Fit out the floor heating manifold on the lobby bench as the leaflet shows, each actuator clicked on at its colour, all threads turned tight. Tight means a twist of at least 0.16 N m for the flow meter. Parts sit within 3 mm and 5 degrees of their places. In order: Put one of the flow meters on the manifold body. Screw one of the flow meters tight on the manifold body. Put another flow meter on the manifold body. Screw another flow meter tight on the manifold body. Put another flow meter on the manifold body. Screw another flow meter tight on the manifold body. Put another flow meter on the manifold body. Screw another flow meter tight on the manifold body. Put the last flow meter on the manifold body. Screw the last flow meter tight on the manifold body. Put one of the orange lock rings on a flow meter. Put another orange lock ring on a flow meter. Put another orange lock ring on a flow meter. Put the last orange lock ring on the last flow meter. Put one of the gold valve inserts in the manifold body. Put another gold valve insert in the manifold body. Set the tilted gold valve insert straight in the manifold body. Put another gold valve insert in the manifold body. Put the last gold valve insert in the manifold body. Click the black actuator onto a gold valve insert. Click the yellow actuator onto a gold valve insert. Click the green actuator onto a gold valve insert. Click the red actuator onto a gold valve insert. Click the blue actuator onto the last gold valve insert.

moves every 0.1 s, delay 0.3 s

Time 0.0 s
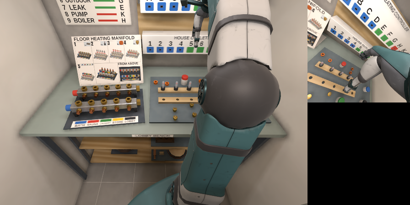C545 R545556400499600500518500598096t515488623i521606624m504606625e531535288

hold
B501500495
B503500483
B507500467
R501500501 B510500453
R501500501 B512499441
R501500500 B514499433
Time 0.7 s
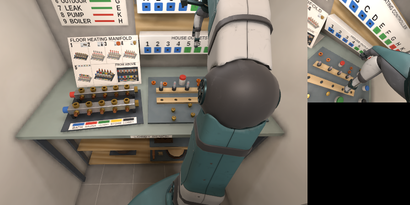C545 R545556400499600500518500598096t515488623i521606624m504606625e530535288

B514499431
B514499433
B513499438
B511499448
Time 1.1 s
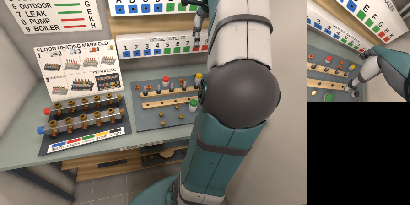C545 R546556400499600500518500598096t515488623i521606624m504606625e530535287

B508500461
B505500477
R500500499 B502500491
R499500500
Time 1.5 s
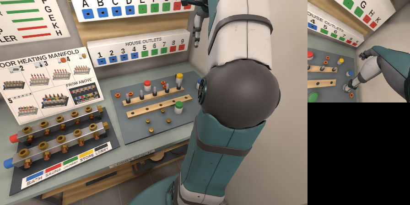C545 R546556400499600500518500598096t515488623i521606624m504606625e530535288

hold
R500500500
hold
hold
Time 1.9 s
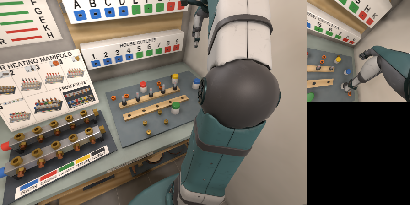C545 R545556400499600500518500598096t515488623i521606624m504606625e531535288

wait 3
Re500496499
R500501500
R500501500e500493497
Re500492497
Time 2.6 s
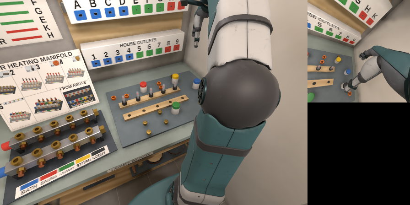C545 R545556400499600500518500598096t515488623i521606624m504606625e531535288

Re500490497
Re500490497
Re499489497
Re499489497
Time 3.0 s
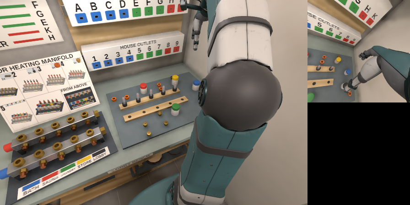C545 R545560400499600500518500598096t515488623i521606624m504606625e530535287

Re499487496
Re499486496
Re499485497
Re500484497
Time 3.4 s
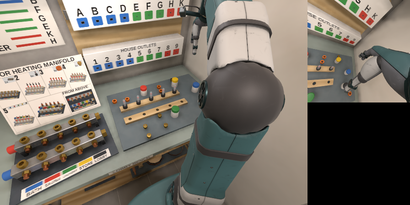C545 R545564400499600500518500598096t515488623i521606624m504606625e530535286

Re500483497
R500501500e500483497
Re500482497
Re500481498
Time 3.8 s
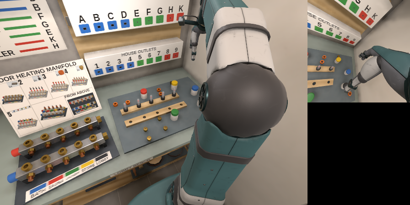C545 R545571400499600500518500598096t515488623i521606624m504606625e530535284

Re500480498
Re500480499
Re500480499
Re500480500
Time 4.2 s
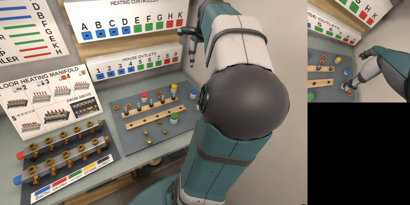C545 R545579400499600500518500598096t515488623i521606624m504606625e530535284

Re500480500
Re500480501
Re500480501
Re500480502
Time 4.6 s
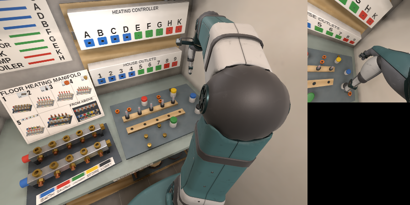C545 R545588400499600500518500598096t515488623i521606624m504606625e530535283

Re500480502
Re500480503
Re500480503
Re501480504
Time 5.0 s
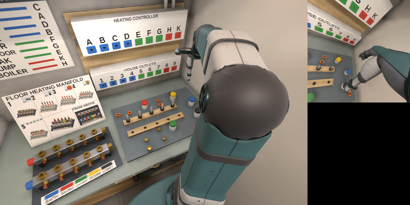C545 R545597400499600500518500598096t515488623i521606624m504606625e530535284

Re501480504
Re501480505
Re501480505
Re501480505
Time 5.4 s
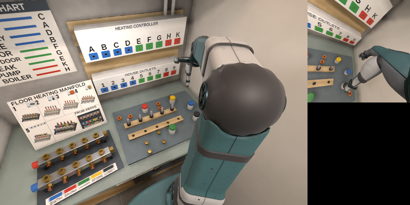C545 R545606400499600500518500598096t515488623i521606624m504606625e530535285

Re501480506
Re501480507
Re501480507
Re501481508
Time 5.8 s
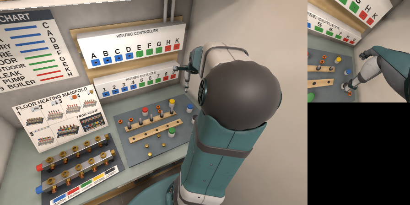C545 R545615400499600500518500598096t515488623i521606624m504606625e530536288

Re501481508
Re501481508
Re501482509
Re502482509
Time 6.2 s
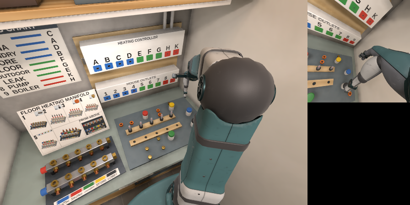C545 R545624400499600500518500598096t515488623i521606624m504606625e531536291

Re502482510
R500499500e502482510
Re502482511
Re502483511
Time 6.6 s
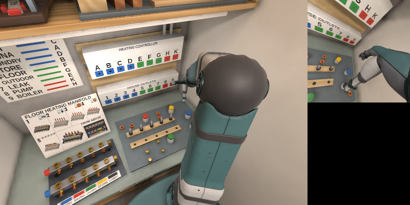C545 R545633400499600500518500598096t515488623i521606624m504606625e532537295

Re502484512
Re502485510
Re502488509
Re501489508
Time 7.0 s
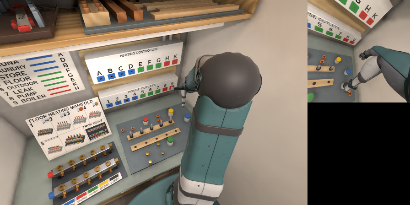C545 R545642400499600500518500598096t515488623i521606624m504606625e532539300

Re501490508
Re501491507
Re501492506
Re501493506
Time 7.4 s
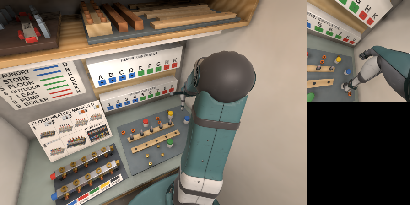C545 R545649400499600500518500598096t515488623i521606624m504606625e533540304

R500499500e501493505
Re501494504
hold
Re501496503
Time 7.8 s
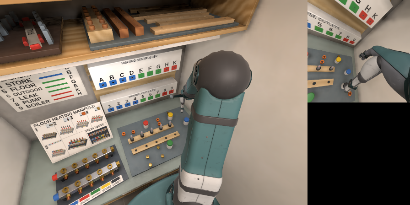C545 R545654400499600500518500598096t515488623i521606624m504606625e534541307

R500499500
hold
hold
hold
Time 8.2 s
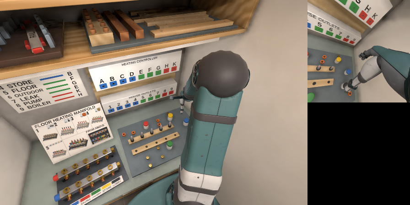C545 R545656400499600500518500598096t515488623i521606624m504606625e534541309

R493504499500498499500t500506501i500494501m500493500
R485509497500495499500t500512501i500488501m500488500
R476514496500494499500t500512501i500486501m500488500
R469519495500493500500t500512500i500489500m500488500
R461524494500491500500t500512500i500489500m500488500
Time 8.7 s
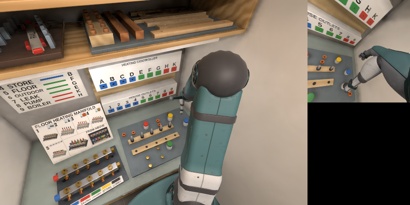C545 R544657400499600500516500599096t515489623i521604625m504605625e534541310

R456526493500490500500t500512500i500489500m500488500
R454527492500490500500t500513500i500489500m500488500
R453528492500490501500t500504500i500499500m500499500
R453528492500490501500t501516498i500491499m500495499
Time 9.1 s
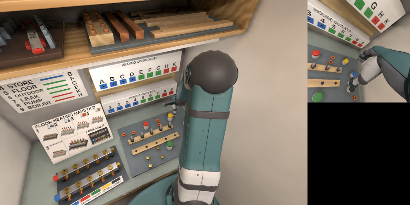C545 R531665397500600500505500600068t515505624i521588626m504589625e530543314

R452528492500489500500t500502500i500496500m500496500
R452527492500489500500t500502500
R452527492500489501500t500507499i500494499m500497500
R452528492500489501500t500499500i500501500m500499500
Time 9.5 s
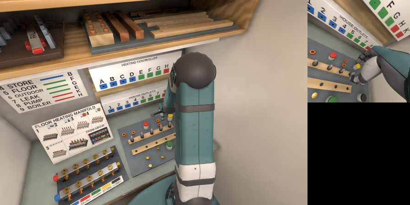C545 R512677394500600500490500599048t515517624i521579626m504581625e523548322

R453528492501489501500
R453528492501490501500
R453528492500490501500i500501500
R454529492500490500500
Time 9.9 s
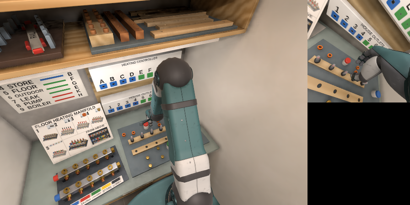C545 R492689391501600500473500596035t516524624i521572625m504575625e513556330

R457531492500491500500
R465531494500493501500
R474530495500495501500
R484524497
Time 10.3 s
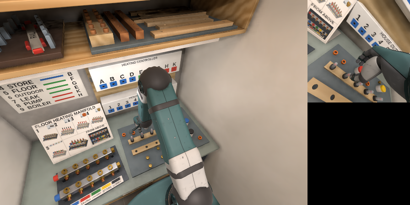C545 R473702388500600500458500591041t515519624i521575625m504575625e501567336

R493518498500499500500
R497509499500499500500
R499502500
hold
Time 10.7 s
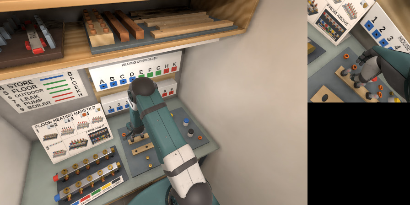C545 R462715386500600500451500587042t515519624i521575625m504575625e492578340

hold
R500508499
R500516499
R500524500
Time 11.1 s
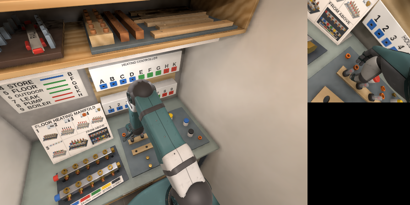C545 R461717386500600500451500587042t515519624i521575625m504575625e491580341

R501528500
R501526500
R501521500t500505500i500494500m500494500
R501514499t500512500i500488500m500488500
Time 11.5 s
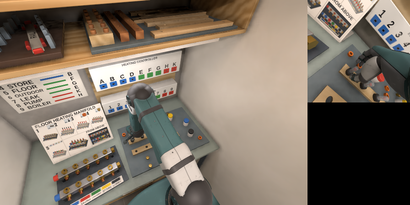C545 R461725386500600500451500587042t515519624i521575625m504575625e490586343

R500509500i500488500m500488500
Rt500503500i500498500m500499500
Rt500507498i500496498m500499499
Rt501512497i500493498m500499499
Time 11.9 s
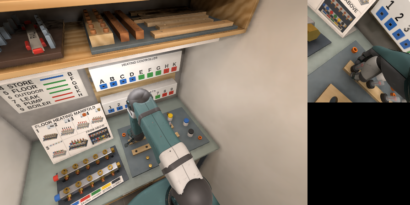C545 R461733386500600500451500587027t515526624i521567626m504567625e488594346

Rm500497499
Ri499492498m500497499
R500500500t501511497i499491497m500497499
R500499500m500496499
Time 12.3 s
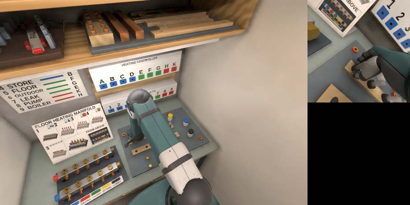C545 R461734386500600500451500587021t515530624i521566625m504565625e488595346

R500495500m500497499
R500489499
R497481497500499500500
R491475494500497500500
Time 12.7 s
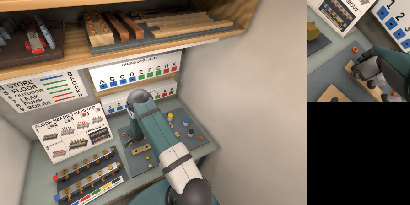C545 R461734385500600500451500587020t515530624i521565625m504564625e488595346

R481474487500495500500
R472477480500493500500
R466481476500491500500
R463485474500490500500
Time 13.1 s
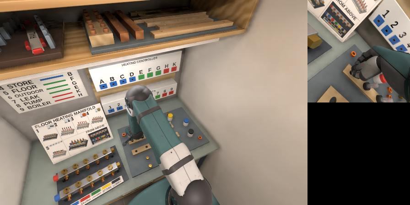C545 R458725384500600500448500586020t515530624i521565625m504564624e488588343

R462488473500490500500
R461489473500490500500
R461489473500490500500
R462489473499491500500
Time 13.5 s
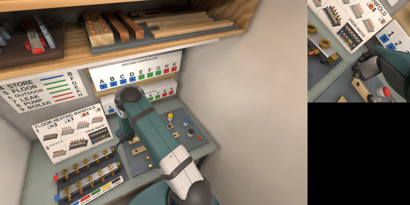C545 R444717373500600500437500577020t515530624i521565625m504564624e482581335

R467491476499492500500
R473494480500493500500
R480498486500495501500
R486501490500497501500
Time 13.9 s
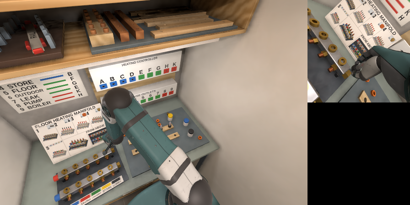C545 R428712362500600500426500567020t515530624i521565625m504564624e474577326

R493502494
hold
hold
Rt502512497
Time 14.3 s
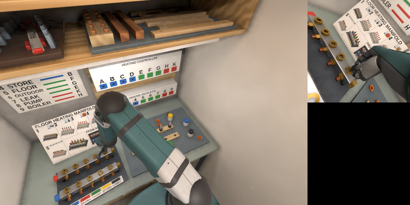C545 R420712357500600500422500562020t515530624i521565625m504564624e471577322

hold
R500503500
R500507500
R500509500
R500509500
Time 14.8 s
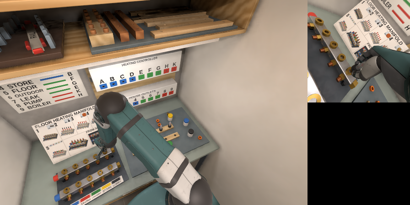C545 R420712357500600500422500562020t515530624i521565625m504564624e470578321

R500508500
R500506500
R500503500
hold
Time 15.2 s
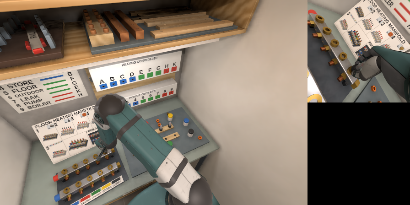C545 R420716357500600500422500562020t515530624i521565625m504564624e469581322

hold
Rt501506499i500495499m500498500
Rt501500500i500499500m500499500
Rt500498500i500502500m500502500
Rt500497500i500503500m500503500
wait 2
Rt500498500i500499500m500502500
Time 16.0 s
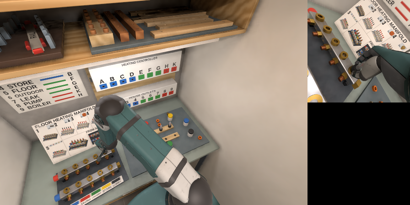C545 R420717357500600500422500562022t515528624i521566625m504564625e468582323

Ri500499500
R502500504500501500500i500501500
R506501510500502500500i500501500
R503502515500503500500
R492501518
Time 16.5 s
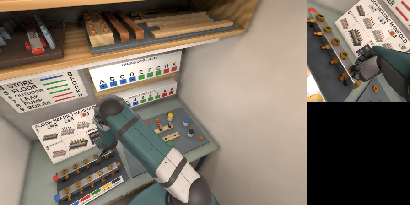C545 R420717357500600500422500562027t515526624i521568625m504568625e468582323

R489500511m500501500
R494499497500499500500
R497499487500497500500
R495499485500497500500t505503500
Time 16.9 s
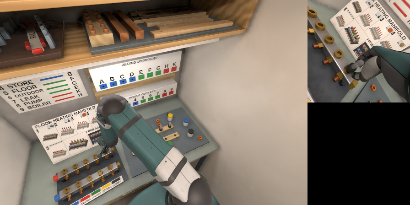C545 R419718362500600500424500565030t514524624i521569625m504568625e469584325

R488499487500497500500t509503500
R481499492500497500500t510506500
R490499487500497501500t509510499
R512500473500497501500t505512499
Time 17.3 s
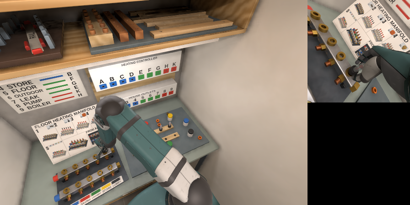C545 R417718359500600500422500562034t508520624i521569625m504569625e467584323

R523500475t500504499
R513499496500501500500t497499500
R506501514499503500500
R511501522499505500500m500495499
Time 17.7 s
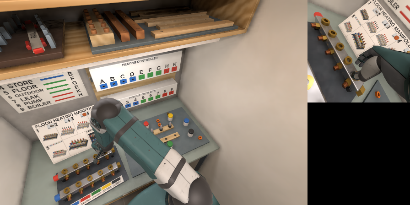C545 R417718351500600500419500559028t519526624i521569625m504569625e467582320

R520500521500506500500t498498500m499494499
R526500514500505500500m499492499
R512501514500504499500
R483501521499501499500i499489499m501500500
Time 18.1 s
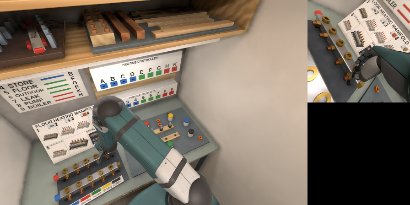C545 R421718354500600500421500562031t516526624i521569625m504574626e469582322

R471500517500499500500i499493499m500502500
R485500499500498500500i500499500m500502500
R496499487500497500500
R495499485500497500500t506503500
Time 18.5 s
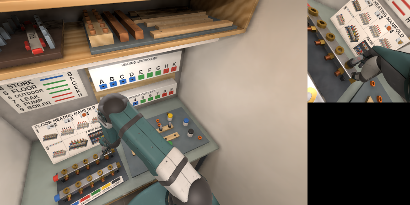C545 R422718362500600500424500566029t515524624i521570625m504567625e469583325

R488499488500497500500t508504501i500501500
R481500493500497501500t509506500
R490500487500497501500t508510500
R513500473500497500500t505512499
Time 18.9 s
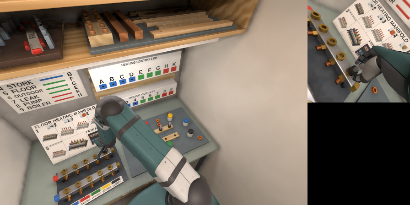C545 R417718359500600500422501562034t509520624i521568625m504569625e467584323

R523499475t500504499
R513499496500501500500t497499500
R506501514500503500500t496497500
R511501523500505500500
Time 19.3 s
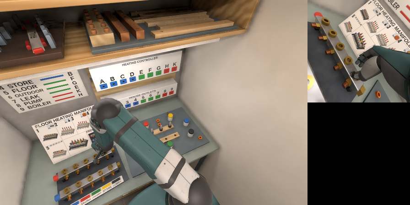C545 R417718351500600500419501559028t518526625i521569625m504569625e467582320

R520500521500506500500m499494499
R526500514499506500500
R512501515m500495499
R483501522i499488499m501500500
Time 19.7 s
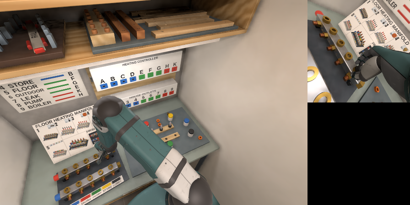C545 R421718354500600500421500561032t516525624i521569625m504574626e469582322

R472500517500499500500m500501500
R485500499500498500500i500499500m500502500
R496499487501497500500
R495499485501497500500t505503500i500502500
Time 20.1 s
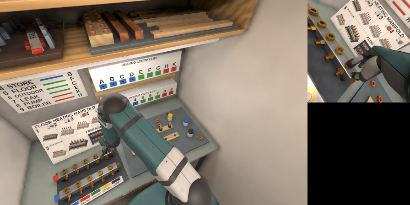C545 R421718362500600500424500566029t515525624i521570625m504567625e469583325

R488500488500497500500t508503500
R481500493500497501500t509506500
R490499487500497501500t509510499
R512499473500497500500t505512499
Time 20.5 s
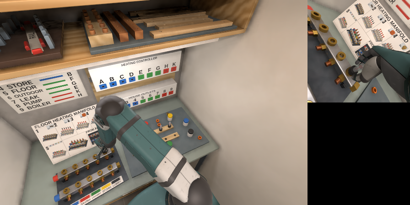C545 R417718359500600500422500562033t509520624i521568625m504569625e467584323

R523500476500499500500t500504499
R513500496500501501500t497499500
R506501514500503500500t496497500m500498500
R511501522499505499500
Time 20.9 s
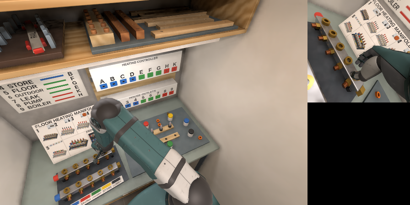C545 R417718351500600500419500558028t519526624i521569625m504569625e467582320

R520500520499506500500m499495499
R526500514500506500500m499492498
R523501508500504500500i499493499
R513501503i499488498m500499500
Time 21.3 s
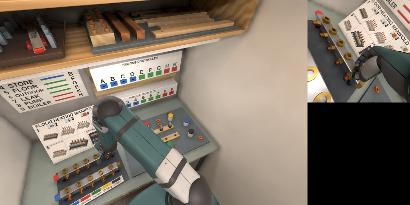C545 R421718354500600500421500561032t516525624i521569625m505575627e469581322

Ri500489498m500502500
Ri500496499
Ri500500501
hold
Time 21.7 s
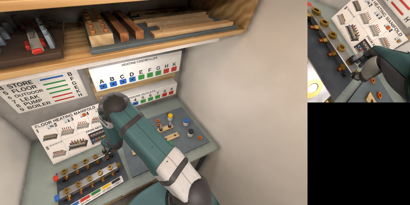C545 R428718358500600500425499566029t515525624i521570625m504567625e471581325

R497500502i500502501
R480500512
R465500520500499500500i500502500
R475500508500498499500
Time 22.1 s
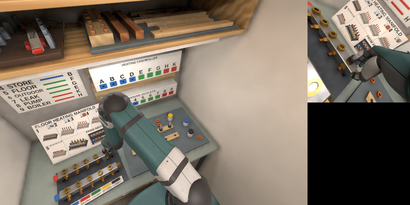C545 R428718358500600500425500566029t515525624i521567625m504569625e471581325

R492499491500497500500
R496499485500497501500
R492499485500497500500t507503501
R485499490500497500500t509505501
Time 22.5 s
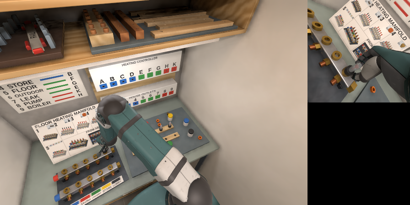C545 R419718362501600500424501564032t512522624i521569626m504569625e469584325

R483500492500497501500t510508500
R501500481500497501500t507512499
R522500470t502508499
R520499484500500500500t498501500
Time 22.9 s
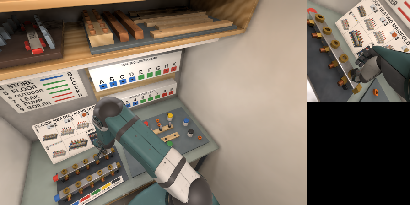C545 R415718357501600500421501561038t513516625i521569626m504569625e466584322

R508500506500502500500t497498500
R507501520500504500500t497497500m500497500
R515500524500506500500
R525500520499506500500m499495500
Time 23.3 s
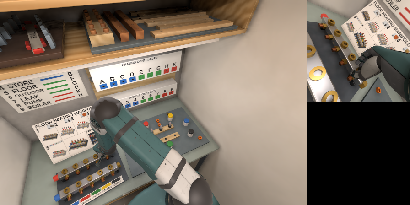C545 R419718350500600500419500559028t518527624i521569626m504572625e466581320

R525500513500505499500t499497500i500501500m499496499
R508501511501500498500i499494499
R488501511503494497500i499492499m500502500
R483500505506489496500i500495499m500502500
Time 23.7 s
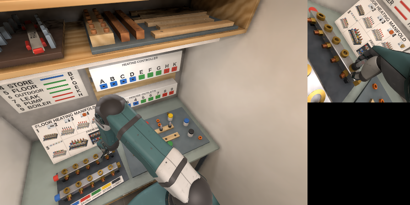C545 R423718356499600500423499564034t516525625i522577627m504570626e469581323

R489500497507486495500i500499500
R494500493508485495500i500501500
R495500491509485496500
R496501491509485496500i500501500
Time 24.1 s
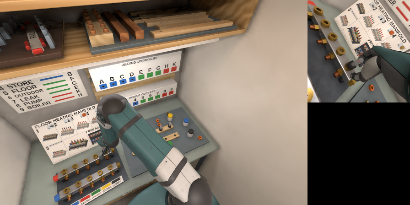C545 R422718360503600505418500558033t515522625i521570625m504571626e469583324

R496502491509485496500
R498502493510486497500
R500501496511487497500
R501501497511487497500
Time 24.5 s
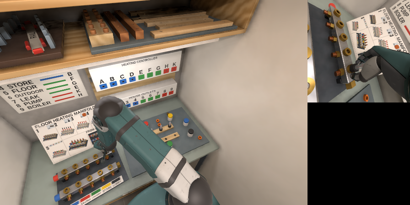C545 R420718358508598519407500538034t515522625i521571625m504571626e467583322

R500501497511487498500t500506500i500495500m500494500
R500501498510490499500
R501501498508492500500i500494500m500494500
R501501498508493500500t500500499i500494500m500494500
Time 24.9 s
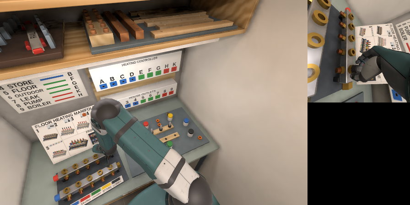C545 R419719356506593536401500517034t515522625i521571626m504571626e465584320

R501501499507494500500i500494500m500494500
R500501500504496499500i500494500m500494500
Rt500507499i500496499m500498499
R501500500500500500500t501521495i500489496m500495497
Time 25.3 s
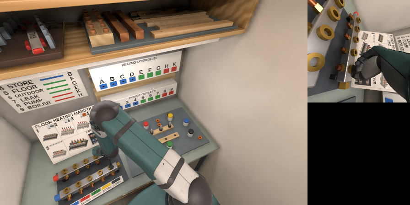C545 R419719356501587550400500504024t515526625i521565626m504564626e464585320

Rt503534488i499481492m501491495
Ri499480491m501489494
Rt502524492i499485494m501491496
hold
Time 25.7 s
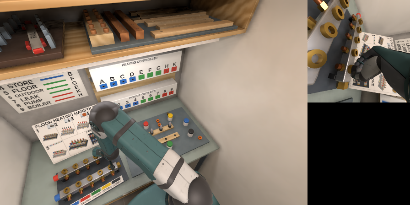C545 R419719356500585553400500500020t516526624i521562626m504562626e464586320

R500500501497503500500t502527490i498483493m500490496
R500499501494506501500t502526491m500491496
R499499501493507501500t502527490m500490496
R499499502492507500500t503530488i499480492m501489495
R499498503491509501500t505534486i500479491m501488495
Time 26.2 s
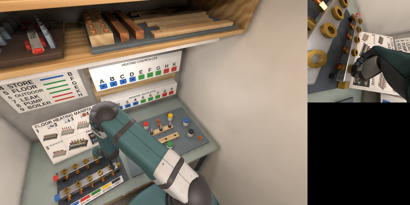C545 R419719356501586551400500502019t516528624i521562625m504562626e464586320

R499498503489512502500
R500498503488514502500m501488495
R500498503489514503500t506534485
R500498503490513503500
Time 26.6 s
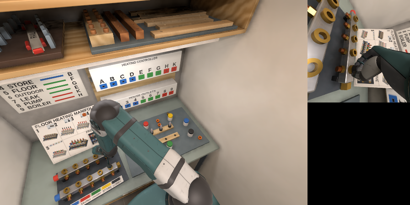C545 R419719356505592540401500513018t514528624i521561625m504562625e465584320

R500498503490513503500
R500498503490514504500
R500498503491514504500t510534485
R501498503492513505500
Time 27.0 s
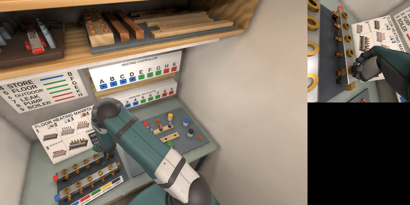C545 R419719356508597523406500533017t512528624i524559625m505562625e466583321

R501498503492514505500t512534485m500487494
R501498502492514505500
R501498502492514506500
R501498503493514506500t514533486i495481491
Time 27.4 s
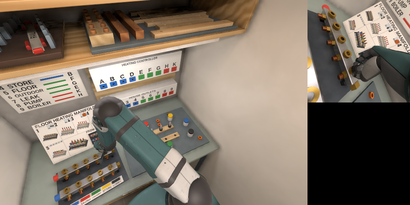C545 R419719356504600508414500551017t510529624i525558625m505562625e467583322

R501498503493514506500
R502499503493514507500t515533485
R503499503494513507500
R503499502496508504500
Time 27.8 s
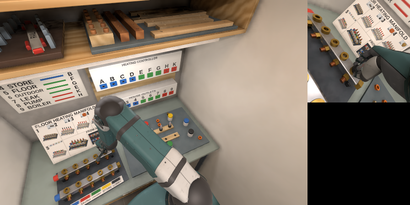C545 R419719357496600496426500568017t510529623i524559625m504563625e468583323

Rt514533485m501487495
R502499502
hold
Rt512525491i498485494m501490497
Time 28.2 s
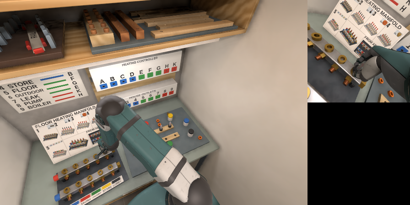C545 R419718357487599490438500578017t512529623i522559625m503563624e468584324

Rt504509498i499495498m500496499
Rt500499500i500501500m500501500
Rt500498500i500503500m500503500
Rt500496499i500505500m500505500
Rt502494500i500510500m500509501
Rt503495501i500511500m500505501
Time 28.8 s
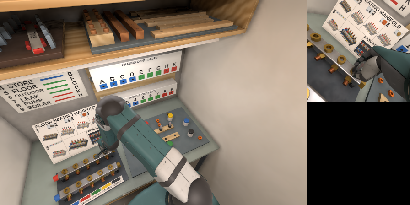C545 R419718357487599490438500579020t512527624i522561625m503563625e468584324

Rt502498501i500506500
R500499500t501497500i500505500m501504500
R501492500502496498500
R504486501504492496500t501498500
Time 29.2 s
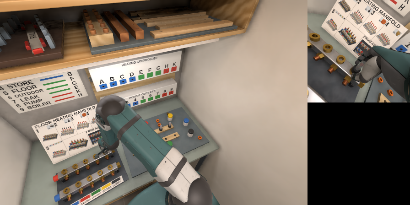C545 R419718357487599489439500579035t513521624i522570625m503571625e468583324

R513486507505493494500
R523488514505495494500
R532493520505497494500
R537498523505500495500
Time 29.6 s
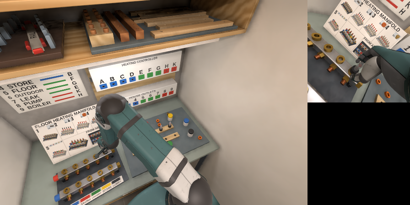C545 R420715357490599492435500576041t514519624i522575625m504575625e470580323

R541502525503504497500
R542503526501508499500
R542503526500510499500
R542503526500511500500
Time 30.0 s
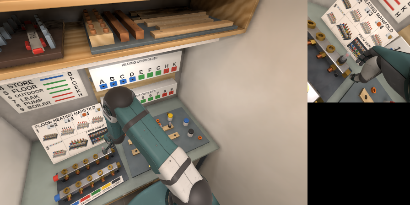C545 R433712365499600499431500573042t515519624i522575625m504575625e476576327

R543503526500511500500
R543503527500511500500
R543503527500511500500
R542503526500510499500
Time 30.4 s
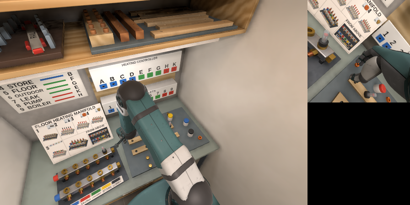C545 R451713376499600500442500582042t515519624i522575625m504575625e485576335

R537504522500509499500
R531504518500508500500
R524505514501506500500
R516506510
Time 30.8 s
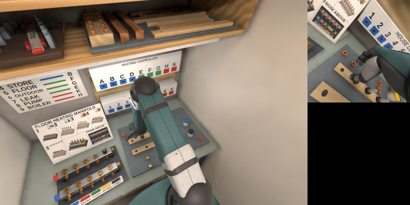C545 R468715387500600500456500590042t515519624i522575625m504575625e495577341

R508504505500501499500
hold
hold
hold
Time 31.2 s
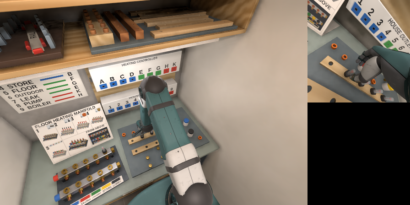C545 R478717393500600500464500593042t515519624i522575625m504575625e501580345

R501507500
R501516501
R501524501
R501528501
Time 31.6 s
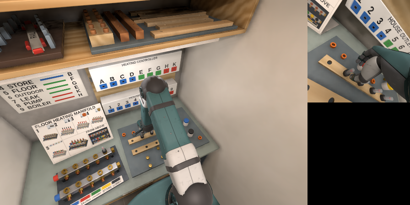C545 R479718393500600500464500593042t515519624i522575625m504575625e501580346

R501526500
R500521499t500507500i499494500m500494500
R500514500t500512500i499488500m500488500
R500509500t500511500i500488500
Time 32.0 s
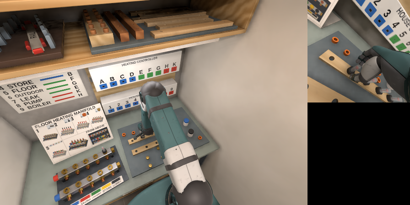C545 R480728394500600500465501594042t515519624i522575625m504575625e500588349

Rt500504499i500498499m500499499
Rt501508498i500497499m500500499
Rt501513497i499494498m500499499
Rt501511497i500492498m500497499
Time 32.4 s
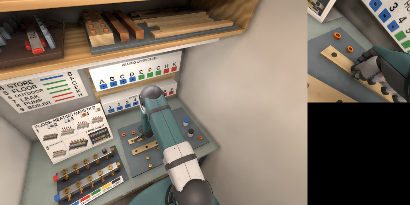C545 R480734394500600500465500594022t515528625i521565626m504564625e500595351

Rt501510497i500491497m500497499
Rt501510497i500490497m500497499
R500499500
R500494500t502511497i499491498m500498500
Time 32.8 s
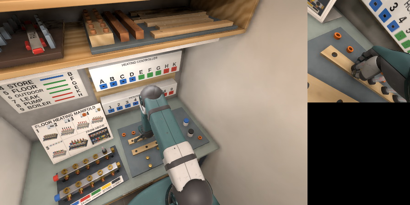C545 R480734394500600500465500594020t515530624i521567625m504565624e500595351

R499489499
R492483496500498500500
R483478492500496500500
R474474486500494500500
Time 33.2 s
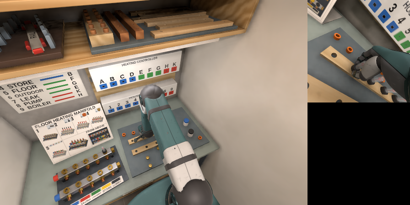C545 R480732393500600500465500594020t515530624i521566625m504564624e500594351

R467472481500492500500
R463474478500490500500
R461477476500490500500
R460478475500490500500
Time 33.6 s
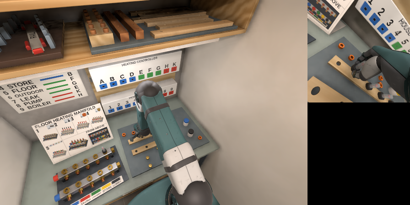C545 R471722389500600500458500591020t515530624i521566625m504564625e496586346

R460479474499490500500
R460480473499490500500
R460480473500490500500
R460479473500490501500
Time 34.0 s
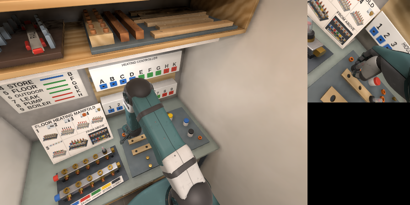C545 R455712379500600500444500583020t515530624i521566625m504564625e489576337

R460479473500490500500
R460479473500490500500
R460481473500490500500
R459485473499491500500
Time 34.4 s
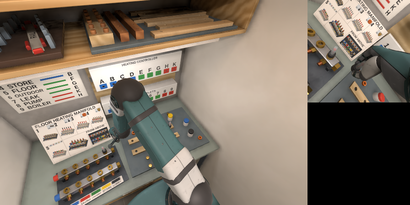C545 R438703368500600500432500574020t515530624i521566625m504564625e483569327

R458492473499491500500
R462509476500492501500
R467524480500493501500
R476531487500495500500
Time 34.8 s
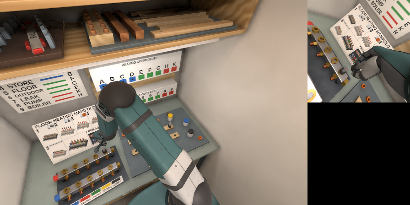C545 R421696357501600500422501563020t515530624i521566625m504564625e478565317

R486530493500497500500
R493524496
R496516497t503510498m500497499
R498508498
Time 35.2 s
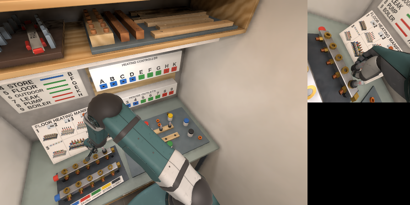C545 R409706350501600500417501555020t515530624i521566625m504564625e469573315

hold
hold
hold
R500503501
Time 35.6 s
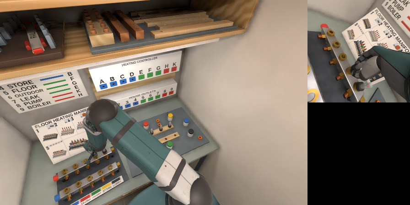C545 R407712349500600500416500555020t516530624i521566625m504563624e465580316

R500506501t501511497
R500509501
R500510501
R501509500
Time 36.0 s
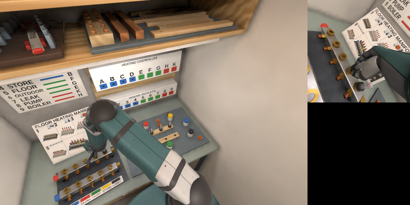C545 R407713349500600500416500555020t516530624i521566625m504563624e465580316

R501507500
R500503500
hold
hold
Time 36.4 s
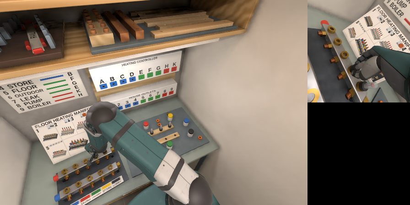C545 R407717349500600500416500555020t516530624i521566625m504563624e463583317

R500501500t500508498i499493498m500499499
Rt500503500i500498500m500499500
Rt500499500i500501500m500501500
Rt500497500i500503500m500503500
Rt500497500i500503500m500504500
Rm500503500
Rt500498500i500501500
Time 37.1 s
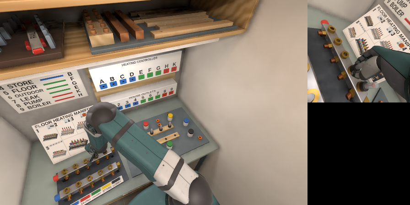C545 R407717349500600500416500555022t516528624i521567625m504564624e463584317

Ri500499500m500502501
R501500501i500499500
R503501506500501500500t500499500
R504501511500502500500
R495501515500502500500
R487501515
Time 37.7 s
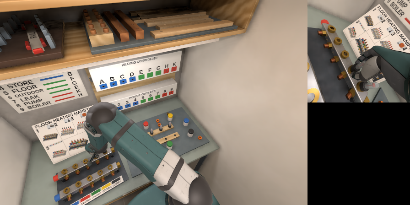C545 R407717350500600500416500555028t515525624i521569625m504568625e463584317

R491500503
R498499490500498501500
R498499484500497501500t503504500
R493499484500497500500t506503500
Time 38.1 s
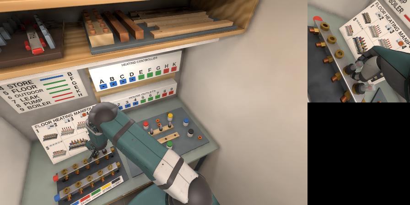C545 R405718355500600500418501557031t514522625i521569625m504568625e463587319

R485499488500497500500t509505500
R483500491500497500500t509508499
R502500481500497501500t507512499
R525500472t503509498
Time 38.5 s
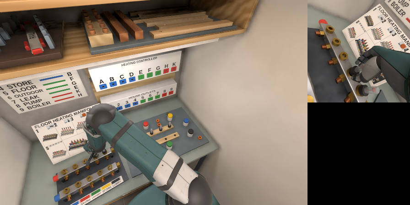C545 R403718350500600500416500554035t509519625i521569625m504569625e461586317

R522498486500500500500t498501500
R507499508500502500500t496497500
R505501521500504500500
R513501525500505499500
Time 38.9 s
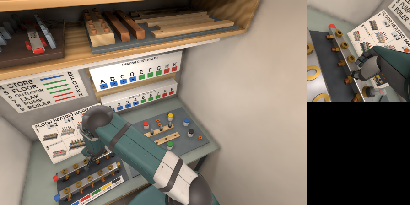C545 R405718342500600500414500551026t519528624i521569625m504569625e462584314

R522500520499506499500m499494498
R521500515500505500500m499493498
R497501517i499490498m500498499
R471501519500500499500i499489498m500501500
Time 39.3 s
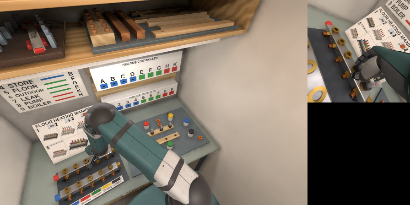C545 R409718348500600500416500554032t515525624i522572626m504573626e464584317

R475500507500498499500i500497500
R493500491500498500500i500501501m500501501
R498499485500498501500
R494499484500497500500t507502501i500501500
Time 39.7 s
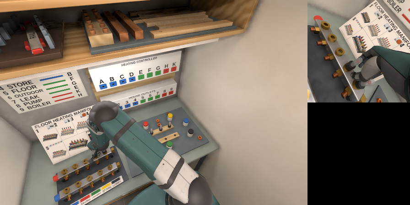C545 R406718355500600500418500557028t515525624i521568625m504568625e463586320

R485500488500497500500t509504501
R483500490500497501500t510507500
R503499481500497501500t507511499
R526500473500498500500t502507499
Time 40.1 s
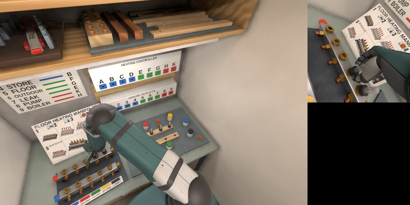C545 R403718350500600500416501554035t509519624i521569626m504569625e461586317

R522499487t498501500
R507500508500502500500t497498500
R505501521499504500500t497498500
R513500525499506500500m499496498
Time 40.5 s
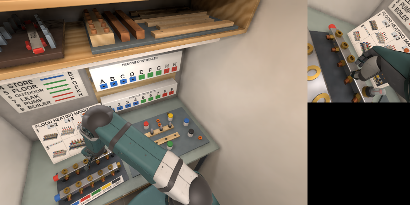C545 R405718342500600500414500550027t519527624i521569625m504569626e461584314

R522500521500506500500m499493498
R521500515500505500500
R497501517500502499500i499491499m500499500
R471501519500499499500i499490498
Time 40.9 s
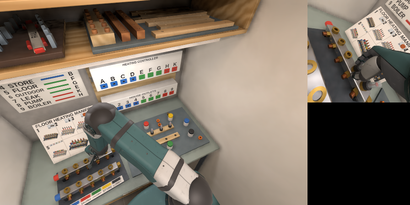C545 R409718348500600500416500554033t516525624i522572626m504573626e464584317

R475500507500498500500i500497499
R493500491500498500500m500501500
R498499484500498501500i500502501
R494499484500497500500t507502500
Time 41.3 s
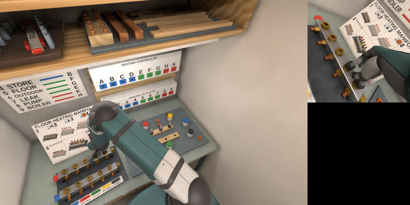C545 R406718355500600500418500557028t515525624i521568625m504568625e463586320

R485500489500497500500t509504500
R483500491500497501500t509507500
R503499481500497501500t506511499
R525500473500498500500
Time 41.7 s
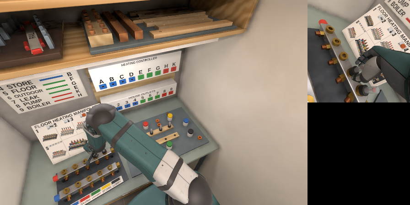C545 R403718350500600500416500554035t510519625i521569626m504569625e461586317

R521499487500500500500t498501500
R507500507500502500500t497498500
R505501520500504500500
R513500525499506500500t498498500m499496499
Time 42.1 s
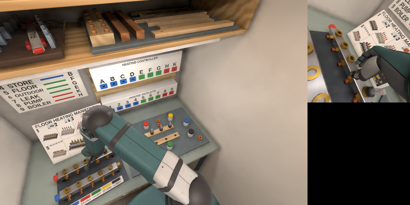C545 R405718342500600500414500550027t519527624i521569626m504569625e461584314

R522500521499506500500m499494499
R525500514500505500500i500497499m499493499
R518501507i499491498m500498500
Ri500489498m500501500
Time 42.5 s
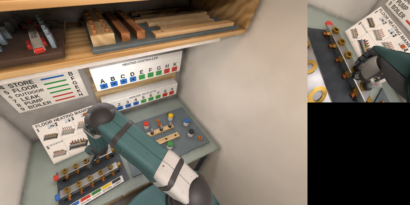C545 R408718348500600500416500554033t516525624i521572626m504573626e464584317

Ri500493499
hold
R497500502
R479500510500499500500i500499500
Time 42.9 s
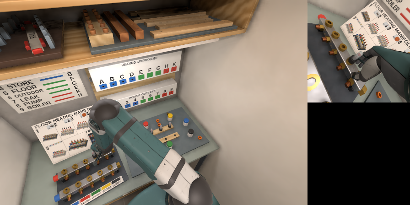C545 R414718351499600500419499558029t515524624i521569625m504568625e465583319

R464500516i500501500
R474500506500498500500i500502500
R493499490500497500500i500503500
R498498484500497500500i500503501
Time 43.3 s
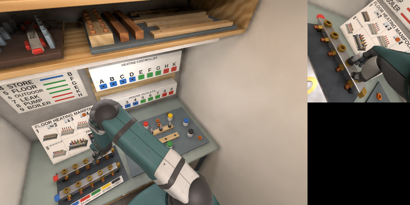C545 R410718353500600500418500558028t515524624i521565625m504569625e464584320

R494499484500497500500t507503500
R485499488500497501500t509505500
R483499490500497501500t509508500
R503499481t507511499
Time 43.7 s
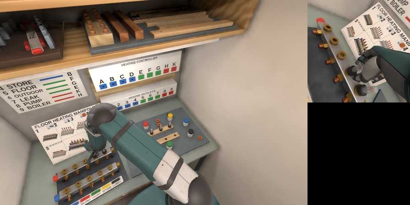C545 R404718351500600500416500554033t509521624i521568625m504569625e462586318

R526500473500498500500t502507499
R521499487500500500500t498500500
R507500507500502500500t496498500
R505501520500504499500
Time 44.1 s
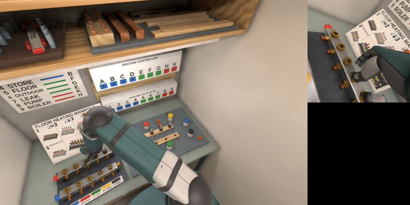C545 R402718345500600500414500551029t518525625i521569626m504569625e461585315

R513501524499505499500m499496499
R522500521499506500500m499493499
R523500515500505500500t500497500i500500499m499495498
R507501512502500499500i499493498m500500499
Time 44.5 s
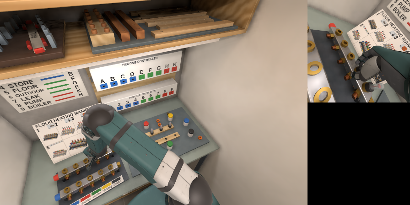C545 R407718345500600500415500552031t516525624i521569626m505574626e463584316

R487501510504494497500i499492498m500503500
R483500503506489496500i499495499
R489500496508486496500i500499500
R494500492509485496500i500501500
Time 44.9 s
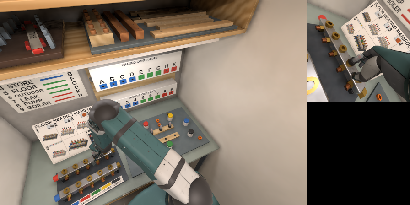C545 R412718352500600501417500556033t515523624i521574625m504569624e464584319

R496500491509485496500i500502501
R497501490509485497500
R497502490510485497500
R498502493510486498500
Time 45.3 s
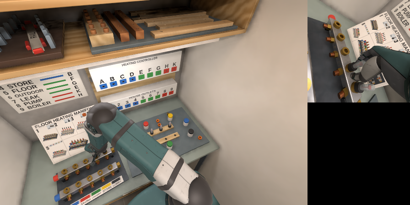C545 R407718351505599513408500539033t515522624i521570625m504571625e463585317

R500501496510487498500
R501501497511487499500
R501501497512487500500t500505500i500494500m500496500
R501501498510489500500
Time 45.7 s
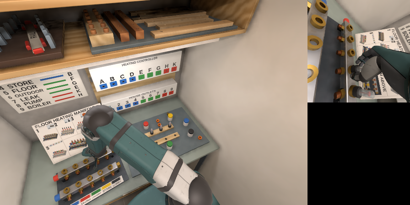C545 R406718349505596528402500517034t515522624i521572626m504571625e461585315

R501501499508492500500i500494500m500496500
R501500499507493501500t500499500i500494500m500496500
R501500499507494501500i500494500m500496500
R501501500504496500500i500494500m500496500
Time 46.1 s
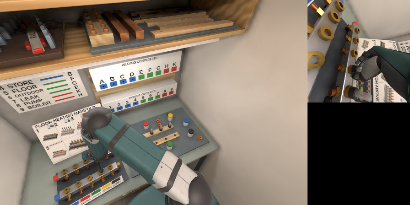C545 R406719348500590544400500499028t515525624i521567626m504568625e460586314

R501501500i500499499m500496500
R501500500500500500500m500496500
Rt500501500i500497499m500501500
Rt501514497i500488497m500497498
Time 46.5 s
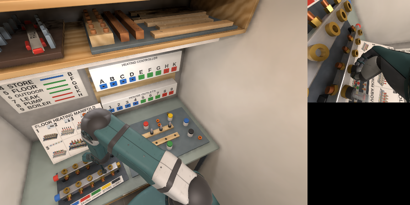C545 R406719348495585553400500490024t515524624i521563626m504564625e459587314

Rt502527491i499479493m501492496
R501500500499501500500t504535486i499474489m501488495
R500500501494506500500t503527490i499479491m501491496
R499499503488511499500t503525492i500480492m500492497
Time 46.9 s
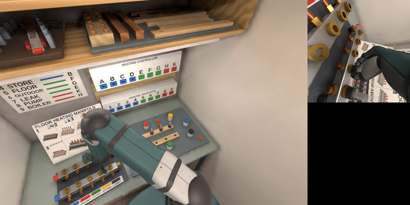C545 R406719348495585553400500490022t515526624i521562626m504563625e459587314

R499498504487513500500t504528490i500478491m500491497
R500499503488513500500t504526491i498481492m500492497
R500499503488513501500t505527490i500480492
R500498504489513502500t506531488i502477490m501491496
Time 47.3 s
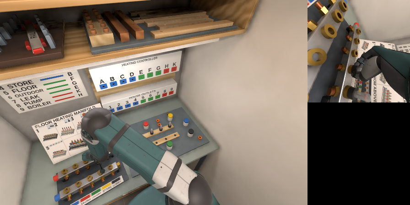C545 R406719348499589545400500499019t514527624i522560625m504562624e460587314

R501499504489513502500t507534486i499476489m501489496
R500499503490513502500i496478490
R500499502490513503500t508535485i494477489m500487495
R501499503491513503500i494478490
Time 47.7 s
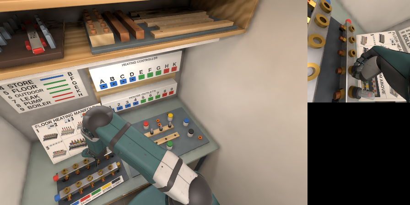C545 R405719348505596528402500518018t513527624i524559625m504562624e461585315

R501499503491513504500
R501499503491514504500t512536485i495478490
R501499503492513504500
R501499503492513504500t513535485i495477489m501486495
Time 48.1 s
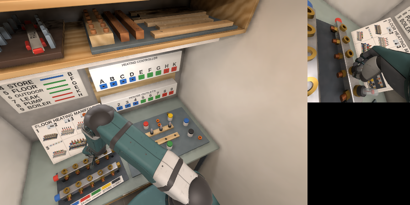C545 R406719348505599513407500537016t511528624i525557625m504562624e462585316

R503499503492513505500
R503499504493513506500t515536485
R503499503493514506500
R503499503493513506500
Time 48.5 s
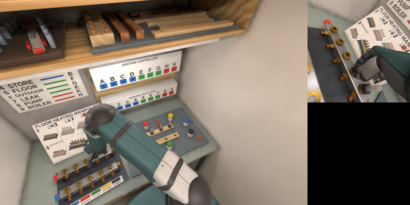C545 R405718349500600500416500554017t509528624i521558626m503562625e462585317

R503499503495508504500
Rt516536485i498475488
R502499502499501500500
Rt517536484
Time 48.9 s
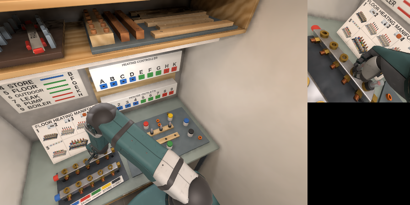C545 R406718349490599490428500569017t510528624i522558626m503562625e463586318

hold
Rt513527490i498480491m501490496
Rt504510498i499493498m500496499
Rt498499500i501501500m500501500
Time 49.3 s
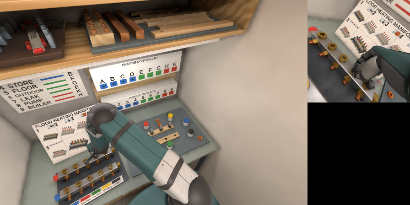C545 R406718349489599489429500571017t511528624i521558626m503562625e463586318

Rt493495500i503504500m500503500
R504500502t493494500i501506500m500505500
Rt497491500i500514499m501510500
Rt501495500i499513498m501507500
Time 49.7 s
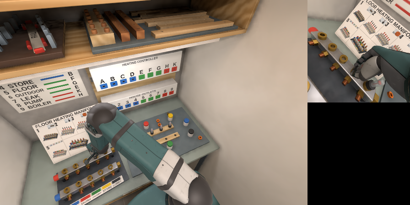C545 R405718349489599489430500571019t516527624i521560626m503563625e463586318

Rt503499500i500508499m501503500
R500498500501499500500t503499500i500504500m501503500
R500491500502496498500i500500501
R500482500504493496500
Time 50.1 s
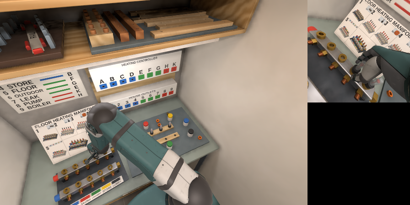C545 R406718349489599489430500571038t512520624i521573625m504572625e463586318

R503473502505492496500t501500500i500499500
R508467505505492496500t501500500
R522470513505495495500
R535478521505499496500
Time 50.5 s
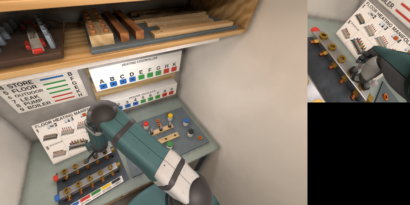C545 R406713349493599492425500566040t514519624i521575626m504574625e464582317

R543490525503504497500
R546500526501508499500
R548504527500511500500
R549505528500511499500
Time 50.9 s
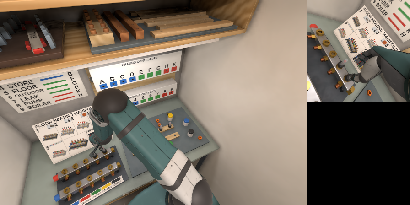C545 R417702356499600500422499562040t515519624i521574625m504575625e472571317

R549505528500511499500
R549505528500512500500
R550506527500512500500
R550506527500512499500
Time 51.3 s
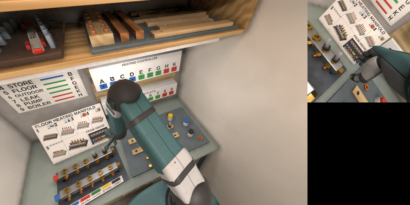C545 R438703367500600500433500574040t515519624i521574625m504575625e481568324

R550505528500512500500
R550505528500513500500
R550505528500513500500
R550506528500512499500
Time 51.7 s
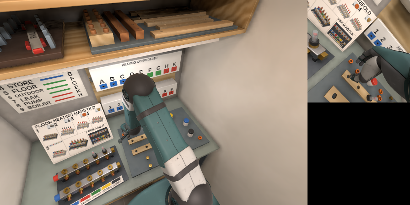C545 R459706379500600500447500585040t515519624i521574625m504575625e490569332

R550509528500512499500
R548512527501511500500
R540515523501510500500
R532517519500508500500
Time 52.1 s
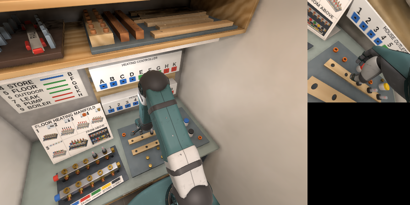C545 R479708390500600499465500594040t515519624i521574625m504575625e501571340

R523515515500505499500
R516512510501503499500
R509507504
hold
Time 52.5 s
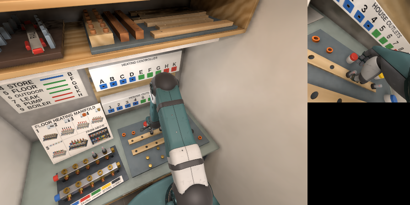C545 R495715399499600499478500598040t515519624i521574625m504575625e510577347

R501500500500500500500
hold
R500501501
R500507501
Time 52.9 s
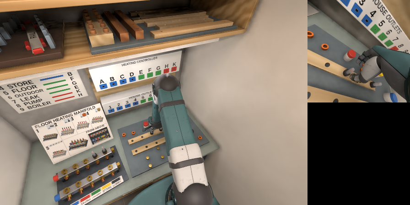C545 R498717401500600500480500598040t515519624i521574625m504575625e513580349

R500515501
R500523501
R500528501
R500527500
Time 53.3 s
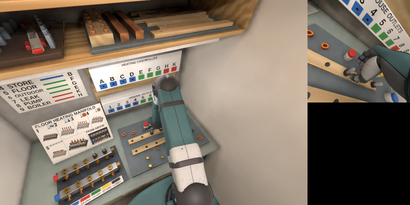C545 R498720402500600500480500598040t515519624i521574625m504575625e513582350

R500521500t500506500i500494500m500495500
R500514500t500512500i500488500m500489500
R500509500t500505500i500494500m500495500
R500504500t500504499i500497499
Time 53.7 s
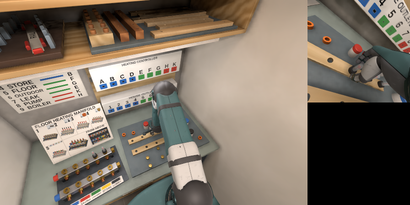C545 R498731402500600500480500598040t515519624i521574625m504574625e512591354

Rt501508498i500496498m500499499
Rt501513497i499492498m500496499
Rt501507498i500495499m500497499
Rt501506499m500499500
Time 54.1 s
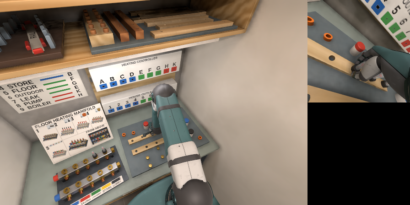C545 R498734402500600500480500598025t515527624i521566625m504568625e511596355

Ri500494499
R500499501t501507499i499493499m500499500
R500494500m500498500
R499488499t501509498i499493498
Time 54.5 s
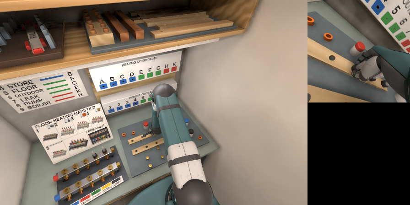C545 R498734402500600500480500598021t515529624i521566625m504565624e511596355

R491482494500498500500t501510498i500492498m500497500
R482477488500495500500i500491498
R471474481500492500500
R463474476500491500500m500498499
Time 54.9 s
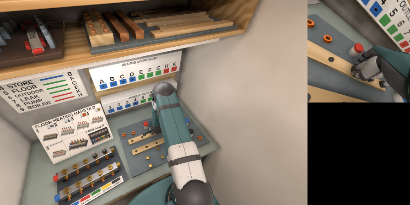C545 R497731401500600500479500598021t515529624i521565625m504564625e511593354

R458477474499489500500t501512497i499491497
R456480473499489500500m500498499
R455482472500488500500
R454483472500488500500
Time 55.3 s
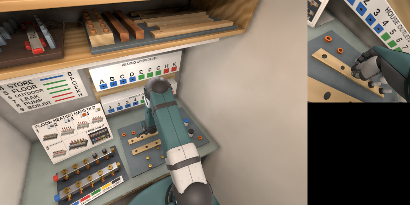C545 R484720393500600501468499595020t515529624i521565626m504564625e505583348

R453483472499488500500
R453483471499488500500
R453483471500488501500
R453484472500488501500
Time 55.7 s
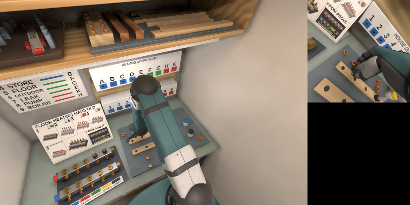C545 R465712381500600500451500587020t515529624i521565625m504564625e495575339

R453484472499489500500
R453484472499489500500
R454483471500489501500
R454484471500489501500
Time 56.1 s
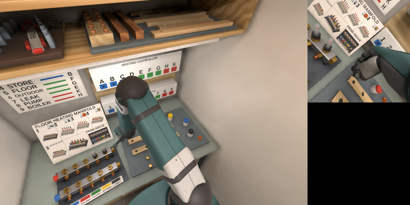C545 R445704369500600500436500577020t515529624i521565625m504564625e486569329

R453485472500489500500
R452487472500489500500
R452493471500490500500
R452501472500490500500
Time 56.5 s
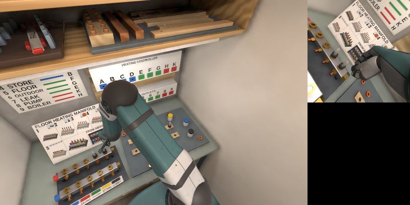C545 R426697358500600500424500565020t515529624i521565625m504564625e479565319

R455513475500492501500
R460525479500493501500
R471531487500495500500
R482532493
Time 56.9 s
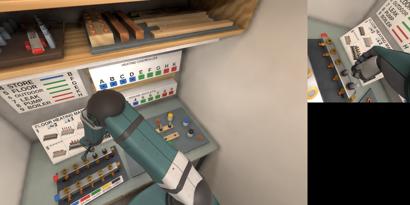C545 R405696347501600500415500552020t515529624i521565625m504564625e471567311

R490525496500499501500
R496517498
R499509499
R500503500
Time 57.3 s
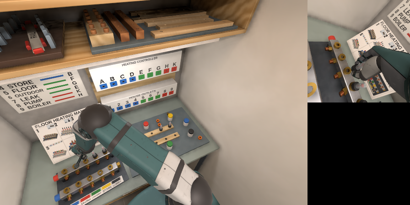C545 R394709342501600500412501547020t515529624i521565625m504564625e462579310

hold
hold
hold
hold
R500503500
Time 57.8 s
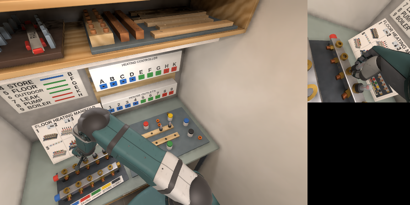C545 R393712341500600500411500546020t515529624i521565625m504564625e460583311

R499506501
R499508501
R500510500
R501510500
R500506500
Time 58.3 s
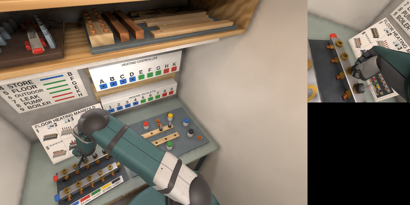C545 R393714342500600500411500546020t515529624i521565625m504564625e459585311

R500503500
hold
hold
Rt501506499i500495499m500499500
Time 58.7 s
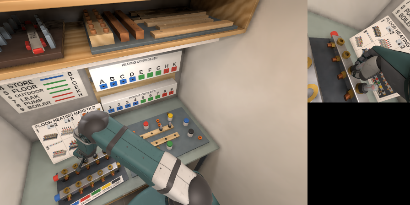C545 R393717342500600500411500546020t515529624i521565625m504563625e458588312

Rt500501500i500500501m500500501
Rt500498500i500502500m500502500
Rt500496500i500504500m500504500
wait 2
Rm500501500
Rm500501500
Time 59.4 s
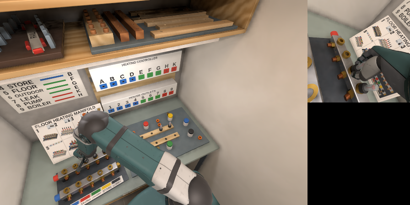C545 R393718341500600500411500546026t515526625i521568626m504566625e458588312

R502500504500501500500
R505501510500502500500
R500501514500502500500
R489500516500502500500
R487500509m500501501
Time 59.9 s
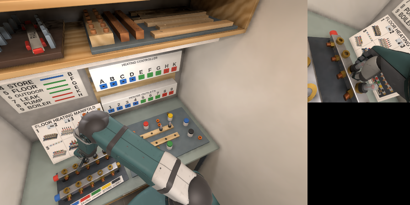C545 R393718343500600500412500547029t515525625i521569626m504568625e458588312

R496500495500499500500
R501499486500497500500m500501500
R498500483500497500500t505503500
R491500485500497501500t508503500
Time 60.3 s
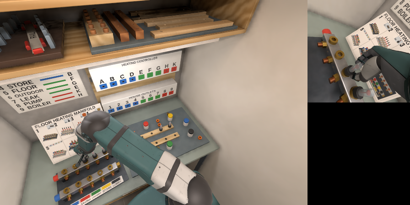C545 R390718347500600500413500549032t512522625i521569626m504569625e458591314

R483500489500497501500t510506500
R492500486500497500500t509510499
R518500476500498500500t505512498
R528500480t500504499
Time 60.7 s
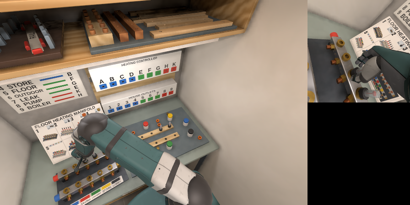C545 R388718341500600500411500545038t512517625i521569626m504569625e456590311

R514498499500501500500t497499500
R503500515500503499500t496497501
R506501524500505500500m499494499
R516501524500505500500m499493498
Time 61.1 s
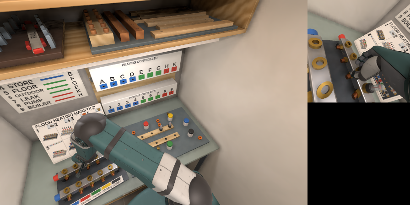C545 R394718334500600500410499543029t519527624i521569626m505574626e457587309

R523500518500505500500m499492498
R509500517i499493499
R479501518i499489498m500501500
R469500511500499499500i500494499m500502501
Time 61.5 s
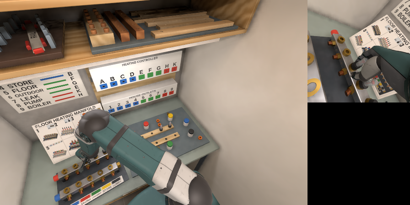C545 R397718342499600500412499548034t515524625i522577627m504569625e459587312

R485500496500498499500i500499500
R498499487500498500500i500501500
R499500483500497501500
R491500485500497501500t507503500i500501500
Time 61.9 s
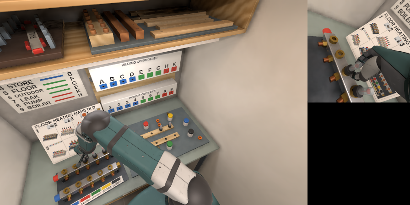C545 R391718347501600500413501549031t513522625i521567625m504568625e459590314

R482500489500497500500t509505499
R492500486500497500500t509509499
R518500476500498501500t506513498
R528499480t500504499
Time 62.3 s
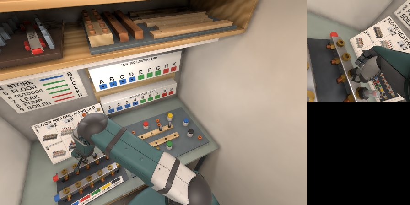C545 R388718341500600500411500545038t511516625i521569625m504569625e457590311

R514498498500501500500t497499500
R503501515500503499500
R506501524500505500500m500494498
R516501525500506500500m499494498
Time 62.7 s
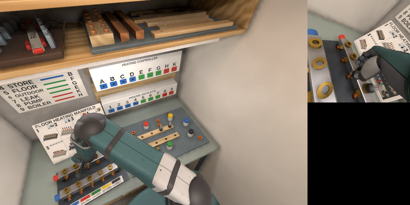C545 R394718334499600500410499543030t518527624i521569625m504574627e457586309

R523500519500505500500m499492497
R510500517500503499500i499494499
R479501518i499489498m500500501
R469500511500499500500m500502501
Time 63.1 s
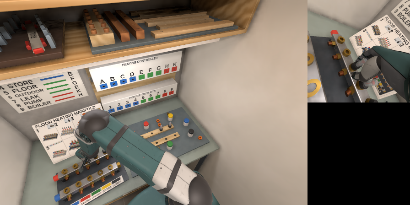C545 R397718342499600500412499548033t516525624i522577626m504569625e459587312

R485500496500498500500i500499500
R498499487500498500500i500501501
R498500484500497500500
R490500485500497500500t507503500i500501500
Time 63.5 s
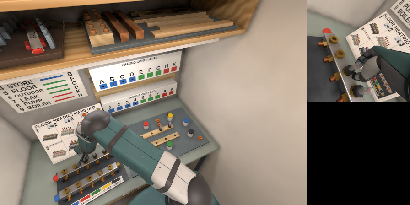C545 R391718347500600500413500549031t513522624i521567625m504568625e459590314

R483500489500497500500t508505500
R493500486500497501500t509509500
R517500476500498501500t506512499
R527500480t501505499
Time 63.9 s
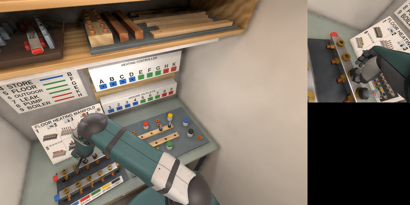C545 R388718341501600500411501545037t511516625i521569625m504569625e457590311

R514499499500501500500t498500500
R504501515500503499500t496498500
R506501524500505500500
R516500524500505500500m499494498
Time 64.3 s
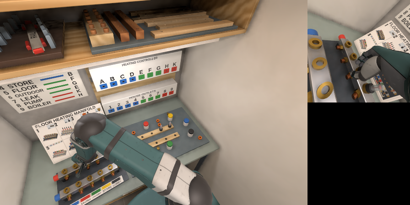C545 R394718334499600500410499543030t518527624i521569625m504574626e457586309

R523500519500505499500m500492498
R521501512499504499500i499494499m500496499
R512501505i499489499m500500501
Ri500490499m500502501
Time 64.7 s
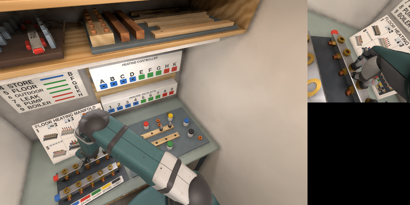C545 R397718342499600500412499548033t515525624i522577626m504569625e459587312

hold
Ri501500500
Ri500502500
R497499501
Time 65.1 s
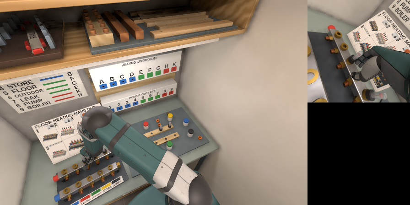C545 R401718344500600500414500550028t515525624i521567625m504568625e460586314

R478500508500499500500i500502500
R462500513
R473500504500498500500
R494500490
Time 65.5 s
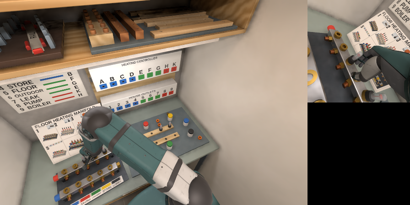C545 R399718345500600500413500550029t515525624i521568625m504569625e460586314

R500499483501497501500t503502500
R496500483500497501500t507501501
R487500487500497500500t509503501
R485500489500497500500t510507500
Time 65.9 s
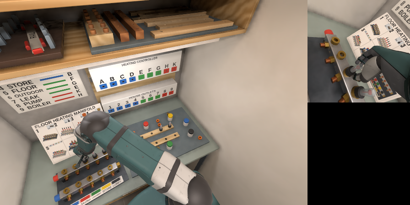C545 R391718345500600500412500548031t509523624i521569625m504569625e458590313

R504500481500498501500t508511499
R527500475500498501500t503510498
R523499488500500500500t498502499
R507500508500502500500t496499500
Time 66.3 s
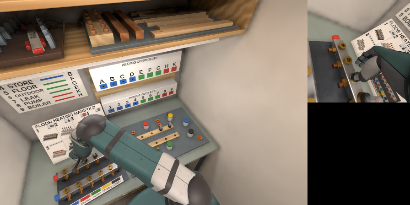C545 R387718339500600500410500543032t517522625i521569625m504569625e456590310

R504501521499504499500t496497501
R511501526499505499500m499495498
R520500523500506500500m499493498
R522500517t500497500i499500500m499495498
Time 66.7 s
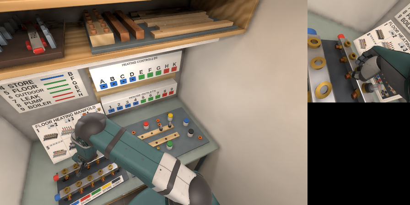C545 R394718337499600501410499544030t516526624i521569625m505573626e458587310

R506501513502499498500i498493499m500501500
R486501509504494497500i499492499
R482500501506489497500m500503501
R490500494508487497500i500499500
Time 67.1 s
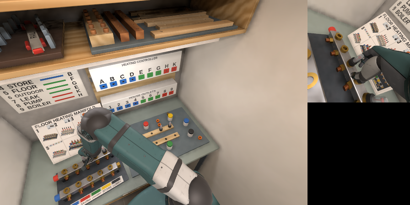C545 R399718344500600501413500549034t515523625i521576626m504568624e460586313

R495499492509486497500i500501500
R497500491509485497500
R497502490510485498500
R498502490510485498500
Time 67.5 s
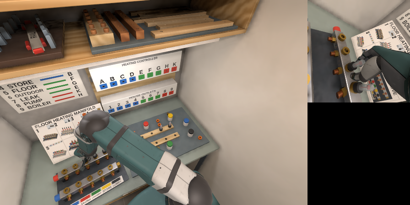C545 R394718344504599511406500533034t515522625i521570625m504571625e458588313

R499501493510486499500
R501500496511487499500
R502501497511487500500
R501501498512488500500t500506500i500496500m500495500
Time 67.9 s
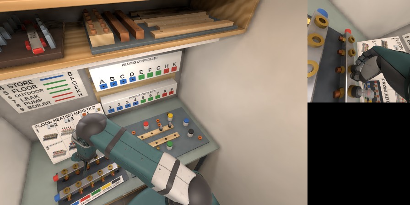C545 R392718341503596527401500511035t515522625i521571625m504571625e457589310

R501501498510489501500
R501501498508492501500t500506500i500496500m500495500
R501501499507493501500t500505500i500496500m500495500
R501501499507494501500t500500499i500496500m500495500
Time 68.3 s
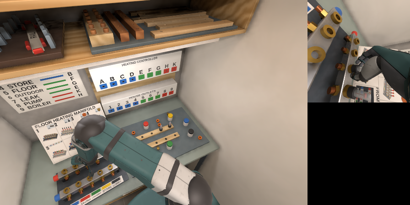C545 R393719341497590543400500492030t515524625i521569625m504569626e456589309

Ri500496500m500494500
R500501500501499500500t500503499i500499500m500499499
Rt501517496i500493498m501496498
Rt502530490i499485494m501493496
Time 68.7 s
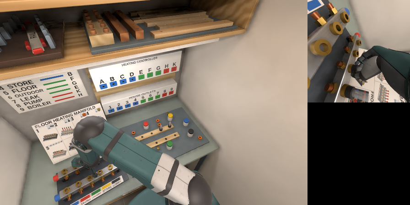C545 R393719340491585552402500482023t515527625i521565625m504564626e455590308

Rt504537484i499479491m501488494
Rt503535485
R499500500499501500500t503531487i500481493m500489495
R499499501494505499500t502528489i500484494m500490496
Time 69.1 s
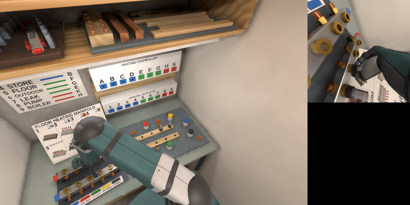C545 R393719340491585552402500482019t516530624i521563625m504563625e455590308

R498498502489510499500t502527490m501491496
R498498502487513499500t502525491i498486495
R498498502487513499500t504529489i498484494m501490496
R498498503488513500500t505532487i498482493m500489496
R499498503489514501500t506536484i499480492m500488495
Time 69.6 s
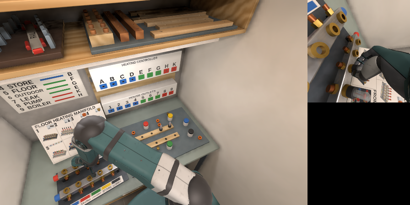C545 R393719340495589545401500490019t515529624i522563625m504563625e456589308

R499498503489514502500t507536484
R499498503490514502500
R499498503490513502500t509536484i498482492m501488496
R500498503491513502500
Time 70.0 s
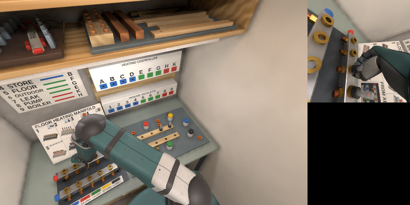C545 R393719341503596528400500510018t513529624i521562625m504563624e457589309

R500498503491513503500
R500498503491514503500t512536484
R500498503491514504500
R501498503492514504500
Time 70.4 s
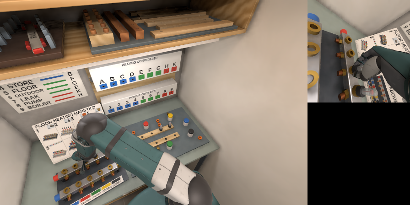C545 R393719341504599513404500529018t511530624i522561624m504563624e457589311

R501499503492514505500t514536484
R501499503492514505500
R502499503492514505500t516536483
R502499503493513505500
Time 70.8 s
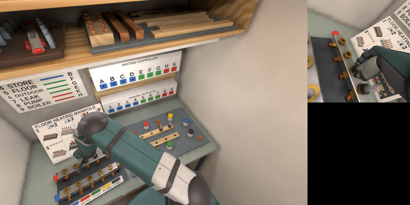C545 R392719341499600499412500547018t510530624i522561624m505563625e458589312

R501499503495508504500
hold
Rt517536483i498481492
hold
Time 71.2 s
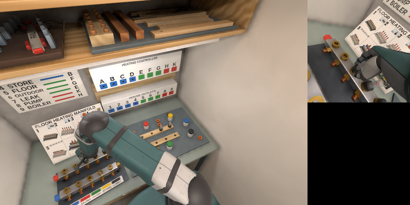C545 R393718341491599489422500563018t510530624i522562624m505563625e458589313

Rt514528490i499485495m500490497
Rt503510498i500495499m500497499
Rt498499500i500501500m500501500
Rt498497500i500503500m500503500
Rt499496499i500505500m500505500
Rt502493499i500510500m500508500
R501500500500500500500t504494500i499507500m500505500
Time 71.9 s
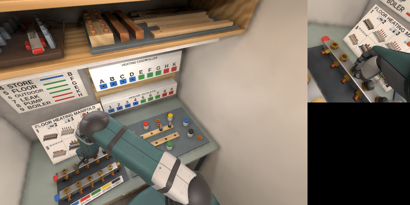C545 R392718341489599488424500565021t511528624i522562625m505564625e458589313

Rt504498500i499503500
R500498500t503499500i500502500m500502500
R500491500502496498500t501500500i500502500
R501483501505492496500
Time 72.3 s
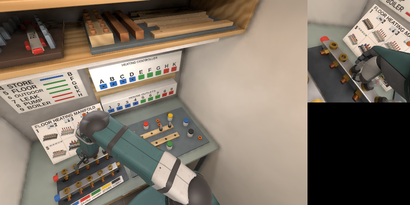C545 R392718342489599487424500565035t512521624i522571625m505571625e458589313

R503473503506491496500
R507465507506492496500
R518465514506494495500
R531470520505497496500t501500500
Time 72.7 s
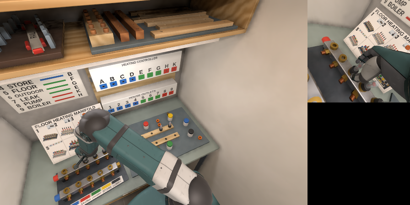C545 R393714342493599491421500561038t515520624i521573625m505573625e459586312

R541482524503502498500t501505500i500497500m500499500
R546495526501507499500t501500500i500501500m500501500
R548503527500510499500t500506500i500496500m500498500
R548505528500510499500t500499500i500501500m500501500
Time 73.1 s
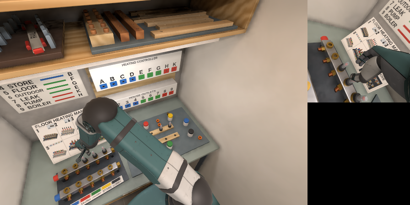C545 R401700348499600499416500554038t515520624i521573625m505573625e467573312

R549505528500511500500t500505500i500497500m500498500
R550504527500511500500t500498500i500501500m499500500
R550505527500511499500
R550505528500512499500
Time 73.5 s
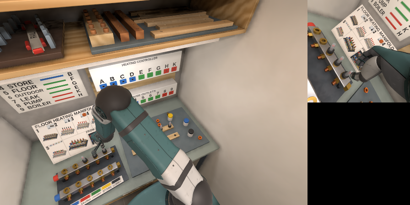C545 R421700359500600500423500564033t515524624i521571625m505572625e476568318

R550505528500512500500
R550505528500512500500
R551505527500512499500
R551505527500512499500
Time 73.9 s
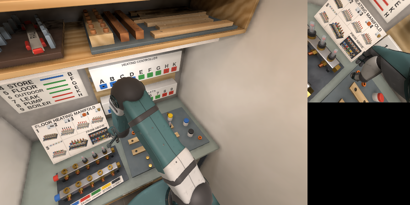C545 R442702370500600500436500576034t515523624i521572625m504572625e484567326

R551505527500513500500
R550504527500513500500
R550504527501512499500
R551505527501512499500
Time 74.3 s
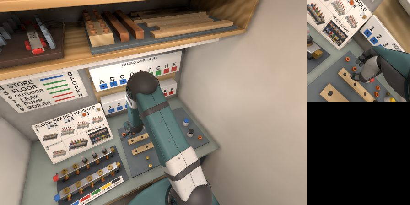C545 R463704381500600500451500587035t515522624i521572625m504572625e494568334

R551505527500512500500
R551505527500512500500
R550508527500512500500
R549512525500511499500
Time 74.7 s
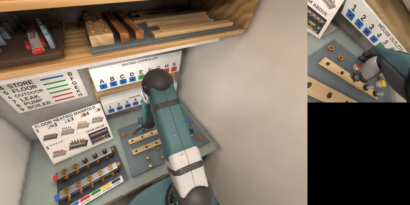C545 R484706392500600500468500595035t515522624i521572625m504572625e506570341

R542515521501509499500
R534517517501507500500
R524516512500505500500
R515513507500503499500
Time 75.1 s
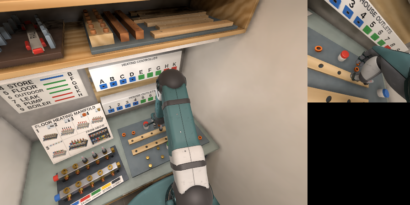C545 R505710404500600499486501599035t515522624i521572625m504572625e517574347

R508507503
R503502501
hold
hold
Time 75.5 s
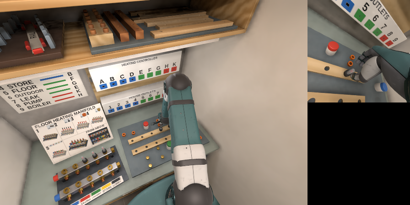C545 R515717409500600499494501600035t515522624i521572625m504572625e523581351

R500507501
R500516501
R500524501
R500527502
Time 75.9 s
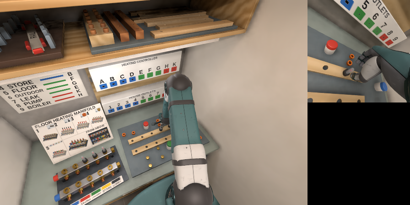C545 R516717410500600500494500600035t515522624i521572625m504572625e524581351

R500526501
R500521500
R500514499
R500507500t500504500i500495500m501495500
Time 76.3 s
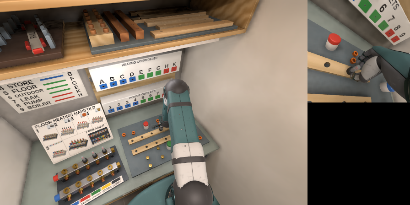C545 R516728410500600500494500600035t515522624i521572625m504572625e523590355

R500504500i500491500m501490500
Ri500496500m500496500
Rt500503500i500495500m500495500
Rt500503500
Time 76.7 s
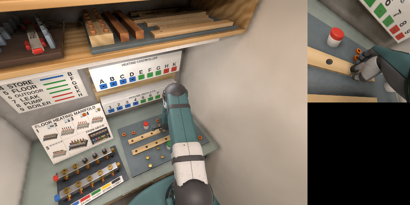C545 R516733410500600500494500600031t515524624i521570625m504570625e523596357

Rt500503500
Rm500500499
Rt501508498i500495498m500499499
Rt501512497i499492497m500498499
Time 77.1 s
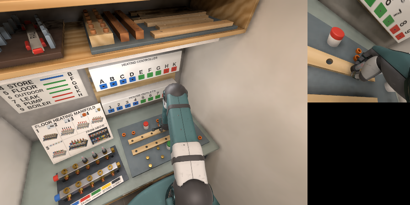C545 R516734410500600500494500600023t515526624i521565626m504563625e523596357

R500499500
R499494500t501512497i499491497m500497499
R498488499500500500500i500491498
R490482495500498500500
R480479490500495500500
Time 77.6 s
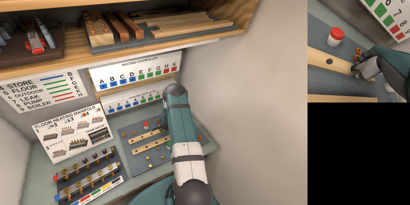C545 R516734410500600500494500600020t515528624i521565625m504562624e523596357

R469477483500493500500
R461477478500491500500
R457479474500490500500
R455483472500489500500
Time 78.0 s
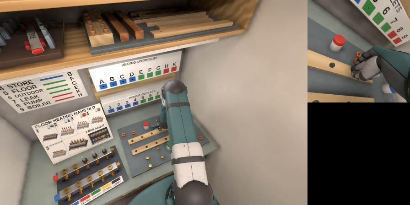C545 R512726408500600500490500600020t515528624i522564625m504562624e521589354

R454486471499489500500
R453487471499489500500
R453487471500488500500
R453487471500488500500
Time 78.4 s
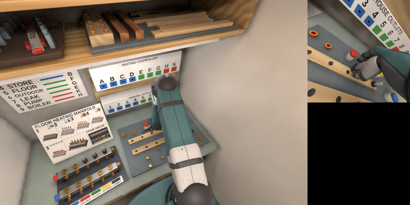C545 R494717397500600501476499597020t515528624i522564625m504562624e510580348

R453487470499488500500
R453487470499488501500
R453487470500488501500
R453487471500487500500
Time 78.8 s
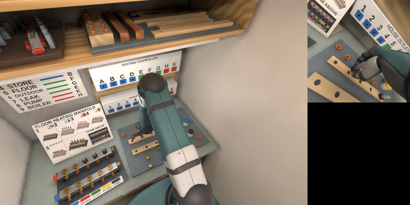C545 R475712385500600501458500591020t515528624i522564625m504562624e499574341

R453487470500487500500
R453487470499488500500
R453486470499488501500
R454486470500488501500
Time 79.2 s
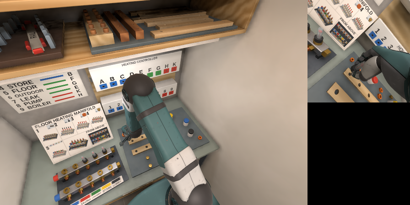C545 R455706373500600501442500582020t515528624i522564625m504562624e489569331

R454487470500489501500t503511497i499491497
R454487469499489500500
R454487469499489500500
R454487470500489500500
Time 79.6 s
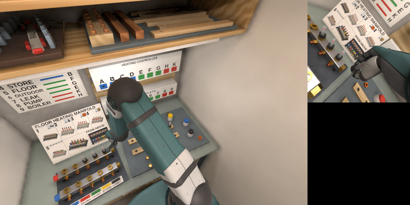C545 R436700360500600501428500569020t515528624i522564625m504562624e481565321

R453487470500490501500
R454490470500490501500
R453498473500491500500
R453509477500492500500
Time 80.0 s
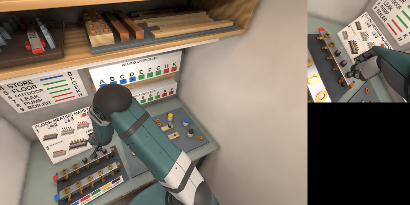C545 R416694348501600500417500556020t516528624i521564625m504562624e475563312

R456523483500494501500
R461532489500496501500
R470534494500497501500
R478531498
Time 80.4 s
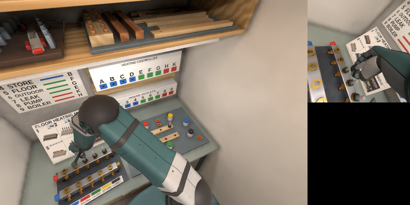C545 R396694337501600500410500544020t516528624i521564625m504562624e467568306

R486523500500499501500
R491515500
R496507500
R499502500
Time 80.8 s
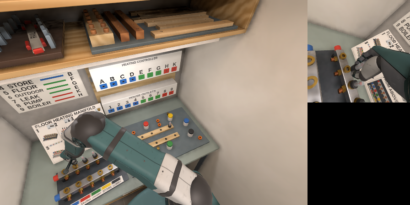C545 R382707334500600500408500540020t516528624i521564625m504562624e457583306

hold
Rt500511497m500498500
R501501500
R501504500
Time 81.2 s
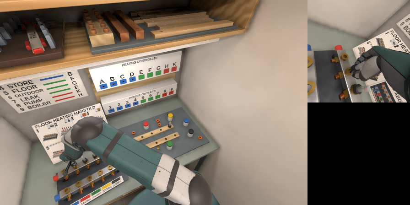C545 R379712334500600500408500539020t516528624i521564625m504562624e455588306

R501507500
R500509501
R500510501
R500508500
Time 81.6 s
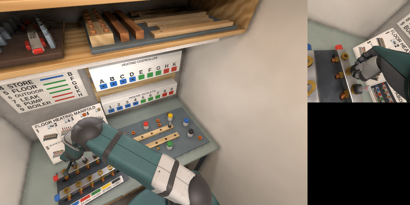C545 R380713334500600500408500539020t515529624i521564625m504562625e455588306

R500506500
hold
hold
hold
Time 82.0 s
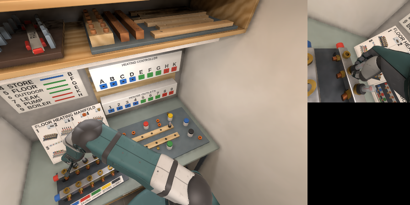C545 R379717334500600500408500539020t515529624i521564625m504562625e454592306

Rt501509498i499493498
Rt500503500i500498500m500499500
Rt500499500i500501500m500501500
Rt500497500i500503500m500504500
Rt500497500i500503500
hold
Rt500499500m500504500
Ri500501500
R501500501
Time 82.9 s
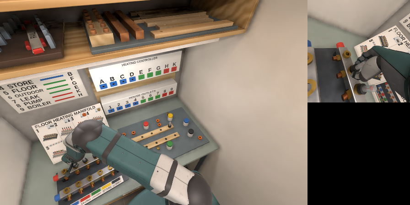C545 R379717334500600500408500539025t515525624i521567625m504564625e454592307

R503501506500501500500i500501500m500502501
R503502511500502500500
R493502514500502500500
R485501513
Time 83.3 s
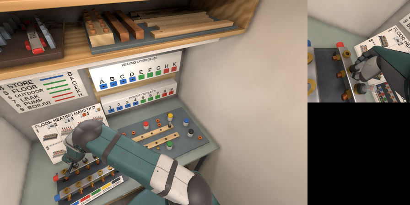C545 R380717335500600500408500540029t515525624i521568625m504568625e454592307

R491500502500500500500
R501500490500498500500
R501499484500497500500t503503500
R496500483500497500500t507502501
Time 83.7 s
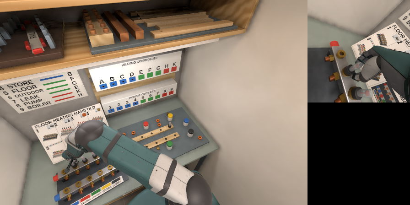C545 R377718340500600500409500541032t513522624i521569625m504569626e454596309

R488500485t509504501
R486500487500498501500t510507500
R506500482500497500500t508512499
R528500477t503510498
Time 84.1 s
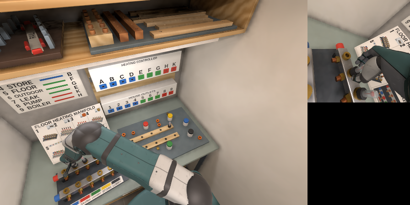C545 R376718334500600500407500538037t510518625i521569625m504569626e452595306

R523499490t499502499
R506499508500502500500t496498500
R502501521500504500500m500496499
R508501527500505500500t498497500m499495498
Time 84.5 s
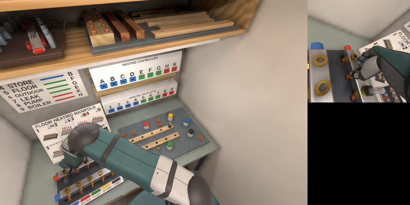C545 R381718326500600500406500535027t519528624i521569625m504572626e453591303

R518500524499505500500m499493498
R519500519499505499500m499493498
R494501517500502499500i498490499m500498500
R468501513i499489498m500501500
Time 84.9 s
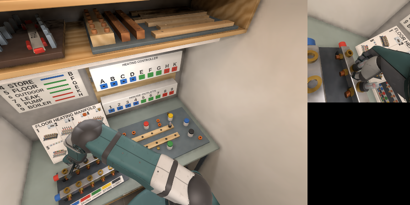C545 R382718334499600500408499540033t516525624i522575626m504571626e454591306

R474500502500498500500i500497499
R495500490500498500500i500501500
R501498485500498501500t503503500
R497499484500497501500t506503501
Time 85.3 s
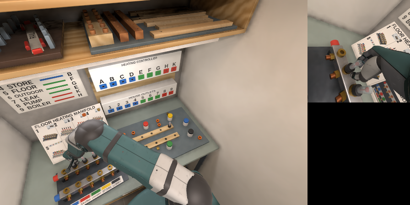C545 R377718339500600500409500542030t514523624i521567625m504568625e454595309

R487500486500497500500t508505500
R485500487500497500500
R506500482t507512499
R529500478500498501500t503509499
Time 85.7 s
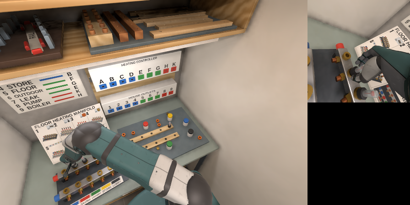C545 R376718333500600500407500538036t511518625i521569625m504569625e452595306

R524499491500500500500t499501500
R506499508500502500500t497498500
R502501521500504500500
R509501527500505499500t498498500m499496499
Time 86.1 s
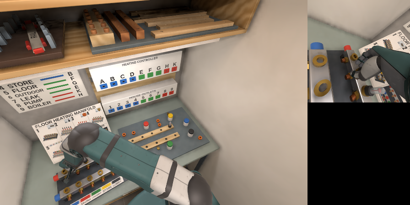C545 R381718326499600500406499535027t519528624i521569625m504571625e453591303

R519500524499505499500m499493499
R519500520500505500500m499493499
R494501517500502500500i499490499m500498500
R468501513i500490498m500501500
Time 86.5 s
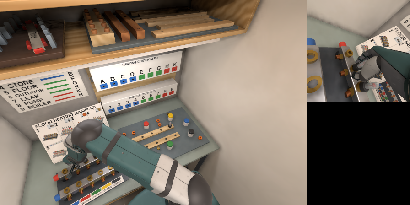C545 R383718333500600500408500540033t516525624i522575626m504571626e454591306

R474500502500498499500i500497499
R494500490500498500500i500501500
R501499485500498501500m500501500
R497500484500497500500t507502500
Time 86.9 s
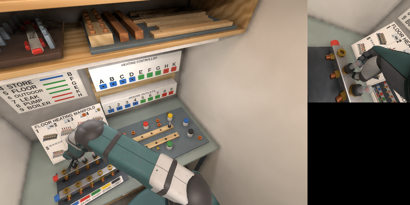C545 R377718339500600500409500542029t514523624i521567625m504568625e454595309

R488500486500497500500t508504500
R485499487500498501500t509507500
R506499482500498501500t507511499
R529500478500498500500t503508499
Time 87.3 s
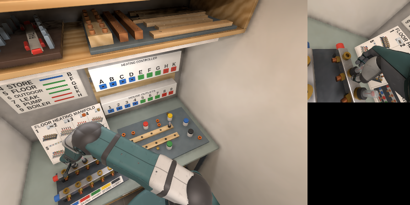C545 R376718333501600500407500538036t510518625i521569625m504569625e452595306

R524499491500500500500t498501500
R506500509500502500500t497498500
R502502521500504499500m500496499
R509501527500505499500t498498500m499495499
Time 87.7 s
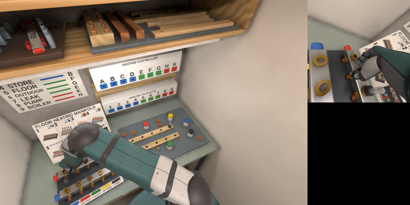C545 R381718326500600500406499535028t519527624i521569625m504571626e453591303

R519500524499505500500m499493499
R522500518500505500500m499493498
R516501510i499490499m500499500
R507501503i500488498m500501500
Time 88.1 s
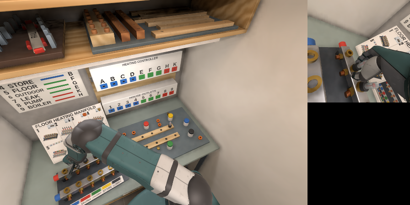C545 R383718334500600500408500540033t515525624i522575626m504571626e454591306

Ri500493499
Ri500499500m500501500
R497500502
R478500507500499500500
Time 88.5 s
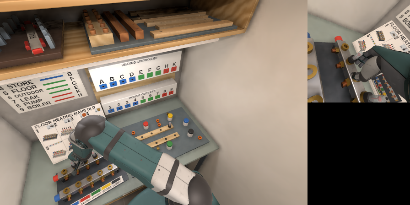C545 R387718337499600500410499543029t515524624i521568625m504568625e456590309

R461500510i500502500
R473500501500498500500
R495499489500498500500
R502498484500498501500t503502500
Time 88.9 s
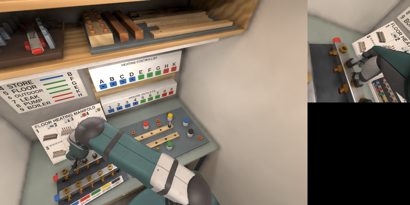C545 R380718339500600500409500542029t515524624i521567625m504569625e455592309

R497499483500498500500t507502500
R487499485500497500500t508504500
R485499487500497501500t509507500
R507500482500498501500t507511499
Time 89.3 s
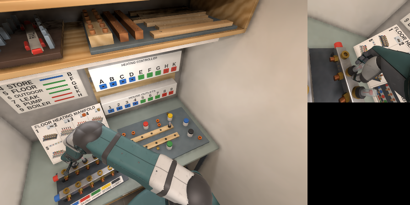C545 R377718335500600500408500539033t509521624i521569625m504569625e453595307

R530500478500498500500t503508499
R524499491500500500500t498501500
R505499509500502500500t497498500
R502501521500504499500t497497500
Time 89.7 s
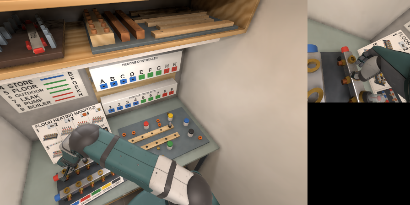C545 R378718328500600500406500535028t518526624i521569625m504569625e453594304

R509501527500505500500t498498500m499496499
R519500526500505500500
R521500520500504499500t499498500i500501500m499495498
R505501513501500498500i498493499m500500499
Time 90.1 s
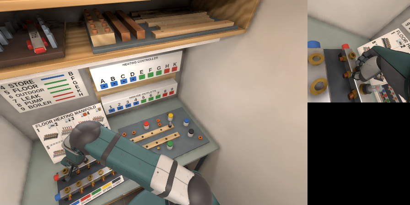C545 R381718331500600500407500538032t516525624i521569625m505574626e454591305

R486501507504494498500t500498500i499492499m500502500
R482500500507489498500m500503501
R490500494508487497500i501500500m500502501
R496499492509486498500i500501500
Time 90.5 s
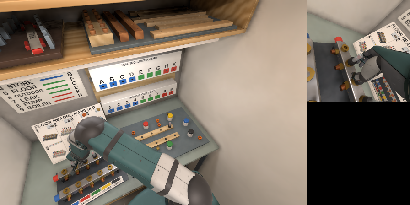C545 R383718337501600502408500539032t515523624i521572625m504569624e455591308

R498500491510485498500
R498501489510485499500
R499502490510486499500
R500501493510486499500
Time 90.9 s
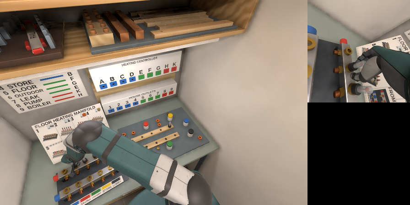C545 R379718336503599515402500520034t515523624i521571625m504571625e453593307

R501501496511487500500
R501501497511487501500
R501501498512487501500t500504500i500496500m500495500
R502501498510490501500
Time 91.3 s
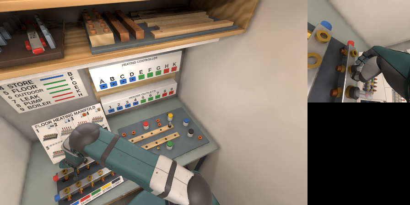C545 R379718333500595531400500498034t515523624i521571625m504571625e453593304

R502501499508493502500t500504500i500496500m500495500
R501501499507493502500t500504500i500496500m500495500
R501501499507494501500i500496500m500495500
R500500499504496501500t500499500i500496500m500495500
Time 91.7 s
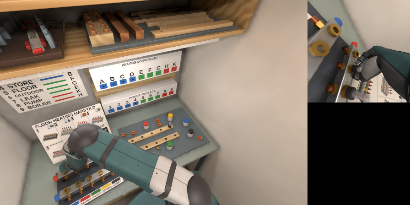C545 R379719333491589545402500481027t515525624i521568625m504567625e452593303

R500500500i500498500m500500499
Rt501514497i500493498m500496498
Rt502528491i500486495m501492496
Rt504536485i499479491m501488495
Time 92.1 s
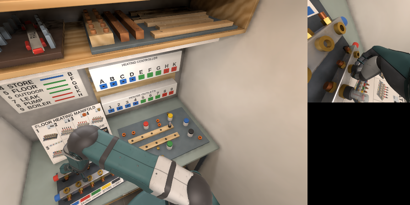C545 R379719332486585551403500474023t515525624i521564625m504563626e452594303

hold
Rt504534485i499478491m500487495
R499499500497503499500
R499499501494505499500
R499499501493506499500
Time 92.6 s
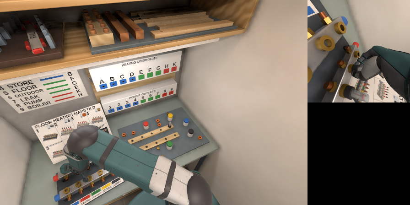C545 R379719332486585551403500474019t515529624i520563625m504563625e452594303

R499499501492507498500
R498499502490510498500
R498498503488512499500
R499498503488513499500
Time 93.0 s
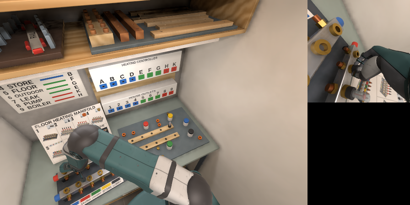C545 R379719332491589544402500481018t514529624i523561625m503562625e452593303

R499498503489514500500t507535484i497482492
R499498503489514501500
R499498503489514501500
R499498503490513501500
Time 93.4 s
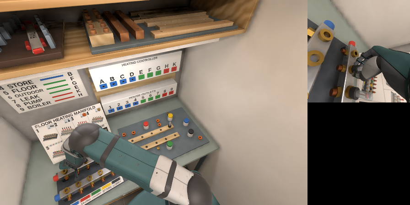C545 R379719333500595530400500499018t512529624i523560625m503562625e452593304

R499498503490513501500t510535484i498481492
R500498504490514502500
R500498504491514503500
R500498504491514503500
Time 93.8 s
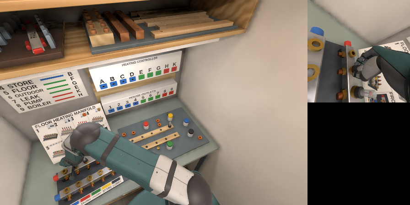C545 R379719333503599514402500519018t511529624i522561625m503562625e453593305

R501498504491514504500t512535484
R501498504491514504500
R501499504491514504500
R501499504491514505500t514535484
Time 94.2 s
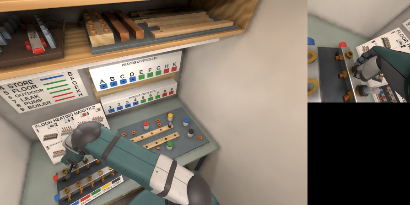C545 R379719333500600500408500538018t510529624i521560625m503563625e453593306

R502499504492513505500
R501499503495509504500
hold
Rt516535484
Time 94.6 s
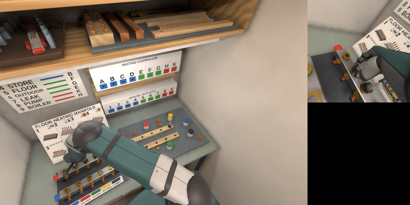C545 R379719333493599489417500555017t510530624i521561625m503563625e454594307

hold
Rt513527490i498485494m501490496
Rt505510498i499495498m500496499
Rt500499500i500501500m500501500
Rt500497500i500503500m500503500
Rt500496499i500505500m500505500
Rt503494500i500509500m500508500
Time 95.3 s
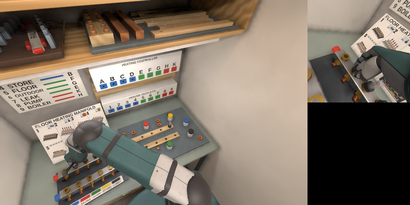C545 R379719333490599487419500559018t510529624i521561625m503563625e454593307

Rt505495500m501505500
R501500500t504498500
R501498500500499499500t502498500i500503500m501503500
R501491501503496498500
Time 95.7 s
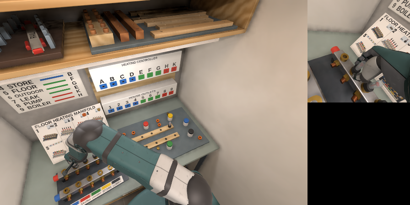C545 R379718334489598486420500560029t510524623i521567625m503568625e454593307

R501483501505492497500
R504473504506491496500t501500500
R508465508506491496500
R518462514507493496500
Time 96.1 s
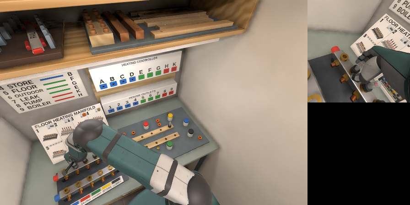C545 R379717334491599488418500558037t514521624i522573625m504573625e454592307

R529466519506496496500
R538477523503501497500t501505500i499497500m500499500
R545490525501506499500t500500501i499500500m500501500
R548499526500508500500t501506500i500496500m500498500
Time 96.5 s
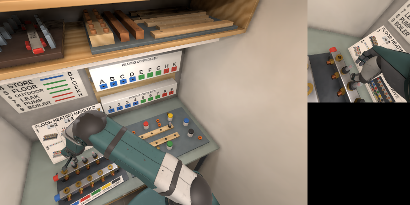C545 R384703338498600497412499547038t515520624i522573625m504574625e460580307

R549503527500509499500t500499500i500501500m500501500
R549505527500510499500t500505499i500496500m500498500
R549505527500510500500t500497500i500501500
R549505527500511500500
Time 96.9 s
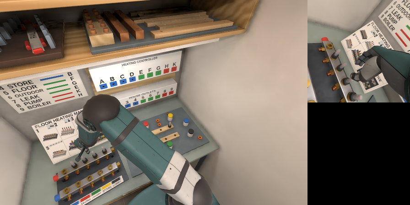C545 R402697348499600500415499553035t515523624i521572625m504574625e469570311

R550504528500511499500
R550504527500511499500
R550505527500511499500
R550505527500512500500
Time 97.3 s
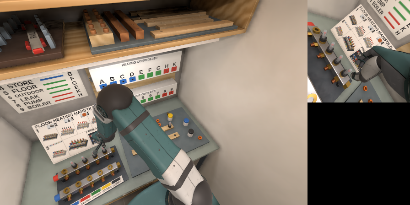C545 R423699359499600500424499565033t515523624i521571625m504572625e477567318

R550505527500512500500
R550505527500512499500
R551504527500512499500
R551504527500513500500
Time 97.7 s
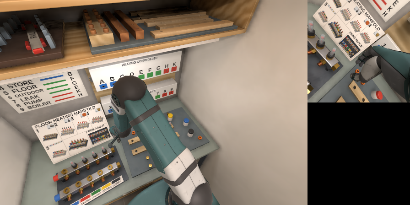C545 R444701370499600500437500577035t515522624i521571625m504572625e486566326

R551505527501513500500
R551505527501512499500
R551505527500512499500
R550504527500513500500
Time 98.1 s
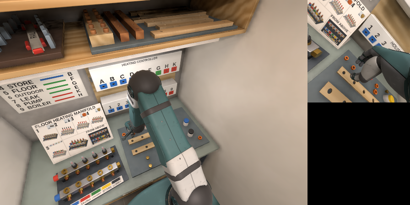C545 R465703381499600500453500588035t515522624i521571625m504572625e496566334

R551504526500512500500
R551504526500512499500
R551504526500512500500
R551504526501511500500
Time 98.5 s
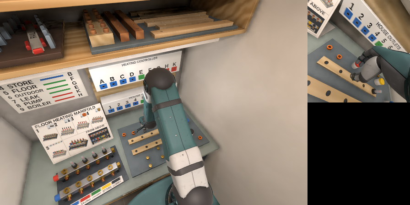C545 R486705392499600500470500595035t515522624i521571625m504572625e507569340

R551505526501511499500
R550508526500510499500
R548512525500510500500
R542515521500509500500
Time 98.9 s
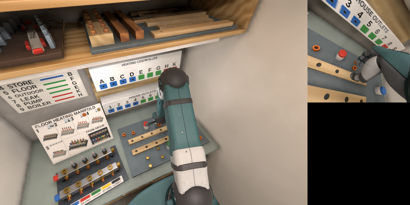C545 R508707403500600500488500599035t515522624i521571625m504572625e519572345

R534517517500506500500
R523515512501504499500
R515512507
R508507504501501500500
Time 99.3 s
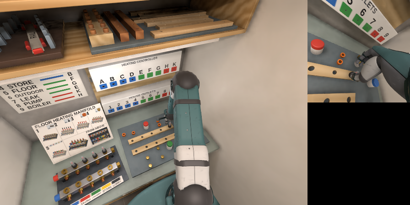C545 R527712414499600499503501600035t515522624i521571625m504572625e530578350

R503502501
R501500500500500500500
hold
hold
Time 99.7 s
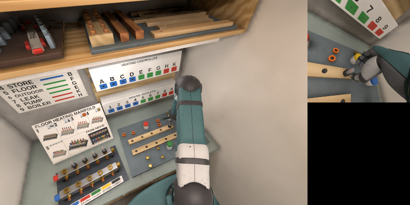C545 R534717418500600500507500600035t515522624i521571625m504572625e533584352

R500507500
R500515500
R499523501
R499527501
R500526500
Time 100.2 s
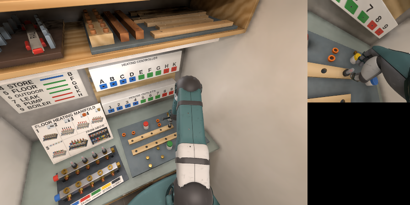C545 R534718418500600500507500600035t515522624i521571625m504572625e534585353

R500521500
R500513500
R500507500t500505500i500496500m500496500
R500504499t500509500
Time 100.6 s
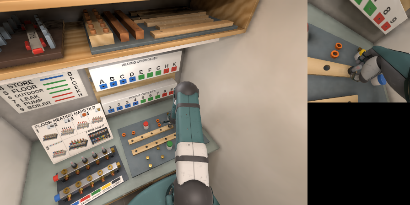C545 R534729418500600500507500600035t515522624i521571625m504572625e534595356

R500502499t500504500i500496500m500496500
R500501500t500503500i500496500m500496500
Rt500503500i500496500m500496500
Ri500498500m500496500
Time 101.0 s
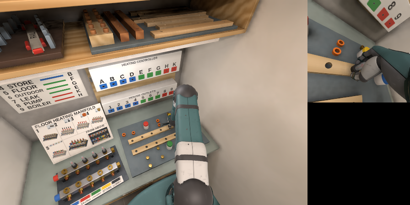C545 R534734418500600500507500600028t515526624i521569625m504569625e534599357

Rt500501500m500501500
Rt500505499i500496499m500500499
Rt501510497i500492498m500498499
R500499500t501511497m500497499
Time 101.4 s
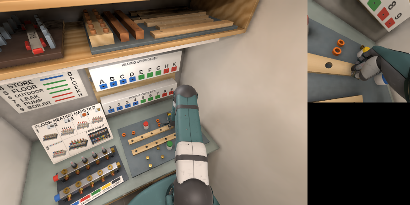C545 R534734418500600500507500600022t515528624i521566626m504564625e534599357

R500494500t501512497i499491498m500496500
R499488499m500496499
R491483494500498500500i499490497
R481479488500496500500
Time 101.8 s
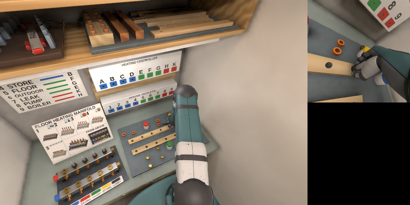C545 R534733418500600500507500600020t515530624i522565625m504564625e534599357

R470478482500494500500
R462479477500492500500
R458482473499491500500
R456485473499491500500
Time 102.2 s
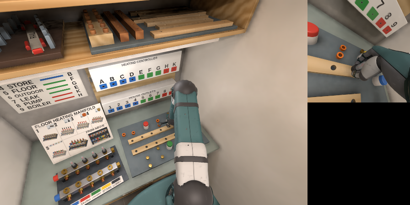C545 R529725414500600500503500600020t515529624i521565625m504563625e531591355

R455487472500490500500
R454488472500489500500
R454489471499489500500
R454490472499489501500
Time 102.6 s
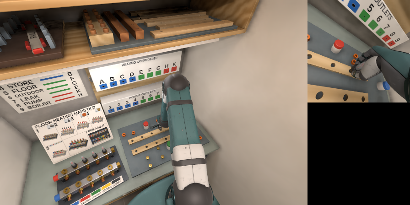C545 R511718403500600500489500599020t515529624i521565625m504563625e522581351

R454490472500489501500
R454490471500488500500
R453489471500488500500
R453490471499488500500
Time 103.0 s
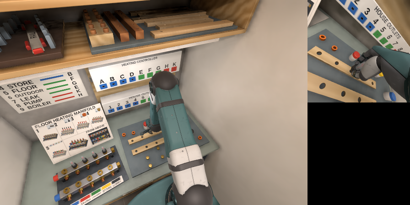C545 R492713391500600500472500596020t515529624i521565625m504563625e510575346

R453490471499488500500
R454491471500487500500
R454491471500487501500
R453491471500488501500
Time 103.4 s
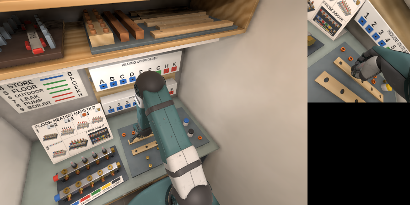C545 R472708379500600500455500589020t515529624i521565625m504563625e499570338

R452491471499488500500
R453492471499487500500
R453493471500488500500
R453493471500488501500
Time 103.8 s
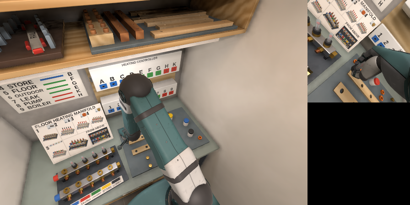C545 R453704367500600500439500579020t515529624i521565625m504563625e488567329

R452493471500488501500
R453494471500489501500
R453495471499489500500
R453495472499490500500
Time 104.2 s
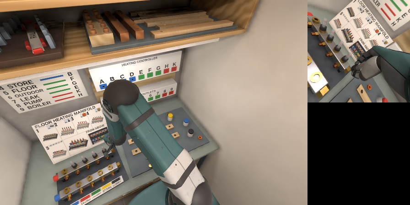C545 R433701355500600500425500566020t515529624i521565625m504563625e480566320

R453495472500490501500
R454495471500490501500
R453495471500491500500
R453497472500491500500
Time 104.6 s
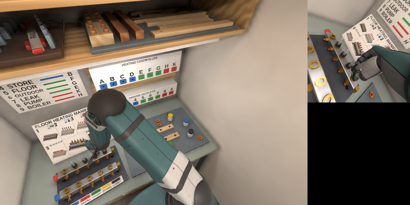C545 R413699343500600500415500553020t515529624i521565625m504563625e472567312

R453500474500492501500
R452504476500493501500
R453512481500494500500
R455518486500495500500
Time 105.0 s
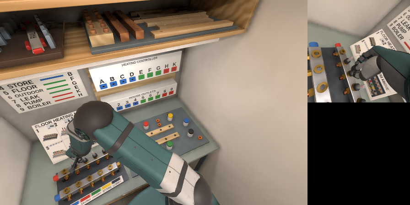C545 R392698332501600500408501540020t515529624i521564625m504563625e465570304

R464523494500497501500
R475524500
R485520504
R492515505
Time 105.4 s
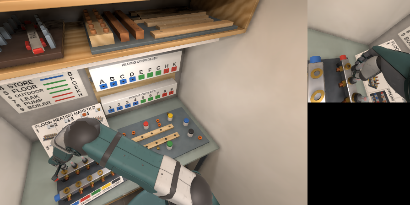C545 R372704324501600500405501532020t515529624i521564625m504563625e456582300

R497508503
hold
hold
hold
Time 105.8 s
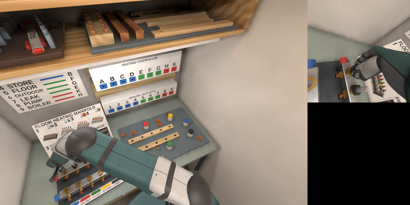C545 R366712326501600500405501532020t515529624i521564625m504563625e451594301

hold
hold
R500499501
hold
hold
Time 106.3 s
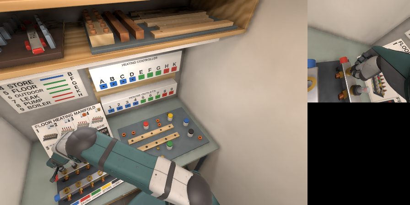C545 R366712326500600500405500532020t515529624i521564625m504563625e451594301

hold
R501503500
R501507500
R501510500
R500511500
R500508500
R500505500
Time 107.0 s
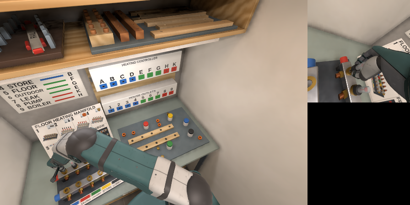C545 R366713326500600500405500532020t515529624i521564625m504563625e451595301

R500503500
hold
hold
Rt501506499i500496499m500499500
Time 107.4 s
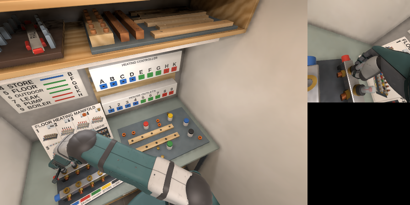C545 R366717326500600500405500532020t515529624i521564625m504563625e450598301

R501501501t500501500i500500501m500500501
Rt500498500i500502500m500502500
Rt500496500i500503500m500504500
hold
Rt500498500
hold
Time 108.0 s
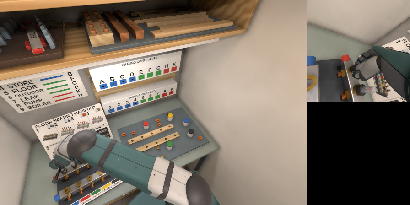C545 R366717326500600500405500532023t515527624i521566626m504564625e450598302

Ri500501500m500501500
R501500504500501500500
R503502511500502500500m500501500
R498502515500502500500
R486501514
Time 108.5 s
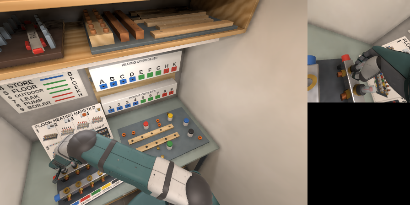C545 R366717326500600500405500532028t515525624i521568626m504568625e450599302

R486500506
R497500495
R503500487500498501500
R501500483500497500500t504502500
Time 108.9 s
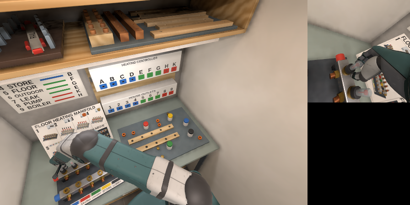C545 R363718332500600500406500534030t514524624i521569626m504569625e450602304

R493499483500497500500t507501500
R485500485t509504500
R495500484500498501500t510509500
R521500479500498500500t506513499
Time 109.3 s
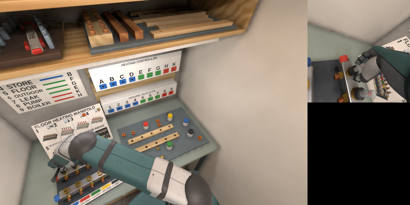C545 R363718326501600500405500531034t509520624i521569626m504569625e449602302

R530500484500499500500t501506499
R514498501500501500500t497500500
R502501516500503499500
R503501525500504500500m499495499
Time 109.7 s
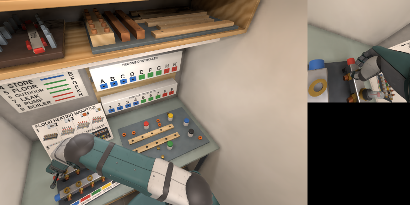C545 R367718319500600500404500529028t519526624i521569626m504569625e450599299

R512501527500505500500m499494499
R520500522500505500500t499499500m499492498
R507500518i499494499m500496499
R477501514500501499500i499490498m500501500
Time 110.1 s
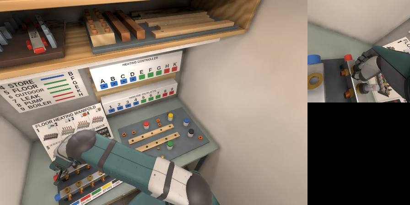C545 R369718325499600500405499532032t516525625i522572626m504573626e451597301

R467500506500499499500
R485500494500498500500i500499500
R501499486500498501500i500501501
R502499483500498501500t504502500
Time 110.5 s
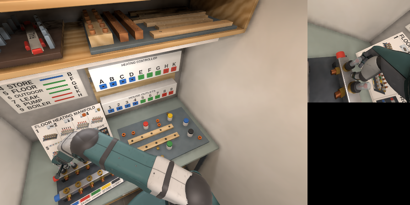C545 R364718332500600500406500535028t515525625i521568625m504568625e450600304

R493499483500497500500t507501500
R484500486500497500500t509504500
R495500485500498500500t510509499
R521500479500498501500t506513498
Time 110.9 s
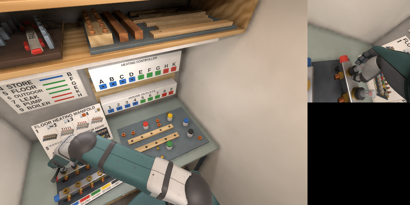C545 R363718326500600500405500532034t509520625i521569626m504569625e449602302

R530500484t501505499
R514498501500501500500t497500500
R501500516500503499500
R503501525500504499500t497498501m499495499
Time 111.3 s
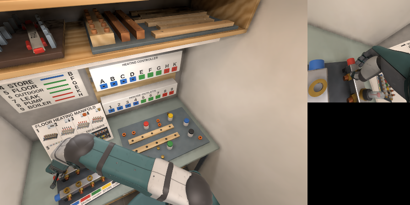C545 R367718319500600500404500528028t519526624i521569626m504569625e449599299

R512501527500505500500m499494499
R520500522500505500500m500492498
R507501518i499494499m500496499
R476501514i499489498m500501500
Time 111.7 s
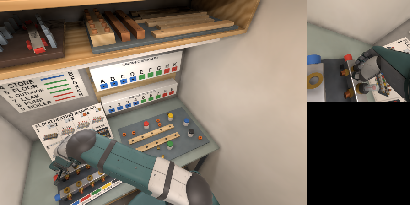C545 R369718325500600500405500532033t515525624i522572626m504573626e451597301

R467500506500499500500
R486500494500498500500i500499500
R501499487500498500500i500501500
R501499483500498500500
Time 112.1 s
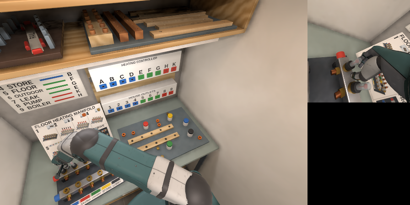C545 R364718332500600500406500535029t515524625i521568625m504568625e450600304

R493499483500498500500t507502500i500501500
R485500486500498500500t508505499
R495500485500498501500t509509499
R521500479500498501500t505513498
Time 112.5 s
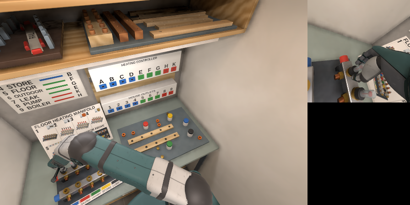C545 R363718326500600500405500532035t509519625i521568625m504569625e449602302

R530499484t501505499
R514498501500501500500t498500500
R502501516500502499500t497498501
R503501525500504499500t497498501m499495499
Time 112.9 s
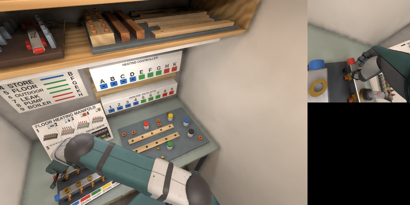C545 R367718319500600500404500529028t518527624i521569625m504569625e449599299

R512501527500505500500m499493498
R520500523500505500500m499492498
R519501516m500496499
R511501507500502499500i500490499m500501501
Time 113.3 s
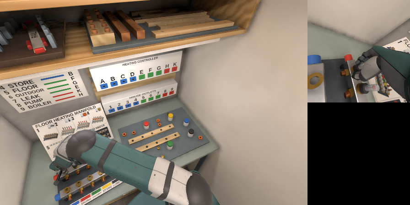C545 R369718325500600500405500532032t515525625i521572626m504573626e451597301

R503500501i500493499
R500500500500500500500i500499500
Rm500501500
hold
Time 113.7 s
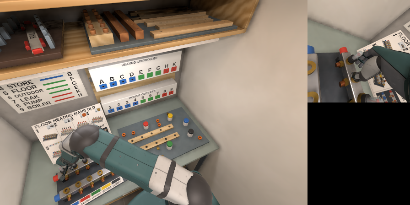C545 R374718330500600500407500536028t515525625i521569625m504568625e452595304

R488500503i500501500
R466500507500499500500
R465500504
R486500494500498500500
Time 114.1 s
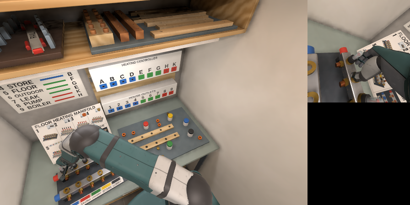C545 R373718330500600500407500536029t515525625i521568625m504569626e452595304

R501498486
R501499482500498501500t504501500
R493499483500497500500t507501500
R485499486500497500500t509504500
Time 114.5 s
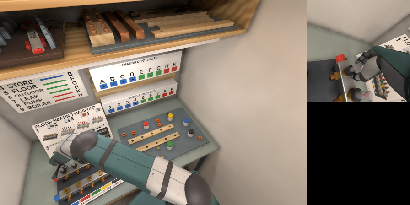C545 R363718330500600500406500534030t510524624i521569625m504569626e450603303

R495499485500498501500t509509499
R521500479500498501500t506512498
R530500484t501505499
R514498501500501500500t498500500
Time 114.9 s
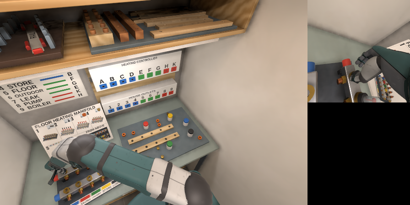C545 R360718324500600500405500530036t516518625i521569625m504569626e448603300

R501501516500503499500t497498501
R503501525500504499500m500494498
R512500527500505500500m499493498
R520500523500505500500t499500500m499492498
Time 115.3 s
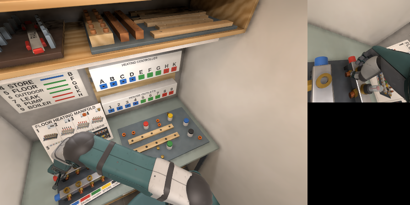C545 R368718320500600500404499529031t517526624i521569625m505574627e449597299

R513501517501502499500t499498500i499497499m500497498
R493501510503496498500i499492499m500503500
R481500502505491498500i500495499
R486500495507488498500i500499500m500503501
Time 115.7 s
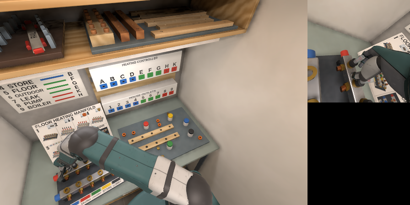C545 R372718329500600500406499535032t515524625i521576626m504567625e451596303

R494500492509486498500
R498500490510485499500i500501500
R499500490510486499500i500501500
R499501490510486499500
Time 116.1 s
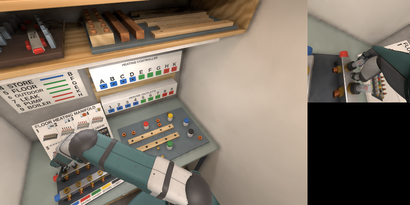C545 R367718330502600510402500521033t515523625i521570625m504571625e451600303

R500502491510486500500
R501501494511487501500
R501501497511487501500
R501501498512487502500
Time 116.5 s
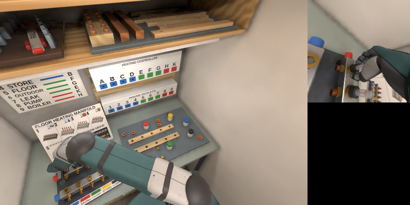C545 R366718326500597525400500499034t515523625i521571625m504571625e449599300

R502501498511489502500t500506500i500496500m500495500
R502500498509491502500
R502500499507493502500t500506500i500495500m500495500
R501501499507494502500t500501500i500495500m500495500
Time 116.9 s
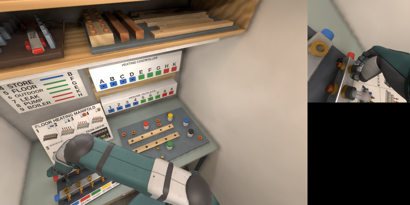C545 R366719325491591540402500479033t515523625i521571625m504571625e449599298

R500501499505495502500i500495500m500495500
Ri500495500m500495500
R500500500501499500500t500509498i500497499m500499499
Rt502524493i499489496m500495497
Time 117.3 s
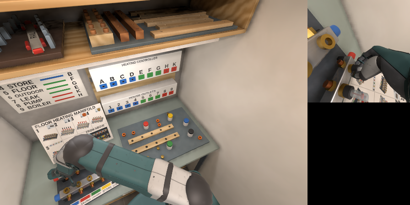C545 R366719325484586549405500469023t515527625i521565625m504564625e449599298

Rt503535486i499481492m501491495
R500500500t504536484i499479491m501489495
Rt502529488i499483493m501491496
R499499501497503499500t502530488i499482493
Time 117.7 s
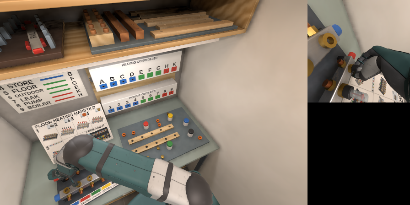C545 R366719325483585550406500467020t516529625i521563625m504563625e449599298

R498499501491508497500t503533486i499480492m500489495
R498498502487512497500t503529488i500482493m500490496
R498498503487513498500t504533486i500480492m500489496
R498498503488513498500t505535485i500479492
R498498503488514498500
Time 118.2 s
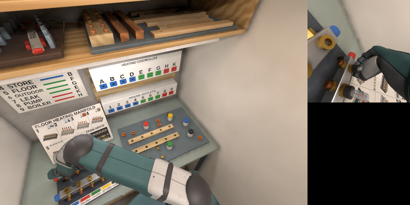C545 R366719325487588546404500472019t515529624i520563625m504563625e449599298

R498498503488514499500i498481492
R499498502489513500500t507535485
R499498503490513501500
R499498503490513501500t510535484
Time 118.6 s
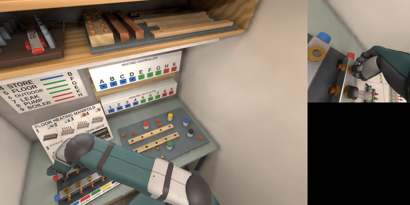C545 R366719325498595530400500492018t513529624i523562625m503562625e449599299

R499498503490513501500
R499498503490514502500
R499498503491514502500
R499498503491513502500t512535485i496481492
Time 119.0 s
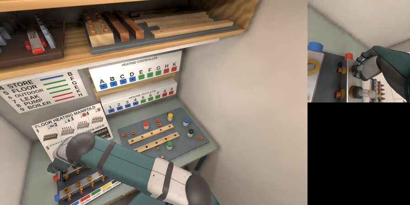C545 R366719325501599515401500512017t511530624i524561624m503562625e449600300

R500498503491514503500
R500498504491514504500t514535484m501489495
R500499504491514504500
R501499504491514504500
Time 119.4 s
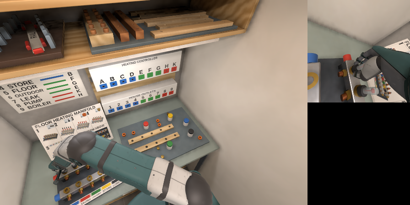C545 R366719326500600501405500530017t510530624i523561625m503563625e449600301

R501499503493511504500t516535484m501489496
hold
hold
R500499502t513527490i499484494m501492497
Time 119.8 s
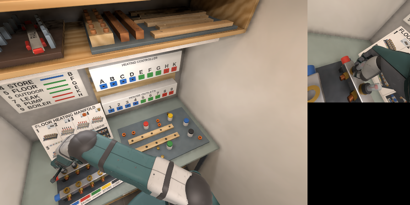C545 R366719326494599489413500548018t510530624i521562625m503563624e450600302

Rt505510498i500495498m500497499
Rt500499500i500501500m500501500
Rt500497500i499503500m500503500
Rt500496499i499505500m500505500
Rt503492500i500509500m500509501
Rt505493500i500507500m501505501
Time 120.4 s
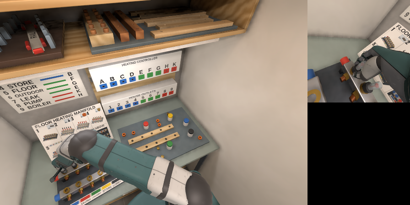C545 R366718326491599486415500552020t510528624i522563625m503563624e450599302

Rt504497500i500503500
R501499500t503499500i500502500m501502500
R500492501502496498500m500502500
R500483502505492497500
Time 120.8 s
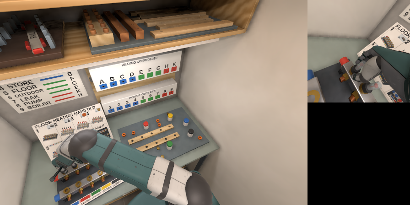C545 R366718326491599486415500553035t512521624i521571625m503571625e450599302

R501472504506491497500
R504466509506492497500
R512464518506493497500
R520467526506496497500
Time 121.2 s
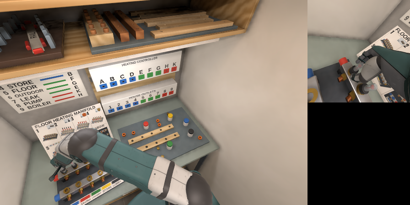C545 R366715327494599490412500548038t515520624i521573625m504573625e451597302

R529478532504501498500
R535491536501506499500
R537502537500508499500
R538508537500509499500
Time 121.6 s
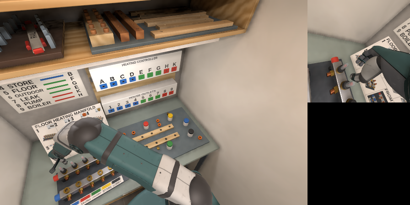C545 R371700334499600499408499539038t515520624i521573625m504573625e456584304

R539512536500509500500
R538514535500509500500
R538516535500509499500
R539516536500509499500
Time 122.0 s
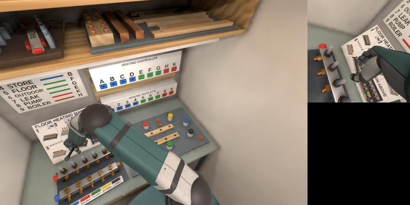C545 R386699350500600500413500549038t515520624i521573625m504573625e463579311

R539516536500509500500
R539516535500509500500
R539517535500509500500
R539517535500509500500
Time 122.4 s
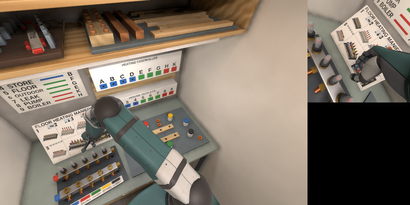C545 R403706364500600500420500560038t515520624i521573625m504573625e468580320

R539518535500510500500
R539519534500509500500
R538522533501509500500
R536524531501509500500
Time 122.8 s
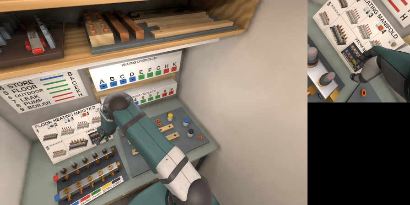C545 R420713379500600500430500571038t515520624i521573625m504573625e473584330

R530524526500507500500
R524523520500505500500
R517519514501504500500
R511515509
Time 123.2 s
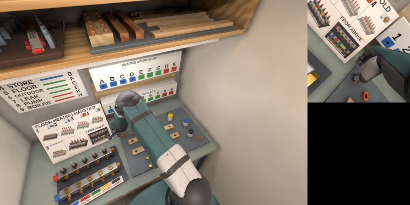C545 R435723393500600500440500580038t515520624i521573625m504573625e480592340

R506509504500501500500
hold
hold
hold
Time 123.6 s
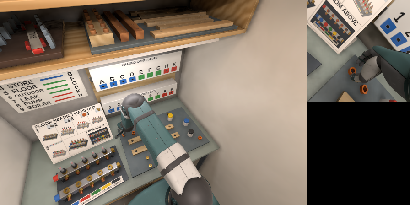C545 R443732399500600500445500584038t515520624i521573625m504573625e483600344

hold
R500503500
R499507500
R499510500
R500511501t500506500i500495500m500495500
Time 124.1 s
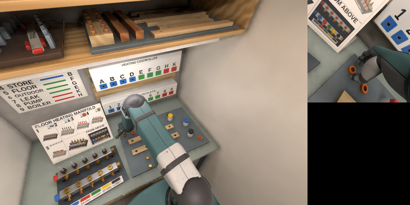C545 R443732400500600500446500584038t515520624i521573625m504573625e483601345

R500509500t500501500i500499500m500500501
R500506500t500505500i500497500m500499500
Ri500496500m500495500
Rm500495500
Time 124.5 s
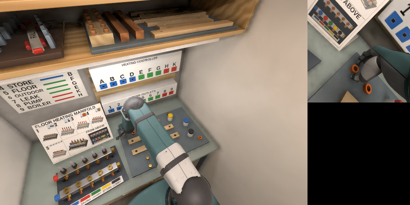C545 R443737400500600500446500584034t515522624i521571625m504571625e483604345

Rt500503500i500496500m500495500
Rt500503500i500496500m500495500
Rt500503500i500496500
Rt500504500
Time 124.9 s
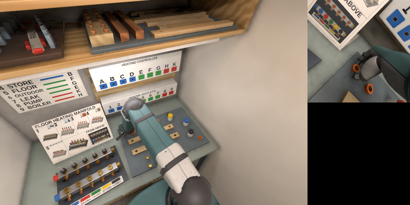C545 R443738400500600500446500584027t515525624i521567625m504567625e483606345

Rt500502500i500499500m500500499
R500497500t501505499i500497499m500499499
R500493500t501508498i500495498
R499485497500499500500
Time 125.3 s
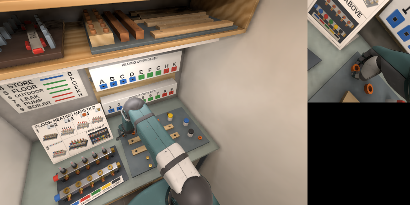C545 R443738400500600500446500584021t515528624i521564626m504563625e483606345

R497478493t501508498i500493498m500497500
R493472486500497500500
R488468479500496500500
R485468473500495500500
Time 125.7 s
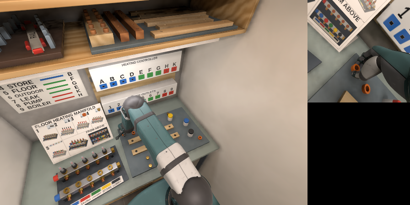C545 R443733399500600500445500584019t515529624i521565625m504562624e483602345

R483470469499494499500
R481471467499493499500
R481471466500493500500
R480471465500493500500
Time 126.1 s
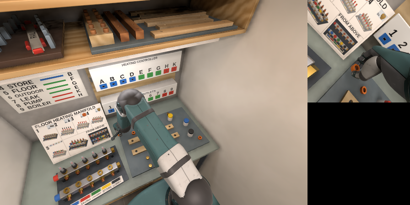C545 R437720389500600501440499580019t515529624i522564625m504561625e481589339

R480472465499492500500
R480473464499492500500
R480475465499492500500
R482484468499493500500
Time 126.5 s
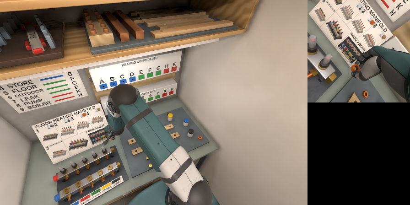C545 R429707375500600501431499573019t515529624i522564625m504561625e478576329

R485495473500494500500
R490505483500496500500
R495510492
R497507497
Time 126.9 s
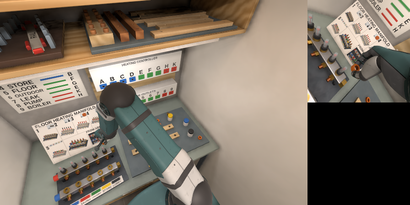C545 R422698361500600500424500565019t515529624i522564625m504561625e477567320

R499502499
R500500499500500500500
hold
R500501500
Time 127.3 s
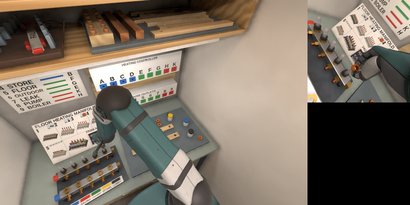C545 R420701357500600500422500563019t515529624i522564625m504561625e475569318

R500503500
R501506500
R501509500
R500513500
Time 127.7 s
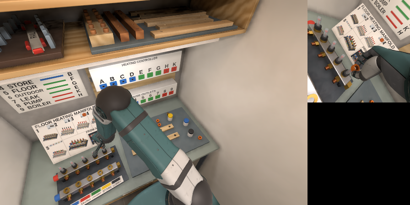C545 R420701357500600500422500563019t515529624i522564625m504561625e474569318

R500517500
R500518500
R500517500
R501514499
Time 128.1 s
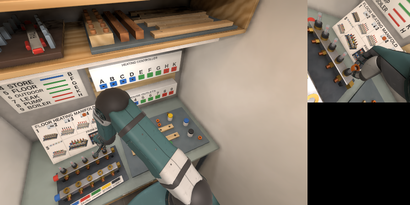C545 R420706357500600500422500563019t515529624i522564625m504561625e473572319

R501510500
R500506500
R500503500
hold
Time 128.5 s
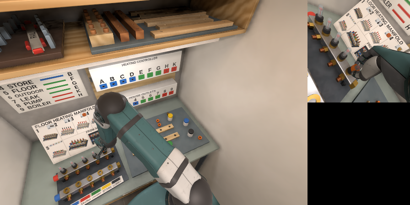C545 R420713357500600500422500563019t515529624i522564625m504561625e470578322

hold
Rt501504499i499497499
Rt499500500i500499500m500499500
Rt500498500i500502500m500502500
Rt500496500i500504500m500505500
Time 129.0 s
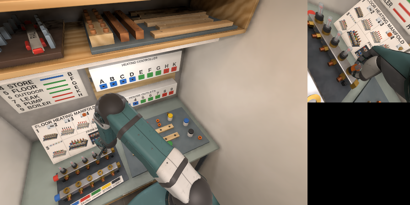C545 R420714357500600500422500563019t515529624i522564625m504561625e469579322

Rt500495500i500506500m500509500
Rm500508500
Rt500498500i500502500
hold
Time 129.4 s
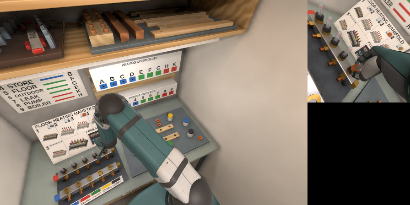C545 R420714357500600500422500563023t515527624i521566625m504563625e469579322

R500495500t500497500i500503500m500503500
R501488501
R508486509500502500500
R518491520500506500500
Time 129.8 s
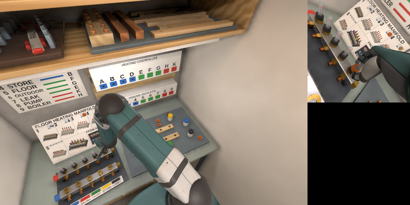C545 R420714357500600500422500563032t515523624i521570625m504571625e469579322

R526499530500508500500
R532507537500510500500
R536512540500511500500
R537514540500511500500
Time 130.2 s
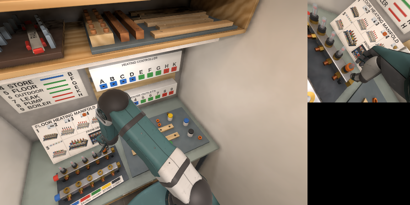C545 R424710361500600500425500566038t515521624i522573625m504573625e473576323

R537515541500511500500
R537514541500511500500
R537515540500510500500
R537517540501510500500
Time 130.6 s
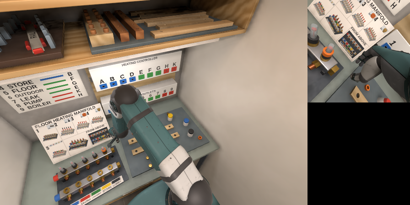C545 R438714377500600500436500577038t515521624i521573625m504573625e480579333

R533520536501509500500
R526523529500507500500
R518523519500504500500
R510519510501502500500
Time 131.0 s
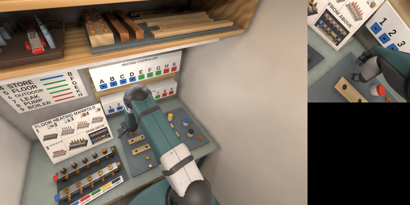C545 R453721395500600500450500586038t515520624i521573625m504573625e488587343

R505513504
R502506502
hold
hold
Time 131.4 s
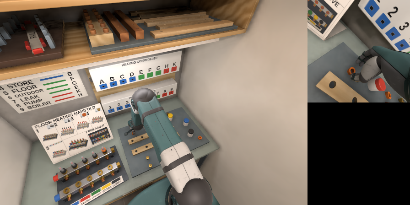C545 R461731403500600500456500590038t515520624i521573625m504573625e492597349

hold
R500503499
R500507499
R500510500
R500511501t500506500i500495500m500495500
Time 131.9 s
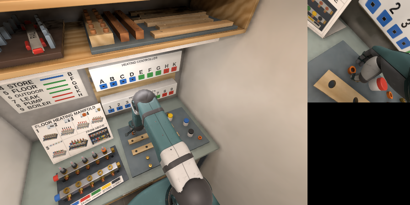C545 R462732404500600500456500590038t515520624i521573625m504573625e492598349

R501509500t500502500i500499500m501500500
R501506500t501506500i499497500m500499500
R500503500t500504500i500495500m500495500
Ri500495500m500496500
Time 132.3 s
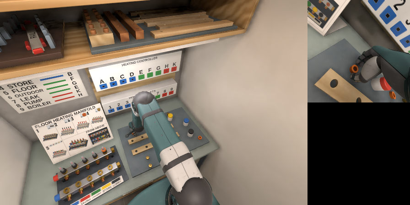C545 R462736404500600500456500590036t515521624i521573625m504572625e492602350

Rt500503500i500495500m500495500
Rt500503500i500496500m500495500
Rt500501500i500499500m501500500
Rt500504499i500497499m500500499
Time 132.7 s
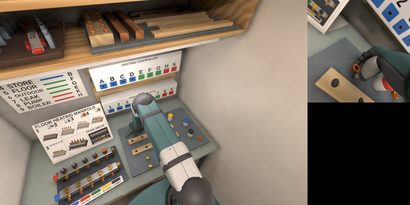C545 R462738404500600500456500590026t515527624i521567625m504568625e492603350

R500499500t501508498i500495498m500500499
R500496500
R499492499t501508498i499494499m500498500
R496485497500499500500
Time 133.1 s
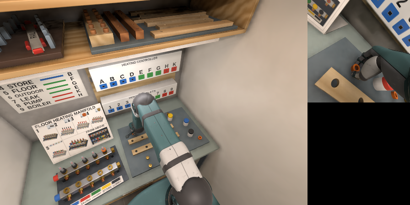C545 R462738404500600500456500590023t515528624i521566625m504566625e492603350

R491479495500498500500
R481474490500496500500i500492498m500499500
R472473485499494500500
R465474481499492500500
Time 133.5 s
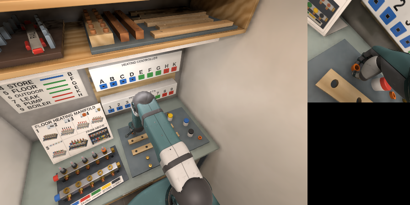C545 R461734403500600500456500590020t515530624i521566626m504564624e491600349

R461475479500491500500
R460477476500491500500
R460478474500491500500
R462479472500491500500
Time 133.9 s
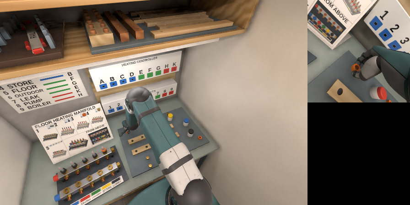C545 R450723397500600500448500586019t515530624i521565626m504563624e487590343

R463480469499491500500
R465479467499491500500
R468479464500491500500
R471479461500491500500
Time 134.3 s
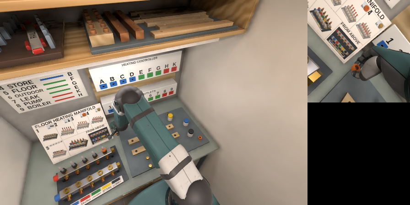C545 R433713387500600501437500577019t515530624i522565626m504563624e480582335

R473479460500491500500
R474482458499491500500
R476485458499491500500
R479492463500492500500
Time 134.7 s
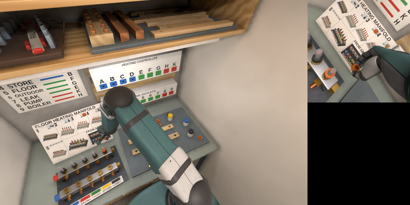C545 R420704372500600501427500568019t515530624i522565626m504563624e475575325

R483501469500494500500
R488508480499496500500
R494511490
R498507496
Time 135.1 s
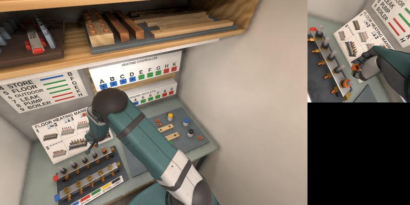C545 R410698355500600500418500558019t515530624i522565626m504563624e472569315

hold
Rt503507499m500499500
R500500500
R500501500
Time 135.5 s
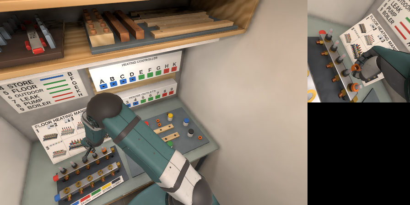C545 R407701349500600500416501555019t515530624i522565626m504563624e469572313

R500504500
R500507500
R500511500
R501514500
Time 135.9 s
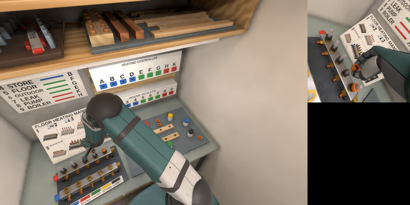C545 R406701349500600500416501555019t516530624i522565626m504563624e469572313

R501516500
R500517500
R500516500
R500514500
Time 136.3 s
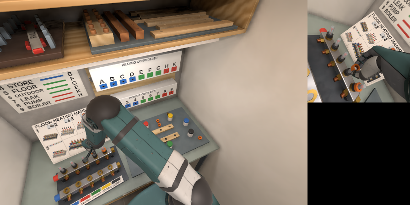C545 R407706349500600500416501555019t516530624i522565626m504563624e467575315

R500509500
R500506500
R500503500
hold
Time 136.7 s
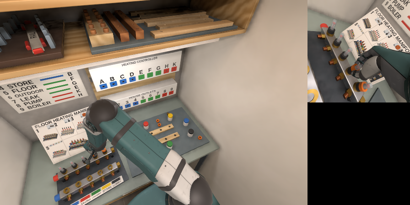C545 R406713349500600500416501555019t516530624i522565626m504563624e464580316

hold
Rt500504499i500496499
Rt500499500i500499500
Rt500498500i500502500m500502500
Rt500496500i500504500m500505500
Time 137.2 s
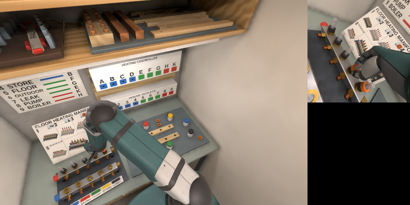C545 R406714349500600500416500555019t516530624i521565625m504563624e464582317

Rt501496500i500505500m500506500
Rt500496500
hold
Rm500502501
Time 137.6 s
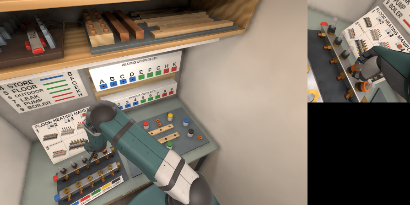C545 R406714349500600500416501555025t515527624i522568626m504566624e464582317

R500495500t500496500i499503500m500505501
R501487500
R503477500
R505469501
R515466504500502500500
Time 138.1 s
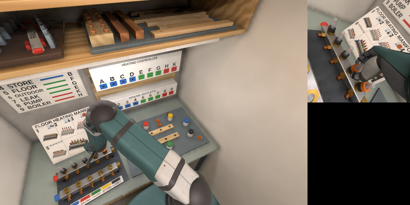C545 R406714349500600500416501555033t516523624i521571626m504570625e464581316

R530469507500505500500
R542480510500507500500
R549493512500508500500
R551503513500509500500
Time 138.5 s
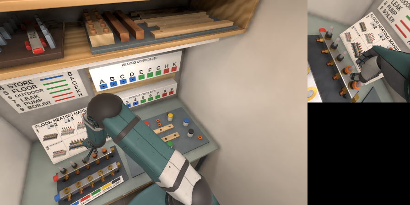C545 R410701350500600500417500556038t516520624i521574626m504573625e470571314

R552507513500510499500
R552508513500510499500
R553508514500511499500
R553508514500511499500
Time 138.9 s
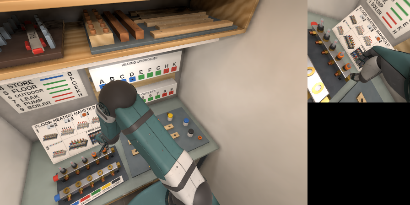C545 R430697354499600500424499565038t516520624i521574626m504573625e479563317

R553508514500512500500
R553508514500513500500
R554507514500513499500
R554507514500513499500
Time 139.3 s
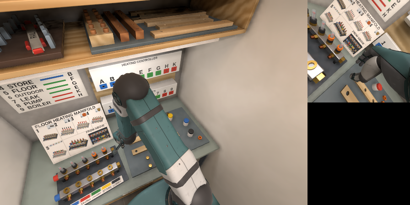C545 R452700359500600500436500577038t516520624i521574626m504573625e487562323

R554508514500514499500
R554508514500514500500
R554507514501515500500
R554507513500515499500
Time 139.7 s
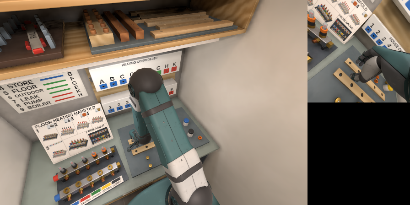C545 R474703365500600500452500588038t516520624i521574626m504573625e497563331

R554508513500515499500
R554508514500515499500
R555508514500515499500
R555507513501515499500
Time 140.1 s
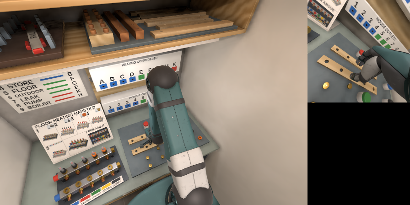C545 R497707370499600500473500596038t516520624i521574626m504573625e510566339

R555507513501515499500
R555507513500514499500
R555507513500514499500
R555508513500514500500
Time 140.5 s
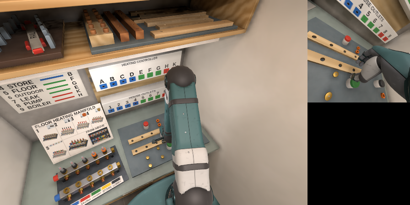C545 R519710375500600500495500600038t516520624i521574626m504573625e525569344

R554508513500513500500
R555507512500512499500
R555507512500512499500
R554507512501511499500
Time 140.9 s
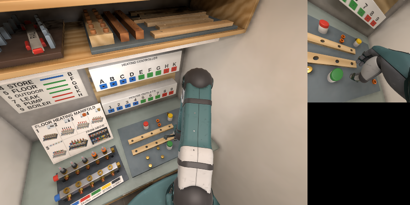C545 R542713381499600500517500599038t516520624i521574626m504573625e540573346

R554507512501511499500
R554509512500510500500
R552514511500509500500
R545519509500508499500
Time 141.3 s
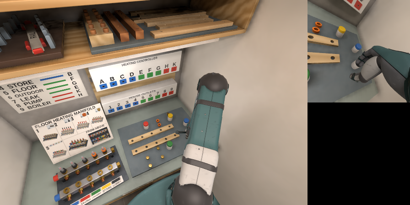C545 R564717386500600500534500594038t516520624i521574626m504573625e553577345

R533524506500505499500
R520525503500503499500
R510521501
R504514500501501500500
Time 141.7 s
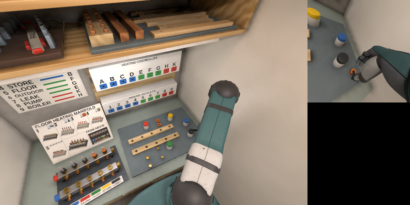C545 R585723391499600500547500588038t516520624i521574626m504573625e565585344

hold
hold
hold
R500500500
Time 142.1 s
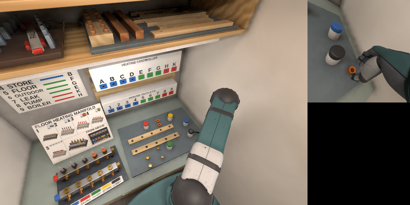C545 R591732392500600500550500587038t516520624i521574626m504573625e569594345

R500502500
R500505500
R500509500
R500512500
R500511500t500506500i500494500m500489500
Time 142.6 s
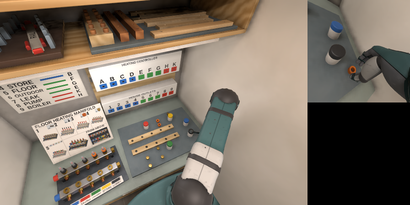C545 R591732392500600500550500587038t516520624i521574626m504573625e569595346

R500508500
Ri500494500m500494500
R500501500t499505500i500493500m500497500
hold
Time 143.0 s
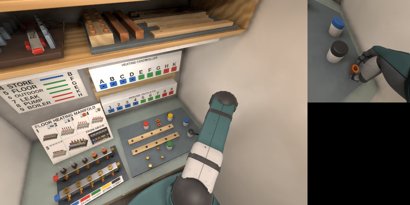C545 R591737392500600500550500587036t516521624i521573626m504571626e569599347

Rt500504500
Rt501502499i500497499m500499499
Rt501506498i500495498m500498499
Rt501507498i500494498m500498499
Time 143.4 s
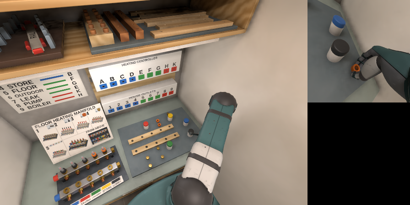C545 R591738392500600500550500587022t515527625i521565626m504563626e570600347

hold
Rt501507498i500494498
R500500499t501508498i500493498m500498499
hold
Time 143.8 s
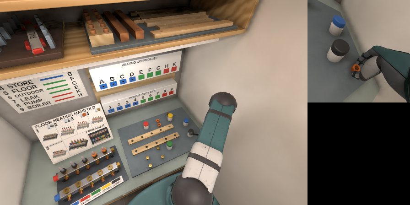C545 R591738392500600500550500587020t515528624i521564626m504562625e570600347

hold
hold
R500496500
R500491500
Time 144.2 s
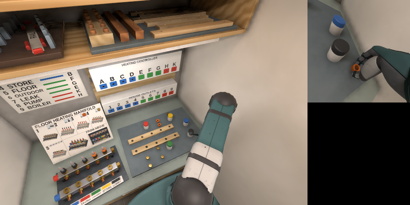C545 R591738392500600500550500587019t515529624i521564625m504561624e570600347

R499482499
R496474499500499500500
R488467497500498500500
R478464494500496500500
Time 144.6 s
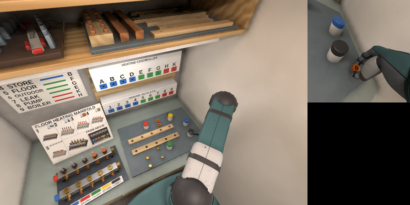C545 R591736392500600500550500587019t515529624i522564625m504561624e569598346

R465469491500494500500
R454478489499492500500
R449487488499490500500
R447493488499490500500
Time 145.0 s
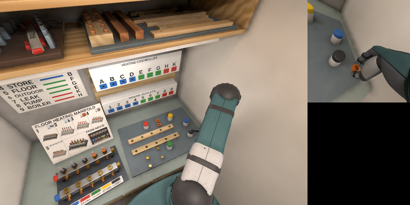C545 R586723390500600501547499588019t515529624i522564625m504561624e565585344

R446495488500489501500
R445494487500488501500
R445495487500488500500
R446495488500487501500
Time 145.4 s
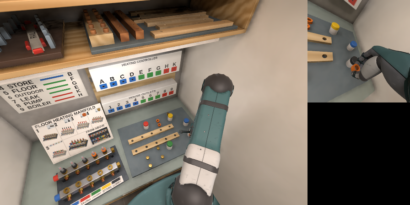C545 R566716385501600500534500594019t515529624i522564625m504561624e554576344

R445495487500487501500
R444494487500486501500
R445494487500485500500
R445494487499485500500
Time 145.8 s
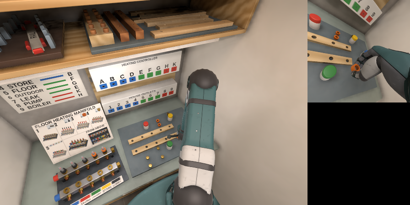C545 R543713379501600500516499599019t515529624i522564625m504561624e541573345

R444494487499485501500
R444494487500484501500
R444495486500484501500
R444495486500484501500
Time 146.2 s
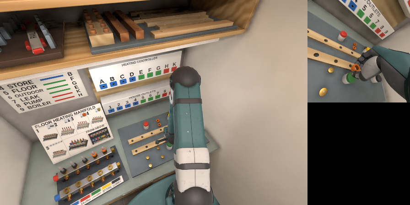C545 R520711374501600500494500600019t515529624i522564625m504561624e525570344

R444494487500484501500
R444494486500484501500
R444494486500485501500
R444494486499485501500
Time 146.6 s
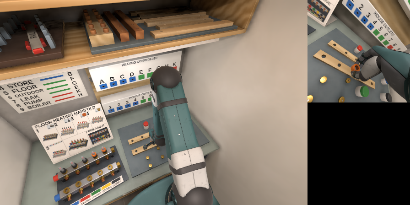C545 R497708368501600500471500596019t515529624i522564625m504561624e509567340

R444494486499486500500
R444494486500486501500
R444494485500487501500
R444494485500487501500t502508498i499493498
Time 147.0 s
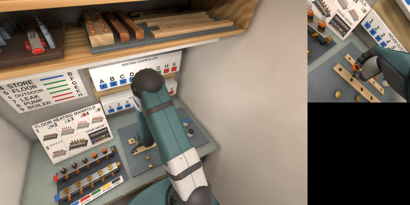C545 R474705362501600500450500586019t515529624i522564625m504561624e496565332

R445494485500488500500
R445494485500489500500
R445494485500489501500
R445494484500490501500
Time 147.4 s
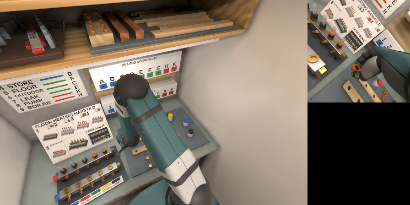C545 R451703357500600500433500574019t515529624i521564625m504561624e485564324

R445494484500490500500
R446493485500491500500
R447494485500492501500
R449496485500492501500
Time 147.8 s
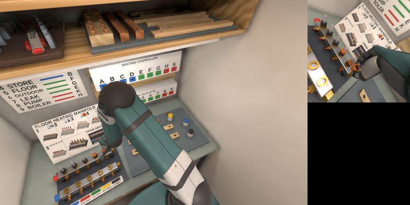C545 R427700351500600500422500562019t516529624i521564625m504561624e477565316

R455499487500493500500
R464504490500495500500
R476508493500497501500
R487510496
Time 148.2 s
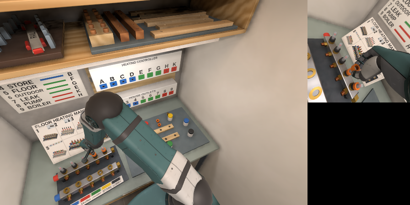C545 R405698345500600500414500551019t516529624i521564625m504561624e469569310

R495506498
R499502499
hold
hold
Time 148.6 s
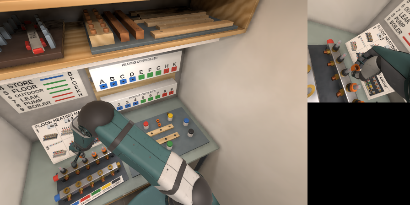C545 R393701342500600500412500547019t516529624i521564625m504561624e464575309

R501502500
R501505500
R501510500
R500513500
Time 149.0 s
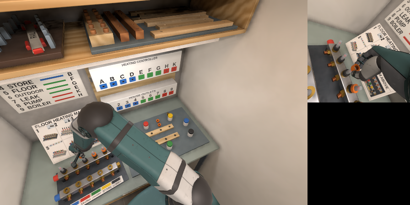C545 R393702342500600500412500547019t516529624i521564625m504561624e463576309

R500516500
R500518500
R501516500t500508499m500498500
R501513500
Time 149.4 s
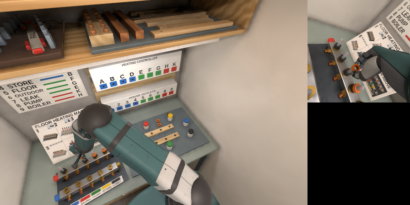C545 R393706342500600500412500547019t516529624i521564625m504561624e462578310

R500510500
R500506500
Rt501507498
R501501500t501506498i500494498m500499499
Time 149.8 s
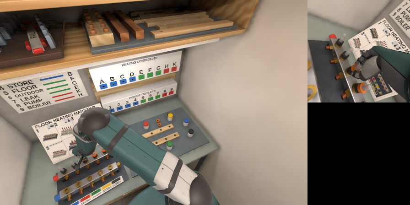C545 R393713342500600500412500547019t515529624i521564625m504561625e460584311

Rt501505499i500495499
hold
Rt500504499
Rt500502499i500498499m500499500
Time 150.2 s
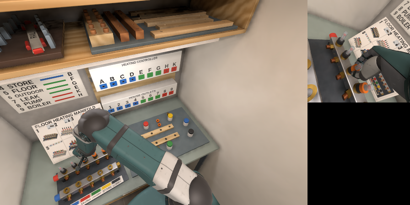C545 R393714342500600500412500547019t515529624i521564625m504561625e459585311

Rt500499500i500501500m500501500
Rt500497500i500503500m500503500
Rt500495500i500505500m500505500
Rt500495500i500505499m500508500
Rt500498500i500503500
hold
R500498500t500498500i500502500m500503500
R500491500m500502501
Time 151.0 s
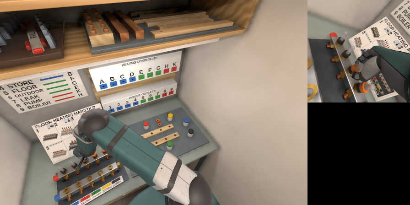C545 R393715342500600500412500547029t515524624i521569625m504566625e459585311

R501482500
R503472502
R508467505500502500500
R520469514500504500500
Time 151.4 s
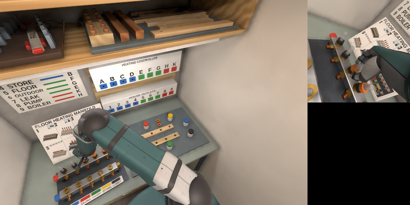C545 R393713342500600500412500547034t515522624i521571625m504571625e460584311

R532476522500507500500
R540490527500509500500
R543502530500509499500
R544509531500510499500
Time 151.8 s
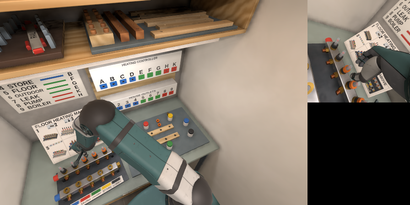C545 R398700345500600500413499549035t515522624i521572625m504572626e466573310

R543511530500511500500
R536509524499510500500
R528506519498510501500
R524505517498510502500
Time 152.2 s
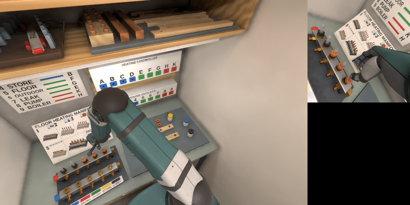C545 R415699357499600500421499561035t515522624i521572625m504572626e474569317

R523505517498510502500
R524506517498510502500
R524506516498510502500
R523505516498510502500
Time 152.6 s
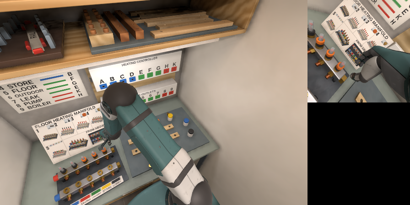C545 R428702365497600498431500573035t515522624i521572625m504572626e478570323

R523505516499510503500
R524505516499510503500
R524506515498510503500
R523506515498510503500
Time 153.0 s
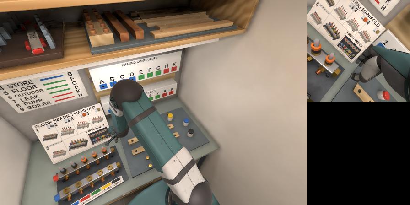C545 R438705372493600495443500582035t515522624i521572625m504572626e482571328

R523505516499510503500
R524505516499510503500
R524506515499510503500
R524506515499510503500
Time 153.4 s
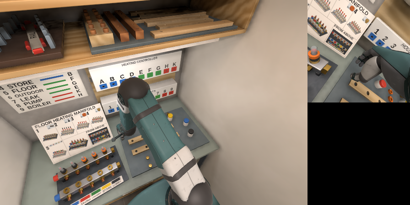C545 R447707378488599494457500590035t515522624i521572625m504572626e487572333

R523505516499510503500
R523505516499510503500
R524505515499510503500
R524505515500510503500
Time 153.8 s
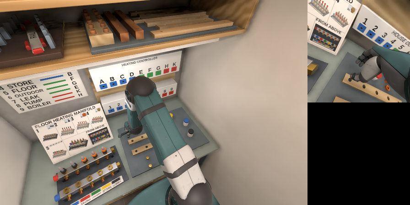C545 R457710384482598495471500596035t515522624i521572625m504572626e492575338

R524505515500510503500
R524506515500510503500
R524506515500510504500
R524505515500510504500
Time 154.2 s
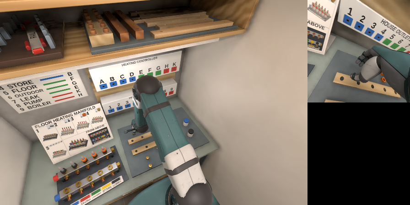C545 R467712391477597497486500599035t515522624i521572625m504572626e497577342

R525505516500510503500
R532508520500510502500
R541510526500510501500
R545510529500510500500
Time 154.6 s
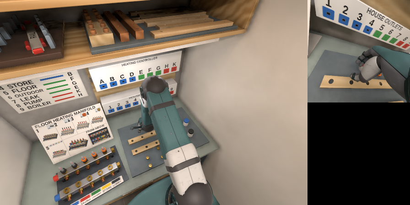C545 R476714398471596501502500600035t515522624i521572625m504572626e503580346

R546511530500510500500
R545513529501510500500
R543515528501509500500
R537518523500507500500
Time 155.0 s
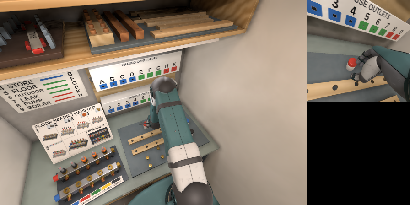C545 R492718408470595505517500598035t515522624i521572625m504572626e512585351

R529521517500505500500
R518520510501503500500
R509517504
R504510501
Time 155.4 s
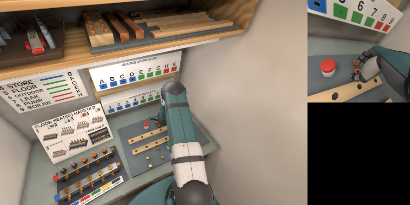C545 R509725420471595509530501595035t515522624i521572625m504572626e522593356

R502503500500500500500
hold
hold
R500506501
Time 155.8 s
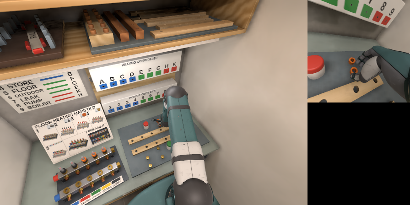C545 R514732423471595510533500594035t515522624i521572625m504572626e524601358

R500513501
R500512501
R500508500t500505500i500495500m500494499
R500505500i500491500
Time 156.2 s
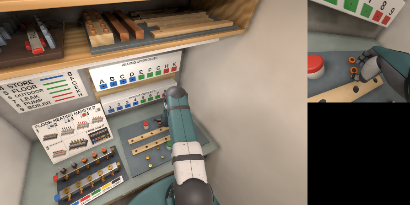C545 R514733423471595510533500594035t515522624i521572625m504572626e524602358

Ri500496500m500495500
Rt500504500i500496500m500496500
Rt500503500i500497500
Rt500504500m500497500
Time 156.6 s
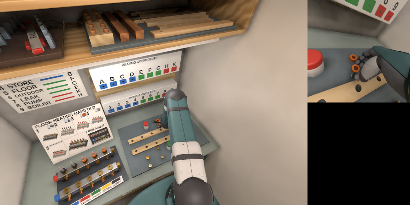C545 R514737423471595510533500594028t515525624i521568625m504567625e524606359

Rt500501500i500499500m500501501
Rt500505499i499497499m501500500
R500501500t501508497i499495498m500499499
R500500500t501508498
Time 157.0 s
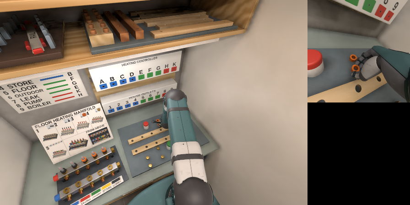C545 R514737423471595510533500594022t515528624i522565626m504564625e524606359

R500497500t501508498i500493498m500497499
R499491500t501504499i500495499m500499500
R496483498500499500500
R491476496500498500500t501505499
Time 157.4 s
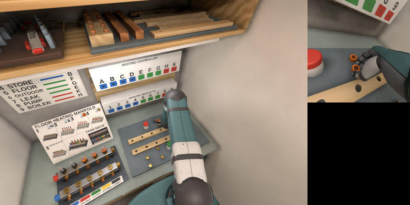C545 R514737423471595510533500594020t515529624i521565625m504563624e524606359

R481471491500496500500
R470469486500494500500t501503500i500496499
R461473482500492500500
R455479479500491500500t501504499
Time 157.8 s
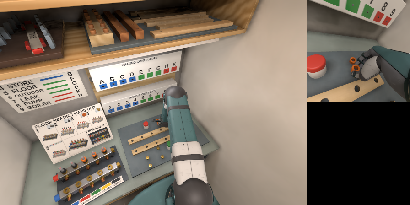C545 R512731422471595510532500595020t515529624i521565625m504562624e523599357

R451484478499490500500t501506499i499495499
R450487477499489500500t501507499m500499500
R449489477500489500500t501507498i499494498
R448490476500489500500t501508498i500493498m500498500
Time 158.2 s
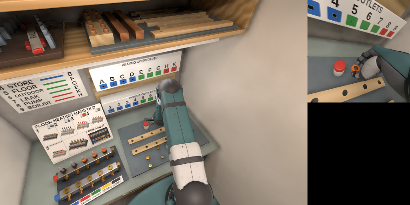C545 R497719415470595507521499598020t515528624i521564625m504562624e515587353

R448490475500489500500
R449490475500489500500
R449490474499489500500
R450491473499489500500
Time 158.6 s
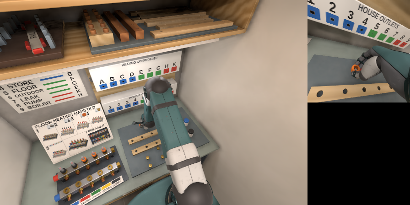C545 R476714405470595502504499600019t515529624i521564625m504562625e503582347

R451490472500489501500
R451490471500489501500
R452490470500489500500
R453490468500489500500
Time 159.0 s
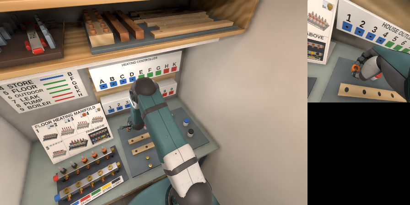C545 R455709394470595496488500599019t515529624i521564625m504562625e492578340

R455490466500489500500
R455490465500489500500
R456489465500489501500
R457490464500490501500
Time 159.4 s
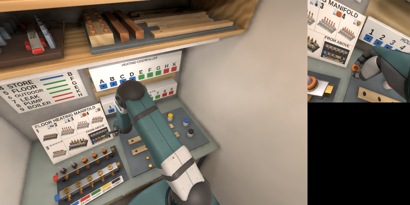C545 R434705381471595492471500596019t515529624i521564625m504562625e483575332

R457490463499490500500
R457490463499489500500
R458490462500489500500
R458491462500490501500
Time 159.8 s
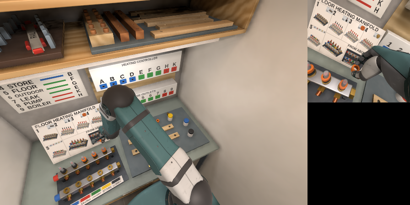C545 R416701366473595487456499590019t515529624i521564625m504562625e475573323

R458493462500490501500
R459497463500490500500
R464502468500492500500
R472507474499494500500
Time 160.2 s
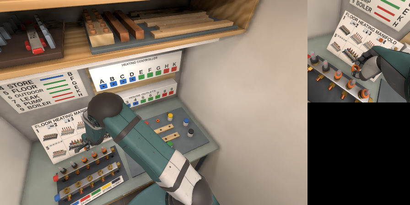C545 R398697350475595483442500581019t515529624i521564625m504562625e468572313

R482510483
R492512491500498501500t501505499i500495499m500500499
R497507496
R499502499
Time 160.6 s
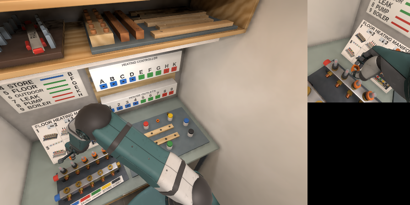C545 R382697337478595480432500574019t515529624i521564625m504562625e462576307

Ri499495499m500499500
hold
R501501500
R501503500
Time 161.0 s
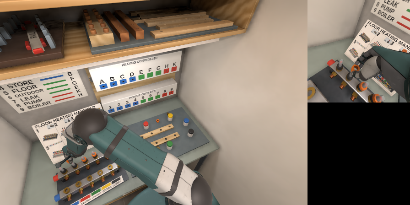C545 R380701334478595479431500572019t515529624i522564625m504562624e460579306

R501507500
R500511500
R500514501
R500516501
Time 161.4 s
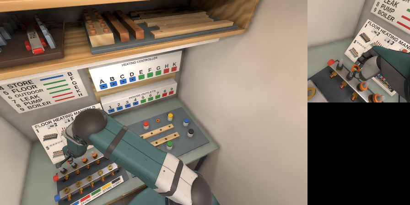C545 R380701334478595479431500572019t515529624i521565626m504562624e459580306

R501517500
R500516500
R500513500
R500509500
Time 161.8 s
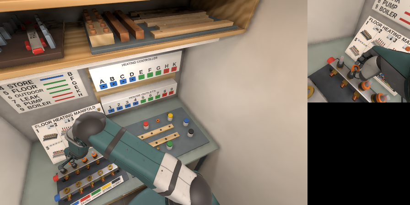C545 R380707334478595479431500572019t515529624i521565626m504562624e458584307

R501507500
hold
hold
Rt501504499i500496499
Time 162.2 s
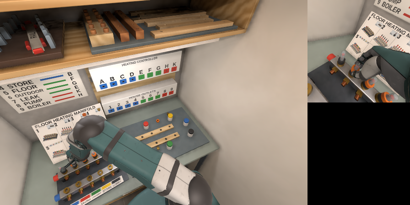C545 R380713334478595479431500572019t515529624i521565626m504562624e456589308

Rt500501500i500499500
Rt500499500i500501500m500501500
Rt500497500i500503500m500504500
Rt500495500i500505500m500506500
hold
Rt500498500i500503500m500504501
Rm500503501
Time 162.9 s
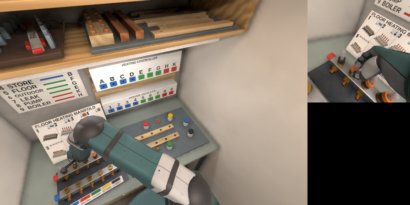C545 R380714334478595479431500572024t515527624i521567626m504564624e456589308

R500498500500499499500t500497500i500504500m500505501
R501492501503496497500i500503500
R502483503505493495500t500497500m500503500
R507475508506492494500m500502500
R514470514506493494500
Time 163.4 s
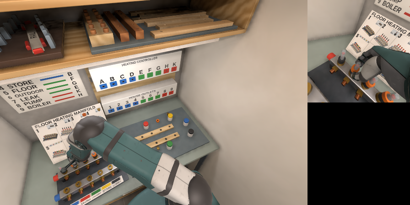C545 R380713334478595479431500572032t515523624i521571626m504570625e456589308

R523469521506495495500
R530472527506496495500
R536483531506497495500
R540494533506498495500
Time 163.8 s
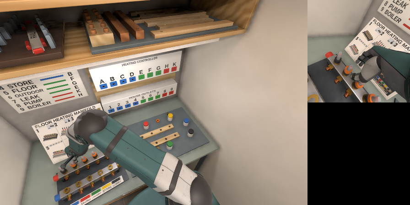C545 R384704338488598486423500564038t515521624i521573626m504573625e460580308

R542504533506499495500
R543509532505500495500
R543511532503504497500
R544511533501508499500
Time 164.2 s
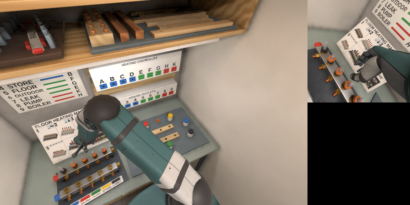C545 R399696351495600495421499561038t515521624i521573626m504573625e468571312

R544511534500510500500
R544512534500510500500
R545512534500511499500
R545511533500511500500
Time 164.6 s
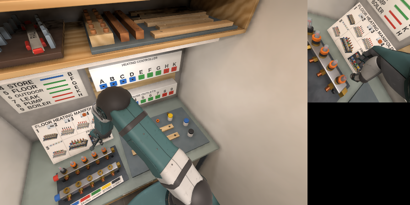C545 R417700365500600500424500565038t515521624i521573626m504573625e475571321

R545511533500511500500
R545511534500511500500
R544511534500511500500
R544511533501510500500
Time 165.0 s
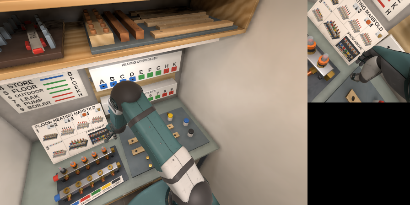C545 R436705378500600500436500577038t515521624i521573626m504573625e482573330

R545511533501510499500
R545510533500511500500
R545511533500511500500
R545511533500510500500
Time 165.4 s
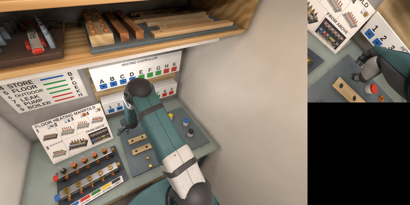C545 R455710392500600500450500586038t515521624i521573626m504573625e491577339

R545511532500510500500
R545511532501510500500
R545511533501509500500
R544512532500509500500
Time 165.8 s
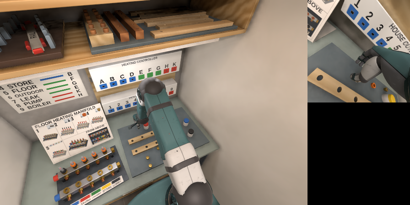C545 R474715407500600500465500594038t515521624i521573626m504573625e501582347

R544514531500509500500
R542516530501508500500
R536518526501507500500
R529520520500505500500
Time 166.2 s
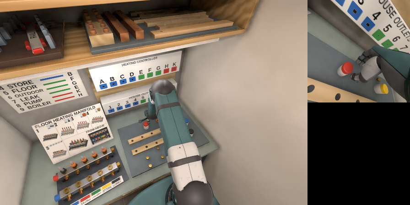C545 R492720421500600500479500598038t515521624i521573626m504573625e511590353

R520518513500503500500
R513514508501502500500
R506507504
R502502501
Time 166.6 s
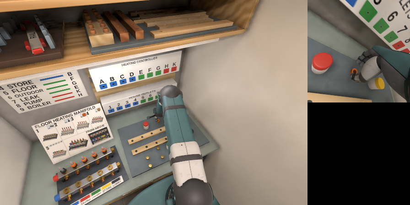C545 R507728432500600499489501599038t515521624i521573626m504573625e519601357

hold
hold
R500504500
R500508500
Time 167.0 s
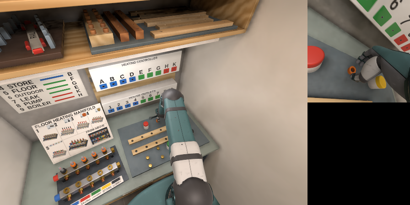C545 R511732434500600500491500600038t515521624i521573626m504573625e521605359

R500511500
R500511500t500506500i500494500m500494500
R500509500t500510500m500489500
R500506500t500505500i500493500m500495500
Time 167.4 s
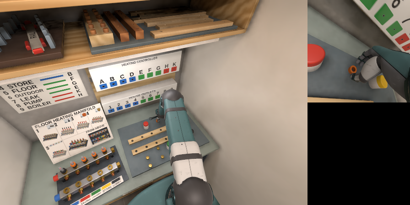C545 R511734434500600500491500600038t515521624i521573626m504573625e521607359

R500502500t500504500i500494500m500495500
Rt501500500i500497500m500499500
Rt501505499i500496499m500497499
Rt501509498i499495498m500497499
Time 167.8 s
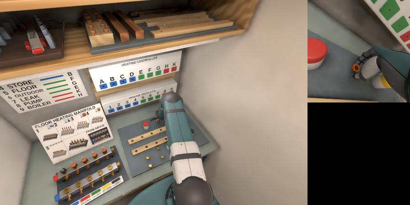C545 R511738434500600500491500600024t515528624i521567626m504565626e521610359

hold
Rt500508498i499493498m500497499
hold
R500497500
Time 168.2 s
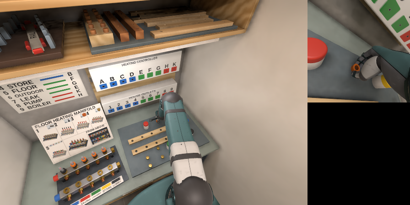C545 R511738434500600500491500600019t515529624i521565626m504563625e521610359

R499492500t501508498i500493498
R496483498
R492476495500498500500
R483471490500496500500
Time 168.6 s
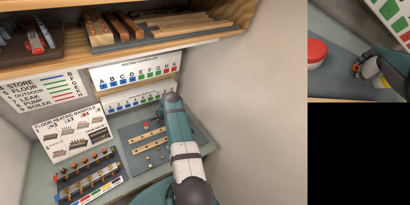C545 R511737434500600500491500600019t514530624i521565625m504562625e521610359

R472470484499495500500
R464474479499493500500
R458480476500491500500
R455485475500491500500
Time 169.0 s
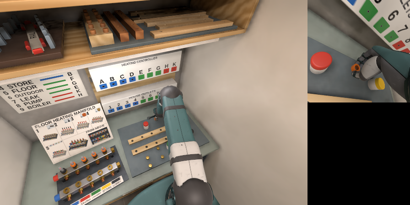C545 R505726431500600501488499599019t514530624i521564625m504562625e519600357

R453488474499491500500
R452490473499490500500
R452491473500490500500
R452491473500490500500
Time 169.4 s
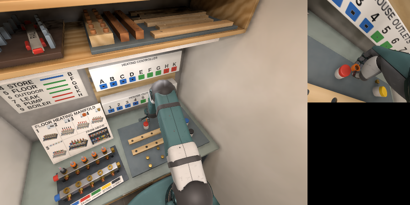C545 R487718420500600501475499597019t514530624i521564625m504562625e510589352

R452492473499490500500
R451491473499490500500
R452492472500490500500
R453492472500490501500
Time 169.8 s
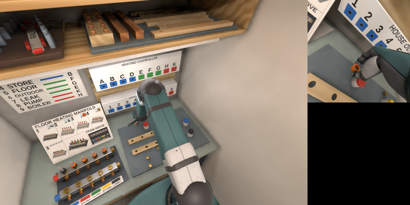C545 R467714409500600501460500592019t514530624i521564625m504562625e499584347

R453491471500490500500
R454491469500490500500
R455492468500490500500
R456491467500490500500
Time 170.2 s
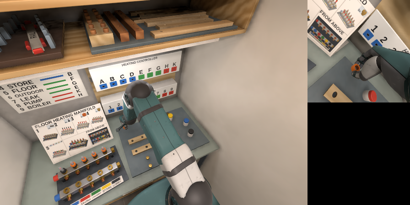C545 R447710397500600500446500584019t514530624i521564625m504562625e489580340

R456491466500490500500
R457491465500490500500
R458491464500490500500
R459491463500490500500
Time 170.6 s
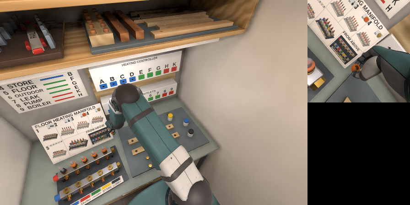C545 R428706384500600500434500575019t514530624i521564625m504562625e480578332

R460491463500490500500
R460491462500490500500
R460492461499491500500
R460491462499491501500
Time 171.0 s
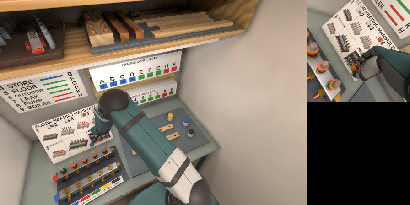C545 R410702368500600500423500563019t514530624i521564625m504562625e473576323

R461492461500491501500
R461492461500491500500
R461493461500491500500
R461495461500491500500
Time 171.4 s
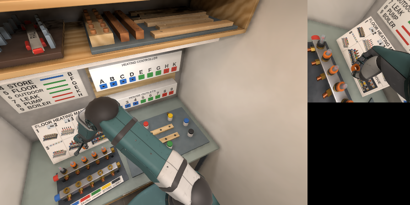C545 R393699353500600500415500552019t514530624i521564625m504562625e466576314

R462498462500491500500
R467503468500493501500
R474508474500495501500
R484511483500497500500
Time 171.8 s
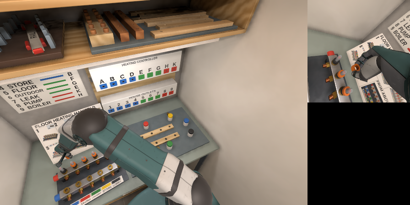C545 R376696336501600500408500539019t514530624i521564625m504562625e460578306

R492511491500498500500
R497507496
R500503499500500501500
hold
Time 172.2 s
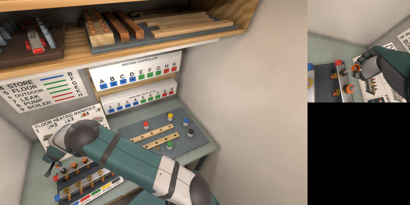C545 R366700327501600500405501533019t514530624i521564625m504562625e455585301

hold
R501502499
R501506499
R501510499
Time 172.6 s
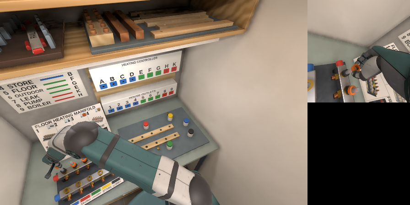C545 R366701326500600500405500532019t514530624i521564625m504562625e454587300

R500513500
R500516500
R500518500
R501517500
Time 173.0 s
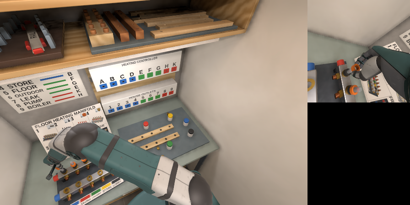C545 R366704326500600500405500532019t514530624i521564625m504562625e453588300

R501514500
R500510500
R500506500
R500503500
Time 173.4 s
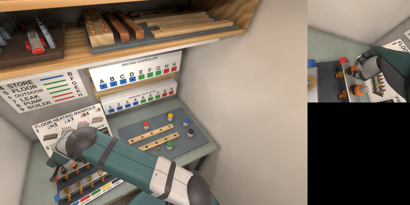C545 R366712326500600500405500532019t514530624i521564625m504562624e451594301

hold
hold
Rt502506499i500495499
Rt501502500i500498500m500499500
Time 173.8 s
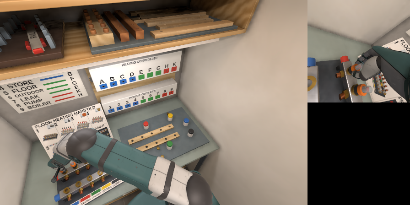C545 R366714326500600500405500532019t514530624i521564625m504562624e451596301

Rt500499500i500501500m500501500
Rt500497500i500503500m500504500
Rt500495500i500505500m500506500
Rt500494500i500505500m500507501
Rt500497500i500503500
Rt501499500
R500499500t501498500i500502500m500503500
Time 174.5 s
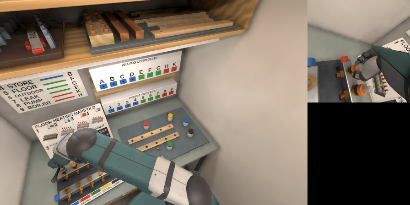C545 R366714326500600500405500532025t514526624i521568626m504565625e451596301

R501492500
R501483501
R504473501
R509467502500501500500
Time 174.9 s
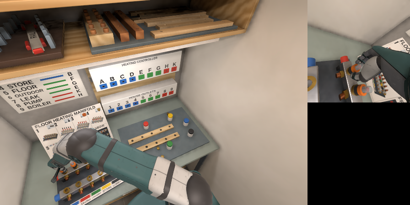C545 R366714326500600500405500532034t515523624i521571626m504571625e451596301

R522468505500502500500
R536474508500503499500t500501500i500498500m500499500
R545487509500504499500
R549500511500505500500
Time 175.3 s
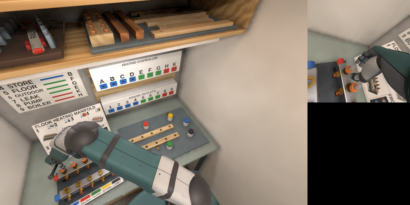C545 R369702327499600500406499533036t515521624i521572626m504572625e454587301

R549508511499506500500
R550510512499506499500
R551510512500506499500
R551509512500507499500
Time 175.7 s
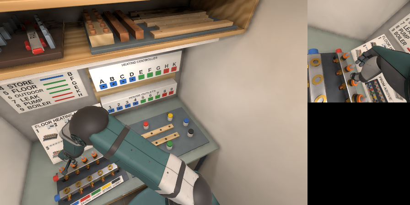C545 R389698331499600501408499540034t515522624i521571626m504571625e462573303

R550509512500507499500
R551510512500508499500
R551510512500508500500
R551509512500508500500
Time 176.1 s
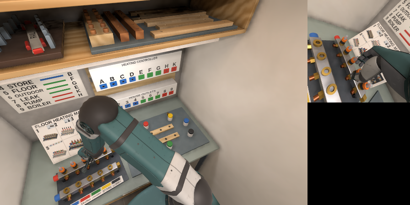C545 R411702335499600500413499549034t515522624i521570626m504571625e468569307

R551509513500509499500
R551510513500510499500
R551510513500511500500
R551510513500511500500
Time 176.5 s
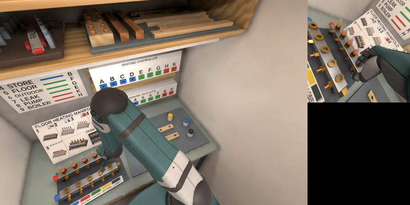C545 R433706340499600500419499559034t515522624i521570626m504571625e473567314

R552510512500512499500
R552510512500513499500
R552509513500513499500
R552510513500514499500
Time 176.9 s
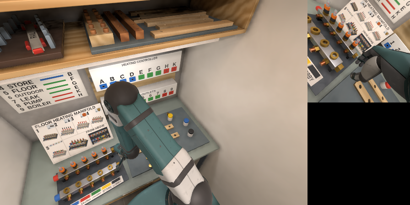C545 R454710345499600500430500572034t515522624i521570626m504571625e479569323

R550514512500515500500
R547519511501514500500
R537524509501511499500
R526527507500508499500
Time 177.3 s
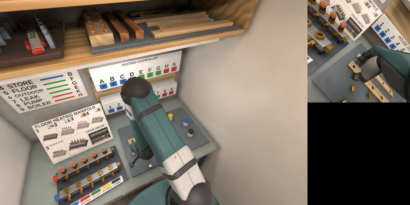C545 R476715349500600500447500585034t515522624i521570626m504571625e488573334

R515524504
R507518502500502499500
R503510501
hold
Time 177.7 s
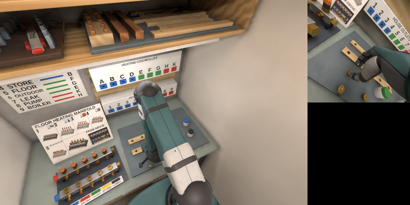C545 R490725352500600500460500592034t515522624i521570626m504571625e496585346

hold
hold
hold
R500504500
R500508501
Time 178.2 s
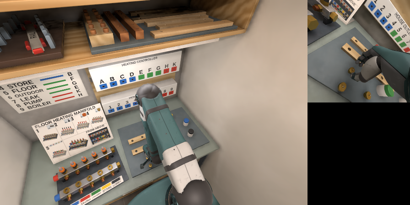C545 R491729352500600500461500592034t515522624i521570626m504571625e497591349

R500512501
R500514500t500505500i500493500m500494500
R500511500t500511500i500489500m500489500
R500506500t500511500i500494500
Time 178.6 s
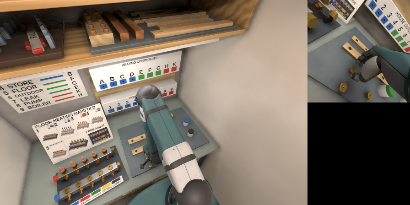C545 R491731353500600500461500592034t515522624i521570626m504571625e496593349

R500503500t500504500i500495500
Rt500499500i500497499m500500499
Rt500503499i499493498m500500499
Rt501508497i499492497m500499499
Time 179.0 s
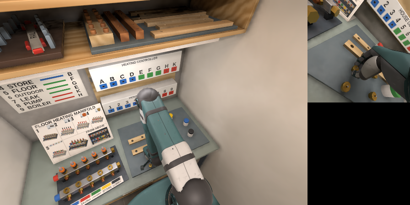C545 R491735353500600500461500592017t515531625i521563626m504561625e496598351

Rt501509497
Rt501509497i500493498m500497499
R500499500
R500496500t501508498
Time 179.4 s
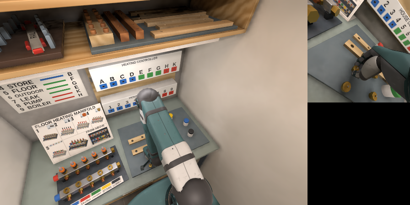C545 R491735353500600500461500592016t515530624i521561625m504560624e496598351

R499492500i499492498m501499500
R495486498500498500500
R490480496500496500500
R480478492500493500500
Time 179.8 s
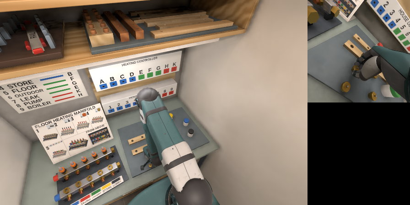C545 R491734353500600500461500592014t515531624i522561626m504559624e496597351

R470478488500490500500
R462481486500488500500
R458485484500486500500
R455487484500486500500
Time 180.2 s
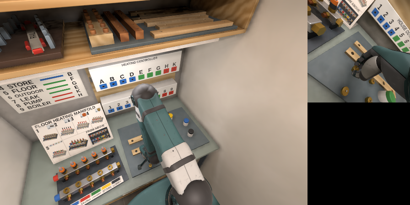C545 R484726350500600500453500588015t515531624i521561626m505560625e493589346

R454488483500486501500
R455488482500487501500
R455488482500488500500
R454488483499488500500t502508498
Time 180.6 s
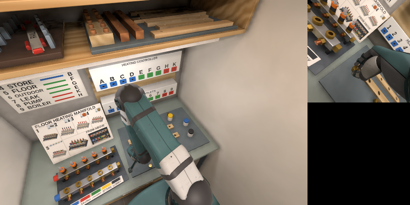C545 R467719344500600500436500577015t515531624i521561626m505560625e482580335

R456489483500489500500
R461491484500490501500
R468494486500493501500
R477497490499495500500
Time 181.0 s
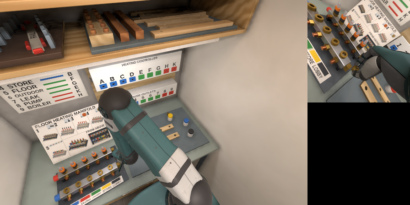C545 R447714337500600500423500564015t515531624i521561626m505560625e474574322

R485500494500497500500
R492501496
hold
R500500499500500500500
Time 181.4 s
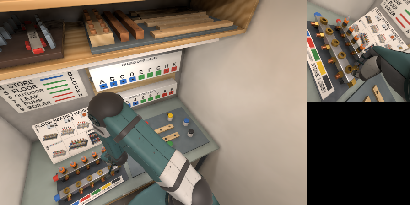C545 R435712333500600500417500556015t515531624i521561626m505559624e470572315

hold
R500501500
R500504501
R500508501
R501511500
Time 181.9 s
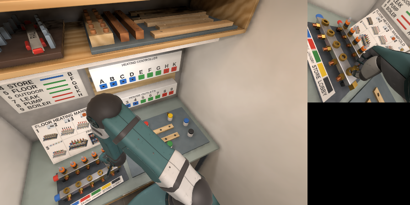C545 R434713332500600500416500555015t515531624i521561626m505559624e468572314

R500512500
R500510500
R500507500
hold
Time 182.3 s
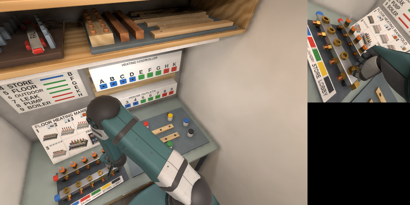C545 R434716332500600500416500555015t515531624i521561626m505559624e467575315

R501501500
hold
hold
Rt501506499i500494498
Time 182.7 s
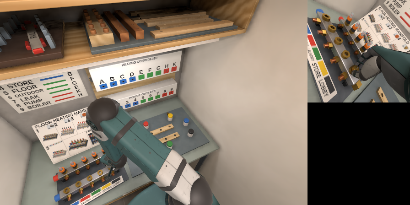C545 R434719332500600500416500555015t515531624i521561626m505559624e465578316

Rt501502500i500498500
Rt500499500i500501500m500501500
Rt500497500i500504500m500504500
Rt500495500i500505500m500506500
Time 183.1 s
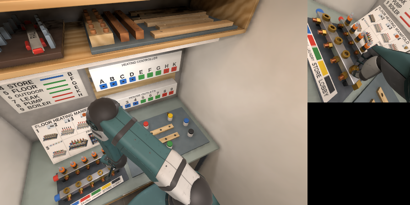C545 R434719332500600500416500555015t515530624i521561626m505559624e465579316

Rt500495500i500508499m500507500
Rt500498500i500505499m500507501
Ri500502500
R500498500t500498500i500502500m500504500
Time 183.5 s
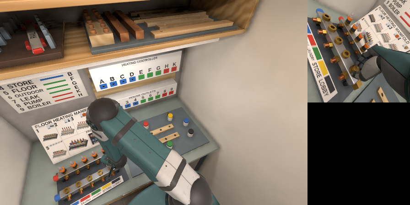C545 R434719332500600500416500555023t515526624i521565626m505563624e465579316

R500491500m500502500
R503484501
R515481502500503500500
R529482503500505500500
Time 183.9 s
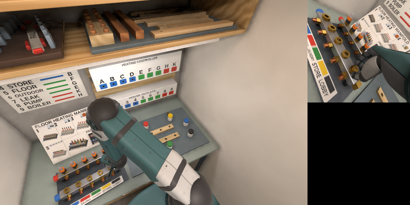C545 R434718332500600500416500555031t515524624i521570625m505570625e466578316

R542492505500508500500
R550502507500510500500
R553508508500512500500
R555511507500513499500
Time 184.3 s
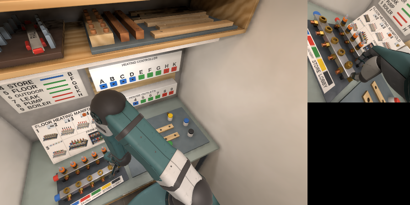C545 R443711333500600500419499559033t515523624i521571625m504570625e471571316

R555511507499514499500
R554510508499515498500
R544509507497512497500
R533508506496510496500
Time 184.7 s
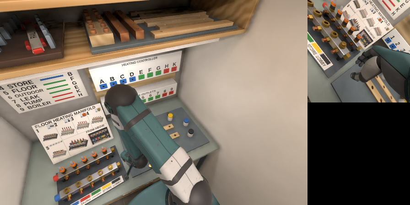C545 R466714335500600500432500573033t515523624i521571625m504570625e477574326

R528508505496509496500
R528509505497509497500
R529515505502510501500
R529520504508510504500
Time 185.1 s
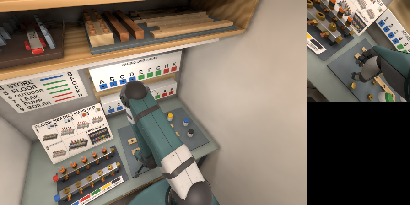C545 R483718337503600495446506584033t515523624i521571625m504570625e486579337

R520520502507506503500
R510517501503503501500
R505510500
hold
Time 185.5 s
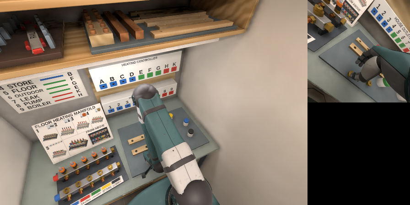C545 R494725339500600499458501591033t515523624i521571625m504570625e493589347

hold
hold
R500504501
R500508501
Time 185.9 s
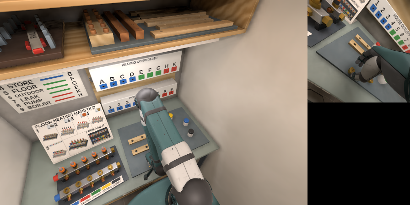C545 R496729339500600500460500592033t515523624i521571625m504570625e495597350

R500512501
R500513501500500500500t500506500i500495500m500495500
R500511500t500502500i500498500m499500500
R500507500t500505500i500497500m500499500
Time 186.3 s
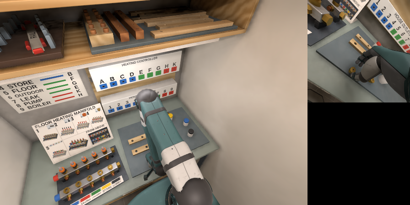C545 R496731339500600500460500592033t515523624i521571625m504570625e495599351

Rt500504500i500496500m500496500
Rm500492500
Rt500504500i500496500m500496500
Rt500504500i500495500m500495500
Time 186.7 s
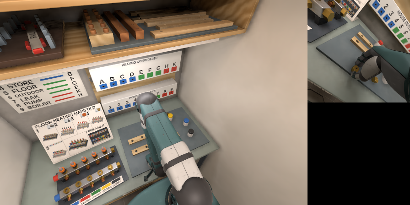C545 R496735340500600500460500592026t515527624i521567625m504569625e495604352

Rt500501500
Rt500502499i500498499m500499500
Rt501506498i499497498m500500499
R500497500t501509497i499496498m500500499
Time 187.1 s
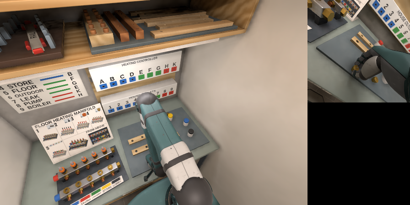C545 R496735340500600500460500592017t515530624i521563626m504562625e495604352

R499492499t501509498i500495499m500498499
R495484498500498500500i500494499
R488478497500495500500t500507499
R475475495500491500500i499493498
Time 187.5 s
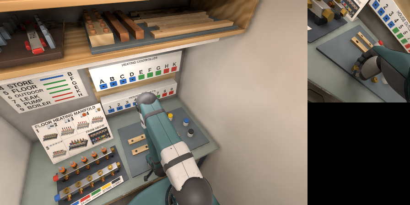C545 R496734339500600500460500592015t515532624i521563625m504561624e495604352

R464476493500487500500
R455479491500484500500
R451483489499483500500
R449485489499484500500
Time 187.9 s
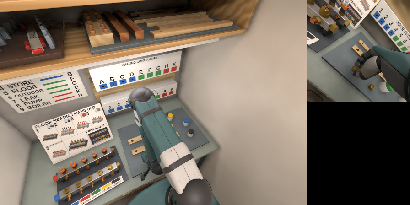C545 R488725338500600500451500587015t515532624i521563625m504560624e490593346

R448485489500485500500t501508498i500493498m500498500
R447484488500486501500
R448485487500487501500
R448485488499488500500
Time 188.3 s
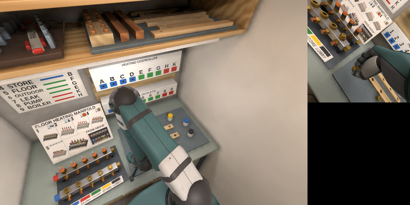C545 R467717334501600500431500572015t515532624i521563625m504560624e478580331

R448485488499489500500
R448486488500490501500
R449489488500491501500
R456497489500492500500
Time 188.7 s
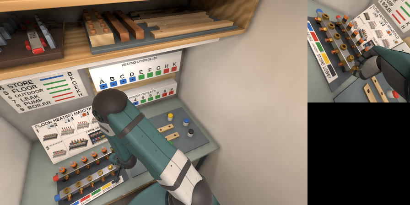C545 R445711330501600500418501558015t515532624i521563625m504560625e472571317

R466505491500494500500
R480511494500497501500
R491513497
R497508499t501507498i500494498
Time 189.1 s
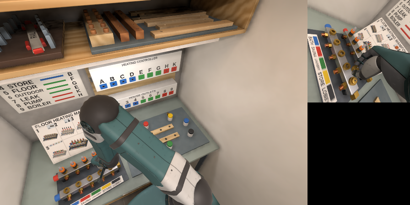C545 R425708326501600500411501546015t515532624i521563625m504560625e468568308

Rt501505499i500495499
R501500499
hold
R500501500t501506498
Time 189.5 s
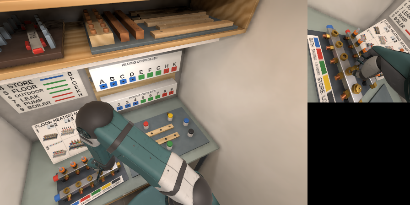C545 R421712325500600500411500545015t515532624i521562625m504560625e464573307

R500502500
R501504499
R501507499
R500509500
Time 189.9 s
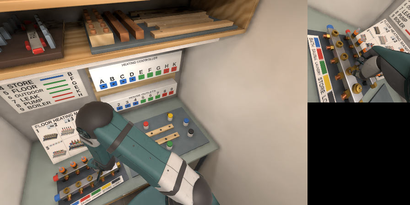C545 R421713324500600500411500545015t515531624i522562626m504560625e464573307

R500510500
R501510500
R501508500
R501507500t502507498i499494498
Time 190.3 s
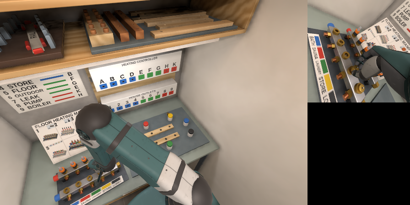C545 R421716324500600500411500545015t515531624i522562626m504560625e462576308

Rt502508498i499493498
R501503499m500497499
Rt500504499i499495498m500499499
hold
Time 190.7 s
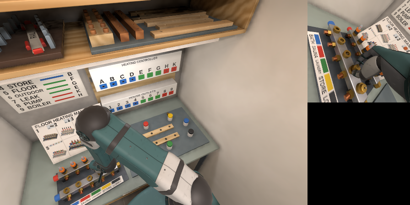C545 R421719324500600500411500545014t515532624i521562626m504560625e461579308

Ri500496499
Rt500501500i500498500m500499500
Rt500499500i500501500m500501500
Rt500497500i500503500m500503500
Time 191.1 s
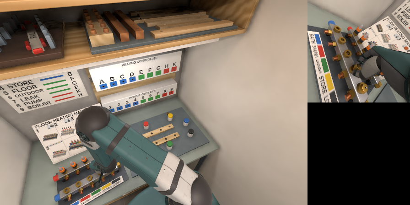C545 R421719324500600500411500545014t516533624i521562625m504560624e461579308

Rt500495500i500505500m500505500
Rt500494500i500505500m500508501
Ri500503500m500508501
Rm500508501
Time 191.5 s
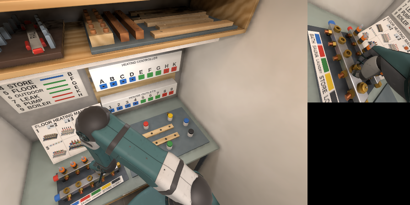C545 R421719324500600500411500545017t515531624i521565625m504562624e461579309

R500499500t500497501i500502500
R500492500t500497501m500501500
R502484501
R512479504500502500500t500499500
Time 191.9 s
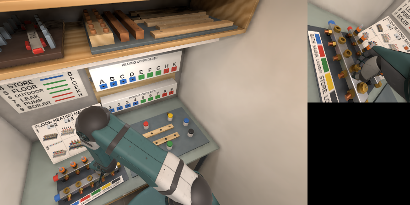C545 R421719324500600500411500545029t515526624i521569625m504571625e461579309

R523479508500504500500
R535487512500507500500
R545495515500509500500
R549501516500510500500
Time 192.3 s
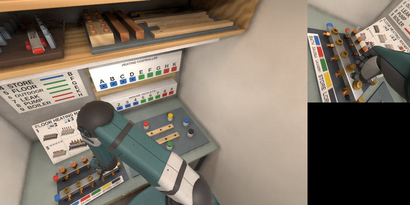C545 R425712325500600500412500547033t515523625i521570625m504571625e464574308

R549503516500511500500
R549505517500512499500
R550505517500513499500
R550505517500514500500
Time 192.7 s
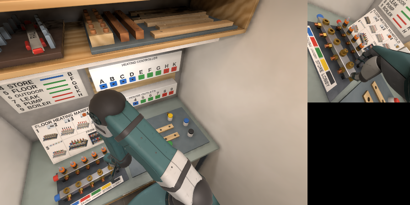C545 R444710331499600500419499559033t515523624i521570625m504571625e471569314

R550505517500515499500
R550505518499515499500
R549505517499515498500
R541504514498513498500
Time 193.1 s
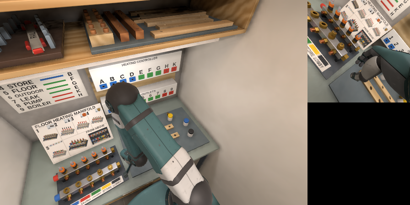C545 R465712337499600500432500574033t515523624i521570625m504571625e479572325

R531503511497510497500
R526502510496509497500
R528502511496510497500
R537503513498513498500
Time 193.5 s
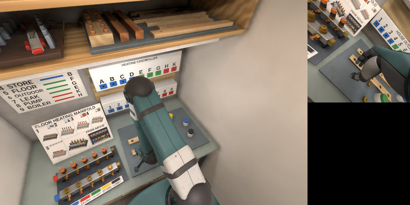C545 R483714343501600497449503586033t515523624i521570625m504571625e490574336

R544504515500516499500
R540506512502514500500
R531507509505511501500
R525508507506509501500
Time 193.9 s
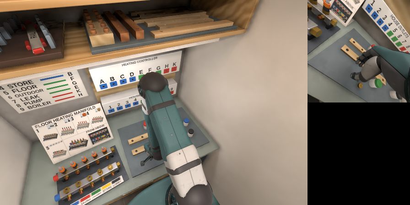C545 R497715348503600492465508593033t515523624i521570625m504571625e501573341

R524509507505508500500
R524516507503508500500
R521523506502507500500
R514523504501505500500
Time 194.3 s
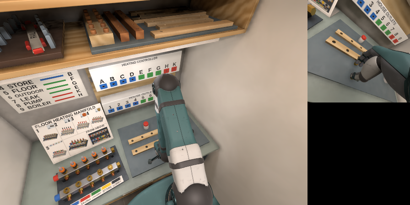C545 R509718352500600498481502598033t515523624i521570625m504571625e513579349

R506517502
R503509500
R501503500
hold
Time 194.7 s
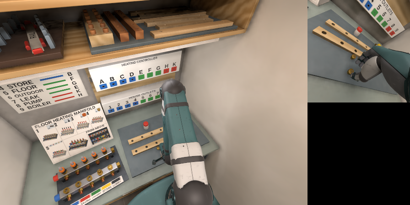C545 R516727354500600500490500600033t515523624i521570625m504571625e520590354

hold
R500504500
R500508500
R500512501
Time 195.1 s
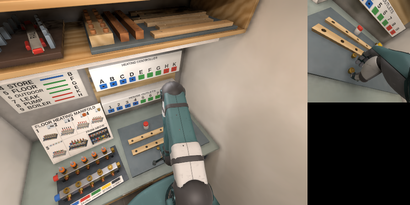C545 R517729354500600500490500600033t515523624i521570625m504571625e520593356

R500513500t500506500i500494500m500494500
R500510500t500502500i500498500m500499500
R500507500t500506499i500496499m500498499
Rt500505500i500494500m500495500
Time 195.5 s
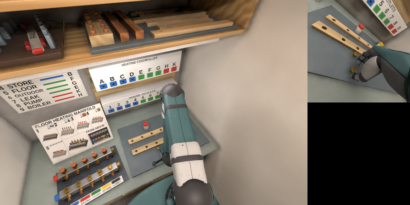C545 R516733354500600500490500600033t515523624i521570625m504571625e520597357

Rt500504500i500495500m500495500
Rt500503500i500496500m500496500
Rt500499500i500499500m500495500
Rt500503499i500497499m500499500
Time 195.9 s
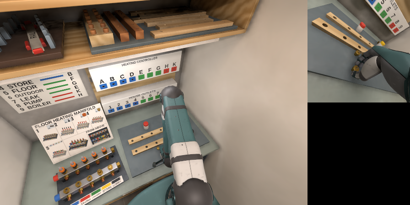C545 R516735354500600500490500600021t515529624i521564625m504566625e520600358

Rt500504499i500496499
Ri500497499
R500496500i500497499
R500491499m500499499
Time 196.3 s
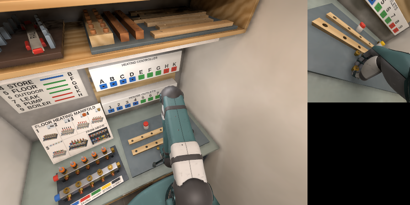C545 R516735354500600500490500600017t515530624i521562625m504562625e520600358

R497483498500499500500t501504499i499496499
R491476497500496500500
R478473493500492500500
R467474489500488500500i500496499
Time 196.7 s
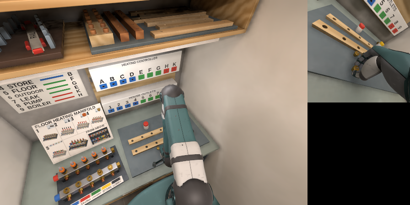C545 R516733354500600500490500599017t515530624i522562625m504562625e520598357

R467482488500488500500t501504499
R471490489499489500500t501505499i500495499
R473494491499490500500t501506499
R471494490500489500500
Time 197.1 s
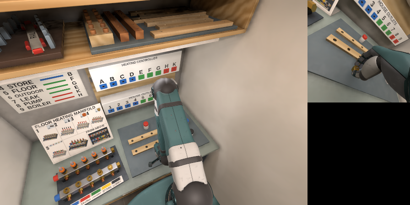C545 R506721351500600501476499597016t515531624i521562625m504562624e512586352

R461493486500486501500i500494498m500499500
R451492483500483501500
R447491482500481500500t501507498
R446491481500481500500t501508498i499493498m500499500
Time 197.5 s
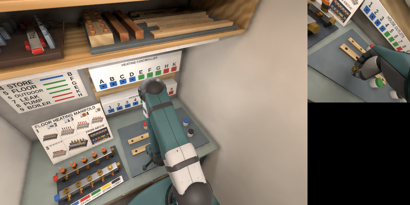C545 R494719346500600500460500592016t515531624i521562626m504562624e500582346

R446491481500483501500t501509498
R446491480500484501500m500498500
R445491480499484500500
R445490480499485500500
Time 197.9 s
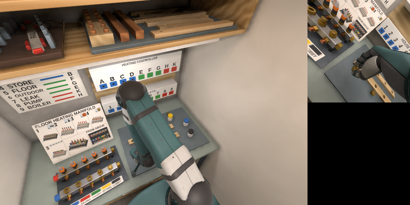C545 R472715339501600500436500577015t515531624i521562625m504561624e484576334

R446490480500486501500
R446491479500487501500
R446491480500488501500
R446491480500489500500
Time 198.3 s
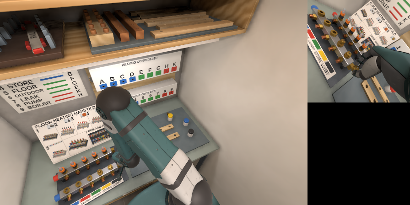C545 R449711331501600500420500560015t515532624i521562625m504561625e474570319

R447492480499490500500
R449495480500491501500
R456502483500493501500
R466510487500495500500
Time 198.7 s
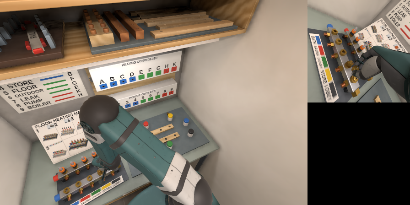C545 R426707323501600500411500545015t515532624i521562625m504561625e468568307

R480513492500497500500
R492513495
R498508498500500501500
R499503499
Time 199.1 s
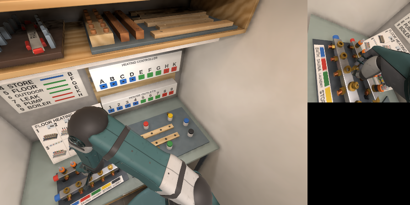C545 R409710317501600500407501536015t515532624i521562625m504561625e462572301

hold
hold
R501504500
R501508500
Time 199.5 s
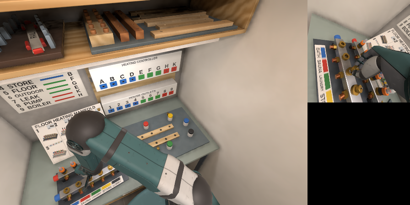C545 R407713316500600500407500535015t515532624i521562625m504561625e460576301

R500510500
R500511500
R500510500
R500507500
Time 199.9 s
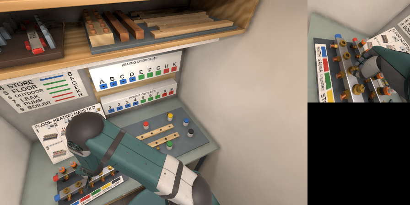C545 R407715316500600500407500536015t515532624i521562625m504561625e459577301

hold
R501501500
hold
R500500500
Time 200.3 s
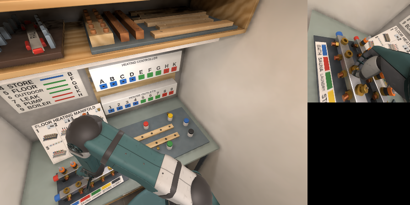C545 R407719316500600500407500535015t515532624i521562625m504561625e457581302

Rt502506498i500494498
Rt501502500i500498500m500499500
Rt500499500i500501500m500501500
Rt500497500i500504500m500504500
Rt500495500i500505500m500506500
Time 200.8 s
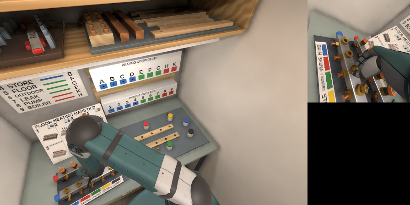C545 R407719316500600500407500536015t515532624i521562625m504561625e457581302

Rt500492500i500508500m500509500
Rt500495500i500506500
Ri500503500
hold
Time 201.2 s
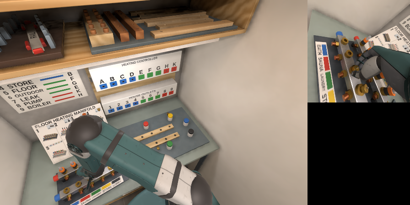C545 R407719316500600500407500535021t515528624i521565626m504564625e457581302

hold
R500499500t500497500i500503500m501503500
R500492500
R502485501
R509480505500501500500
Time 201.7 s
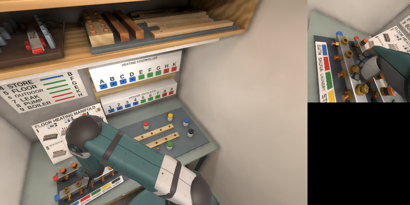C545 R407719316500600500407500535032t515523624i521570626m504571625e457581302

R517479511500503500500
R523487515500505500500
R526496517500506500500
R521503514500505500500
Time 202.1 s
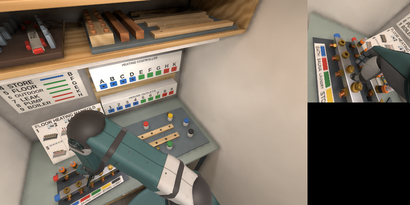C545 R410712318500600500407500537038t515521624i521573626m504573625e460576302

R514506510500503500500
R507504505
R503501502
R501500501
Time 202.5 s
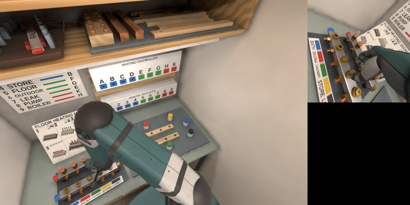C545 R419711324500600500410500544038t515521624i521573626m505573625e464572305

hold
hold
hold
R500505500
R501509500
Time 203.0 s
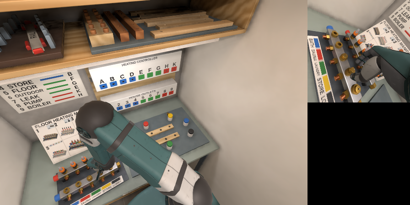C545 R420711325500600500410500544038t515521624i521573626m505573625e464573307

R501513500
R500514500
R500511500
R500507500
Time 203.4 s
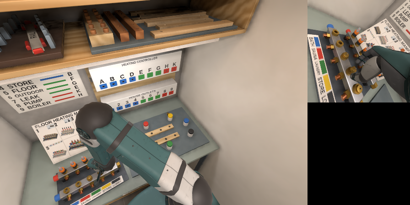C545 R420714325500600500410500544038t515521624i521573626m505573625e463574307

hold
hold
Rt501506500i500494500m500496500
hold
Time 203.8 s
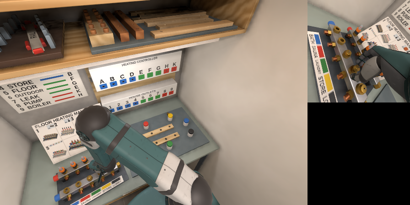C545 R421719324500600500410500544038t515521624i521573626m505573625e461579308

Ri500494500m500496500
Rt500503500m500496500
Rt500503499i500497499m500499500
Rt500501500i500499500m500498500
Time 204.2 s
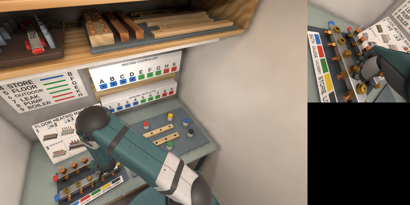C545 R420718324500600500410500544029t515525624i521568626m505570625e461579308

Rt500503499i500496499m499500500
Rt500502500i500497500m500496500
Rt500503500m500496500
Rm500496500
Rt500501500m500501500
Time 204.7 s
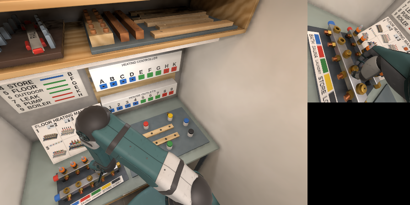C545 R420718324500600500410500544023t515528624i521565625m504567625e461579308

Rt500504499i500497499m500501500
Rt500507498i499495498m500500499
hold
Rt501507498i500495499m500498499
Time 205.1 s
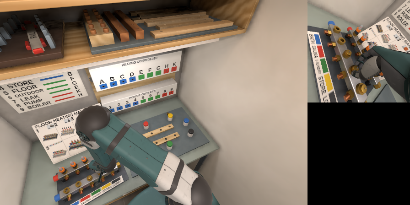C545 R420718324500600500410500544019t516530624i521563625m504564625e461579308

R500500501m500498500
hold
hold
Ri499494498
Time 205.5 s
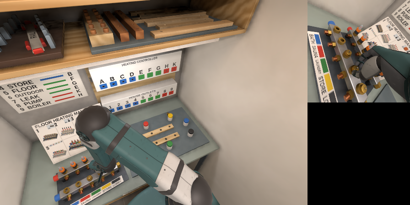C545 R420718324500600500410500544016t515532624i521562625m504563624e461579308

hold
hold
Rt500504499i500497499
Rt500501500i501500500
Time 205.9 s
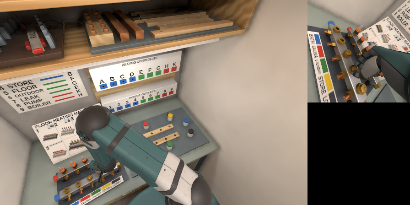C545 R420718325500600500410500544016t516531624i521562625m504562624e461579309

Rt500498500i500503500m500502500
Rt500496500i500505500m500505500
Rt500494500i500507500m500506500
Rt500494500i500506500m500505500
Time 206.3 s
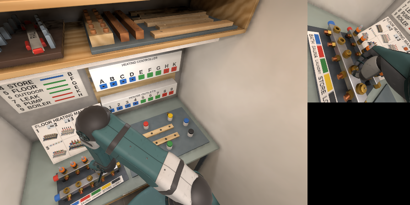C545 R420718325500600500410500544017t515530624i522562625m504562624e461579309

Rt500496500m500504501
hold
R500496500t500497501i500502501m500503501
R500488500
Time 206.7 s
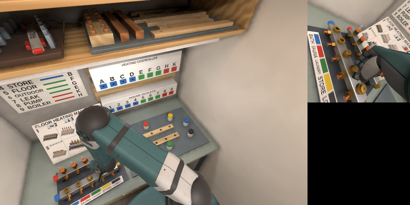C545 R420718325500600500410500544030t515524624i522570625m504568624e461579308

R506481502499502500500m500502500
R514477506499503500500
R525482513500505500500
R537491519500508500500
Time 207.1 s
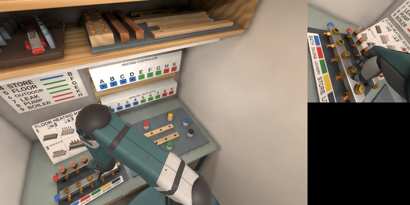C545 R421715325500600500411500545036t515521625i522572626m504572625e462577308

R543499522500511500500t500504499i499496499m500499500
R545504524500512500500t500508499i499494499m500498500
R546507524500512499500t500503499i500497499m500499500
R545508524500512499500t500505499i500497499m500499499
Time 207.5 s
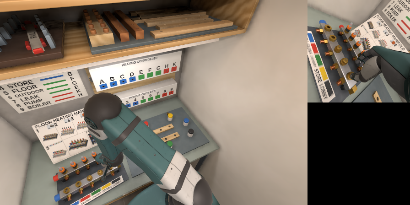C545 R433709331499600500416499554036t515521625i522572626m504572625e469569311

R546507524500513499500t500498500i500502500m500498500
R546507524500514500500t500498501
R546507525500514500500
R547507525500514499500
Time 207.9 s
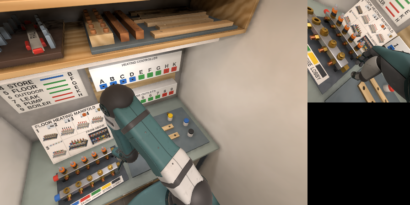C545 R452711340500600500427500569027t515527624i521567625m504571625e476570321

R547507524501515499500
R547507524501515500500
R547507524500515500500
R547507524500515499500
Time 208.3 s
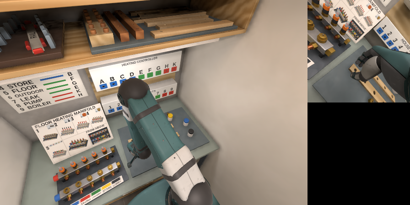C545 R472714350500600500444500583030t515524625i521569625m504569625e486573333

R547509524500515499500
R546511524501515500500
R541514521501513500500
R534518517500510499500
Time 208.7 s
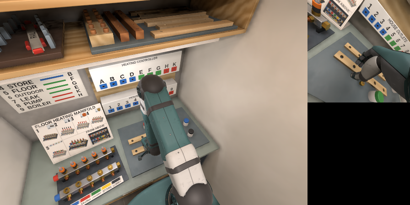C545 R491718360500600500464500593030t515524625i521569625m504569625e499577343

R524519511500507499500
R514517506
R506512503
R502506501500501500500
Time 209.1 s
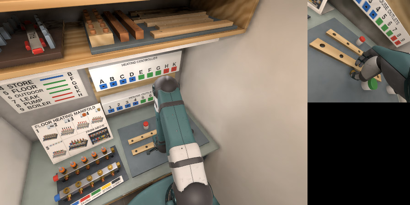C545 R507725368500600500482500598030t515524625i521569625m504569625e513583351

hold
hold
R501505501
R501510501
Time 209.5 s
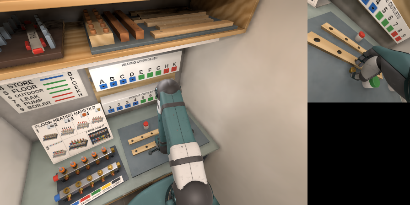C545 R509729369500600500484500599030t515524625i521569625m504569625e515589353

R500511500
R500509500
R500506500
R500504499
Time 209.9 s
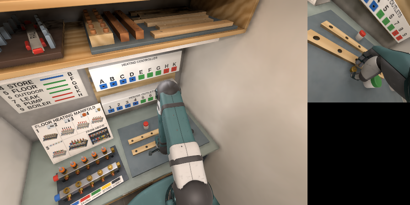C545 R509732369500600500484500599030t515524625i521569625m504569625e515591354

R500502497
R501501495
R501500494
R501500496
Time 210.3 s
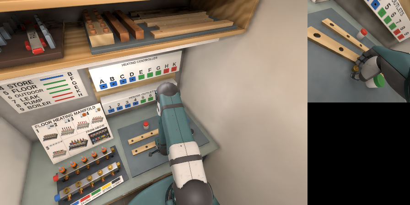C545 R509734369500600500484500599030t515524625i521569625m504569625e515594355

hold
hold
R500500501
R499499502
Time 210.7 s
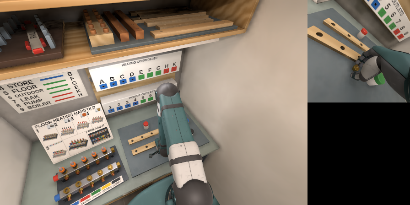C545 R510734367500600500484500599030t515524625i521569625m504569625e515595356

R499499502
hold
hold
hold
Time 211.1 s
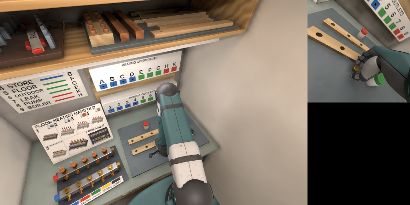C545 R509734368500600500484500599030t515524625i521569625m504569625e515595355

R502501502
R503503504500501500500t500506500i500495500m500495500
Ri500490500
R500502500t500506500m500495500
R500501500t500505500i500496500m500495500
Rt500500499i500501500m500495500
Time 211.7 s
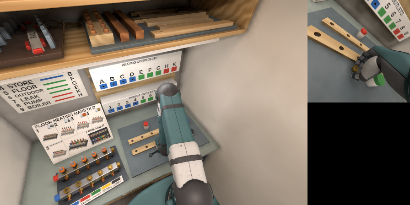C545 R510735369500600500485500599028t515525625i521568625m504568625e516595356

Rt500504498i500498499m500500499
Rt501508497i500494498m500501499
Rt501509498i500493498m500501499
hold
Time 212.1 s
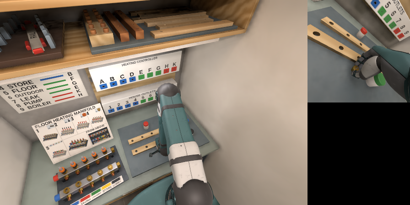C545 R510735369500600500485500599017t515530625i521562626m504561625e516596356

R500499500
R500496500i499493498
R499492498500499500500
R494486494500498500500
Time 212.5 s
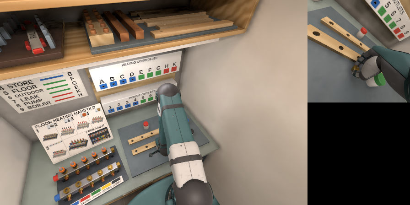C545 R510735369500600500485500599016t515532624i522562625m504562624e516596356

R488481490500496500500
R479480483500493500500
R471481476500490500500
R465484471500487500500
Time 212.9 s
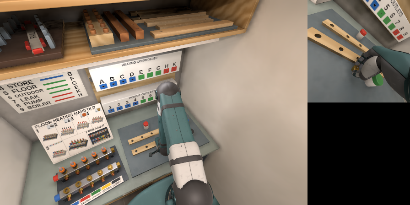C545 R509732368500600500484500599015t515532624i521562625m504562624e515592354

R462486468500485500500
R461488467500484500500
R459490467500484500500
R458491467499483501500
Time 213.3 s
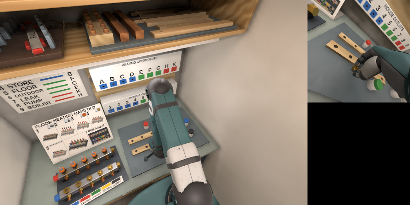C545 R498724358500600500469500595015t515532624i521562625m504562624e504585349

R457491469499483501500
R456492470499483501500
R455492471500483501500
R453491473500483501500
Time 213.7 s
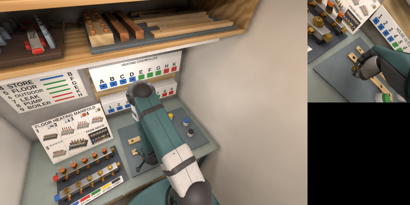C545 R481719344500600501447500585015t515532624i521562625m504562624e488580339

R452491474499484500500
R452492476499486500500
R451492478499487501500
R450492479500488501500
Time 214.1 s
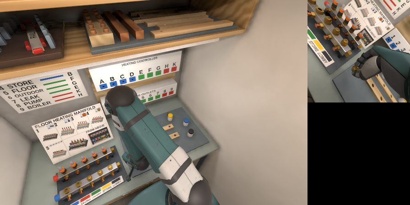C545 R462715333500600501427500568015t515532624i521562625m504562624e475575325

R450491481500488500500
R450492482500490500500
R449492483499491501500
R450492484500492501500
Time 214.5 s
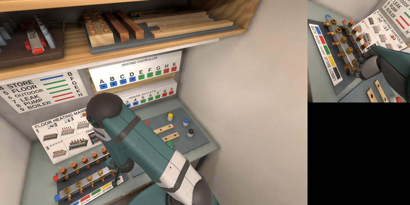C545 R441712324500600500415500552015t515532624i521562625m504562624e468571312

R450493484500492500500
R450496483500492500500
R452499484500493501500
R459504487500495501500
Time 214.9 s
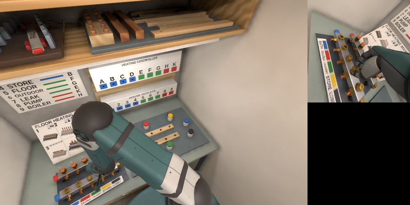C545 R420708317500600500408500539015t515532624i521562625m504562624e464569302

R467508489500496501500
R480511493
R491511496
R497507498500500500500
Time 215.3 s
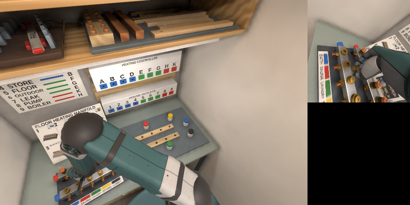C545 R400708311500600500404500529015t515532624i521562625m504562624e459574296

hold
hold
hold
R500502500
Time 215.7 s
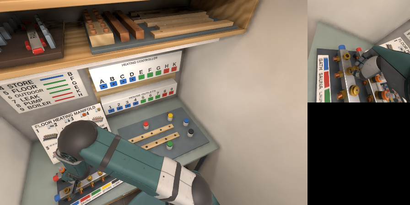C545 R394713309500600500404500527015t515532624i521562625m504562624e456579295

R500504499
R500507499
R501509500500500500500
R501509500
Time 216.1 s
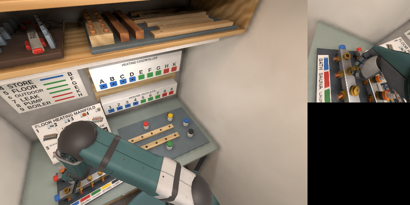C545 R394713309500600500404500527015t515532624i521562625m504562624e456579295

R500508500
R500507500t502506499i500492498m500499500
R500505500
hold
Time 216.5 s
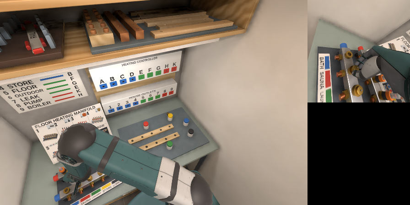C545 R394717309500600500404500527015t515532624i521562625m504562624e454582296

Rt502508498i499492498
hold
hold
Rt501504499i500496499
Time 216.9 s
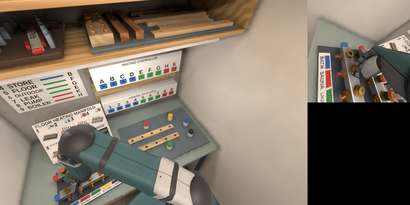C545 R394719309500600500404500527015t515531624i522561625m504561624e453584296

Rt500499500i501500500
Rt500498500i500502500m500502500
Rt500496500i500504500m500505500
Rt500493500i500509500m500507501
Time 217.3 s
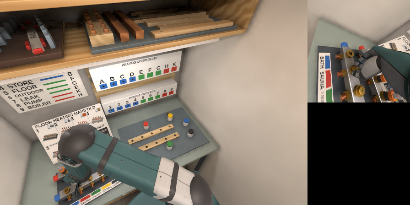C545 R394719309500600500404500527016t515531624i521562626m504561624e453584296

Rm500507501
Rt500497500i500505500
hold
Ri499500500m500501500
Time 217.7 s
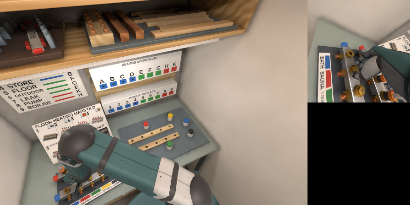C545 R394719309500600500404500527027t515525624i522568626m504567625e453584296

hold
R500496500t500494500i500505500m500507500
R501488500
R507483505500501500500m500505500
R519483513500504500500
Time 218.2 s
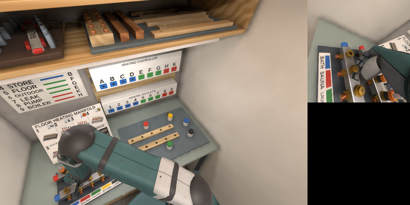C545 R394719309500600500404500527032t515523624i521571626m504570625e453584296

R531487520500506500500
R539492526500508500500
R543497530500509500500t501495500i500505500m500505500
R545500531500510500500
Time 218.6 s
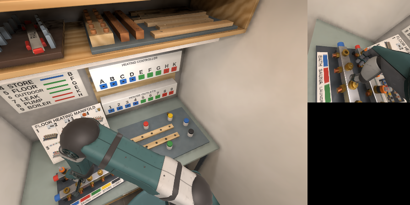C545 R399712313500600500405500531043t515518624i521576626m504576625e457578297

R545501531500511500500
R546501532500512499500t500498500
R546502532500512499500
R546502532500512500500
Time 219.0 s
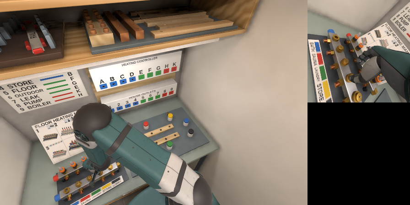C545 R418711324499600500410499544052t515514624i521580626m504580625e463573305

R547502533500513500500
R547502533500513499500
R546502533500514499500
R545502534501514500500
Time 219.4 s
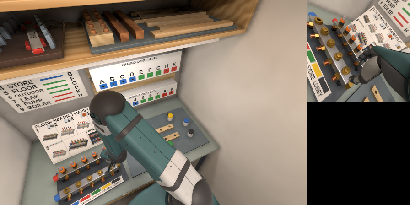C545 R438711337499600500420500560053t515513624i521581626m504581625e471571315

R546502534501514500500
R544502535500515499500
R544502537500515499500
R543502539500515499500
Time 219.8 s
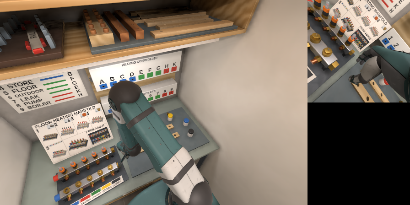C545 R457712351499600500435499576053t515513624i521581626m504581625e480571327

R542502540501514500500
R541501540501513500500
R540501540500513499500
R539502541500512499500
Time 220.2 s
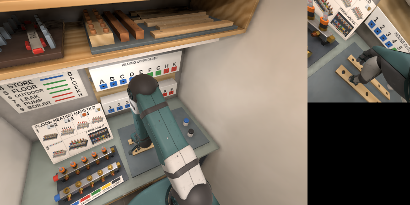C545 R475713366500600499453500588053t515513624i521581626m504581625e493572337

R538502543500512500500
R537501543500511500500
R536501543501510500500
R536501542501509500500
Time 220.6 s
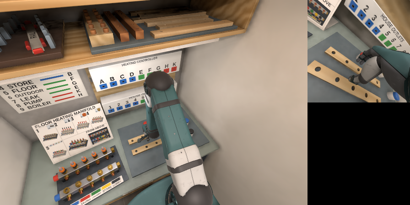C545 R491714384500600500471500596053t515513624i521581626m504581625e506574343

R536502542500509499500
R537501543500508499500
R536501542501508500500
R536502541501508500500
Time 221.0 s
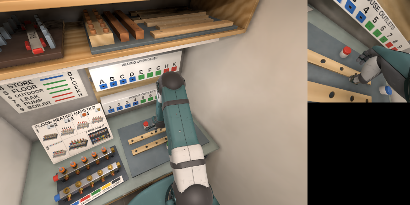C545 R506714402500600500486500599053t515513624i521581626m504581625e516577348

R536503541501507500500
R535504542501506500500
R532505539500505500500
R528507533500504500500
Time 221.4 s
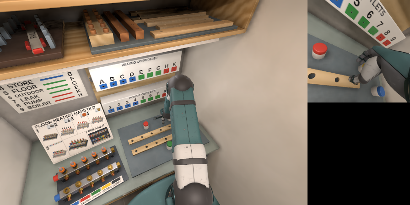C545 R521715421500600500498500600053t515513624i521581626m504581625e525583352

R521509524501503500500
R515511515501502500500
R508509508501501500500
R503504503
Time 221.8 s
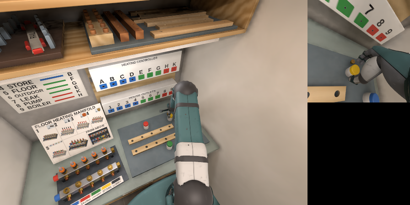C545 R534718436500600499506501600053t515513624i521581626m504581625e532593356

hold
hold
R500505500
R500512501
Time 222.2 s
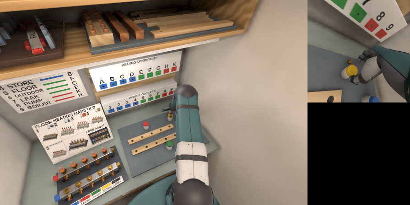C545 R537721440500600500507500600053t515513624i521581626m504581625e534598357

R500516501
R500518500t500506500i500494500m500494500
R500514500t500503500i500499500m500499500
R500510500t500509499i500495499m500497500
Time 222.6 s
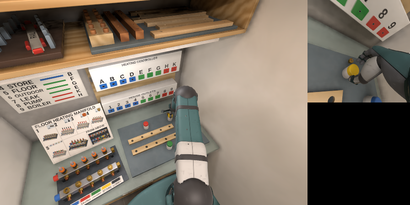C545 R537725440500600500507500600053t515513624i521581626m504581625e534601358

Rt500504500i500494500m500495500
Rt500504500m500495500
Rt500498500i500495500m500495500
Ri500499500m500495500
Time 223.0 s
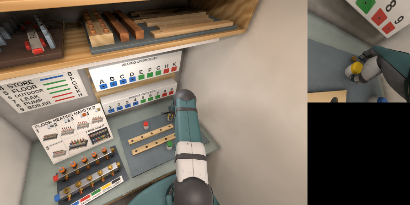C545 R537730440500600500507500600044t515519624i521576625m504578625e535606359

Rt500505499i500495499m500499500
Rt501512498i500492498m500499499
Rt500511498i500493498
R500495500t501510499i499492499m500498500
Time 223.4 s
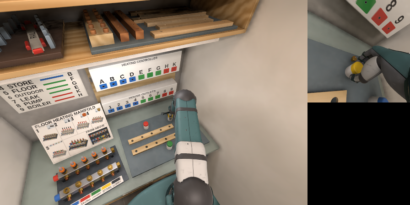C545 R537730440500600500507500600039t515518624i521572626m504571625e535606359

R501490498t501510499m500497500
R502487493t501512498i499490498
R502487488500501500500t501514497i499489497m500496498
R502495488t502515497i500488497
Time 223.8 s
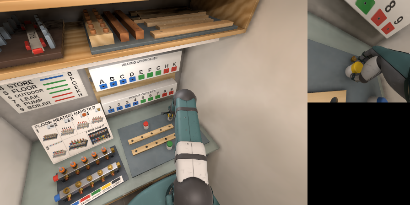C545 R537729440500600500507500600036t515521624i521571626m504572625e535606359

R501504491t502517497
R501508495t502519496i499487497m500496499
R500507499t502520495
R500506500t502519495
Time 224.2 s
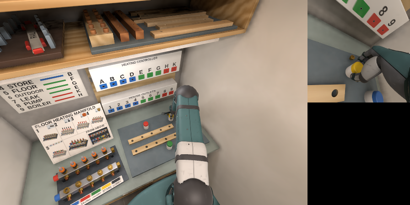C545 R538726435500600500508500600035t515521624i521570625m504571624e535600358

R500505500t502517496
R500504500
R500504500t502515497i500487497
Ri500488497
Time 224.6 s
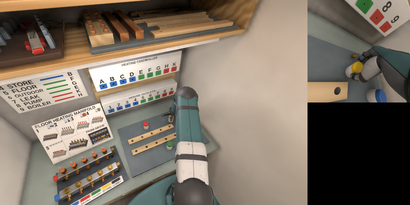C545 R538729435500600500508500600034t515522624i521571626m504571625e535602358

Rt501515497m501496499
hold
Rt501515497
Rt501511498i499491498m500497499
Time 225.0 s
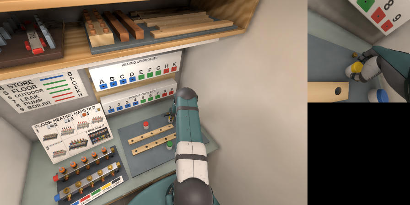C545 R538730435500600500508500600034t515522624i522570626m504571625e535603358

Rt500504500i500497500m500499500
Rt500499500i500501500m500501500
Rt500497500i500503500m500503500
Rt500495500i500505500m500505500
Rt500494500i500508500m500506500
Rt500497500i500505500
hold
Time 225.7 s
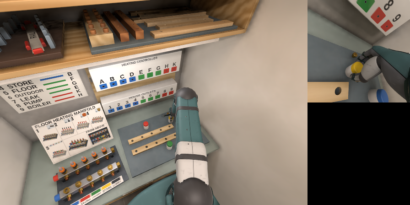C545 R538730435500600500508500600038t515519625i522572626m504573625e535603358

R500499500t500499500i499502500m500502501
R500492500
R500482500m500501500
R499472503
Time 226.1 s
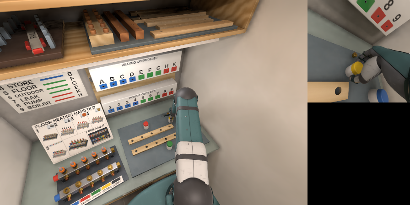C545 R538730435500600500508500600049t515515624i522579626m504578625e535603358

R498467509
R494479524500499500500
R491498537500498500500t500505500i500494500m500495500
R492516535499498500500
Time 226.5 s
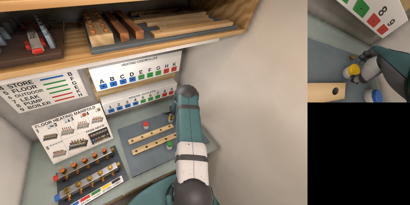C545 R538723435500600500508500600051t515514625i521580626m504580625e535597357

R494525525t500505500m500495500
R497524513501499500500t500505500i500495500m500495500
R499519505t500501500i500498500m500499500
R499511501t501505499i500494499m500498500
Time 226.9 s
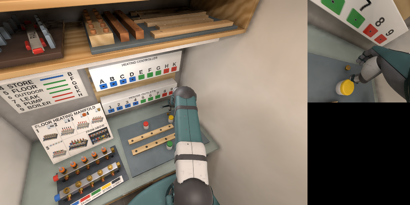C545 R535720448500600499506501600044t515517625i521576626m504576625e533604358

Rt500502500i500498500m500498500
R500500500t500506499i500495499
Rt500499500i500501500m499500500
R500501500t500499500m500499500
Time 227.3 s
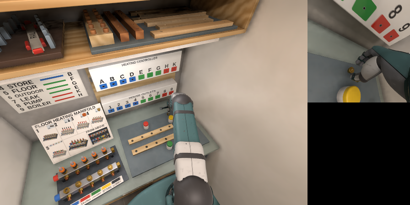C545 R534729451500600500505500600036t515521624i521572626m504573625e533614360

R500504501m501500500
R500508501m501500500
R500512501
R500514501t500505500i500494500m499494500
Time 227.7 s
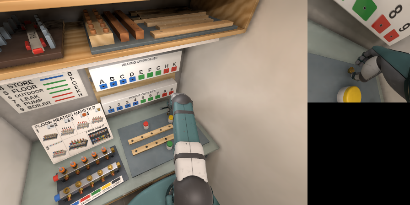C545 R534729452500600500505500600032t515523624i521570625m504571625e533614360

R500511500t500502500i500498500m499499500
R500507500t500505499i500497499m500499499
R500503500t500504500i500495500m500495500
Rt500508500i500496500m500496500
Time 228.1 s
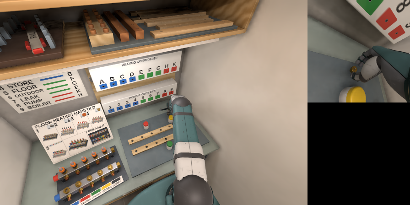C545 R534733452500600500505500600032t515523624i521570625m504570625e533619360

Rt500502501m500496501
Rt500503500i500495500m500495500
Rt500498500i501500500
Rt500504499i500498499m500500499
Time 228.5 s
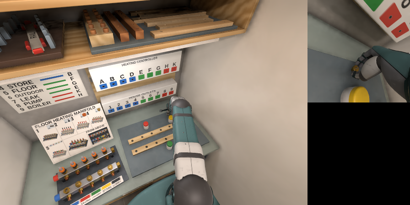C545 R534735452500600500505500600021t515529624i521564625m504565625e533621360

Rt501508498i500497498m500501499
R500497499t501510497i499495498m500500499
R499491499t501508498
R496483495500499500500i500494499
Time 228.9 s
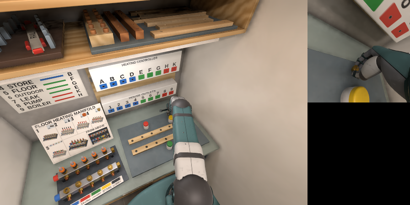C545 R534735452500600500505500600018t515530624i521563625m504561625e533621360

R491478489
R483476479500497500500
R476478469500496500500i499493498
R470483461499495500500
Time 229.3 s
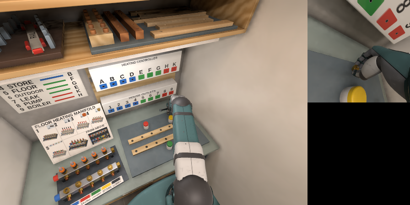C545 R533732451500600500505500600015t515533624i521564625m504562624e532616360

R467487458499494500500
R466491457499494500500
R465494456499493500500
R464496455499493500500
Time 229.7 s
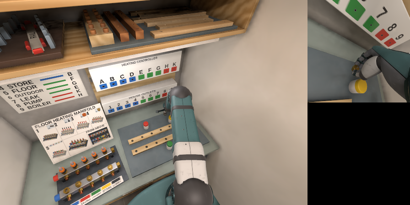C545 R524722439500600501499499600015t515533624i521563625m504562624e528599358

R464496456499492500500
R464496456499492500500
R464496455499491500500
R464495456499491500500
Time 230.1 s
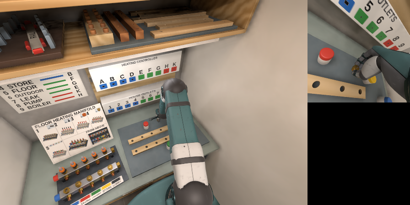C545 R509719419500600501489499599015t515533624i521563625m504562624e520587353

R464495456499490500500
R463496456500490500500
R463496456500489501500
R462496456499489500500
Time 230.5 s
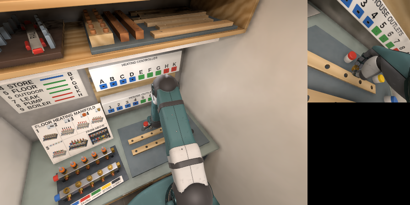C545 R494717400500600500476500597015t515533624i521563625m504562624e511580349

R461495457499488500500
R460495458500487500500
R459496459500487500500
R458496460499486500500
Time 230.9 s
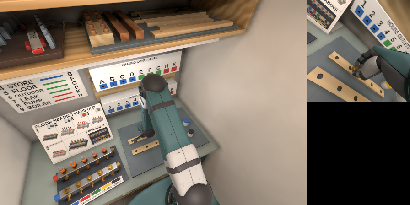C545 R479715381500600500460500592015t515533624i521563625m504562624e500576342

R457495460499486500500
R456495461500486501500
R455495463500486501500
R454495463499486500500
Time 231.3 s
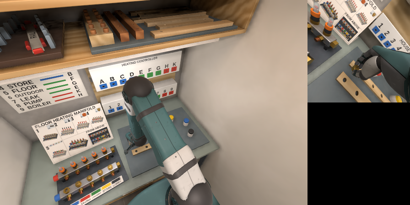C545 R462713364501600500442500582015t515533624i521563625m504562624e488573334

R454495464499486500500
R453495464500486500500
R453495465500487501500t502507499i500493498m500499500
R453495465499488501500
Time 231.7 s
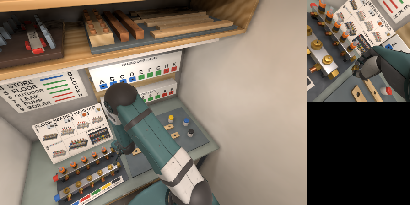C545 R444711348500600500426500568015t515533624i521563625m504562624e477571323

R453495465499488500500
R454495464500488500500
R454495464500489501500t502508498i499492498m500498500
R454495465500489501500
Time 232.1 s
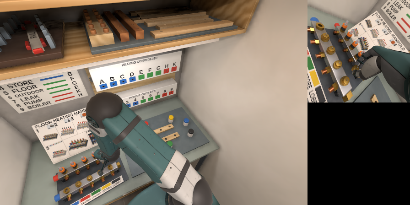C545 R424709334500600500414500552015t515532624i521563625m504561624e468571311

R454496465500490500500
R455498465499491500500
R456501465500491501500
R462506470500492501500
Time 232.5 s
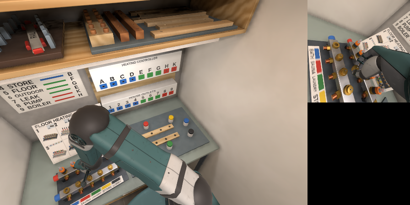C545 R404707319500600500407500536015t515532624i521563625m504561625e462572301

R471510477500495501500
R482512485500497501500
R491512492
R497508497
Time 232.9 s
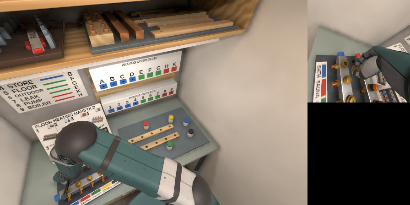C545 R386708306501600500403501523014t516532624i521563625m504560625e456578293

R500503499500500500500
hold
hold
R501503500
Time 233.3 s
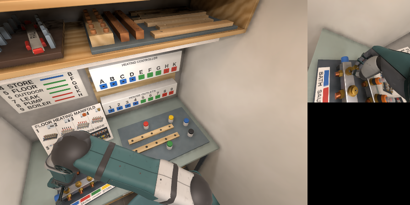C545 R380713301500600500402500520014t516532624i521563625m504560625e452583290

R501506500
R501510500
R500512500
R500511500
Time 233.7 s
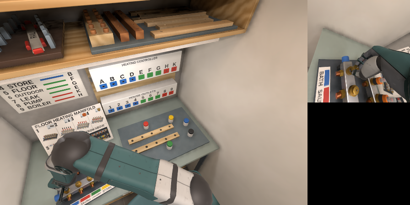C545 R381714301500600500402500520014t516532624i521563625m504560625e452584290

R500507500
R501504500
hold
hold
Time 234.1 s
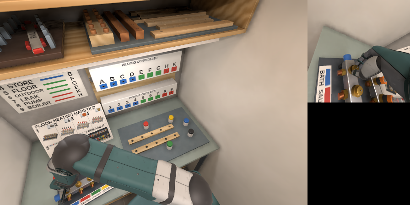C545 R381718301500600500402500520015t516532624i521563625m504560625e451588291

Rt500504499i500496499
Rt499500500i500499500m500499500
Rt500498500i500502500m500502500
Rt500496500i500504500m500505500
Rt500491500i500509500m500510500
Rt500492500
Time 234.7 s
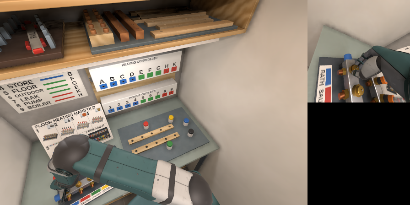C545 R381719301500600500402500520016t515531625i521564626m504560625e450588291

Rt500495500i500503500
Rt500499500
hold
hold
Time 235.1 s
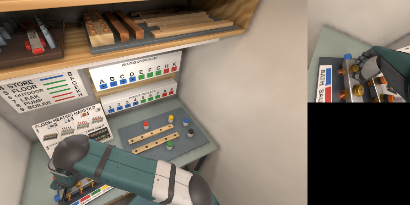C545 R381719301500600500402500520033t515523625i521572626m504570625e450588291

R500495500t500494500i500505500m500506501
R500487500
R507482503500501500500m500505500
R519481509500503500500
R531485516500505500500
R541491522500506500500
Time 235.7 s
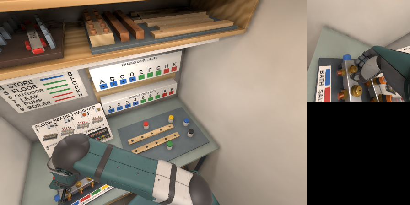C545 R381716301500600500402500520041t515519625i521574626m504575626e451586291

R547497525500507500500t500495500i500505500m500505500
R548500526500508499500
R548501526500509499500
R548501526500509499500
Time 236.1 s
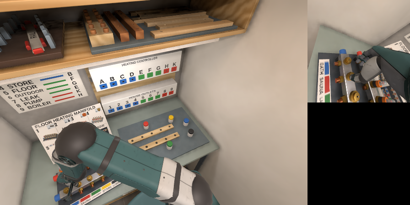C545 R393710308499600500404499526044t515517625i521576626m504576625e457577294

R549502526500510499500
R549501527500510500500
R548501527500511500500
R549501527500512499500
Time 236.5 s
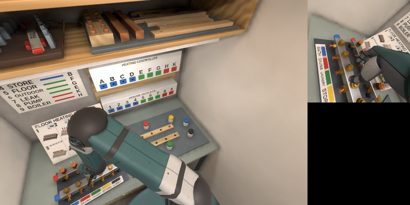C545 R414710318500600500408500539053t515513625i521581626m504581625e462572302

R549501527500512499500
R549501527501513500500
R549501527501514500500
R550501527500515499500
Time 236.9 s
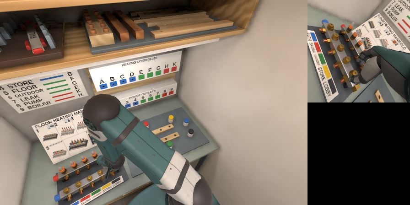C545 R435710329500600500416500554054t515513625i521581626m504581625e469570312

R550501528500515499500
R550501528500516499500
R550501527500516499500
R550501527501516500500
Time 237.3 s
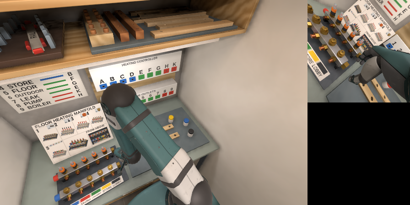C545 R456711339499600500429500570054t515513625i521581626m504581625e478570323

R550501527501517500500
R551501527500517499500
R551502527500517499500
R551501527500517499500
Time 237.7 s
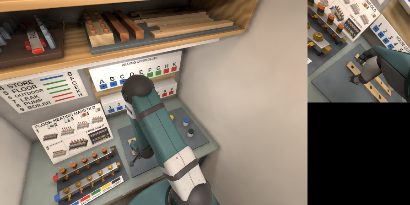C545 R477711350499600500448500585054t515513625i521581626m504581625e491571334

R551501527500517499500
R552501527501516499500
R552501526501516499500
R551501526500515500500
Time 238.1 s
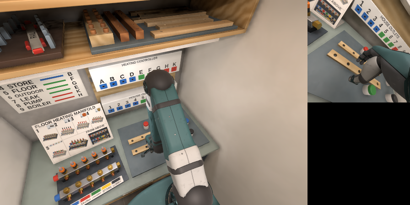C545 R498712361499600499471500596054t515513625i521581626m504581625e508571342

R551501526500514499500
R551501526500513499500
R551501526500513499500
R551500526500512500500
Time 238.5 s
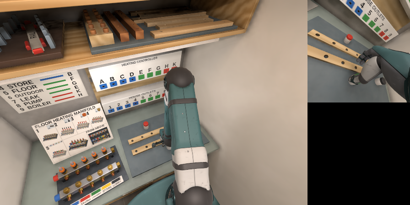C545 R519712372499600500495500600054t515513625i521581626m504581625e524571345

R551500526501512500500
R551500525501511499500
R551501524500510499500
R551503524500509499500
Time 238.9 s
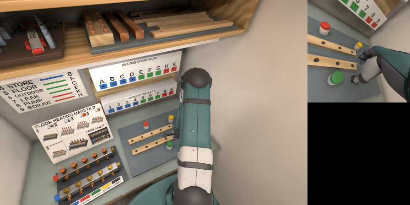C545 R540712383500600499515501599054t515513625i521581626m504581625e538572345

R545508522500508500500
R537513518500506500500
R526516512501504499500
R514517506501502499500
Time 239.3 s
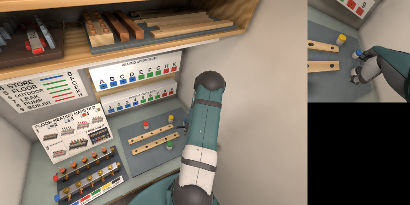C545 R561713394500600500530500595054t515513625i521581626m504581625e550575345

R507513502
hold
hold
hold
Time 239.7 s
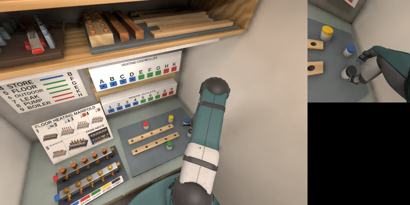C545 R573720400500600500536500593054t515513625i521581626m504581625e556583347

hold
R499506500
R499512500
R499517500
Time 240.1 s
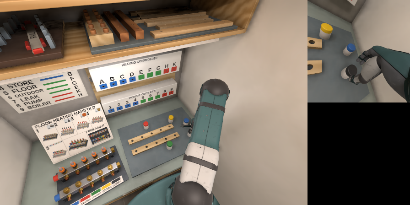C545 R573721400500600500536500593054t515513625i521581626m504581625e557585347

R500518501t500508500i500494500m500494500
R500514500t500504500i500499500m500499500
R500509499t501510499i500495499m500497500
R500504500t500505500i500494500m500495500
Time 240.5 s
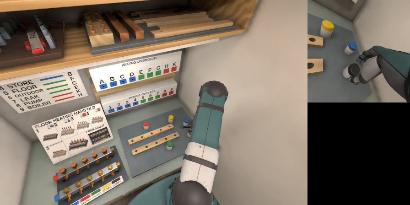C545 R573726400500600500536500593054t515513625i521581626m504581625e557589349

Rt500504500i500495500m500495500
Rt500498500i500495500m500495500
Ri500500499m500495500
Rt500506499i500495499m500499500
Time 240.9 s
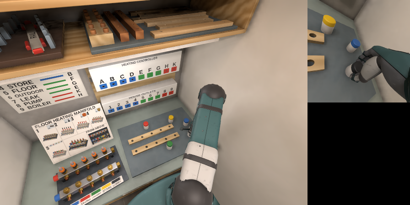C545 R573730400500600500536500593040t515521624i521575625m504577625e558593350

Rt501514497i500492498m500498499
R500499500t501516497i500490499m500497499
R499494500i499490498
R498487499t501514497i499489498m501495499
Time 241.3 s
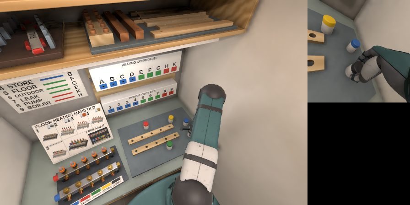C545 R573730400500600500536500593038t515520624i521573625m504571625e558593350

R493478497500499500500t501515497i499488497
R486472493500498500500
R473473486500495500500t502518496i500487497m500494498
R461477481499493500500t502520495i500486497
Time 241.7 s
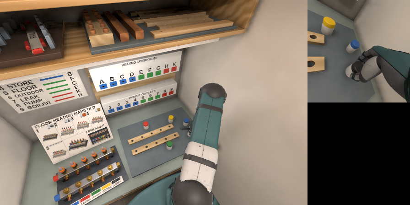C545 R573728400500600500536500593035t515522624i521572625m504572625e557590349

R453484478499491500500i499486497
R450489476500490500500
R449492476500490500500t503520495
R449493476500489501500
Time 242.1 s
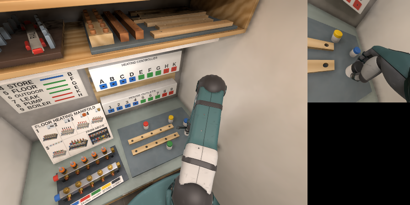C545 R562717394500600500530500596034t515522624i522571625m504571625e551578346

R449493476500488501500
R448492476499487500500t502519496i500487497
R448492477499487501500
R448493476500486501500
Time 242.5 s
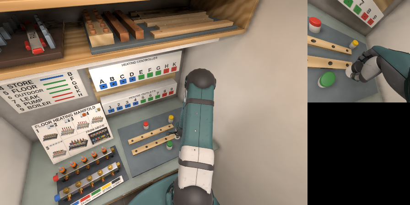C545 R541712384500600501514499599034t515522624i521571625m504571625e539572345

R447493476500485500500t502518496m500495499
R447493476500485501500t502517496i499488497
R447492475500484501500t502516497i499489498m500496499
R447492475499483500500t502515497
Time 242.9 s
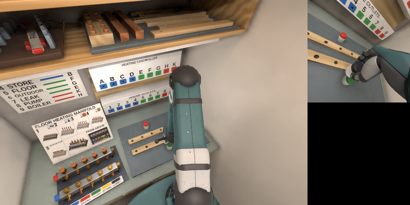C545 R519709373500600500494500600034t515522624i522571625m504571625e525568343

R447492475499483500500t502514497i499490498
R447493475500483501500
R447493474500483501500t502513497m500497499
R447492475499483501500t501512498i499491498
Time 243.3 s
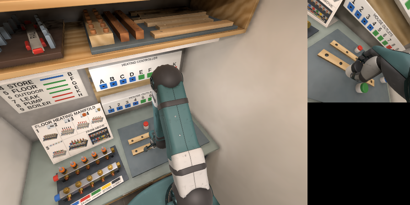C545 R498706363501600500470500595034t515522624i522572626m504571625e509565338

R447492474499483501500
R447492474500484501500
R447492474500484501500
R447493474499485501500
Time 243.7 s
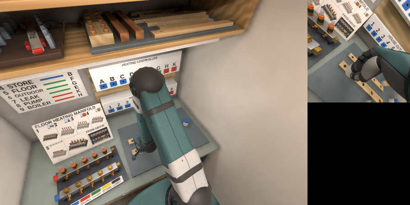C545 R476702353501600500447500585034t516522624i521572626m504571625e495561328

R446494474499485501500
R448496474500486500500
R457503478500488500500
R467511482500492501500
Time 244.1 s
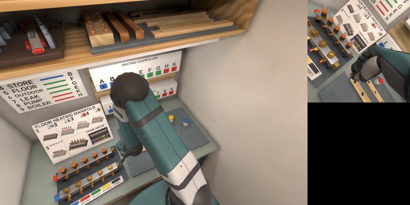C545 R455699342500600500428500570035t515522625i521571626m503571625e485559317

R479514489500495501500
R489513494
R496508497
R499503499
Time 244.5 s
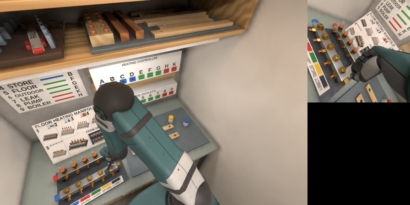C545 R437701334500600500417500556035t515522625i521571626m503571625e476561311

hold
hold
R500501499500500500500
R499504498
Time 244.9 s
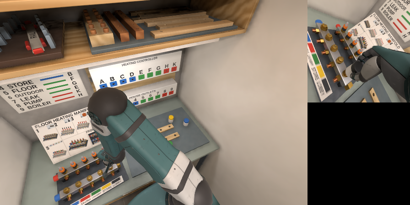C545 R434705332500600500416500554035t515522625i521571626m503571625e473565311

R499507499
R500510500500500500500
R500512500
R500513500
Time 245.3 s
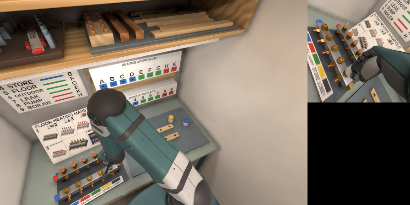C545 R433706332500600500416500554035t515522625i521571626m503571625e472566311

R501512500
R500510500
R500507500
R500505500
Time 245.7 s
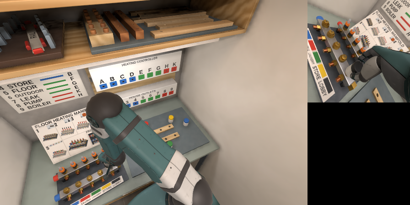C545 R433711331500600500416500554035t515522625i521571626m504571625e469571313

Rt500512498m501498500
hold
hold
R500502500
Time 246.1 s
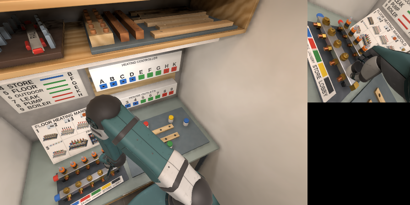C545 R433714332500600500416500554035t515522625i521571625m504571625e467574314

R500504500i500492498
R500505500
R500506500
R500507500t502512497
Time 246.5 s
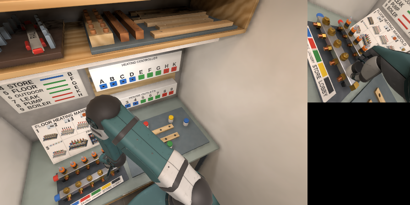C545 R433714332500600500416500554035t514522625i521571625m504571625e467574314

R500508499t503514497i500491498m500497499
R500508499t503515497
R500508500t503519496i499488498m500495499
R500508500t503522495i499486497m500495499
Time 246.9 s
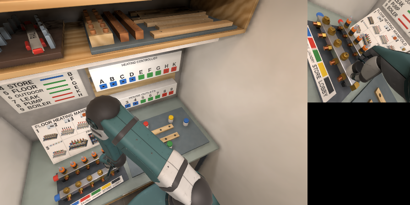C545 R433715332500600500416500554035t514522624i521571625m504571625e467575315

Rt504523494
R500504500t503522494i499487497m500495498
R500500500t503521495
R500497500
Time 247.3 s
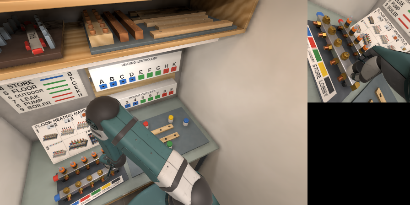C545 R433716332500600500416500554034t514522624i521570625m504571625e466576315

R500495500
R500494500t502519495i500488497
R499494500t502518496m501496499
R499494500t502516496i500489497
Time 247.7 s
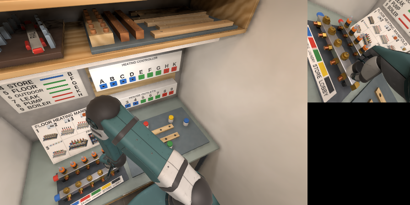C545 R434715331500600500416500554034t514522624i521571625m504571625e467575314

Ri499490498
Rt502515497i499491498
hold
Rt501511498i499493499m500497499
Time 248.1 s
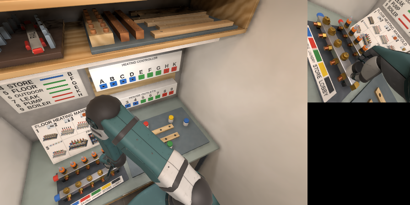C545 R434715331500600500416500554034t514522624i522571625m504572625e467574314

Rt500504500i500498500m500499500
Rt500499500i500501500m500501500
Rt500498500i500504500m500504500
R501500500t500496499i500506500m500506500
Rt501496499m500504500
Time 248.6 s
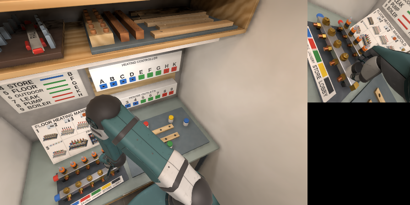C545 R433714332500600500416500554036t514520625i521571626m504572625e468574314

Rt501498500
hold
R501499500t500496500i500505500m500505500
R501492500
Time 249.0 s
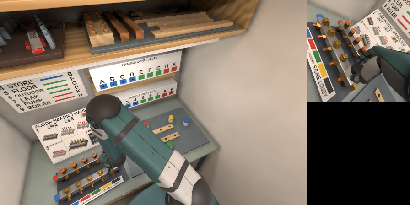C545 R433714332500600500416500554045t514516624i521576626m504577625e468573314

R502483501
R507475507500503500500m500501500
R515472515500506500500
R526479526500509500500
R535490535500513500500
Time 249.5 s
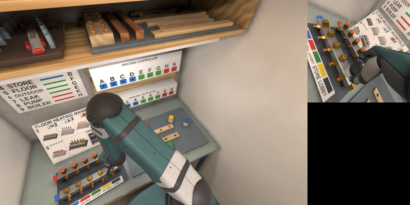C545 R434710332500600500416500554054t514513624i521581626m504581625e470570313

R539499540500514500500
R540503541500514499500
R541505541500515499500
R542505541500515500500
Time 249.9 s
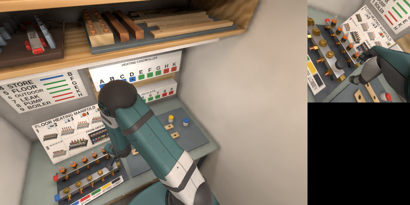C545 R444701342499600500424500566054t515512624i521581626m504582625e480562316

R542506542501515500500
R542506542501514500500
R542505541500514499500
R543505541500514499500
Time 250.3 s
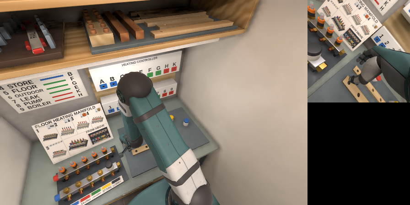C545 R461703359500600499441500581054t515512624i521581626m504582625e490563326

R543505541501513500500
R542505541501513500500
R542506541500512499500
R542505541500511499500
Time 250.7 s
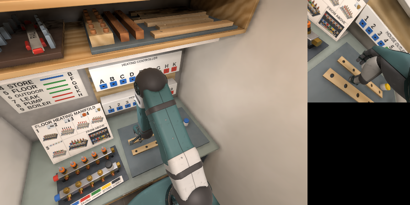C545 R478705376500600499459500591054t515512624i521581626m504582625e501566336

R542505540501511500500
R542505540501511500500
R543505539500510500500
R542505540500509499500
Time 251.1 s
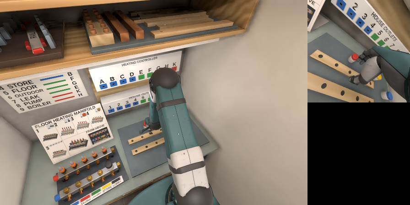C545 R495707393500600499477501597054t515512624i521581626m504582625e512570343

R542505540501509499500
R541505539501508500500
R541506538501508500500
R540509537501507500500
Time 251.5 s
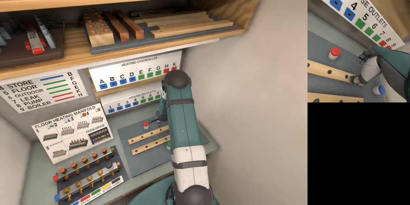C545 R513710410500600499492501600054t515512624i521581626m504582625e522576348

R534514531500506500500
R526518524500504500500
R515519515501502499500
R507517506
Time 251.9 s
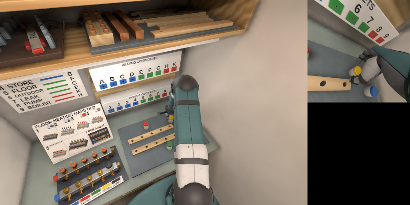C545 R530713427500600500504500600054t515512624i521581626m504582625e531585353

R503510502
hold
hold
hold
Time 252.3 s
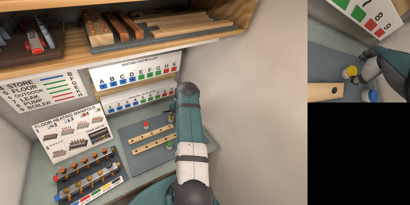C545 R537721434500600499508501600054t515512624i521581626m504582625e535595356

R501505500
R501511500
R501516500
R500518500t501507501i500494500m500494500
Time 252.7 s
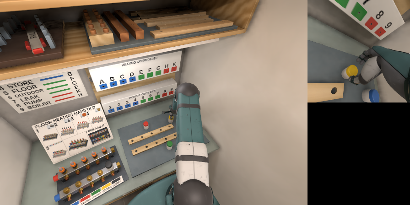C545 R538722435500600500508500600054t515512624i521581626m504582625e535596357

R500515500t501503501i500499500m500499500
R500509500t501509499i499495499m500497499
R500504500t500505500i500494500m500495500
Ri500495500m500495500
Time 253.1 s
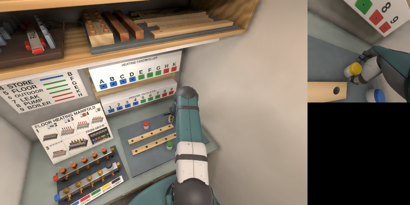C545 R538729435500600500508500600049t515515625i521579626m504579626e535601358

Rt500499500i500496500m500495500
Rt500498500i500499500m500495500
Rt500506499i500495499m500498500
Rt501514497i500491498m500498499
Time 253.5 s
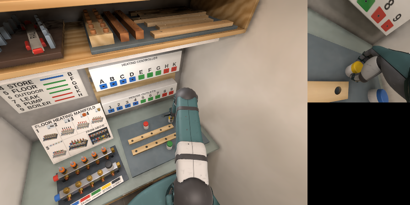C545 R538730435500600500508500600039t515520625i521574626m504574625e535603358

R500499499t501513498i500493499
R500494499t501513498i499492499m500497499
R498487498t501513498i499491498m500496499
R493480493500499500500t501514498i499488498m500494499
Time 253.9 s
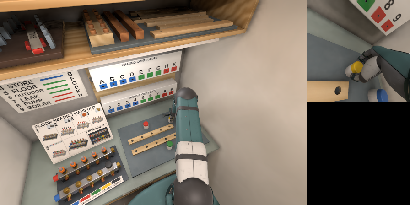C545 R538730435500600500508500600035t515522624i521572625m504572625e535603358

R486476487500498500500t501515497
R475477477500496500500t501517496i500487497m500494498
R466481468500494500500t501518496
R461485464499493500500t501517496i499488497
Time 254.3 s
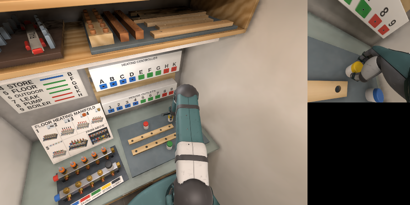C545 R536724432500600500507500600035t515522625i521571625m504571625e534598357

R460488463499492500500t501516496i499490497m501496499
R460489463499492500500t502515497i499491498
R459490463500491500500t502514497
R459490463500491500500t502515497
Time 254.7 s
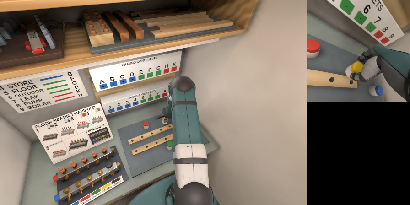C545 R521716419500600500498500600034t515522625i521571625m504571625e528585353

R459490463499491500500i499490498
R458490463499490500500t501515497
R458490463499489500500
R458489463500489500500
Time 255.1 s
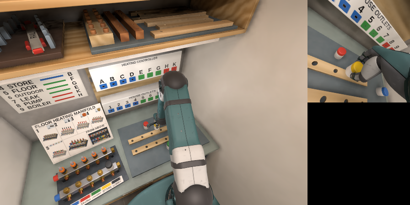C545 R505711403500600501484499599035t515522625i521571625m504571625e518576348

R459489462500489501500
R459490462499488500500
R458490463499487500500
R458490463500487500500
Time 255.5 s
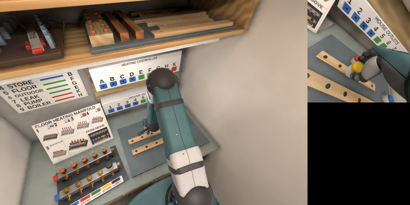C545 R487707387500600501468499595035t515522625i521571625m504571625e508569341

R458489462500487501500
R458489461499487500500
R458489462499486500500
R458490462499486500500
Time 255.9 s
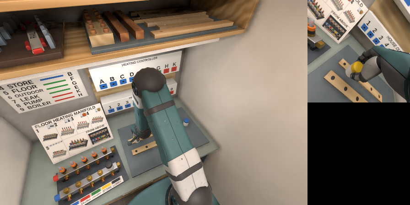C545 R471702371500600501450499587035t515522625i521571625m504571625e498564332

R458490461499486501500
R458489461500486501500
R458489461500486501500
R458490461499486500500
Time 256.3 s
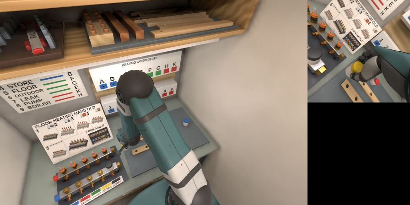C545 R453698355501600500434500575035t515522625i521571625m504571625e489560322

R458491461499486500500
R458497461499487500500
R461506463499488501500
R470517471500491501500
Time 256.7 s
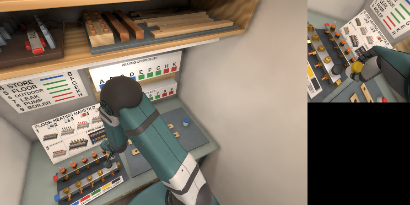C545 R436693339501600500419500559035t515522625i521571625m504571625e483556311

R481525482500494501500
R490524491
R496517496
R499509497
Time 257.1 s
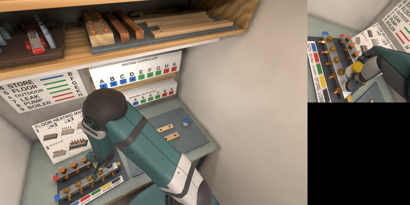C545 R422698326500600500411500546035t515522625i521571625m504571625e474560304

hold
hold
hold
R499502500
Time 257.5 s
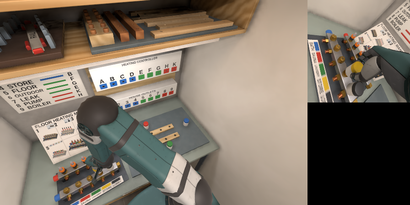C545 R421704324500600500410500545035t515522625i521571625m504571625e468566305

R499505500
R500508500
R500509500
R500512500
R500514500
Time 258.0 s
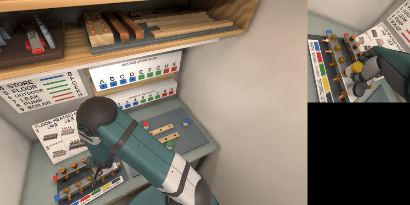C545 R420705324500600500410500545035t515522625i521571625m504571625e467567305

R500512500
R501510500
R501508500
R500505500
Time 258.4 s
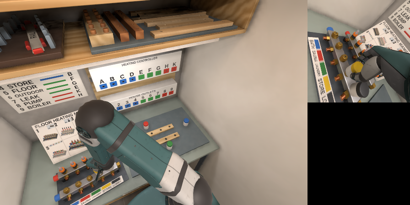C545 R420711324500600500410500545035t515522625i521571625m504571625e464572306

hold
R500501500
hold
hold
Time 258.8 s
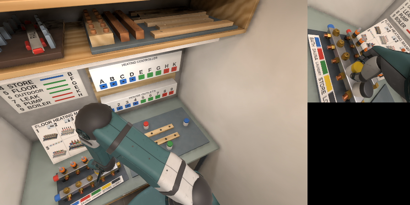C545 R420714324500600500410500545035t515522625i521571625m504571625e463575307

R500502500i500490498m500497500
R500503500
R500505500
R500507500
R500508500
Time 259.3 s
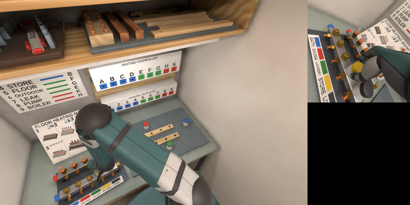C545 R420714324499600500410500545035t515522625i521571625m504571625e462575307

R500509500
R500508500
R500507500
R500507500
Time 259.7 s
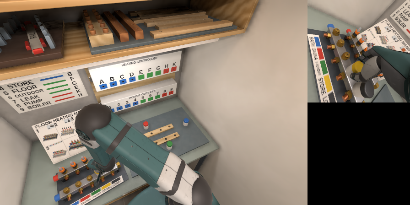C545 R420715324499600500410499545034t515522624i522571625m504571625e462576308

hold
R500501500
R501497500
R501495501
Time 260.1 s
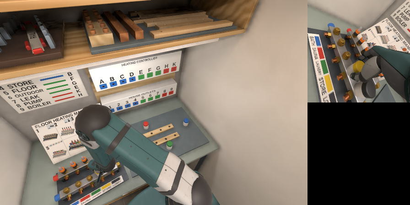C545 R420716324499600500410499545034t515522624i522570625m504571626e461577308

R500492501t501513497i499492498m500496498
R500493500t501512497
R500496500t501511498i499493499
Rt501512498
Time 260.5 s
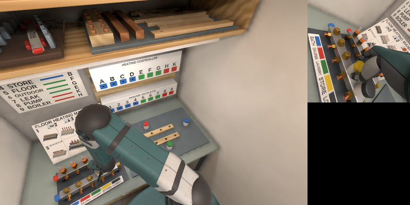C545 R420715324500600500410500545034t515522624i522570625m504572626e462576307

Rt501515497i499491498
hold
Rt501514497
Rt501513497
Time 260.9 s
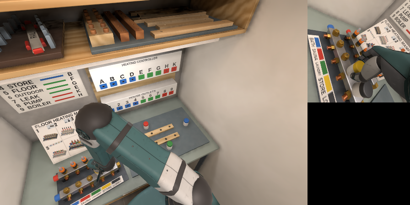C545 R420714324500600500410500545034t515522624i521571626m504571625e463575307

R500502500
R500505500
R500506500
R500505500
R500504500
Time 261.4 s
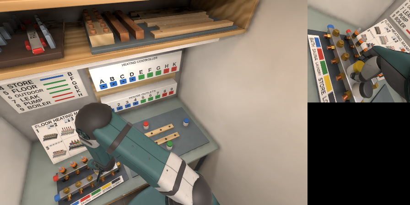C545 R420714324500600500410500545034t515522624i521570625m504571625e463575307

R501504501
R501505501t501515497m501496499
R500507500
R500507500t501517496i499490498m501495499
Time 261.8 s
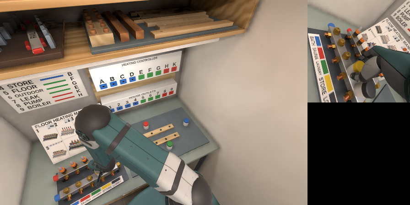C545 R420716324500600500410500545034t515522624i521570625m504571625e462577308

hold
R501501500500500499500
R501496500t501518496i500489498
R501494501
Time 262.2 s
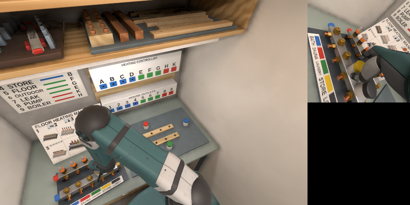C545 R419717324499600500410499545033t515522624i521570625m504571625e461578308

R501492500t501517496
R500493500t501516496i499490497
R500496500t501515497
Rt501514497i499491498m500495499
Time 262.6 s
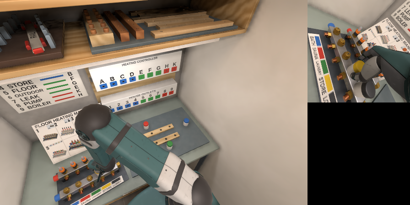C545 R420715324500600500410500544033t515523624i522570625m504571625e462576307

hold
R500499500
hold
R500499500t501513497i499491498
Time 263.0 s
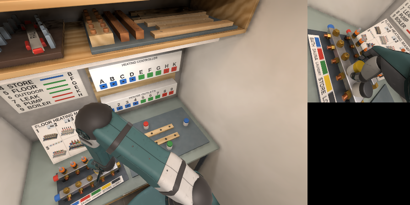C545 R420714324500600500410500544034t515522624i522570625m504571625e463575307

R500497500
R500493500
R501487500
R501484500t501512497i499492498m501496498
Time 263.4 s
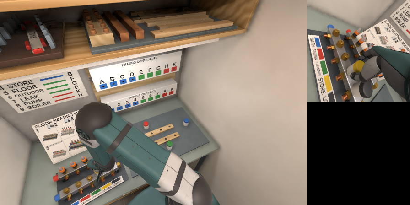C545 R420713324500600500410500544034t515522624i522571625m504571626e463574307

R500487500
R500492500
R500496500t501516497i499490498m500495499
Rt501519495i499488497m500494498
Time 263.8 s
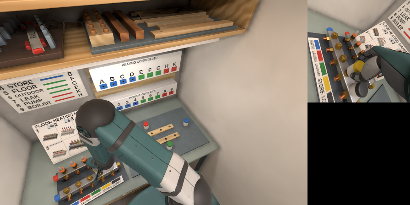C545 R420708324500600500410500544034t515522624i521570625m504571625e465570306

Rt501520495
Rt501519496
Rt501518496
R500502499
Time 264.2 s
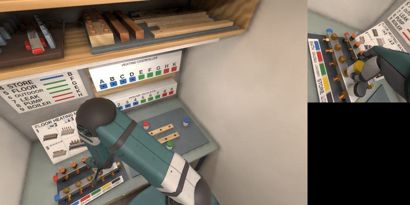C545 R420707324500600500410500544033t515523624i521570625m504571625e467568305

R499505499t501516496i499489497
R499508499i499489498m501495499
R500510500500500500500t501515497i499490498
R500512500
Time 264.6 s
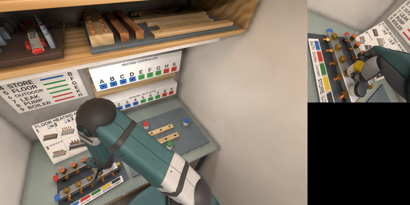C545 R420707324500600500410500544033t515523624i521570625m504571625e466569305

R500513500t501514497
R500512500
R501510500t501513497i500491498
R500508500
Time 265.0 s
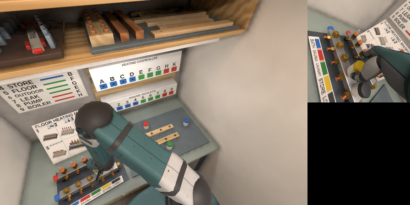C545 R420712324500600500410500544034t515523624i521571625m504572625e464573306

R500505500
R500502500
Rt501514497m500496499
Ri499491498
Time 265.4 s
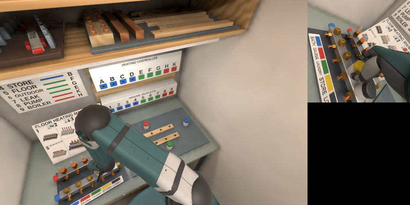C545 R420716324500600500410500544034t515522624i522570625m504571625e462577307

Rt501515497m500495499
Rt502519495i499488497m500494498
R500502500t503531490i499481494m501490496
Rt504537486i499476492m501487496
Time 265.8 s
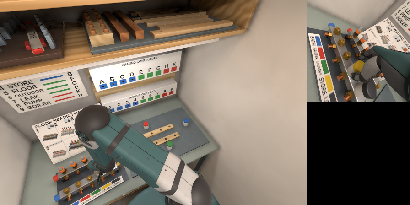C545 R420717324500600500410500544034t515522624i522570625m504571625e461577307

R500503500t504537486
R500505500t504538485i498476492m501487496
R500506500
R500507500
R500508500t505537486i498477492
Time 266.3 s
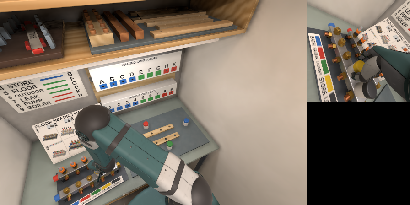C545 R420717324500600500410500544032t515523624i522569625m504571625e461578308

R500510500t505536487
R500510500t504536487i499478493m500489497
R500511500
R500512500t504535488i499479494
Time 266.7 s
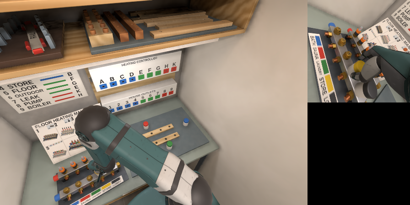C545 R419717324499600500410499544032t515523624i521569625m504570625e460578308

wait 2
R500508500t504534488i499480494m501490497
R500505500t504533488
R500503500
R500500500
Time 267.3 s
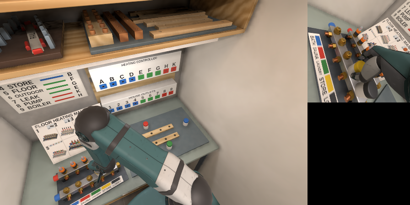C545 R419718324499600500410499544032t514523624i521569625m503570624e460579308

R500499500
R500499500
hold
Rt504532489
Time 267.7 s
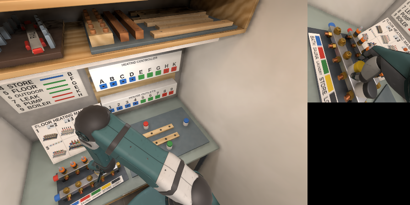C545 R420717324500600500410500544032t514523624i522569625m503570625e461578308

hold
hold
R500498500
R500497500
hold
Rt503531490i498481494m501490497
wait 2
Rt502516496i500490497m501495498
Rt501500500i501500500m500499500
Rt500498500i500502500m500502500
Rt500497500i500504500m500504500
Rt500492499i500509500m500509500
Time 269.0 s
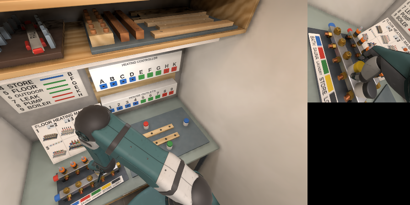C545 R420717323500600500410500544033t514522624i522569625m503571625e462577307

Ri500508500
Rt501496500i499505500m501503500
Rt501500500i499501500
R500496500t500499500i499503500m501502500
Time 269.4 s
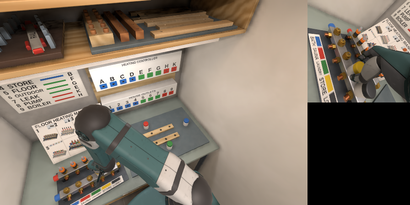C545 R420716324500600500410500544046t515516624i522576625m503577625e462577307

R500488500t500499500
R502478501i500502500
R506469502500501500500
R515466506500503500500
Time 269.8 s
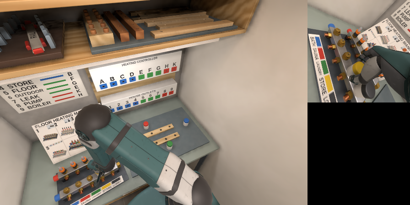C545 R420715324500600500410500544052t515513624i521580625m504580625e462576307

R527469513500506500500
R538480518500508499500
R544494521500510499500
R547503523500512500500
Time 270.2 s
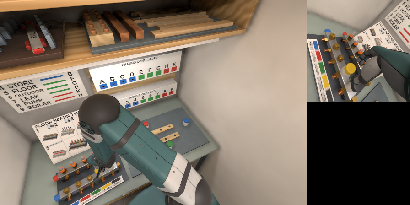C545 R425702326499600500412499547054t515513624i521581625m504581625e469565305

R548506524500513500500
R549507524500513499500
R549508524500514499500
R549508524500515500500
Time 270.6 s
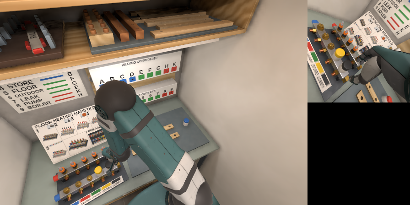C545 R444699334499600500421499561054t515513624i521581625m504581625e479559310

R550508524500515500500
R550508524501515499500
R550508524500516499500
R550508524500517499500
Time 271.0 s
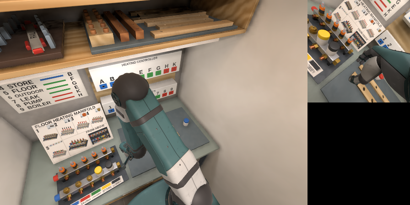C545 R464702343499600500436500577054t515513624i521581625m504581625e486561321

R550508524501517500500
R551508524501517499500
R551508524500517499500
R551508524500517499500
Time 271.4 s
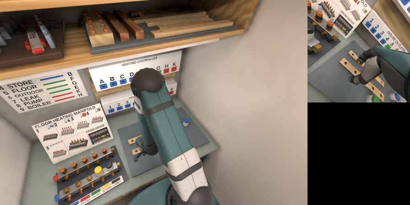C545 R485705353499600500456500590054t515513624i521581625m504581625e497564332

R551508523500516499500
R550509523501516499500
R550511523501515499500
R545514521500513499500
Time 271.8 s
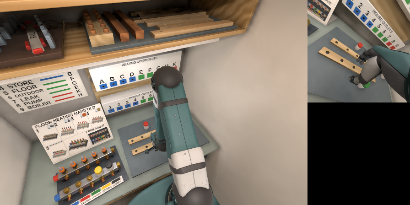C545 R505709363499600500480500598054t515513624i521581625m504581625e512568341

R537519517500510499500
R526520511500507499500
R515518506
R507513502501502500500
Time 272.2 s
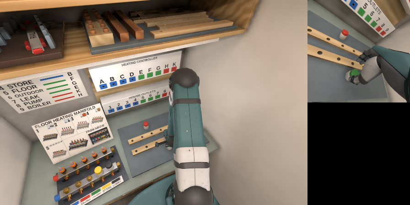C545 R524714372499600500501500600054t515513624i521581625m504581625e527572346

R503506500
hold
hold
hold
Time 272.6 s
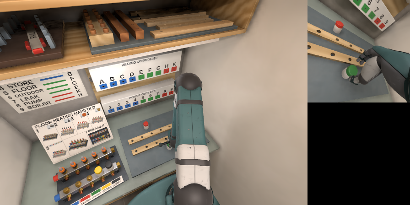C545 R530721374499600500506500600054t515513624i521581625m504581625e532580351

R500506501
R500512501
R500517501
R501519500t500507500i500494500m500494500
R501515500t500503500i500499500m500499500
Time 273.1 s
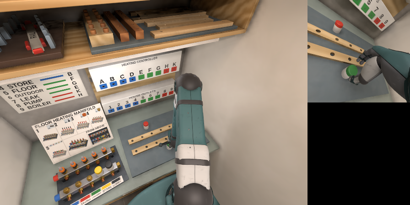C545 R530722374500600500506500600054t515513624i521581625m504581625e532582351

R500509500t500509500i500495500m500497500
Rt500504500i500495500m500495500
Ri500495500m500495500
R500500500t500498500i500495500m500495500
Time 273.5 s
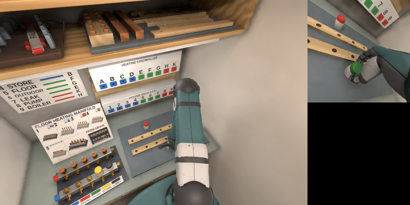C545 R530729374500600500506500600047t515516624i521578625m504578625e533589354

Ri500495500m500495500
Rt500506499i500496499m500498499
Rt501515498i500493499m500497499
R500499499t501511498i500496499m500500499
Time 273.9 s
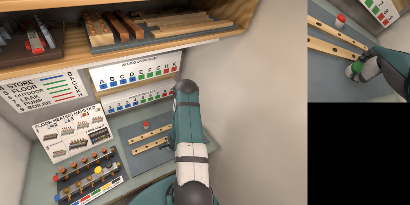C545 R530730374500600500506500600039t515519624i521573625m504574625e533590355

R500494500t501508499i500495499m500499500
R499488500500499500500t501509498i499492498m500497499
R494480497500498500500t501511498i499491498m500496499
R488473494500496500500t501512498
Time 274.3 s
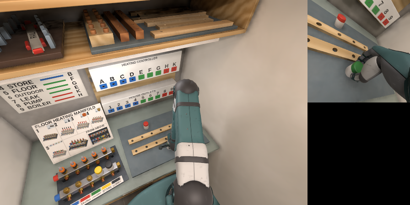C545 R530730374500600500506500600035t515522624i521572625m504572625e533590355

R477471489500493500500t501514497i500490498m500496499
R465473484500490500500t501516496i500489497
R457479480500487500500t501518496i500487497m500495498
R454485479500485500500t501520495i499485496m500492498
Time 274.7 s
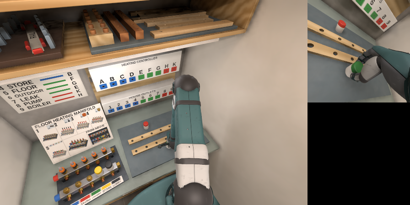C545 R527722373500600500503500600035t515522624i521572625m504571625e530582351

R453487478499485500500
R452488478499485501500
R451489478500484501500
R450488477500483501500
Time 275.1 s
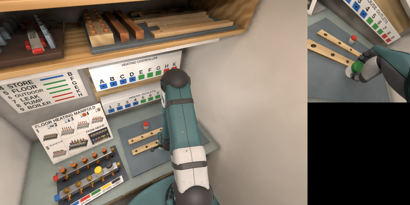C545 R511713365501600501484499599034t515522624i521571625m504571624e518572345

R450488477500483501500
R451488477499484501500
R451488477499484500500
R451488477500484501500
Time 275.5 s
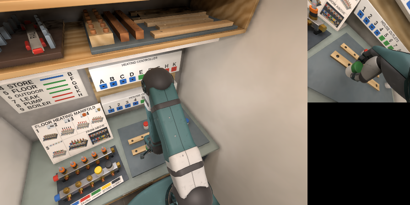C545 R491707356500600500461500592034t515522624i521571625m504570625e503567337

R451488476500485501500
R451488476499485501500
R451489476499485500500
R451488476500486500500
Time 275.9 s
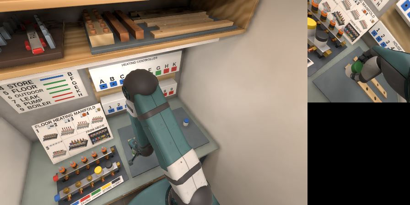C545 R471702346500600500440500580034t515522624i521571625m504570625e491561325

R451488476500487501500
R451488476500488501500
R451488476500488501500
R451488476500488500500
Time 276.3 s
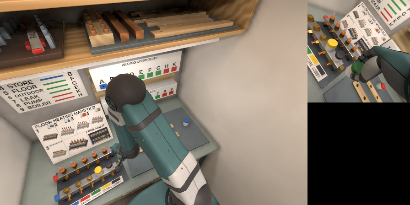C545 R451697337501600500424500565034t515522624i521571625m504570625e484557313

R451488476499489500500
R452491476499490501500
R455503477500491501500
R459516480500492501500
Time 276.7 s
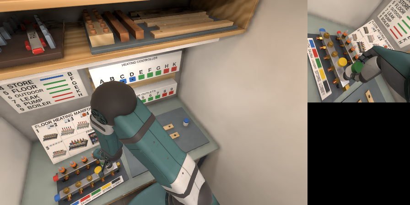C545 R430692327501600500413500549034t515522624i521571625m504570625e479555303

R472525486
R485529492499498501500
R494525496
R498517498
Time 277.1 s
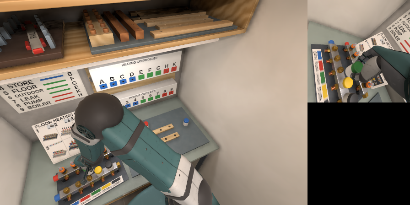C545 R411693319500600500407500537034t515522624i521571625m504570625e471560298

R500508499
hold
R501500500
hold
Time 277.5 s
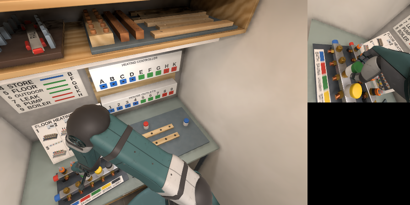C545 R407704316500600500406500535034t515522624i521571625m504570625e464568299

hold
R501502501
R502505501
R501507501500500500500
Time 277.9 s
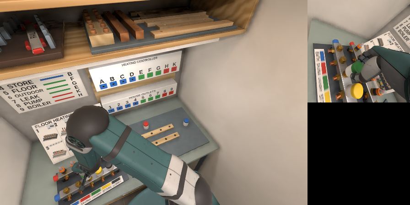C545 R407704316500600500406500535034t515522624i521571625m504570625e464569299

R500509501
R501513500
R501514500
R500512500
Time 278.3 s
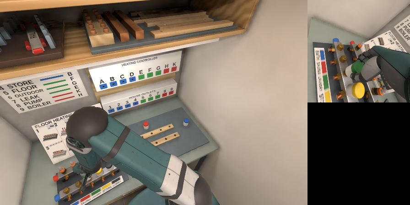C545 R407707316500600500407500536034t515522624i521571625m504570625e463571299

R500510500
R500508500
R501505500
R500502500
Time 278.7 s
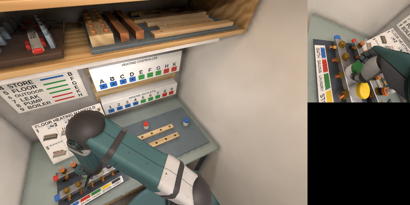C545 R407713316500600500407500536034t515522624i521571625m504570625e460575301

hold
hold
Rt501524494i500484496m501492498
R501501500t502535488i499476493m501488496
R501502500t502537487i499475492
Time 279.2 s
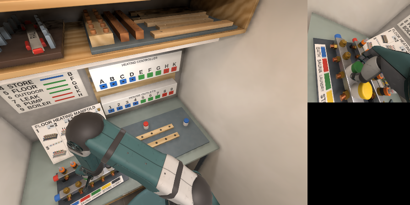C545 R407714316500600500407500536034t515522624i521571625m504570625e459577301

R500503500t503537486i499475492m500487496
R500504501
R501506501
R501507500
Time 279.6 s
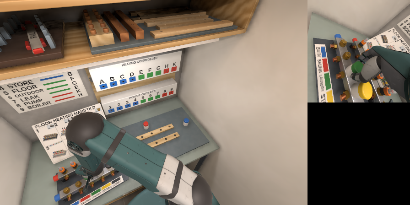C545 R407714316500600500407500536033t514522624i521570625m504570625e459577301

R500508500
R500510500
R501511500t505537486i498476492m501488496
R501511500
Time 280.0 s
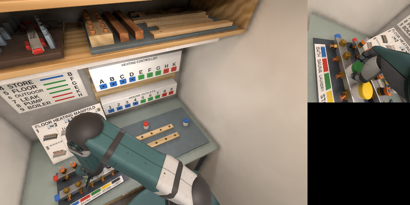C545 R407715317499600500407499536032t514523624i522570625m504570625e458578301

hold
hold
R501507501
R501503501
R501500501
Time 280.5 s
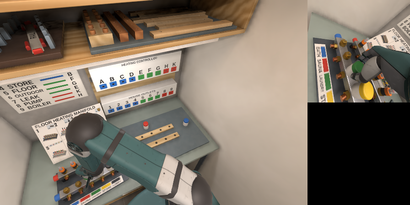C545 R406715317499600500407499535033t513522624i521570625m504570624e457579302

R501498501
R501497501
R501497501t505536487i499477493
R501497501
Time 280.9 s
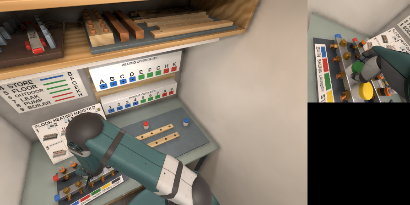C545 R407715316499600500406499535033t514522624i521570625m504570624e459578301

Rt505535488i499478493m501489497
hold
Rt504533488
Rt503525493i499484496m500492498
Rt501509498i499494499m500497499
Rt500499500i500501500m500501500
Rt500497500i500503500m500503500
Rt500496500i500505500m500505500
Rt501494500i499507500m500507500
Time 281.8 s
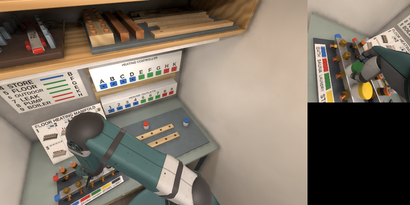C545 R407714316500600500407500535034t514522624i522571626m504571625e459577301

Rt501496500i499504500m500504500
Rt501499500i499501500m500501500
R500499500t500496500i500503500m500504500
R501491500t500497500
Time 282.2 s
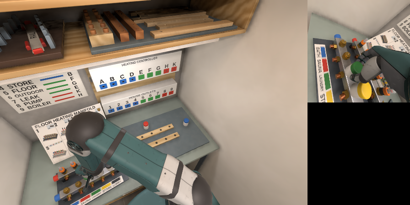C545 R407714317500600500407500536044t514517624i522576626m504576625e459577301

R501482501
R504474505500501500500
R509469511500503500500
R519473524500507500500
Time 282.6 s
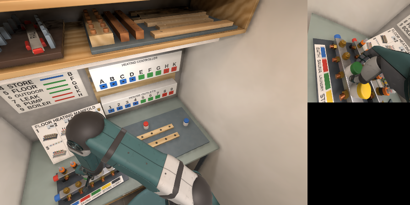C545 R407712316500600500407500536052t515513624i521580626m504580625e460575301

R528483536500510499500
R532494542500511499500
R533503544500512500500
R533506544500513500500
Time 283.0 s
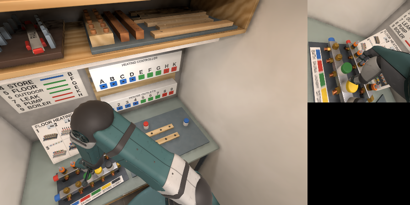C545 R412701322499600500409499541054t515513624i521581626m504581625e468565302

R534507545500513500500
R535507546500513500500
R535507545500513499500
R535507545501512499500
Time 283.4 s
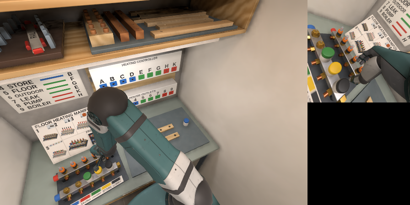C545 R425700340500600500418500557054t515513624i521581626m504581625e474564311

R535507545501512500500
R535507545501512500500
R535507545500512500500
R535507545500512500500
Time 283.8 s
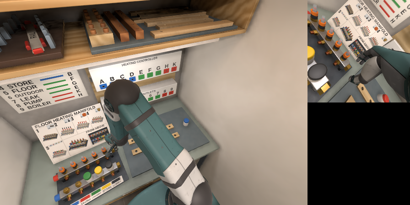C545 R440703359500600500430500571054t515513624i521581626m504581625e481566322

R535507545500512500500
R535507545501511500500
R536507544501510500500
R535506544500510500500
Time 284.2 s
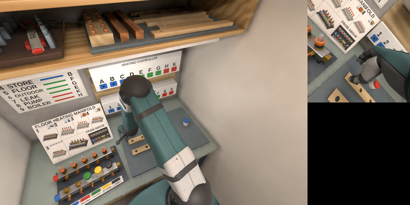C545 R454706378500600500445500583054t515513624i521581626m504581625e489570333

R535507544500510500500
R535508543501509500500
R534511541501509500500
R529516535500507500500
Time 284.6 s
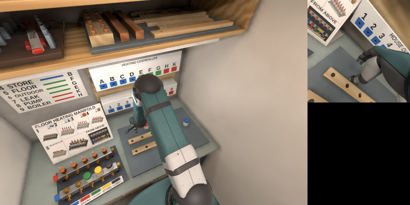C545 R468709397500600500459500591054t515513624i521581626m504581625e498575341

R522519527500505500500
R514519516501503500500
R507516507
R503509502
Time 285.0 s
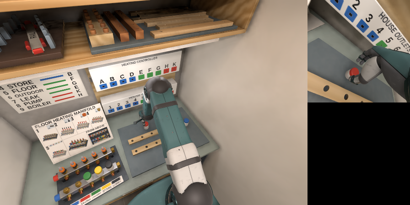C545 R482715414500600499471500596054t515513624i521581626m504581625e505584349

hold
R501500500500500500500
hold
R500501500
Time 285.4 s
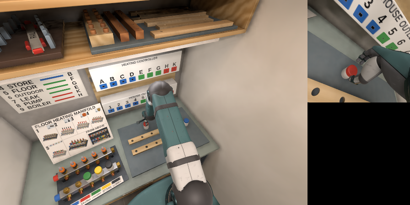C545 R486721418500600500474500597054t515513624i521581626m504581625e507590352

R500506500
R499511500
R499516500
R500518500t500507500i500494500m500494500
R500514500t500503500i500499500m500499500
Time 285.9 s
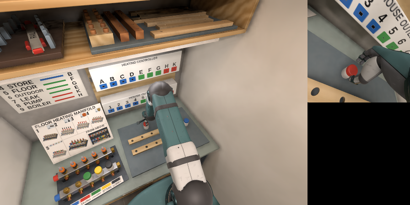C545 R486722418500600500474500597054t515513624i521581626m504581625e507591353

R500509500t501510499i500495499m500497499
R500504500t500504500i500494500m500495500
Rt500504500i500495500m500495500
Rt500497500i500496500m500496500
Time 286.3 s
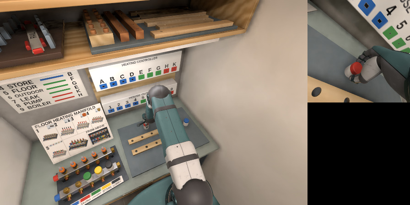C545 R486729418500600500474500597047t515516624i521578626m504578625e507597354

Ri499500500m500495500
Rt500505499i500496499m500498499
Rt501513498i500492498m500497499
Rt501520496i500487497m500496498
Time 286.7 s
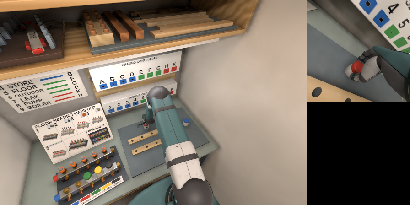C545 R486730418500600500474500597039t515520624i521573626m504574625e507598355

R500497500t502520495i499487497m500495498
R500492500i499486497m501494498
R498484498500499500500m501494499
R494476493t502519496
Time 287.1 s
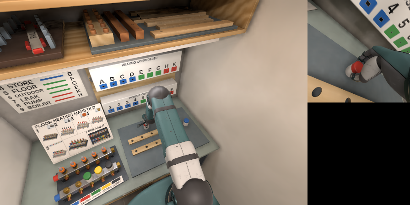C545 R486730418500600500474500597035t515522624i521571625m504572625e507598355

R488471485500497500500
R479472474500494500500
R471477466500492500500
R468484462499491500500
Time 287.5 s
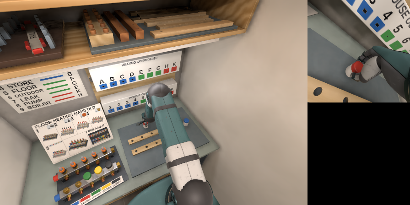C545 R484724417500600500473500596034t515523624i521571625m504571625e506592353

R466488460499491500500t502518496i499487497
R465489459499490500500
R465489459500490500500t502517496i499488497
R464490459500490500500
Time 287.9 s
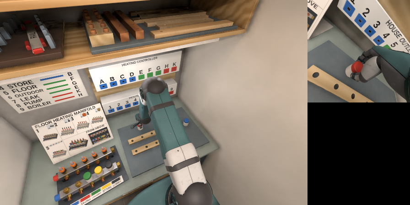C545 R473714404500600501463500593034t515522624i521571625m504571625e500580346

R464491459499489500500
R465490459499489500500
R465490458500489500500
R464489458500488500500
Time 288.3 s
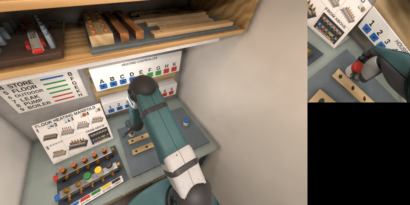C545 R459709386500600501449499586034t515522624i521571625m504571625e492574337

R464489459500488500500
R464490459499489500500
R464490458499489500500
R465490457500488500500
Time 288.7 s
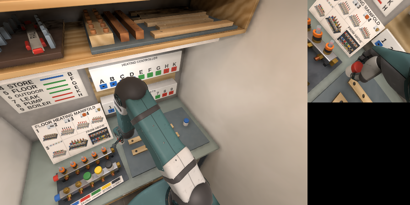C545 R444705369500600501435500576034t515522624i521571625m504571625e484569327

R465489457500488501500
R465489458500488501500
R465490458499488500500
R464490458499489500500
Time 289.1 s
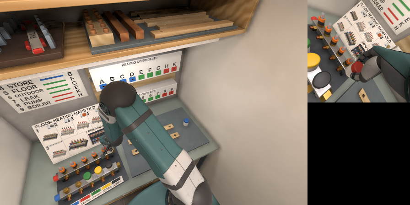C545 R429700351500600500422500563034t515522624i521571625m504571625e477565317

R465489458499489500500
R465489458500489500500
R466493457500489501500
R466501458500490501500
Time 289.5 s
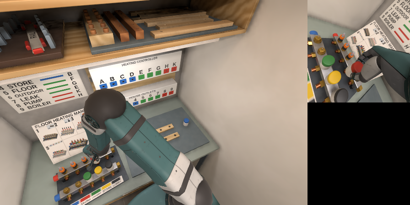C545 R414696333500600500412500548034t515522624i521571625m504571625e472563306

R471511464500491500500
R480522475500494500500
R489525485499497500500
R496521493
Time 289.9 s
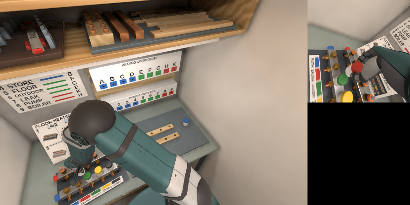C545 R399694316500600500406500533034t515522624i521571625m504571625e467563296

R499513497
R500506499500500501500
hold
hold
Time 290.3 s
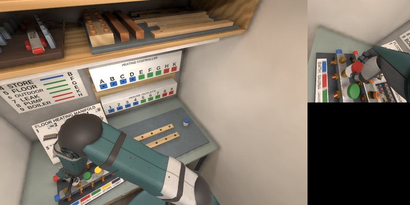C545 R394703309501600500404501527034t515522624i521571625m504571625e460571294

hold
R501501500
R502504500
R501507500
R501510500m500496499
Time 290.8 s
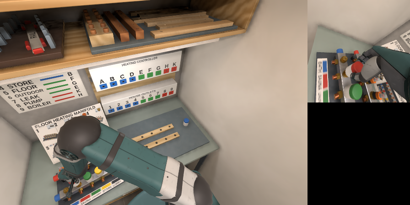C545 R393705309500600500404500527034t515522624i521571625m504571625e459573294

R500512500
R500513500
R501512500
R500509500
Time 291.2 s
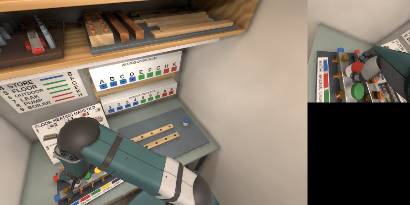C545 R394708309500600500404500527034t515522624i521571625m504571625e458575294

R500507500
R500505500
hold
hold
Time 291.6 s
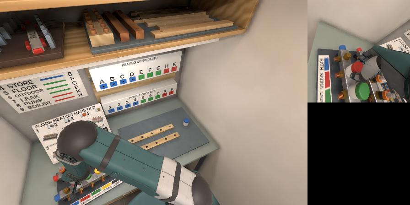C545 R394713308500600500404500527034t515522624i521571625m504571625e456579295

Rt502521494i500486496m500494498
R501501500t504533488i500478493m500490496
Rt504536486i499476492m500489496
R500503500t504537486i499474492m501488497
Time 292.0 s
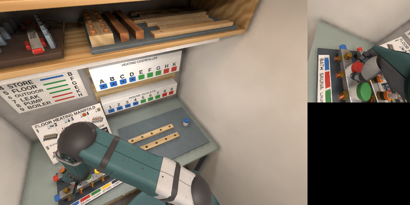C545 R394714309500600500404500527034t515522624i521571625m504571625e455580295

R500504500
R501505500m501488496
R501506500
R501508500
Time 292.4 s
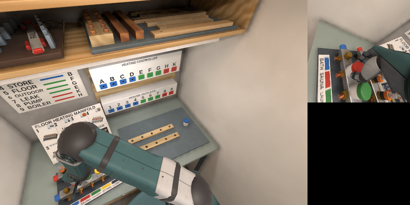C545 R394714309500600500404500527032t516523624i522571625m503571625e455581295

R500509500t504535487i497476492
R501510500
R500510500
R500511500
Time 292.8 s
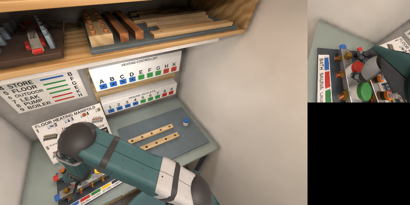C545 R393715309499600500404499527032t515523624i523570625m504570625e454581296

R501510500
R501506500t504537486i498476492
R501503500
R501500500
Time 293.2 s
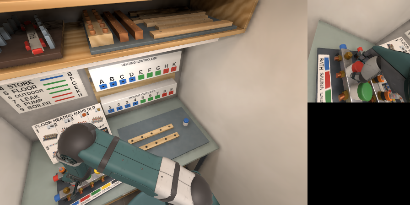C545 R393715309499600500404499527032t515523624i522570625m504570624e454582296

R501497500
R501496500
R501496501
hold
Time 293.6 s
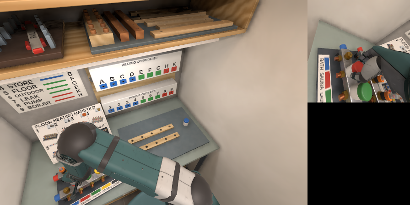C545 R394715308500600500404500527033t515523624i521570625m504570624e455581295

R501496500t504535487i499476492
hold
hold
Rt502518495i500488497m500494498
Rt500501500i500499500m500499500
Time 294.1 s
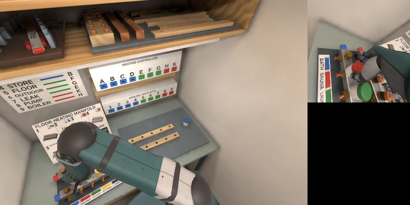C545 R394714308500600500404500527033t515523624i521570625m504570625e455580295

Rt500498500i500502500m500502500
Rt500496500i499504500m500504500
Rt500493500i500506500m500506500
Rt500494500i500506500m501506500
Rt500497500i500502500m501502500
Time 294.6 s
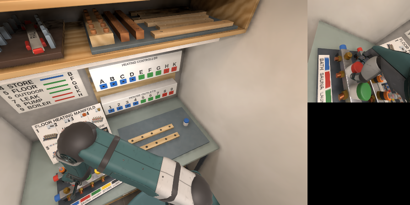C545 R394714308500600500404500527037t515521624i521573625m503573625e455580295

Rt501500500i500499500
R500495501t500497500i500503500m500503500
R500487501
R503478502t500497500
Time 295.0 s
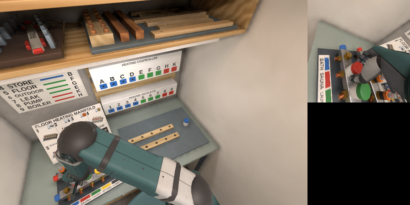C545 R394714308500600500404500527048t515515624i521578625m504578625e455580295

R508470505500501500500
R518470512500503500500
R531476520500506500500
R539486527500508500500
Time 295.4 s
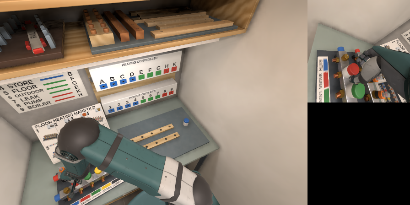C545 R395707309500600500404500528053t515513624i521581625m504581625e458575295

R543497530500510499500
R544503531500511499500
R545505532500511500500
R545506532500511500500
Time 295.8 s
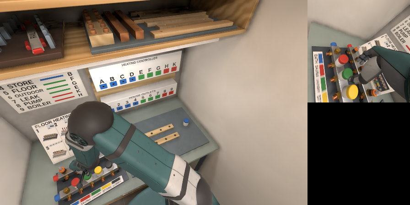C545 R408698318499600500407499537054t515512624i521581625m504581625e467564298

R546506532500512499500
R546505532500512499500
R546505532500513499500
R545505532500513500500
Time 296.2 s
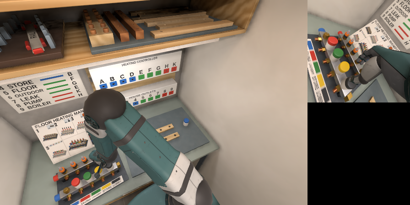C545 R428700331499600500415499552054t515512624i521581625m504581625e473562306

R546505533501514500500
R546506533500514499500
R546506532500514499500
R547505532501515500500
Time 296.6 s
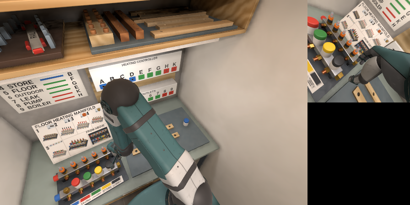C545 R447702344499600500427500568054t515512624i521581625m504581625e480562317

R547505533501515500500
R547505533500515499500
R547505532500515499500
R547505532500515500500
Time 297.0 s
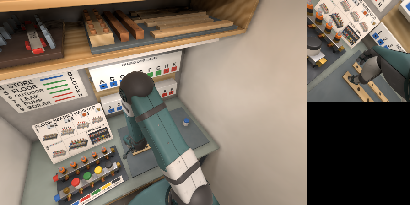C545 R466704357499600500444500583054t515512624i521581625m504581625e490564327

R547505532501514500500
R547505532501514499500
R547505532500514499500
R547505532500513499500
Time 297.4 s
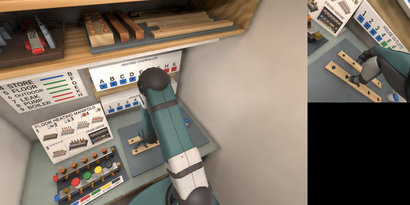C545 R486707370499600499464500593054t515512624i521581625m504581625e502566336

R548505532501513499500
R548505531501512500500
R547505531500512500500
R547505531500511499500
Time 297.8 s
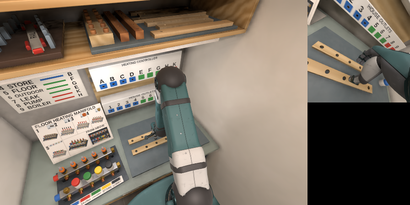C545 R505709384500600500483500599054t515512624i521581625m504581625e515569342

R547505530500510499500
R547504530501510500500
R547504530501510500500
R547504530500509500500
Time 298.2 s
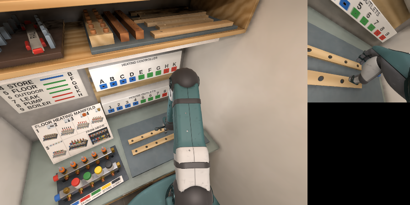C545 R525711397500600500501500600054t515512624i521581625m504581625e527572346

R547505530500508499500
R546505530501508499500
R545506529501507500500
R542508527500506500500
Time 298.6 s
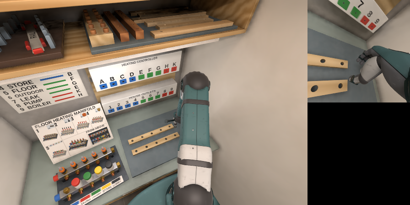C545 R544713410499600499515501599054t515512624i521581625m504581625e538578349

R536510523500505500500
R527511516501504500500
R516513509
R508511504501501499500
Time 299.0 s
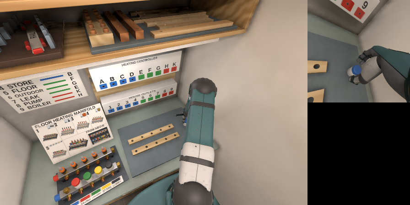C545 R563717422500600499525501597054t515512624i521581625m504581625e547586351

hold
hold
R500499500500500500500
hold
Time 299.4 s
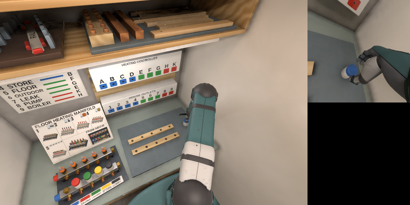C545 R569721426500600500528500596054t515512624i521581625m504581625e551594353

hold
R500505501
R499511501
R499517501
R499519500t500507500i500494500m500494500
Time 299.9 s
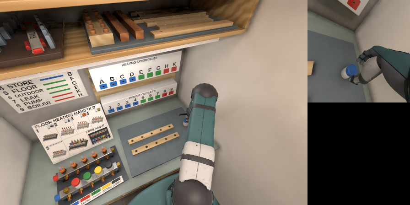C545 R569721426500600500528500596054t515512624i521581625m504581625e551594353

R500515500t500503500i500499500m500499500
R500509500t501510499i500495499m500498499
Rt500504500i500495500m500495500
Rt500504500m500496500
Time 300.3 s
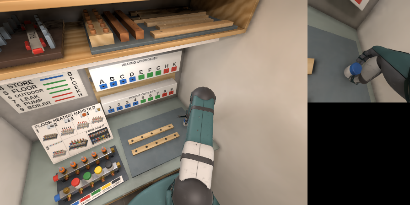C545 R569729426500600500528500596048t515515624i521579625m504578625e552599354

R500500500t500498500i500496500m500496500
Ri500495500m500496500
Ri500499500m500496500
Rm500499500
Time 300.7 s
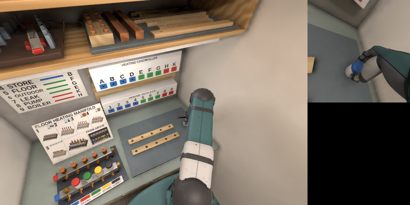C545 R569730426500600500528500596039t515520624i521574625m504574625e552602355

R500499500t500508499i500496499
R499494499t501513498i500492498m500499499
R496487498500499500500t501516497i500490498m500497499
R488482494500498500500i499490498m500496499
R479479488500496500500t501514498i499489498
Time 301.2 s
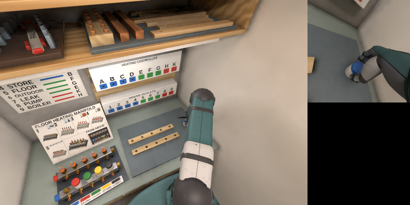C545 R569730426500600500528500596038t515519624i521572625m504572625e552602355

R467480482500495500500t502516497i499488497m500495499
R457482477500493500500t502518496i499486497m500495499
R452485475499492500500t502519496m500494499
R451488475499491500500t502520495i499485496m500493498
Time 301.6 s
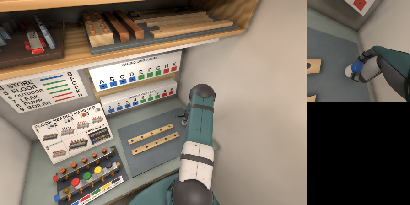C545 R564723424500600500525500597035t515522624i521571625m504571625e549594353

R450490475500491500500
R449491474500490500500m501494498
R449492474499490500500t502519496i500487497m501495499
R449492474499490501500t502518496
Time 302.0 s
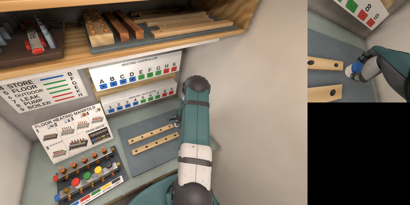C545 R545716413500600500514500599034t515522624i521571625m504570625e539582351

R449492474499489501500
R449492474500488500500t502517496
R449491474500488500500i499488497
R449491474500488501500t502516497m500496499
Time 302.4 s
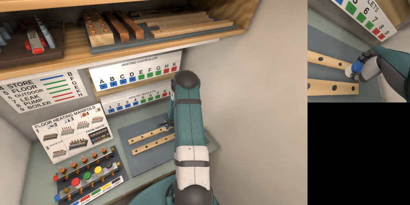C545 R523713402500600500499500600034t515522624i521571625m504571625e527575348

R449492474500487501500
R449492473499487500500t501515497i499489498
R449491472499487500500
R449492471500487501500
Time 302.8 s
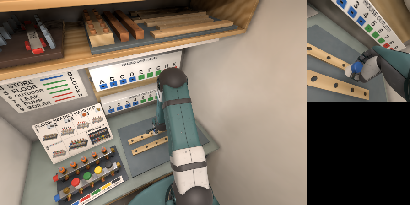C545 R502709391500600501480499598034t515522624i521571625m504571625e515570344

R450491471500486501500t502514497
R451492469499486500500i500490497
R451491468499486500500t501513498i500490498m500497499
R452491467500486501500i500491498
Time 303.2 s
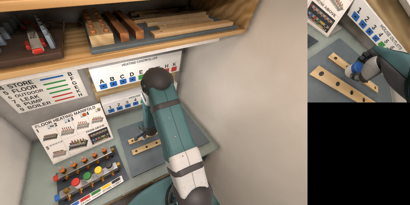C545 R481705379500600501461499592034t515522624i521571626m504571625e502566337

R452491466500486501500
R453492466499486500500
R454492465499486500500t501512497
R454491464500487501500i499492498
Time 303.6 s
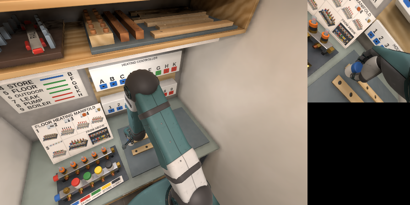C545 R461701365500600501442500582034t515521625i522571626m504571625e492563328

R454491463500487501500t501511498
R455491463500487500500t502512498i499491498
R455491463500487500500t502515497i499490498m500496499
R455491462500487501500i500489498
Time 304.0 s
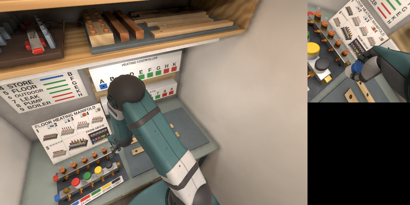C545 R442698351500600500427500568034t515521624i521571626m504571625e483561317

R455491462499488501500
R455491463499489500500
R455492463500489500500
R455492463500489501500t501514497i499490497
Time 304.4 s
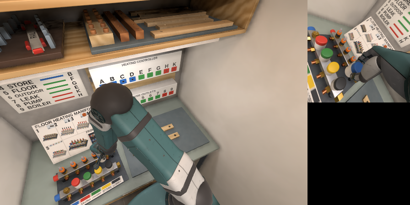C545 R423694336500600501415500552034t515521624i521571626m504570625e476559307

R455494462500490501500t501513497i499491497m500497499
R456498462500490500500
R458507464500491500500i499491498
R461515466500492501500t502516497i499489498m501496499
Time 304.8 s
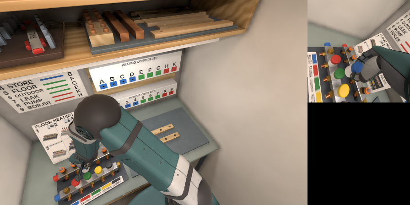C545 R404691320500600500407500537034t515521624i522570626m504570625e471560298

R470523474500494501500t502518496i499488498m501495499
R481527483i500487497
R491524491499499501500
R497517497500499501500t501516496i499488497m500496498
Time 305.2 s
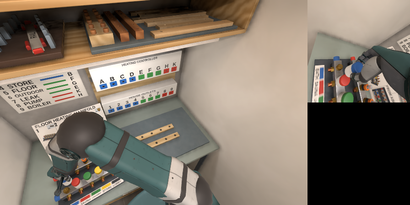C545 R386693306500600500403500523034t515521624i521571625m504570625e462568291

R499508499t501515497i499489498m500496499
R500502500i499490498
Rt501514497
Rm500496499
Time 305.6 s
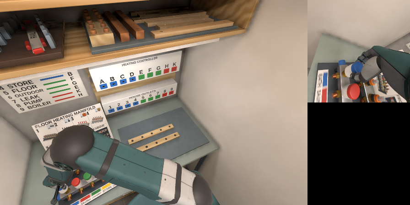C545 R380704301500600500402500520034t515522624i522570626m504570625e456577289

Rt501513498
Ri499490498m500497499
R500501500t501512498i499491498
R500503501
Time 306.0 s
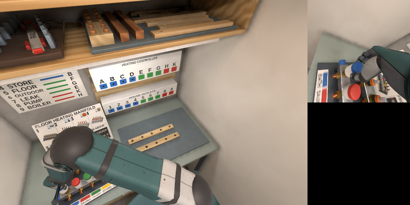C545 R380704301500600500402500520034t515522624i521571626m504571625e455577289

R500506502t501511498i500492498
R500509502
R500511501m500498499
R500512500
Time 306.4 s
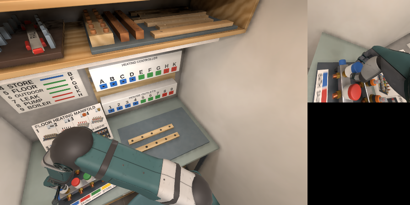C545 R380705301500600500402500520034t515521625i521571626m504570625e455578290

R500513500
R501511500
R501509500t501512497i499491498m501497499
R500506500t501513497
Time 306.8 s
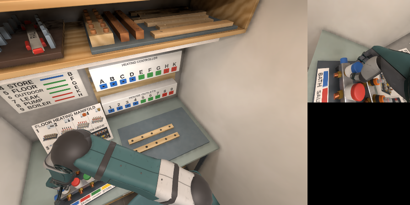C545 R380711301500600500402500520035t515521625i521571626m504571625e453581290

R500503500
Rt501515497i500489497m500496499
Rt501517496i500488497
hold
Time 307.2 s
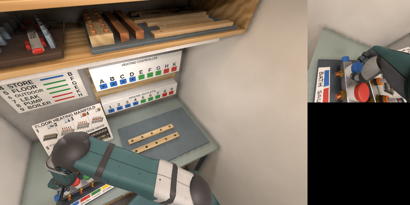C545 R380714301500600500402500520035t515521624i521571626m504571625e452585290

Rt501518496i499488497m500496499
Rt502527492i499482495m500492498
R500502501t504537486i498475491m500489496
R500503501t504538486m500488496
R500504501i499474491
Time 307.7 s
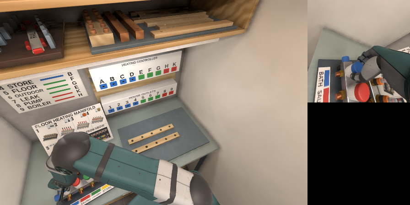C545 R380714301500600500402500520034t515522624i522570625m504570625e452585290

R500505501t504538485
R500507501
R500508501
R501509500t503536486
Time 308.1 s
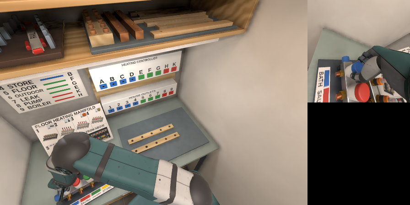C545 R380714301499600500402499520033t516522624i521570625m503570625e451585291

R500510500
R500511501t503535487i498476492
R501511501
R501511501
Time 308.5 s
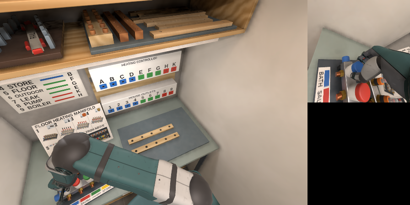C545 R379715301499600500402499520032t516522624i523570625m503569624e451586291

R501509501
R501505501
R501502501t503537487
R501499501
R501497501
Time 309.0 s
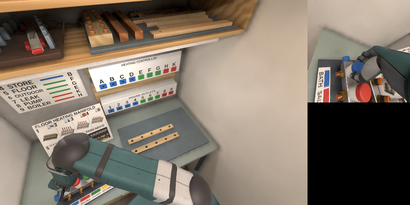C545 R379715301499600500402499520032t516522624i522569625m504569624e450586291

R500496501
Rt502534488i498477492
Rm501490497
Rt502532489i498478493
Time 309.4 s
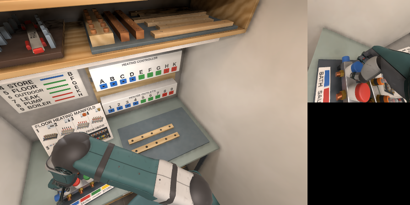C545 R380714301500600500402500520032t516522624i523570625m504569624e452585291

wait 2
Rt500517496i499489497m500495498
Rt499500500i500499500m499500500
Rt500498500i500502500m500502500
Rt500496500i500504500m500504500
Rt500494500i500507500m501507500
Rt499495500i499506500m500505501
Rt499498500i499502500m500503500
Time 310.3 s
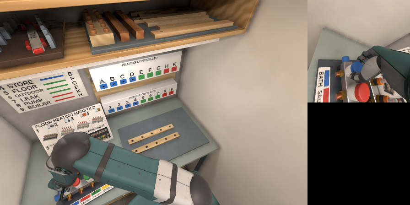C545 R380714301500600500402500520036t516520625i523571626m503570625e452585290

Rt499501500i499500500m500501500
R501497500t499493500i499508500m500509500
R501491500
R500482500t500494500
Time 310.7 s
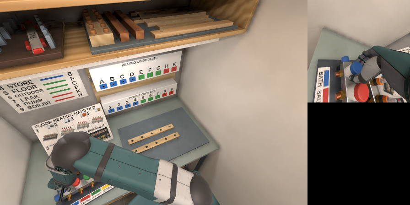C545 R380714301500600500402500520047t516515624i522578626m504576625e452584290

R500474500
R502467500
R505460500
R507459499
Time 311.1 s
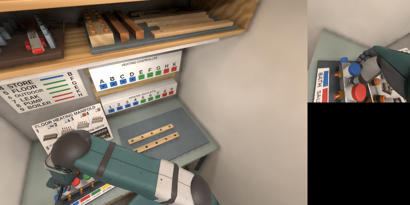C545 R380710301499600500402499520061t515509625i521585626m504585625e454581290

R507462499
R506470499499501499500
R505478499
R503487500
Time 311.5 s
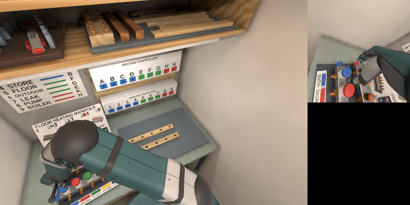C545 R382693301499600500402499520062t515509625i521585626m504585625e461569289

R501494500
hold
hold
hold
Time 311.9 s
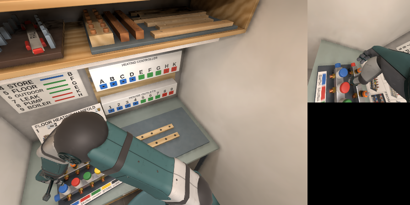C545 R384683301500600500402500521062t515509625i521585626m504585625e467561288

hold
hold
hold
hold
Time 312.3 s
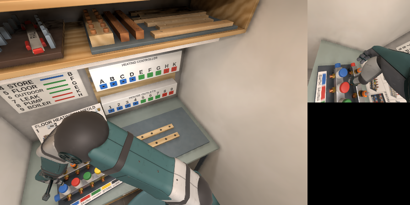C545 R384683301500600500402500521062t515509625i521585626m504585625e467561287

hold
hold
hold
hold
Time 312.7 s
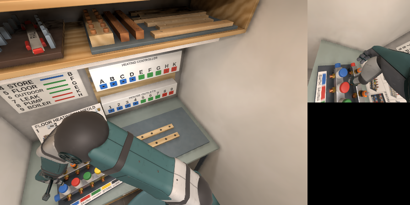C545 R384683301500600500402500521062t515509625i521585626m504585625e467561287

hold
hold
hold
hold
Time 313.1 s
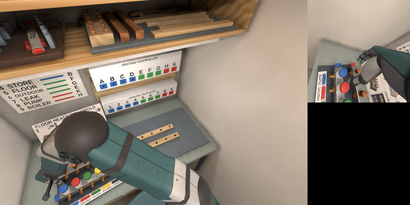C545 R384683301500600500402500521062t515509625i521585626m504585625e467561287

done
